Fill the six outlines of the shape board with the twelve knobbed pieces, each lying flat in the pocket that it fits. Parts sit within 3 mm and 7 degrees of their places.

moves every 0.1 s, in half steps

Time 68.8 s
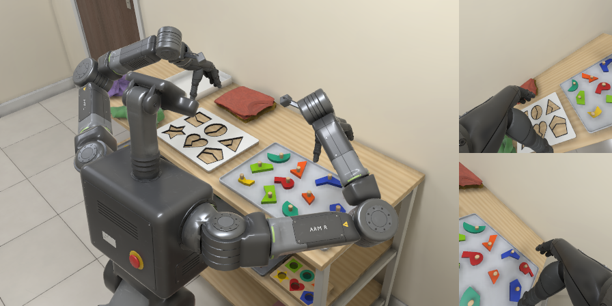C537 R560698513500600500564500577096t515488623i521606624m504606625r487607622l472604602e570689432 L473675564500600500436500423096t515512623i521394624m504394625r487393622l472396602e387660566

R498498498 L498498498
Lm500502500
Li498500500m500519499r500511501l500502501
R500498498 Li496500500m500544485r500542494l502524507
Li495500500m501556462r502564467l506554496
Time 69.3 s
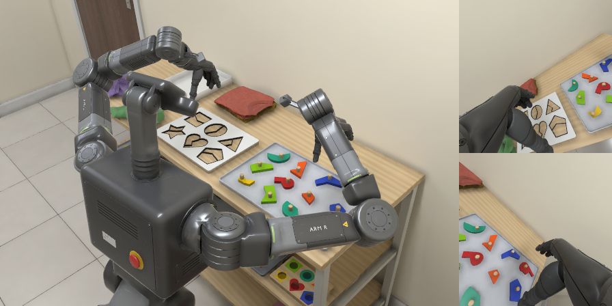C537 R560698513500600500564500577096t515488623i521606624m504606625r487607622l472604602e570689432 L472675564500600500436500423087t515512623i518395624m504426618r487421621l473409608e387660566

Lm502543456r503553448l507562468
Li498500500m502519467r502525453l504539454
Lm501504486r501504475l502513465
L500498498m501501494l501500485
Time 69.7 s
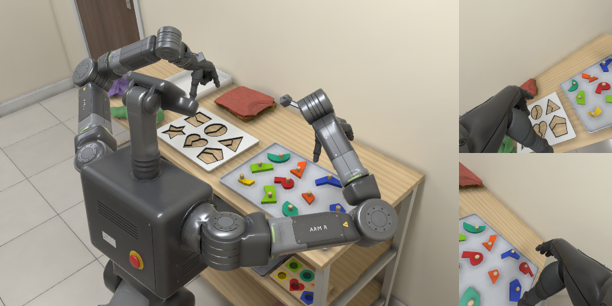C537 R560698513500600500564500577096t515488623i521606624m504606625r487607622l472604602e570689432 L472675564500600500436500423072t515512623i516395624m506456578r490460568l478461565e387660566

Li500501500m500500496r500500497l501500493
R500498494 Lt500494501i500506501
R501496488e503492484 Lt500489501i500511501m500500498
R504494466e508482458 Lt500488501i499514501
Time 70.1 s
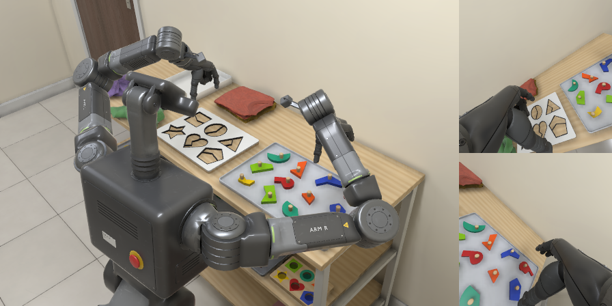C537 R560697512500600500564500577096t515488623i521606624m504606625r487607622l472604602e570689431 L473675564500600500436500423059t515504624i516404625m506456575r490460566l479461560e387660566

R511490439e510484429 Lt500487500i500514500
R519488407 Lt500487500i500513500
R524486383 Lt500487500i500512500
R527486364 Lt500486500i500513500
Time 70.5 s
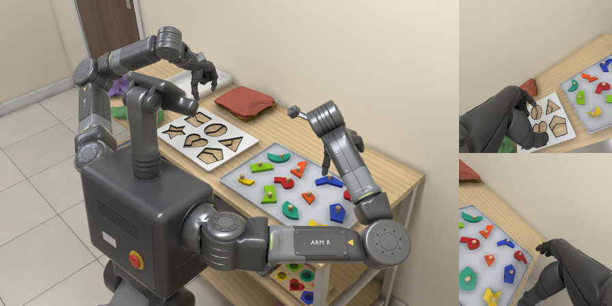C537 R564696494500600500564500577096t515488623i521606624m504606625r487607622l472604602e571687414 L473675564500600500436500423036t515489624i515420625m506456574r490460566l479461559e387660566

R529486358500500500500 Lt500488500i500512500
R527484366 Lt500490500i500505500
R526486377 Lt500493500i500504500
R523486393 Lt501493499i501510498m500500499r500499499
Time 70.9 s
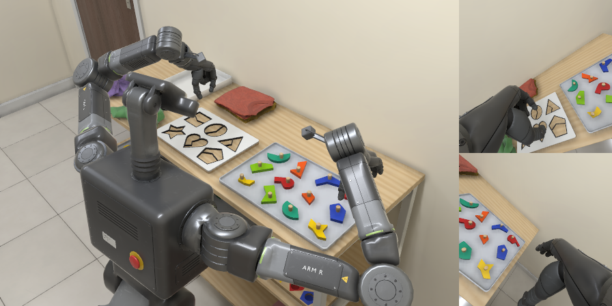C537 R570693468500600500564500577096t515488623i521606624m504606625r487607622l472604602e565685385 L473675564500600500436500423020t515477624i515429625m506457574r490460566l479461559e387660566

R517488409 Lt500501500i500502500m499500500r500499500
R512490429 Lt500495499i500505499m500500499
R509494449 Lt501485497i501512497m500500497r500500498l500499498
R505496472 Lt500496500i500503500m501500500r500500499l500499500
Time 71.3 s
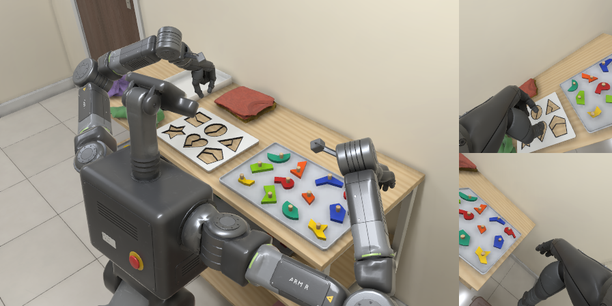C537 R572692455500600500564500577096t515488623i521606624m504606625r487607622l472604602e555681368 L473675564500600500436500423005t516468623i516440623m506457572r490460565l479461558e387660566

R503496486 Lt499505501i499494501m500500501r500500501l500500501
Lt499510502r500500501
R500498498 Lr500500501
hold
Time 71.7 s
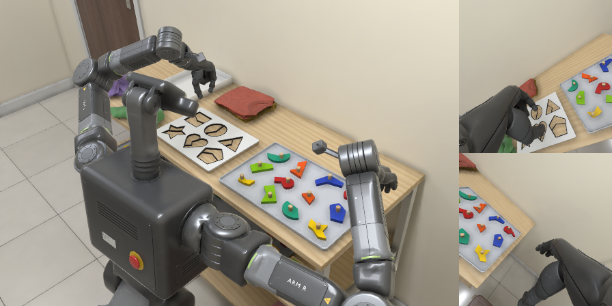C537 R573692454500600500564500577096t515488623i521606624m504606625r487607622l472604602e553680366 L473675564500600500436500423017t515476624i515431625m506457574r490460566l479461560e388660566

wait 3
L498498500
R496496500
L496496500
hold
hold
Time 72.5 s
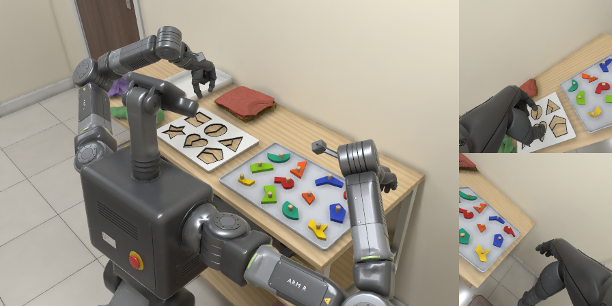C537 R572692454500600500564500577096t515488623i521606624m504606625r487607622l472604602e553680366 L472675564500600500436500423018t515476624i515430625m506457574r490460566l479461560e387660566

hold
R498496500 L498498500
R498484500e498486496 L496486498e508504504
R496466498502500498500e496468494 L496468496502500498500e516502505
R496448498e496454494 L496448496e520490503
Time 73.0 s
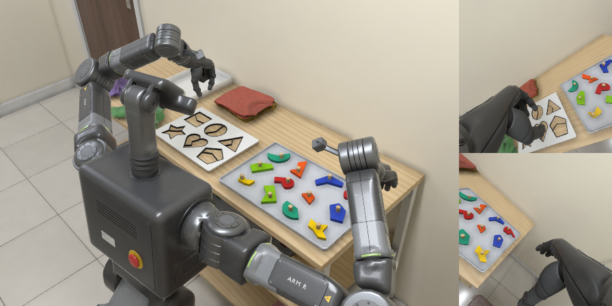C537 R572689454500600500564499577096t515488623i521606624m504606625r487607622l472604602e553677366 L472672563500600500436501423018t515476624i515430625m506457574r490460566l479461560e389660566

R496440498e502454502 L496440498e522480501
R498438498e507458510 L498438500e524476499
R498448500e507464510 L500450502e520478497
R500462502e502468504 L500464502e514482495
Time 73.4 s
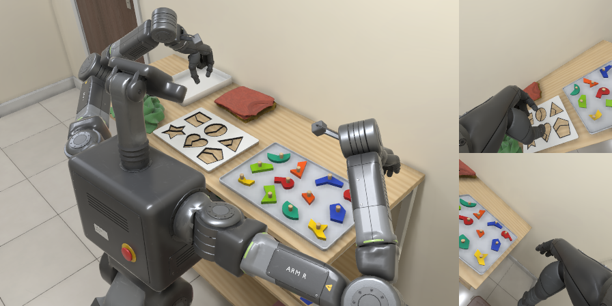C537 R572677453501600501564499577096t515488623i521606624m504606625r487607622l472604602e554669367 L472661563501600501436501423018t515476624i515430625m506457574r490460566l479461560e393656566

R500468502e500470502 L498470502e512484495
R498468502e500474504 L498470502e514486495
R498472502e502478504 L500474500e512488497
R500478502500500502500e502482504 L500480502498500502500e516496497
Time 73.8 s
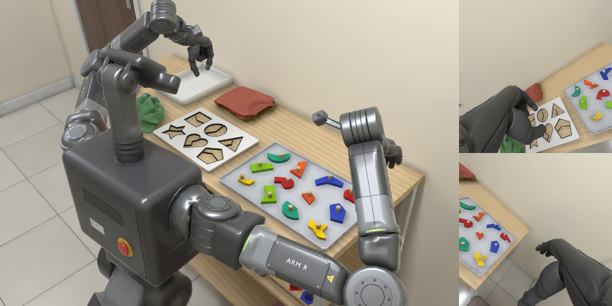C537 R572672454501600501564499577096t515488623i521606624m504606625r487607622l472604602e554664367 L472655563501600501436501423018t515476624i515430625m506457574r490460566l479461560e395653565

Re498484500 Le514504499
Re498488498 Le508506498
Re498498502 L498500502e500504498
hold
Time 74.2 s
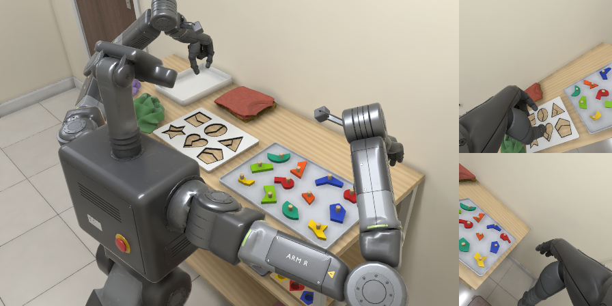C537 R572670454500600501564500577096t515488623i521606624m504606625r487607622l472604602e554662367 L472654563500600500436500423018t515476624i515430625m506457574r490460566l479461560e397653565

hold
hold
B501500496
B503501483
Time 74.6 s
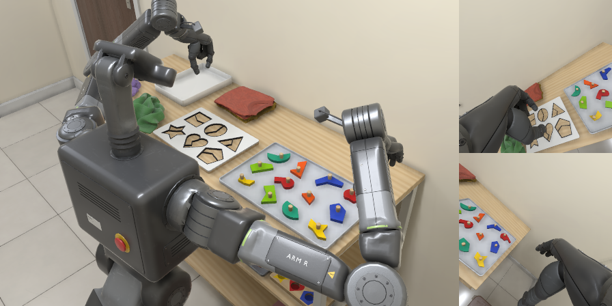C537 R572670454500600501564500576096t515488623i521606624m504606625r487607622l472604602e554662367 L473654564500600500436500424018t515476624i515430625m506457574r490460566l479461560e397653566

B506502464
B508502448
B510502439
B511503435
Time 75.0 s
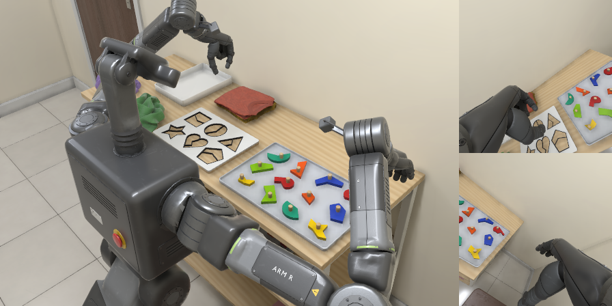C537 R574670438500600501574500567096t515488623i521606624m504606625r487607622l472604602e544662355 L490654561500600500426500433018t515476624i515430625m506457574r490460566l479461560e416653573

B510503439
R498498502 B508502448
B506501463
B503501480
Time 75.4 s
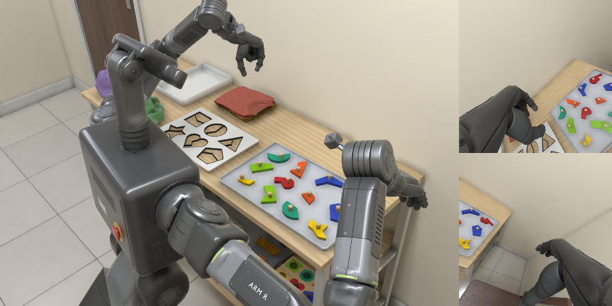C537 R574671421500600501584500555096t515488623i521606624m504606625r487607622l472604602e531662343 L510654555500600500416500445018t515476624i515430625m506457574r490460566l479461560e438653578

R496498500498500500500
L496498500
R496496500
hold
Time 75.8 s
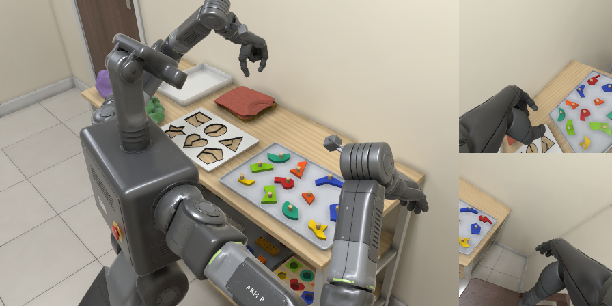C537 R573670420500600500584500554096t515488623i521606624m504606625r487607622l472604602e530663343 L510654554500600500416500446018t515476624i515430625m506457574r490460566l479461560e439653578

hold
L502506498500498500500
L508518494500496500500e498496500
L519544483500488500500e496490500
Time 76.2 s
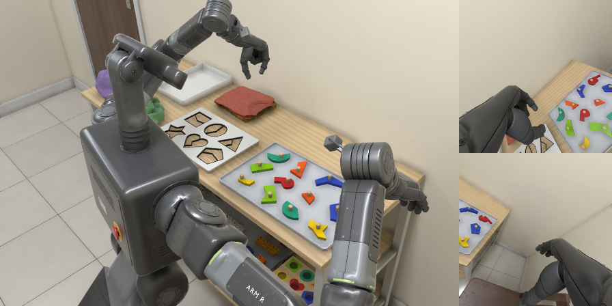C537 R573671420500600500584500554096t515488623i521606624m504606625r487607622l472604602e530663343 L512657553500600500417500444018t515476624i515430625m506457574r490460566l479461560e439653578

L531572474500480500500e500482498
L544602462500472500500e518484493
L554622455500468500500e543494486
L560630451500466498500e567516479
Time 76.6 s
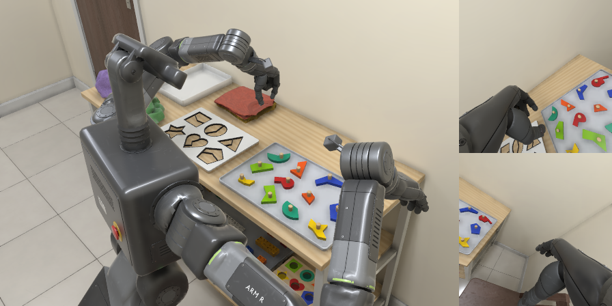C537 R573670420500600500584500554096t515488623i521606624m504606625r487607622l472604602e530663343 L521677546499600500429500430018t515476624i515430625m506457574r490460566l479461560e443651577

L560634451500466498500
L560634451500466498500
L560634451500464500500
L560632451500464500500
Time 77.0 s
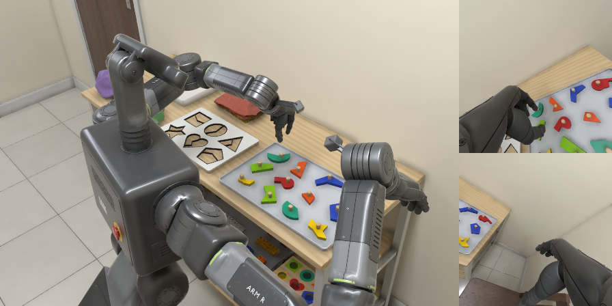C537 R573671420500600500584500554096t515488623i521606624m504606625r487607622l472604602e531663343 L533704536499600500448500415018t515476624i515430625m506457574r490460566l479461560e460661570

L558630451500464500500e585566436
L556626453500466498500e577564430
L552618457500470498500e566564429
L544602462500474498500e553560431
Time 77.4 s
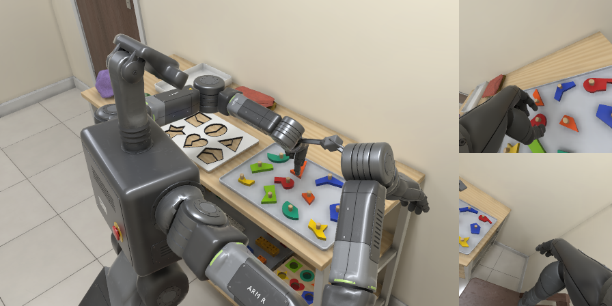C537 R573671420500600500584500554096t515488623i521606624m504606625r487607622l472604602e531663343 L544728527499600500467499406018t515476624i515430625m506457574r490460566l479461560e475674557

L536586468500478498500e543550436
L527562477500482498500
L517542485500488498500
L510522492500494500500
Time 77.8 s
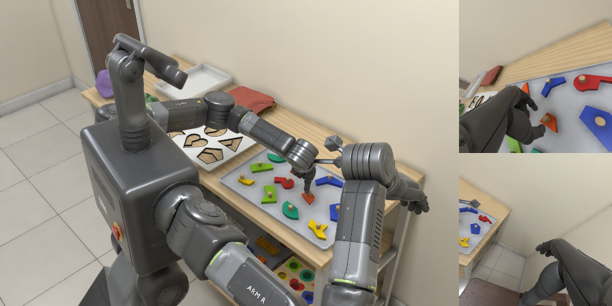C537 R573671420500600500584500554096t515488623i521606624m504606625r487607622l472604602e531662343 L550740522500600500478500402018t515476624i515430625m506457574r490460566l479461560e482682546

L504510496
hold
hold
hold
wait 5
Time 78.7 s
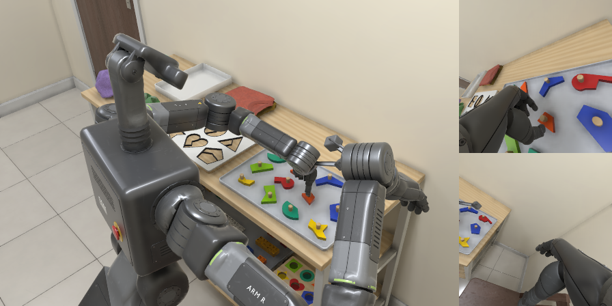C537 R573671420500600500584500554096t515488623i521606624m504606625r487607622l472604602e530662343 L550741522500600500478500402018t515476624i515430625m506457574r490460566l479461560e482683545

L498510502t500494500i500503500
L500520502
L498526500t500494500i500504500
L498520500t500495500i500504500
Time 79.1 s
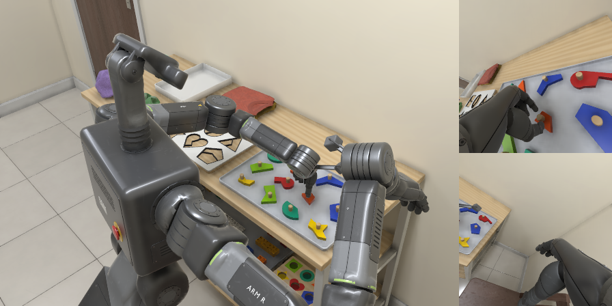C537 R573671420500600500584500554096t515488623i521606624m504606625r487607622l472604602e530662343 L550744522499600500478500402011t515471624i515433625m506457574r490460566l479461560e482684544

L498512500t500496500i500504500
Lt500496500i500504500
L498500500t500495500i500504500
Li500504500
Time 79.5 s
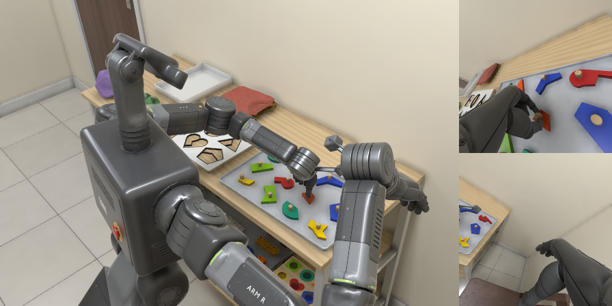C537 R573671420500600500584500554096t515488623i521606624m504606625r487607622l472604602e530662343 L550746522500600500478500402004t515466625i515437625m506457574r490460566l479461560e482685544

Lt500495500i500504500
Lt500499500i500501500
Lt501495498i501505498m500500499r500500499l500500499
Lt501493497i501507498m500500497r500500497l501500497
Lt500491497i501508498
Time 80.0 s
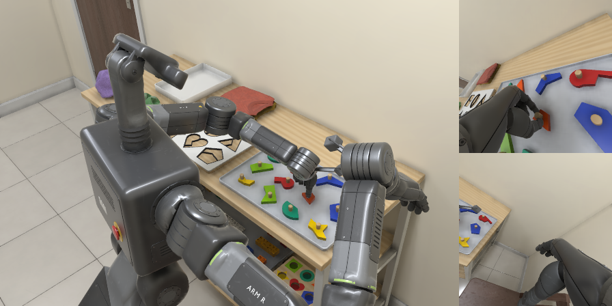C537 R573671420500600500584500554096t515488623i521606624m504606625r487607622l472604602e530662343 L550746522500600500478500402001t515464624i516439625m506456572r490460564l479461558e482685544

L498492502t500492498m500500497r500500497
L498482502500498498500m500500497r500500497l501500497
L496466502500500498500m500500497
L494452504500502498500
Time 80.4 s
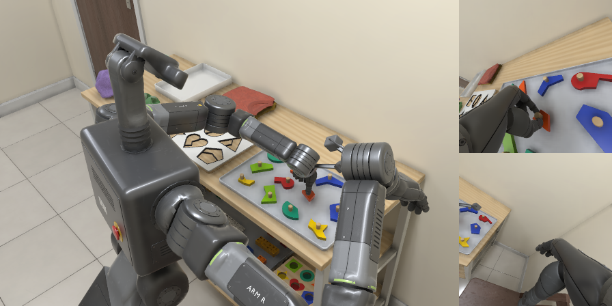C537 R573671420500600500584500554096t515488623i521606624m504606625r487607622l472604602e530662343 L550742522500600500478500402001t515464624i515439625m506456569r490460561l479461555e482684545

L485446515498510498500m500500497r500500497l500499498e488468533
L470452534498520498500e465466558
L451466559496536496500e430470588
L428482584496552496500m500499498r500499499l500499499e390476612
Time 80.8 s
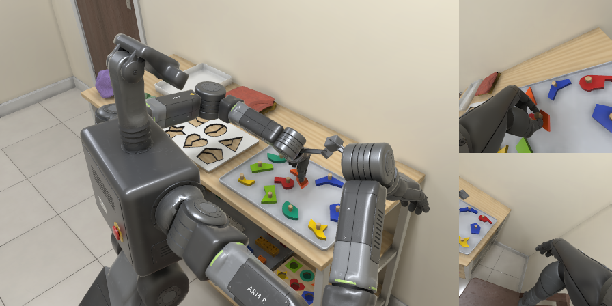C537 R573671420500600500584500554096t515488623i521606624m504606625r487607622l472604602e531663343 L544734530502600498462499408001t515464624i515439625m507456566r490460559l479460553e475678556

L413492603496562496500e354476618
L403498609496568498500e329474607
L404496613494572498500m500500499r499499499e314470586
L402498613494574498500e307470562
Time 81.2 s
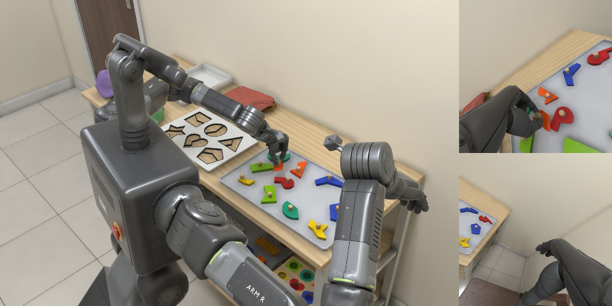C537 R573670420500600500584500554096t515488623i521606624m504606625r487607622l472604602e531663343 L526734551501600494424497435001t515464624i515439625m507455565r490459558l479459553e443673577

L407498609494570498500e322470537
L415500598494564498500e353462518
L425500592496558500500
L430496586496554500500
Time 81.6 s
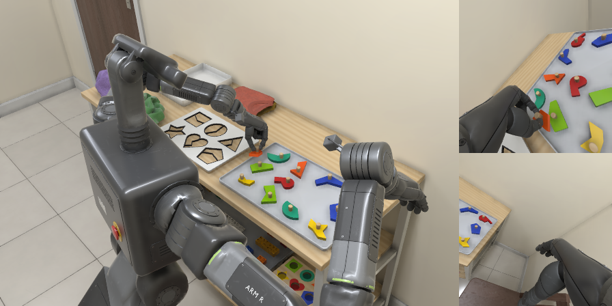C537 R573670420500600500584500554096t515488623i521606624m504606625r487607622l472604602e530663343 L509734570498600491404496472001t515464624i515439625m507455564r490459558l478459553e414667582

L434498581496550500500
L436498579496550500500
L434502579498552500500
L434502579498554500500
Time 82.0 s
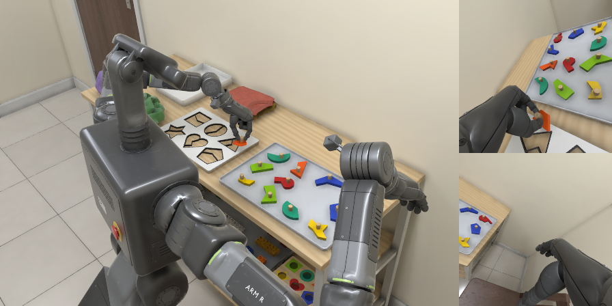C537 R573670420500600500584500554096t515488623i521606624m504606625r487607622l472604602e530663343 L497734586494599490400495505001t515464624i515439625m507455564r490459558l478459553e402666580

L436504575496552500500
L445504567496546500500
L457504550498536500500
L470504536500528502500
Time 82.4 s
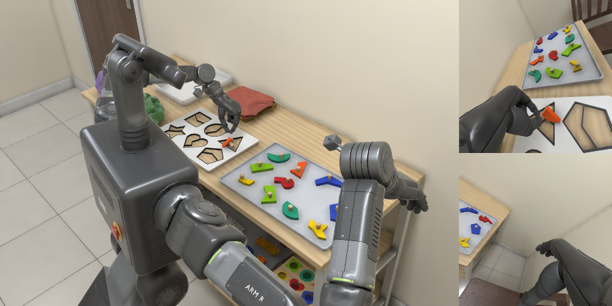C537 R573670420500600500584500554096t515488623i521606624m504606625r487607622l472604602e530663343 L487735597492599489405495530000t515459623i516445624m507455564r490459558l478459553e402668580

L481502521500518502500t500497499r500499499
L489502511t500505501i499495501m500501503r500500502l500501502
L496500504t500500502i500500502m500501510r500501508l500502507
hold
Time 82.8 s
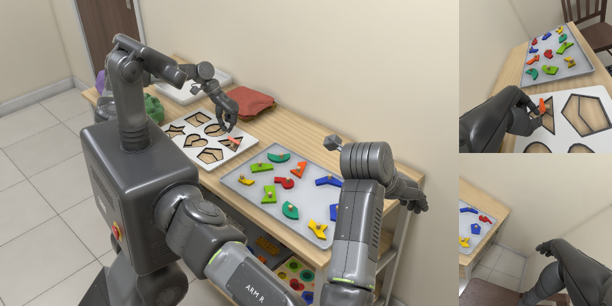C537 R573670420500600500584500554096t515488623i521606624m504606625r487607622l472604602e531663343 L484736600490599490408495538000t515460624i516442626m507457570r490459562l478461557e403669580

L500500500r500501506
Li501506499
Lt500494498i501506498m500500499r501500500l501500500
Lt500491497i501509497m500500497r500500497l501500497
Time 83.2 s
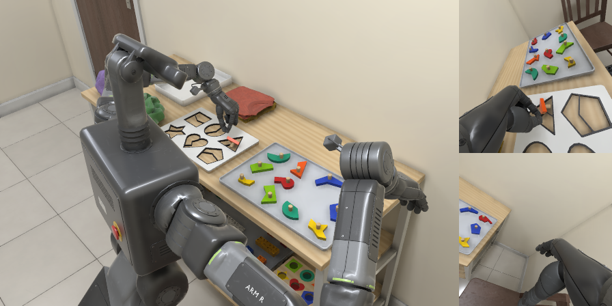C537 R573670420500600500584500554096t515488623i521606624m504606625r487607622l472604602e531663343 L484736600490599490408495538000t515458625i517447626m507456574r490460566l479461559e403669580

Lt500493498i500506498
Lt500495498i500504498m500500497l501500498
L500494498502496498500t500499499i500501499m500500499
L500486498502492496500t500509500i499493500m500500501r500500501l500500501
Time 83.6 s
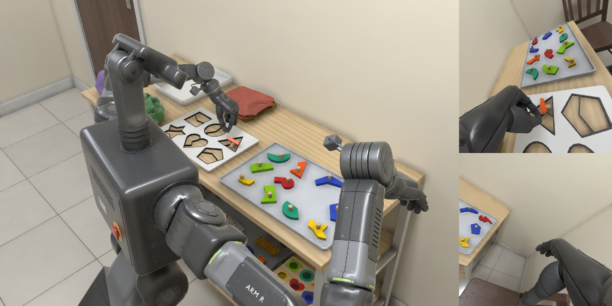C537 R573670420500600500584500554096t515488623i521606624m504606625r487607622l472604602e531663343 L484736600491599491407495536000t515458624i516446625m507456571r490460563l479461557e403669580

L500484496506484494500t500516500i499487500m500500504r500500502l500500502
L498486494508478492500t501515500i499487500m500500502
L497490490511468487500t500510500m499500502r500500502l500500502
L497492488513462485500
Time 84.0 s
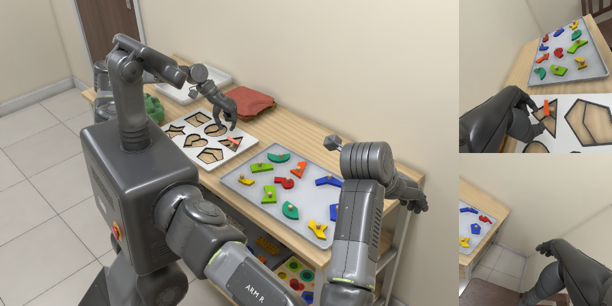C537 R573670420500600500584500554096t515488623i521606624m504606625r487607622l472604602e531663343 L484733599499600496402500520014t515473624i515433625m506456574r490460565l479461559e395667579

L497494486515456481500
L497496486517452479500
L497498486515454481500
L499498486513460483500
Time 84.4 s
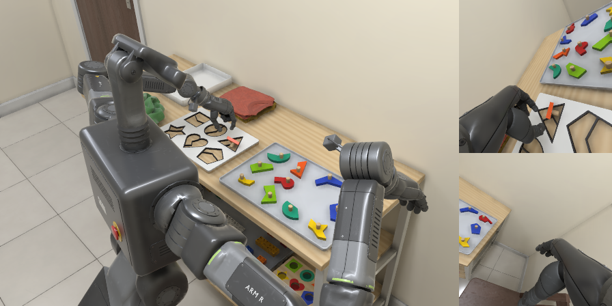C537 R573670420500600500584500554096t515488623i521606624m504606625r487607622l472604602e531663343 L484733597511599508401511490015t515474624i515432625m506456574r490460566l479461560e384665575

L499500488511464485500
L501500488511466485500
L501500490511466485500
L501502490511466485500
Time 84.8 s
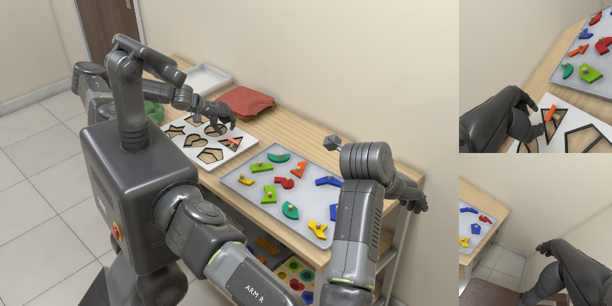C537 R573670420500600500584500554096t515488623i521606624m504606625r487607622l472604602e531663343 L484733595517597518407522470015t515474624i515432625m506456574r490460566l479461560e380665573

L502502492511462485500
L501504490515456483500
L503504488517452479500
L505504486517452477500
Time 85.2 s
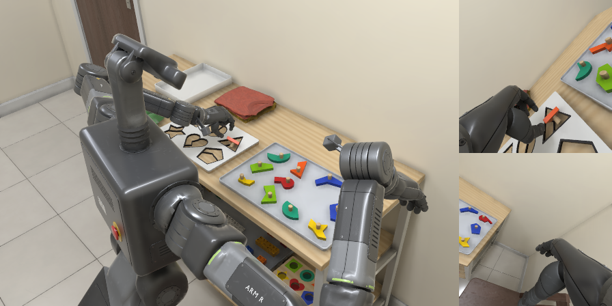C537 R573670420500600500584500554096t515488623i521606624m504606625r487607622l472604602e531663343 L485734593521592533423536447015t515474624i515432625m506456574r490460566l479461560e382667574

L503504488515458479500
L503508490513464485500
L502508492511470489500e547526514
L502508494508478492500
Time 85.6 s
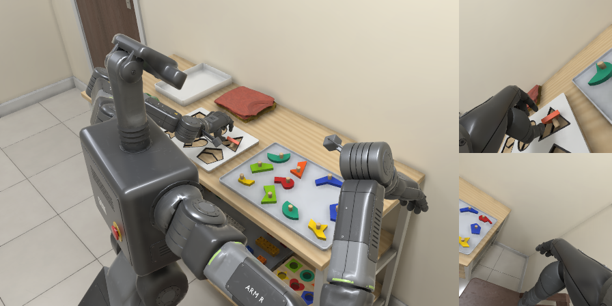C537 R573670420500600500584500554096t515488623i521606624m504606625r487607622l472604602e531663343 L485735591521587544440547436015t515474624i515432625m506456574r490460566l479461560e391673577

L502506498506486494500
L500506500
L500502500500498500500
hold
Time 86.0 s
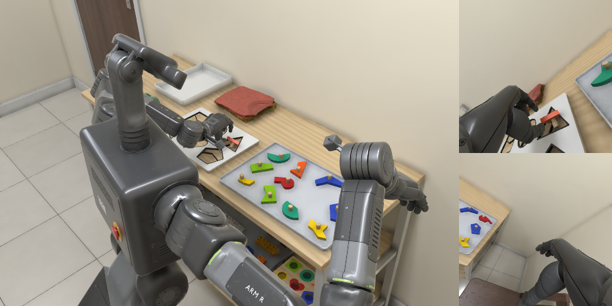C537 R573670420500600500584500554096t515488623i521606624m504606625r487607622l472604602e530663343 L485736591521586547445550433015t515474624i515432625m506456574r490460566l479461560e394674577

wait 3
L500500502
hold
hold
L505516510t500497500
L509530518t500494500i500504500
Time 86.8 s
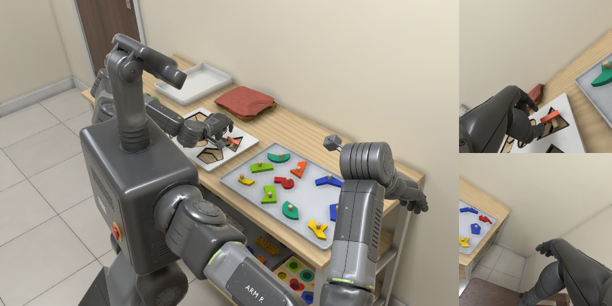C537 R573670420500600500584500554096t515488623i521606624m504606625r487607622l472604602e530663343 L486737592521586547445550433014t515474624i515432625m506456574r490460566l479461560e394675577

L511534517t500494500
L509526516t500495500i500504500
L505518510t500495500i500504500
Lt500496500i500504500
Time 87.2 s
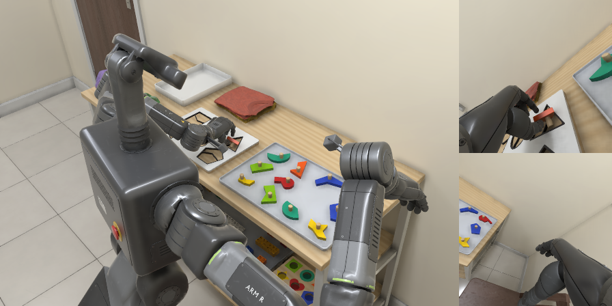C537 R573670420500600500584500554096t515488623i521606624m504606625r487607622l472604602e530663343 L487743595521586547445550433006t515467625i516436625m506456574r490460566l479461560e397677578

L500502502t500495500i500505500
Lt500495500i500505500
Lt500495500i500505500
Lt500497499i500504499
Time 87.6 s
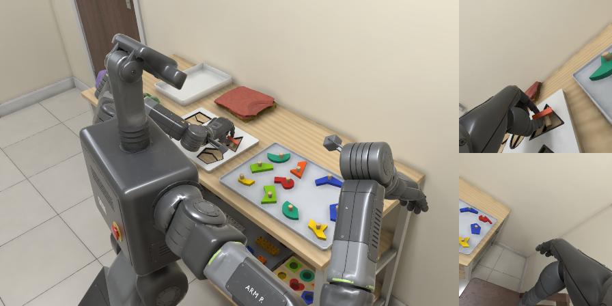C537 R573670420500600500584500554096t515488623i521606624m504606625r487607622l472604602e530663343 L487743595521586547445550433000t515463625i515440626m506456574r490460566l479461560e397677578

Lt501493497i501508497m500500497r500499498l500499498
Lt501492496i502509496r500500497l501500497
Lt501489497i502510497l501499497
L500496500m501500497r500500497l501499497
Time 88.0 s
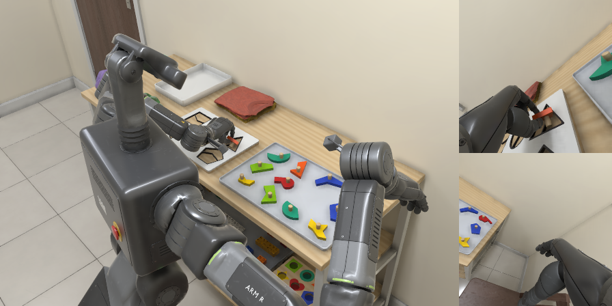C537 R573670420500600500584500554096t515488623i521606624m504606625r487607622l472604602e530663343 L487743595521586547445550433000t515463624i516441625m506456572r490460563l479461557e397677578

L500490500m501500497r500500497
L500482500498498500500t501491497m500500497l500500498
L502476502496498500500m500500497r500500497l500500498
L502474504492496500500
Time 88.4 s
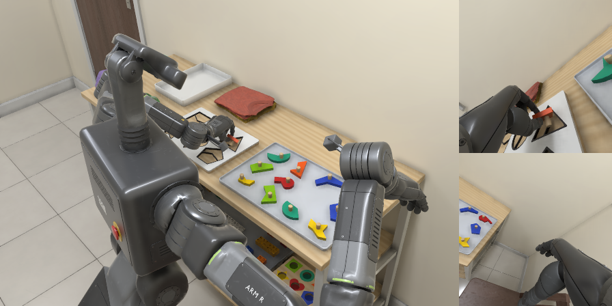C537 R573670420500600500584500554096t515488623i521606624m504606625r487607622l472604602e530663343 L487740595521586546446549432000t515462625i516441626m506456568r490460560l479460554e396676578

L504478504486492503500m500500497r500499497l500499498
L506482504480488503500
L510482505476486503500m500500497r500499498l500499498
L512486507472484503500
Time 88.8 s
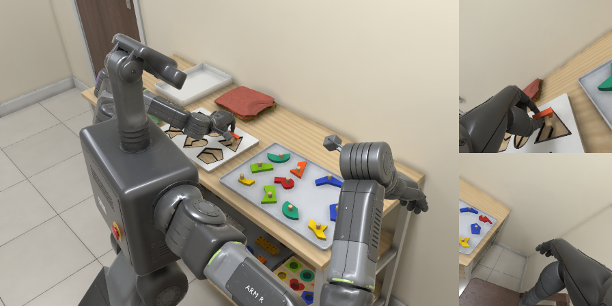C537 R573670420500600500584500554096t515488623i521606624m504606625r487607622l472604602e530663343 L488737595516591537450540423000t515462624i516441626m506456565r490459558l478459552e396674578

L512486509468482506500
L512490509464480506500m500499498r499499499
L513492511462478506500
L515494511458478506500e528484509
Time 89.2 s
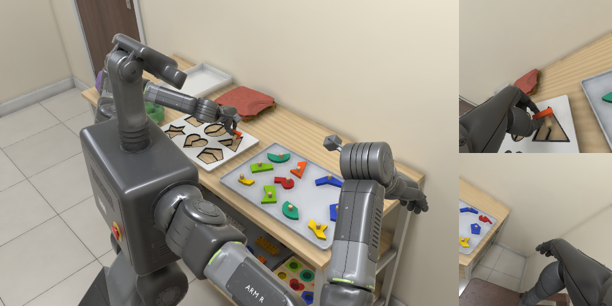C537 R573670420500600500584500554096t515488623i521606624m504606625r487607622l472604602e530663343 L490735596509598517460519410000t515462624i516441626m507455563r490458556l478458551e400672579

L515496511456476506500e532484508
L515498513456476506500e532492506
L515500511454474506500
L513502511454474506500
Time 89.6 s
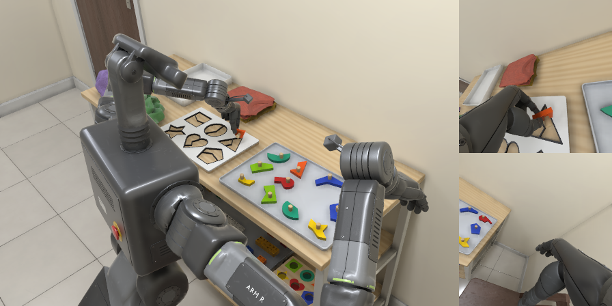C537 R573670420500600500584500554096t515488623i521606624m504606625r487607622l472604602e530663343 L493735598505599488475490404000t515462624i516441626m507455562r490458556l478458551e406671581

L513504511454474506500
L515506511456476506500
L513508511458476506500
L512508509460478504500
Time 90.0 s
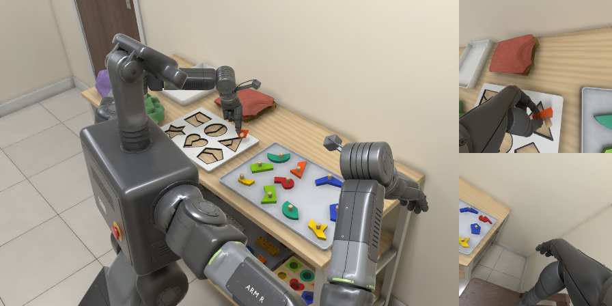C537 R573670420500600500584500554096t515488623i521606624m504606625r487607622l472604602e530663343 L496736599505591460492460409000t515462624i516441626m507455562r490458556l478458551e414672581

L510510509462478504500
L508512508466480504500
L506512508470482506500
L506512506474486503500
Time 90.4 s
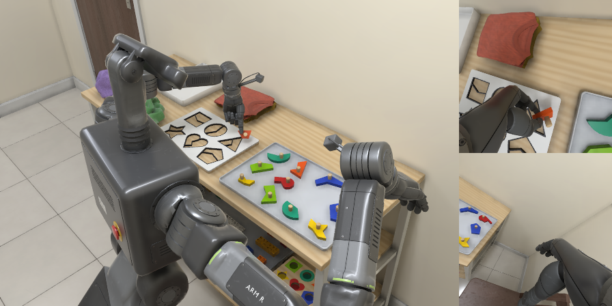C537 R573670420500600500584500554096t515488623i521606624m504606625r487607622l472604602e530663343 L498738600509580440506440420000t515462624i516441626m507455562r490458556l478458551e421674581

L506512506478488503500
L502512504482490503500
L502512502488494503500
L500510500494496500500
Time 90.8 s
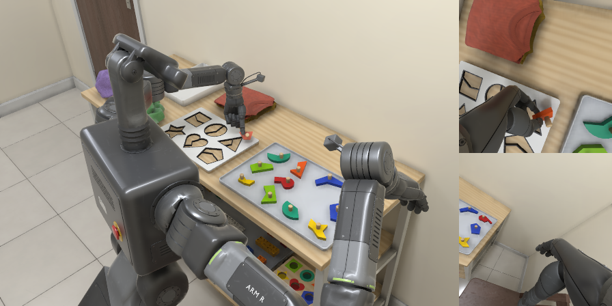C537 R573670420500600500584500554096t515488623i521606624m504606625r487607622l472604602e530663343 L499740600512571431512430430000t515462624i516441626m507455562r490458556l478458551e426676580

hold
hold
hold
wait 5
L498502498
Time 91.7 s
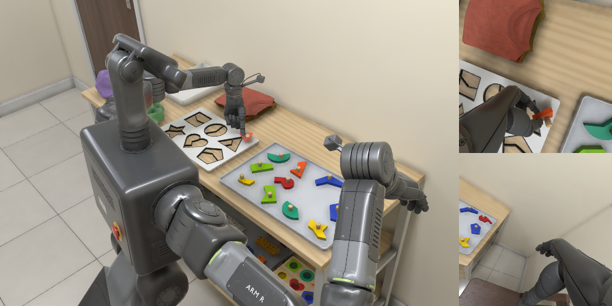C537 R573670420500600500584500554096t515488623i521606624m504606625r487607622l472604602e530663343 L499741600513571431513430430000t515462624i516441626m507455562r490458556l478458551e426677580

L498508498
L498510500
L500508500
L500504500
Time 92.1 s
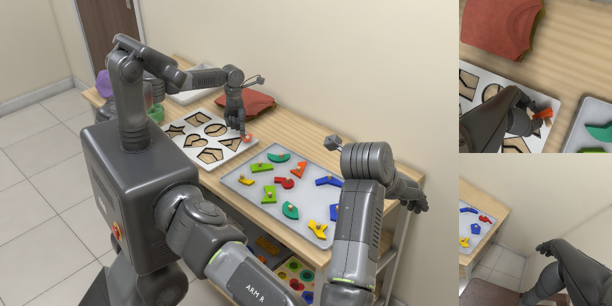C537 R573670420500600500584500554096t515488623i521606624m504606625r487607622l472604602e530663343 L499743600513571431513430430000t515462624i516441626m507455562r490458556l478458551e426677580

hold
hold
hold
Lt501495499i500505499
Lt500499500i500501500
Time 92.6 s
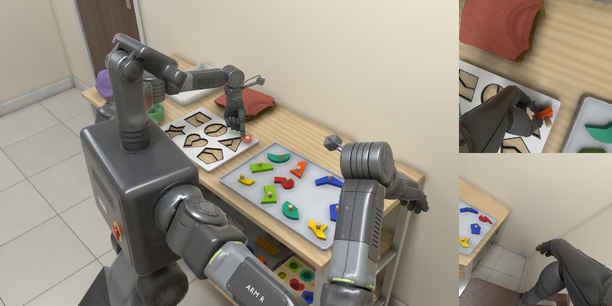C537 R573670420500600500584500554096t515488623i521606624m504606625r487607622l472604602e530663343 L499743600513571431513430430000t515462624i516441626m507455562r490458556l478458551e427678580

Lt500501500i500499500
Lt500502500i500499500
Lt500502500i500498500
Lt500503500i500497500
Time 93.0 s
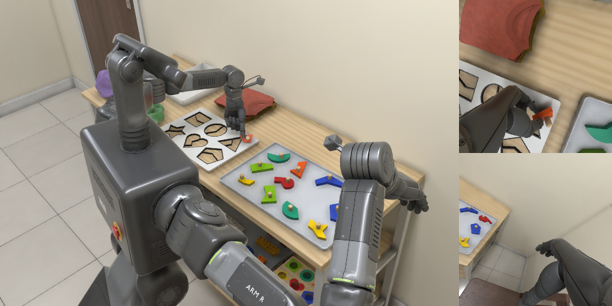C537 R573670420500600500584500554096t515488623i521606624m504606625r487607622l472604602e530663343 L499743600513571431513430430003t515465625i516439626m507455562r490458556l478458551e427678580

Lt500505499i500496499m500501504r500501503l500501501
Li499498499l501503503
Lt500503500m500501508r501503505l501502505
Li499501500m500500504r500501506l500501503
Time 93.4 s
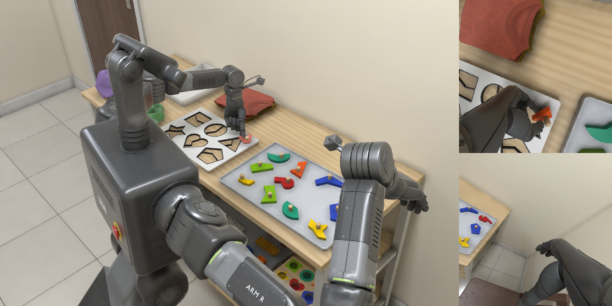C537 R573670420500600500584500554096t515488623i521606624m504606625r487607622l472604602e530663343 L499743600513571431512430430008t515469624i515436625m507456567r490460560l479461554e427678580

Li500501500l500500502
Lm500500502r500499503l500500502
L498498502r500500502
L498500506r500500502
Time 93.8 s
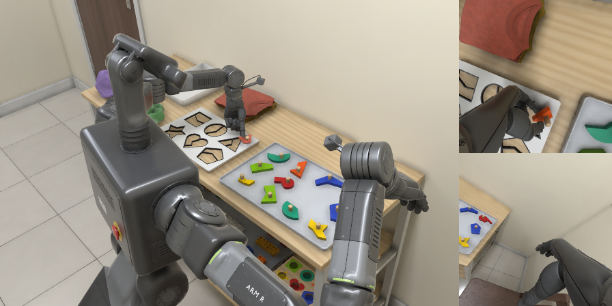C537 R573670420500600500584500554096t515488623i521606624m504606625r487607622l472604602e530663343 L499743600513571431513430430008t515470625i515436625m507456570r490460565l478461557e427678580

L497500510m500500502l501500502
L497500512m500500502
L495500516
L497500518m499500502l500500501
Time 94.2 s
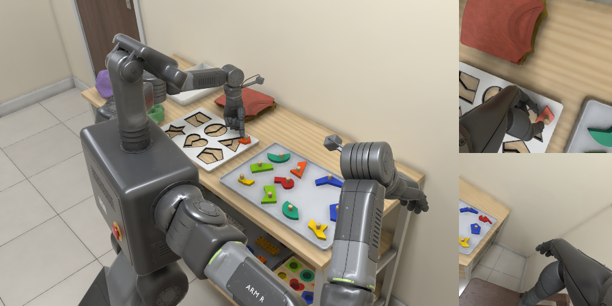C537 R573670420500600500584500554096t515488623i521606624m504606625r487607622l472604602e530663343 L499744603513571431513429430008t515470625i515436625m507457572r490460566l479461559e428678580

L495498520
L497496518
L495490518m500500501
L497484516
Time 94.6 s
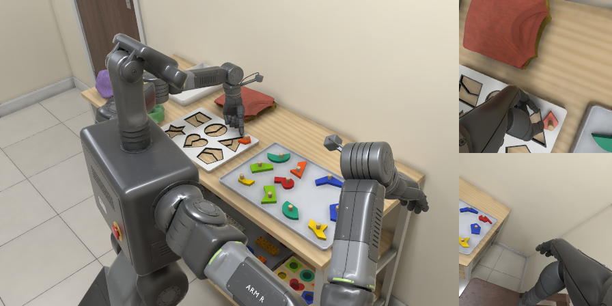C537 R573670420500600500584500554096t515488623i521606624m504606625r487607622l472604602e530663343 L498744606513571431513429430008t515470625i515436625m506457574r490460566l479461559e429678579

L497482510
hold
hold
hold
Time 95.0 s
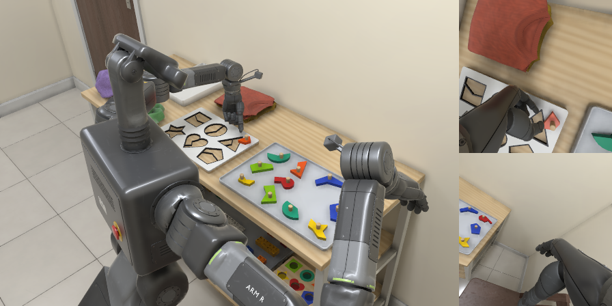C537 R573670420500600500584500554096t515488623i521606624m504606625r487607622l472604602e530663343 L498741608513571431512430430008t515470625i515436625m506457574r490460566l479461559e430677579

L500490498506498502500t500503500i499498500
L502482494512496505500t500507500i499494500e486482505
L505478486524494509500i500494500e476474505
L507480478535490510500
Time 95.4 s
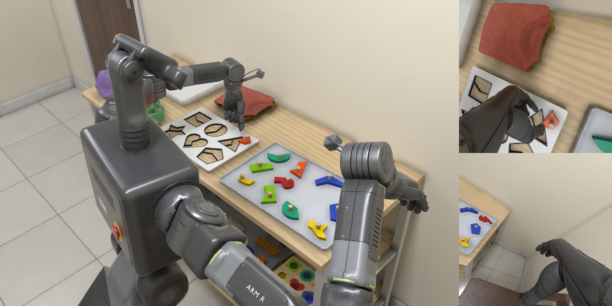C537 R573670420500600500584500554096t515488623i521606624m504606625r487607622l472604602e531663343 L499739607512579440517438423017t515476625i515431625m506457574r490460566l479461559e428674580

L509482472545488514500i500498500
L509484472551486515500
L512488469553486517500
L512492469553486515500
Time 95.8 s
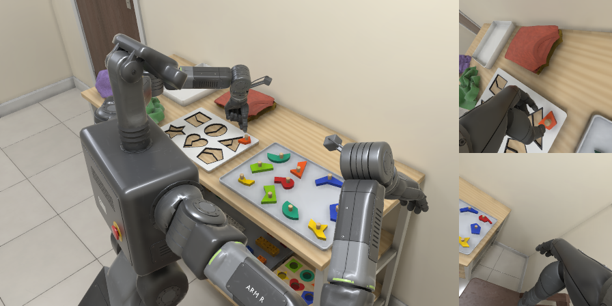C537 R573670420500600500584500554096t515488623i521606624m504606625r487607622l472604602e531663343 L500737602507595470530470410018t515477625i515430625m506457574r490460566l479461559e426671581

L512494469549486514500
L511498475543488512500
L509502482533492510500
L505506488522494507500
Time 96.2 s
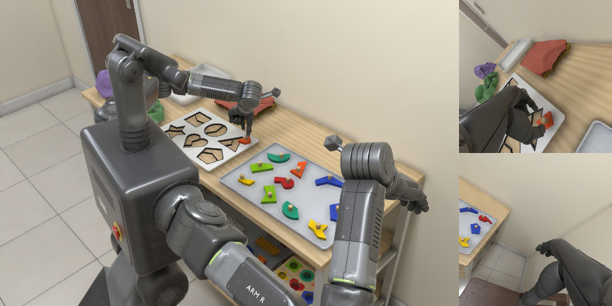C537 R573671420500600500584500554096t515488623i521606624m504606625r487607622l472604602e531663343 L502737599501600497538497407018t515477625i515430625m506457574r490460566l479461559e433672580

L500504494
L498502496
hold
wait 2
L498512500t500494500i500505500
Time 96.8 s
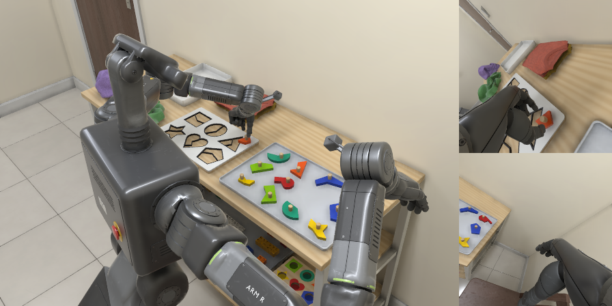C537 R573670420500600500584500554096t515488623i521606624m504606625r487607622l472604602e531663343 L502738598500600500539500408018t515477625i515430625m506457574r490460566l479461559e435673579

L498524500e506504498
L498528500t500494500i500505500
L498520500t500495500i500505500
L498514500t500495500i500505500
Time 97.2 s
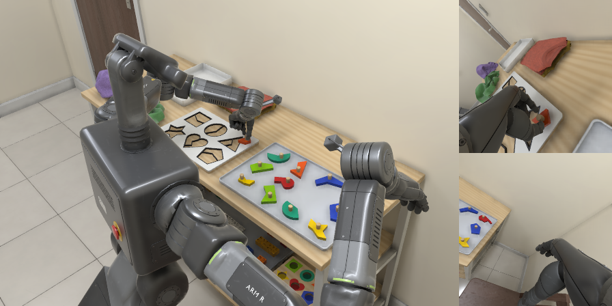C537 R573670420500600500584500554096t515488623i521606624m504606625r487607622l472604602e530662343 L502742598500600500539500408009t515470625i515436626m506457574r490460566l479461559e436674579

Lt500495500i500506500
L500502500t500495500i500506500
Lt500495500i501506500
Lt500497499i500504499
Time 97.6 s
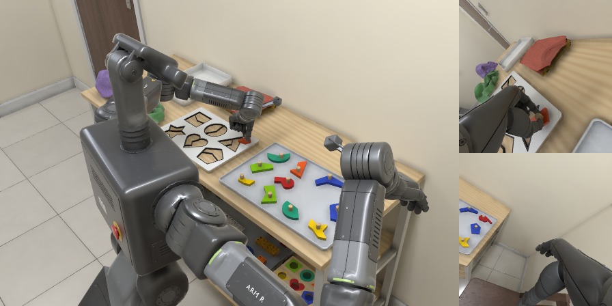C537 R573670420500600500584500554096t515488623i521606624m504606625r487607622l472604602e530662343 L502743598500600500539500408002t515466625i515440626m506457574r490460566l479461559e436674579

Lt501493497i501508497m500500497r500499498l500500498
Lr500500497l501500497
Lt501489497i501509497m500500497
Lm500500497r500500497l501499497
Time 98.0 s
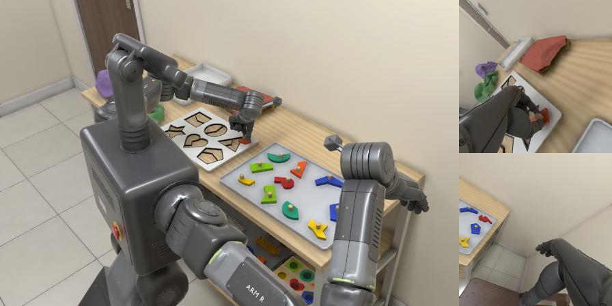C537 R573670420500600500584500554096t515488623i521606624m504606625r487607622l472604602e530662343 L502743598500600500539500408002t515466624i516442626m506456572r490460564l479461557e436674579

L498492500t501490498m500500497r500500497
L498484500498500500500
L498472502496500502500m500500497r500500497l500500498
L496462502492502502500
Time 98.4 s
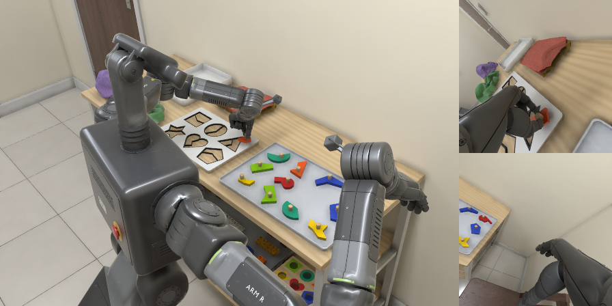C537 R573670420500600500584500554096t515488623i521606624m504606625r487607622l472604602e530662343 L502741598500600499538499408001t515465625i516441626m506456569r490460561l479460555e435673579

L484458503490506503500
L464462504488516503500m500500497r500499498l500499499
L444478507488524503500
L432490507488528503500
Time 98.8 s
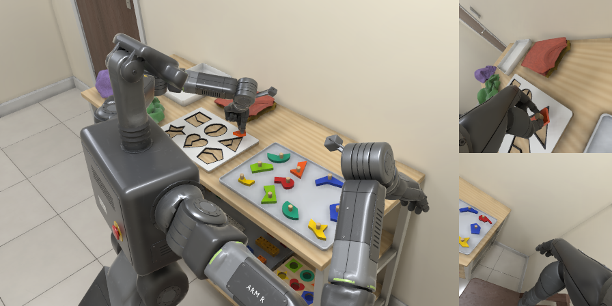C537 R573671420500600500584500554096t515488623i521606624m504606625r487607622l472604602e530662343 L497734599497600492530493405001t515465625i516441626m506456565r490459558l478459553e427670581

L434500505490528503500m500499499r500499499l500499499
L444506505492524502500
L462508504496516502500
L478508501498510502500
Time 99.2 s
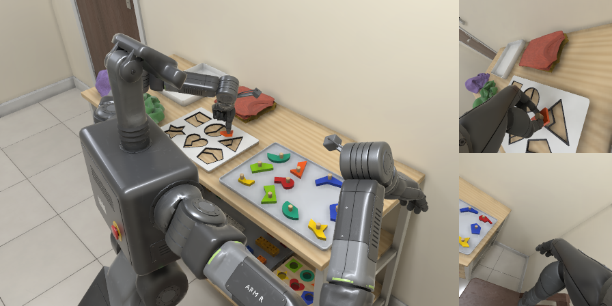C537 R573670420500600500584500554096t515488623i521606624m504606625r487607622l472604602e530662343 L486735599494599487515488402002t515465625i516441626m506455565r490458557l478458552e414669581

hold
L496502500
hold
hold
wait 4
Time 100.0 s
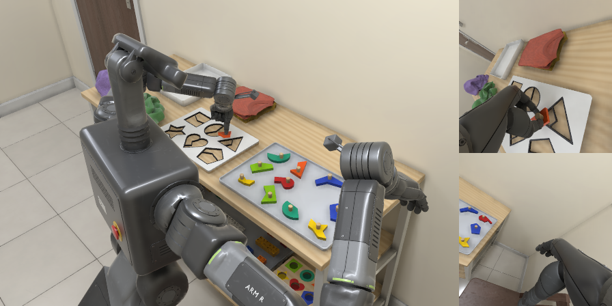C537 R573670420500600500584500554096t515488623i521606624m504606625r487607622l472604602e530662343 L484736599493599487513488402002t515465625i516441626m506455565r490458557l478458552e413669581

L502512500504498502500
L502526502506496504500e520504501
L500532500
L500526502502498502500
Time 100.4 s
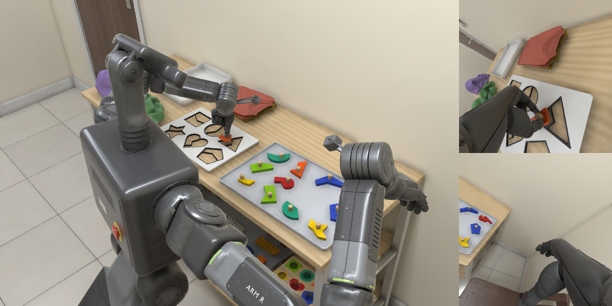C537 R573670420500600500584500554096t515488623i521606624m504606625r487607622l472604602e531663343 L485741600492599490515491401002t515465625i516441626m506455565r490458557l478458552e415669581

L500520500
L500514500
L502508502
L502504504
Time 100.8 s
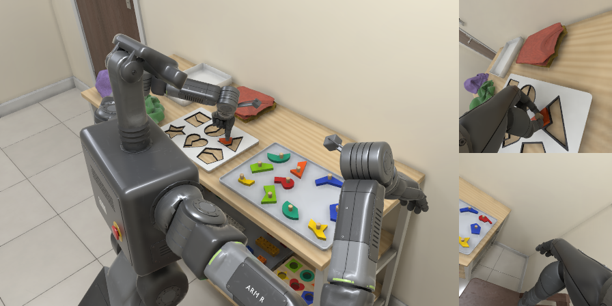C537 R573670420500600500584500554096t515488623i521606624m504606625r487607622l472604602e531663343 L485743600491599490515491402002t515465625i516441626m506455565r490458557l478458552e416671581

L500506502506500496500
L498506498512500491500
L494506494515500487500
L494506494515500487500
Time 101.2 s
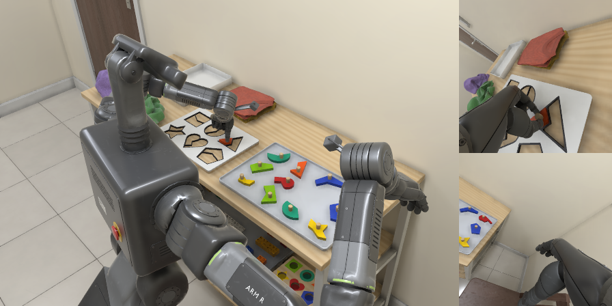C537 R573670420500600500584500554096t515488623i521606624m504606625r487607622l472604602e531663343 L484745600497600497514498401002t514465625i516442626m506455565r490458557l478458552e415672581

L496504496509500490500
hold
hold
L500502500t502493498i501507498
Lt500498499i500502499
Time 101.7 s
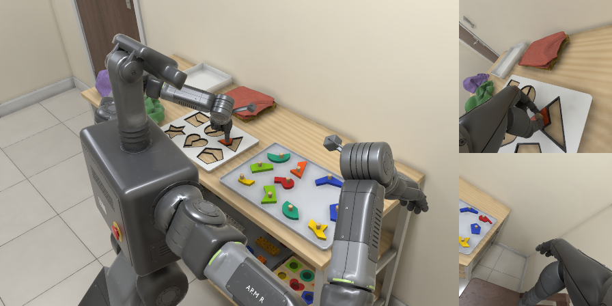C537 R573670420500600500584500554096t515488623i521606624m504606625r487607622l472604602e531663343 L484745599500600500514500401003t515466625i516441626m506455565r490458557l478458552e413672581

Lt500501500i500499500
L500498500t500501500i500499500
L500488500t500502500i500498500
L500476500t500502500i499498500
L504462496500502500500t500506500i499495500m500500501r500500501l500501501
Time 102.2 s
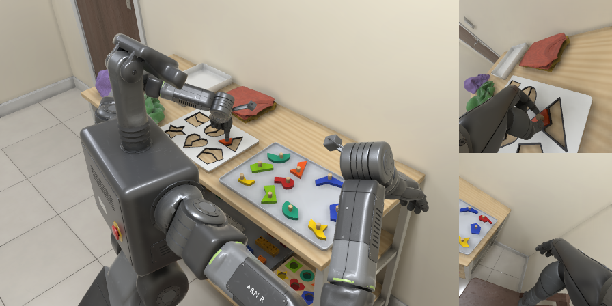C537 R573670420500600500584500554096t515488623i521606624m504606625r487607622l472604602e531663343 L484743599500600500514500401006t514468625i516439626m506455565r490458557l478458552e412671581

L511456489500506502500t500509500i499490500m500502504r500502503l500502504
L535460474500516500500t501508500i500492500m500501503r500501506l500501503
L560472457500524500500m500502505l500500503e540492502
L587486435500534500500m500502504r500500504l500500503e564496501
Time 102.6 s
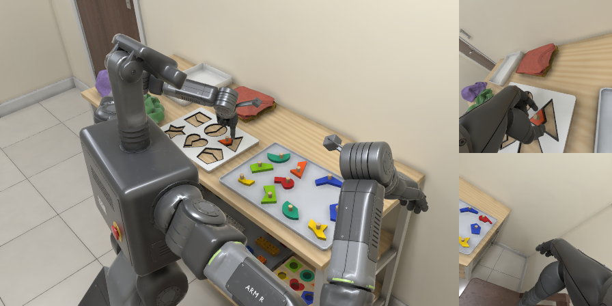C537 R573670420500600500584500554096t515488623i521606624m504606625r487607622l472604602e531663343 L492736593500600500503500400018t515476625i515430626m506457569r490460563l478460556e415670581

L604494421500542500500m500501504l500500502e580500498
L614500412500548500500r500500502l500500502e590508491
L616500412500548500500m500499502r500500502l501501502e593510485
L618500410500548500500l501501502e597510479
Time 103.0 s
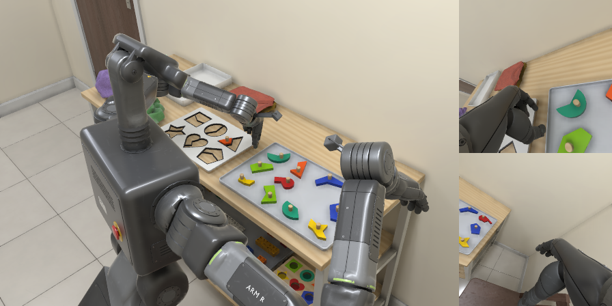C537 R573670420500600500584500554096t515488623i521606624m504606625r487607622l472604602e530663343 L515736576499600500471500404018t515477625i515430626m507458572r490460566l478460559e432670580

L614502412500548500500m500499502e593508475
L608504416500546498500e587506472
L598508425500542498500e577508470
L583512436500536498500e565510471
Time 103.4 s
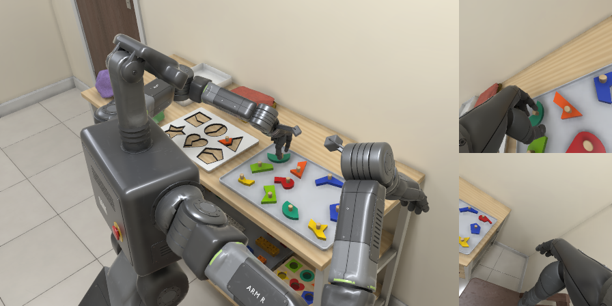C537 R573671420500600500584500554096t515488623i521606624m504606625r487607622l472604602e531663343 L536737560499600501444500417019t515477625i515430626m507457574r490460566l479461559e450672574

L567514446500528498500e555510471
L548514463500520498500
L533512474498514498500
L517510487498508500500
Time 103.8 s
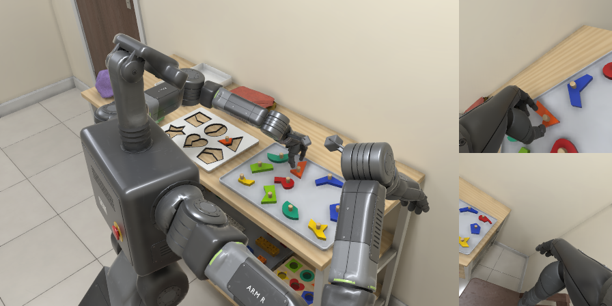C537 R573671420500600500584500554096t515488623i521606624m504606625r487607622l472604602e530663343 L545740553500600500434500425019t515477625i515430626m507457574r490460566l479461559e458674570

L508506492500504500500
hold
L498500500
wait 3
L498510500t500496500i500505500
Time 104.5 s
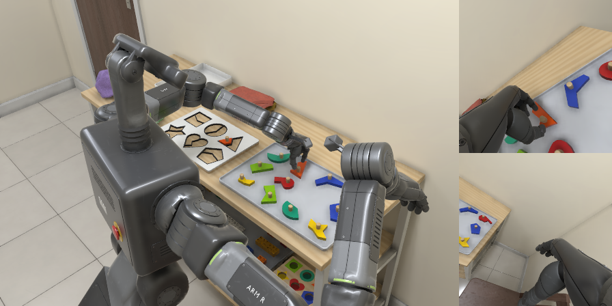C537 R573671420500600500584500554096t515488623i521606624m504606625r487607622l472604602e530663343 L546741553499600500433500426019t515477625i515430626m507457574r490460566l479461559e460675569

L498522500t500493500i500507500
L498526500i500507500
L498520502t500494500i501507500
L498512502t500495500i501507500
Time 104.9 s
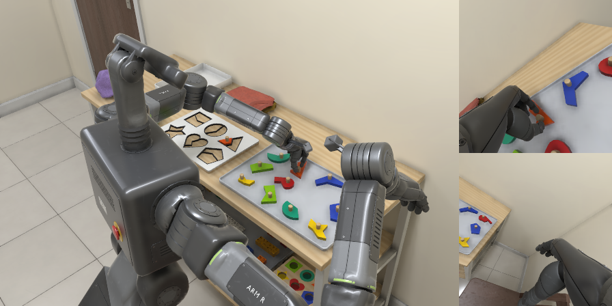C537 R573671420500600500584500554096t515488623i521606624m504606625r487607622l472604602e530663343 L546745553499600500433500426008t515470625i516437626m507457574r490460566l479461559e460677568

Lt500494500i501507500
L498502500t499494499i500507499
Lt500497499i500504499
Lt501493497i501508497m500500498r500500498l500500499
Lt501492497i501509496m500500497r500500497l500500497
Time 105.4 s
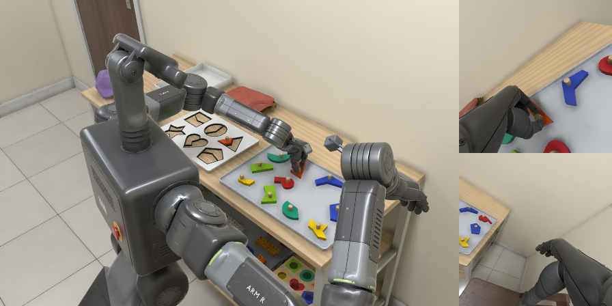C537 R573671420500600500584500554096t515488623i521606624m504606625r487607622l472604602e530663343 L546746553500600500433500426003t515467625i516442626m507457574r490460566l479461559e460678568

Lt501491498i502510497m500500497l501500497
Lm500500497r500500497
Lm500500497r500500497l501499498
L496492500
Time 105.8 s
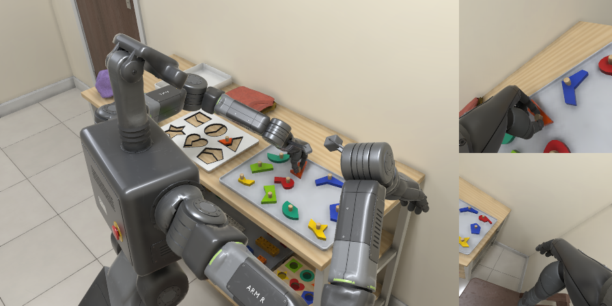C537 R573671420500600500584500554096t515488623i521606624m504606625r487607622l472604602e530663343 L546746553500600500433500426002t515467625i516443626m507456570r491460562l479461556e460678568

L498480500i501509497m500500497r500500497l500500498
L496462502m500500497l500500498
L494448504502500500500e495470510
L477444515m500499498r499499498e479464519
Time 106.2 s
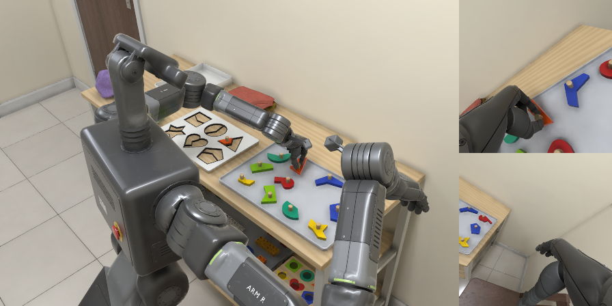C537 R573671420500600500584500554096t515488623i521606624m504606625r487607622l472604602e531663343 L545741553500600501433500426002t515467625i516443626m507456566r491460559l479460553e459675569

L453452530504500502500m500499498l500499499
L425468554504498502500
L398484573504496502500
L378494584504494502500r500498499e378484544
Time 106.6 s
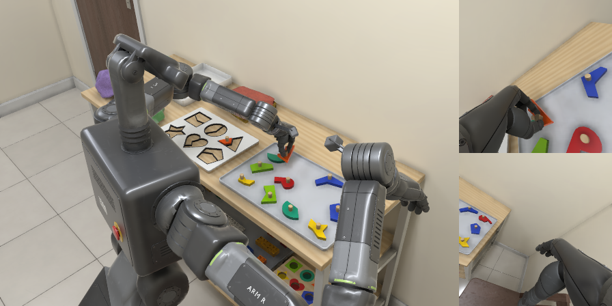C537 R573671420500600500584500554096t515488623i521606624m504606625r487607622l472604602e531663343 L533734562499600504434502425003t515467625i516443626m507455565r490459558l478459553e446670576

L372500587504494504500e374486534
L372500587506494504500e369484525
L378502584e370488513
L390504576504496502500
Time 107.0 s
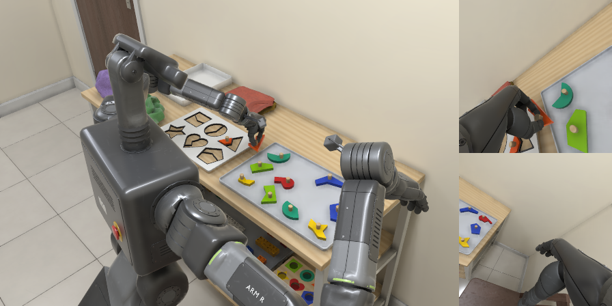C537 R573670420500600500584500554096t515488623i521606624m504606625r487607622l472604602e530663343 L508734579497600507437503423003t515467625i516443626m507455565r490458557l479459552e421667582

L407506565502496502500
L426506550502496504500
L446506539
L467504524
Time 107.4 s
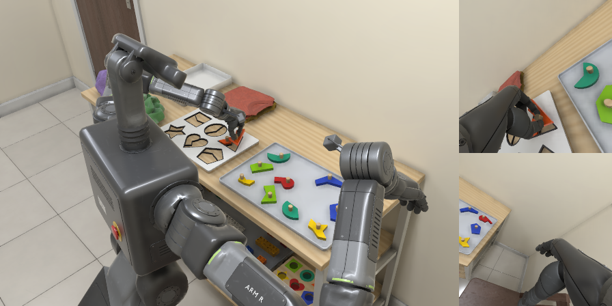C537 R573670420500600500584500554096t515488623i521606624m504606625r487607622l472604602e530663343 L493735590495600508438504421003t515467625i516443626m507455565r490458557l479459552e404667581

L483504513
L494502504502500500500
L498500502
hold
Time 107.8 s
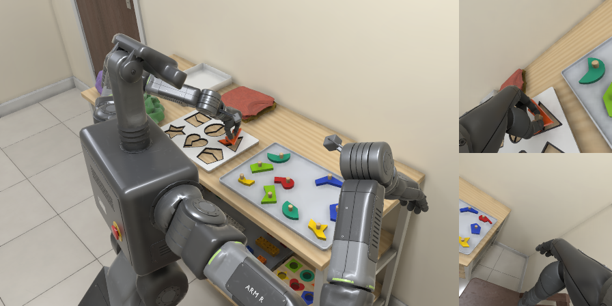C537 R573670420500600500584500554096t515488623i521606624m504606625r487607622l472604602e530663343 L490736591495599509438504421003t515467625i516443626m507455565r490458557l479459552e402667580

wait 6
L502500500
hold
hold
hold
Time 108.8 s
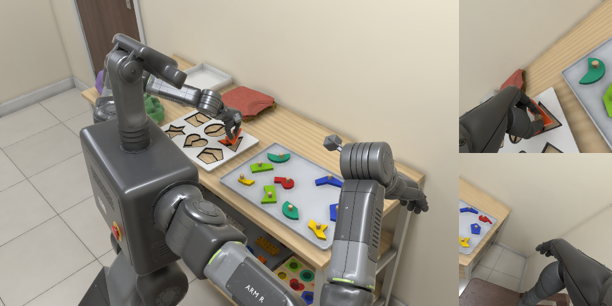C537 R573670420500600500584500554096t515488623i521606624m504606625r487607622l472604602e530663343 L491736591495599509438504421003t515467625i516443626m507455565r490458557l479459552e402667580

L500512502500498500500
L500526504
L500532502500498500500
L500526500
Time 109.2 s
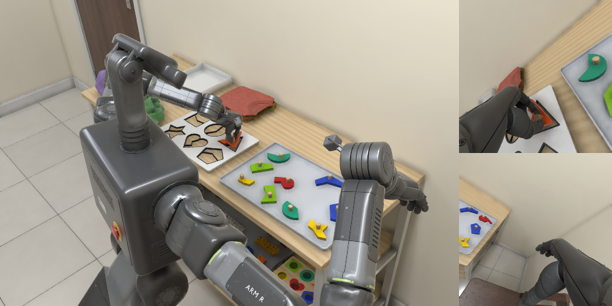C537 R573670420500600500584500554096t515488623i521606624m504606625r487607622l472604602e530663343 L491741592495599509439504421003t515467625i516443626m507455565r490458557l479459552e403668580

L500520500
L500514500
L500508498
L502504494
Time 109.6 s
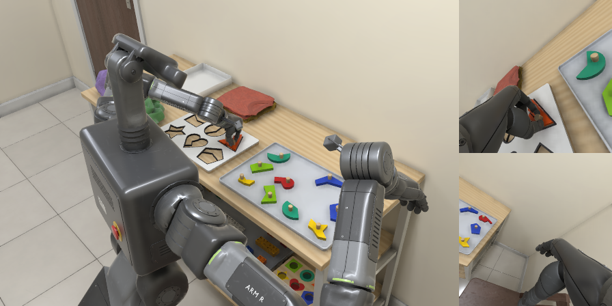C537 R573670420500600500584500554096t515488623i521606624m504606625r487607622l472604602e530663343 L491744592495599509439504421003t515467625i516443626m507455565r490458557l479459552e404669580

L500504496496500498500
L500506500492500496500
L496506506488500495500
L498506506486500495500
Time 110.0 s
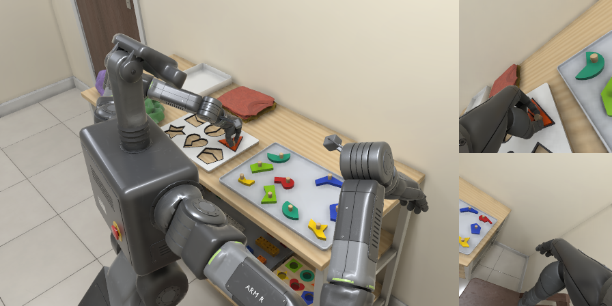C537 R573670420500600500584500554096t515488623i521606624m504606625r487607622l472604602e530663343 L491745592497600503439501420003t514467625i516443626m507455565r490458557l479459552e403669580

L498502504t502491497i501508497
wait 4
L500502502t501495499i500504499
Lt500500501i500501500
L500500500t500501500i500499500
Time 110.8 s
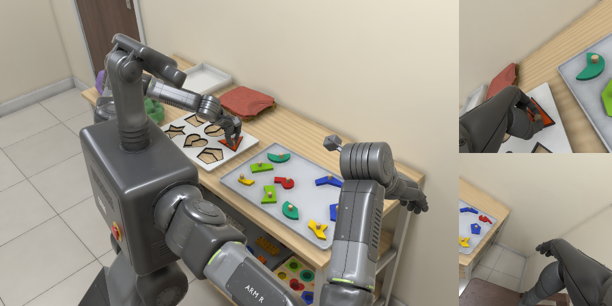C537 R573670420500600500584500554096t515488623i521606624m504606625r487607622l472604602e530663343 L491745592498600501440499420004t515468625i516442626m507455565r490458557l479459552e402669580

L500498500t500501500i500498500
L500486500t500502499i500497499
L502474500t500503500i499497500e494488500
L508460496t500508500i499491500m500500502r500502502l500501502e500482502
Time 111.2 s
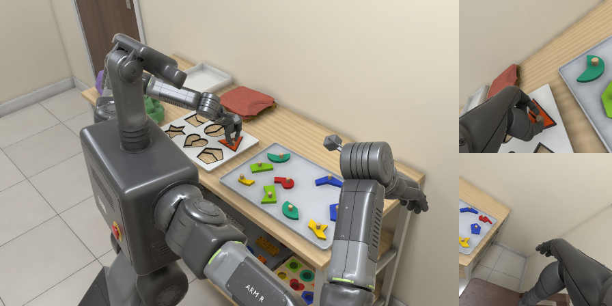C537 R573670420500600500584500554096t515488623i521606624m504606625r487607622l472604602e530663343 L491742592498600501440499420008t514471625i515439625m507455565r490458557l479459552e402668580

L517456487i499490500r500501504l501502503
L544462468m500502505l500502506
L571474446500502500500t501501500m500501504r500500503
L600490425500504500500r500500502
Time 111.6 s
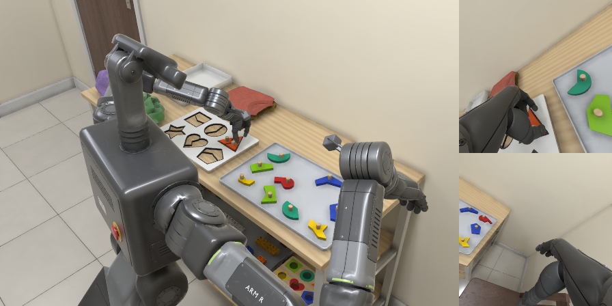C537 R573670420500600500584500554096t515488623i521606624m504606625r487607622l472604602e531663343 L498736586498600501439500421018t514477625i515430625m507457569r490459561l478461558e409667581

L616496414500504498500m500500502r500500502e632510499
L623500408m500500502r500500502l501500501e644512489
L627498407500504498500r500500502e647510476
L623500408m499500502r500500502e642512465
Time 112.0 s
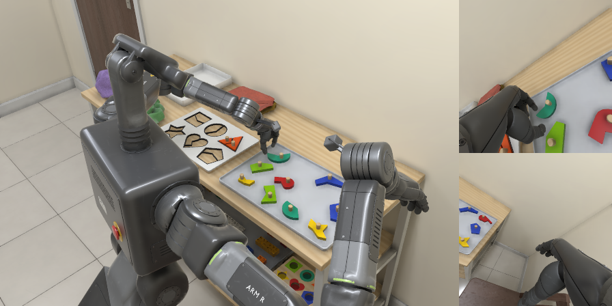C537 R573671420500600500584500554096t515488623i521606624m504606625r487607622l472604602e531663343 L525736567499600500437500422018t515476625i515430625m507457571r490459564l479461559e435669579

L623498408500504500500m499500502e640512451
L625496405500504498500m500500502r500501501e635512439
L625498405500504498500m500499502r500501501e628512427
L623500408500504498500e622512416
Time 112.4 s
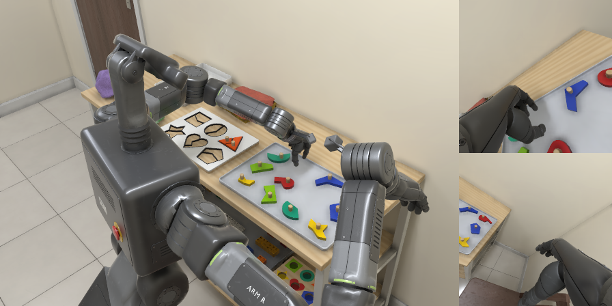C537 R573671420500600500584500554096t515488623i521606624m504606625r487607622l472604602e531663343 L550736548499600500435500424018t515476625i515430625m506457573r490460566l479461559e462671568

L623500408e615512402
L618502412500504498500e605512395
L610506416e592514387
L595510429e574516390
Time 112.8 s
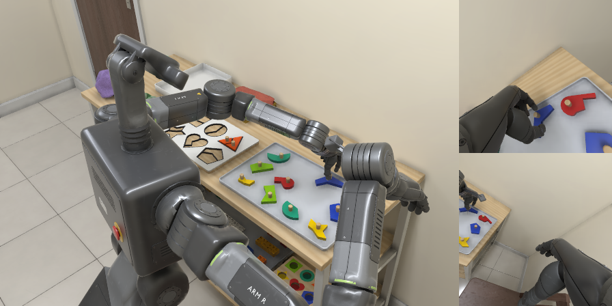C537 R573671420500600500584500554096t515488623i521606624m504606625r487607622l472604602e531663343 L573737531499600500434499425018t515476625i515430625m506456574r490460566l479461559e483674548

L579512440500502498500e559524395
L558514457e538528414
L539514472
L521512487
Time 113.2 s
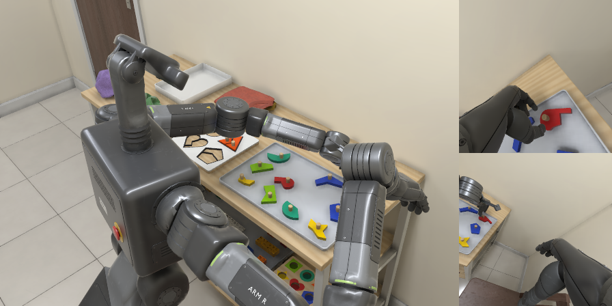C537 R573671420500600500584500554096t515488623i521606624m504606625r487607622l472604602e531663344 L584740523499600500433499426018t515476625i515430625m506456574r490460566l479461559e492678530

L510506495
L502502500500502498500
hold
hold
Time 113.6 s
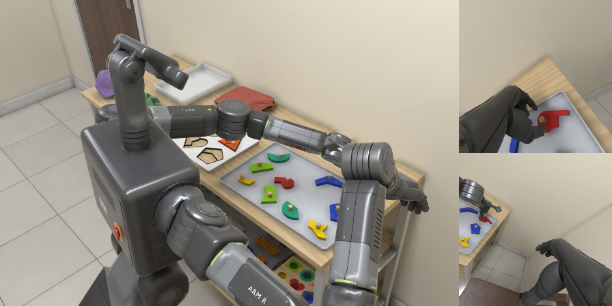C537 R573671420500600500584500554096t515488623i521606624m504606625r487607622l472604602e531663344 L585741522500600500433500426018t515476625i515430625m506456574r490460566l479461559e493679528

hold
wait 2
L496496502
L494496502
hold
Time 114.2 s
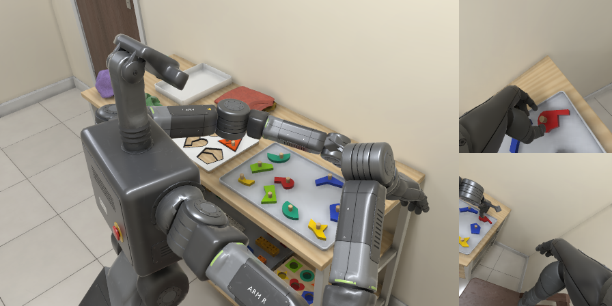C537 R573671420500600500584500554096t515488623i521606624m504606625r487607622l472604602e531663343 L584741522500600500433500426018t515476625i515430625m506456574r490460566l479461559e492679528

hold
hold
L498510498t500496500i500503500
L496522498t500493500i500505500
L496526498i500505500
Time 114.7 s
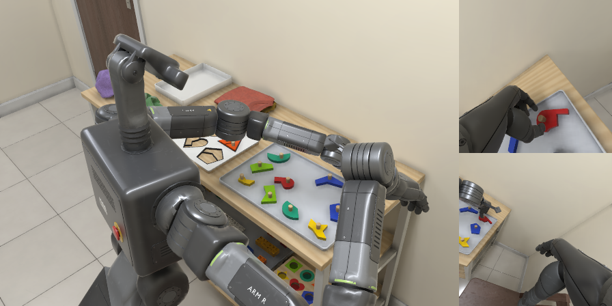C537 R573671420500600500584500554096t515488623i521606624m504606625r487607622l472604602e531663343 L584743522500600500432500426014t515473625i515432625m506456574r490460566l479461559e492680528

L496518500t500494500i500505500
L498512500t500494500i501505500
L498506500t500494500i501505500
Lt500494500i501505500
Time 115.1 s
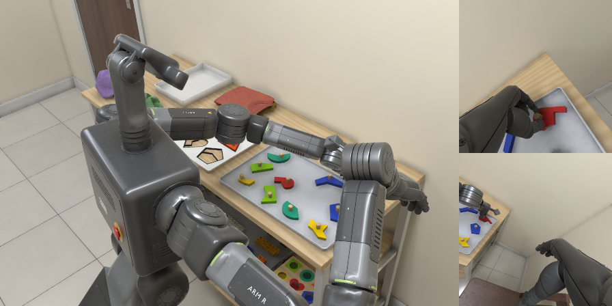C537 R573671420500600500584500554096t515488623i521606624m504606625r487607622l472604602e531663344 L584746522500600500433500426005t515467625i516437626m506456574r490460566l479461559e492682527

Lt500494499i500505500
Lt500496499i500503499
Lt500492497i500507497m500500497r500499498l500499498
Lr500500497l501500497
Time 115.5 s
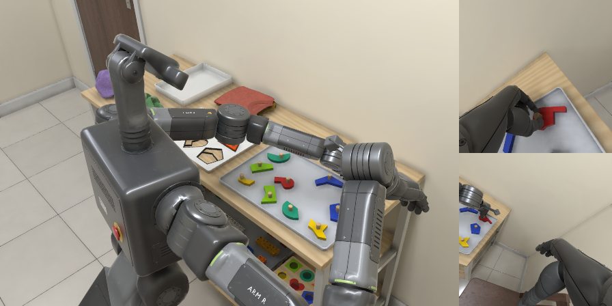C537 R573671420500600500584500554096t515488623i521606624m504606625r487607622l472604602e531663344 L584746522500600500433500426001t515464625i516439626m506456574r490460565l479461559e492682527

Lt500491497i501509497m500500497
Lt501491498i501509498m500500497r500500497l501500497
L496490500m500500497r500500497
L496480500
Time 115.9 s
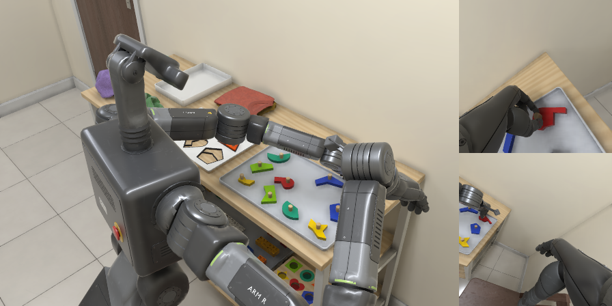C537 R573671420500600500584500554096t515488623i521606624m504606625r487607622l472604602e531663344 L584746522500600500433500426001t515463625i515439626m506456570r490460561l479461555e492682527

L496464502m500500497r500500497l500499498
L494452502
L483448511498506502500
L461450524498516502500m500500497r499499499l500499499
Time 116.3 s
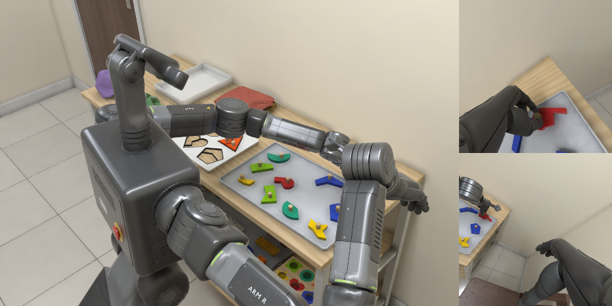C537 R573671420500600500584500554096t515488623i521606624m504606625r487607622l472604602e531663344 L584740522500600500432500426001t515463625i515439626m506456567r490460559l479460553e491678531

L432464544496528502500e442480613
L405480561496542502500e413484637
L386492574496550502500r500499499e387490640
L374498579496554504500e370492629
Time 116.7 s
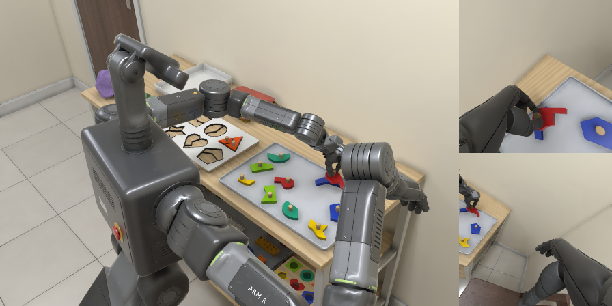C537 R573671420500600500584500554096t515488623i521606624m504606625r487607622l472604602e531663344 L567734533498600499416498446001t515463625i515439626m506455565r490459558l478459553e476675556

L370498579496556504500e361490611
L370500577496558504500e357488593
L370500579498558504500e356484575
L370500581498556506500
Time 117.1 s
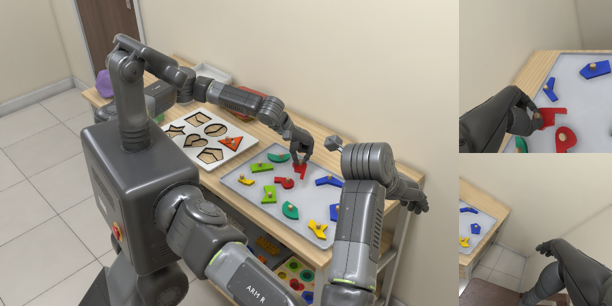C537 R573671420500600500584500554096t515488623i521606624m504606625r487607622l472604602e531663343 L543734548495600499402495480001t515463625i515439626m506455565r490458558l479459553e449673575

L372498581498556506500
L372498581498556506500
L372498581498556504500
L372498579498558504500
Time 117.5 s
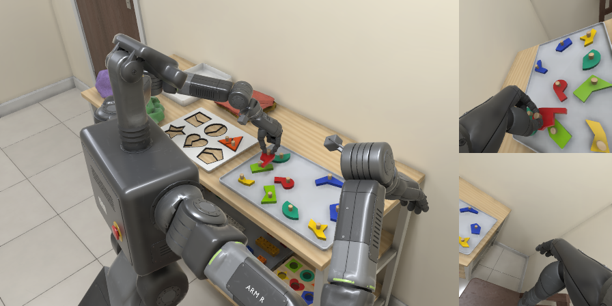C537 R573670420500600500584500554096t515488623i521606624m504606625r487607622l472604602e530663343 L518733564491600501402491517001t515463625i515439626m506455565r490458558l479459553e423670581

L372500579498558506500
L372500581500558506500
L374500581500556504500
L374500579500556504500e437488491
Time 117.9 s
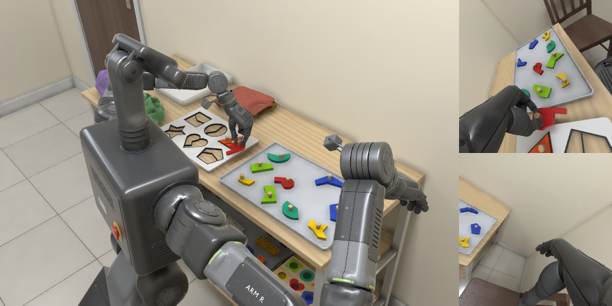C537 R573670420500600500584500554096t515488623i521606624m504606625r487607622l472604602e530663343 L493733579489599505416488552001t515463625i515439626m506455565r490458558l479459553e405669580

L378502576500554504500
L386504572500552504500
L399506563500544504500
L415506554502538504500
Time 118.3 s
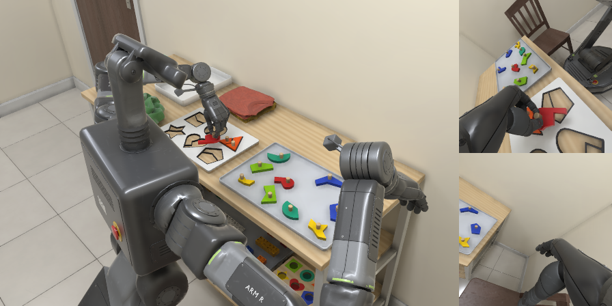C537 R573670420500600500584500554096t515488623i521606624m504606625r487607622l472604602e531663343 L471734593490599509438487578001t515463625i515439626m506455565r490458558l479459553e396668579

L434506541502530502500
L451508529500522502500
L469506520500514502500
L485504511
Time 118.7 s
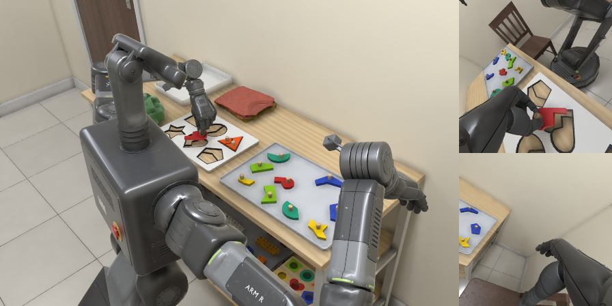C537 R573670420500600500584500554096t515488623i521606624m504606625r487607622l472604602e531663343 L461736599491599511451486586001t515463625i515439626m506455565r490458558l479459553e393668578

hold
hold
L500498500
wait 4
L504500498
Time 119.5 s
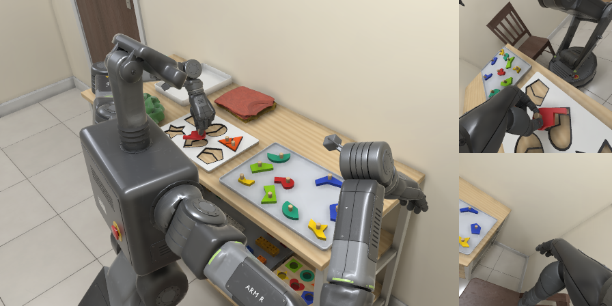C537 R573670420500600500584500554096t515488623i521606624m504606625r487607622l472604602e531663343 L460736600491599512452485587001t515463625i515439626m506455565r490458558l479459553e393668578

hold
hold
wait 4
L500506500498498500500
L498512502498494500500
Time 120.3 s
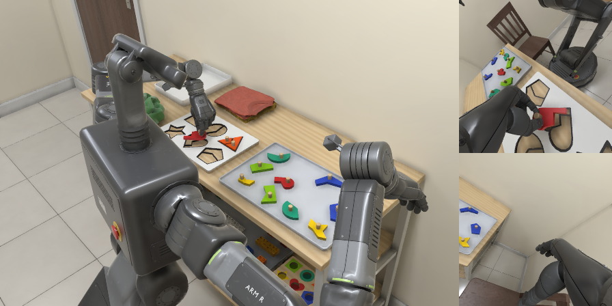C537 R573670420500600500584500554096t515488623i521606624m504606625r487607622l472604602e531663343 L460736600491599512452485587001t515463625i515439626m506455565r490458558l479459553e394668578

L498518502496492500500
L498518500496494500500
L498520500498496498500
L500520500
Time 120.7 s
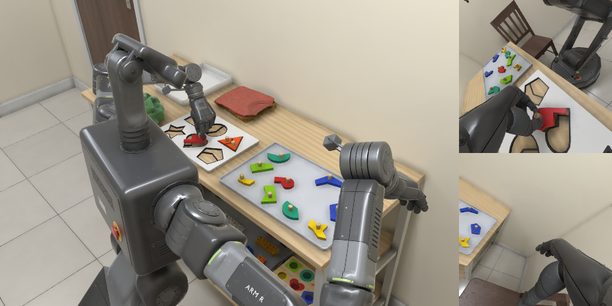C537 R573670420500600500584500554096t515488623i521606624m504606625r487607622l472604602e531663343 L460740600491599509449487585001t515463625i515439626m506455565r490458558l479459553e394669578

L500518500
L502514498
L502508496
L504506494t502491497i501508498r500499499
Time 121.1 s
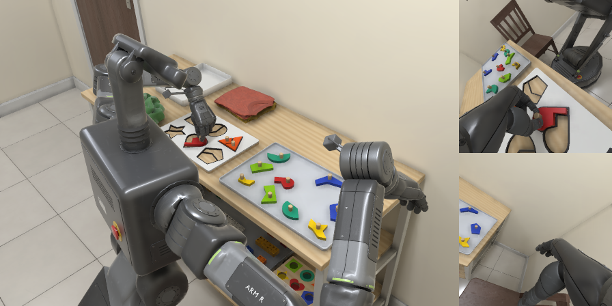C537 R573670420500600500584500554096t515488623i521606624m504606625r487607622l472604602e531663343 L460743600491599509448488585001t515463625i515439626m506455565r490458558l479459553e394670578

L502506498494500496500
L500506502490500493500
L496506504485500489500
L494504506485500487500
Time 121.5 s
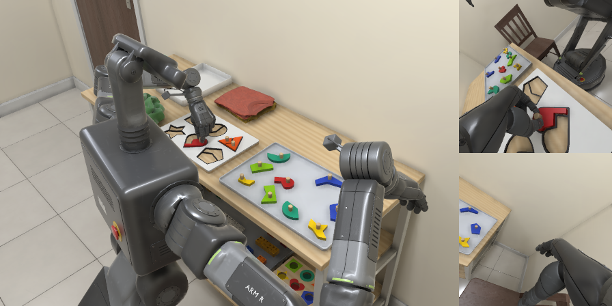C537 R573670420500600500584500554096t515488623i521606624m504606625r487607622l472604602e531663343 L460745600495600503448495585001t515464625i516440626m506456564r490458557l479459553e395671578

L496502504490500491500
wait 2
L500502500t502493498i501506498
Lt500498499i500502499
Lt500501500i500499500
L500498500t500501500i500499500
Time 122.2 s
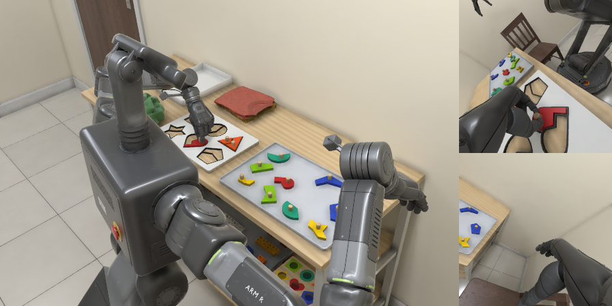C537 R573670420500600500584500554096t515488623i521606624m504606625r487607622l472604602e531663343 L460745600499600499448501585003t515465625i515439626m506456564r490458557l479459553e395672578

L500486500t500502500i500498500
L500474500t500502500i499498500
L506460494t500507500i499495500m500500502r500501501l500500501
L513454483500502500500t500511500i499491500m500499504r500501502l500500503e496480502
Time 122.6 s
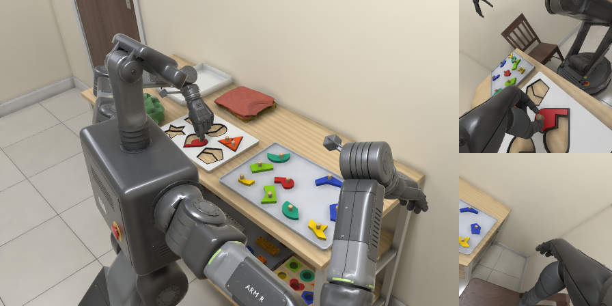C537 R573670420500600500584500554096t515488623i521606624m504606625r487607622l472604602e531663343 L460741600499600499448501585007t515468625i515436626m506456565r490458557l479459553e394670578

L532460458500508500500t500509500i500494500m500500504r500502506l500501503
L553474433500512500500m500499504l500500503
L573488404500514500500m500502505r500501504l500500502
L588496387500516500500r500500503l500500502
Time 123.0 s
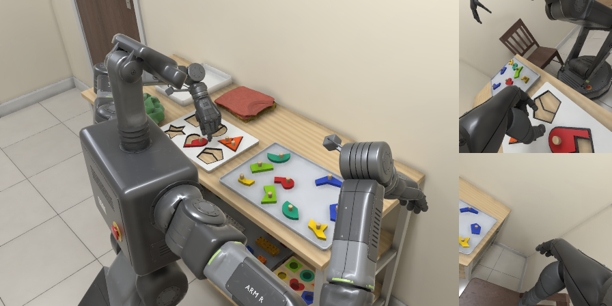C537 R573670420500600500584500554096t515488623i521606624m504606625r487607622l472604602e531663343 L469736588499600499453500588019t515476625i515430626m507455570r490460563l478459556e396669579

L594498379500518500500m500501504
L596500377500518498500r500500502l500500501e569512513
L596498377500518498500l500500501e579514510
L594498377500518498500r500500501e592512507
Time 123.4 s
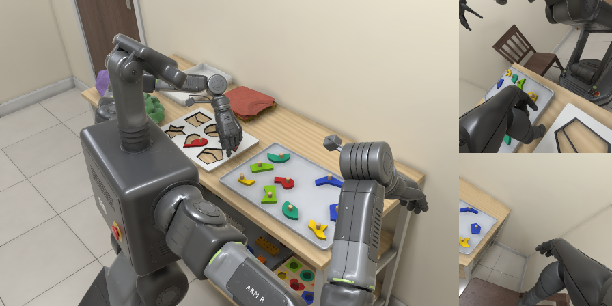C537 R573670420500600500584500554096t515488623i521606624m504606625r487607622l472604602e531663343 L487736565499600500465500594018t515477625i515430626m507457574r490460565l478460558e408671581

L594498377500518500500l501501502
L592502379500518500500
L590504383500518498500l501501501
L583508392500518498500e609516478
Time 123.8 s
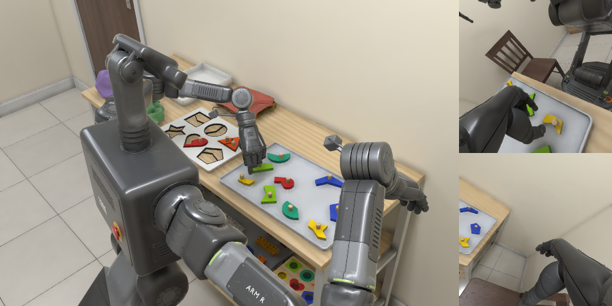C537 R573670420500600500584500554096t515488623i521606624m504606625r487607622l472604602e531663343 L506736541499600500477500597018t515477625i515430626m507457574r490460566l479461560e430675580

L569512408500514498500e597510475
L558514423500512498500
L541516444500508498500
L528514461500506498500
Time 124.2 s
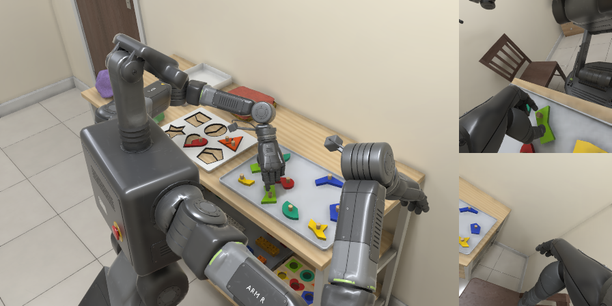C537 R573671420500600500584500554096t515488623i521606624m504606625r487607622l472604602e530663343 L518739525499600500485500599018t515477625i515430626m507457574r490460566l479461560e447678575

L515510479
L507506490
hold
hold
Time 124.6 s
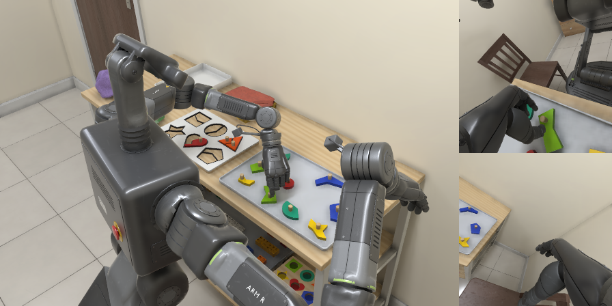C537 R573671420500600500584500554096t515488623i521606624m504606625r487607622l472604602e530663343 L520741522500600500486500599018t515477625i515430626m507457574r490460566l479461560e450679573

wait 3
L496498502
L494498502
hold
hold
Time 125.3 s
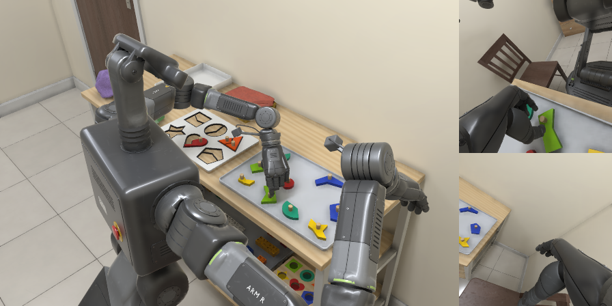C537 R573671420500600500584500554096t515488623i521606624m504606625r487607622l472604602e530663343 L520741522500600500486500599018t515477625i515430626m507457574r490460566l479461560e449679573

hold
L498512502t500493500i500507500
L496524502
L496528500t500493499i500507499
L496522500t500494499i500507499
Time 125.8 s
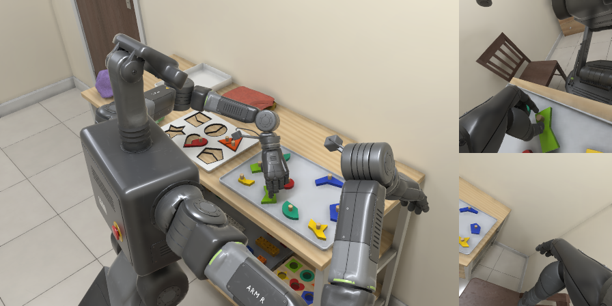C537 R573671420500600500584500554096t515488623i521606624m504606625r487607622l472604602e530663343 L520744522500600500486500599009t515470625i515437626m507457574r490460566l479461560e449681573

L498512500t500495500i501506500
L498506500
Lt500499500
L498500502t500497498i500504498
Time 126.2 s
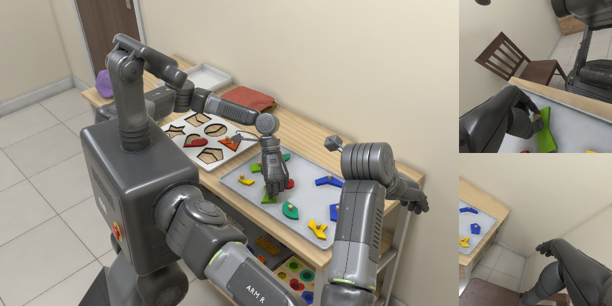C537 R573671420500600500584500554096t515488623i521606624m504606625r487607622l472604602e530663343 L520746522500600500486500599004t515467625i516441626m507456574r490460566l479461560e449682572

Lt501493497i501507497m500500497r500500497l500500497
Li501506498
Lt501492498i501506498m500500497r500500497
Lm500500497r500500497l501500498
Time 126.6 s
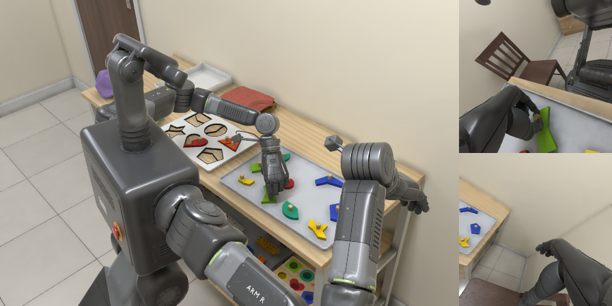C537 R573671420500600500584500554096t515488623i521606624m504606625r487607622l472604602e530663343 L520746522500600500486500599002t515466624i516442625m507456571r490460563l479461557e449682572

Li501507498m500500497r500500497l501499498
L498492500m500500497l501499498
L498482500m500500497r500500497l500500498
L498466502e500478506
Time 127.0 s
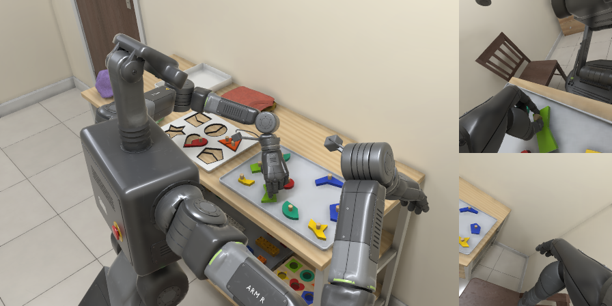C537 R573671420500600500584500554096t515488623i521606624m504606625r487607622l472604602e530663343 L520745522500600500486500599002t515466624i516442625m507456567r491460560l479460554e449682573

L496450504500498500500m500500497r500499498l500499498
L491446512500490502500
L481450527500476502500
L470466546500458502500m500499499r499499499
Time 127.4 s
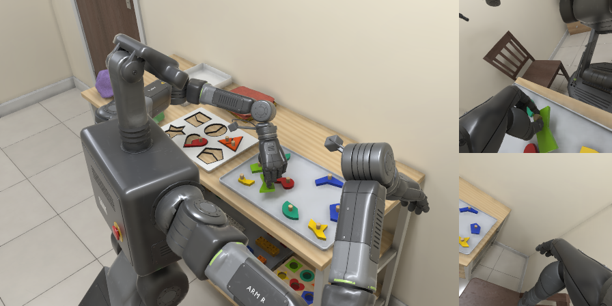C537 R573671420500600500584500554096t515488623i521606624m504606625r487607622l472604602e531663343 L518735525499600500476499597002t515466624i516442625m507456565r491459558l479459553e446676575

L459480566500440500500
L450494579500428502500e385474530
L446498585500422502500
L446498587500420502500
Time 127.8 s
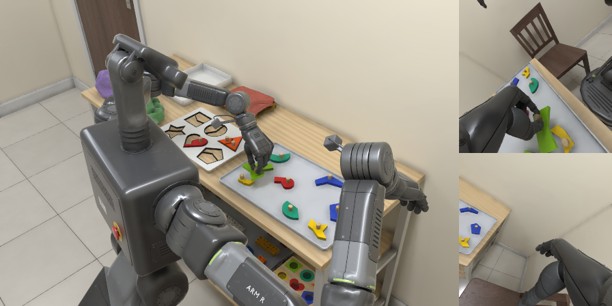C537 R573670420500600500584500554096t515488623i521606624m504606625r487607622l472604602e531663343 L508734540498600500434499575003t515466624i516442625m507455564r490459558l479459552e425672581

L446498587500420502500
L446500587500420502500
L446500587500420502500
L448498587500420502500
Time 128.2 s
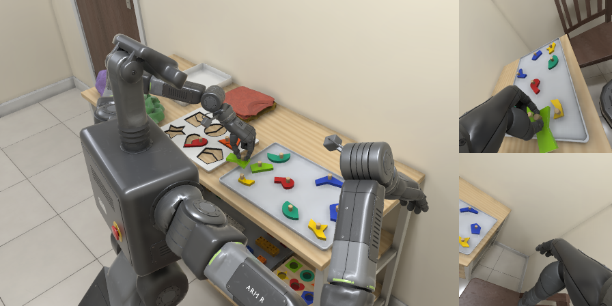C537 R573670420500600500584500554096t515488623i521606624m504606625r487607622l472604602e531663343 L498734557497600499405498530003t515466624i516442625m507455564r490459558l479459552e405668581

L448498587498418502500
L448498587498418502500
L446498587498418502500
L446500587498420502500
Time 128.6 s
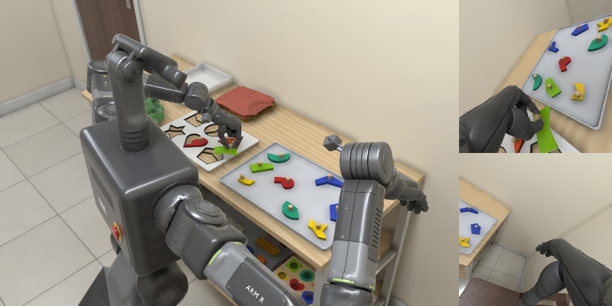C537 R573670420500600500584500554096t515488623i521606624m504606625r487607622l472604602e531663343 L488734574498600496403497476003t515466624i516442625m507455564r490459558l479459552e390666577

L448500587498420502500
L448500589498418502500
L448498589498418500500
L446498587498418500500
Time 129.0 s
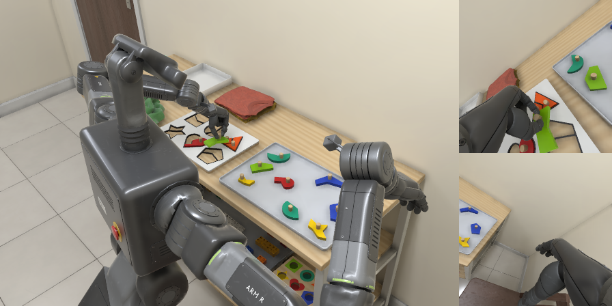C537 R573670420500600500584500554096t515488623i521606624m504606625r487607622l472604602e531663343 L478734591500600493429496429003t515466624i516442625m507455564r490459558l479459552e384665574

L446500585498420500500
L448500585498420500500
L448498587498418500500
L448498587498418500500
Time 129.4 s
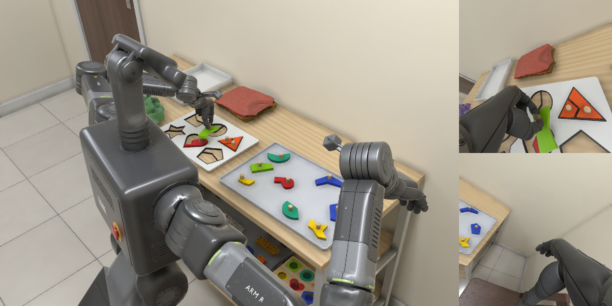C537 R573670420500600500584500554096t515488623i521606624m504606625r487607622l472604602e531663343 L467734608504600493477494403003t515466624i516442625m507455564r490459558l479459552e383665574

L448498587498420498500e516498509
L448500585500420498500e525498511
L448498585500420500500
L450502579500424500500
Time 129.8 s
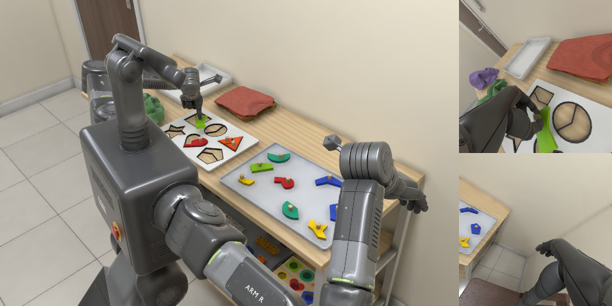C537 R573670420500600500584500554096t515488623i521606624m504606625r487607622l472604602e531663343 L457734625509600495530493405003t515466624i516442625m507455564r490459558l479459552e387665576

L454504576500428500500
L459504568500436500500
L465506556500446500500
L474506541500458500500
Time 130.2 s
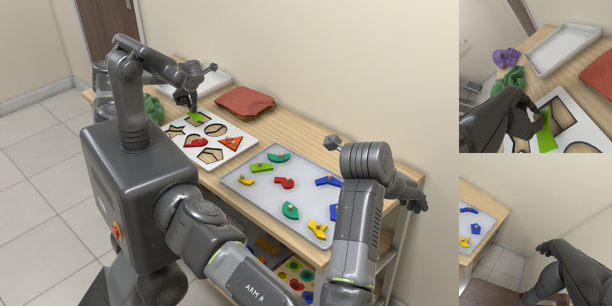C537 R573670420500600500584500554096t515488623i521606624m504606625r487607622l472604602e531663343 L449735637511599499566492425003t515466624i516442625m507455564r490459558l479459552e394667578

L481506529502470500500
L489504519502482500500
L495502510500490500500
L498500504500496500500
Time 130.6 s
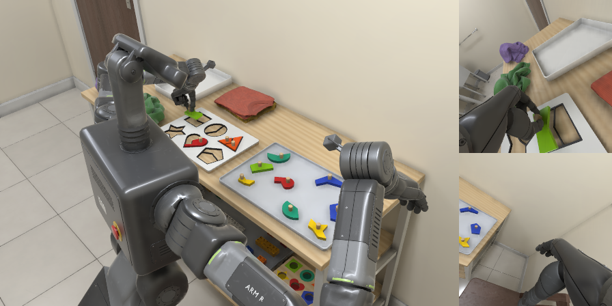C537 R573670420500600500584500554096t515488623i521606624m504606625r487607622l472604602e531663343 L447736641511599501574492434003t515466624i516442625m507455564r490459558l479459552e398668579

hold
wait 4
L502498498
hold
hold
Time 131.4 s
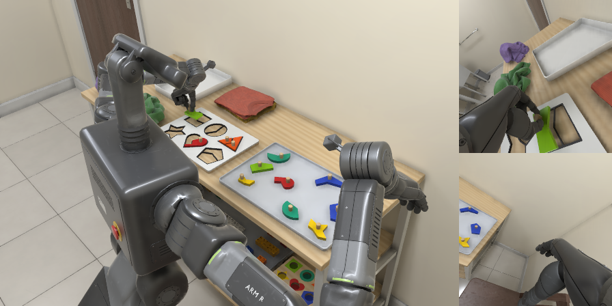C537 R573670420500600500584500554096t515488623i521606624m504606625r487607622l472604602e531663343 L447736641511599501574493434003t515466624i516442625m507455564r490459558l479459552e398668579

hold
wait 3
L500512500500498500500
L500526502
L500532500500498502500t502493499r500499499
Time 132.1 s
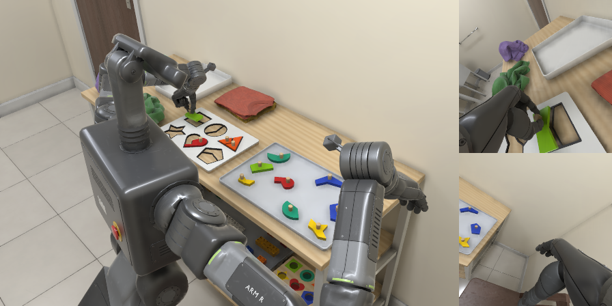C537 R573670420500600500584500554096t515488623i521606624m504606625r487607622l472604602e531663343 L447740641511599501575493434003t515466624i516442625m507455564r490459558l479459552e399669579

L500526500
L500518500
L500512500
L498506498
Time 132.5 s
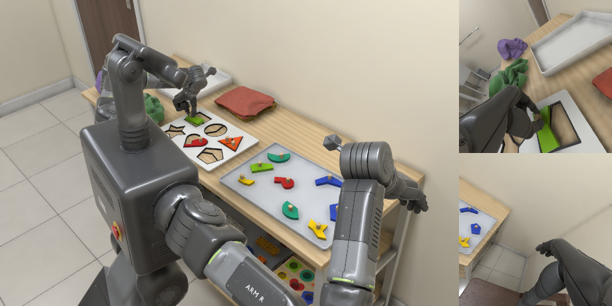C537 R573670420500600500584500554096t515488623i521606624m504606625r487607622l472604602e531663343 L447743641510599501575493434003t516466625i516442625m507455564r490458557l479459552e400670580

L494504498
L496504498500500504500e508494504
L500504500499500510500e520498505
L506506502499500514500
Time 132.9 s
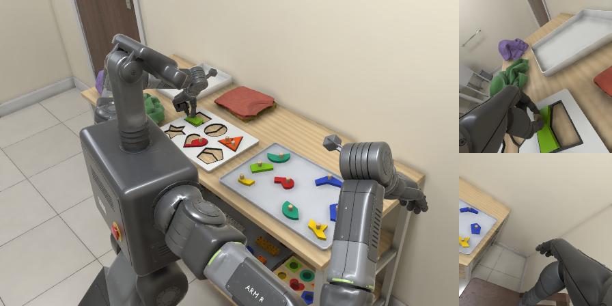C537 R573670420500600500584500554096t515488623i521606624m504606625r487607622l472604602e531663343 L447744641506600501575496434003t516466625i516442625m507455564r490458557l479459552e402670580

L508506502497500514500
L506506500499500510500
L502506500498500506500
hold
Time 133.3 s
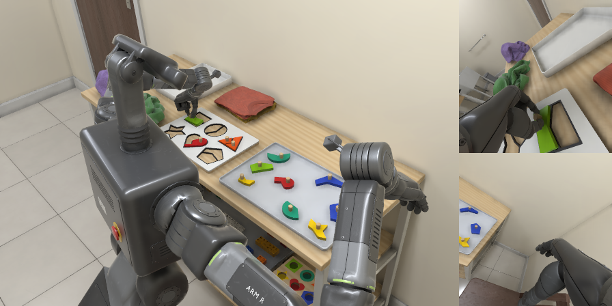C537 R573670420500600500584500554096t515488623i521606624m504606625r487607622l472604602e531663343 L447744641501600500576499435002t516466624i516441626m507455564r490458557l479459552e406671580

hold
L500504498
L500502498
L500500498500498500500t500495498
L500502498500496500500
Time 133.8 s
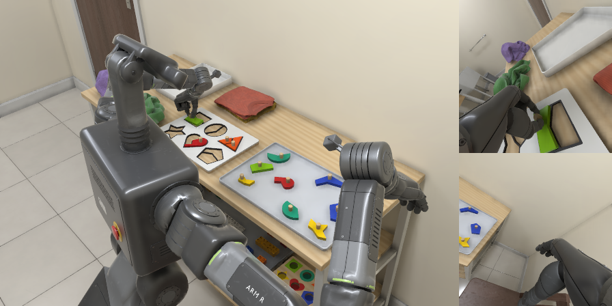C537 R573670420500600500584500554096t515488623i521606624m504606625r487607622l472604602e531663343 L447744641501600500576499435002t516466624i516441626m507455564r490458557l479459552e406671581

L502502498500502500500
L504502500500508502500
hold
L502502502500502500500
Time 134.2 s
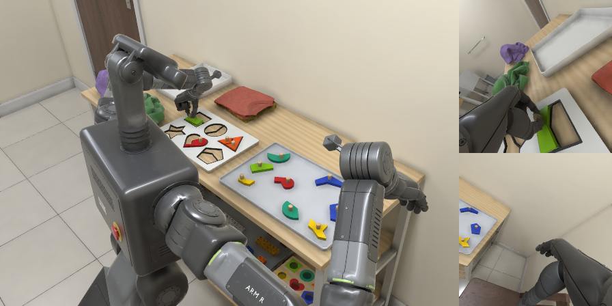C537 R573670420500600500584500554096t515488623i521606624m504606625r487607622l472604602e531663343 L447744641500600500574500433002t516466624i516441626m507455564r490458557l479459552e405671580

L500504500500496500500
L498504500500492500500
L500504498
L500506498500500500500
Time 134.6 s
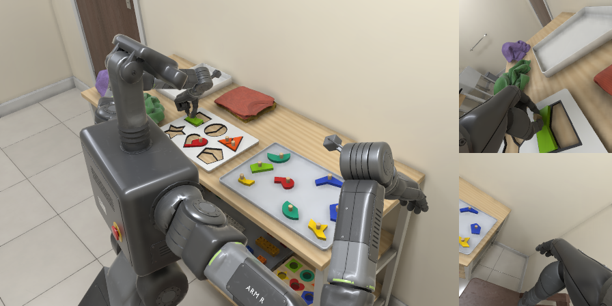C537 R573670420500600500584500554096t515488623i521606624m504606625r487607622l472604602e531663343 L447744641500600500577500436002t515466624i516441626m507455564r490458557l479459552e406671581

L502506498500504500500
hold
hold
L502498500
L502490500
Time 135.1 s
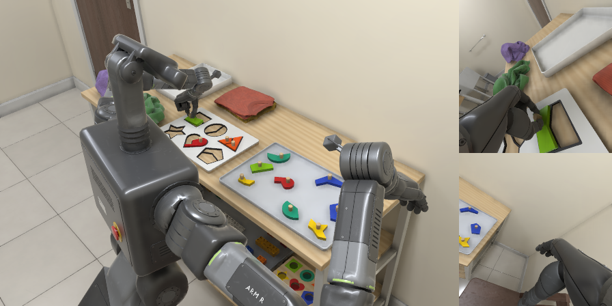C537 R573670420500600500584500554096t515488623i521606624m504606625r487607622l472604602e531663343 L447744641500600500575500434002t515466624i516441626m507455564r490458557l479459552e406671581

L502482500
L500478498
L500480498
L500486498
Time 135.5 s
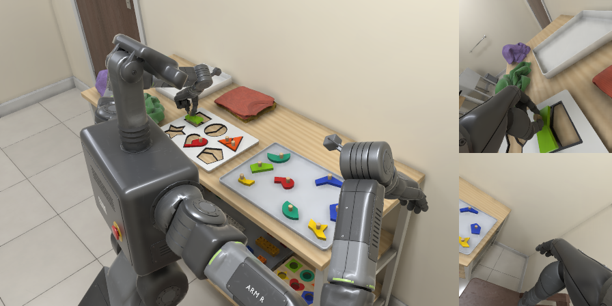C537 R573670420500600500584500554096t515488623i521606624m504606625r487607622l472604602e531663343 L448741641500600500575500434003t515466624i516442625m507455564r490458557l479459552e405670580

L500492500
hold
hold
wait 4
L498500500500500496500
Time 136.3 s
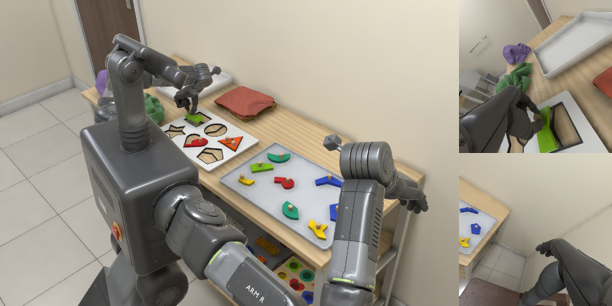C537 R573670420500600500584500554096t515488623i521606624m504606625r487607622l472604602e531663343 L448740641500600500575500434003t515466624i516442625m507455564r490458557l479459552e405670580

L498502500500500494500
L496504500500500492500
L498504498500502492500
L498506498500502494500
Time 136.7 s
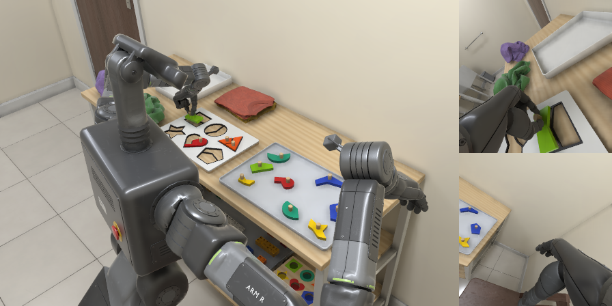C537 R573670420500600500584500554096t515488623i521606624m504606625r487607622l472604602e531663343 L447741641505600500575496434003t515466624i516442625m507455564r490458557l479459552e402669580

L500508498
L498510500
L498510500
L496506498
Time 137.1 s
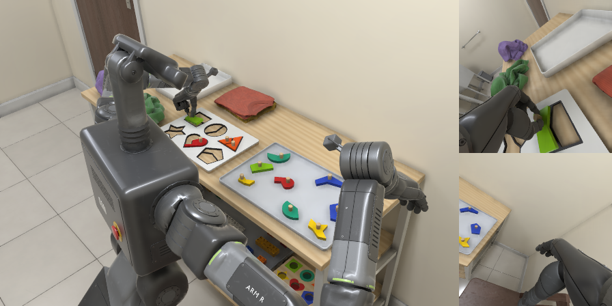C537 R573670420500600500584500554096t515488623i521606624m504606625r487607622l472604602e531663343 L447743641506600499575495434003t515466624i516442625m507455564r490458557l479459552e402670580

L496504498
L496504498498500504500
L500504500499500510500
L504506500497500514500
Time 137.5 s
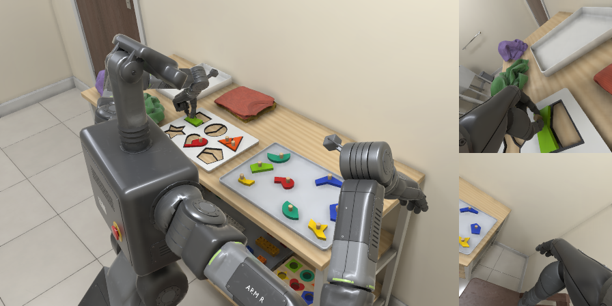C537 R573670420500600500584500554096t515488623i521606624m504606625r487607622l472604602e531663343 L446744641505600499575496434003t515467624i516443625m507455564r490458557l479459552e403671580

L508506502497500516500
hold
hold
hold
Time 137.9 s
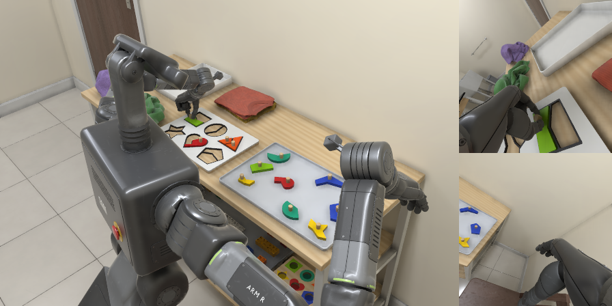C537 R573670420500600500584500554096t515488623i521606624m504606625r487607622l472604602e531663343 L447745641496600497575501434003t515467624i516443625m507455564r490458557l479459552e408672581

hold
Lt500496499i500503499
Lt499500500i500501500
Lt500501500i500499500
L500496498t500502500i500498500
L500486498t500502500i500498500
L500474498t500503500i500497500
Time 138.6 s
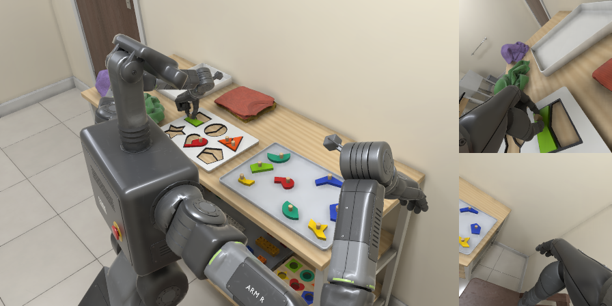C537 R573670420500600500584500554096t515488623i521606624m504606625r487607622l472604602e531663343 L447745641497600497575501434006t515469624i516441625m507455564r490458557l479459552e407671581

L506460494500502500500t500508500i499490500m500500502r500501502l500501502
L513454485500508500500t500506500m500503504r500501504l501502503
L532460464500520500500m500502505l500502505e484482499
L553474439500534500500m500500503l500501504e484482499
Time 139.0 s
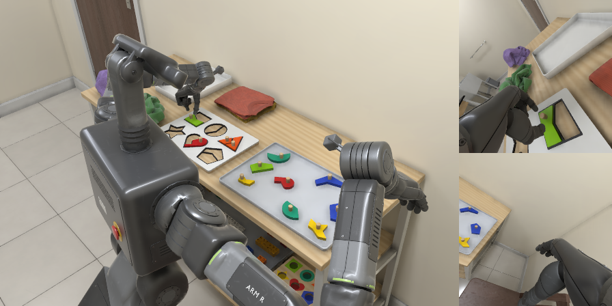C537 R573670420500600500584500554096t515488623i521606624m504606625r487607622l472604602e531663343 L450737638497600498571501430016t515476624i515431625m507457568r490459561l479461555e405669581

L578488412500546500500i500499500m499499506r500500502l500500504
L593494397500556500500m500501503r500500502l500500502
L600498389500560498500m500501503r500500502l501500502
L600500387500562498500m500500502r500500502
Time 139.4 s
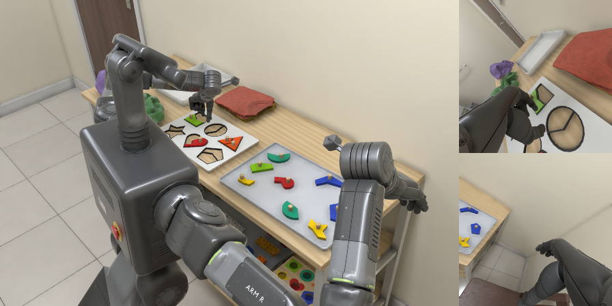C537 R573670420500600500584500554096t515488623i521606624m504606625r487607622l472604602e531663343 L467735620496600500542501409017t515476624i515430625m507458572r490459563l478461559e404668580

L600500387500562498500r500500502e530500504
L602498387498562498500r500500502e542498506
L600498389498562498500
L600500387498562500500r500501501
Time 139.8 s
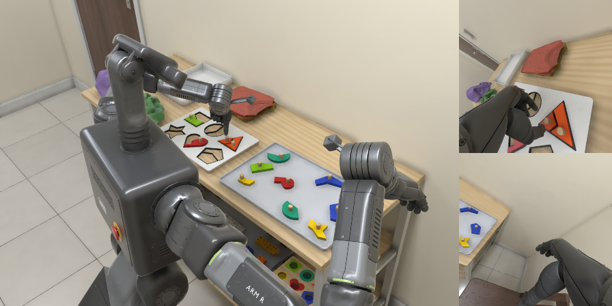C537 R573670420500600500584500554096t515488623i521606624m504606625r487607622l472604602e531663343 L484735600497600501507501400018t515476624i515430625m506457574r490459565l479461560e412668581

L600500387500562498500
L600500389500562498500e568506499
L598500389498562498500e574502494
L600498389498562498500e582502490
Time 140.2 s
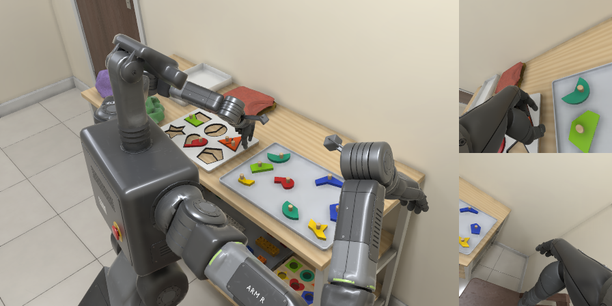C537 R573670420500600500584500554096t515488623i521606624m504606625r487607622l472604602e531663343 L506736575498600502460501408018t515476624i515430625m506457574r490460566l479461560e425670581

L600498387498562498500e583506486
L600498387498562498500e585506482
L600498389498562498500e587504476
L598498389498562498500e589504469
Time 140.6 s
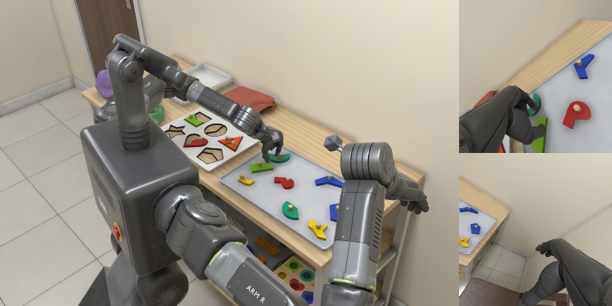C537 R573671420500600500584500554096t515488623i521606624m504606625r487607622l472604602e531663343 L526736553499600501426500433018t515476624i515430625m506457574r490460566l479461560e442671577

L598498389498562498500e588506463
L598498389498562498500e590502457
L598500389498562498500e590500451
L599500391498560498500
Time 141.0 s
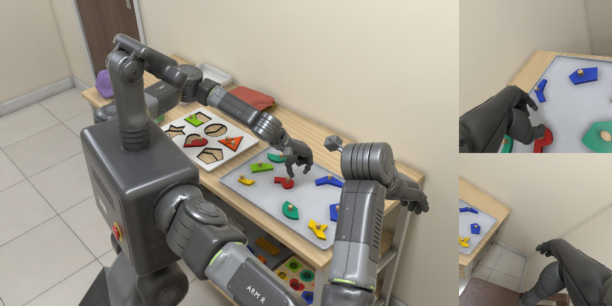C537 R573671420500600500584500554096t515488623i521606624m504606625r487607622l472604602e531663343 L546736531499600501405500469018t515476624i515430625m506457574r490460566l479461560e460671569

L595504397498558498500
L587506405498554498500
L574512418498546498500e565506439
L561512433498538498500
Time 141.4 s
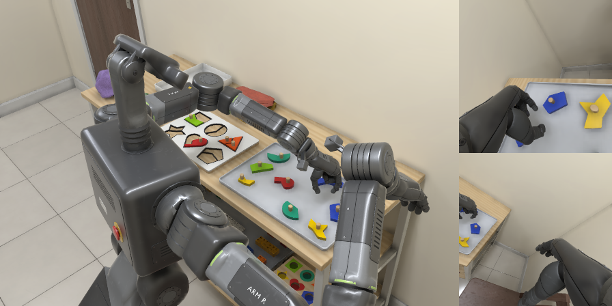C537 R573671420500600500584500554096t515488623i521606624m504606625r487607622l472604602e531663343 L563738511500600500400500506018t515476624i515430625m506457574r490460566l479461560e475673557

L544514454500528498500
L528514469500520500500
L515510483
L508506492498504498500
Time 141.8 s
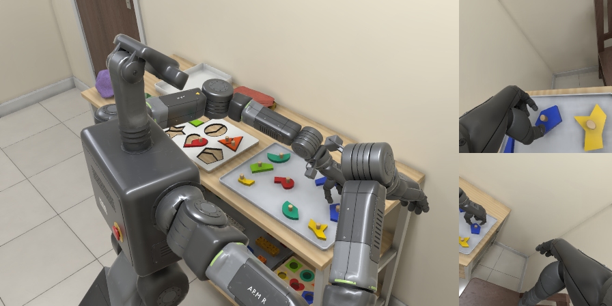C537 R573671420500600500584500554096t515488623i521606624m504606625r487607622l472604602e531663344 L570740504499600501402499521018t515476624i515430625m506457574r490460566l479461560e481674550

hold
hold
L498496502500500500500
hold
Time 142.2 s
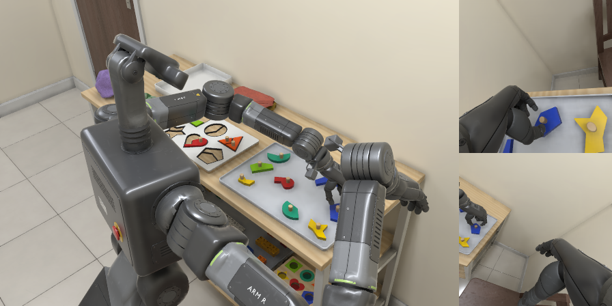C537 R573671420500600500584500554096t515488623i521606624m504606625r487607622l472604602e531663344 L571741503500600500402500521018t515476624i515430625m506457574r490460566l479461560e481675549

L498498500
L496504500t500495500i500505500
L494516500
L492524502t500495500i500505500
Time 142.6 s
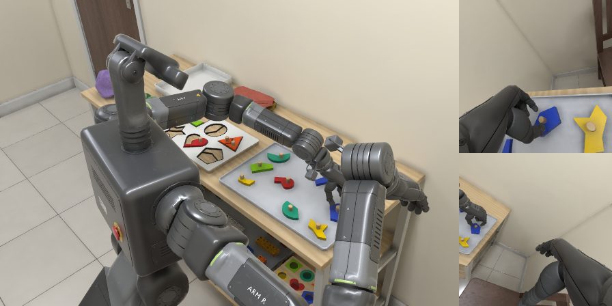C537 R573671420500600500584500554096t515488623i521606624m504606625r487607622l472604602e531663343 L571742503500600500402500521013t515473624i515433625m506457574r490460566l479461560e481676549

L494524502t500496500i500505500
L496516502t500496500i500505500
L498508500t500496500i500505500
Lt500496500i501505500
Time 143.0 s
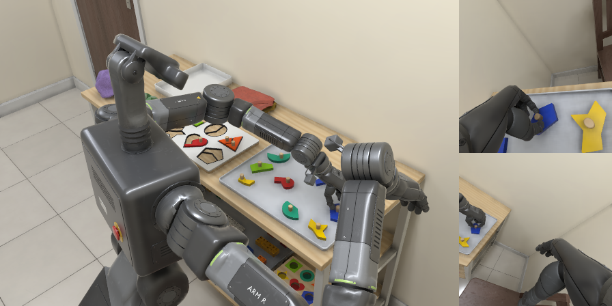C537 R573671420500600500584500554096t515488623i521606624m504606625r487607622l472604602e531663343 L570746504500600500402500521005t515468624i516439626m506457574r490460566l479461560e481678549

Lt500496500i501505500
Lt500501500
Lt500496498i500505498m500500499l500500499
Lt501493497i501507497m500500497r500500497l500500497
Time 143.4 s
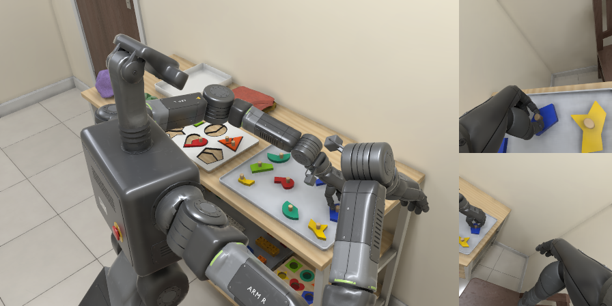C537 R573671420500600500584500554096t515488623i521606624m504606625r487607622l472604602e531663343 L570746503500600500402500521004t515468625i516442626m506457574r490460566l479461560e481678549

Lt501491498
L498498500i501506498m500500497r500500497
Lm500500497r500500497l501499497
Li501507498m500500497
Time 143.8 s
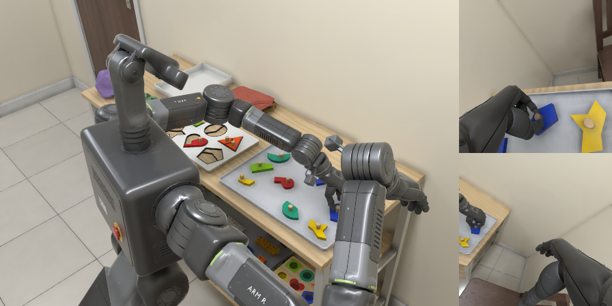C537 R573671420500600500584500554096t515488623i521606624m504606625r487607622l472604602e531663343 L570746503500600500402500521002t515466624i516442625m506457570r490460562l479461556e481678549

L496496500m500500497r500500497
Lm500500497l500500498
L496496502
Lm500500497r500499498l500499498
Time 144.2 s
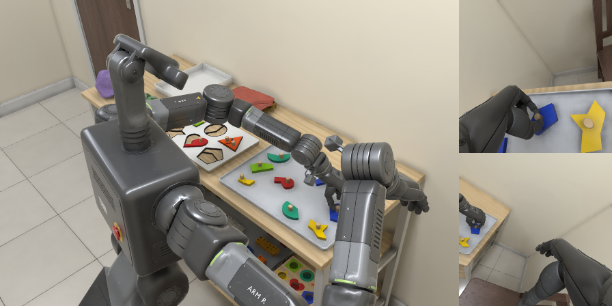C537 R573671420500600500584500554096t515488623i521606624m504606625r487607622l472604602e531663343 L570746503500600500402500521002t515466624i516442625m507456567r490460559l479460554e481678549

hold
hold
L498486500m500499499r499498499
L496472500
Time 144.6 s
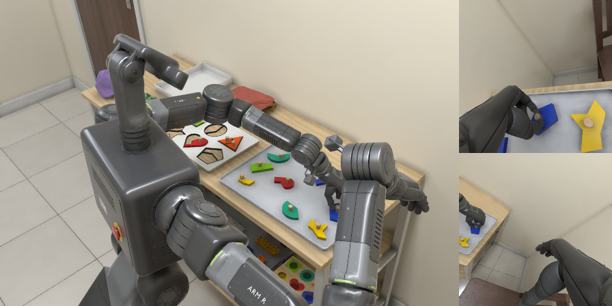C537 R573671420500600500584500554096t515488623i521606624m504606625r487607622l472604602e531663343 L570746504500600500402500521002t515466624i516442625m507456565r490459558l479459552e481678549

L494452502500500498500
L486446509500498498500e493466518
L465448522500492498500e476464537
L440460541500486498500e453472556
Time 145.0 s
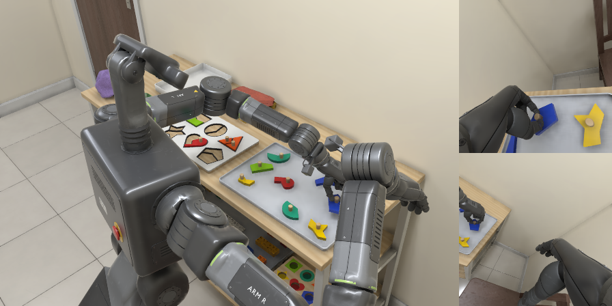C537 R573671420500600500584500554096t515488623i521606624m504606625r487607622l472604602e531663343 L568737505501600500402501519002t515466624i516442625m507455564r490458557l479459552e479672553

L409476563500480496500e426486574
L390490580500474496500e404492581
L374498589500470496500
L370500589500470496500
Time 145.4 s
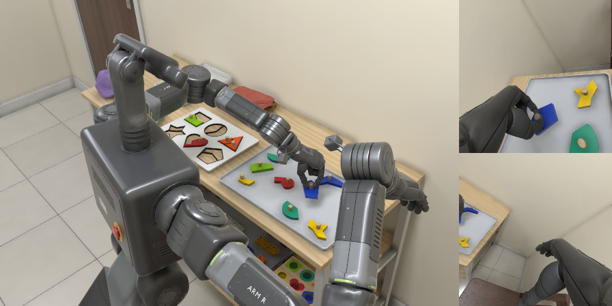C537 R573671420500600500584500554096t515488623i521606624m504606625r487607622l472604602e531663343 L548734519504600501400504503002t515466624i516442625m507455564r490458557l479459552e461670569

L370498589500470496500
L370500591500470498500e362500551
L370500591500470498500e358494539
L368502591502470498500e351492528
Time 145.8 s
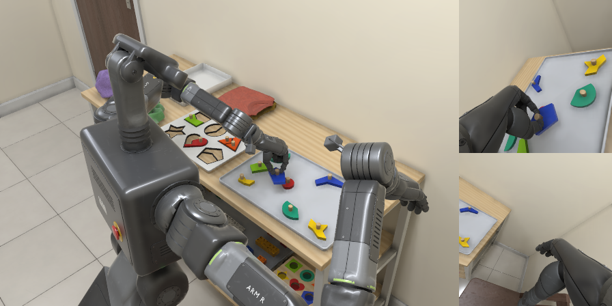C537 R573670420500600500584500554096t515488623i521606624m504606625r487607622l472604602e530663343 L523733537507600502402507483002t515466624i516442625m507455564r490458557l479459552e434671580

L368500591502470498500e345492514
L370500591502470498500e346490498
L370500591502468496500e341482484
L372502589502470498500
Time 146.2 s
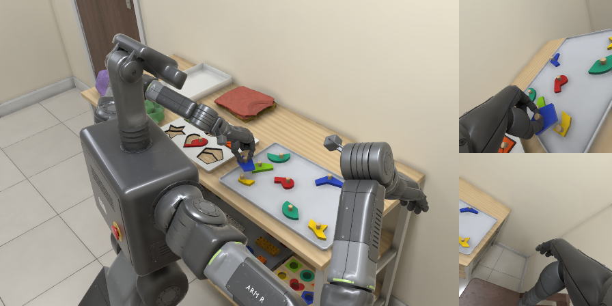C537 R573670420500600500584500554096t515488623i521606624m504606625r487607622l472604602e531663343 L498734555509599504408510463002t515466624i516442625m507455564r490458557l479459552e403669580

L378502586502472498500
L386504582502474498500
L401504571502476498500
L419506558502480500500
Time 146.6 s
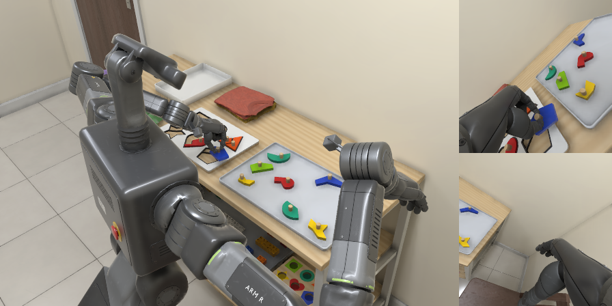C537 R573670420500600500584500554096t515488623i521606624m504606625r487607622l472604602e531663343 L476734571510599507416513447002t515466624i516442625m507455564r490458557l479459552e377664571

L442506543500486500500
L459506530500490500500
L479504519500494500500
L490502508
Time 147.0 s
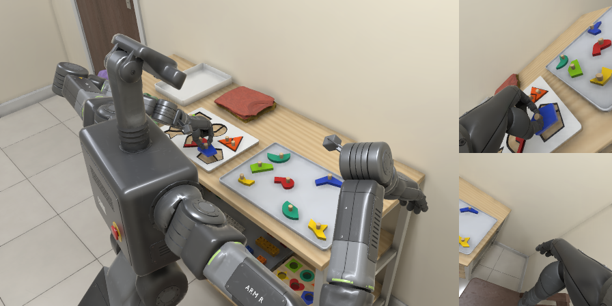C537 R573670420500600500584500554096t515488623i521606624m504606625r487607622l472604602e531663343 L466735577510599508420513441002t515466624i516442625m507455564r490458557l479459552e369661566

L498502504
hold
hold
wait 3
L504500500
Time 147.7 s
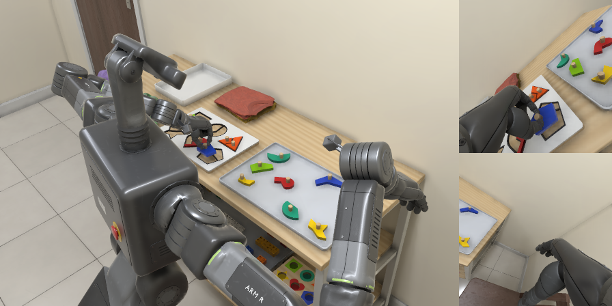C537 R573670420500600500584500554096t515488623i521606624m504606625r487607622l472604602e531663343 L466736577510599508421513441002t515466624i516442625m507455564r490458557l479459552e369661566

hold
hold
hold
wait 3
L500514502500498500500
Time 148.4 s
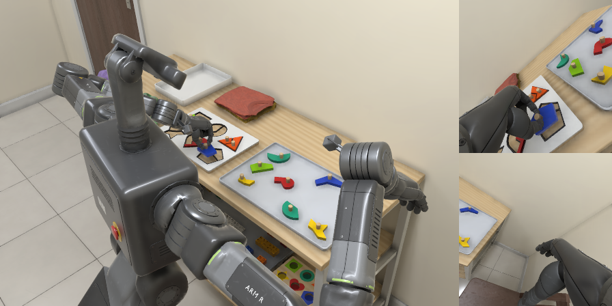C537 R573670420500600500584500554096t515488623i521606624m504606625r487607622l472604602e531663343 L466736577510599508421513441002t515466624i516442625m507455564r490458557l479459552e369661566

L500526504
L500532502498498502500
L500526502
L502520500
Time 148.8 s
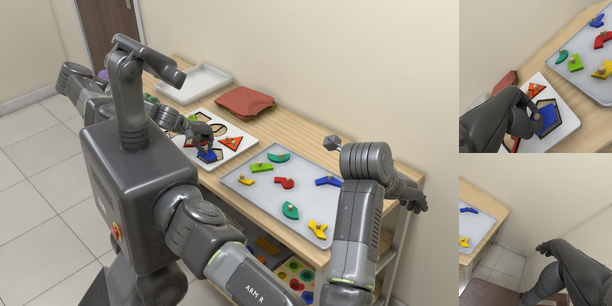C537 R573670420500600500584500554096t515488623i521606624m504606625r487607622l472604602e531663343 L466742578509599508421512440002t515466624i516442625m507455564r490458557l479459552e371662568

L500514500
L498508498
L496506496
L498506500496500504500
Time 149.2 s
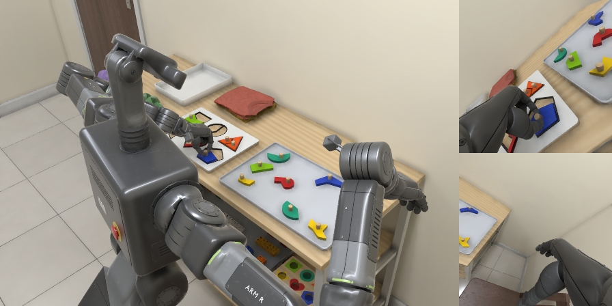C537 R573670420500600500584500554096t515488623i521606624m504606625r487607622l472604602e531663343 L466744577509599508421512440002t515466624i516441625m507455564r490458557l479459552e372663568

L504506504491500510500
L508506506487500515500
L508506506487500517500
L506502506491500510500
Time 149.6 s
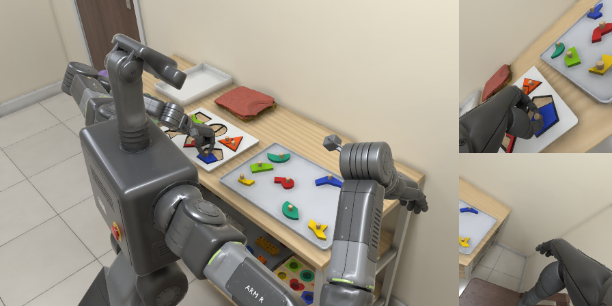C537 R573670420500600500584500554096t515488623i521606624m504606625r487607622l472604602e531663343 L466745578500600500421500439002t515466624i516442625m507455564r490458557l479459552e375663570

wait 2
L500500500
Lt502493498
Lt501496499i500503499
L500502500t499500500i500501500
Lt500501500i500499500
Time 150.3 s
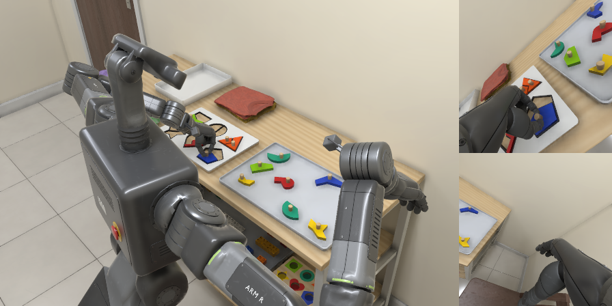C537 R573670420500600500584500554096t515488623i521606624m504606625r487607622l472604602e531663343 L467745578499600499421499439003t515466624i516441626m507455564r490458557l479459552e376664570

L500500500t500502500i500498500
L502492502t500502500i500498500
L502482500t500503500i500497500
L504470500t500508500i499492500m500501503r500501502l500501502
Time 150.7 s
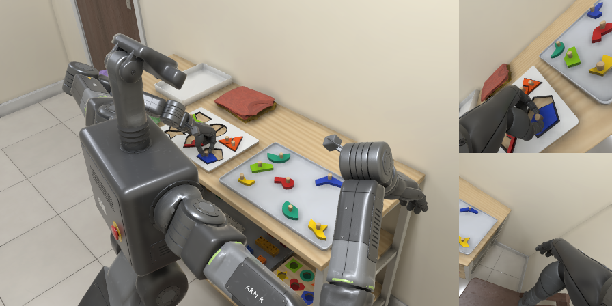C537 R573670420500600500584500554096t515488623i521606624m504606625r487607622l472604602e531663343 L467744578499600499421498439006t515468625i516439626m507455564r490458557l479459552e375663570

L508460498500498500500i499492500m500502504r500501504l500501504
L528458493502490500500t500506500m500502505l500501503
L557466483502482500500m500502504
L584480466500472500500m500500502r500500502l500500502
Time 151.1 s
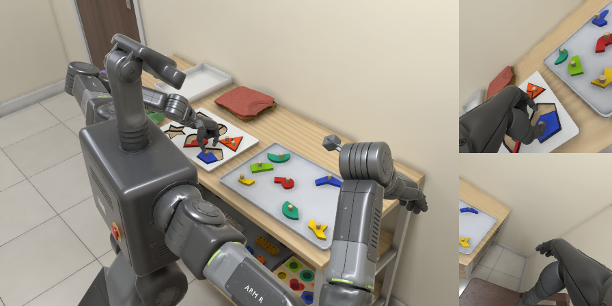C537 R573670420500600500584500554096t515488623i521606624m504606625r487607622l472604602e531663343 L471737576499600500424499434017t515476625i515431626m507458570r490459561l478460556e379664572

L601494447500464500500m500500502r500500502l500500503e643528555
L602502427500460500500m500500502r500500502l500500502e669532547
L590508413502460500500r500500502l500500502e678534531
L567512408502462500500m500499502r500500502l501500501e661540512
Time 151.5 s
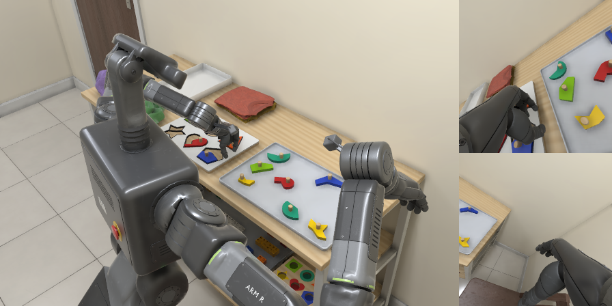C537 R573670420500600500584500554096t515488623i521606624m504606625r487607622l472604602e531663343 L490737563500600499443499418017t515476625i515430626m507458572r490459563l478460558e408670581

L548514413502466500500e640540497
L530514428502474500500r500500502l501501501e608534489
L515516445500482500500m499499501r500501501
L506512466500488500500r500501501
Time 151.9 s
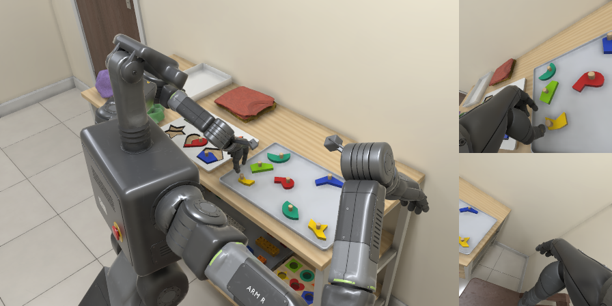C537 R573670420500600500584500554096t515488623i521606624m504606625r487607622l472604602e531663343 L498739549500600500459500409018t515476625i515430626m507457573r490459566l479461560e431677579

L503508482m500499501
L502504492
hold
L498500500
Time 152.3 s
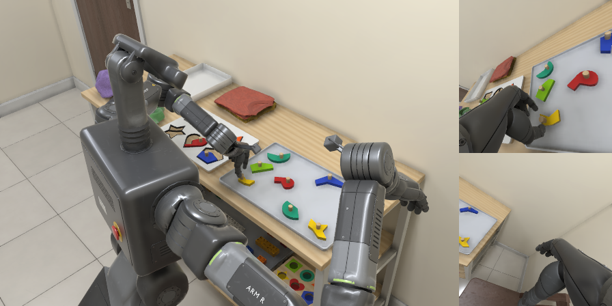C537 R573670420500600500584500554096t515488623i521606624m504606625r487607622l472604602e531663343 L498741546500600500462500408018t515476625i515430626m507456574r490460566l479461560e434679578

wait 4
L496498502
hold
hold
hold
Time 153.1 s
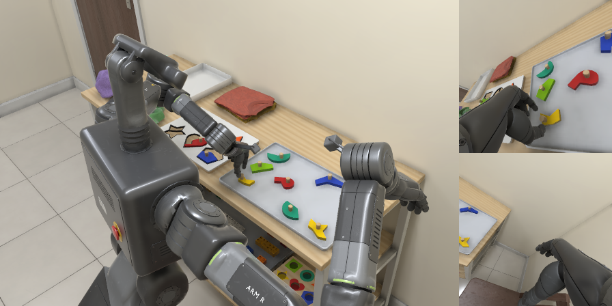C537 R573670420500600500584500554096t515488623i521606624m504606625r487607622l472604602e531663343 L498741546500600500462500408018t515476625i515430626m507456574r490460566l479461560e433679578

L498512502t500497500i500504500
L498524504t500494500i500507500
L498528504
L498522502t500495500i500507500
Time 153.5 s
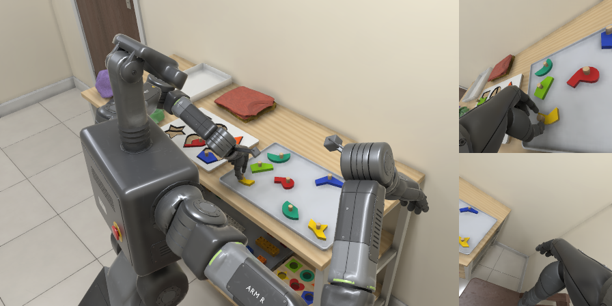C537 R573670420500600500584500554096t515488623i521606624m504606625r487607622l472604602e531663343 L498745546500600500462500408010t515471625i515436626m507456574r490460566l479461560e433681578

L498514500t500495500i501507500
Li501507500
L498502500t500495500i501507500
Lt500499499i500503499
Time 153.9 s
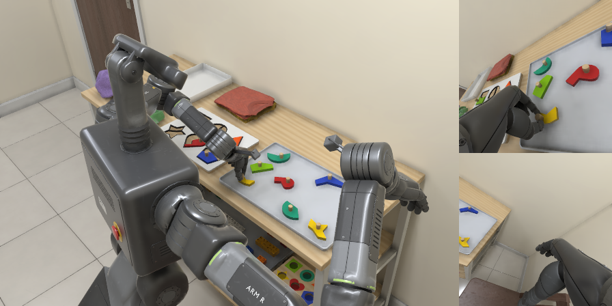C537 R573670420500600500584500554096t515488623i521606624m504606625r487607622l472604602e531663343 L497746546500600500462500408004t515468625i516442627m507456574r490460566l479461560e433682578

Lt500494498i501507497m500500499r500500499l500500499
Lt501492497i502509496m500500497r500500497l500500497
Ll501500497
Lm500500497r500500497
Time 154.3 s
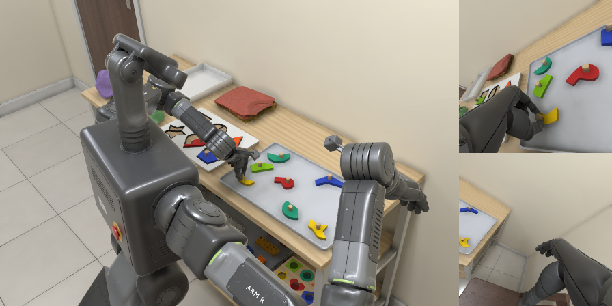C537 R573670420500600500584500554096t515488623i521606624m504606625r487607622l472604602e531663343 L497746546500600500462500408003t515467624i517443625m507456571r490460563l479461557e433682578

Li501507498m500500497r500500497l501499497
L500492502m500500497
L500482502m500500497r500500497
L498466502500498498500m500500497r500499497l500500498
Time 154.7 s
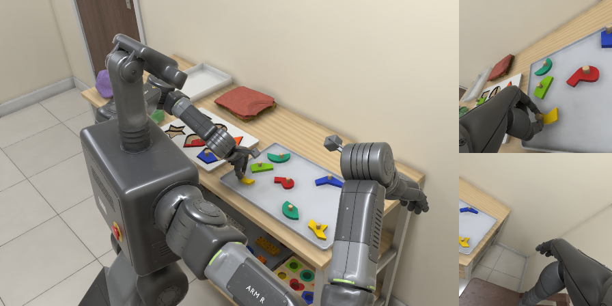C537 R573670420500600500584500554096t515488623i521606624m504606625r487607622l472604602e531663343 L497744546500600500462500408003t515467624i517443626m507456568r490460560l479460554e433681578

L498452504e496474506
L495446518502496498500i501508497m500500497l500499498e488468509
L494452540502494496500e469466512
L483468569502490496500r500499499
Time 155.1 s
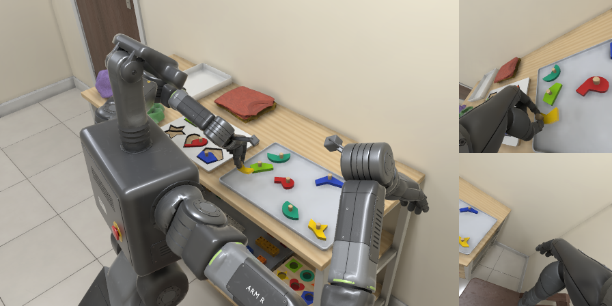C537 R573671420500600500584500554096t515488623i521606624m504606625r487607622l472604602e530663343 L497735551502600501465502406003t515467624i517443626m507456565r490459558l479459552e430676579

L475482599502486496500
L460494620502480496500
L449498631502478496500
L435500632502480496500
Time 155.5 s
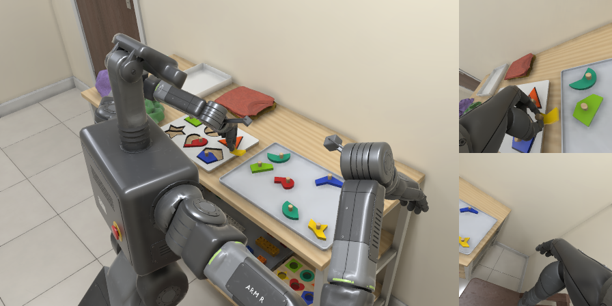C537 R573670420500600500584500554096t515488623i521606624m504606625r487607622l472604602e530663343 L489734574504600502477503403003t515467624i517443625m507456565r490458558l479459552e413672581

L425498630502480496500e395474487
L412498627504478496500e395472481
L402498621504478494500
L390500616504480496500
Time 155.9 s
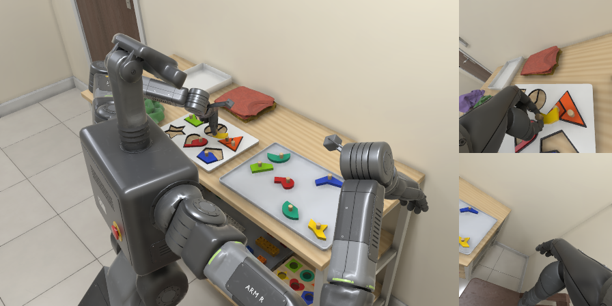C537 R573670420500600500584500554096t515488623i521606624m504606625r487607622l472604602e530663343 L472734599507600505491505401003t515467624i517443625m507456565r490458558l479459552e392667578

L379500610504480496500
L375500599504480496500
L372502587504480498500
L379504570504482498500
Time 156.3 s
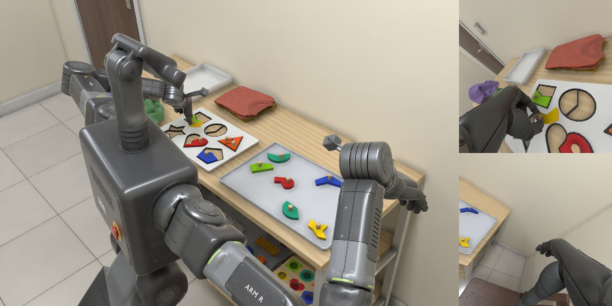C537 R573670420500600500584500554096t515488623i521606624m504606625r487607622l472604602e530663343 L447734618508599508505508400003t515467624i517443625m507456565r490458558l479459552e374662569

L395506555502484498500e446488465
L416506540502488498500
L439506527502492500500
L461506516
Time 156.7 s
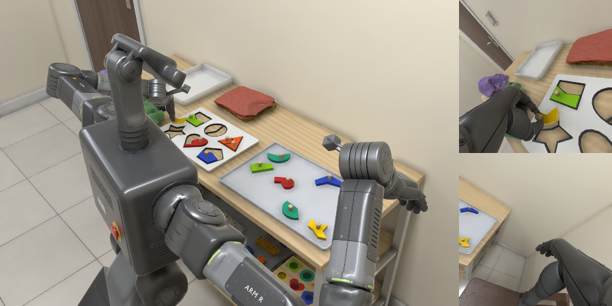C537 R573670420500600500584500554096t515488623i521606624m504606625r487607622l472604602e531663343 L431736626509599510512509401003t515467624i517443625m507456565r490458558l479459552e365660563

L478504507500496500500
L494502502500498500500
hold
Lt502493499m500499500r499499500
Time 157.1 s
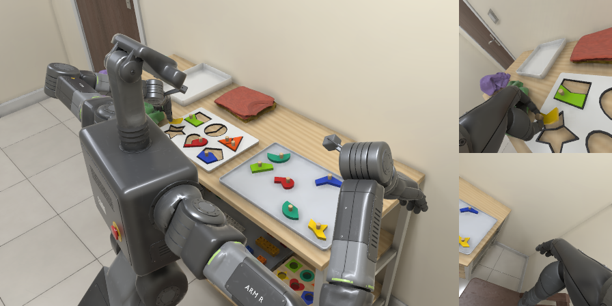C537 R573670420500600500584500554096t515488623i521606624m504606625r487607622l472604602e531663343 L429736626509599510513509401003t515467624i517443625m507456565r490458558l479459552e364659562

hold
hold
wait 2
L504498500
hold
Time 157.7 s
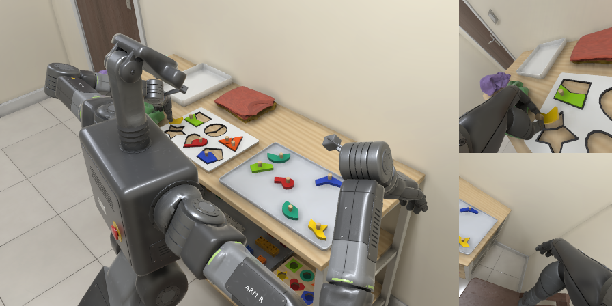C537 R573670420500600500584500554096t515488623i521606624m504606625r487607622l472604602e531663343 L430736626508599510513509401003t516468625i517443625m507455565r490458558l479459552e364659562

L504498500
hold
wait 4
L498514500500504500500
L496526500500508500500
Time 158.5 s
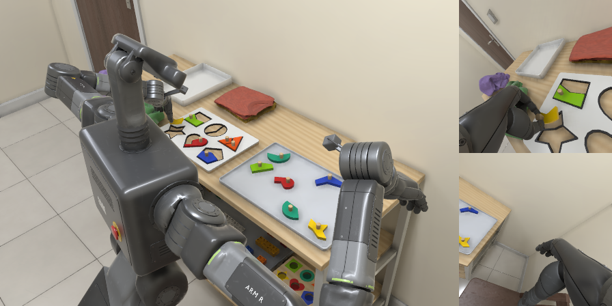C537 R573670420500600500584500554096t515488623i521606624m504606625r487607622l472604602e531663343 L429738626509599510512509401003t516468625i517443625m507455565r490458558l479459552e365659563

L496532500500508500500
L500526502
L502520502
L502514500
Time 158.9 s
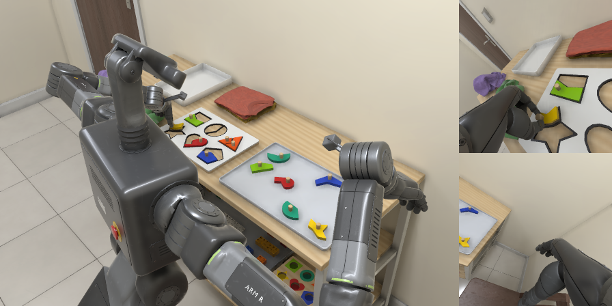C537 R573670420500600500584500554096t515488623i521606624m504606625r487607622l472604602e531663343 L429743626509599509509509401003t516468625i517443625m507455565r490458558l479459552e366660564

L500508496
L498504494
L498504498494500504500t500492497i500507498
L502504504488500509500
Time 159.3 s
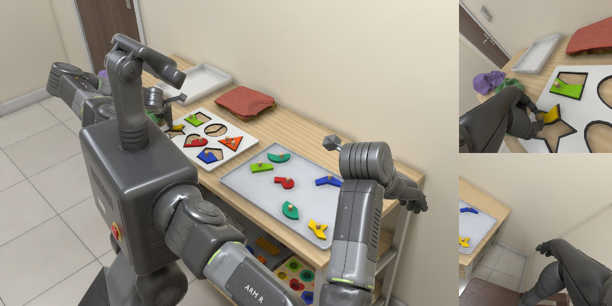C537 R573670420500600500584500554096t515488623i521606624m504606625r487607622l472604602e531663343 L429744626508599507509507401003t516467624i516443626m507455565r490458558l479459552e366660564

L506504508485500513500
L508502508485500513500
L506500506488500509500
L504498502494500504500
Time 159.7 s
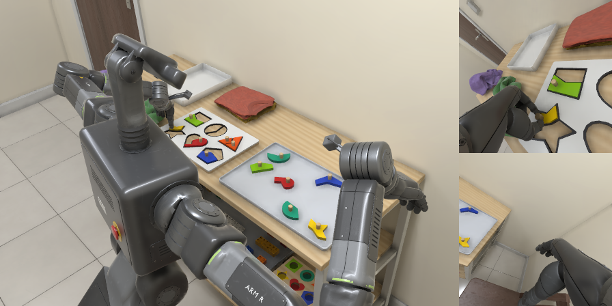C537 R573670420500600500584500554096t515488623i521606624m504606625r487607622l472604602e531663343 L429745627501600498509498400003t516467624i516443626m507455565r490458558l479459552e370661567

hold
hold
L502500500
Lt500496499i500504499
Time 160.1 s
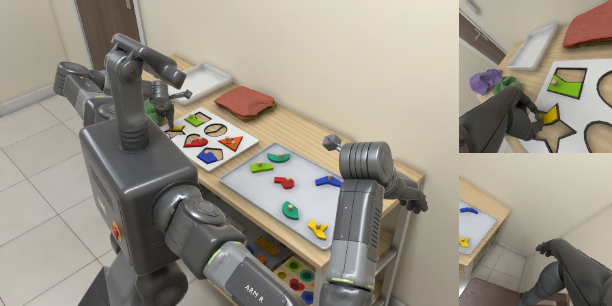C537 R573670420500600500584500554096t515488623i521606624m504606625r487607622l472604602e531663343 L429745627500600498509498400003t516467624i516443626m507455565r490458558l479459552e370661567

L502502500t500499500i500501500
Lt500501500i500499500
L502498500t500502500i500498500
L502492500t500502500i500498500
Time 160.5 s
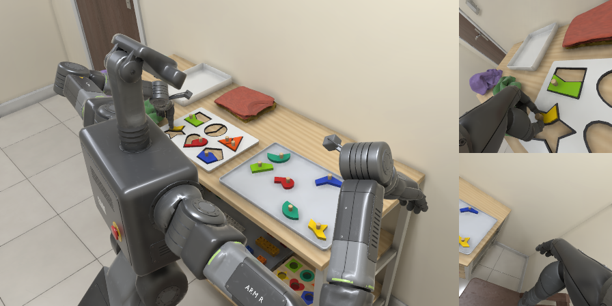C537 R573670420500600500584500554096t515488623i521606624m504606625r487607622l472604602e531663343 L429745627500600498509498400006t516469624i516441626m507455565r490458558l479459552e370661567

L502480500t500503500i499497500
L504468498t500508500i499490499m500500502r500501502l500501502
L508458494500504500500i499490499m500499504r500502504l500501503
L525458481502512500500t500505500m500501506
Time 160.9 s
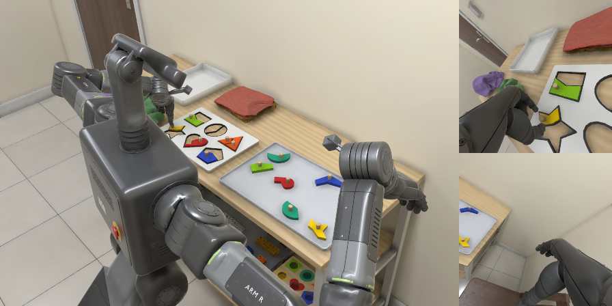C537 R573670420500600500584500554096t515488623i521606624m504606625r487607622l472604602e531663343 L430739626500600498507498400018t515476624i515432625m507455567r490459560l478460554e368660566

L548468460500522500500m499500504r501502504
L577480440500534500500l500500502
L598492423500544500500m500500502r500500502
L612498410500550500500m500500502r500500502
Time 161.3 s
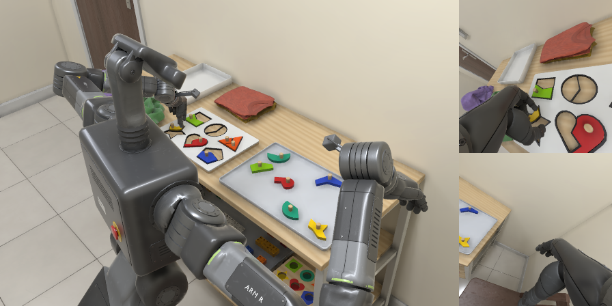C537 R573670420500600500584500554096t515488623i521606624m504606625r487607622l472604602e531663343 L446735614500600499483499401019t515477624i515430625m506455571r490460564l478460557e369660566

L617500404500552500500l500500502
L619500404500554500500m500500502r500500502
L617500406500554500500l501501503
L615500406500552500500
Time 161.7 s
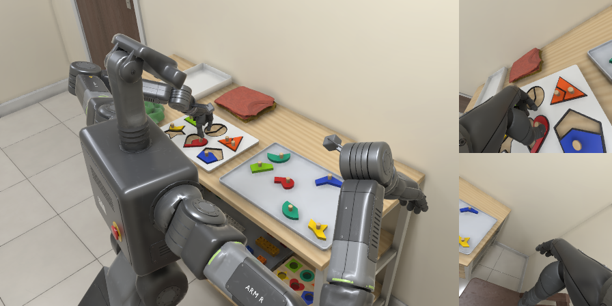C537 R573670420500600500584500554096t515488623i521606624m504606625r487607622l472604602e531663343 L468736595499600500449499414019t515477624i515430625m506456573r490460566l479461559e378664572

L617498406500552500500m500501501e576518536
L617500406500552500500
L617498406500554498500
L615500404498554498500
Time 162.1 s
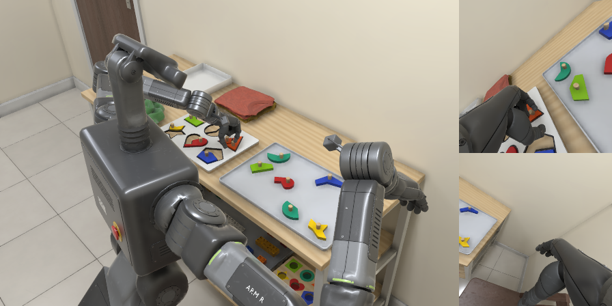C537 R573670420500600500584500554096t515488623i521606624m504606625r487607622l472604602e531663343 L491736576499600500422499437018t515477624i515430625m507457574r490460566l479461560e395668578

L615498406500552498500
L615500406500552500500e613516514
L615500406500552500500e620512506
L612502410500552498500e616508498
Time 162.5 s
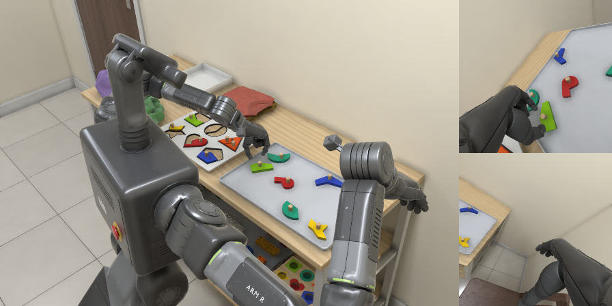C537 R573670420500600500584500554096t515488623i521606624m504606625r487607622l472604602e531663343 L511736560499600500407499464018t515477624i515430625m507457574r490460566l479461560e417671581

L604506415500548498500e610510490
L590510425500542498500e597510485
L577514436500536498500e587510482
L560514453500528498500
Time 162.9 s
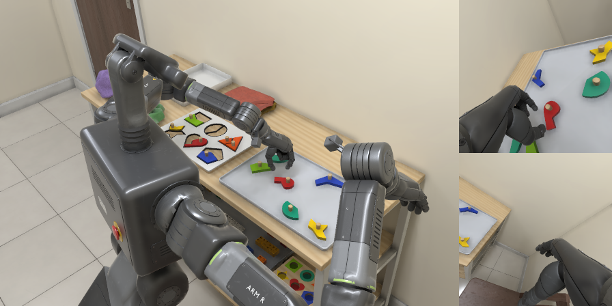C537 R573671420500600500584500554096t515488623i521606624m504606625r487607622l472604602e531663343 L531738543500600501400500496018t515477624i515430625m507457574r490460566l479461560e437673579

L542514466498520498500
L525510479498512500500
L511510489500506500500
hold
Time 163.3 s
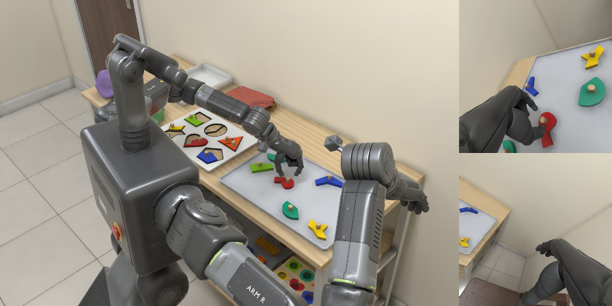C537 R573671420500600500584500554096t515488623i521606624m504606625r487607622l472604602e531663343 L536741539499600500400499504018t515477624i515430625m507457574r490460566l479461560e444674576

L498502500
hold
hold
L498498502
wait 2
L496498502
L494498502
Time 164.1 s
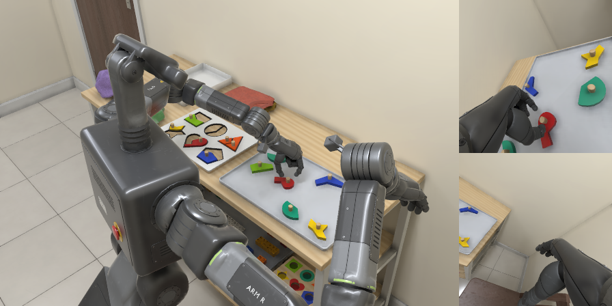C537 R573671420500600500584500554096t515488623i521606624m504606625r487607622l472604602e531663343 L536741539500600500400500504018t515477624i515430625m507457574r490460566l479461560e444675576

hold
hold
hold
L498510500t499496500i500504500
L496522500
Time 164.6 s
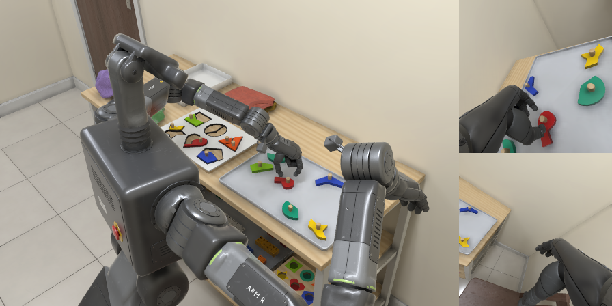C537 R573671420500600500584500554096t515488623i521606624m504606625r487607622l472604602e531663343 L536741539500600500400500504018t515476624i515430625m507457574r490460566l479461560e444675576

L496528500t500496500i500504500
L496522502t500496500i500504500
L498512502i500504500
Lt500497500i500504500
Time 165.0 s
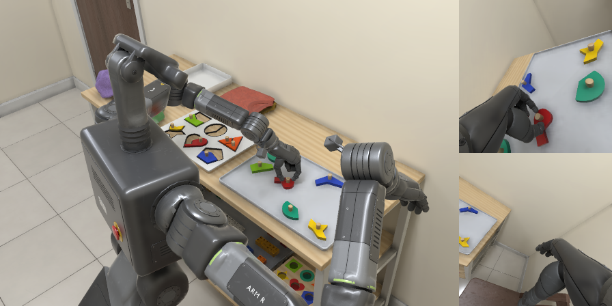C537 R573671420500600500584500554096t515488623i521606624m504606625r487607622l472604602e531663343 L536746539500600500400500504010t515471624i515435625m507457574r490460566l479461560e444677576

L498500500t500497500i500505500
L498500500t500497500i500505500
Lt500497500i501505500
Lt500497500i501505500
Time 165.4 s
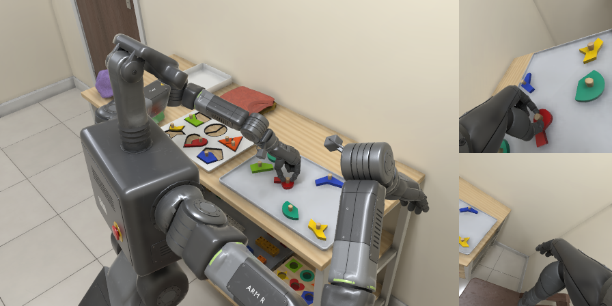C537 R573671420500600500584500554096t515488623i521606624m504606625r487607622l472604602e531663343 L536746539500600500400500504004t515468624i516441626m507457574r490460566l479461560e444678576

Lt500496500i500501500
Lt500497499i500504499l500500499
Lt501494498i501507497m500500497r500500498l500500498
L498492500r500500497l501500497
L498480500t501492498i502508498m500500497
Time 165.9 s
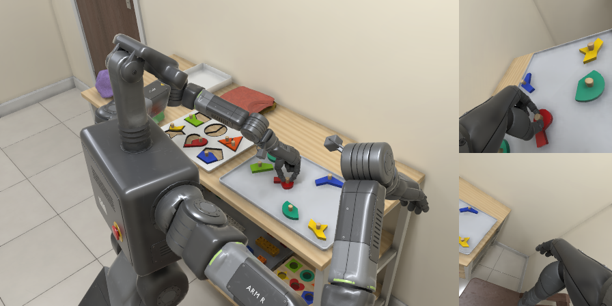C537 R573671420500600500584500554096t515488623i521606624m504606625r487607622l472604602e531663343 L535746539500600500400500504003t515467624i516443625m507457572r490460564l479461558e444677576

L498462502498500500500i501507498m500500497r500500497l501500497
L494448504498498502500m500500497r500500497
L481446517498490502500m500500497l500500497
L460454534498478502500m500500497r500499497e459470516
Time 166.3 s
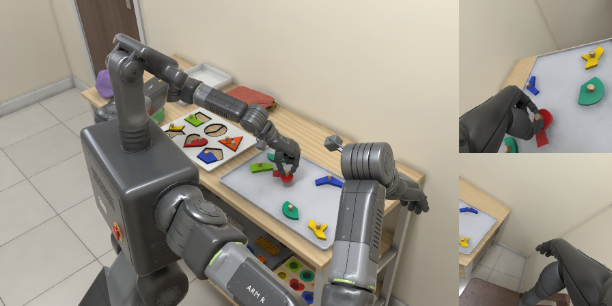C537 R573671420500600500584500554096t515488623i521606624m504606625r487607622l472604602e531663343 L534738540499600500400499501002t515467624i516442625m507456568r491461561l479461555e442674577

L433468557498462502500
L408482577496448504500m500500497l500499499
L389494592496438504500
L381498600496434504500m500499498r499499499l500499499
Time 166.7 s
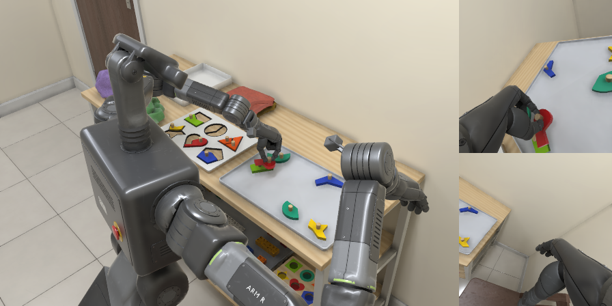C537 R573671420500600500584500554096t515488623i521606624m504606625r487607622l472604602e531663343 L518734554498600497405497470002t515467624i516442625m507456565r491460559l479460553e425671581

L381500600496434504500e388488502
L381500600494434504500e392484494
L379500600494432502500r500499499l500499499e389480488
L379498600494432502500
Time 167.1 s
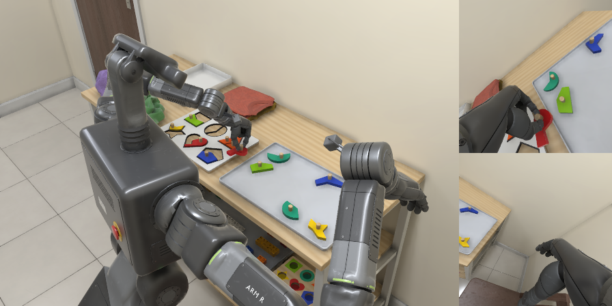C537 R573670420500600500584500554096t515488623i521606624m504606625r487607622l472604602e531663343 L495734573498600492428493431003t515467624i516442625m507455564r490459558l479460553e402668580

L381500600496432502500
L381500600496432502500
L385500596496434500500
L391502594496438500500
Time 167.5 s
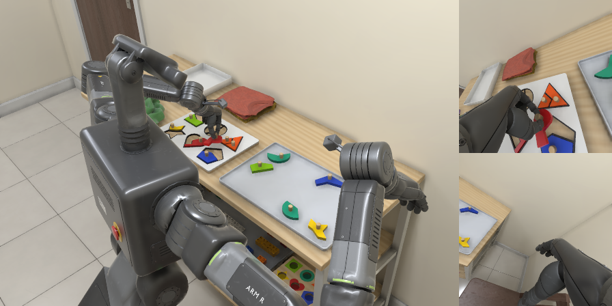C537 R573670420500600500584500554096t515488623i521606624m504606625r487607622l472604602e531663343 L472734592503599489465490407003t515467624i516442625m507455564r490458557l478459552e385665575

L402504583496444500500
L415506570498452500500
L435506553498462500500
L454506538498474500500
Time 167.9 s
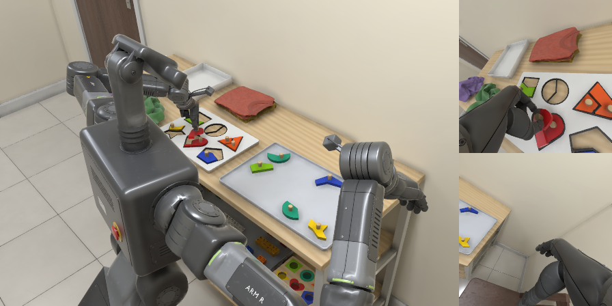C537 R573670420500600500584500554096t515488623i521606624m504606625r487607622l472604602e531663343 L456735605507599488495488401003t515467624i516442625m507455564r490458557l478459552e376663571

L471506525500484500500
L485504515500492500500
L494502504500496500500
hold
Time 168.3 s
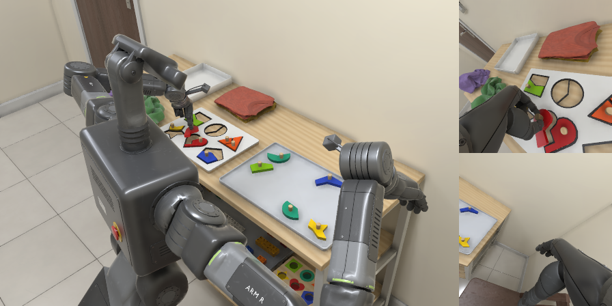C537 R573670420500600500584500554096t515488623i521606624m504606625r487607622l472604602e531663343 L451736610508599488506488401003t515467624i516442625m507455564r490458557l478459552e375663570

hold
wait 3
L504500500
L506500500
hold
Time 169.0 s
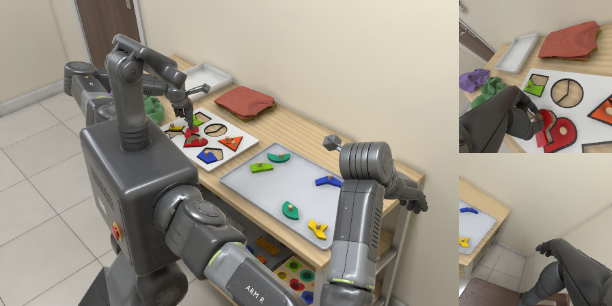C537 R573670420500600500584500554096t515488623i521606624m504606625r487607622l472604602e531663343 L451736610508599488506488401003t515467624i516442625m507455564r490458557l478459552e375663570

hold
L500498500
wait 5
L500512500502502500500
L498526500504504500500
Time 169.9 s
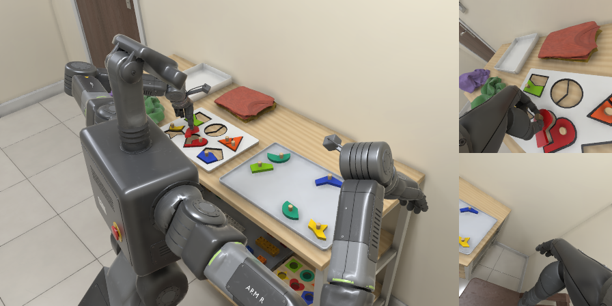C537 R573670420500600500584500554096t515488623i521606624m504606625r487607622l472604602e531663343 L451737610509599489506488401003t515467624i516442625m507455564r490458557l478459552e375663570

L498532500
L500526500
L500520500
L500514500
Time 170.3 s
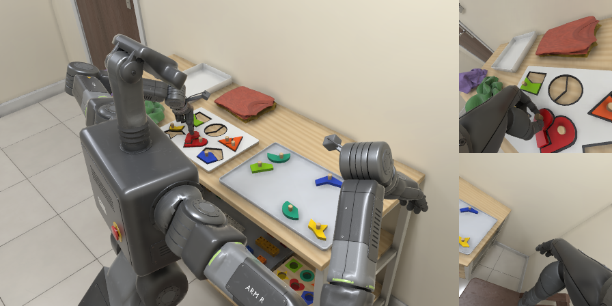C537 R573670420500600500584500554096t515488623i521606624m504606625r487607622l472604602e531663343 L451742610508599490504489401003t515467624i516442625m507455564r490458557l478459552e376664571

L498508504
L498504504
L500504502506500504500
L504506498510500509500
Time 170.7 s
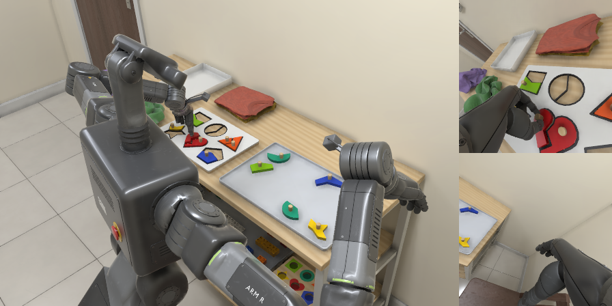C537 R573670420500600500584500554096t515488623i521606624m504606625r487607622l472604602e531663343 L451744611508599491504491401003t515467624i516443625m507455564r490458557l478459552e377664571

L506506494515500513500
L508504494515500513500
L506500496510500509500
L504500498
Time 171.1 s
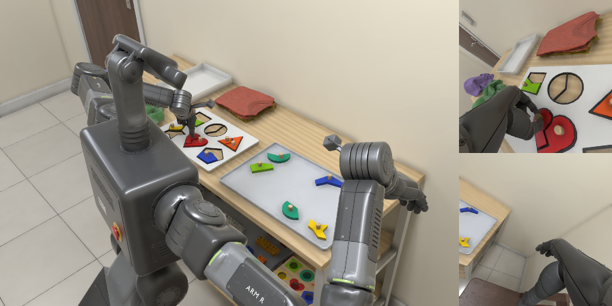C537 R573670420500600500584500554096t515488623i521606624m504606625r487607622l472604602e531663343 L451745610500600500505500400003t515467624i516443625m507455564r490458557l478459552e381666573

hold
hold
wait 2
L498500500
hold
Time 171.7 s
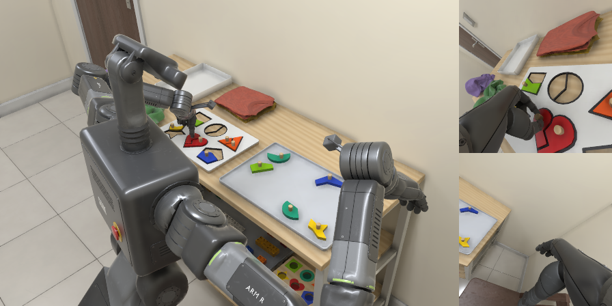C537 R573670420500600500584500554096t515488623i521606624m504606625r487607622l472604602e531663343 L451745610499600500505500400003t515467624i516442625m507455564r490458557l478459552e381666573

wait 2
L500502500t500496499i501504499
Lt500501500i500501500
L500500500i500499500
L500496500t500502500i499498500
L502488500t500502500i499498500
L502476500t500503500i499497500
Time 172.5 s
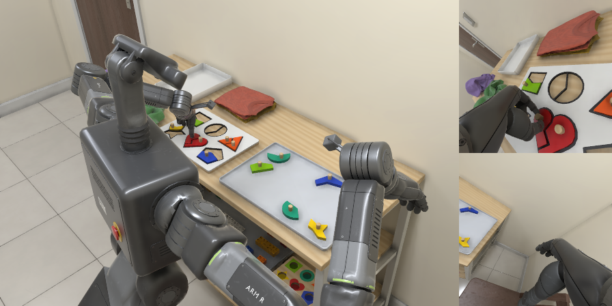C537 R573670420500600500584500554096t515488623i521606624m504606625r487607622l472604602e531663343 L451744610499600500505500400006t515469624i516440626m507455564r490458557l478459552e380665573

L506462496t500508500i499491500m500500502r500500502l500501502
L511456487500502500500t500507500i500490500r500500504l500501504
L528462467500506500500t500505500m500503505r500501503l500501503
L545474446500510500500i500497500m500502505l501502503
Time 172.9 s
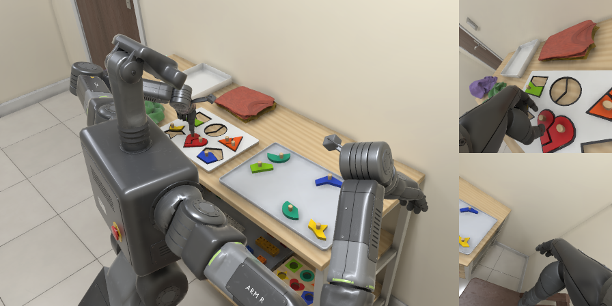C537 R573670420500600500584500554096t515488623i521606624m504606625r487607622l472604602e531663343 L453737607499600500503500400018t515476624i515431626m507456567r490459561l478460555e379664572

L568488418500512500500m499500506r500500502l501501503e545510522
L583496402500514500500m499499505r500500502l501501503e566514529
L592498389500516500500m500500502e588514534
L592500387500516500500m500500502r500500502l500500502
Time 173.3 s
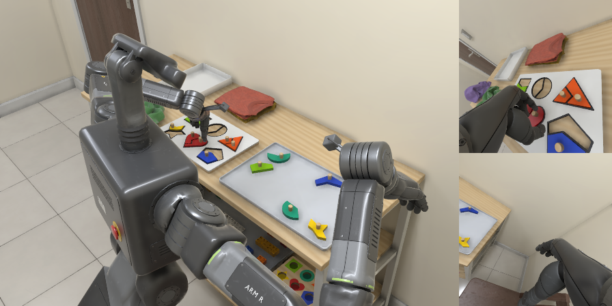C537 R573670420500600500584500554096t515488623i521606624m504606625r487607622l472604602e530663343 L468736589500600501494501400018t515477624i515430626m506457573r490459563l479461558e391667577

L592500387500516500500r500500502
L592500385498516500500r500500502
L592500387498518500500
L592500385498518500500r500501501e640528497
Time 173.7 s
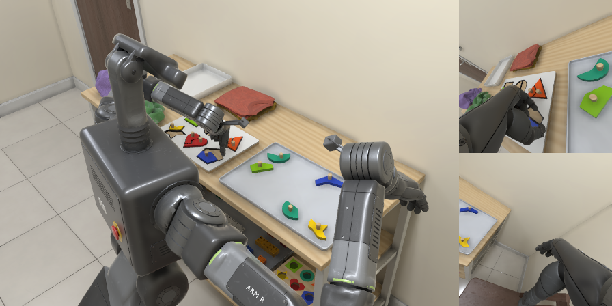C537 R573670420500600500584500554096t515488623i521606624m504606625r487607622l472604602e531663343 L486736567500600501483501401018t515477624i515430626m506457574r490459565l479461560e415673581

L592500385500516500500r500501501e644526487
L592498387500516500500e645522473
L592498387500516500500e638524461
L590498387498516500500e634516449
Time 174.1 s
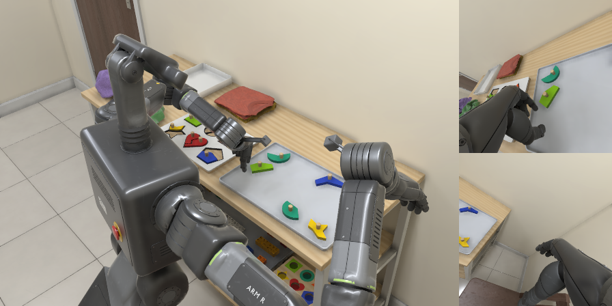C537 R573670420500600500584500554096t515488623i521606624m504606625r487607622l472604602e531663343 L504736544500600501472501404018t515477624i515430626m506457574r490460566l479461560e443678576

L588500387498516500500e635486441
L588502389498518498500e631466431
L583504398500516498500e612476426
L575508406500514500500e590500425
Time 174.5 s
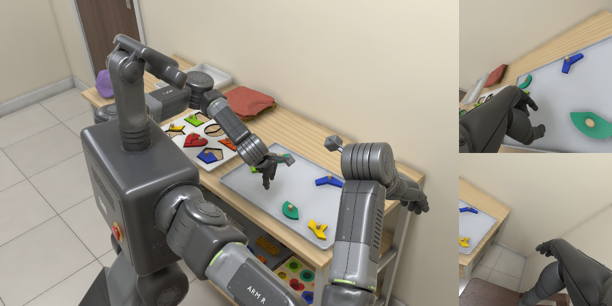C537 R573671420500600500584500554096t515488623i521606624m504606625r487607622l472604602e531663343 L522736523500600500462500408018t515477624i515430626m506457574r490460566l479461560e468674563

L562512421500512500500e569512434
L553514433498510498500e553514443
L538514454498508498500e536512456
L524512469500506498500e524510469
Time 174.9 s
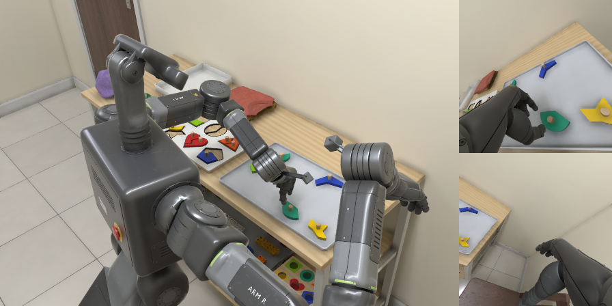C537 R573671420500600500584500554096t515488623i521606624m504606625r487607622l472604602e531663344 L533739509499600500456500410018t515477624i515430626m506457574r490460566l479461560e479677552

L513510483e513506481
L506508492
hold
hold
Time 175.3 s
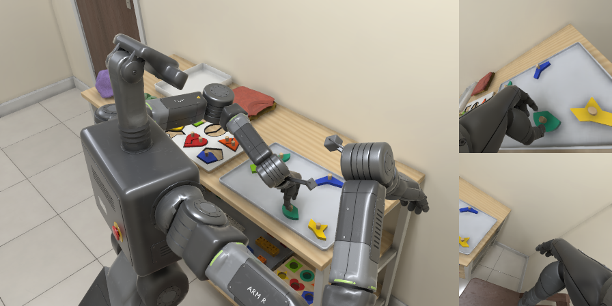C537 R573671420500600500584500554096t515488623i521606624m504606625r487607622l472604602e531663344 L535741506500600500454500411018t515477624i515430626m506457574r490460566l479461560e481678549

hold
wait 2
L496496500
L496496502
L496496502
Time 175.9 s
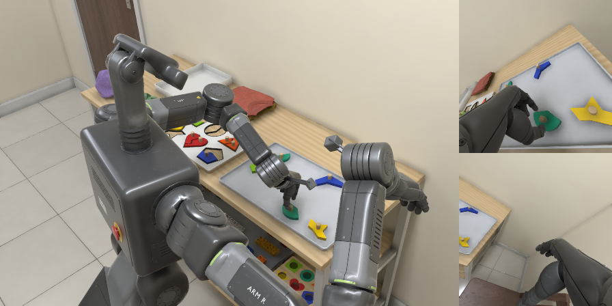C537 R573671420500600500584500554096t515488623i521606624m504606625r487607622l472604602e531663343 L535741507500600500454500411018t515477624i515430626m506457574r490460566l479461560e481678549

hold
hold
hold
L498512500t500495500i500506500
L498524500
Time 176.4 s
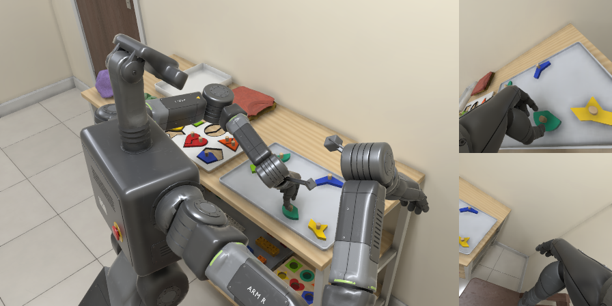C537 R573671420500600500584500554096t515488623i521606624m504606625r487607622l472604602e531663343 L534742507500600500454500411015t515475624i515433626m506457574r490460566l479461560e481678549

L496528500t500495500i500506500
L498520500t500496500i500507500
L498512500t500496500i501506500
Lt500496500i501507500
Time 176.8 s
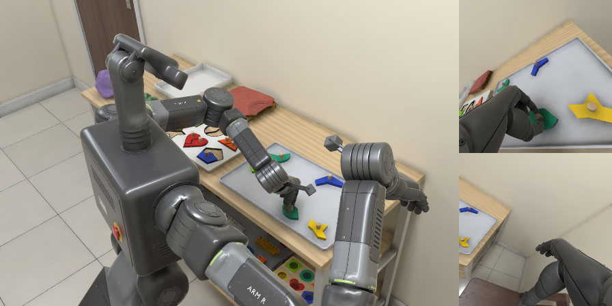C537 R573671420500600500584500554096t515488623i521606624m504606625r487607622l472604602e531663343 L534746506500600500454500411006t515469624i516440626m506457574r490460566l479461560e481681548

L498500502t500496500i501507500
Lt500496500i501507500
Lt500497499i500505498
Lt500493497i501508496m500500498r500499498l500499498
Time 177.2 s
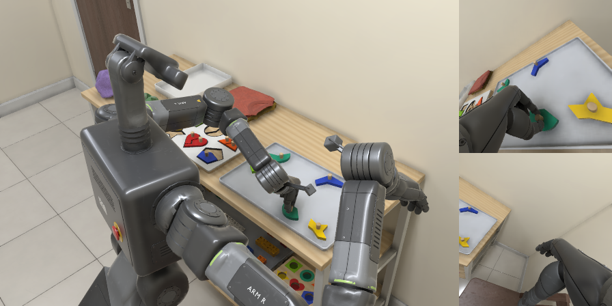C537 R573671420500600500584500554096t515488623i521606624m504606625r487607622l472604602e531663343 L534746507500600500454500411004t515469625i516444626m506457574r490460566l479461560e480681549

Lt501492497m500500497r500500497l501500497
Lt501490497i502509497m500500497l501499497
Lt501491498m500500497r500500497l501499497
L498492500m500500497r500500497l500500498
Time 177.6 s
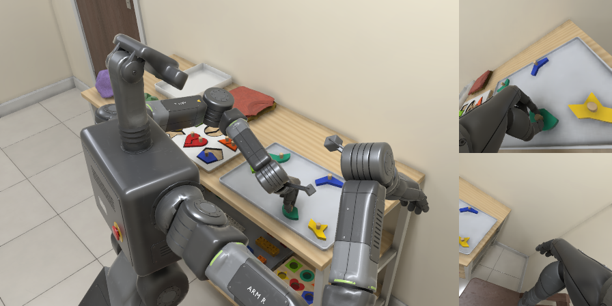C537 R573671420500600500584500554096t515488623i521606624m504606625r487607622l472604602e531663343 L534746507500600500454500411003t515468624i517443626m506457570r490460562l479460556e480681549

L498482500m500500497l500500498
L498466502m500500497r500500497l500500498
L496452504500502498500
L487446519500506498500m500500497l500499498e489464525
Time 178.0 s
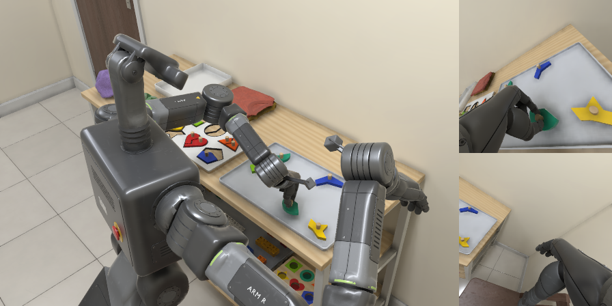C537 R573671420500600500584500554096t515488623i521606624m504606625r487607622l472604602e531663343 L534740507501600500454501411003t515468624i517444626m506456567r490460559l479460554e480678550

L476450541500514498500r499499499e468460548
L460464570500522498500e438462573
L445482599500530496500e399464597
L432494620500538496500m500499499r500499499
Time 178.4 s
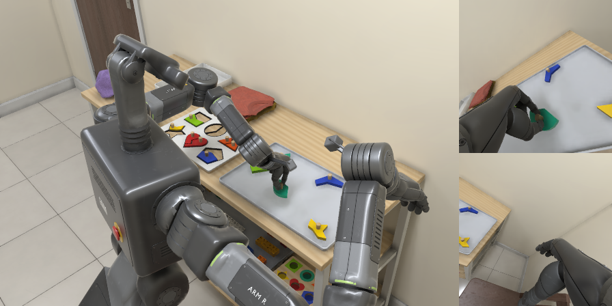C537 R573671420500600500584500554096t515488623i521606624m504606625r487607622l472604602e531663344 L526734522503600500440502420003t515468624i517444626m506456565r490459558l478459553e469671563

L426498628500542496500
L425498630500542496500e316472583
L425498632500542496500e307474560
L425498632500542496500e304474536
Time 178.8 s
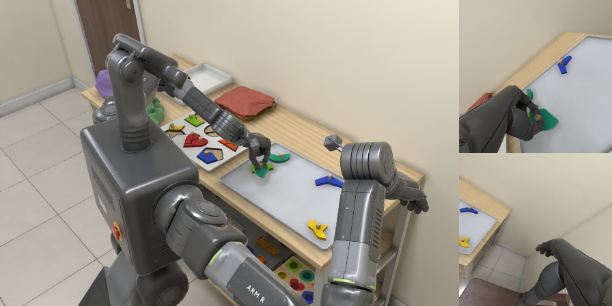C537 R573670420500600500584500554096t515488623i521606624m504606625r487607622l472604602e531663343 L512734547505600499420504441003t515468624i517444626m506455564r490458558l478459552e434665580

L425498632498544496500e310480512
L429498630498542496500e332482495
L434498620498538496500e367486483
L439498609498536496500e401484481
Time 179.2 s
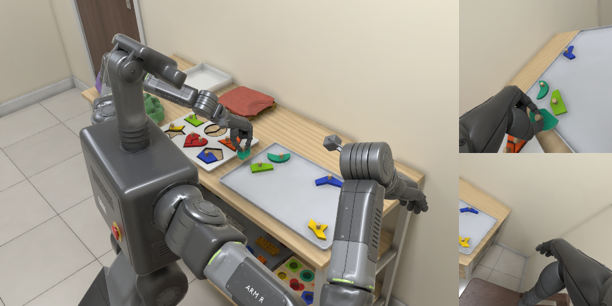C537 R573670420500600500584500554096t515488623i521606624m504606625r487607622l472604602e531663343 L498734571506600496407504464003t515468624i517444626m506455564r490458558l478459552e402662580

L447498599498534496500
L453500591500530496500
L456498586500528496500
L454498584500528498500
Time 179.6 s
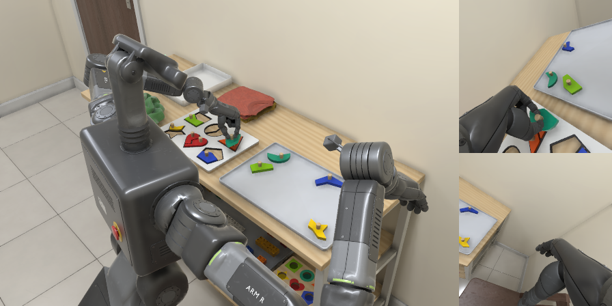C537 R573670420500600500584500554096t515488623i521606624m504606625r487607622l472604602e531663343 L489734589508599494402507483003t515468624i517444626m506455564r490458558l478459552e390661577

L454498586498528498500
L452500587498530498500e498516498
Re498496498 L451500593498532498500e510518501
L447502599498536498500t502491498l500499500
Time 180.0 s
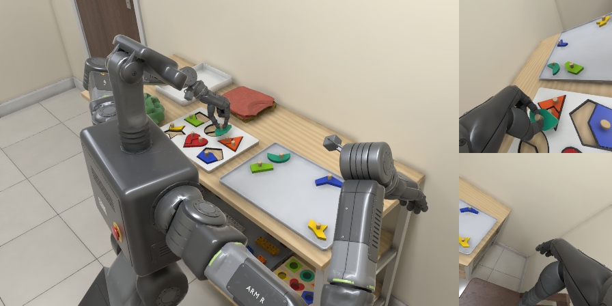C537 R573670420500600500584500554096t515488623i521606624m504606625r487607622l472604602e531664344 L479734607507599491400507503003t515468624i517444626m506455564r490458558l478459552e389663577

L451502595500534498500
L456504582500528498500
L467504562500520498500
L478504543500514500500
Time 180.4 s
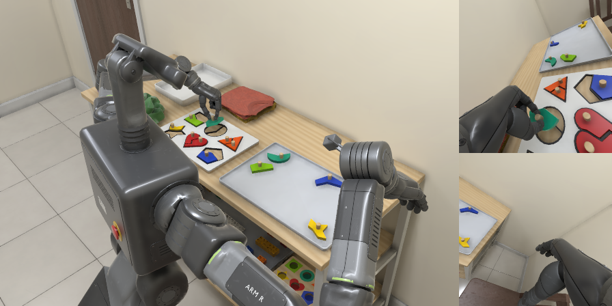C537 R573670420500600500584500554096t515488623i521606624m504606625r487607622l472604602e530663343 L471735622507599488402509520003t516467624i517443626m506455564r490458558l478458552e397666579

L487502523500508500500
L493500512
hold
hold
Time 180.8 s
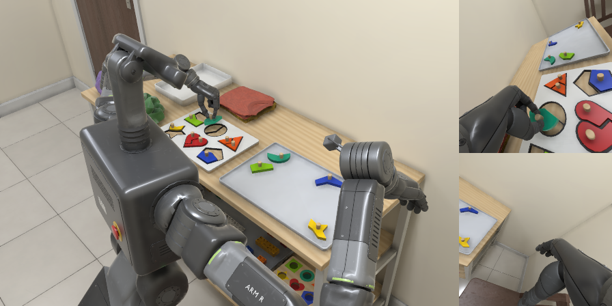C537 R573670420500600500584500554096t515488623i521606624m504606625r487607622l472604602e530663343 L470736624507599488403509522003t516467624i517443626m506455564r490458558l478458552e401668580

L502498498502502502500
hold
L502498500500500500500
hold
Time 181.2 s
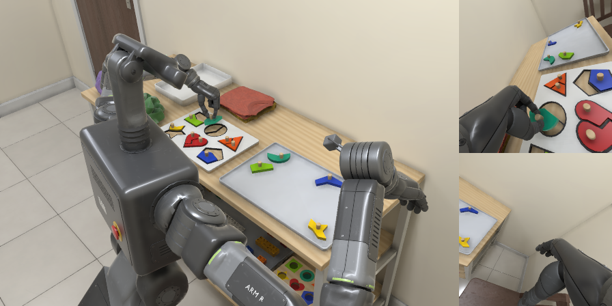C537 R573670420500600500584500554096t515488623i521606624m504606625r487607622l472604602e531663343 L470736624506599489403509523003t516467624i517443626m506455564r490458558l478458552e401668580

hold
L500498498
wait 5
L502500498
hold
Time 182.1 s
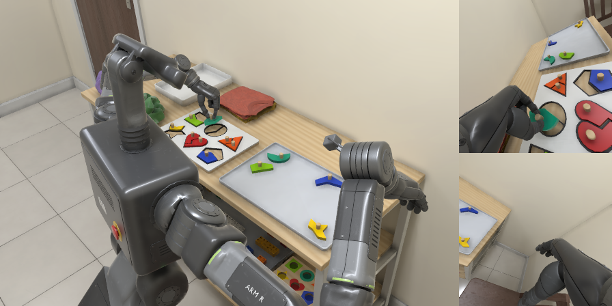C537 R573670420500600500584500554096t515488623i521606624m504606625r487607622l472604602e531663343 L470736624506599489403509523003t516467624i517443626m506455564r490458558l478458552e401668580

hold
hold
L500512498502504500500
L498524500502506500500
L498530500
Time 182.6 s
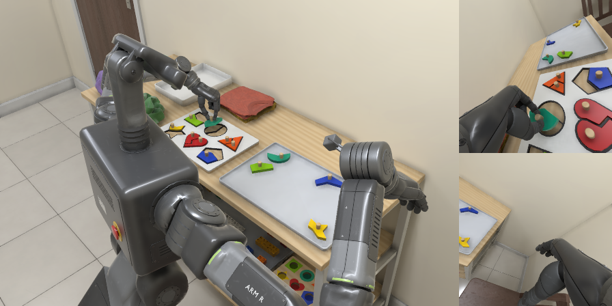C537 R573670420500600500584500554096t515488623i521606624m504606625r487607622l472604602e531663343 L470738624506599489404509525003t516467624i517443626m506455564r490458558l478458552e402669580

L500526500
L502520498
L500514500
L498506504
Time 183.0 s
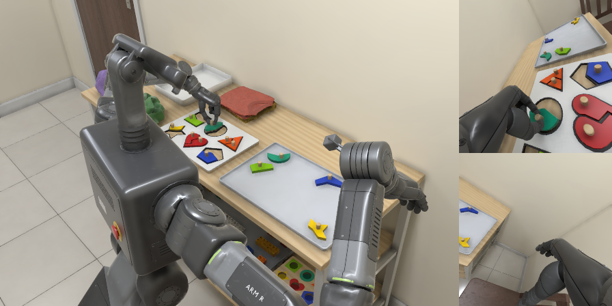C537 R573670420500600500584500554096t515488623i521606624m504606625r487607622l472604602e531663343 L470743624506599489404509525003t516467624i517443626m506455564r490458558l478458552e404671580

L496504504502500500500
L498504502506502504500
L500506496512500507500
L504504492516500509500
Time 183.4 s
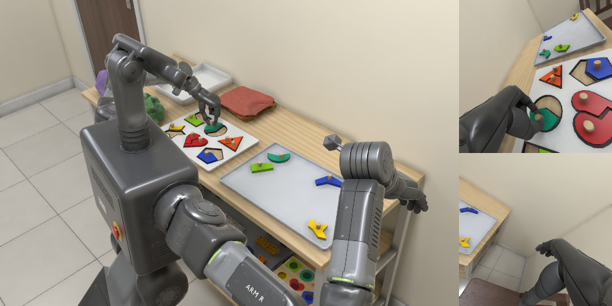C537 R573670420500600500584500554096t515488623i521606624m504606625r487607622l472604602e530663343 L470744625505600491404507526003t516467624i517443626m506455564r490458558l478458552e403671580

L503502490518500509500
L504500494512500507500
hold
hold
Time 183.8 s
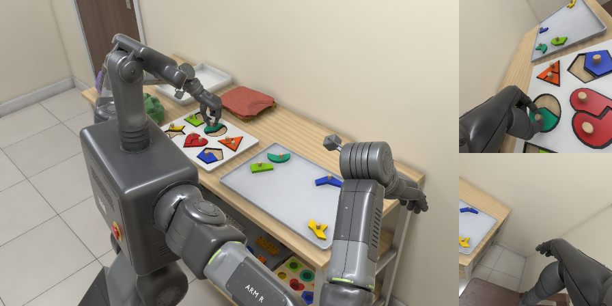C537 R573670420500600500584500554096t515488623i521606624m504606625r487607622l472604602e531663343 L470745624499600502403499526003t516467624i517443626m506455564r490458558l478458552e400669580

hold
L502500498t500496499i500505499
Lt499500500i500501500
Lt500501500i500499500
L500496500t500501500i500498500
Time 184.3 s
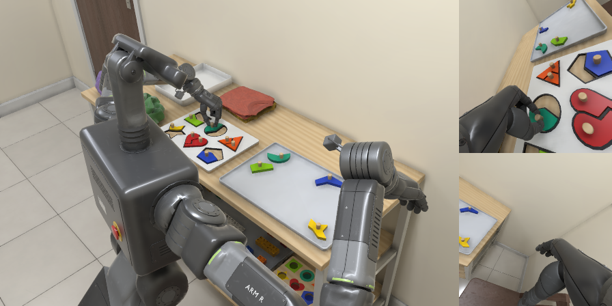C537 R573670420500600500584500554096t515488623i521606624m504606625r487607622l472604602e531663343 L470745624499600501403499526005t515469625i516442626m506455564r490458558l478458552e400669580

L500486500t501502500i500498500
L500474500t501503500i500497500
L506462494t500508500i499490499m500500502r500500502l500500502
L515456487t499508500i499489499m500499504r500500504l501502505
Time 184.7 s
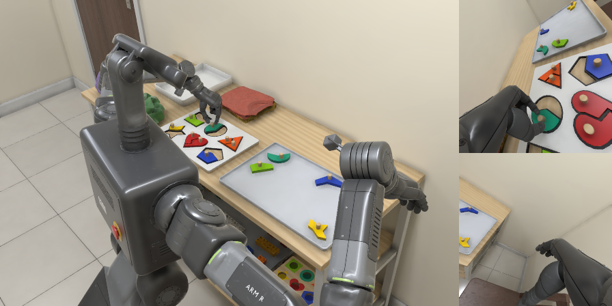C537 R573670420500600500584500554096t515488623i521606624m504606625r487607622l472604602e531663343 L471741624499600501403499526010t516472625i516439626m506455565r490458558l478458553e399667580

L538462468500496500500t499504500m500500505r500501503
L563474449500494500500i499496500m500499504r500500502l500500503
L590488425498490500500m500502505r500500502l500500502
L606494412500490498500r500500502l500501502e528490507
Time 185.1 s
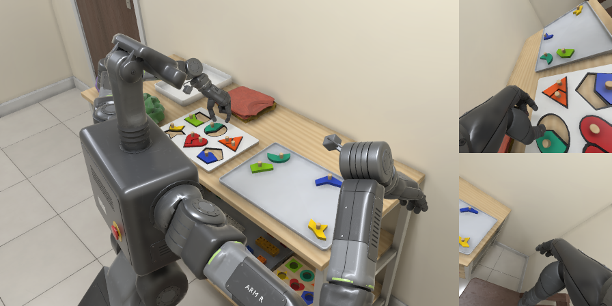C537 R573670420500600500584500554096t515488623i521606624m504606625r487607622l472604602e531663343 L481736615499600501403499522019t515477625i515430626m506455570r490459562l478460557e399666580

L615498404500488498500m500501504r500500502l501501502
L617498404500488500500r500500502
L617500404498488500500r500500502
L615502404498488498500e582484506
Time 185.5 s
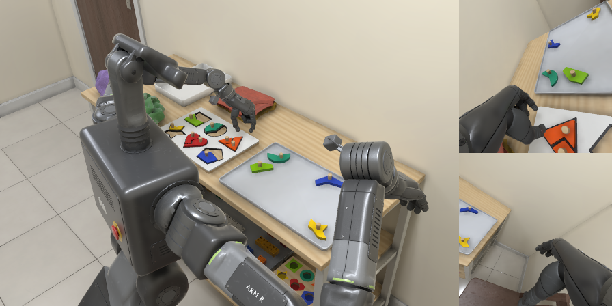C537 R573670420500600500584500554096t515488623i521606624m504606625r487607622l472604602e531663343 L504736596499600501401499515018t515476625i515429626m506457574r490459564l479461559e410664581

L611504408500488498500r500501501
L604506415500488498500r500501501
L586512428500490500500
L571514440498492500500
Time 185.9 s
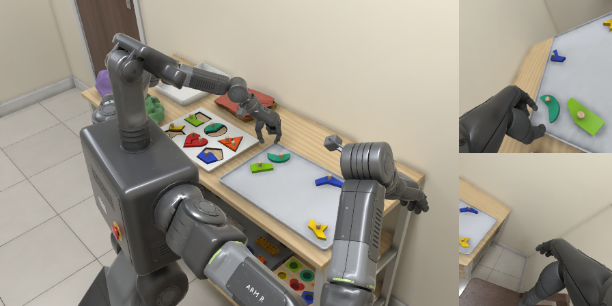C537 R573671420500600500584500554096t515488623i521606624m504606625r487607622l472604602e530662343 L524737579500600500400499508018t515476625i515429626m506456574r490460566l479461559e428662581

L552514457500494498500e560498491
L535514470500494498500e542496492
L519510483
L510506492
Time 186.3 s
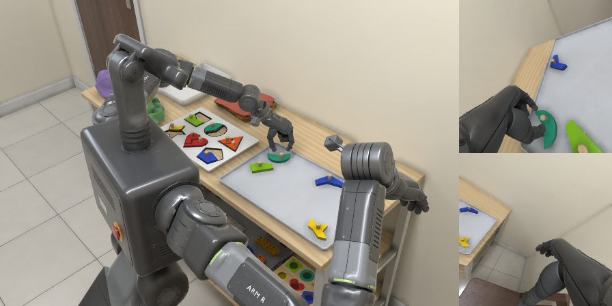C537 R573670420500600500584500554096t515488623i521606624m504606625r487607622l472604602e531663343 L533740572500600500400500504018t515476625i515429626m506456574r490460566l479461559e437661579

hold
hold
hold
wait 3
L496498502
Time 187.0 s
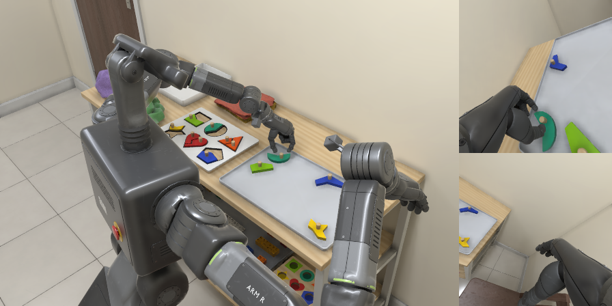C537 R573671420500600500584500554096t515488623i521606624m504606625r487607622l472604602e531663343 L533741572500600500400500504018t515476625i515429626m506456574r490460566l479461559e438662579

hold
hold
hold
L498510500t500496500i500504500
L496522500t500494500i500506500
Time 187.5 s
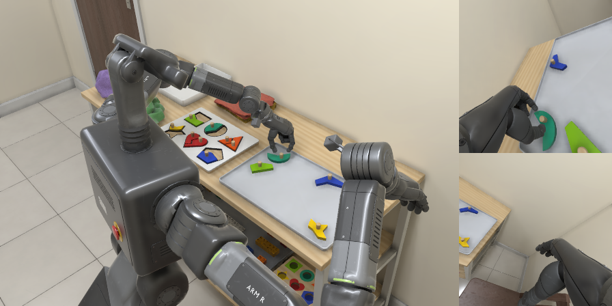C537 R573670420500600500584500554096t515488623i521606624m504606625r487607622l472604602e531663343 L533741572500600500400500504018t515476625i515430626m506456574r490460566l479461559e438662579

L496526500i500506500
L498520500t500495500i500506500
L498512500t500495500i501506500
L500506500t500495500i501506500
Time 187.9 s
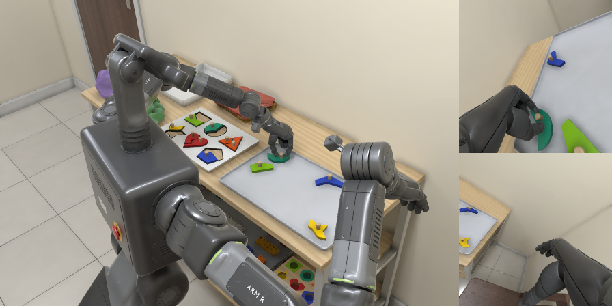C537 R573670420500600500584500554096t515488623i521606624m504606625r487607622l472604602e531663343 L533746572500600500400500504007t515469625i515438626m506456574r490460566l479461559e438664579

Lt500495500i501507500
Lt499495500i500506500
Lt500496499i500504499
Lt501492497i501508497m500500497r500500498l500500498
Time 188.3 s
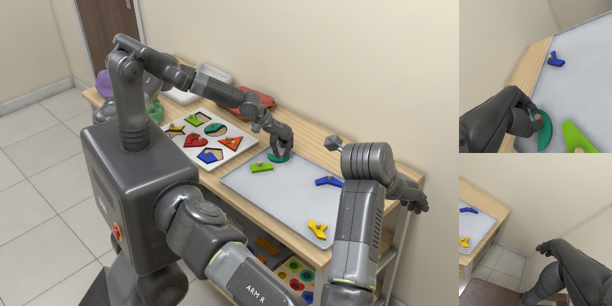C537 R573670420500600500584500554096t515488623i521606624m504606625r487607622l472604602e531663343 L533746572500600500400500504003t515467625i516441627m506456574r490460566l479461559e439664579

Lr500500497
Lt501489497i502510497m500500497l501500497
L498498500m500500497r500500497
L498492500m500500497r500500497l501499498
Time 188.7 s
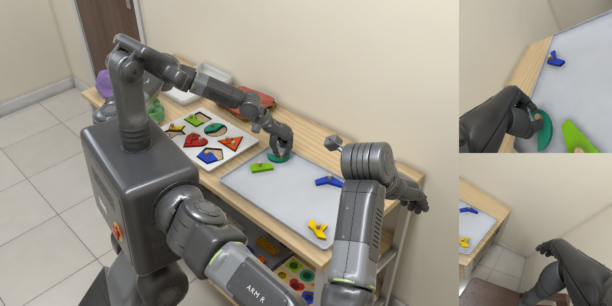C537 R573670420500600500584500554096t515488623i521606624m504606625r487607622l472604602e531663343 L533746572500600500400500504002t515466625i516442626m506456571r490460563l479461556e439664579

L498482500t500490498m500500497l500500498
L498466500502500500500m500500497r500500497l500500498
L496454500
L484448509504496500500t501490497m500500497r500499498l500499498
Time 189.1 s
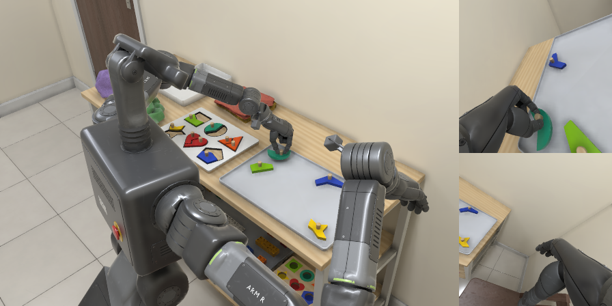C537 R573671420500600500584500554096t515488623i521606624m504606625r487607622l472604602e531663343 L533741572500600501400500504002t515465625i516442626m506456567r490460559l479460554e437662579

L467450524504488502500e462468508
Re500500500 L444462543506480502500e444470509
L421480562506472502500r499499499l500499499e424482510
L402492579506466502500e410494509
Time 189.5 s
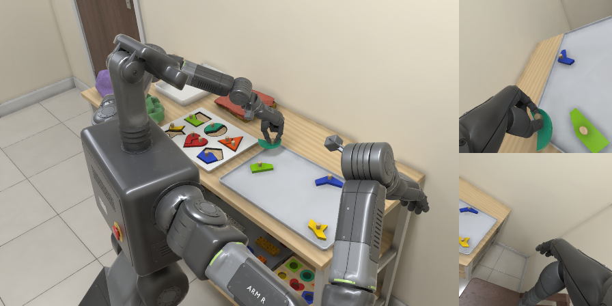C537 R573670420500600500584500554096t515488623i521606624m504606625r487607622l472604602e531663343 L524734580499600505400500492002t515465625i516441626m507456565r490459558l479459553e427657581

Re500498500 L392500586506462502500e402500503
L388500590506458504500e404506499
Re496492496 L388496590506458504500e408504493
L392504584506462504500e419510490
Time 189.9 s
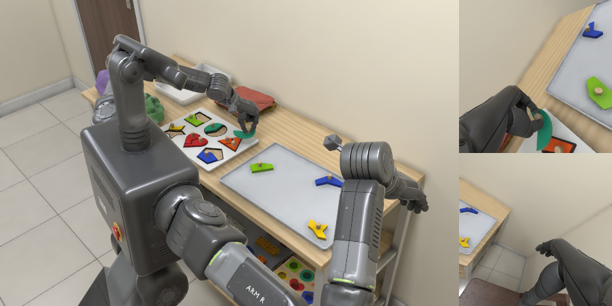C537 R573671420500600500584500554096t515488623i521606624m504606625r487607622l472604602e531664344 L502734597496600508406499465002t515465625i516441626m507456565r490459558l478459552e408658581

L402500579506464504500
L413506571504468504500
L429504560504474504500
L444506547504480504500
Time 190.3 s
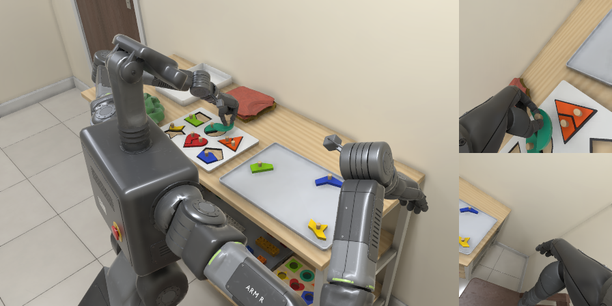C537 R573670420500600500584500554096t515488623i521606624m504606625r487607622l472604602e531663343 L484735611492599510416499446002t515465625i516441626m507456565r490459558l478459552e395660579

L462504532502486502500t502491497m500499499r500499500
L475504519502490502500
L487502511
hold
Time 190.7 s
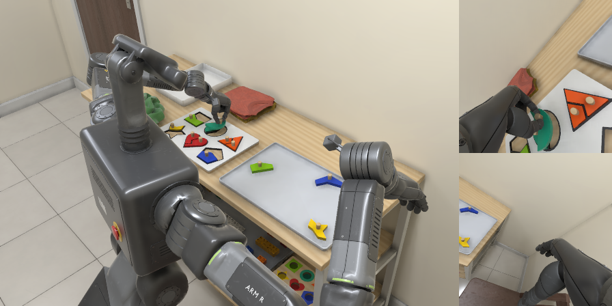C537 R573670420500600500584500554096t515488623i521606624m504606625r487607622l472604602e531663343 L479736616490599511420498440002t516466625i516442626m507455564r490458558l478459552e392660578

L500500502500498500500
hold
hold
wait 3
L502498498
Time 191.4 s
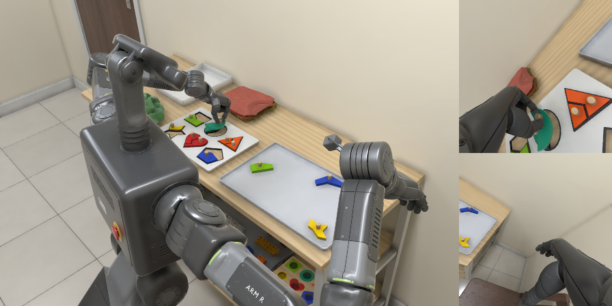C537 R573670420500600500584500554096t515488623i521606624m504606625r487607622l472604602e531663343 L478736617490599510421498439002t516466625i516442626m507455564r490458558l478459552e392661578

hold
hold
hold
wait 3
L498514500502502500500
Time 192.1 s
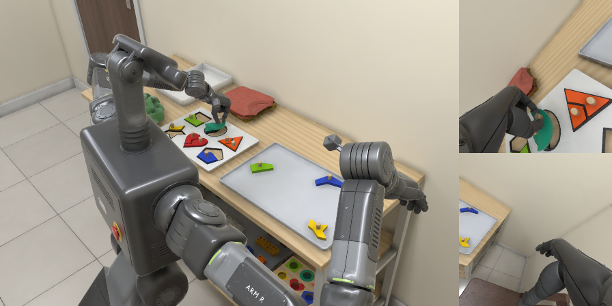C537 R573670420500600500584500554096t515488623i521606624m504606625r487607622l472604602e531663343 L479736616490599511421498439002t516466625i516442626m507455564r490458558l478459552e392660578

L498526500
L498532500502500500500
L500526500
L500520500
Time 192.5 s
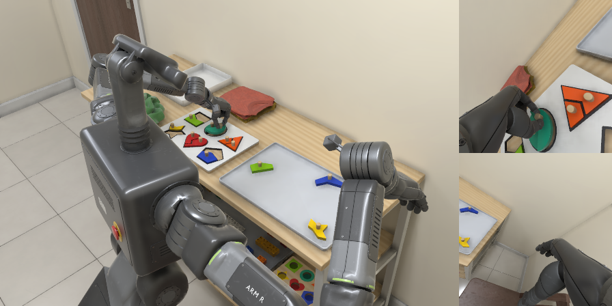C537 R573670420500600500584500554096t515488623i521606624m504606625r487607622l472604602e531663343 L478742616490599512421499439002t516466625i516442626m507455564r490458558l478459552e394662578

L500514500
L502508498
L504506496500500498500
L502504496496500494500
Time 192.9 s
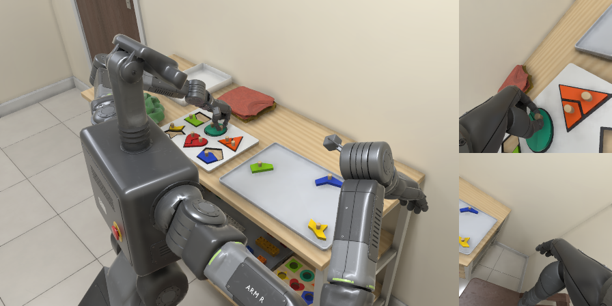C537 R573670420500600500584500554096t515488623i521606624m504606625r487607622l472604602e531663343 L479744616491599512421500439002t516466625i516442626m507455564r490458558l478459552e395662579

L498504500490500491500
L494504506485500489500
L494504508485500487500
L496502504490500491500
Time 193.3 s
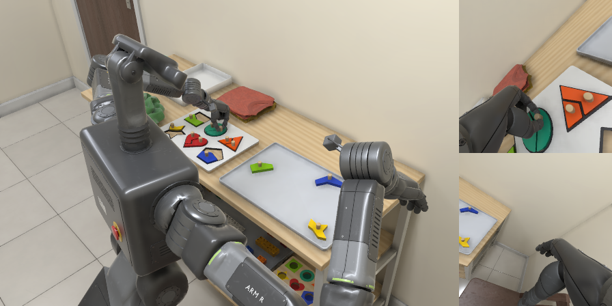C537 R573670420500600500584500554096t515488623i521606624m504606625r487607622l472604602e531663343 L478745617499600503421501439002t515466625i516442626m507455564r490458558l478459552e393663578

L498500502
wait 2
L500500500t502493499i501508498
L500502500t500498499i500503499
L500500500t500501500i500499500
L500498500i500498500
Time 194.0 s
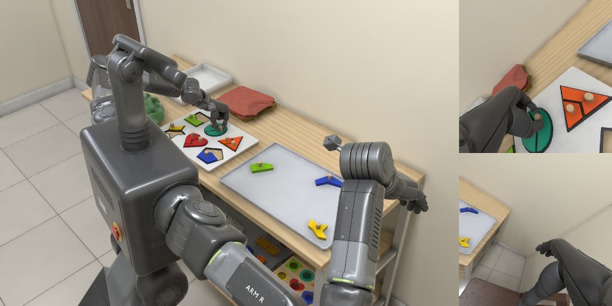C537 R573670420500600500584500554096t515488623i521606624m504606625r487607622l472604602e531663343 L478745617500600502421501439004t515467625i516441626m507455564r490458558l478459552e392663578

L500488500t500502500i500498500
L500474498t500502500i500498500e494490498
L504460494500504500500t500505500i499494500m500500502r500500501l500501501
L511456483500508500500t500510499i499490499m500501505r500500503l500501504
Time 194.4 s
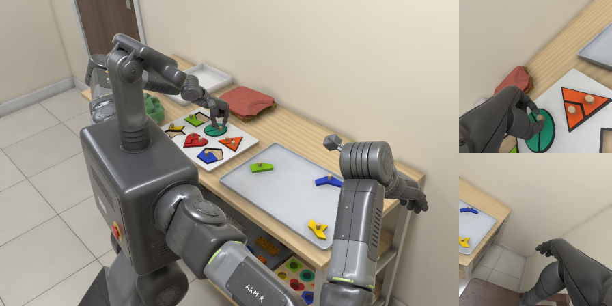C537 R573670420500600500584500554096t515488623i521606624m504606625r487607622l472604602e530662343 L478741616499600502420501440008t515469625i516438626m507455564r490458558l478459552e391661577

L528464461498518500500t500507499m500500504r500500504
L545474434498530500500m500501506r500500504
L563488405498542500500t500501500m500501505r500500502l500500502
L574496386500550500500r500500502e543490514
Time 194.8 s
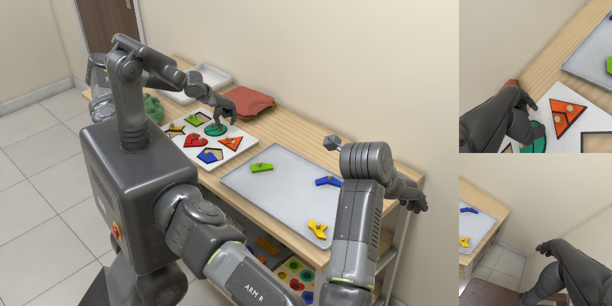C537 R573670420500600500584500554096t515488623i521606624m504606625r487607622l472604602e530662343 L486736605500600501411500455018t515476624i515429625m507456571r490458562l478460556e392660578

L580500376500556500500i500501500r500500502l500500502
L582500376500558500500m500500502
L576504382498554500500l501500501
L572508388498550500500r500501501e583492512
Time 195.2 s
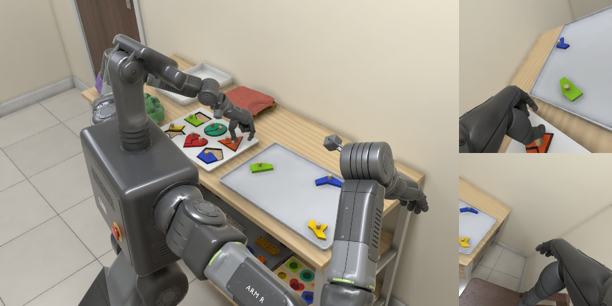C537 R573670420500600500584500554096t515488623i521606624m504606625r487607622l472604602e531663343 L501736581500600501400500491018t515476624i515430625m507457574r490458564l478460558e405659581

Re498498502 L561512407498542500500l501501501e577494508
L550516421498536500500r500501501e570496502
Re494492496 L537514442498526498500r500501501e548504502
L524516459498518498500e538506500
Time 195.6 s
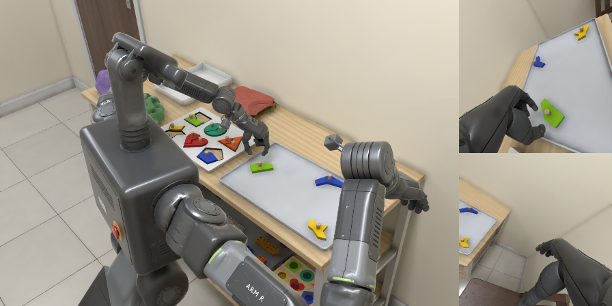C537 R573670420500600500584500554096t515488623i521606624m504606625r487607622l472604602e530662343 L511738566499600501401499515018t515476624i515430625m507457574r490459565l479461559e419658582

L513512479500510500500
L508504492
L502502498500502500500
hold
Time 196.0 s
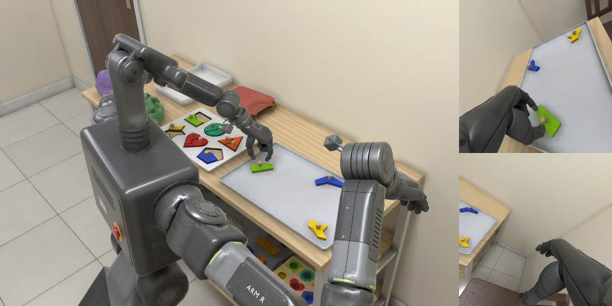C537 R573670420500600500584500554096t515488623i521606624m504606625r487607622l472604602e531663343 L514741562499600500402499521018t515476624i515430625m507457574r490460566l479461559e422659582

L498498500
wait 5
L498498502
hold
hold
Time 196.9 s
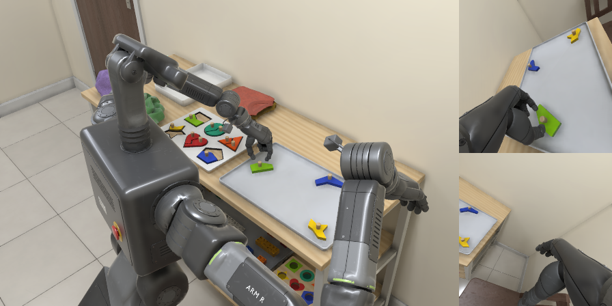C537 R573670420500600500584500554096t515488623i521606624m504606625r487607622l472604602e531663343 L514741562500600500402500521018t515476624i515430625m507457574r490460566l479461559e422659582

hold
L498512500t500498500i500503500
L496524498t500495500i500505500
L496530498
L498522500t500496500i500505500
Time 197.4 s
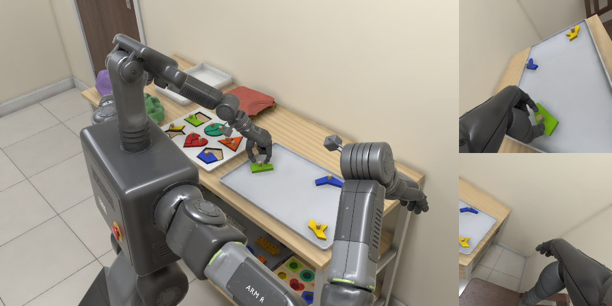C537 R573670420500600500584500554096t515488623i521606624m504606625r487607622l472604602e531663343 L513744562500600500402500521012t515473624i515434625m507457574r490460566l479461559e423660582

L498512502t500496500i500505500
L498506500i500505500
Lt500496500i500505500
L500500500t500496500i501505500
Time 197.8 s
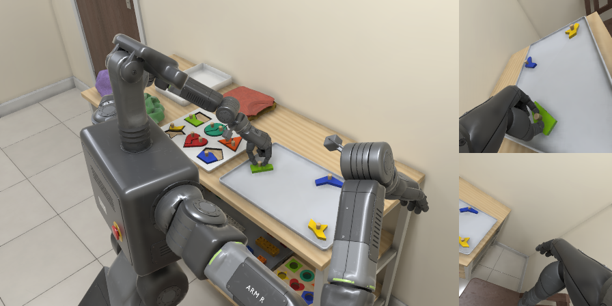C537 R573670420500600500584500554096t515488623i521606624m504606625r487607622l472604602e531663343 L513747562500600500402500521006t515469624i515440626m507457574r490460566l479461559e423661582

Lt500496500i501505500
Lt500501500i501503500
Lt500496499i500505498m500500499
Lt501493498i501507497m500500497r500500497l500500497
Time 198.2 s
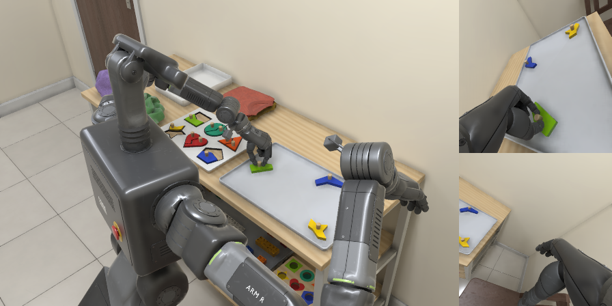C537 R573670420500600500584500554096t515488623i521606624m504606625r487607622l472604602e531663343 L513746562500600500402500521004t515468625i516442626m507457574r490460566l479461559e423661582

Ll501500497
L498492500t501491498i501507498m500500497r500500497
L498482500m500500497r500500497l501499498
L498466502498500498500m500500497l500500498
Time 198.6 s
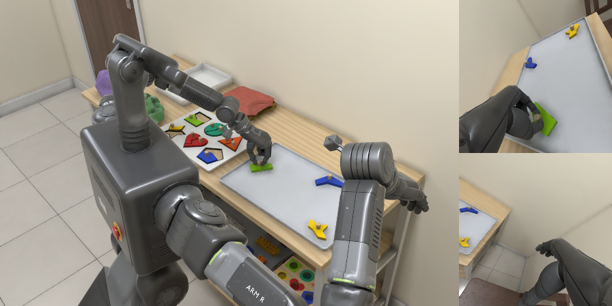C537 R573670420500600500584500554096t515488623i521606624m504606625r487607622l472604602e531663343 L513745562500600500402500521002t516467624i516442626m507457571r490460562l479460556e423661582

L498452504498498498500m500500497r500500497l500500498
L491448512498490498500t500493498m500500497r500499497l500500498
L479450527498478500500
L463464552498462500500m500500497l500499498
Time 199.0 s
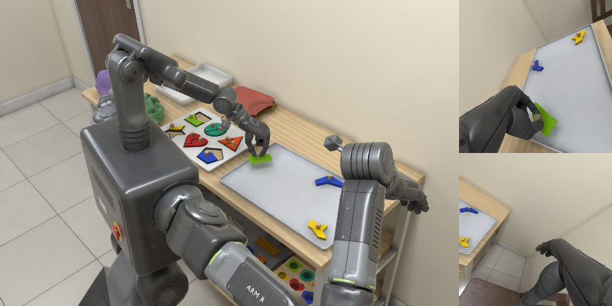C537 R573670420500600500584500554096t515488623i521606624m504606625r487607622l472604602e531663343 L512736564501600499401501515002t515467624i516442626m507456567r490459559l479460553e417658582

L448480575498444498500e430492496
L436494589498432498500m500499498r500499499l500499499
L431498598498426496500
L429498602498422496500
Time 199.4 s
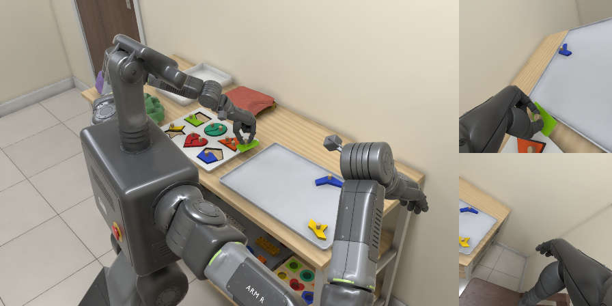C537 R573670420500600500584500554096t515488623i521606624m504606625r487607622l472604602e531663343 L501734580503600498404502473003t515467624i516442626m507456565r490458558l478459552e402658580

L427500604498420496500
L429500602498422496500
L429500602500422496500
L431498602500422498500
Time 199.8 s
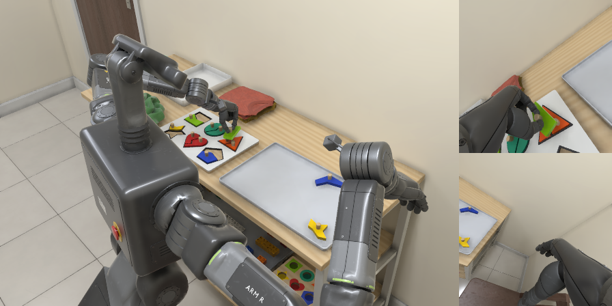C537 R573670420500600500584500554096t515488623i521606624m504606625r487607622l472604602e531663343 L487734600507600499430504428003t515467624i516442626m507455565r490458558l478459552e392662578

L429498604500420498500e488498497
L431498602500420498500e496496498
L431500602502422496500e504496502
L433502596502424498500
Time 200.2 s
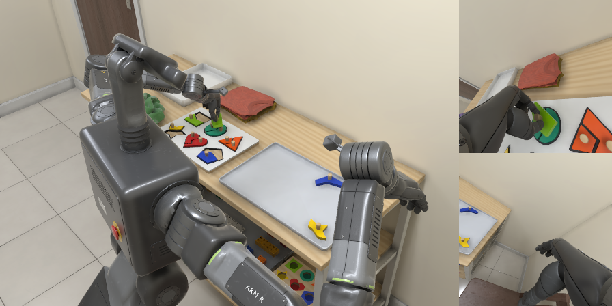C537 R573670420500600500584500554096t515488623i521606624m504606625r487607622l472604602e531663343 L473734621508600503477505403003t515467624i516442626m507455565r490458558l478459552e390662577

L438504589504430498500
L448504579502438500500
L457506566502448500500
L467504552502460500500
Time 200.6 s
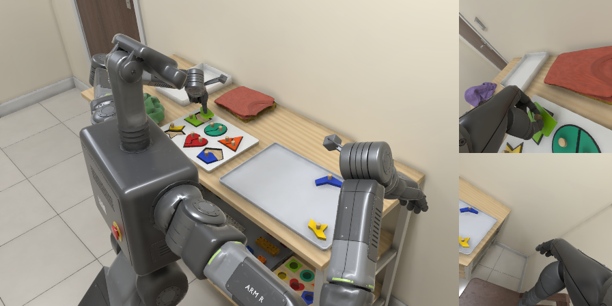C537 R573670420500600500584500554096t515488623i521606624m504606625r487607622l472604602e531663343 L462735637507599508519506402003t515467624i516442626m507455565r490458558l478459552e395662579

L476506535502472500500
L485504523502482500500
L493502510500490500500
L496500504
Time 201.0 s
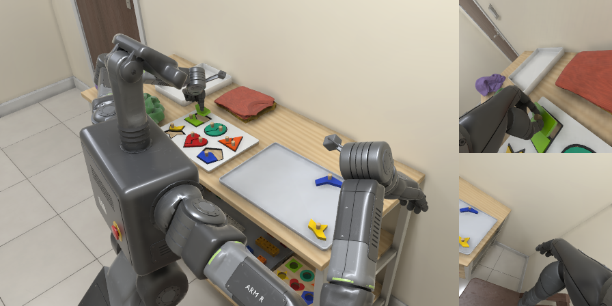C537 R573670420500600500584500554096t515488623i521606624m504606625r487607622l472604602e531663343 L458736642506599509534507406003t515467624i516442626m507455565r490458558l478459552e398662579

hold
hold
Lt502492498
hold
hold
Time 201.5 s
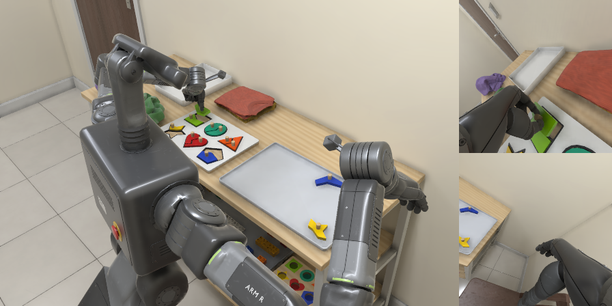C537 R573670420500600500584500554096t515488623i521606624m504606625r487607622l472604602e531663343 L458736643506599509534506406003t516467624i516442626m507455565r490458558l478459552e398662579

hold
hold
L502498498
hold
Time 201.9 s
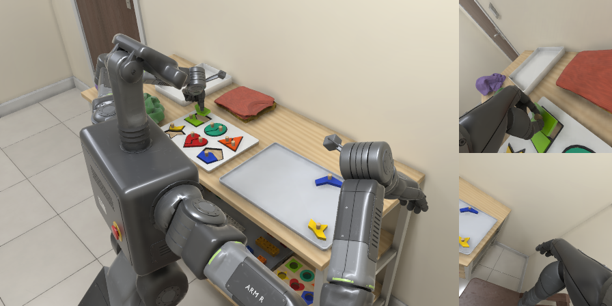C537 R573670420500600500584500554096t515488623i521606624m504606625r487607622l472604602e531663343 L458736643506599509534506406003t516467624i516442626m507455565r490458558l478459552e398662579

hold
hold
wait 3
L498512502500502500500
L496524502498506498500
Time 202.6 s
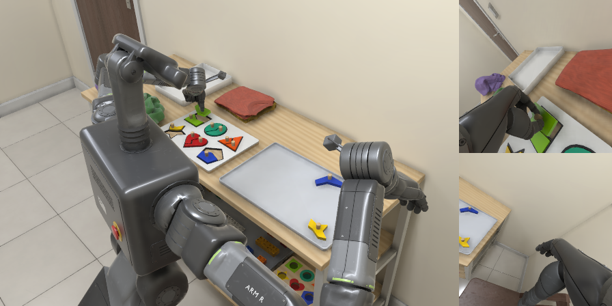C537 R573670420500600500584500554096t515488623i521606624m504606625r487607622l472604602e531663343 L458738643506599509533506406003t516467624i516442626m507455565r490458558l478459552e398662580

L496530502
L498526500t500493498e506502502
L502520498e512500503
L502512498
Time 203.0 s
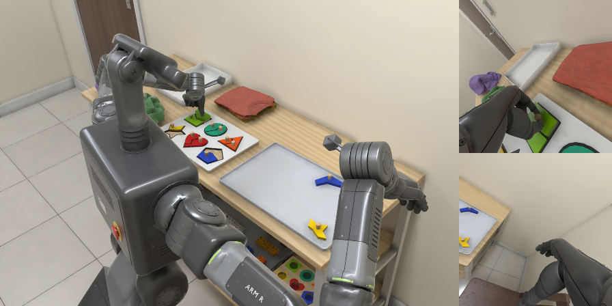C537 R573670420500600500584500554096t515488623i521606624m504606625r487607622l472604602e531663343 L458743643507599508531505405003t516467624i516442626m507455565r490458558l478459552e399663580

L498506496
L496504494
L498506498496500504500
L502506502490500507500
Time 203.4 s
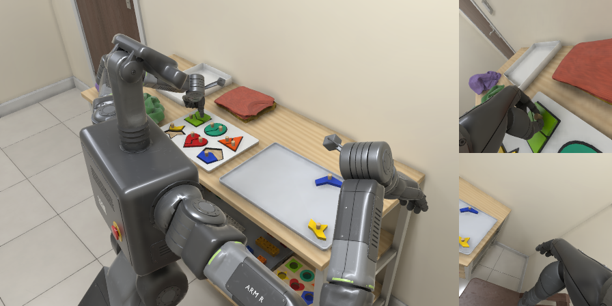C537 R573670420500600500584500554096t515488623i521606624m504606625r487607622l472604602e531663343 L458744642506600507531504405002t516466624i516442626m507455565r490458558l478459552e399663580

L504508506484500509500
L504506506482500509500
L504502504488500507500
hold
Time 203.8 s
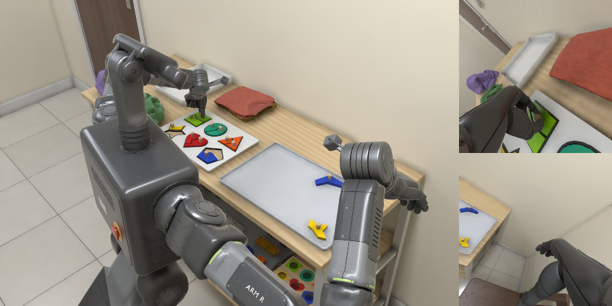C537 R573670420500600500584500554096t515488623i521606624m504606625r487607622l472604602e531663343 L458745643501600497531497405003t516467624i516442626m507455565r490458558l478459552e404664581

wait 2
L500500500t500496499i501504499
Lt500499500i500500501
Lt500501500i500499500
L498496500t500502500i499498500
L498488500t500502500i499498499
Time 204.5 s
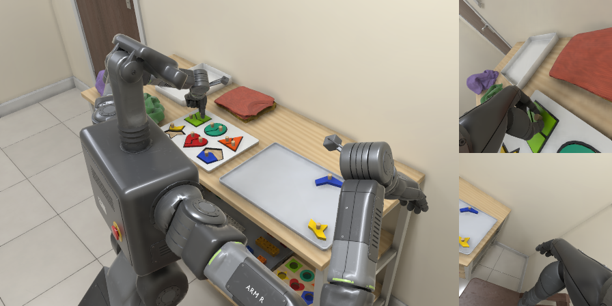C537 R573670420500600500584500554096t515488623i521606624m504606625r487607622l472604602e531663343 L458745643501600497531497405005t515468625i516441626m507455565r490458558l478459552e405664581

L500474500t500503500i499497500
L506462494500502500500t500508500i499491500m500501503r500501502l500501502
L515454487500504500500i500490500m500502504r500503503l500501504
L536460468500510500500t500505500m500500503r500501506l500501503
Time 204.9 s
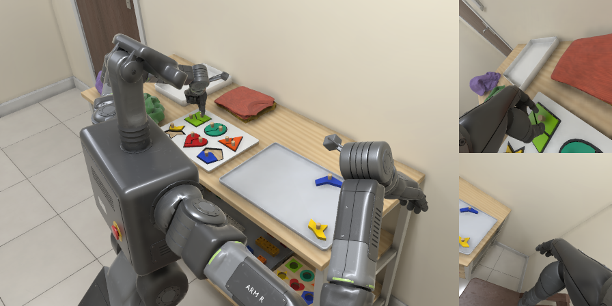C537 R573670420500600500584500554096t515488623i521606624m504606625r487607622l472604602e531663343 L459740642501600497531497405013t515473625i515436626m507456566r490459559l478460553e403662580

L557472449500516500500m500500502e508488502
L582486426502524500500m499500506l501500502e526486505
L598494411502528500500r500500502
L609498402500532500500m500500502r500500502
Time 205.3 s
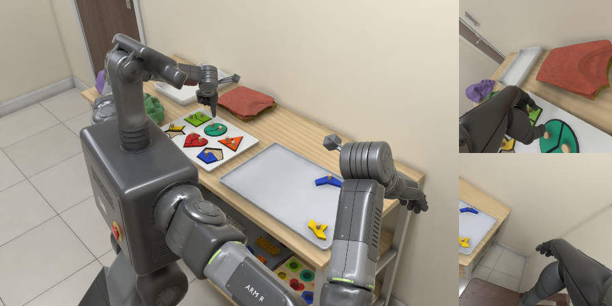C537 R573670420500600500584500554096t515488623i521606624m504606625r487607622l472604602e531663343 L474735629501600498516498401018t515477625i516430626m506457573r490459564l479460557e406660581

L609500400500532500500m500499502l500500502
L611500400500532500500e570498504
Re502500500 L611500400500532500500e576494500
L611498400500534500500l500500501e584496498
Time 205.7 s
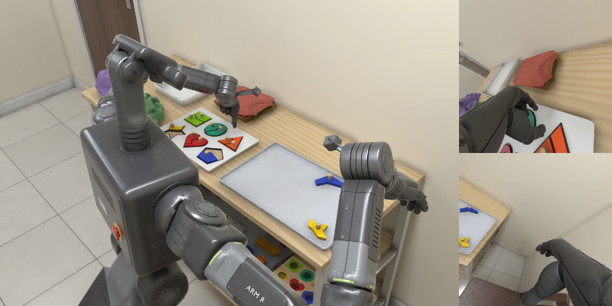C537 R573671420500600500584500554096t515488623i521606624m504606625r487607622l472604602e531663343 L495736610500600498495498400019t515477625i516430626m506456574r490459566l478460558e419659582

Re498494498 L611498398500534500500e586496492
L609500398500532500500l500501501e589500487
L611496398500532498500e593500481
L607500402500532500500e595502475
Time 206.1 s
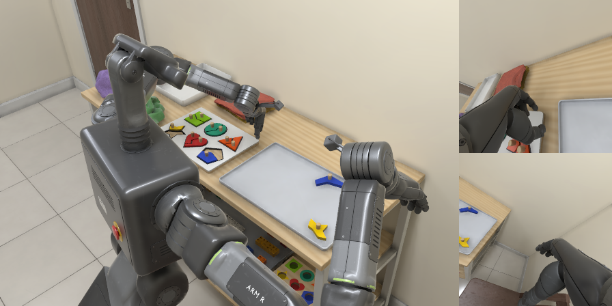C537 R573670420500600500584500554096t515488623i521606624m504606625r487607622l472604602e531663343 L517736590499600499473499404019t515477625i516430626m506456574r490459566l478461560e437659579

L609498400500532498500e597504469
L609498402500532498500e594506463
L607498402502532498500l501500500e592506457
L607498402502532500500e594508449
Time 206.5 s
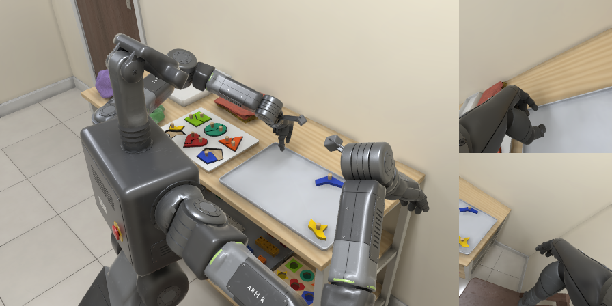C537 R573671420500600500584500554096t515488623i521606624m504606625r487607622l472604602e531663343 L539736571500600500452499412019t515477625i516430626m506456574r490459566l478461560e456660572

L607502400500532500500e589514443
L599504409500530498500e585516440
L592508415500528498500e575516438
L576512428500524498500e561518443
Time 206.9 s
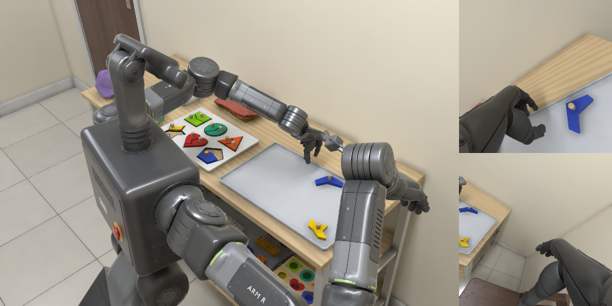C537 R573671420500600500584500554096t515488623i521606624m504606625r487607622l472604602e531663343 L559737552499600500435500424019t515477625i516430626m506456574r490459566l479461560e472662561

L563514441500520498500
L546512460500514498500
L531512472500510498500
L515508485500506498500
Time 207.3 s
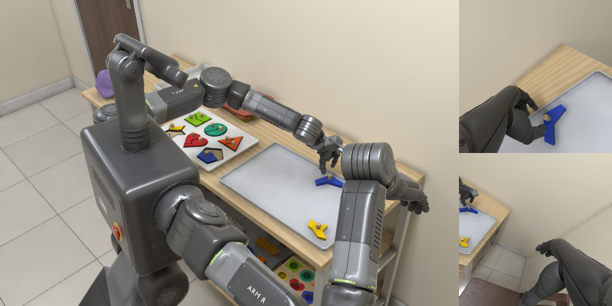C537 R573671420500600500584500554096t515488623i521606624m504606625r487607622l472604602e531663343 L569740542499600500427500431019t515477625i516430626m506456574r490459566l479461560e480666552

L508506492
hold
hold
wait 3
L496496502
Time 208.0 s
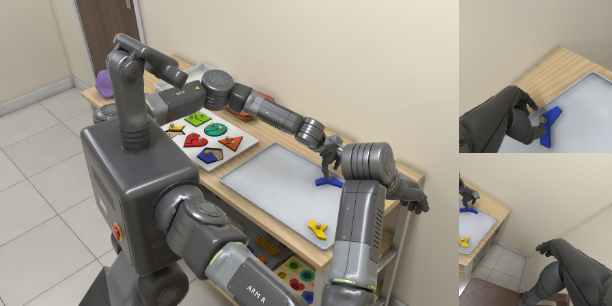C537 R573671420500600500584500554096t515488623i521606624m504606625r487607622l472604602e531663343 L571741541500600500427500432019t515477625i516430626m506456574r490459566l479461560e481667551

L494496502
hold
hold
hold
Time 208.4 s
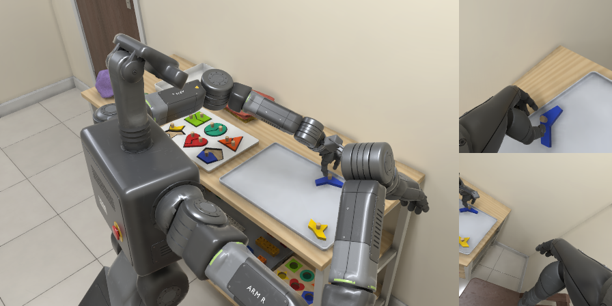C537 R573671420500600500584500554096t515488623i521606624m504606625r487607622l472604602e531663343 L570741542500600500427500432019t515477625i516430626m506456574r490459566l479461560e481667552

L496512500t500494500i500506500
L496524500
L496528498i500506500
L498518500t500495500i500507500
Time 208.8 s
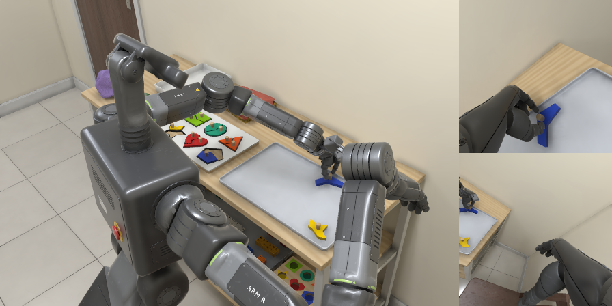C537 R573671420500600500584500554096t515488623i521606624m504606625r487607622l472604602e531663343 L570745541500600500427500432010t515471625i516436626m506456574r490459566l479461560e481670551

L498512500t500495500i500507500
Lt500495500i501507500
L498500500t500495500i501507500
Lt500498499i501504499
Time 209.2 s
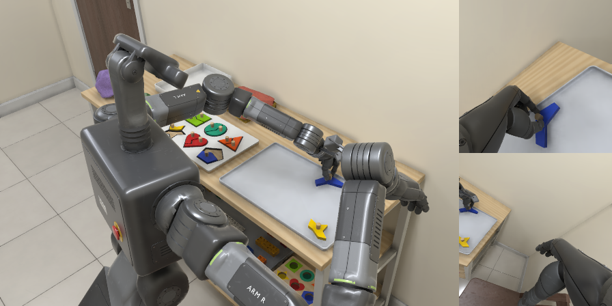C537 R573671420500600500584500554096t515488623i521606624m504606625r487607622l472604602e531663343 L570746541500600500427500432003t515467625i516441627m506456574r490459566l479461560e481671551

Lt500494498i501508497m500500498r500500499l500500499
Lt501492497i501508496m500500497r500500497l500500497
Lt501490497i501509497
Lm500500497r500500497
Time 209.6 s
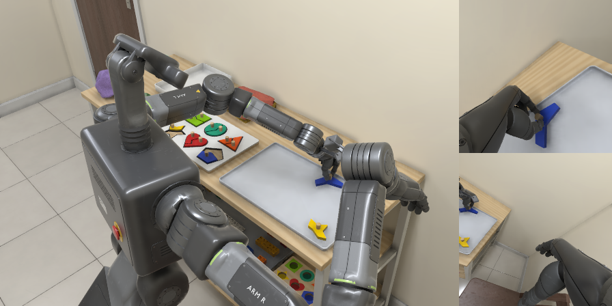C537 R573671420500600500584500554096t515488623i521606624m504606625r487607622l472604602e531663343 L570746541500600500427500432002t515466624i516442626m506456572r490459563l479461557e481671551

Lt501492498m500500497r500500497l501499497
L498492500m500500497
L498480500m500500497r500500497
L496464502m500500497l500499498e498474506
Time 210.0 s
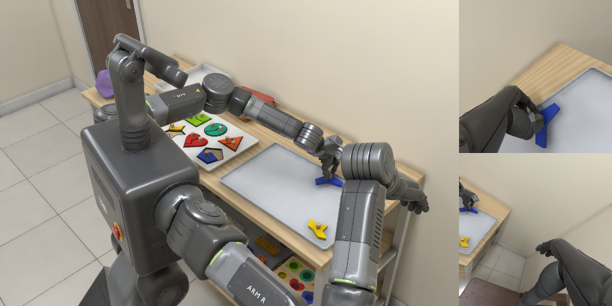C537 R573671420500600500584500554096t515488623i521606624m504606625r487607622l472604602e531663343 L570744541500600500427500432003t515467624i516443626m506456568r490459560l479460554e481670551

L492450502498500500500e495466512
L479446511496504500500m500500497r499499498e481462527
L457450520496508502500
L430464536496512502500
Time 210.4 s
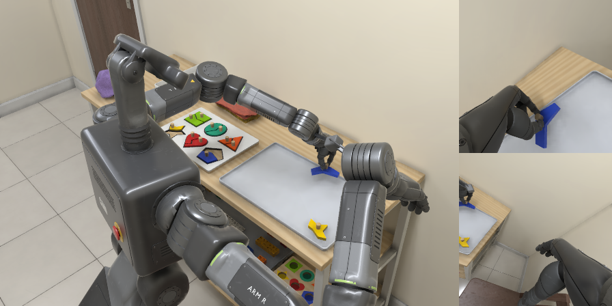C537 R573671420500600500584500554096t515488623i521606624m504606625r487607622l472604602e531663343 L565735544499600498424498435003t515467624i516443626m506456565r490459558l479459553e477663556

L398482547494516502500
L377492558494520500500e382480588
L367496563494522500500e370484581
L365498563494524502500e363486567
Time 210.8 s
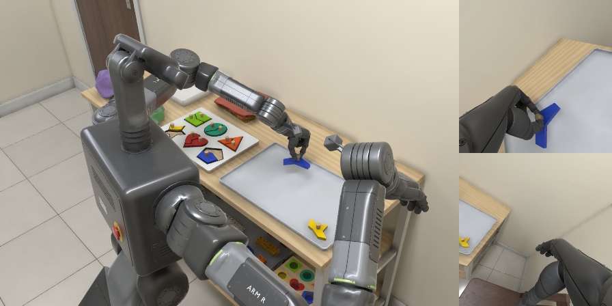C537 R573671420500600500584500554096t515488623i521606624m504606625r487607622l472604602e531663343 L542734555499600495416496445003t515467624i516443626m506456565r490459558l479459553e456659572

L363500563494524504500e353490556
L363498563494524504500e348492542
L363500563494522502500e345494528
L363500565494522502500e345496514
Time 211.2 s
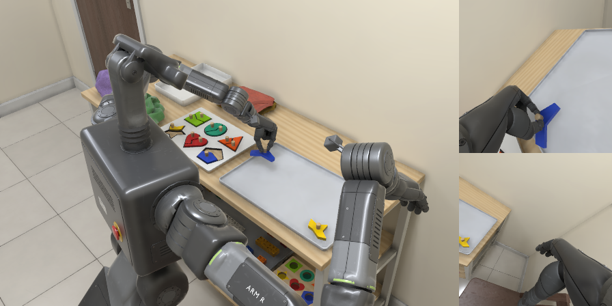C537 R573671420500600500584500554096t515488623i521606624m504606625r487607622l472604602e531663343 L515734567496600492409493459003t515467624i516443626m506456565r490459558l479459553e427658581

Re500498500 L365500563494524504500e350500500
L371500561496522504500e361508487
Re498496498 L379502556496522504500
L390506552496520504500
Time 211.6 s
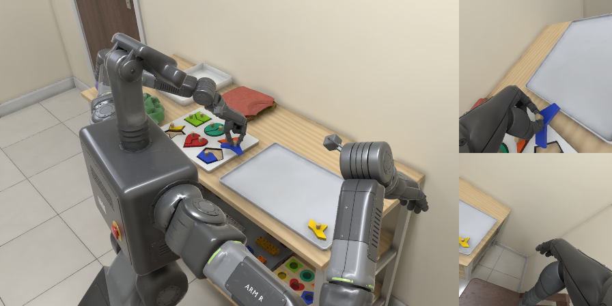C537 R573670420500600500584500554096t515488623i521606624m504606625r487607622l472604602e530662343 L490734578492599490404490473003t515467624i516443626m506456565r490459558l479459553e399659580

L408506545498516502500
L430504534498512502500
L449506525498510502500
L469506516
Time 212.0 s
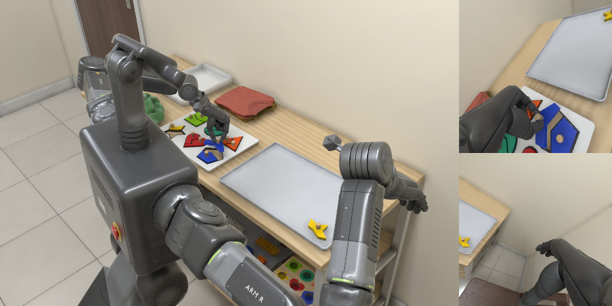C537 R573670420500600500584500554096t515488623i521606624m504606625r487607622l472604602e531663343 L477735585491599489402489481003t515467624i516443626m506456565r490459558l479459553e385662575

L484504509500504502500
L494502504
hold
hold
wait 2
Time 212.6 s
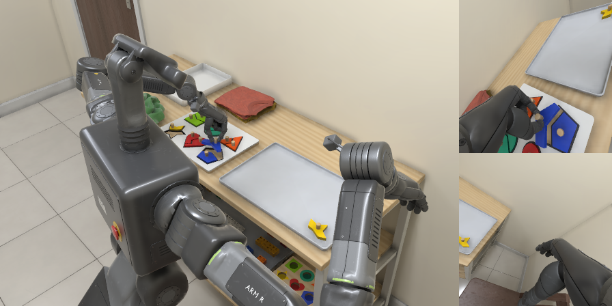C537 R573670420500600500584500554096t515488623i521606624m504606625r487607622l472604602e531663343 L476736586490599490402488482003t515467624i516443626m506456565r490459558l479459553e384662575

L502500498
L504500498
hold
L502500500
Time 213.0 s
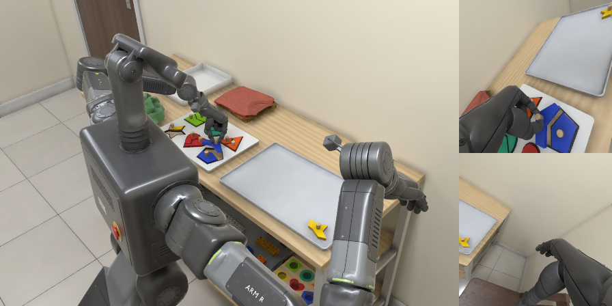C537 R573670420500600500584500554096t515488623i521606624m504606625r487607622l472604602e531663343 L476736585490599490402488482003t515467624i516443626m506456565r490459558l479459553e384662575

hold
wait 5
L500512502500502498500
L500526502498504496500
L498532502498504496500
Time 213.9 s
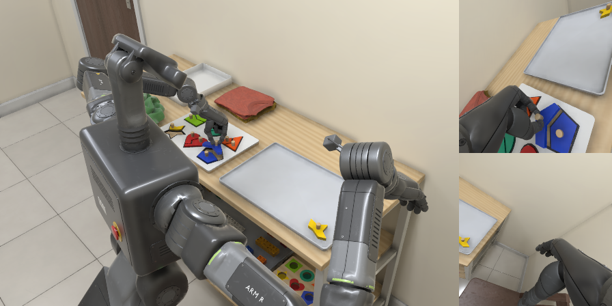C537 R573670420500600500584500554096t515488623i521606624m504606625r487607622l472604602e531663343 L476740586491599489402490484003t515467624i516443626m506456565r490459558l479459553e385662575

L498526500
L500518500
L502514500
L504510504
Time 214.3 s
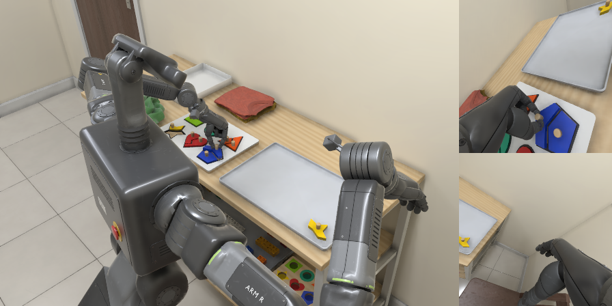C537 R573670420500600500584500554096t515488623i521606624m504606625r487607622l472604602e531663343 L476743586492599489402490484003t515467624i516443626m506456565r490459558l479459553e386663575

L504506506
L502504502504500496500
L498504498510500492500
L496506494515500487500
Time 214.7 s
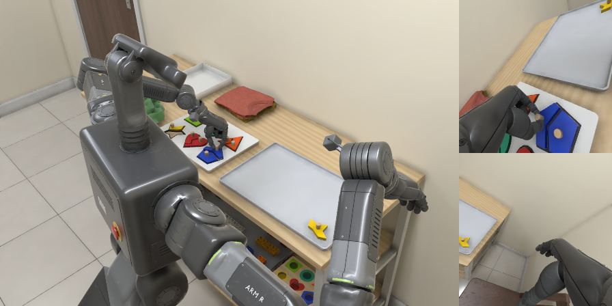C537 R573670420500600500584500554096t515488623i521606624m504606625r487607622l472604602e531663343 L476745586495600493401494484003t516467625i516443626m506456565r490459558l479459553e385663575

L494504492515500487500
L496502494510500492500
hold
hold
hold
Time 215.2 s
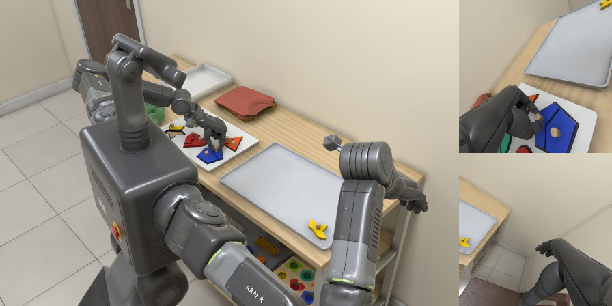C537 R573670420500600500584500554096t515488623i521606624m504606625r487607622l472604602e531663343 L476745585500600499401500484004t516468625i516443626m506456565r490459558l479459553e382664574

Lt501495499i500504499
Lt501500500i500501500
Lt500501500i500499500
L502498500t500502500i500499500
L502488500t500502500i500498500
L502474500t500503500i500497500
L504460494502502500500t500507500i499490500m500501503r500500502l500500502
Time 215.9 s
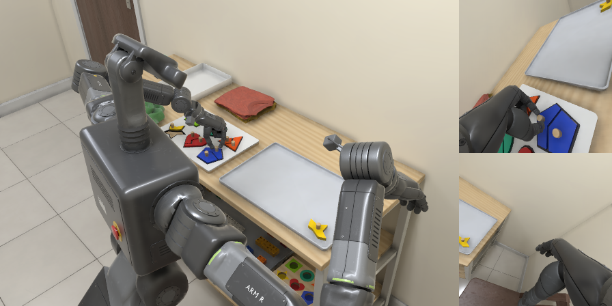C537 R573670420500600500584500554096t515488623i521606624m504606625r487607622l472604602e531663343 L476742585500600499401500484008t515471625i516440626m506456565r490459558l479459553e381663573

L511456485502508500500t500507500i499489500m500502504r500502503l500500503
L530464462500520500500t500504500m500503505r500501506l500501503
L551476437500532500500i500496499m500500506l500500503
L574488410500544500500m500499504l500500502
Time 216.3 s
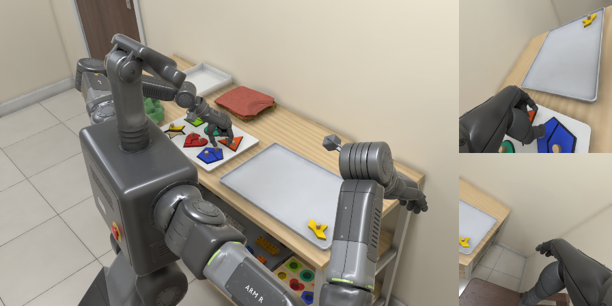C537 R573670420500600500584500554096t515488623i521606624m504606625r487607622l472604602e531663343 L481736579500600499400500496017t515476625i515430626m506458570r490460563l478460556e383663574

L587496393500552500500m500498503r500500502l500500502e594490535
L594500383500556500500m500499502r500500502e618484536
Re500500500 L594498379500558500500e630490527
L594498381500558500500e635492519
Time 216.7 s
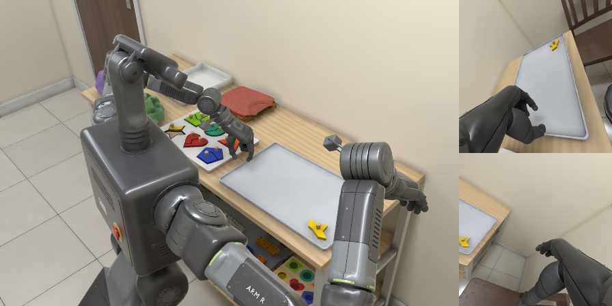C537 R573670420500600500584500554096t515488623i521606624m504606625r487607622l472604602e531664344 L500736554499600500407500537018t515476625i515430625m507457574r490460566l478460558e405661581

L594498381498558500500l501501501
L592500381500558500500
L594498379500560498500
L592498381500558498500e646520466
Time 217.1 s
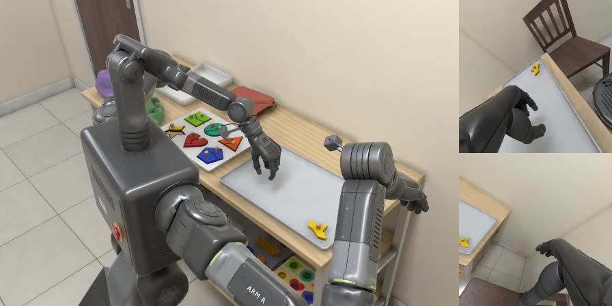C537 R573670420500600500584500554096t515488623i521606624m504606625r487607622l472604602e531664344 L519736530499600500429499570018t515476625i515430625m507457574r490460566l479461559e433662580

L592500381498558498500e646524453
L592498381500558498500e643528437
L590500381500558498500e640536421
L586502387500556498500e630536409
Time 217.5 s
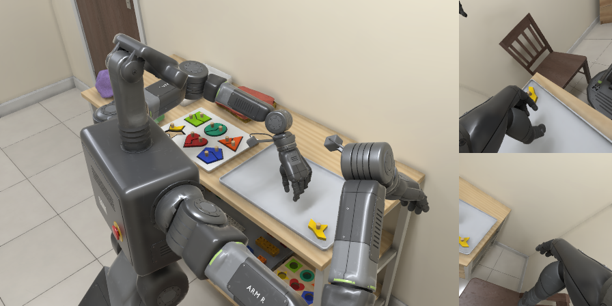C537 R573671420500600500584500554096t515488623i521606624m504606625r487607622l472604602e531663343 L537736507499600500461499592018t515476625i515430625m507457574r490460566l479461559e462667568

L579508398500550498500e615536402
L568512412500544498500e597534401
L554514429500536498500e575528408
L539514446500526498500
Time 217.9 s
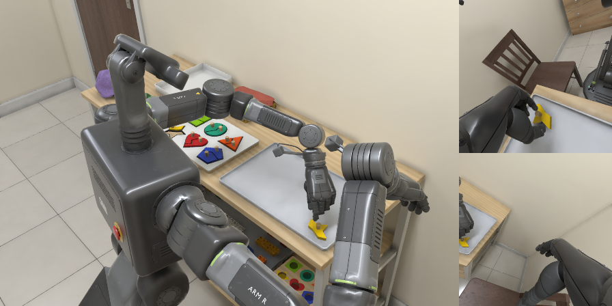C537 R573671420500600500584500554096t515488623i521606624m504606625r487607622l472604602e531663344 L550739490500600500489500599018t515476625i515430625m507457574r490460566l479461559e481674550

L526512463500518498500
L515508479500510500500
L506506492
hold
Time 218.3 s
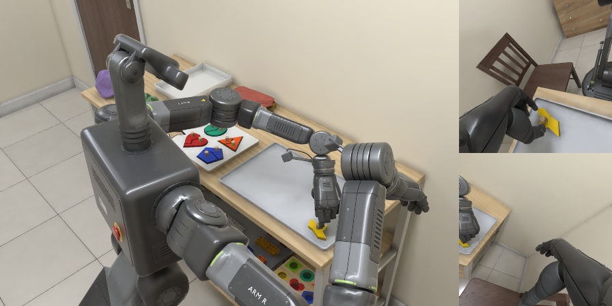C537 R573671420500600500584500554096t515488623i521606624m504606625r487607622l472604602e531663344 L553741486499600500495500600018t515476625i515430625m507457574r490460566l479461559e487677541

L498500500500500498500
hold
hold
hold
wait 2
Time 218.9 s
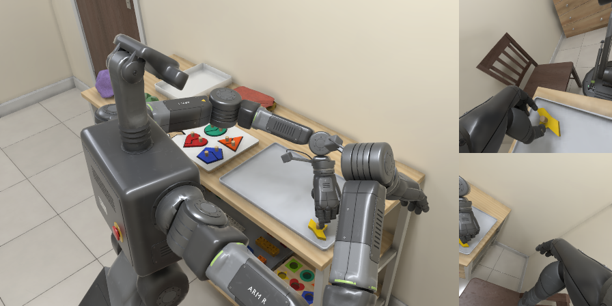C537 R573671420500600500584500554096t515488623i521606624m504606625r487607622l472604602e531663344 L553741486500600500495500600018t515476625i515430625m507457574r490460566l479461559e487677541

L494496502
hold
hold
hold
L496512500t500496499i500501500
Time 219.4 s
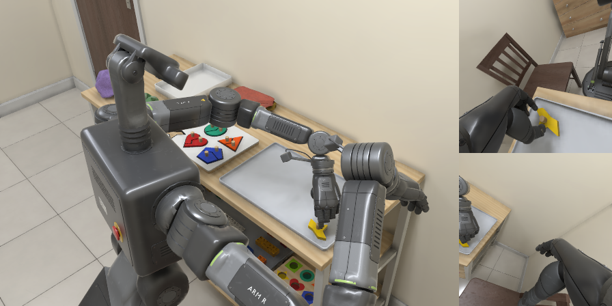C537 R573671420500600500584500554096t515488623i521606624m504606625r487607622l472604602e531663344 L553741486500600500495500600018t515476625i515430625m507457574r490460566l479461559e486677542

L494524500t500494499i500504500
L494528500t500494500
L498518500i500504500
L498512500t500497500i500504500
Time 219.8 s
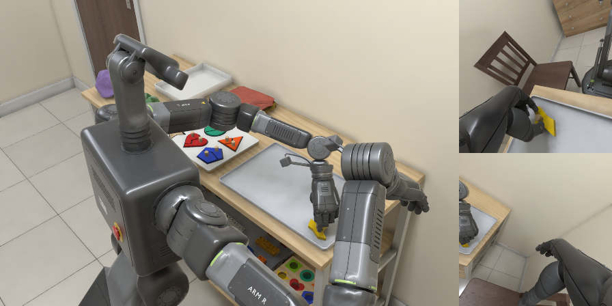C537 R573671420500600500584500554096t515488623i521606624m504606625r487607622l472604602e531663344 L552745486500600500495500600011t515470624i515433625m507457574r490460566l479461559e486680541

Lt500496500i500504500
Lt500495500i500504500
Li500504500
Lt499496500i500504500
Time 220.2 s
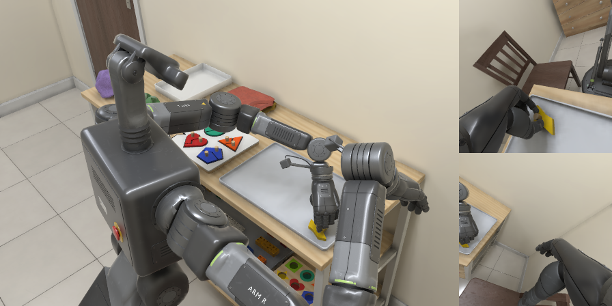C537 R573671420500600500584500554096t515488623i521606624m504606625r487607622l472604602e531663344 L552746486500600500495500600004t516466625i516438625m507457574r490460566l479461559e486680541

Lt499495500i500504500
Lt500499500i500501500
Lt501495498i501505498m500500499r500500499l500500499
Lt501494498i501506498m500500497r500500497l500500497
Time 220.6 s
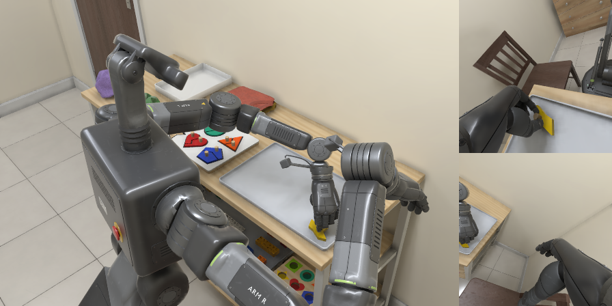C537 R573671420500600500584500554096t515488623i521606624m504606625r487607622l472604602e531663344 L552746486500600500495500600002t515465625i516439626m507456574r490460566l479461559e486680541

L498492500t501492498i501508498
L498482500t501492498m500500497r500500497
L496464502m500500497r500500497l501499498
L496450504500498500500m500500497l501499498e499466514
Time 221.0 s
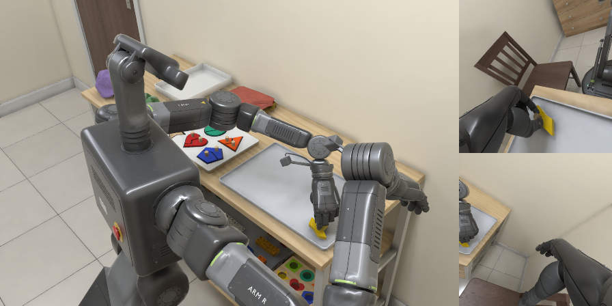C537 R573671420500600500584500554096t515488623i521606624m504606625r487607622l472604602e531663344 L552743486500600500495500600001t515464625i516440626m507456570r490460562l479460556e486679542

L493446514500490500500m500500497r500500497l501499498e489460529
L488452531500476500500m500500497r500499497l500500498
L477466551500456500500
L468480572498440498500m500500497l500499498
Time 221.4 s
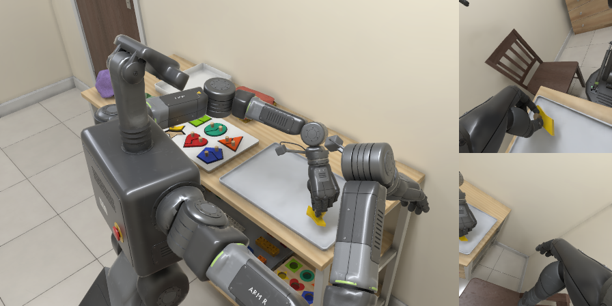C537 R573671420500600500584500554096t515488623i521606624m504606625r487607622l472604602e531664344 L551735491500600501480500598001t515464625i516440626m507456567r490460559l479460553e481671550

L459492590498428498500e415456592
L453498599498422498500m500499498r500499499
L451498601500420500500
L451498599500422500500
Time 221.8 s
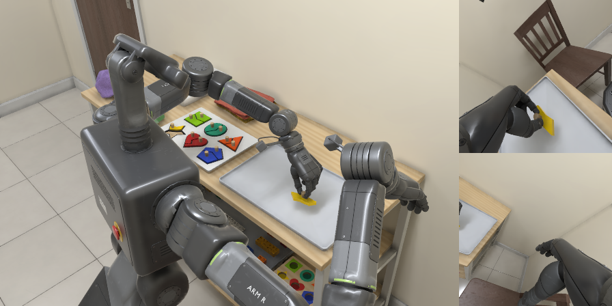C537 R573670420500600500584500554096t515488623i521606624m504606625r487607622l472604602e531663343 L542734510501600500435501576001t515464625i516440626m507455564r490459558l479459552e464662567

L449496599500424500500
L445498597500424498500e418468540
L443498599500424498500
L439500605500422498500
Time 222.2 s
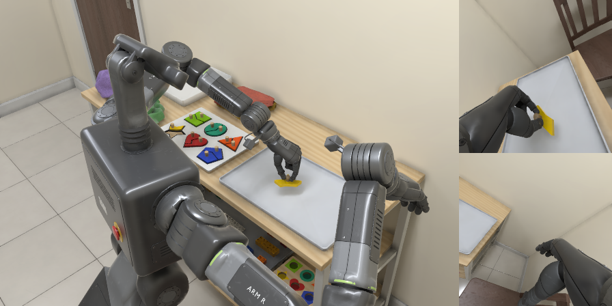C537 R573671419500600500584500554096t515488623i521606624m504606625r487607622l472604602e531663343 L534734527502600501409501541001t515464625i516440626m507455564r490458558l479459552e448655576

L435498609500420498500
L430498610502418498500
L425496608502418500500e411520517
L419498608502418500500e416512510
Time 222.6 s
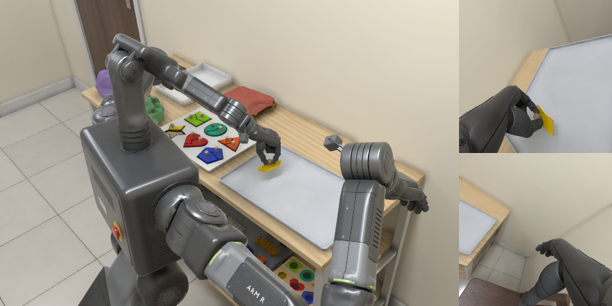C537 R573670420500600500584500554096t515488623i521606624m504606625r487607622l472604602e531663343 L519734550502600502402503481001t515464625i516440626m507455564r490458558l479459552e428660581

L417498606502418500500e422510506
L413500605504418500500e432512501
L409500603504418500500e438506499
L405500599502418502500e442504497
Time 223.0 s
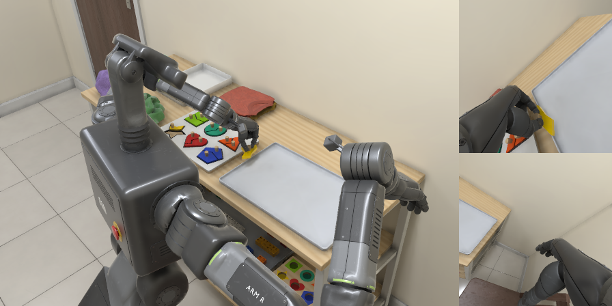C537 R573670420500600500584500554096t515488623i521606624m504606625r487607622l472604602e531663343 L502734571502600505426504433001t515464625i516440626m507455564r490458558l479459552e413662582

L403500595502418502500e450504495
L399500591502418502500e450500495
L396500587502420502500
L394500584500418504500
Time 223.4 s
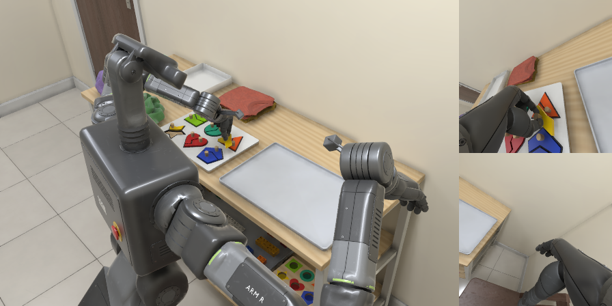C537 R573671420500600500584500554096t515488623i521606624m504606625r487607622l472604602e531663343 L483734589499600506472505404001t515464625i516440626m507455564r490458558l479459552e403662580

L396498579500418504500
L394500574500418504500
L393500570502418502500
L393500564502420502500
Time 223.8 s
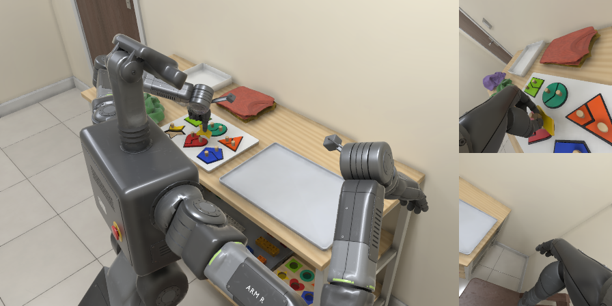C537 R573670420500600500584500554096t515488623i521606624m504606625r487607622l472604602e531663343 L462734603495600504526505404001t515464625i516440626m507455564r490458558l479459552e395663579

L397500557500422504500
L404502551500426504500e486490497
L414504542500432502500
L428504536500442502500
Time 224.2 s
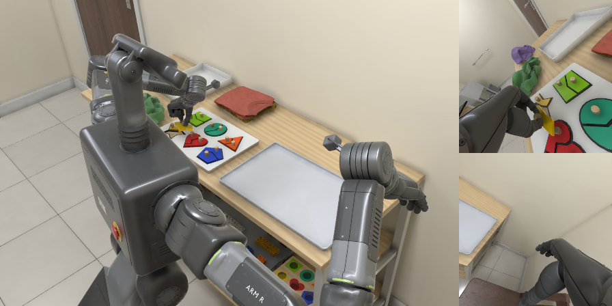C537 R573670420500600500584500554096t515488623i521606624m504606625r487607622l472604602e531663343 L443734614493600501570506428001t515464625i516440626m507455564r490458558l479459552e391662578

L441504525500454502500
L459504518500466502500
L475504511500478500500
L486502507500488500500
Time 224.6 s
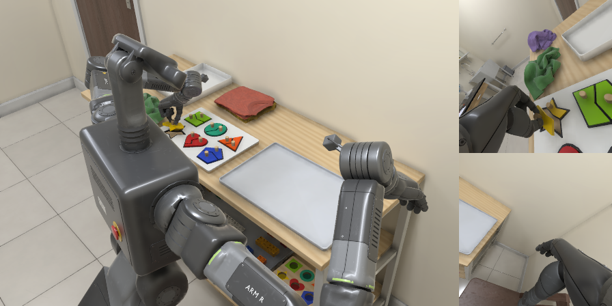C537 R573670420500600500584500554096t515488623i521606624m504606625r487607622l472604602e531663343 L433735617492600499585506448001t515464625i516440626m507455564r490458558l479459552e390663577

L494500504
hold
hold
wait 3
L504500498500498500500
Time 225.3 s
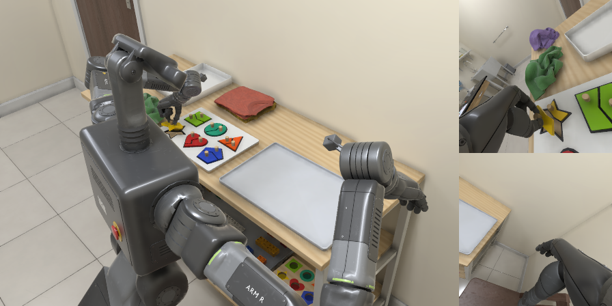C537 R573670420500600500584500554096t515488623i521606624m504606625r487607622l472604602e531663343 L432736618492600499586506450001t515464625i516440626m507455564r490458558l479459552e390663577

hold
hold
hold
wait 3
L500512500500498500500
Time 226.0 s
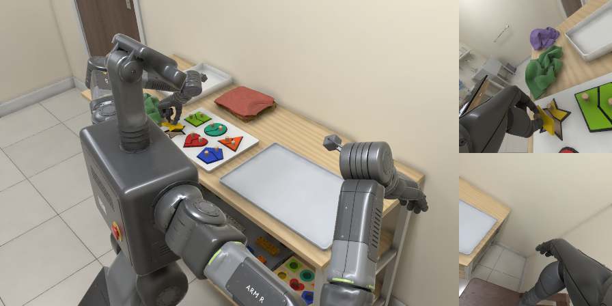C537 R573670420500600500584500554096t515488623i521606624m504606625r487607622l472604602e531663343 L433736618492600499587506451001t515464625i516440626m507455564r490458558l479459552e391663577

L498526502498494500500
L498530502
L500526502
L500518500
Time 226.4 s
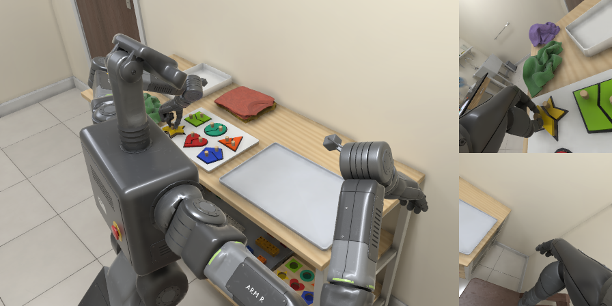C537 R573670420500600500584500554096t515488623i521606624m504606625r487607622l472604602e531663343 L433742618492600498588506453001t515464625i516440626m507455564r490458558l479459552e393664578

L500514500
L504508500
L508506500
L506504500500500496500
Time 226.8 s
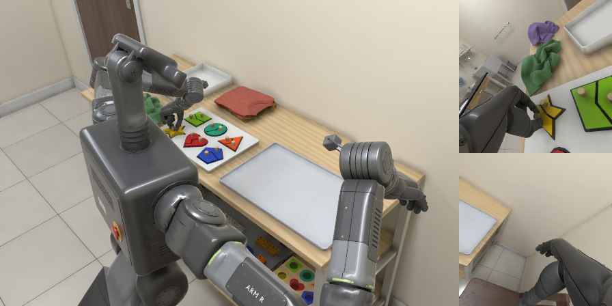C537 R573670420500600500584500554096t515488623i521606624m504606625r487607622l472604602e531663343 L433743618492600498588506453001t515463624i515439626m507455564r490458558l479459552e394665578

L500506500500500492500
L496506498499500488500
L494506496501500486500
hold
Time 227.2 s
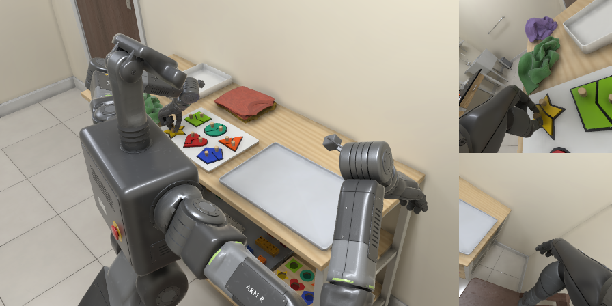C537 R573670420500600500584500554096t515488623i521606624m504606625r487607622l472604602e531663343 L433745618500600498588499453001t515463624i515439626m507455564r490458558l479459552e391665577

hold
hold
hold
L500500500t501497499i500504499
Lt501500500i500500501
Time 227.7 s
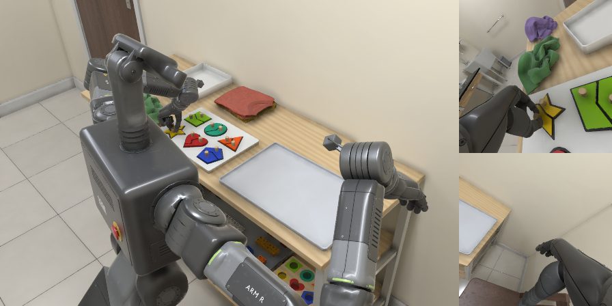C537 R573670420500600500584500554096t515488623i521606624m504606625r487607622l472604602e531663343 L433745618501600498588499453002t515464625i515439626m507455564r490458558l479459552e390665577

Lt500501500i500499500
L500496500t500501500i500498500
L500486500t500502500i500498499
L500474500t500503500i500497500
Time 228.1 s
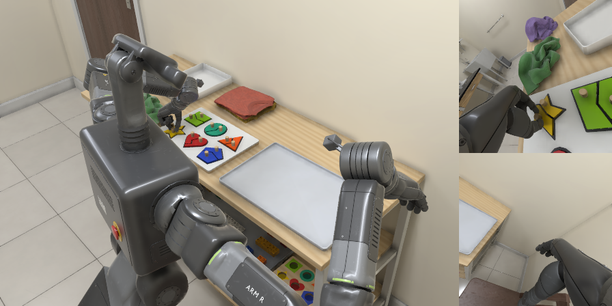C537 R573670420500600500584500554096t515488623i521606624m504606625r487607622l472604602e531663343 L433743618500600498588499453005t515466625i515437626m507455564r490458558l479459552e389664577

L502458500t500509500i500492500m500500502r500500502l500501502
L502444498500502500500t500514500i500488500m500501507r500500504l500500503
L508428492500506500500t500518500i500484500r500501503l500501503
L513420479500514500500t500519500i500483500m499500506
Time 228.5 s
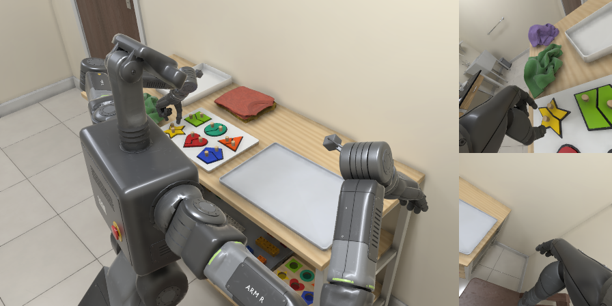C537 R573670420500600500584500554096t515488623i521606624m504606625r487607622l472604602e531663343 L433732617501600498587499451027t515481625i515423626m507456570r490459561l478459555e386663576

L528418457500530500500t500519500i500483500m499500504r500500502l501502504
L543422432500546500500i500490499r500500502
L559432407502562502500
L567444394502570502500m500500501r500500502l500500502
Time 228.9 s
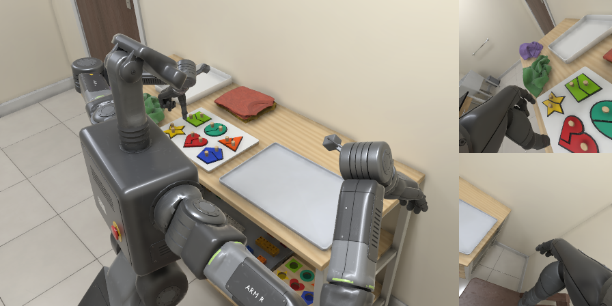C537 R573670420500600500584500554096t515488623i521606624m504606625r487607622l472604602e531663343 L442718603500600500566500425049t515497625i515410625m506456574r490459563l479461558e382662574

L567464392500570500500r500500502
L563480403500566500500
L554494415500558500500r500500502
L546498430500548500500e516494509
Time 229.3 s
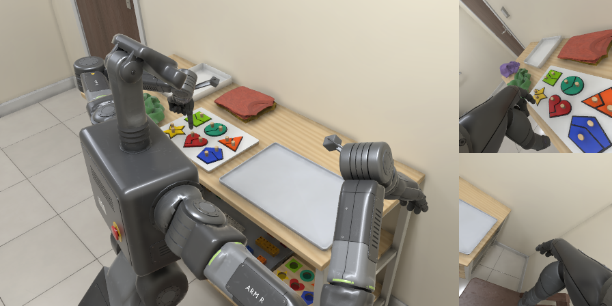C537 R573670420500600500584500554096t515488623i521606624m504606625r487607622l472604602e531663343 L453714584500600501529501404050t515497625i515410625m506456574r490459566l479461560e383661574

L533500448498534498500e514494507
L522500465498524500500e510492507
L513502481498514500500
L508500492
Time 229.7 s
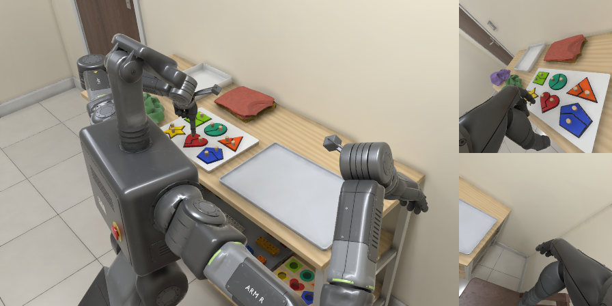C537 R573670420500600500584500554096t515488623i521606624m504606625r487607622l472604602e531663343 L457714578500600500515500401050t515497625i515410625m506456574r490459566l479461560e386660576

hold
L500500500500502500500
L500498500
hold
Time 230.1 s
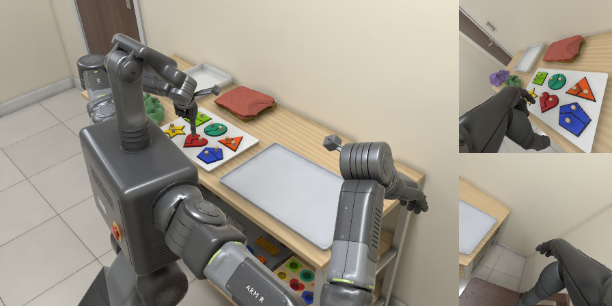C537 R573670420500600500584500554096t515488623i521606624m504606625r487607622l472604602e531663343 L458714578500600500513500401050t515497625i515410625m506456574r490459566l479461560e386660576

hold
hold
hold
hold
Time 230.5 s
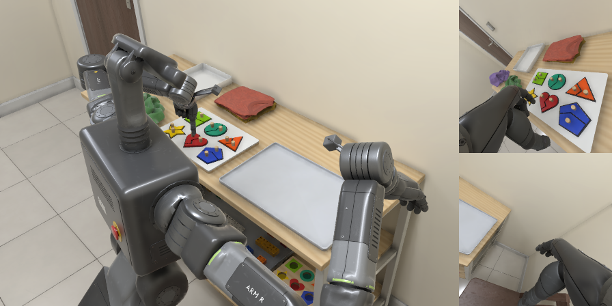C537 R573670420500600500584500554096t515488623i521606624m504606625r487607622l472604602e531663343 L458714578500600500513500401050t515497625i515410625m506456574r490459566l479461560e386660576

hold
hold
hold
hold
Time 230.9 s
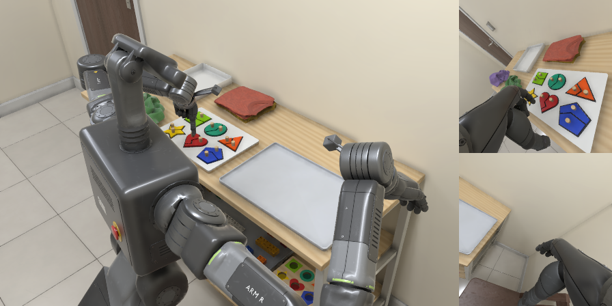C537 R573670420500600500584500554096t515488623i521606624m504606625r487607622l472604602e531663343 L458714578500600500513500401050t515497625i515410625m506456574r490459566l479461560e386660576

done
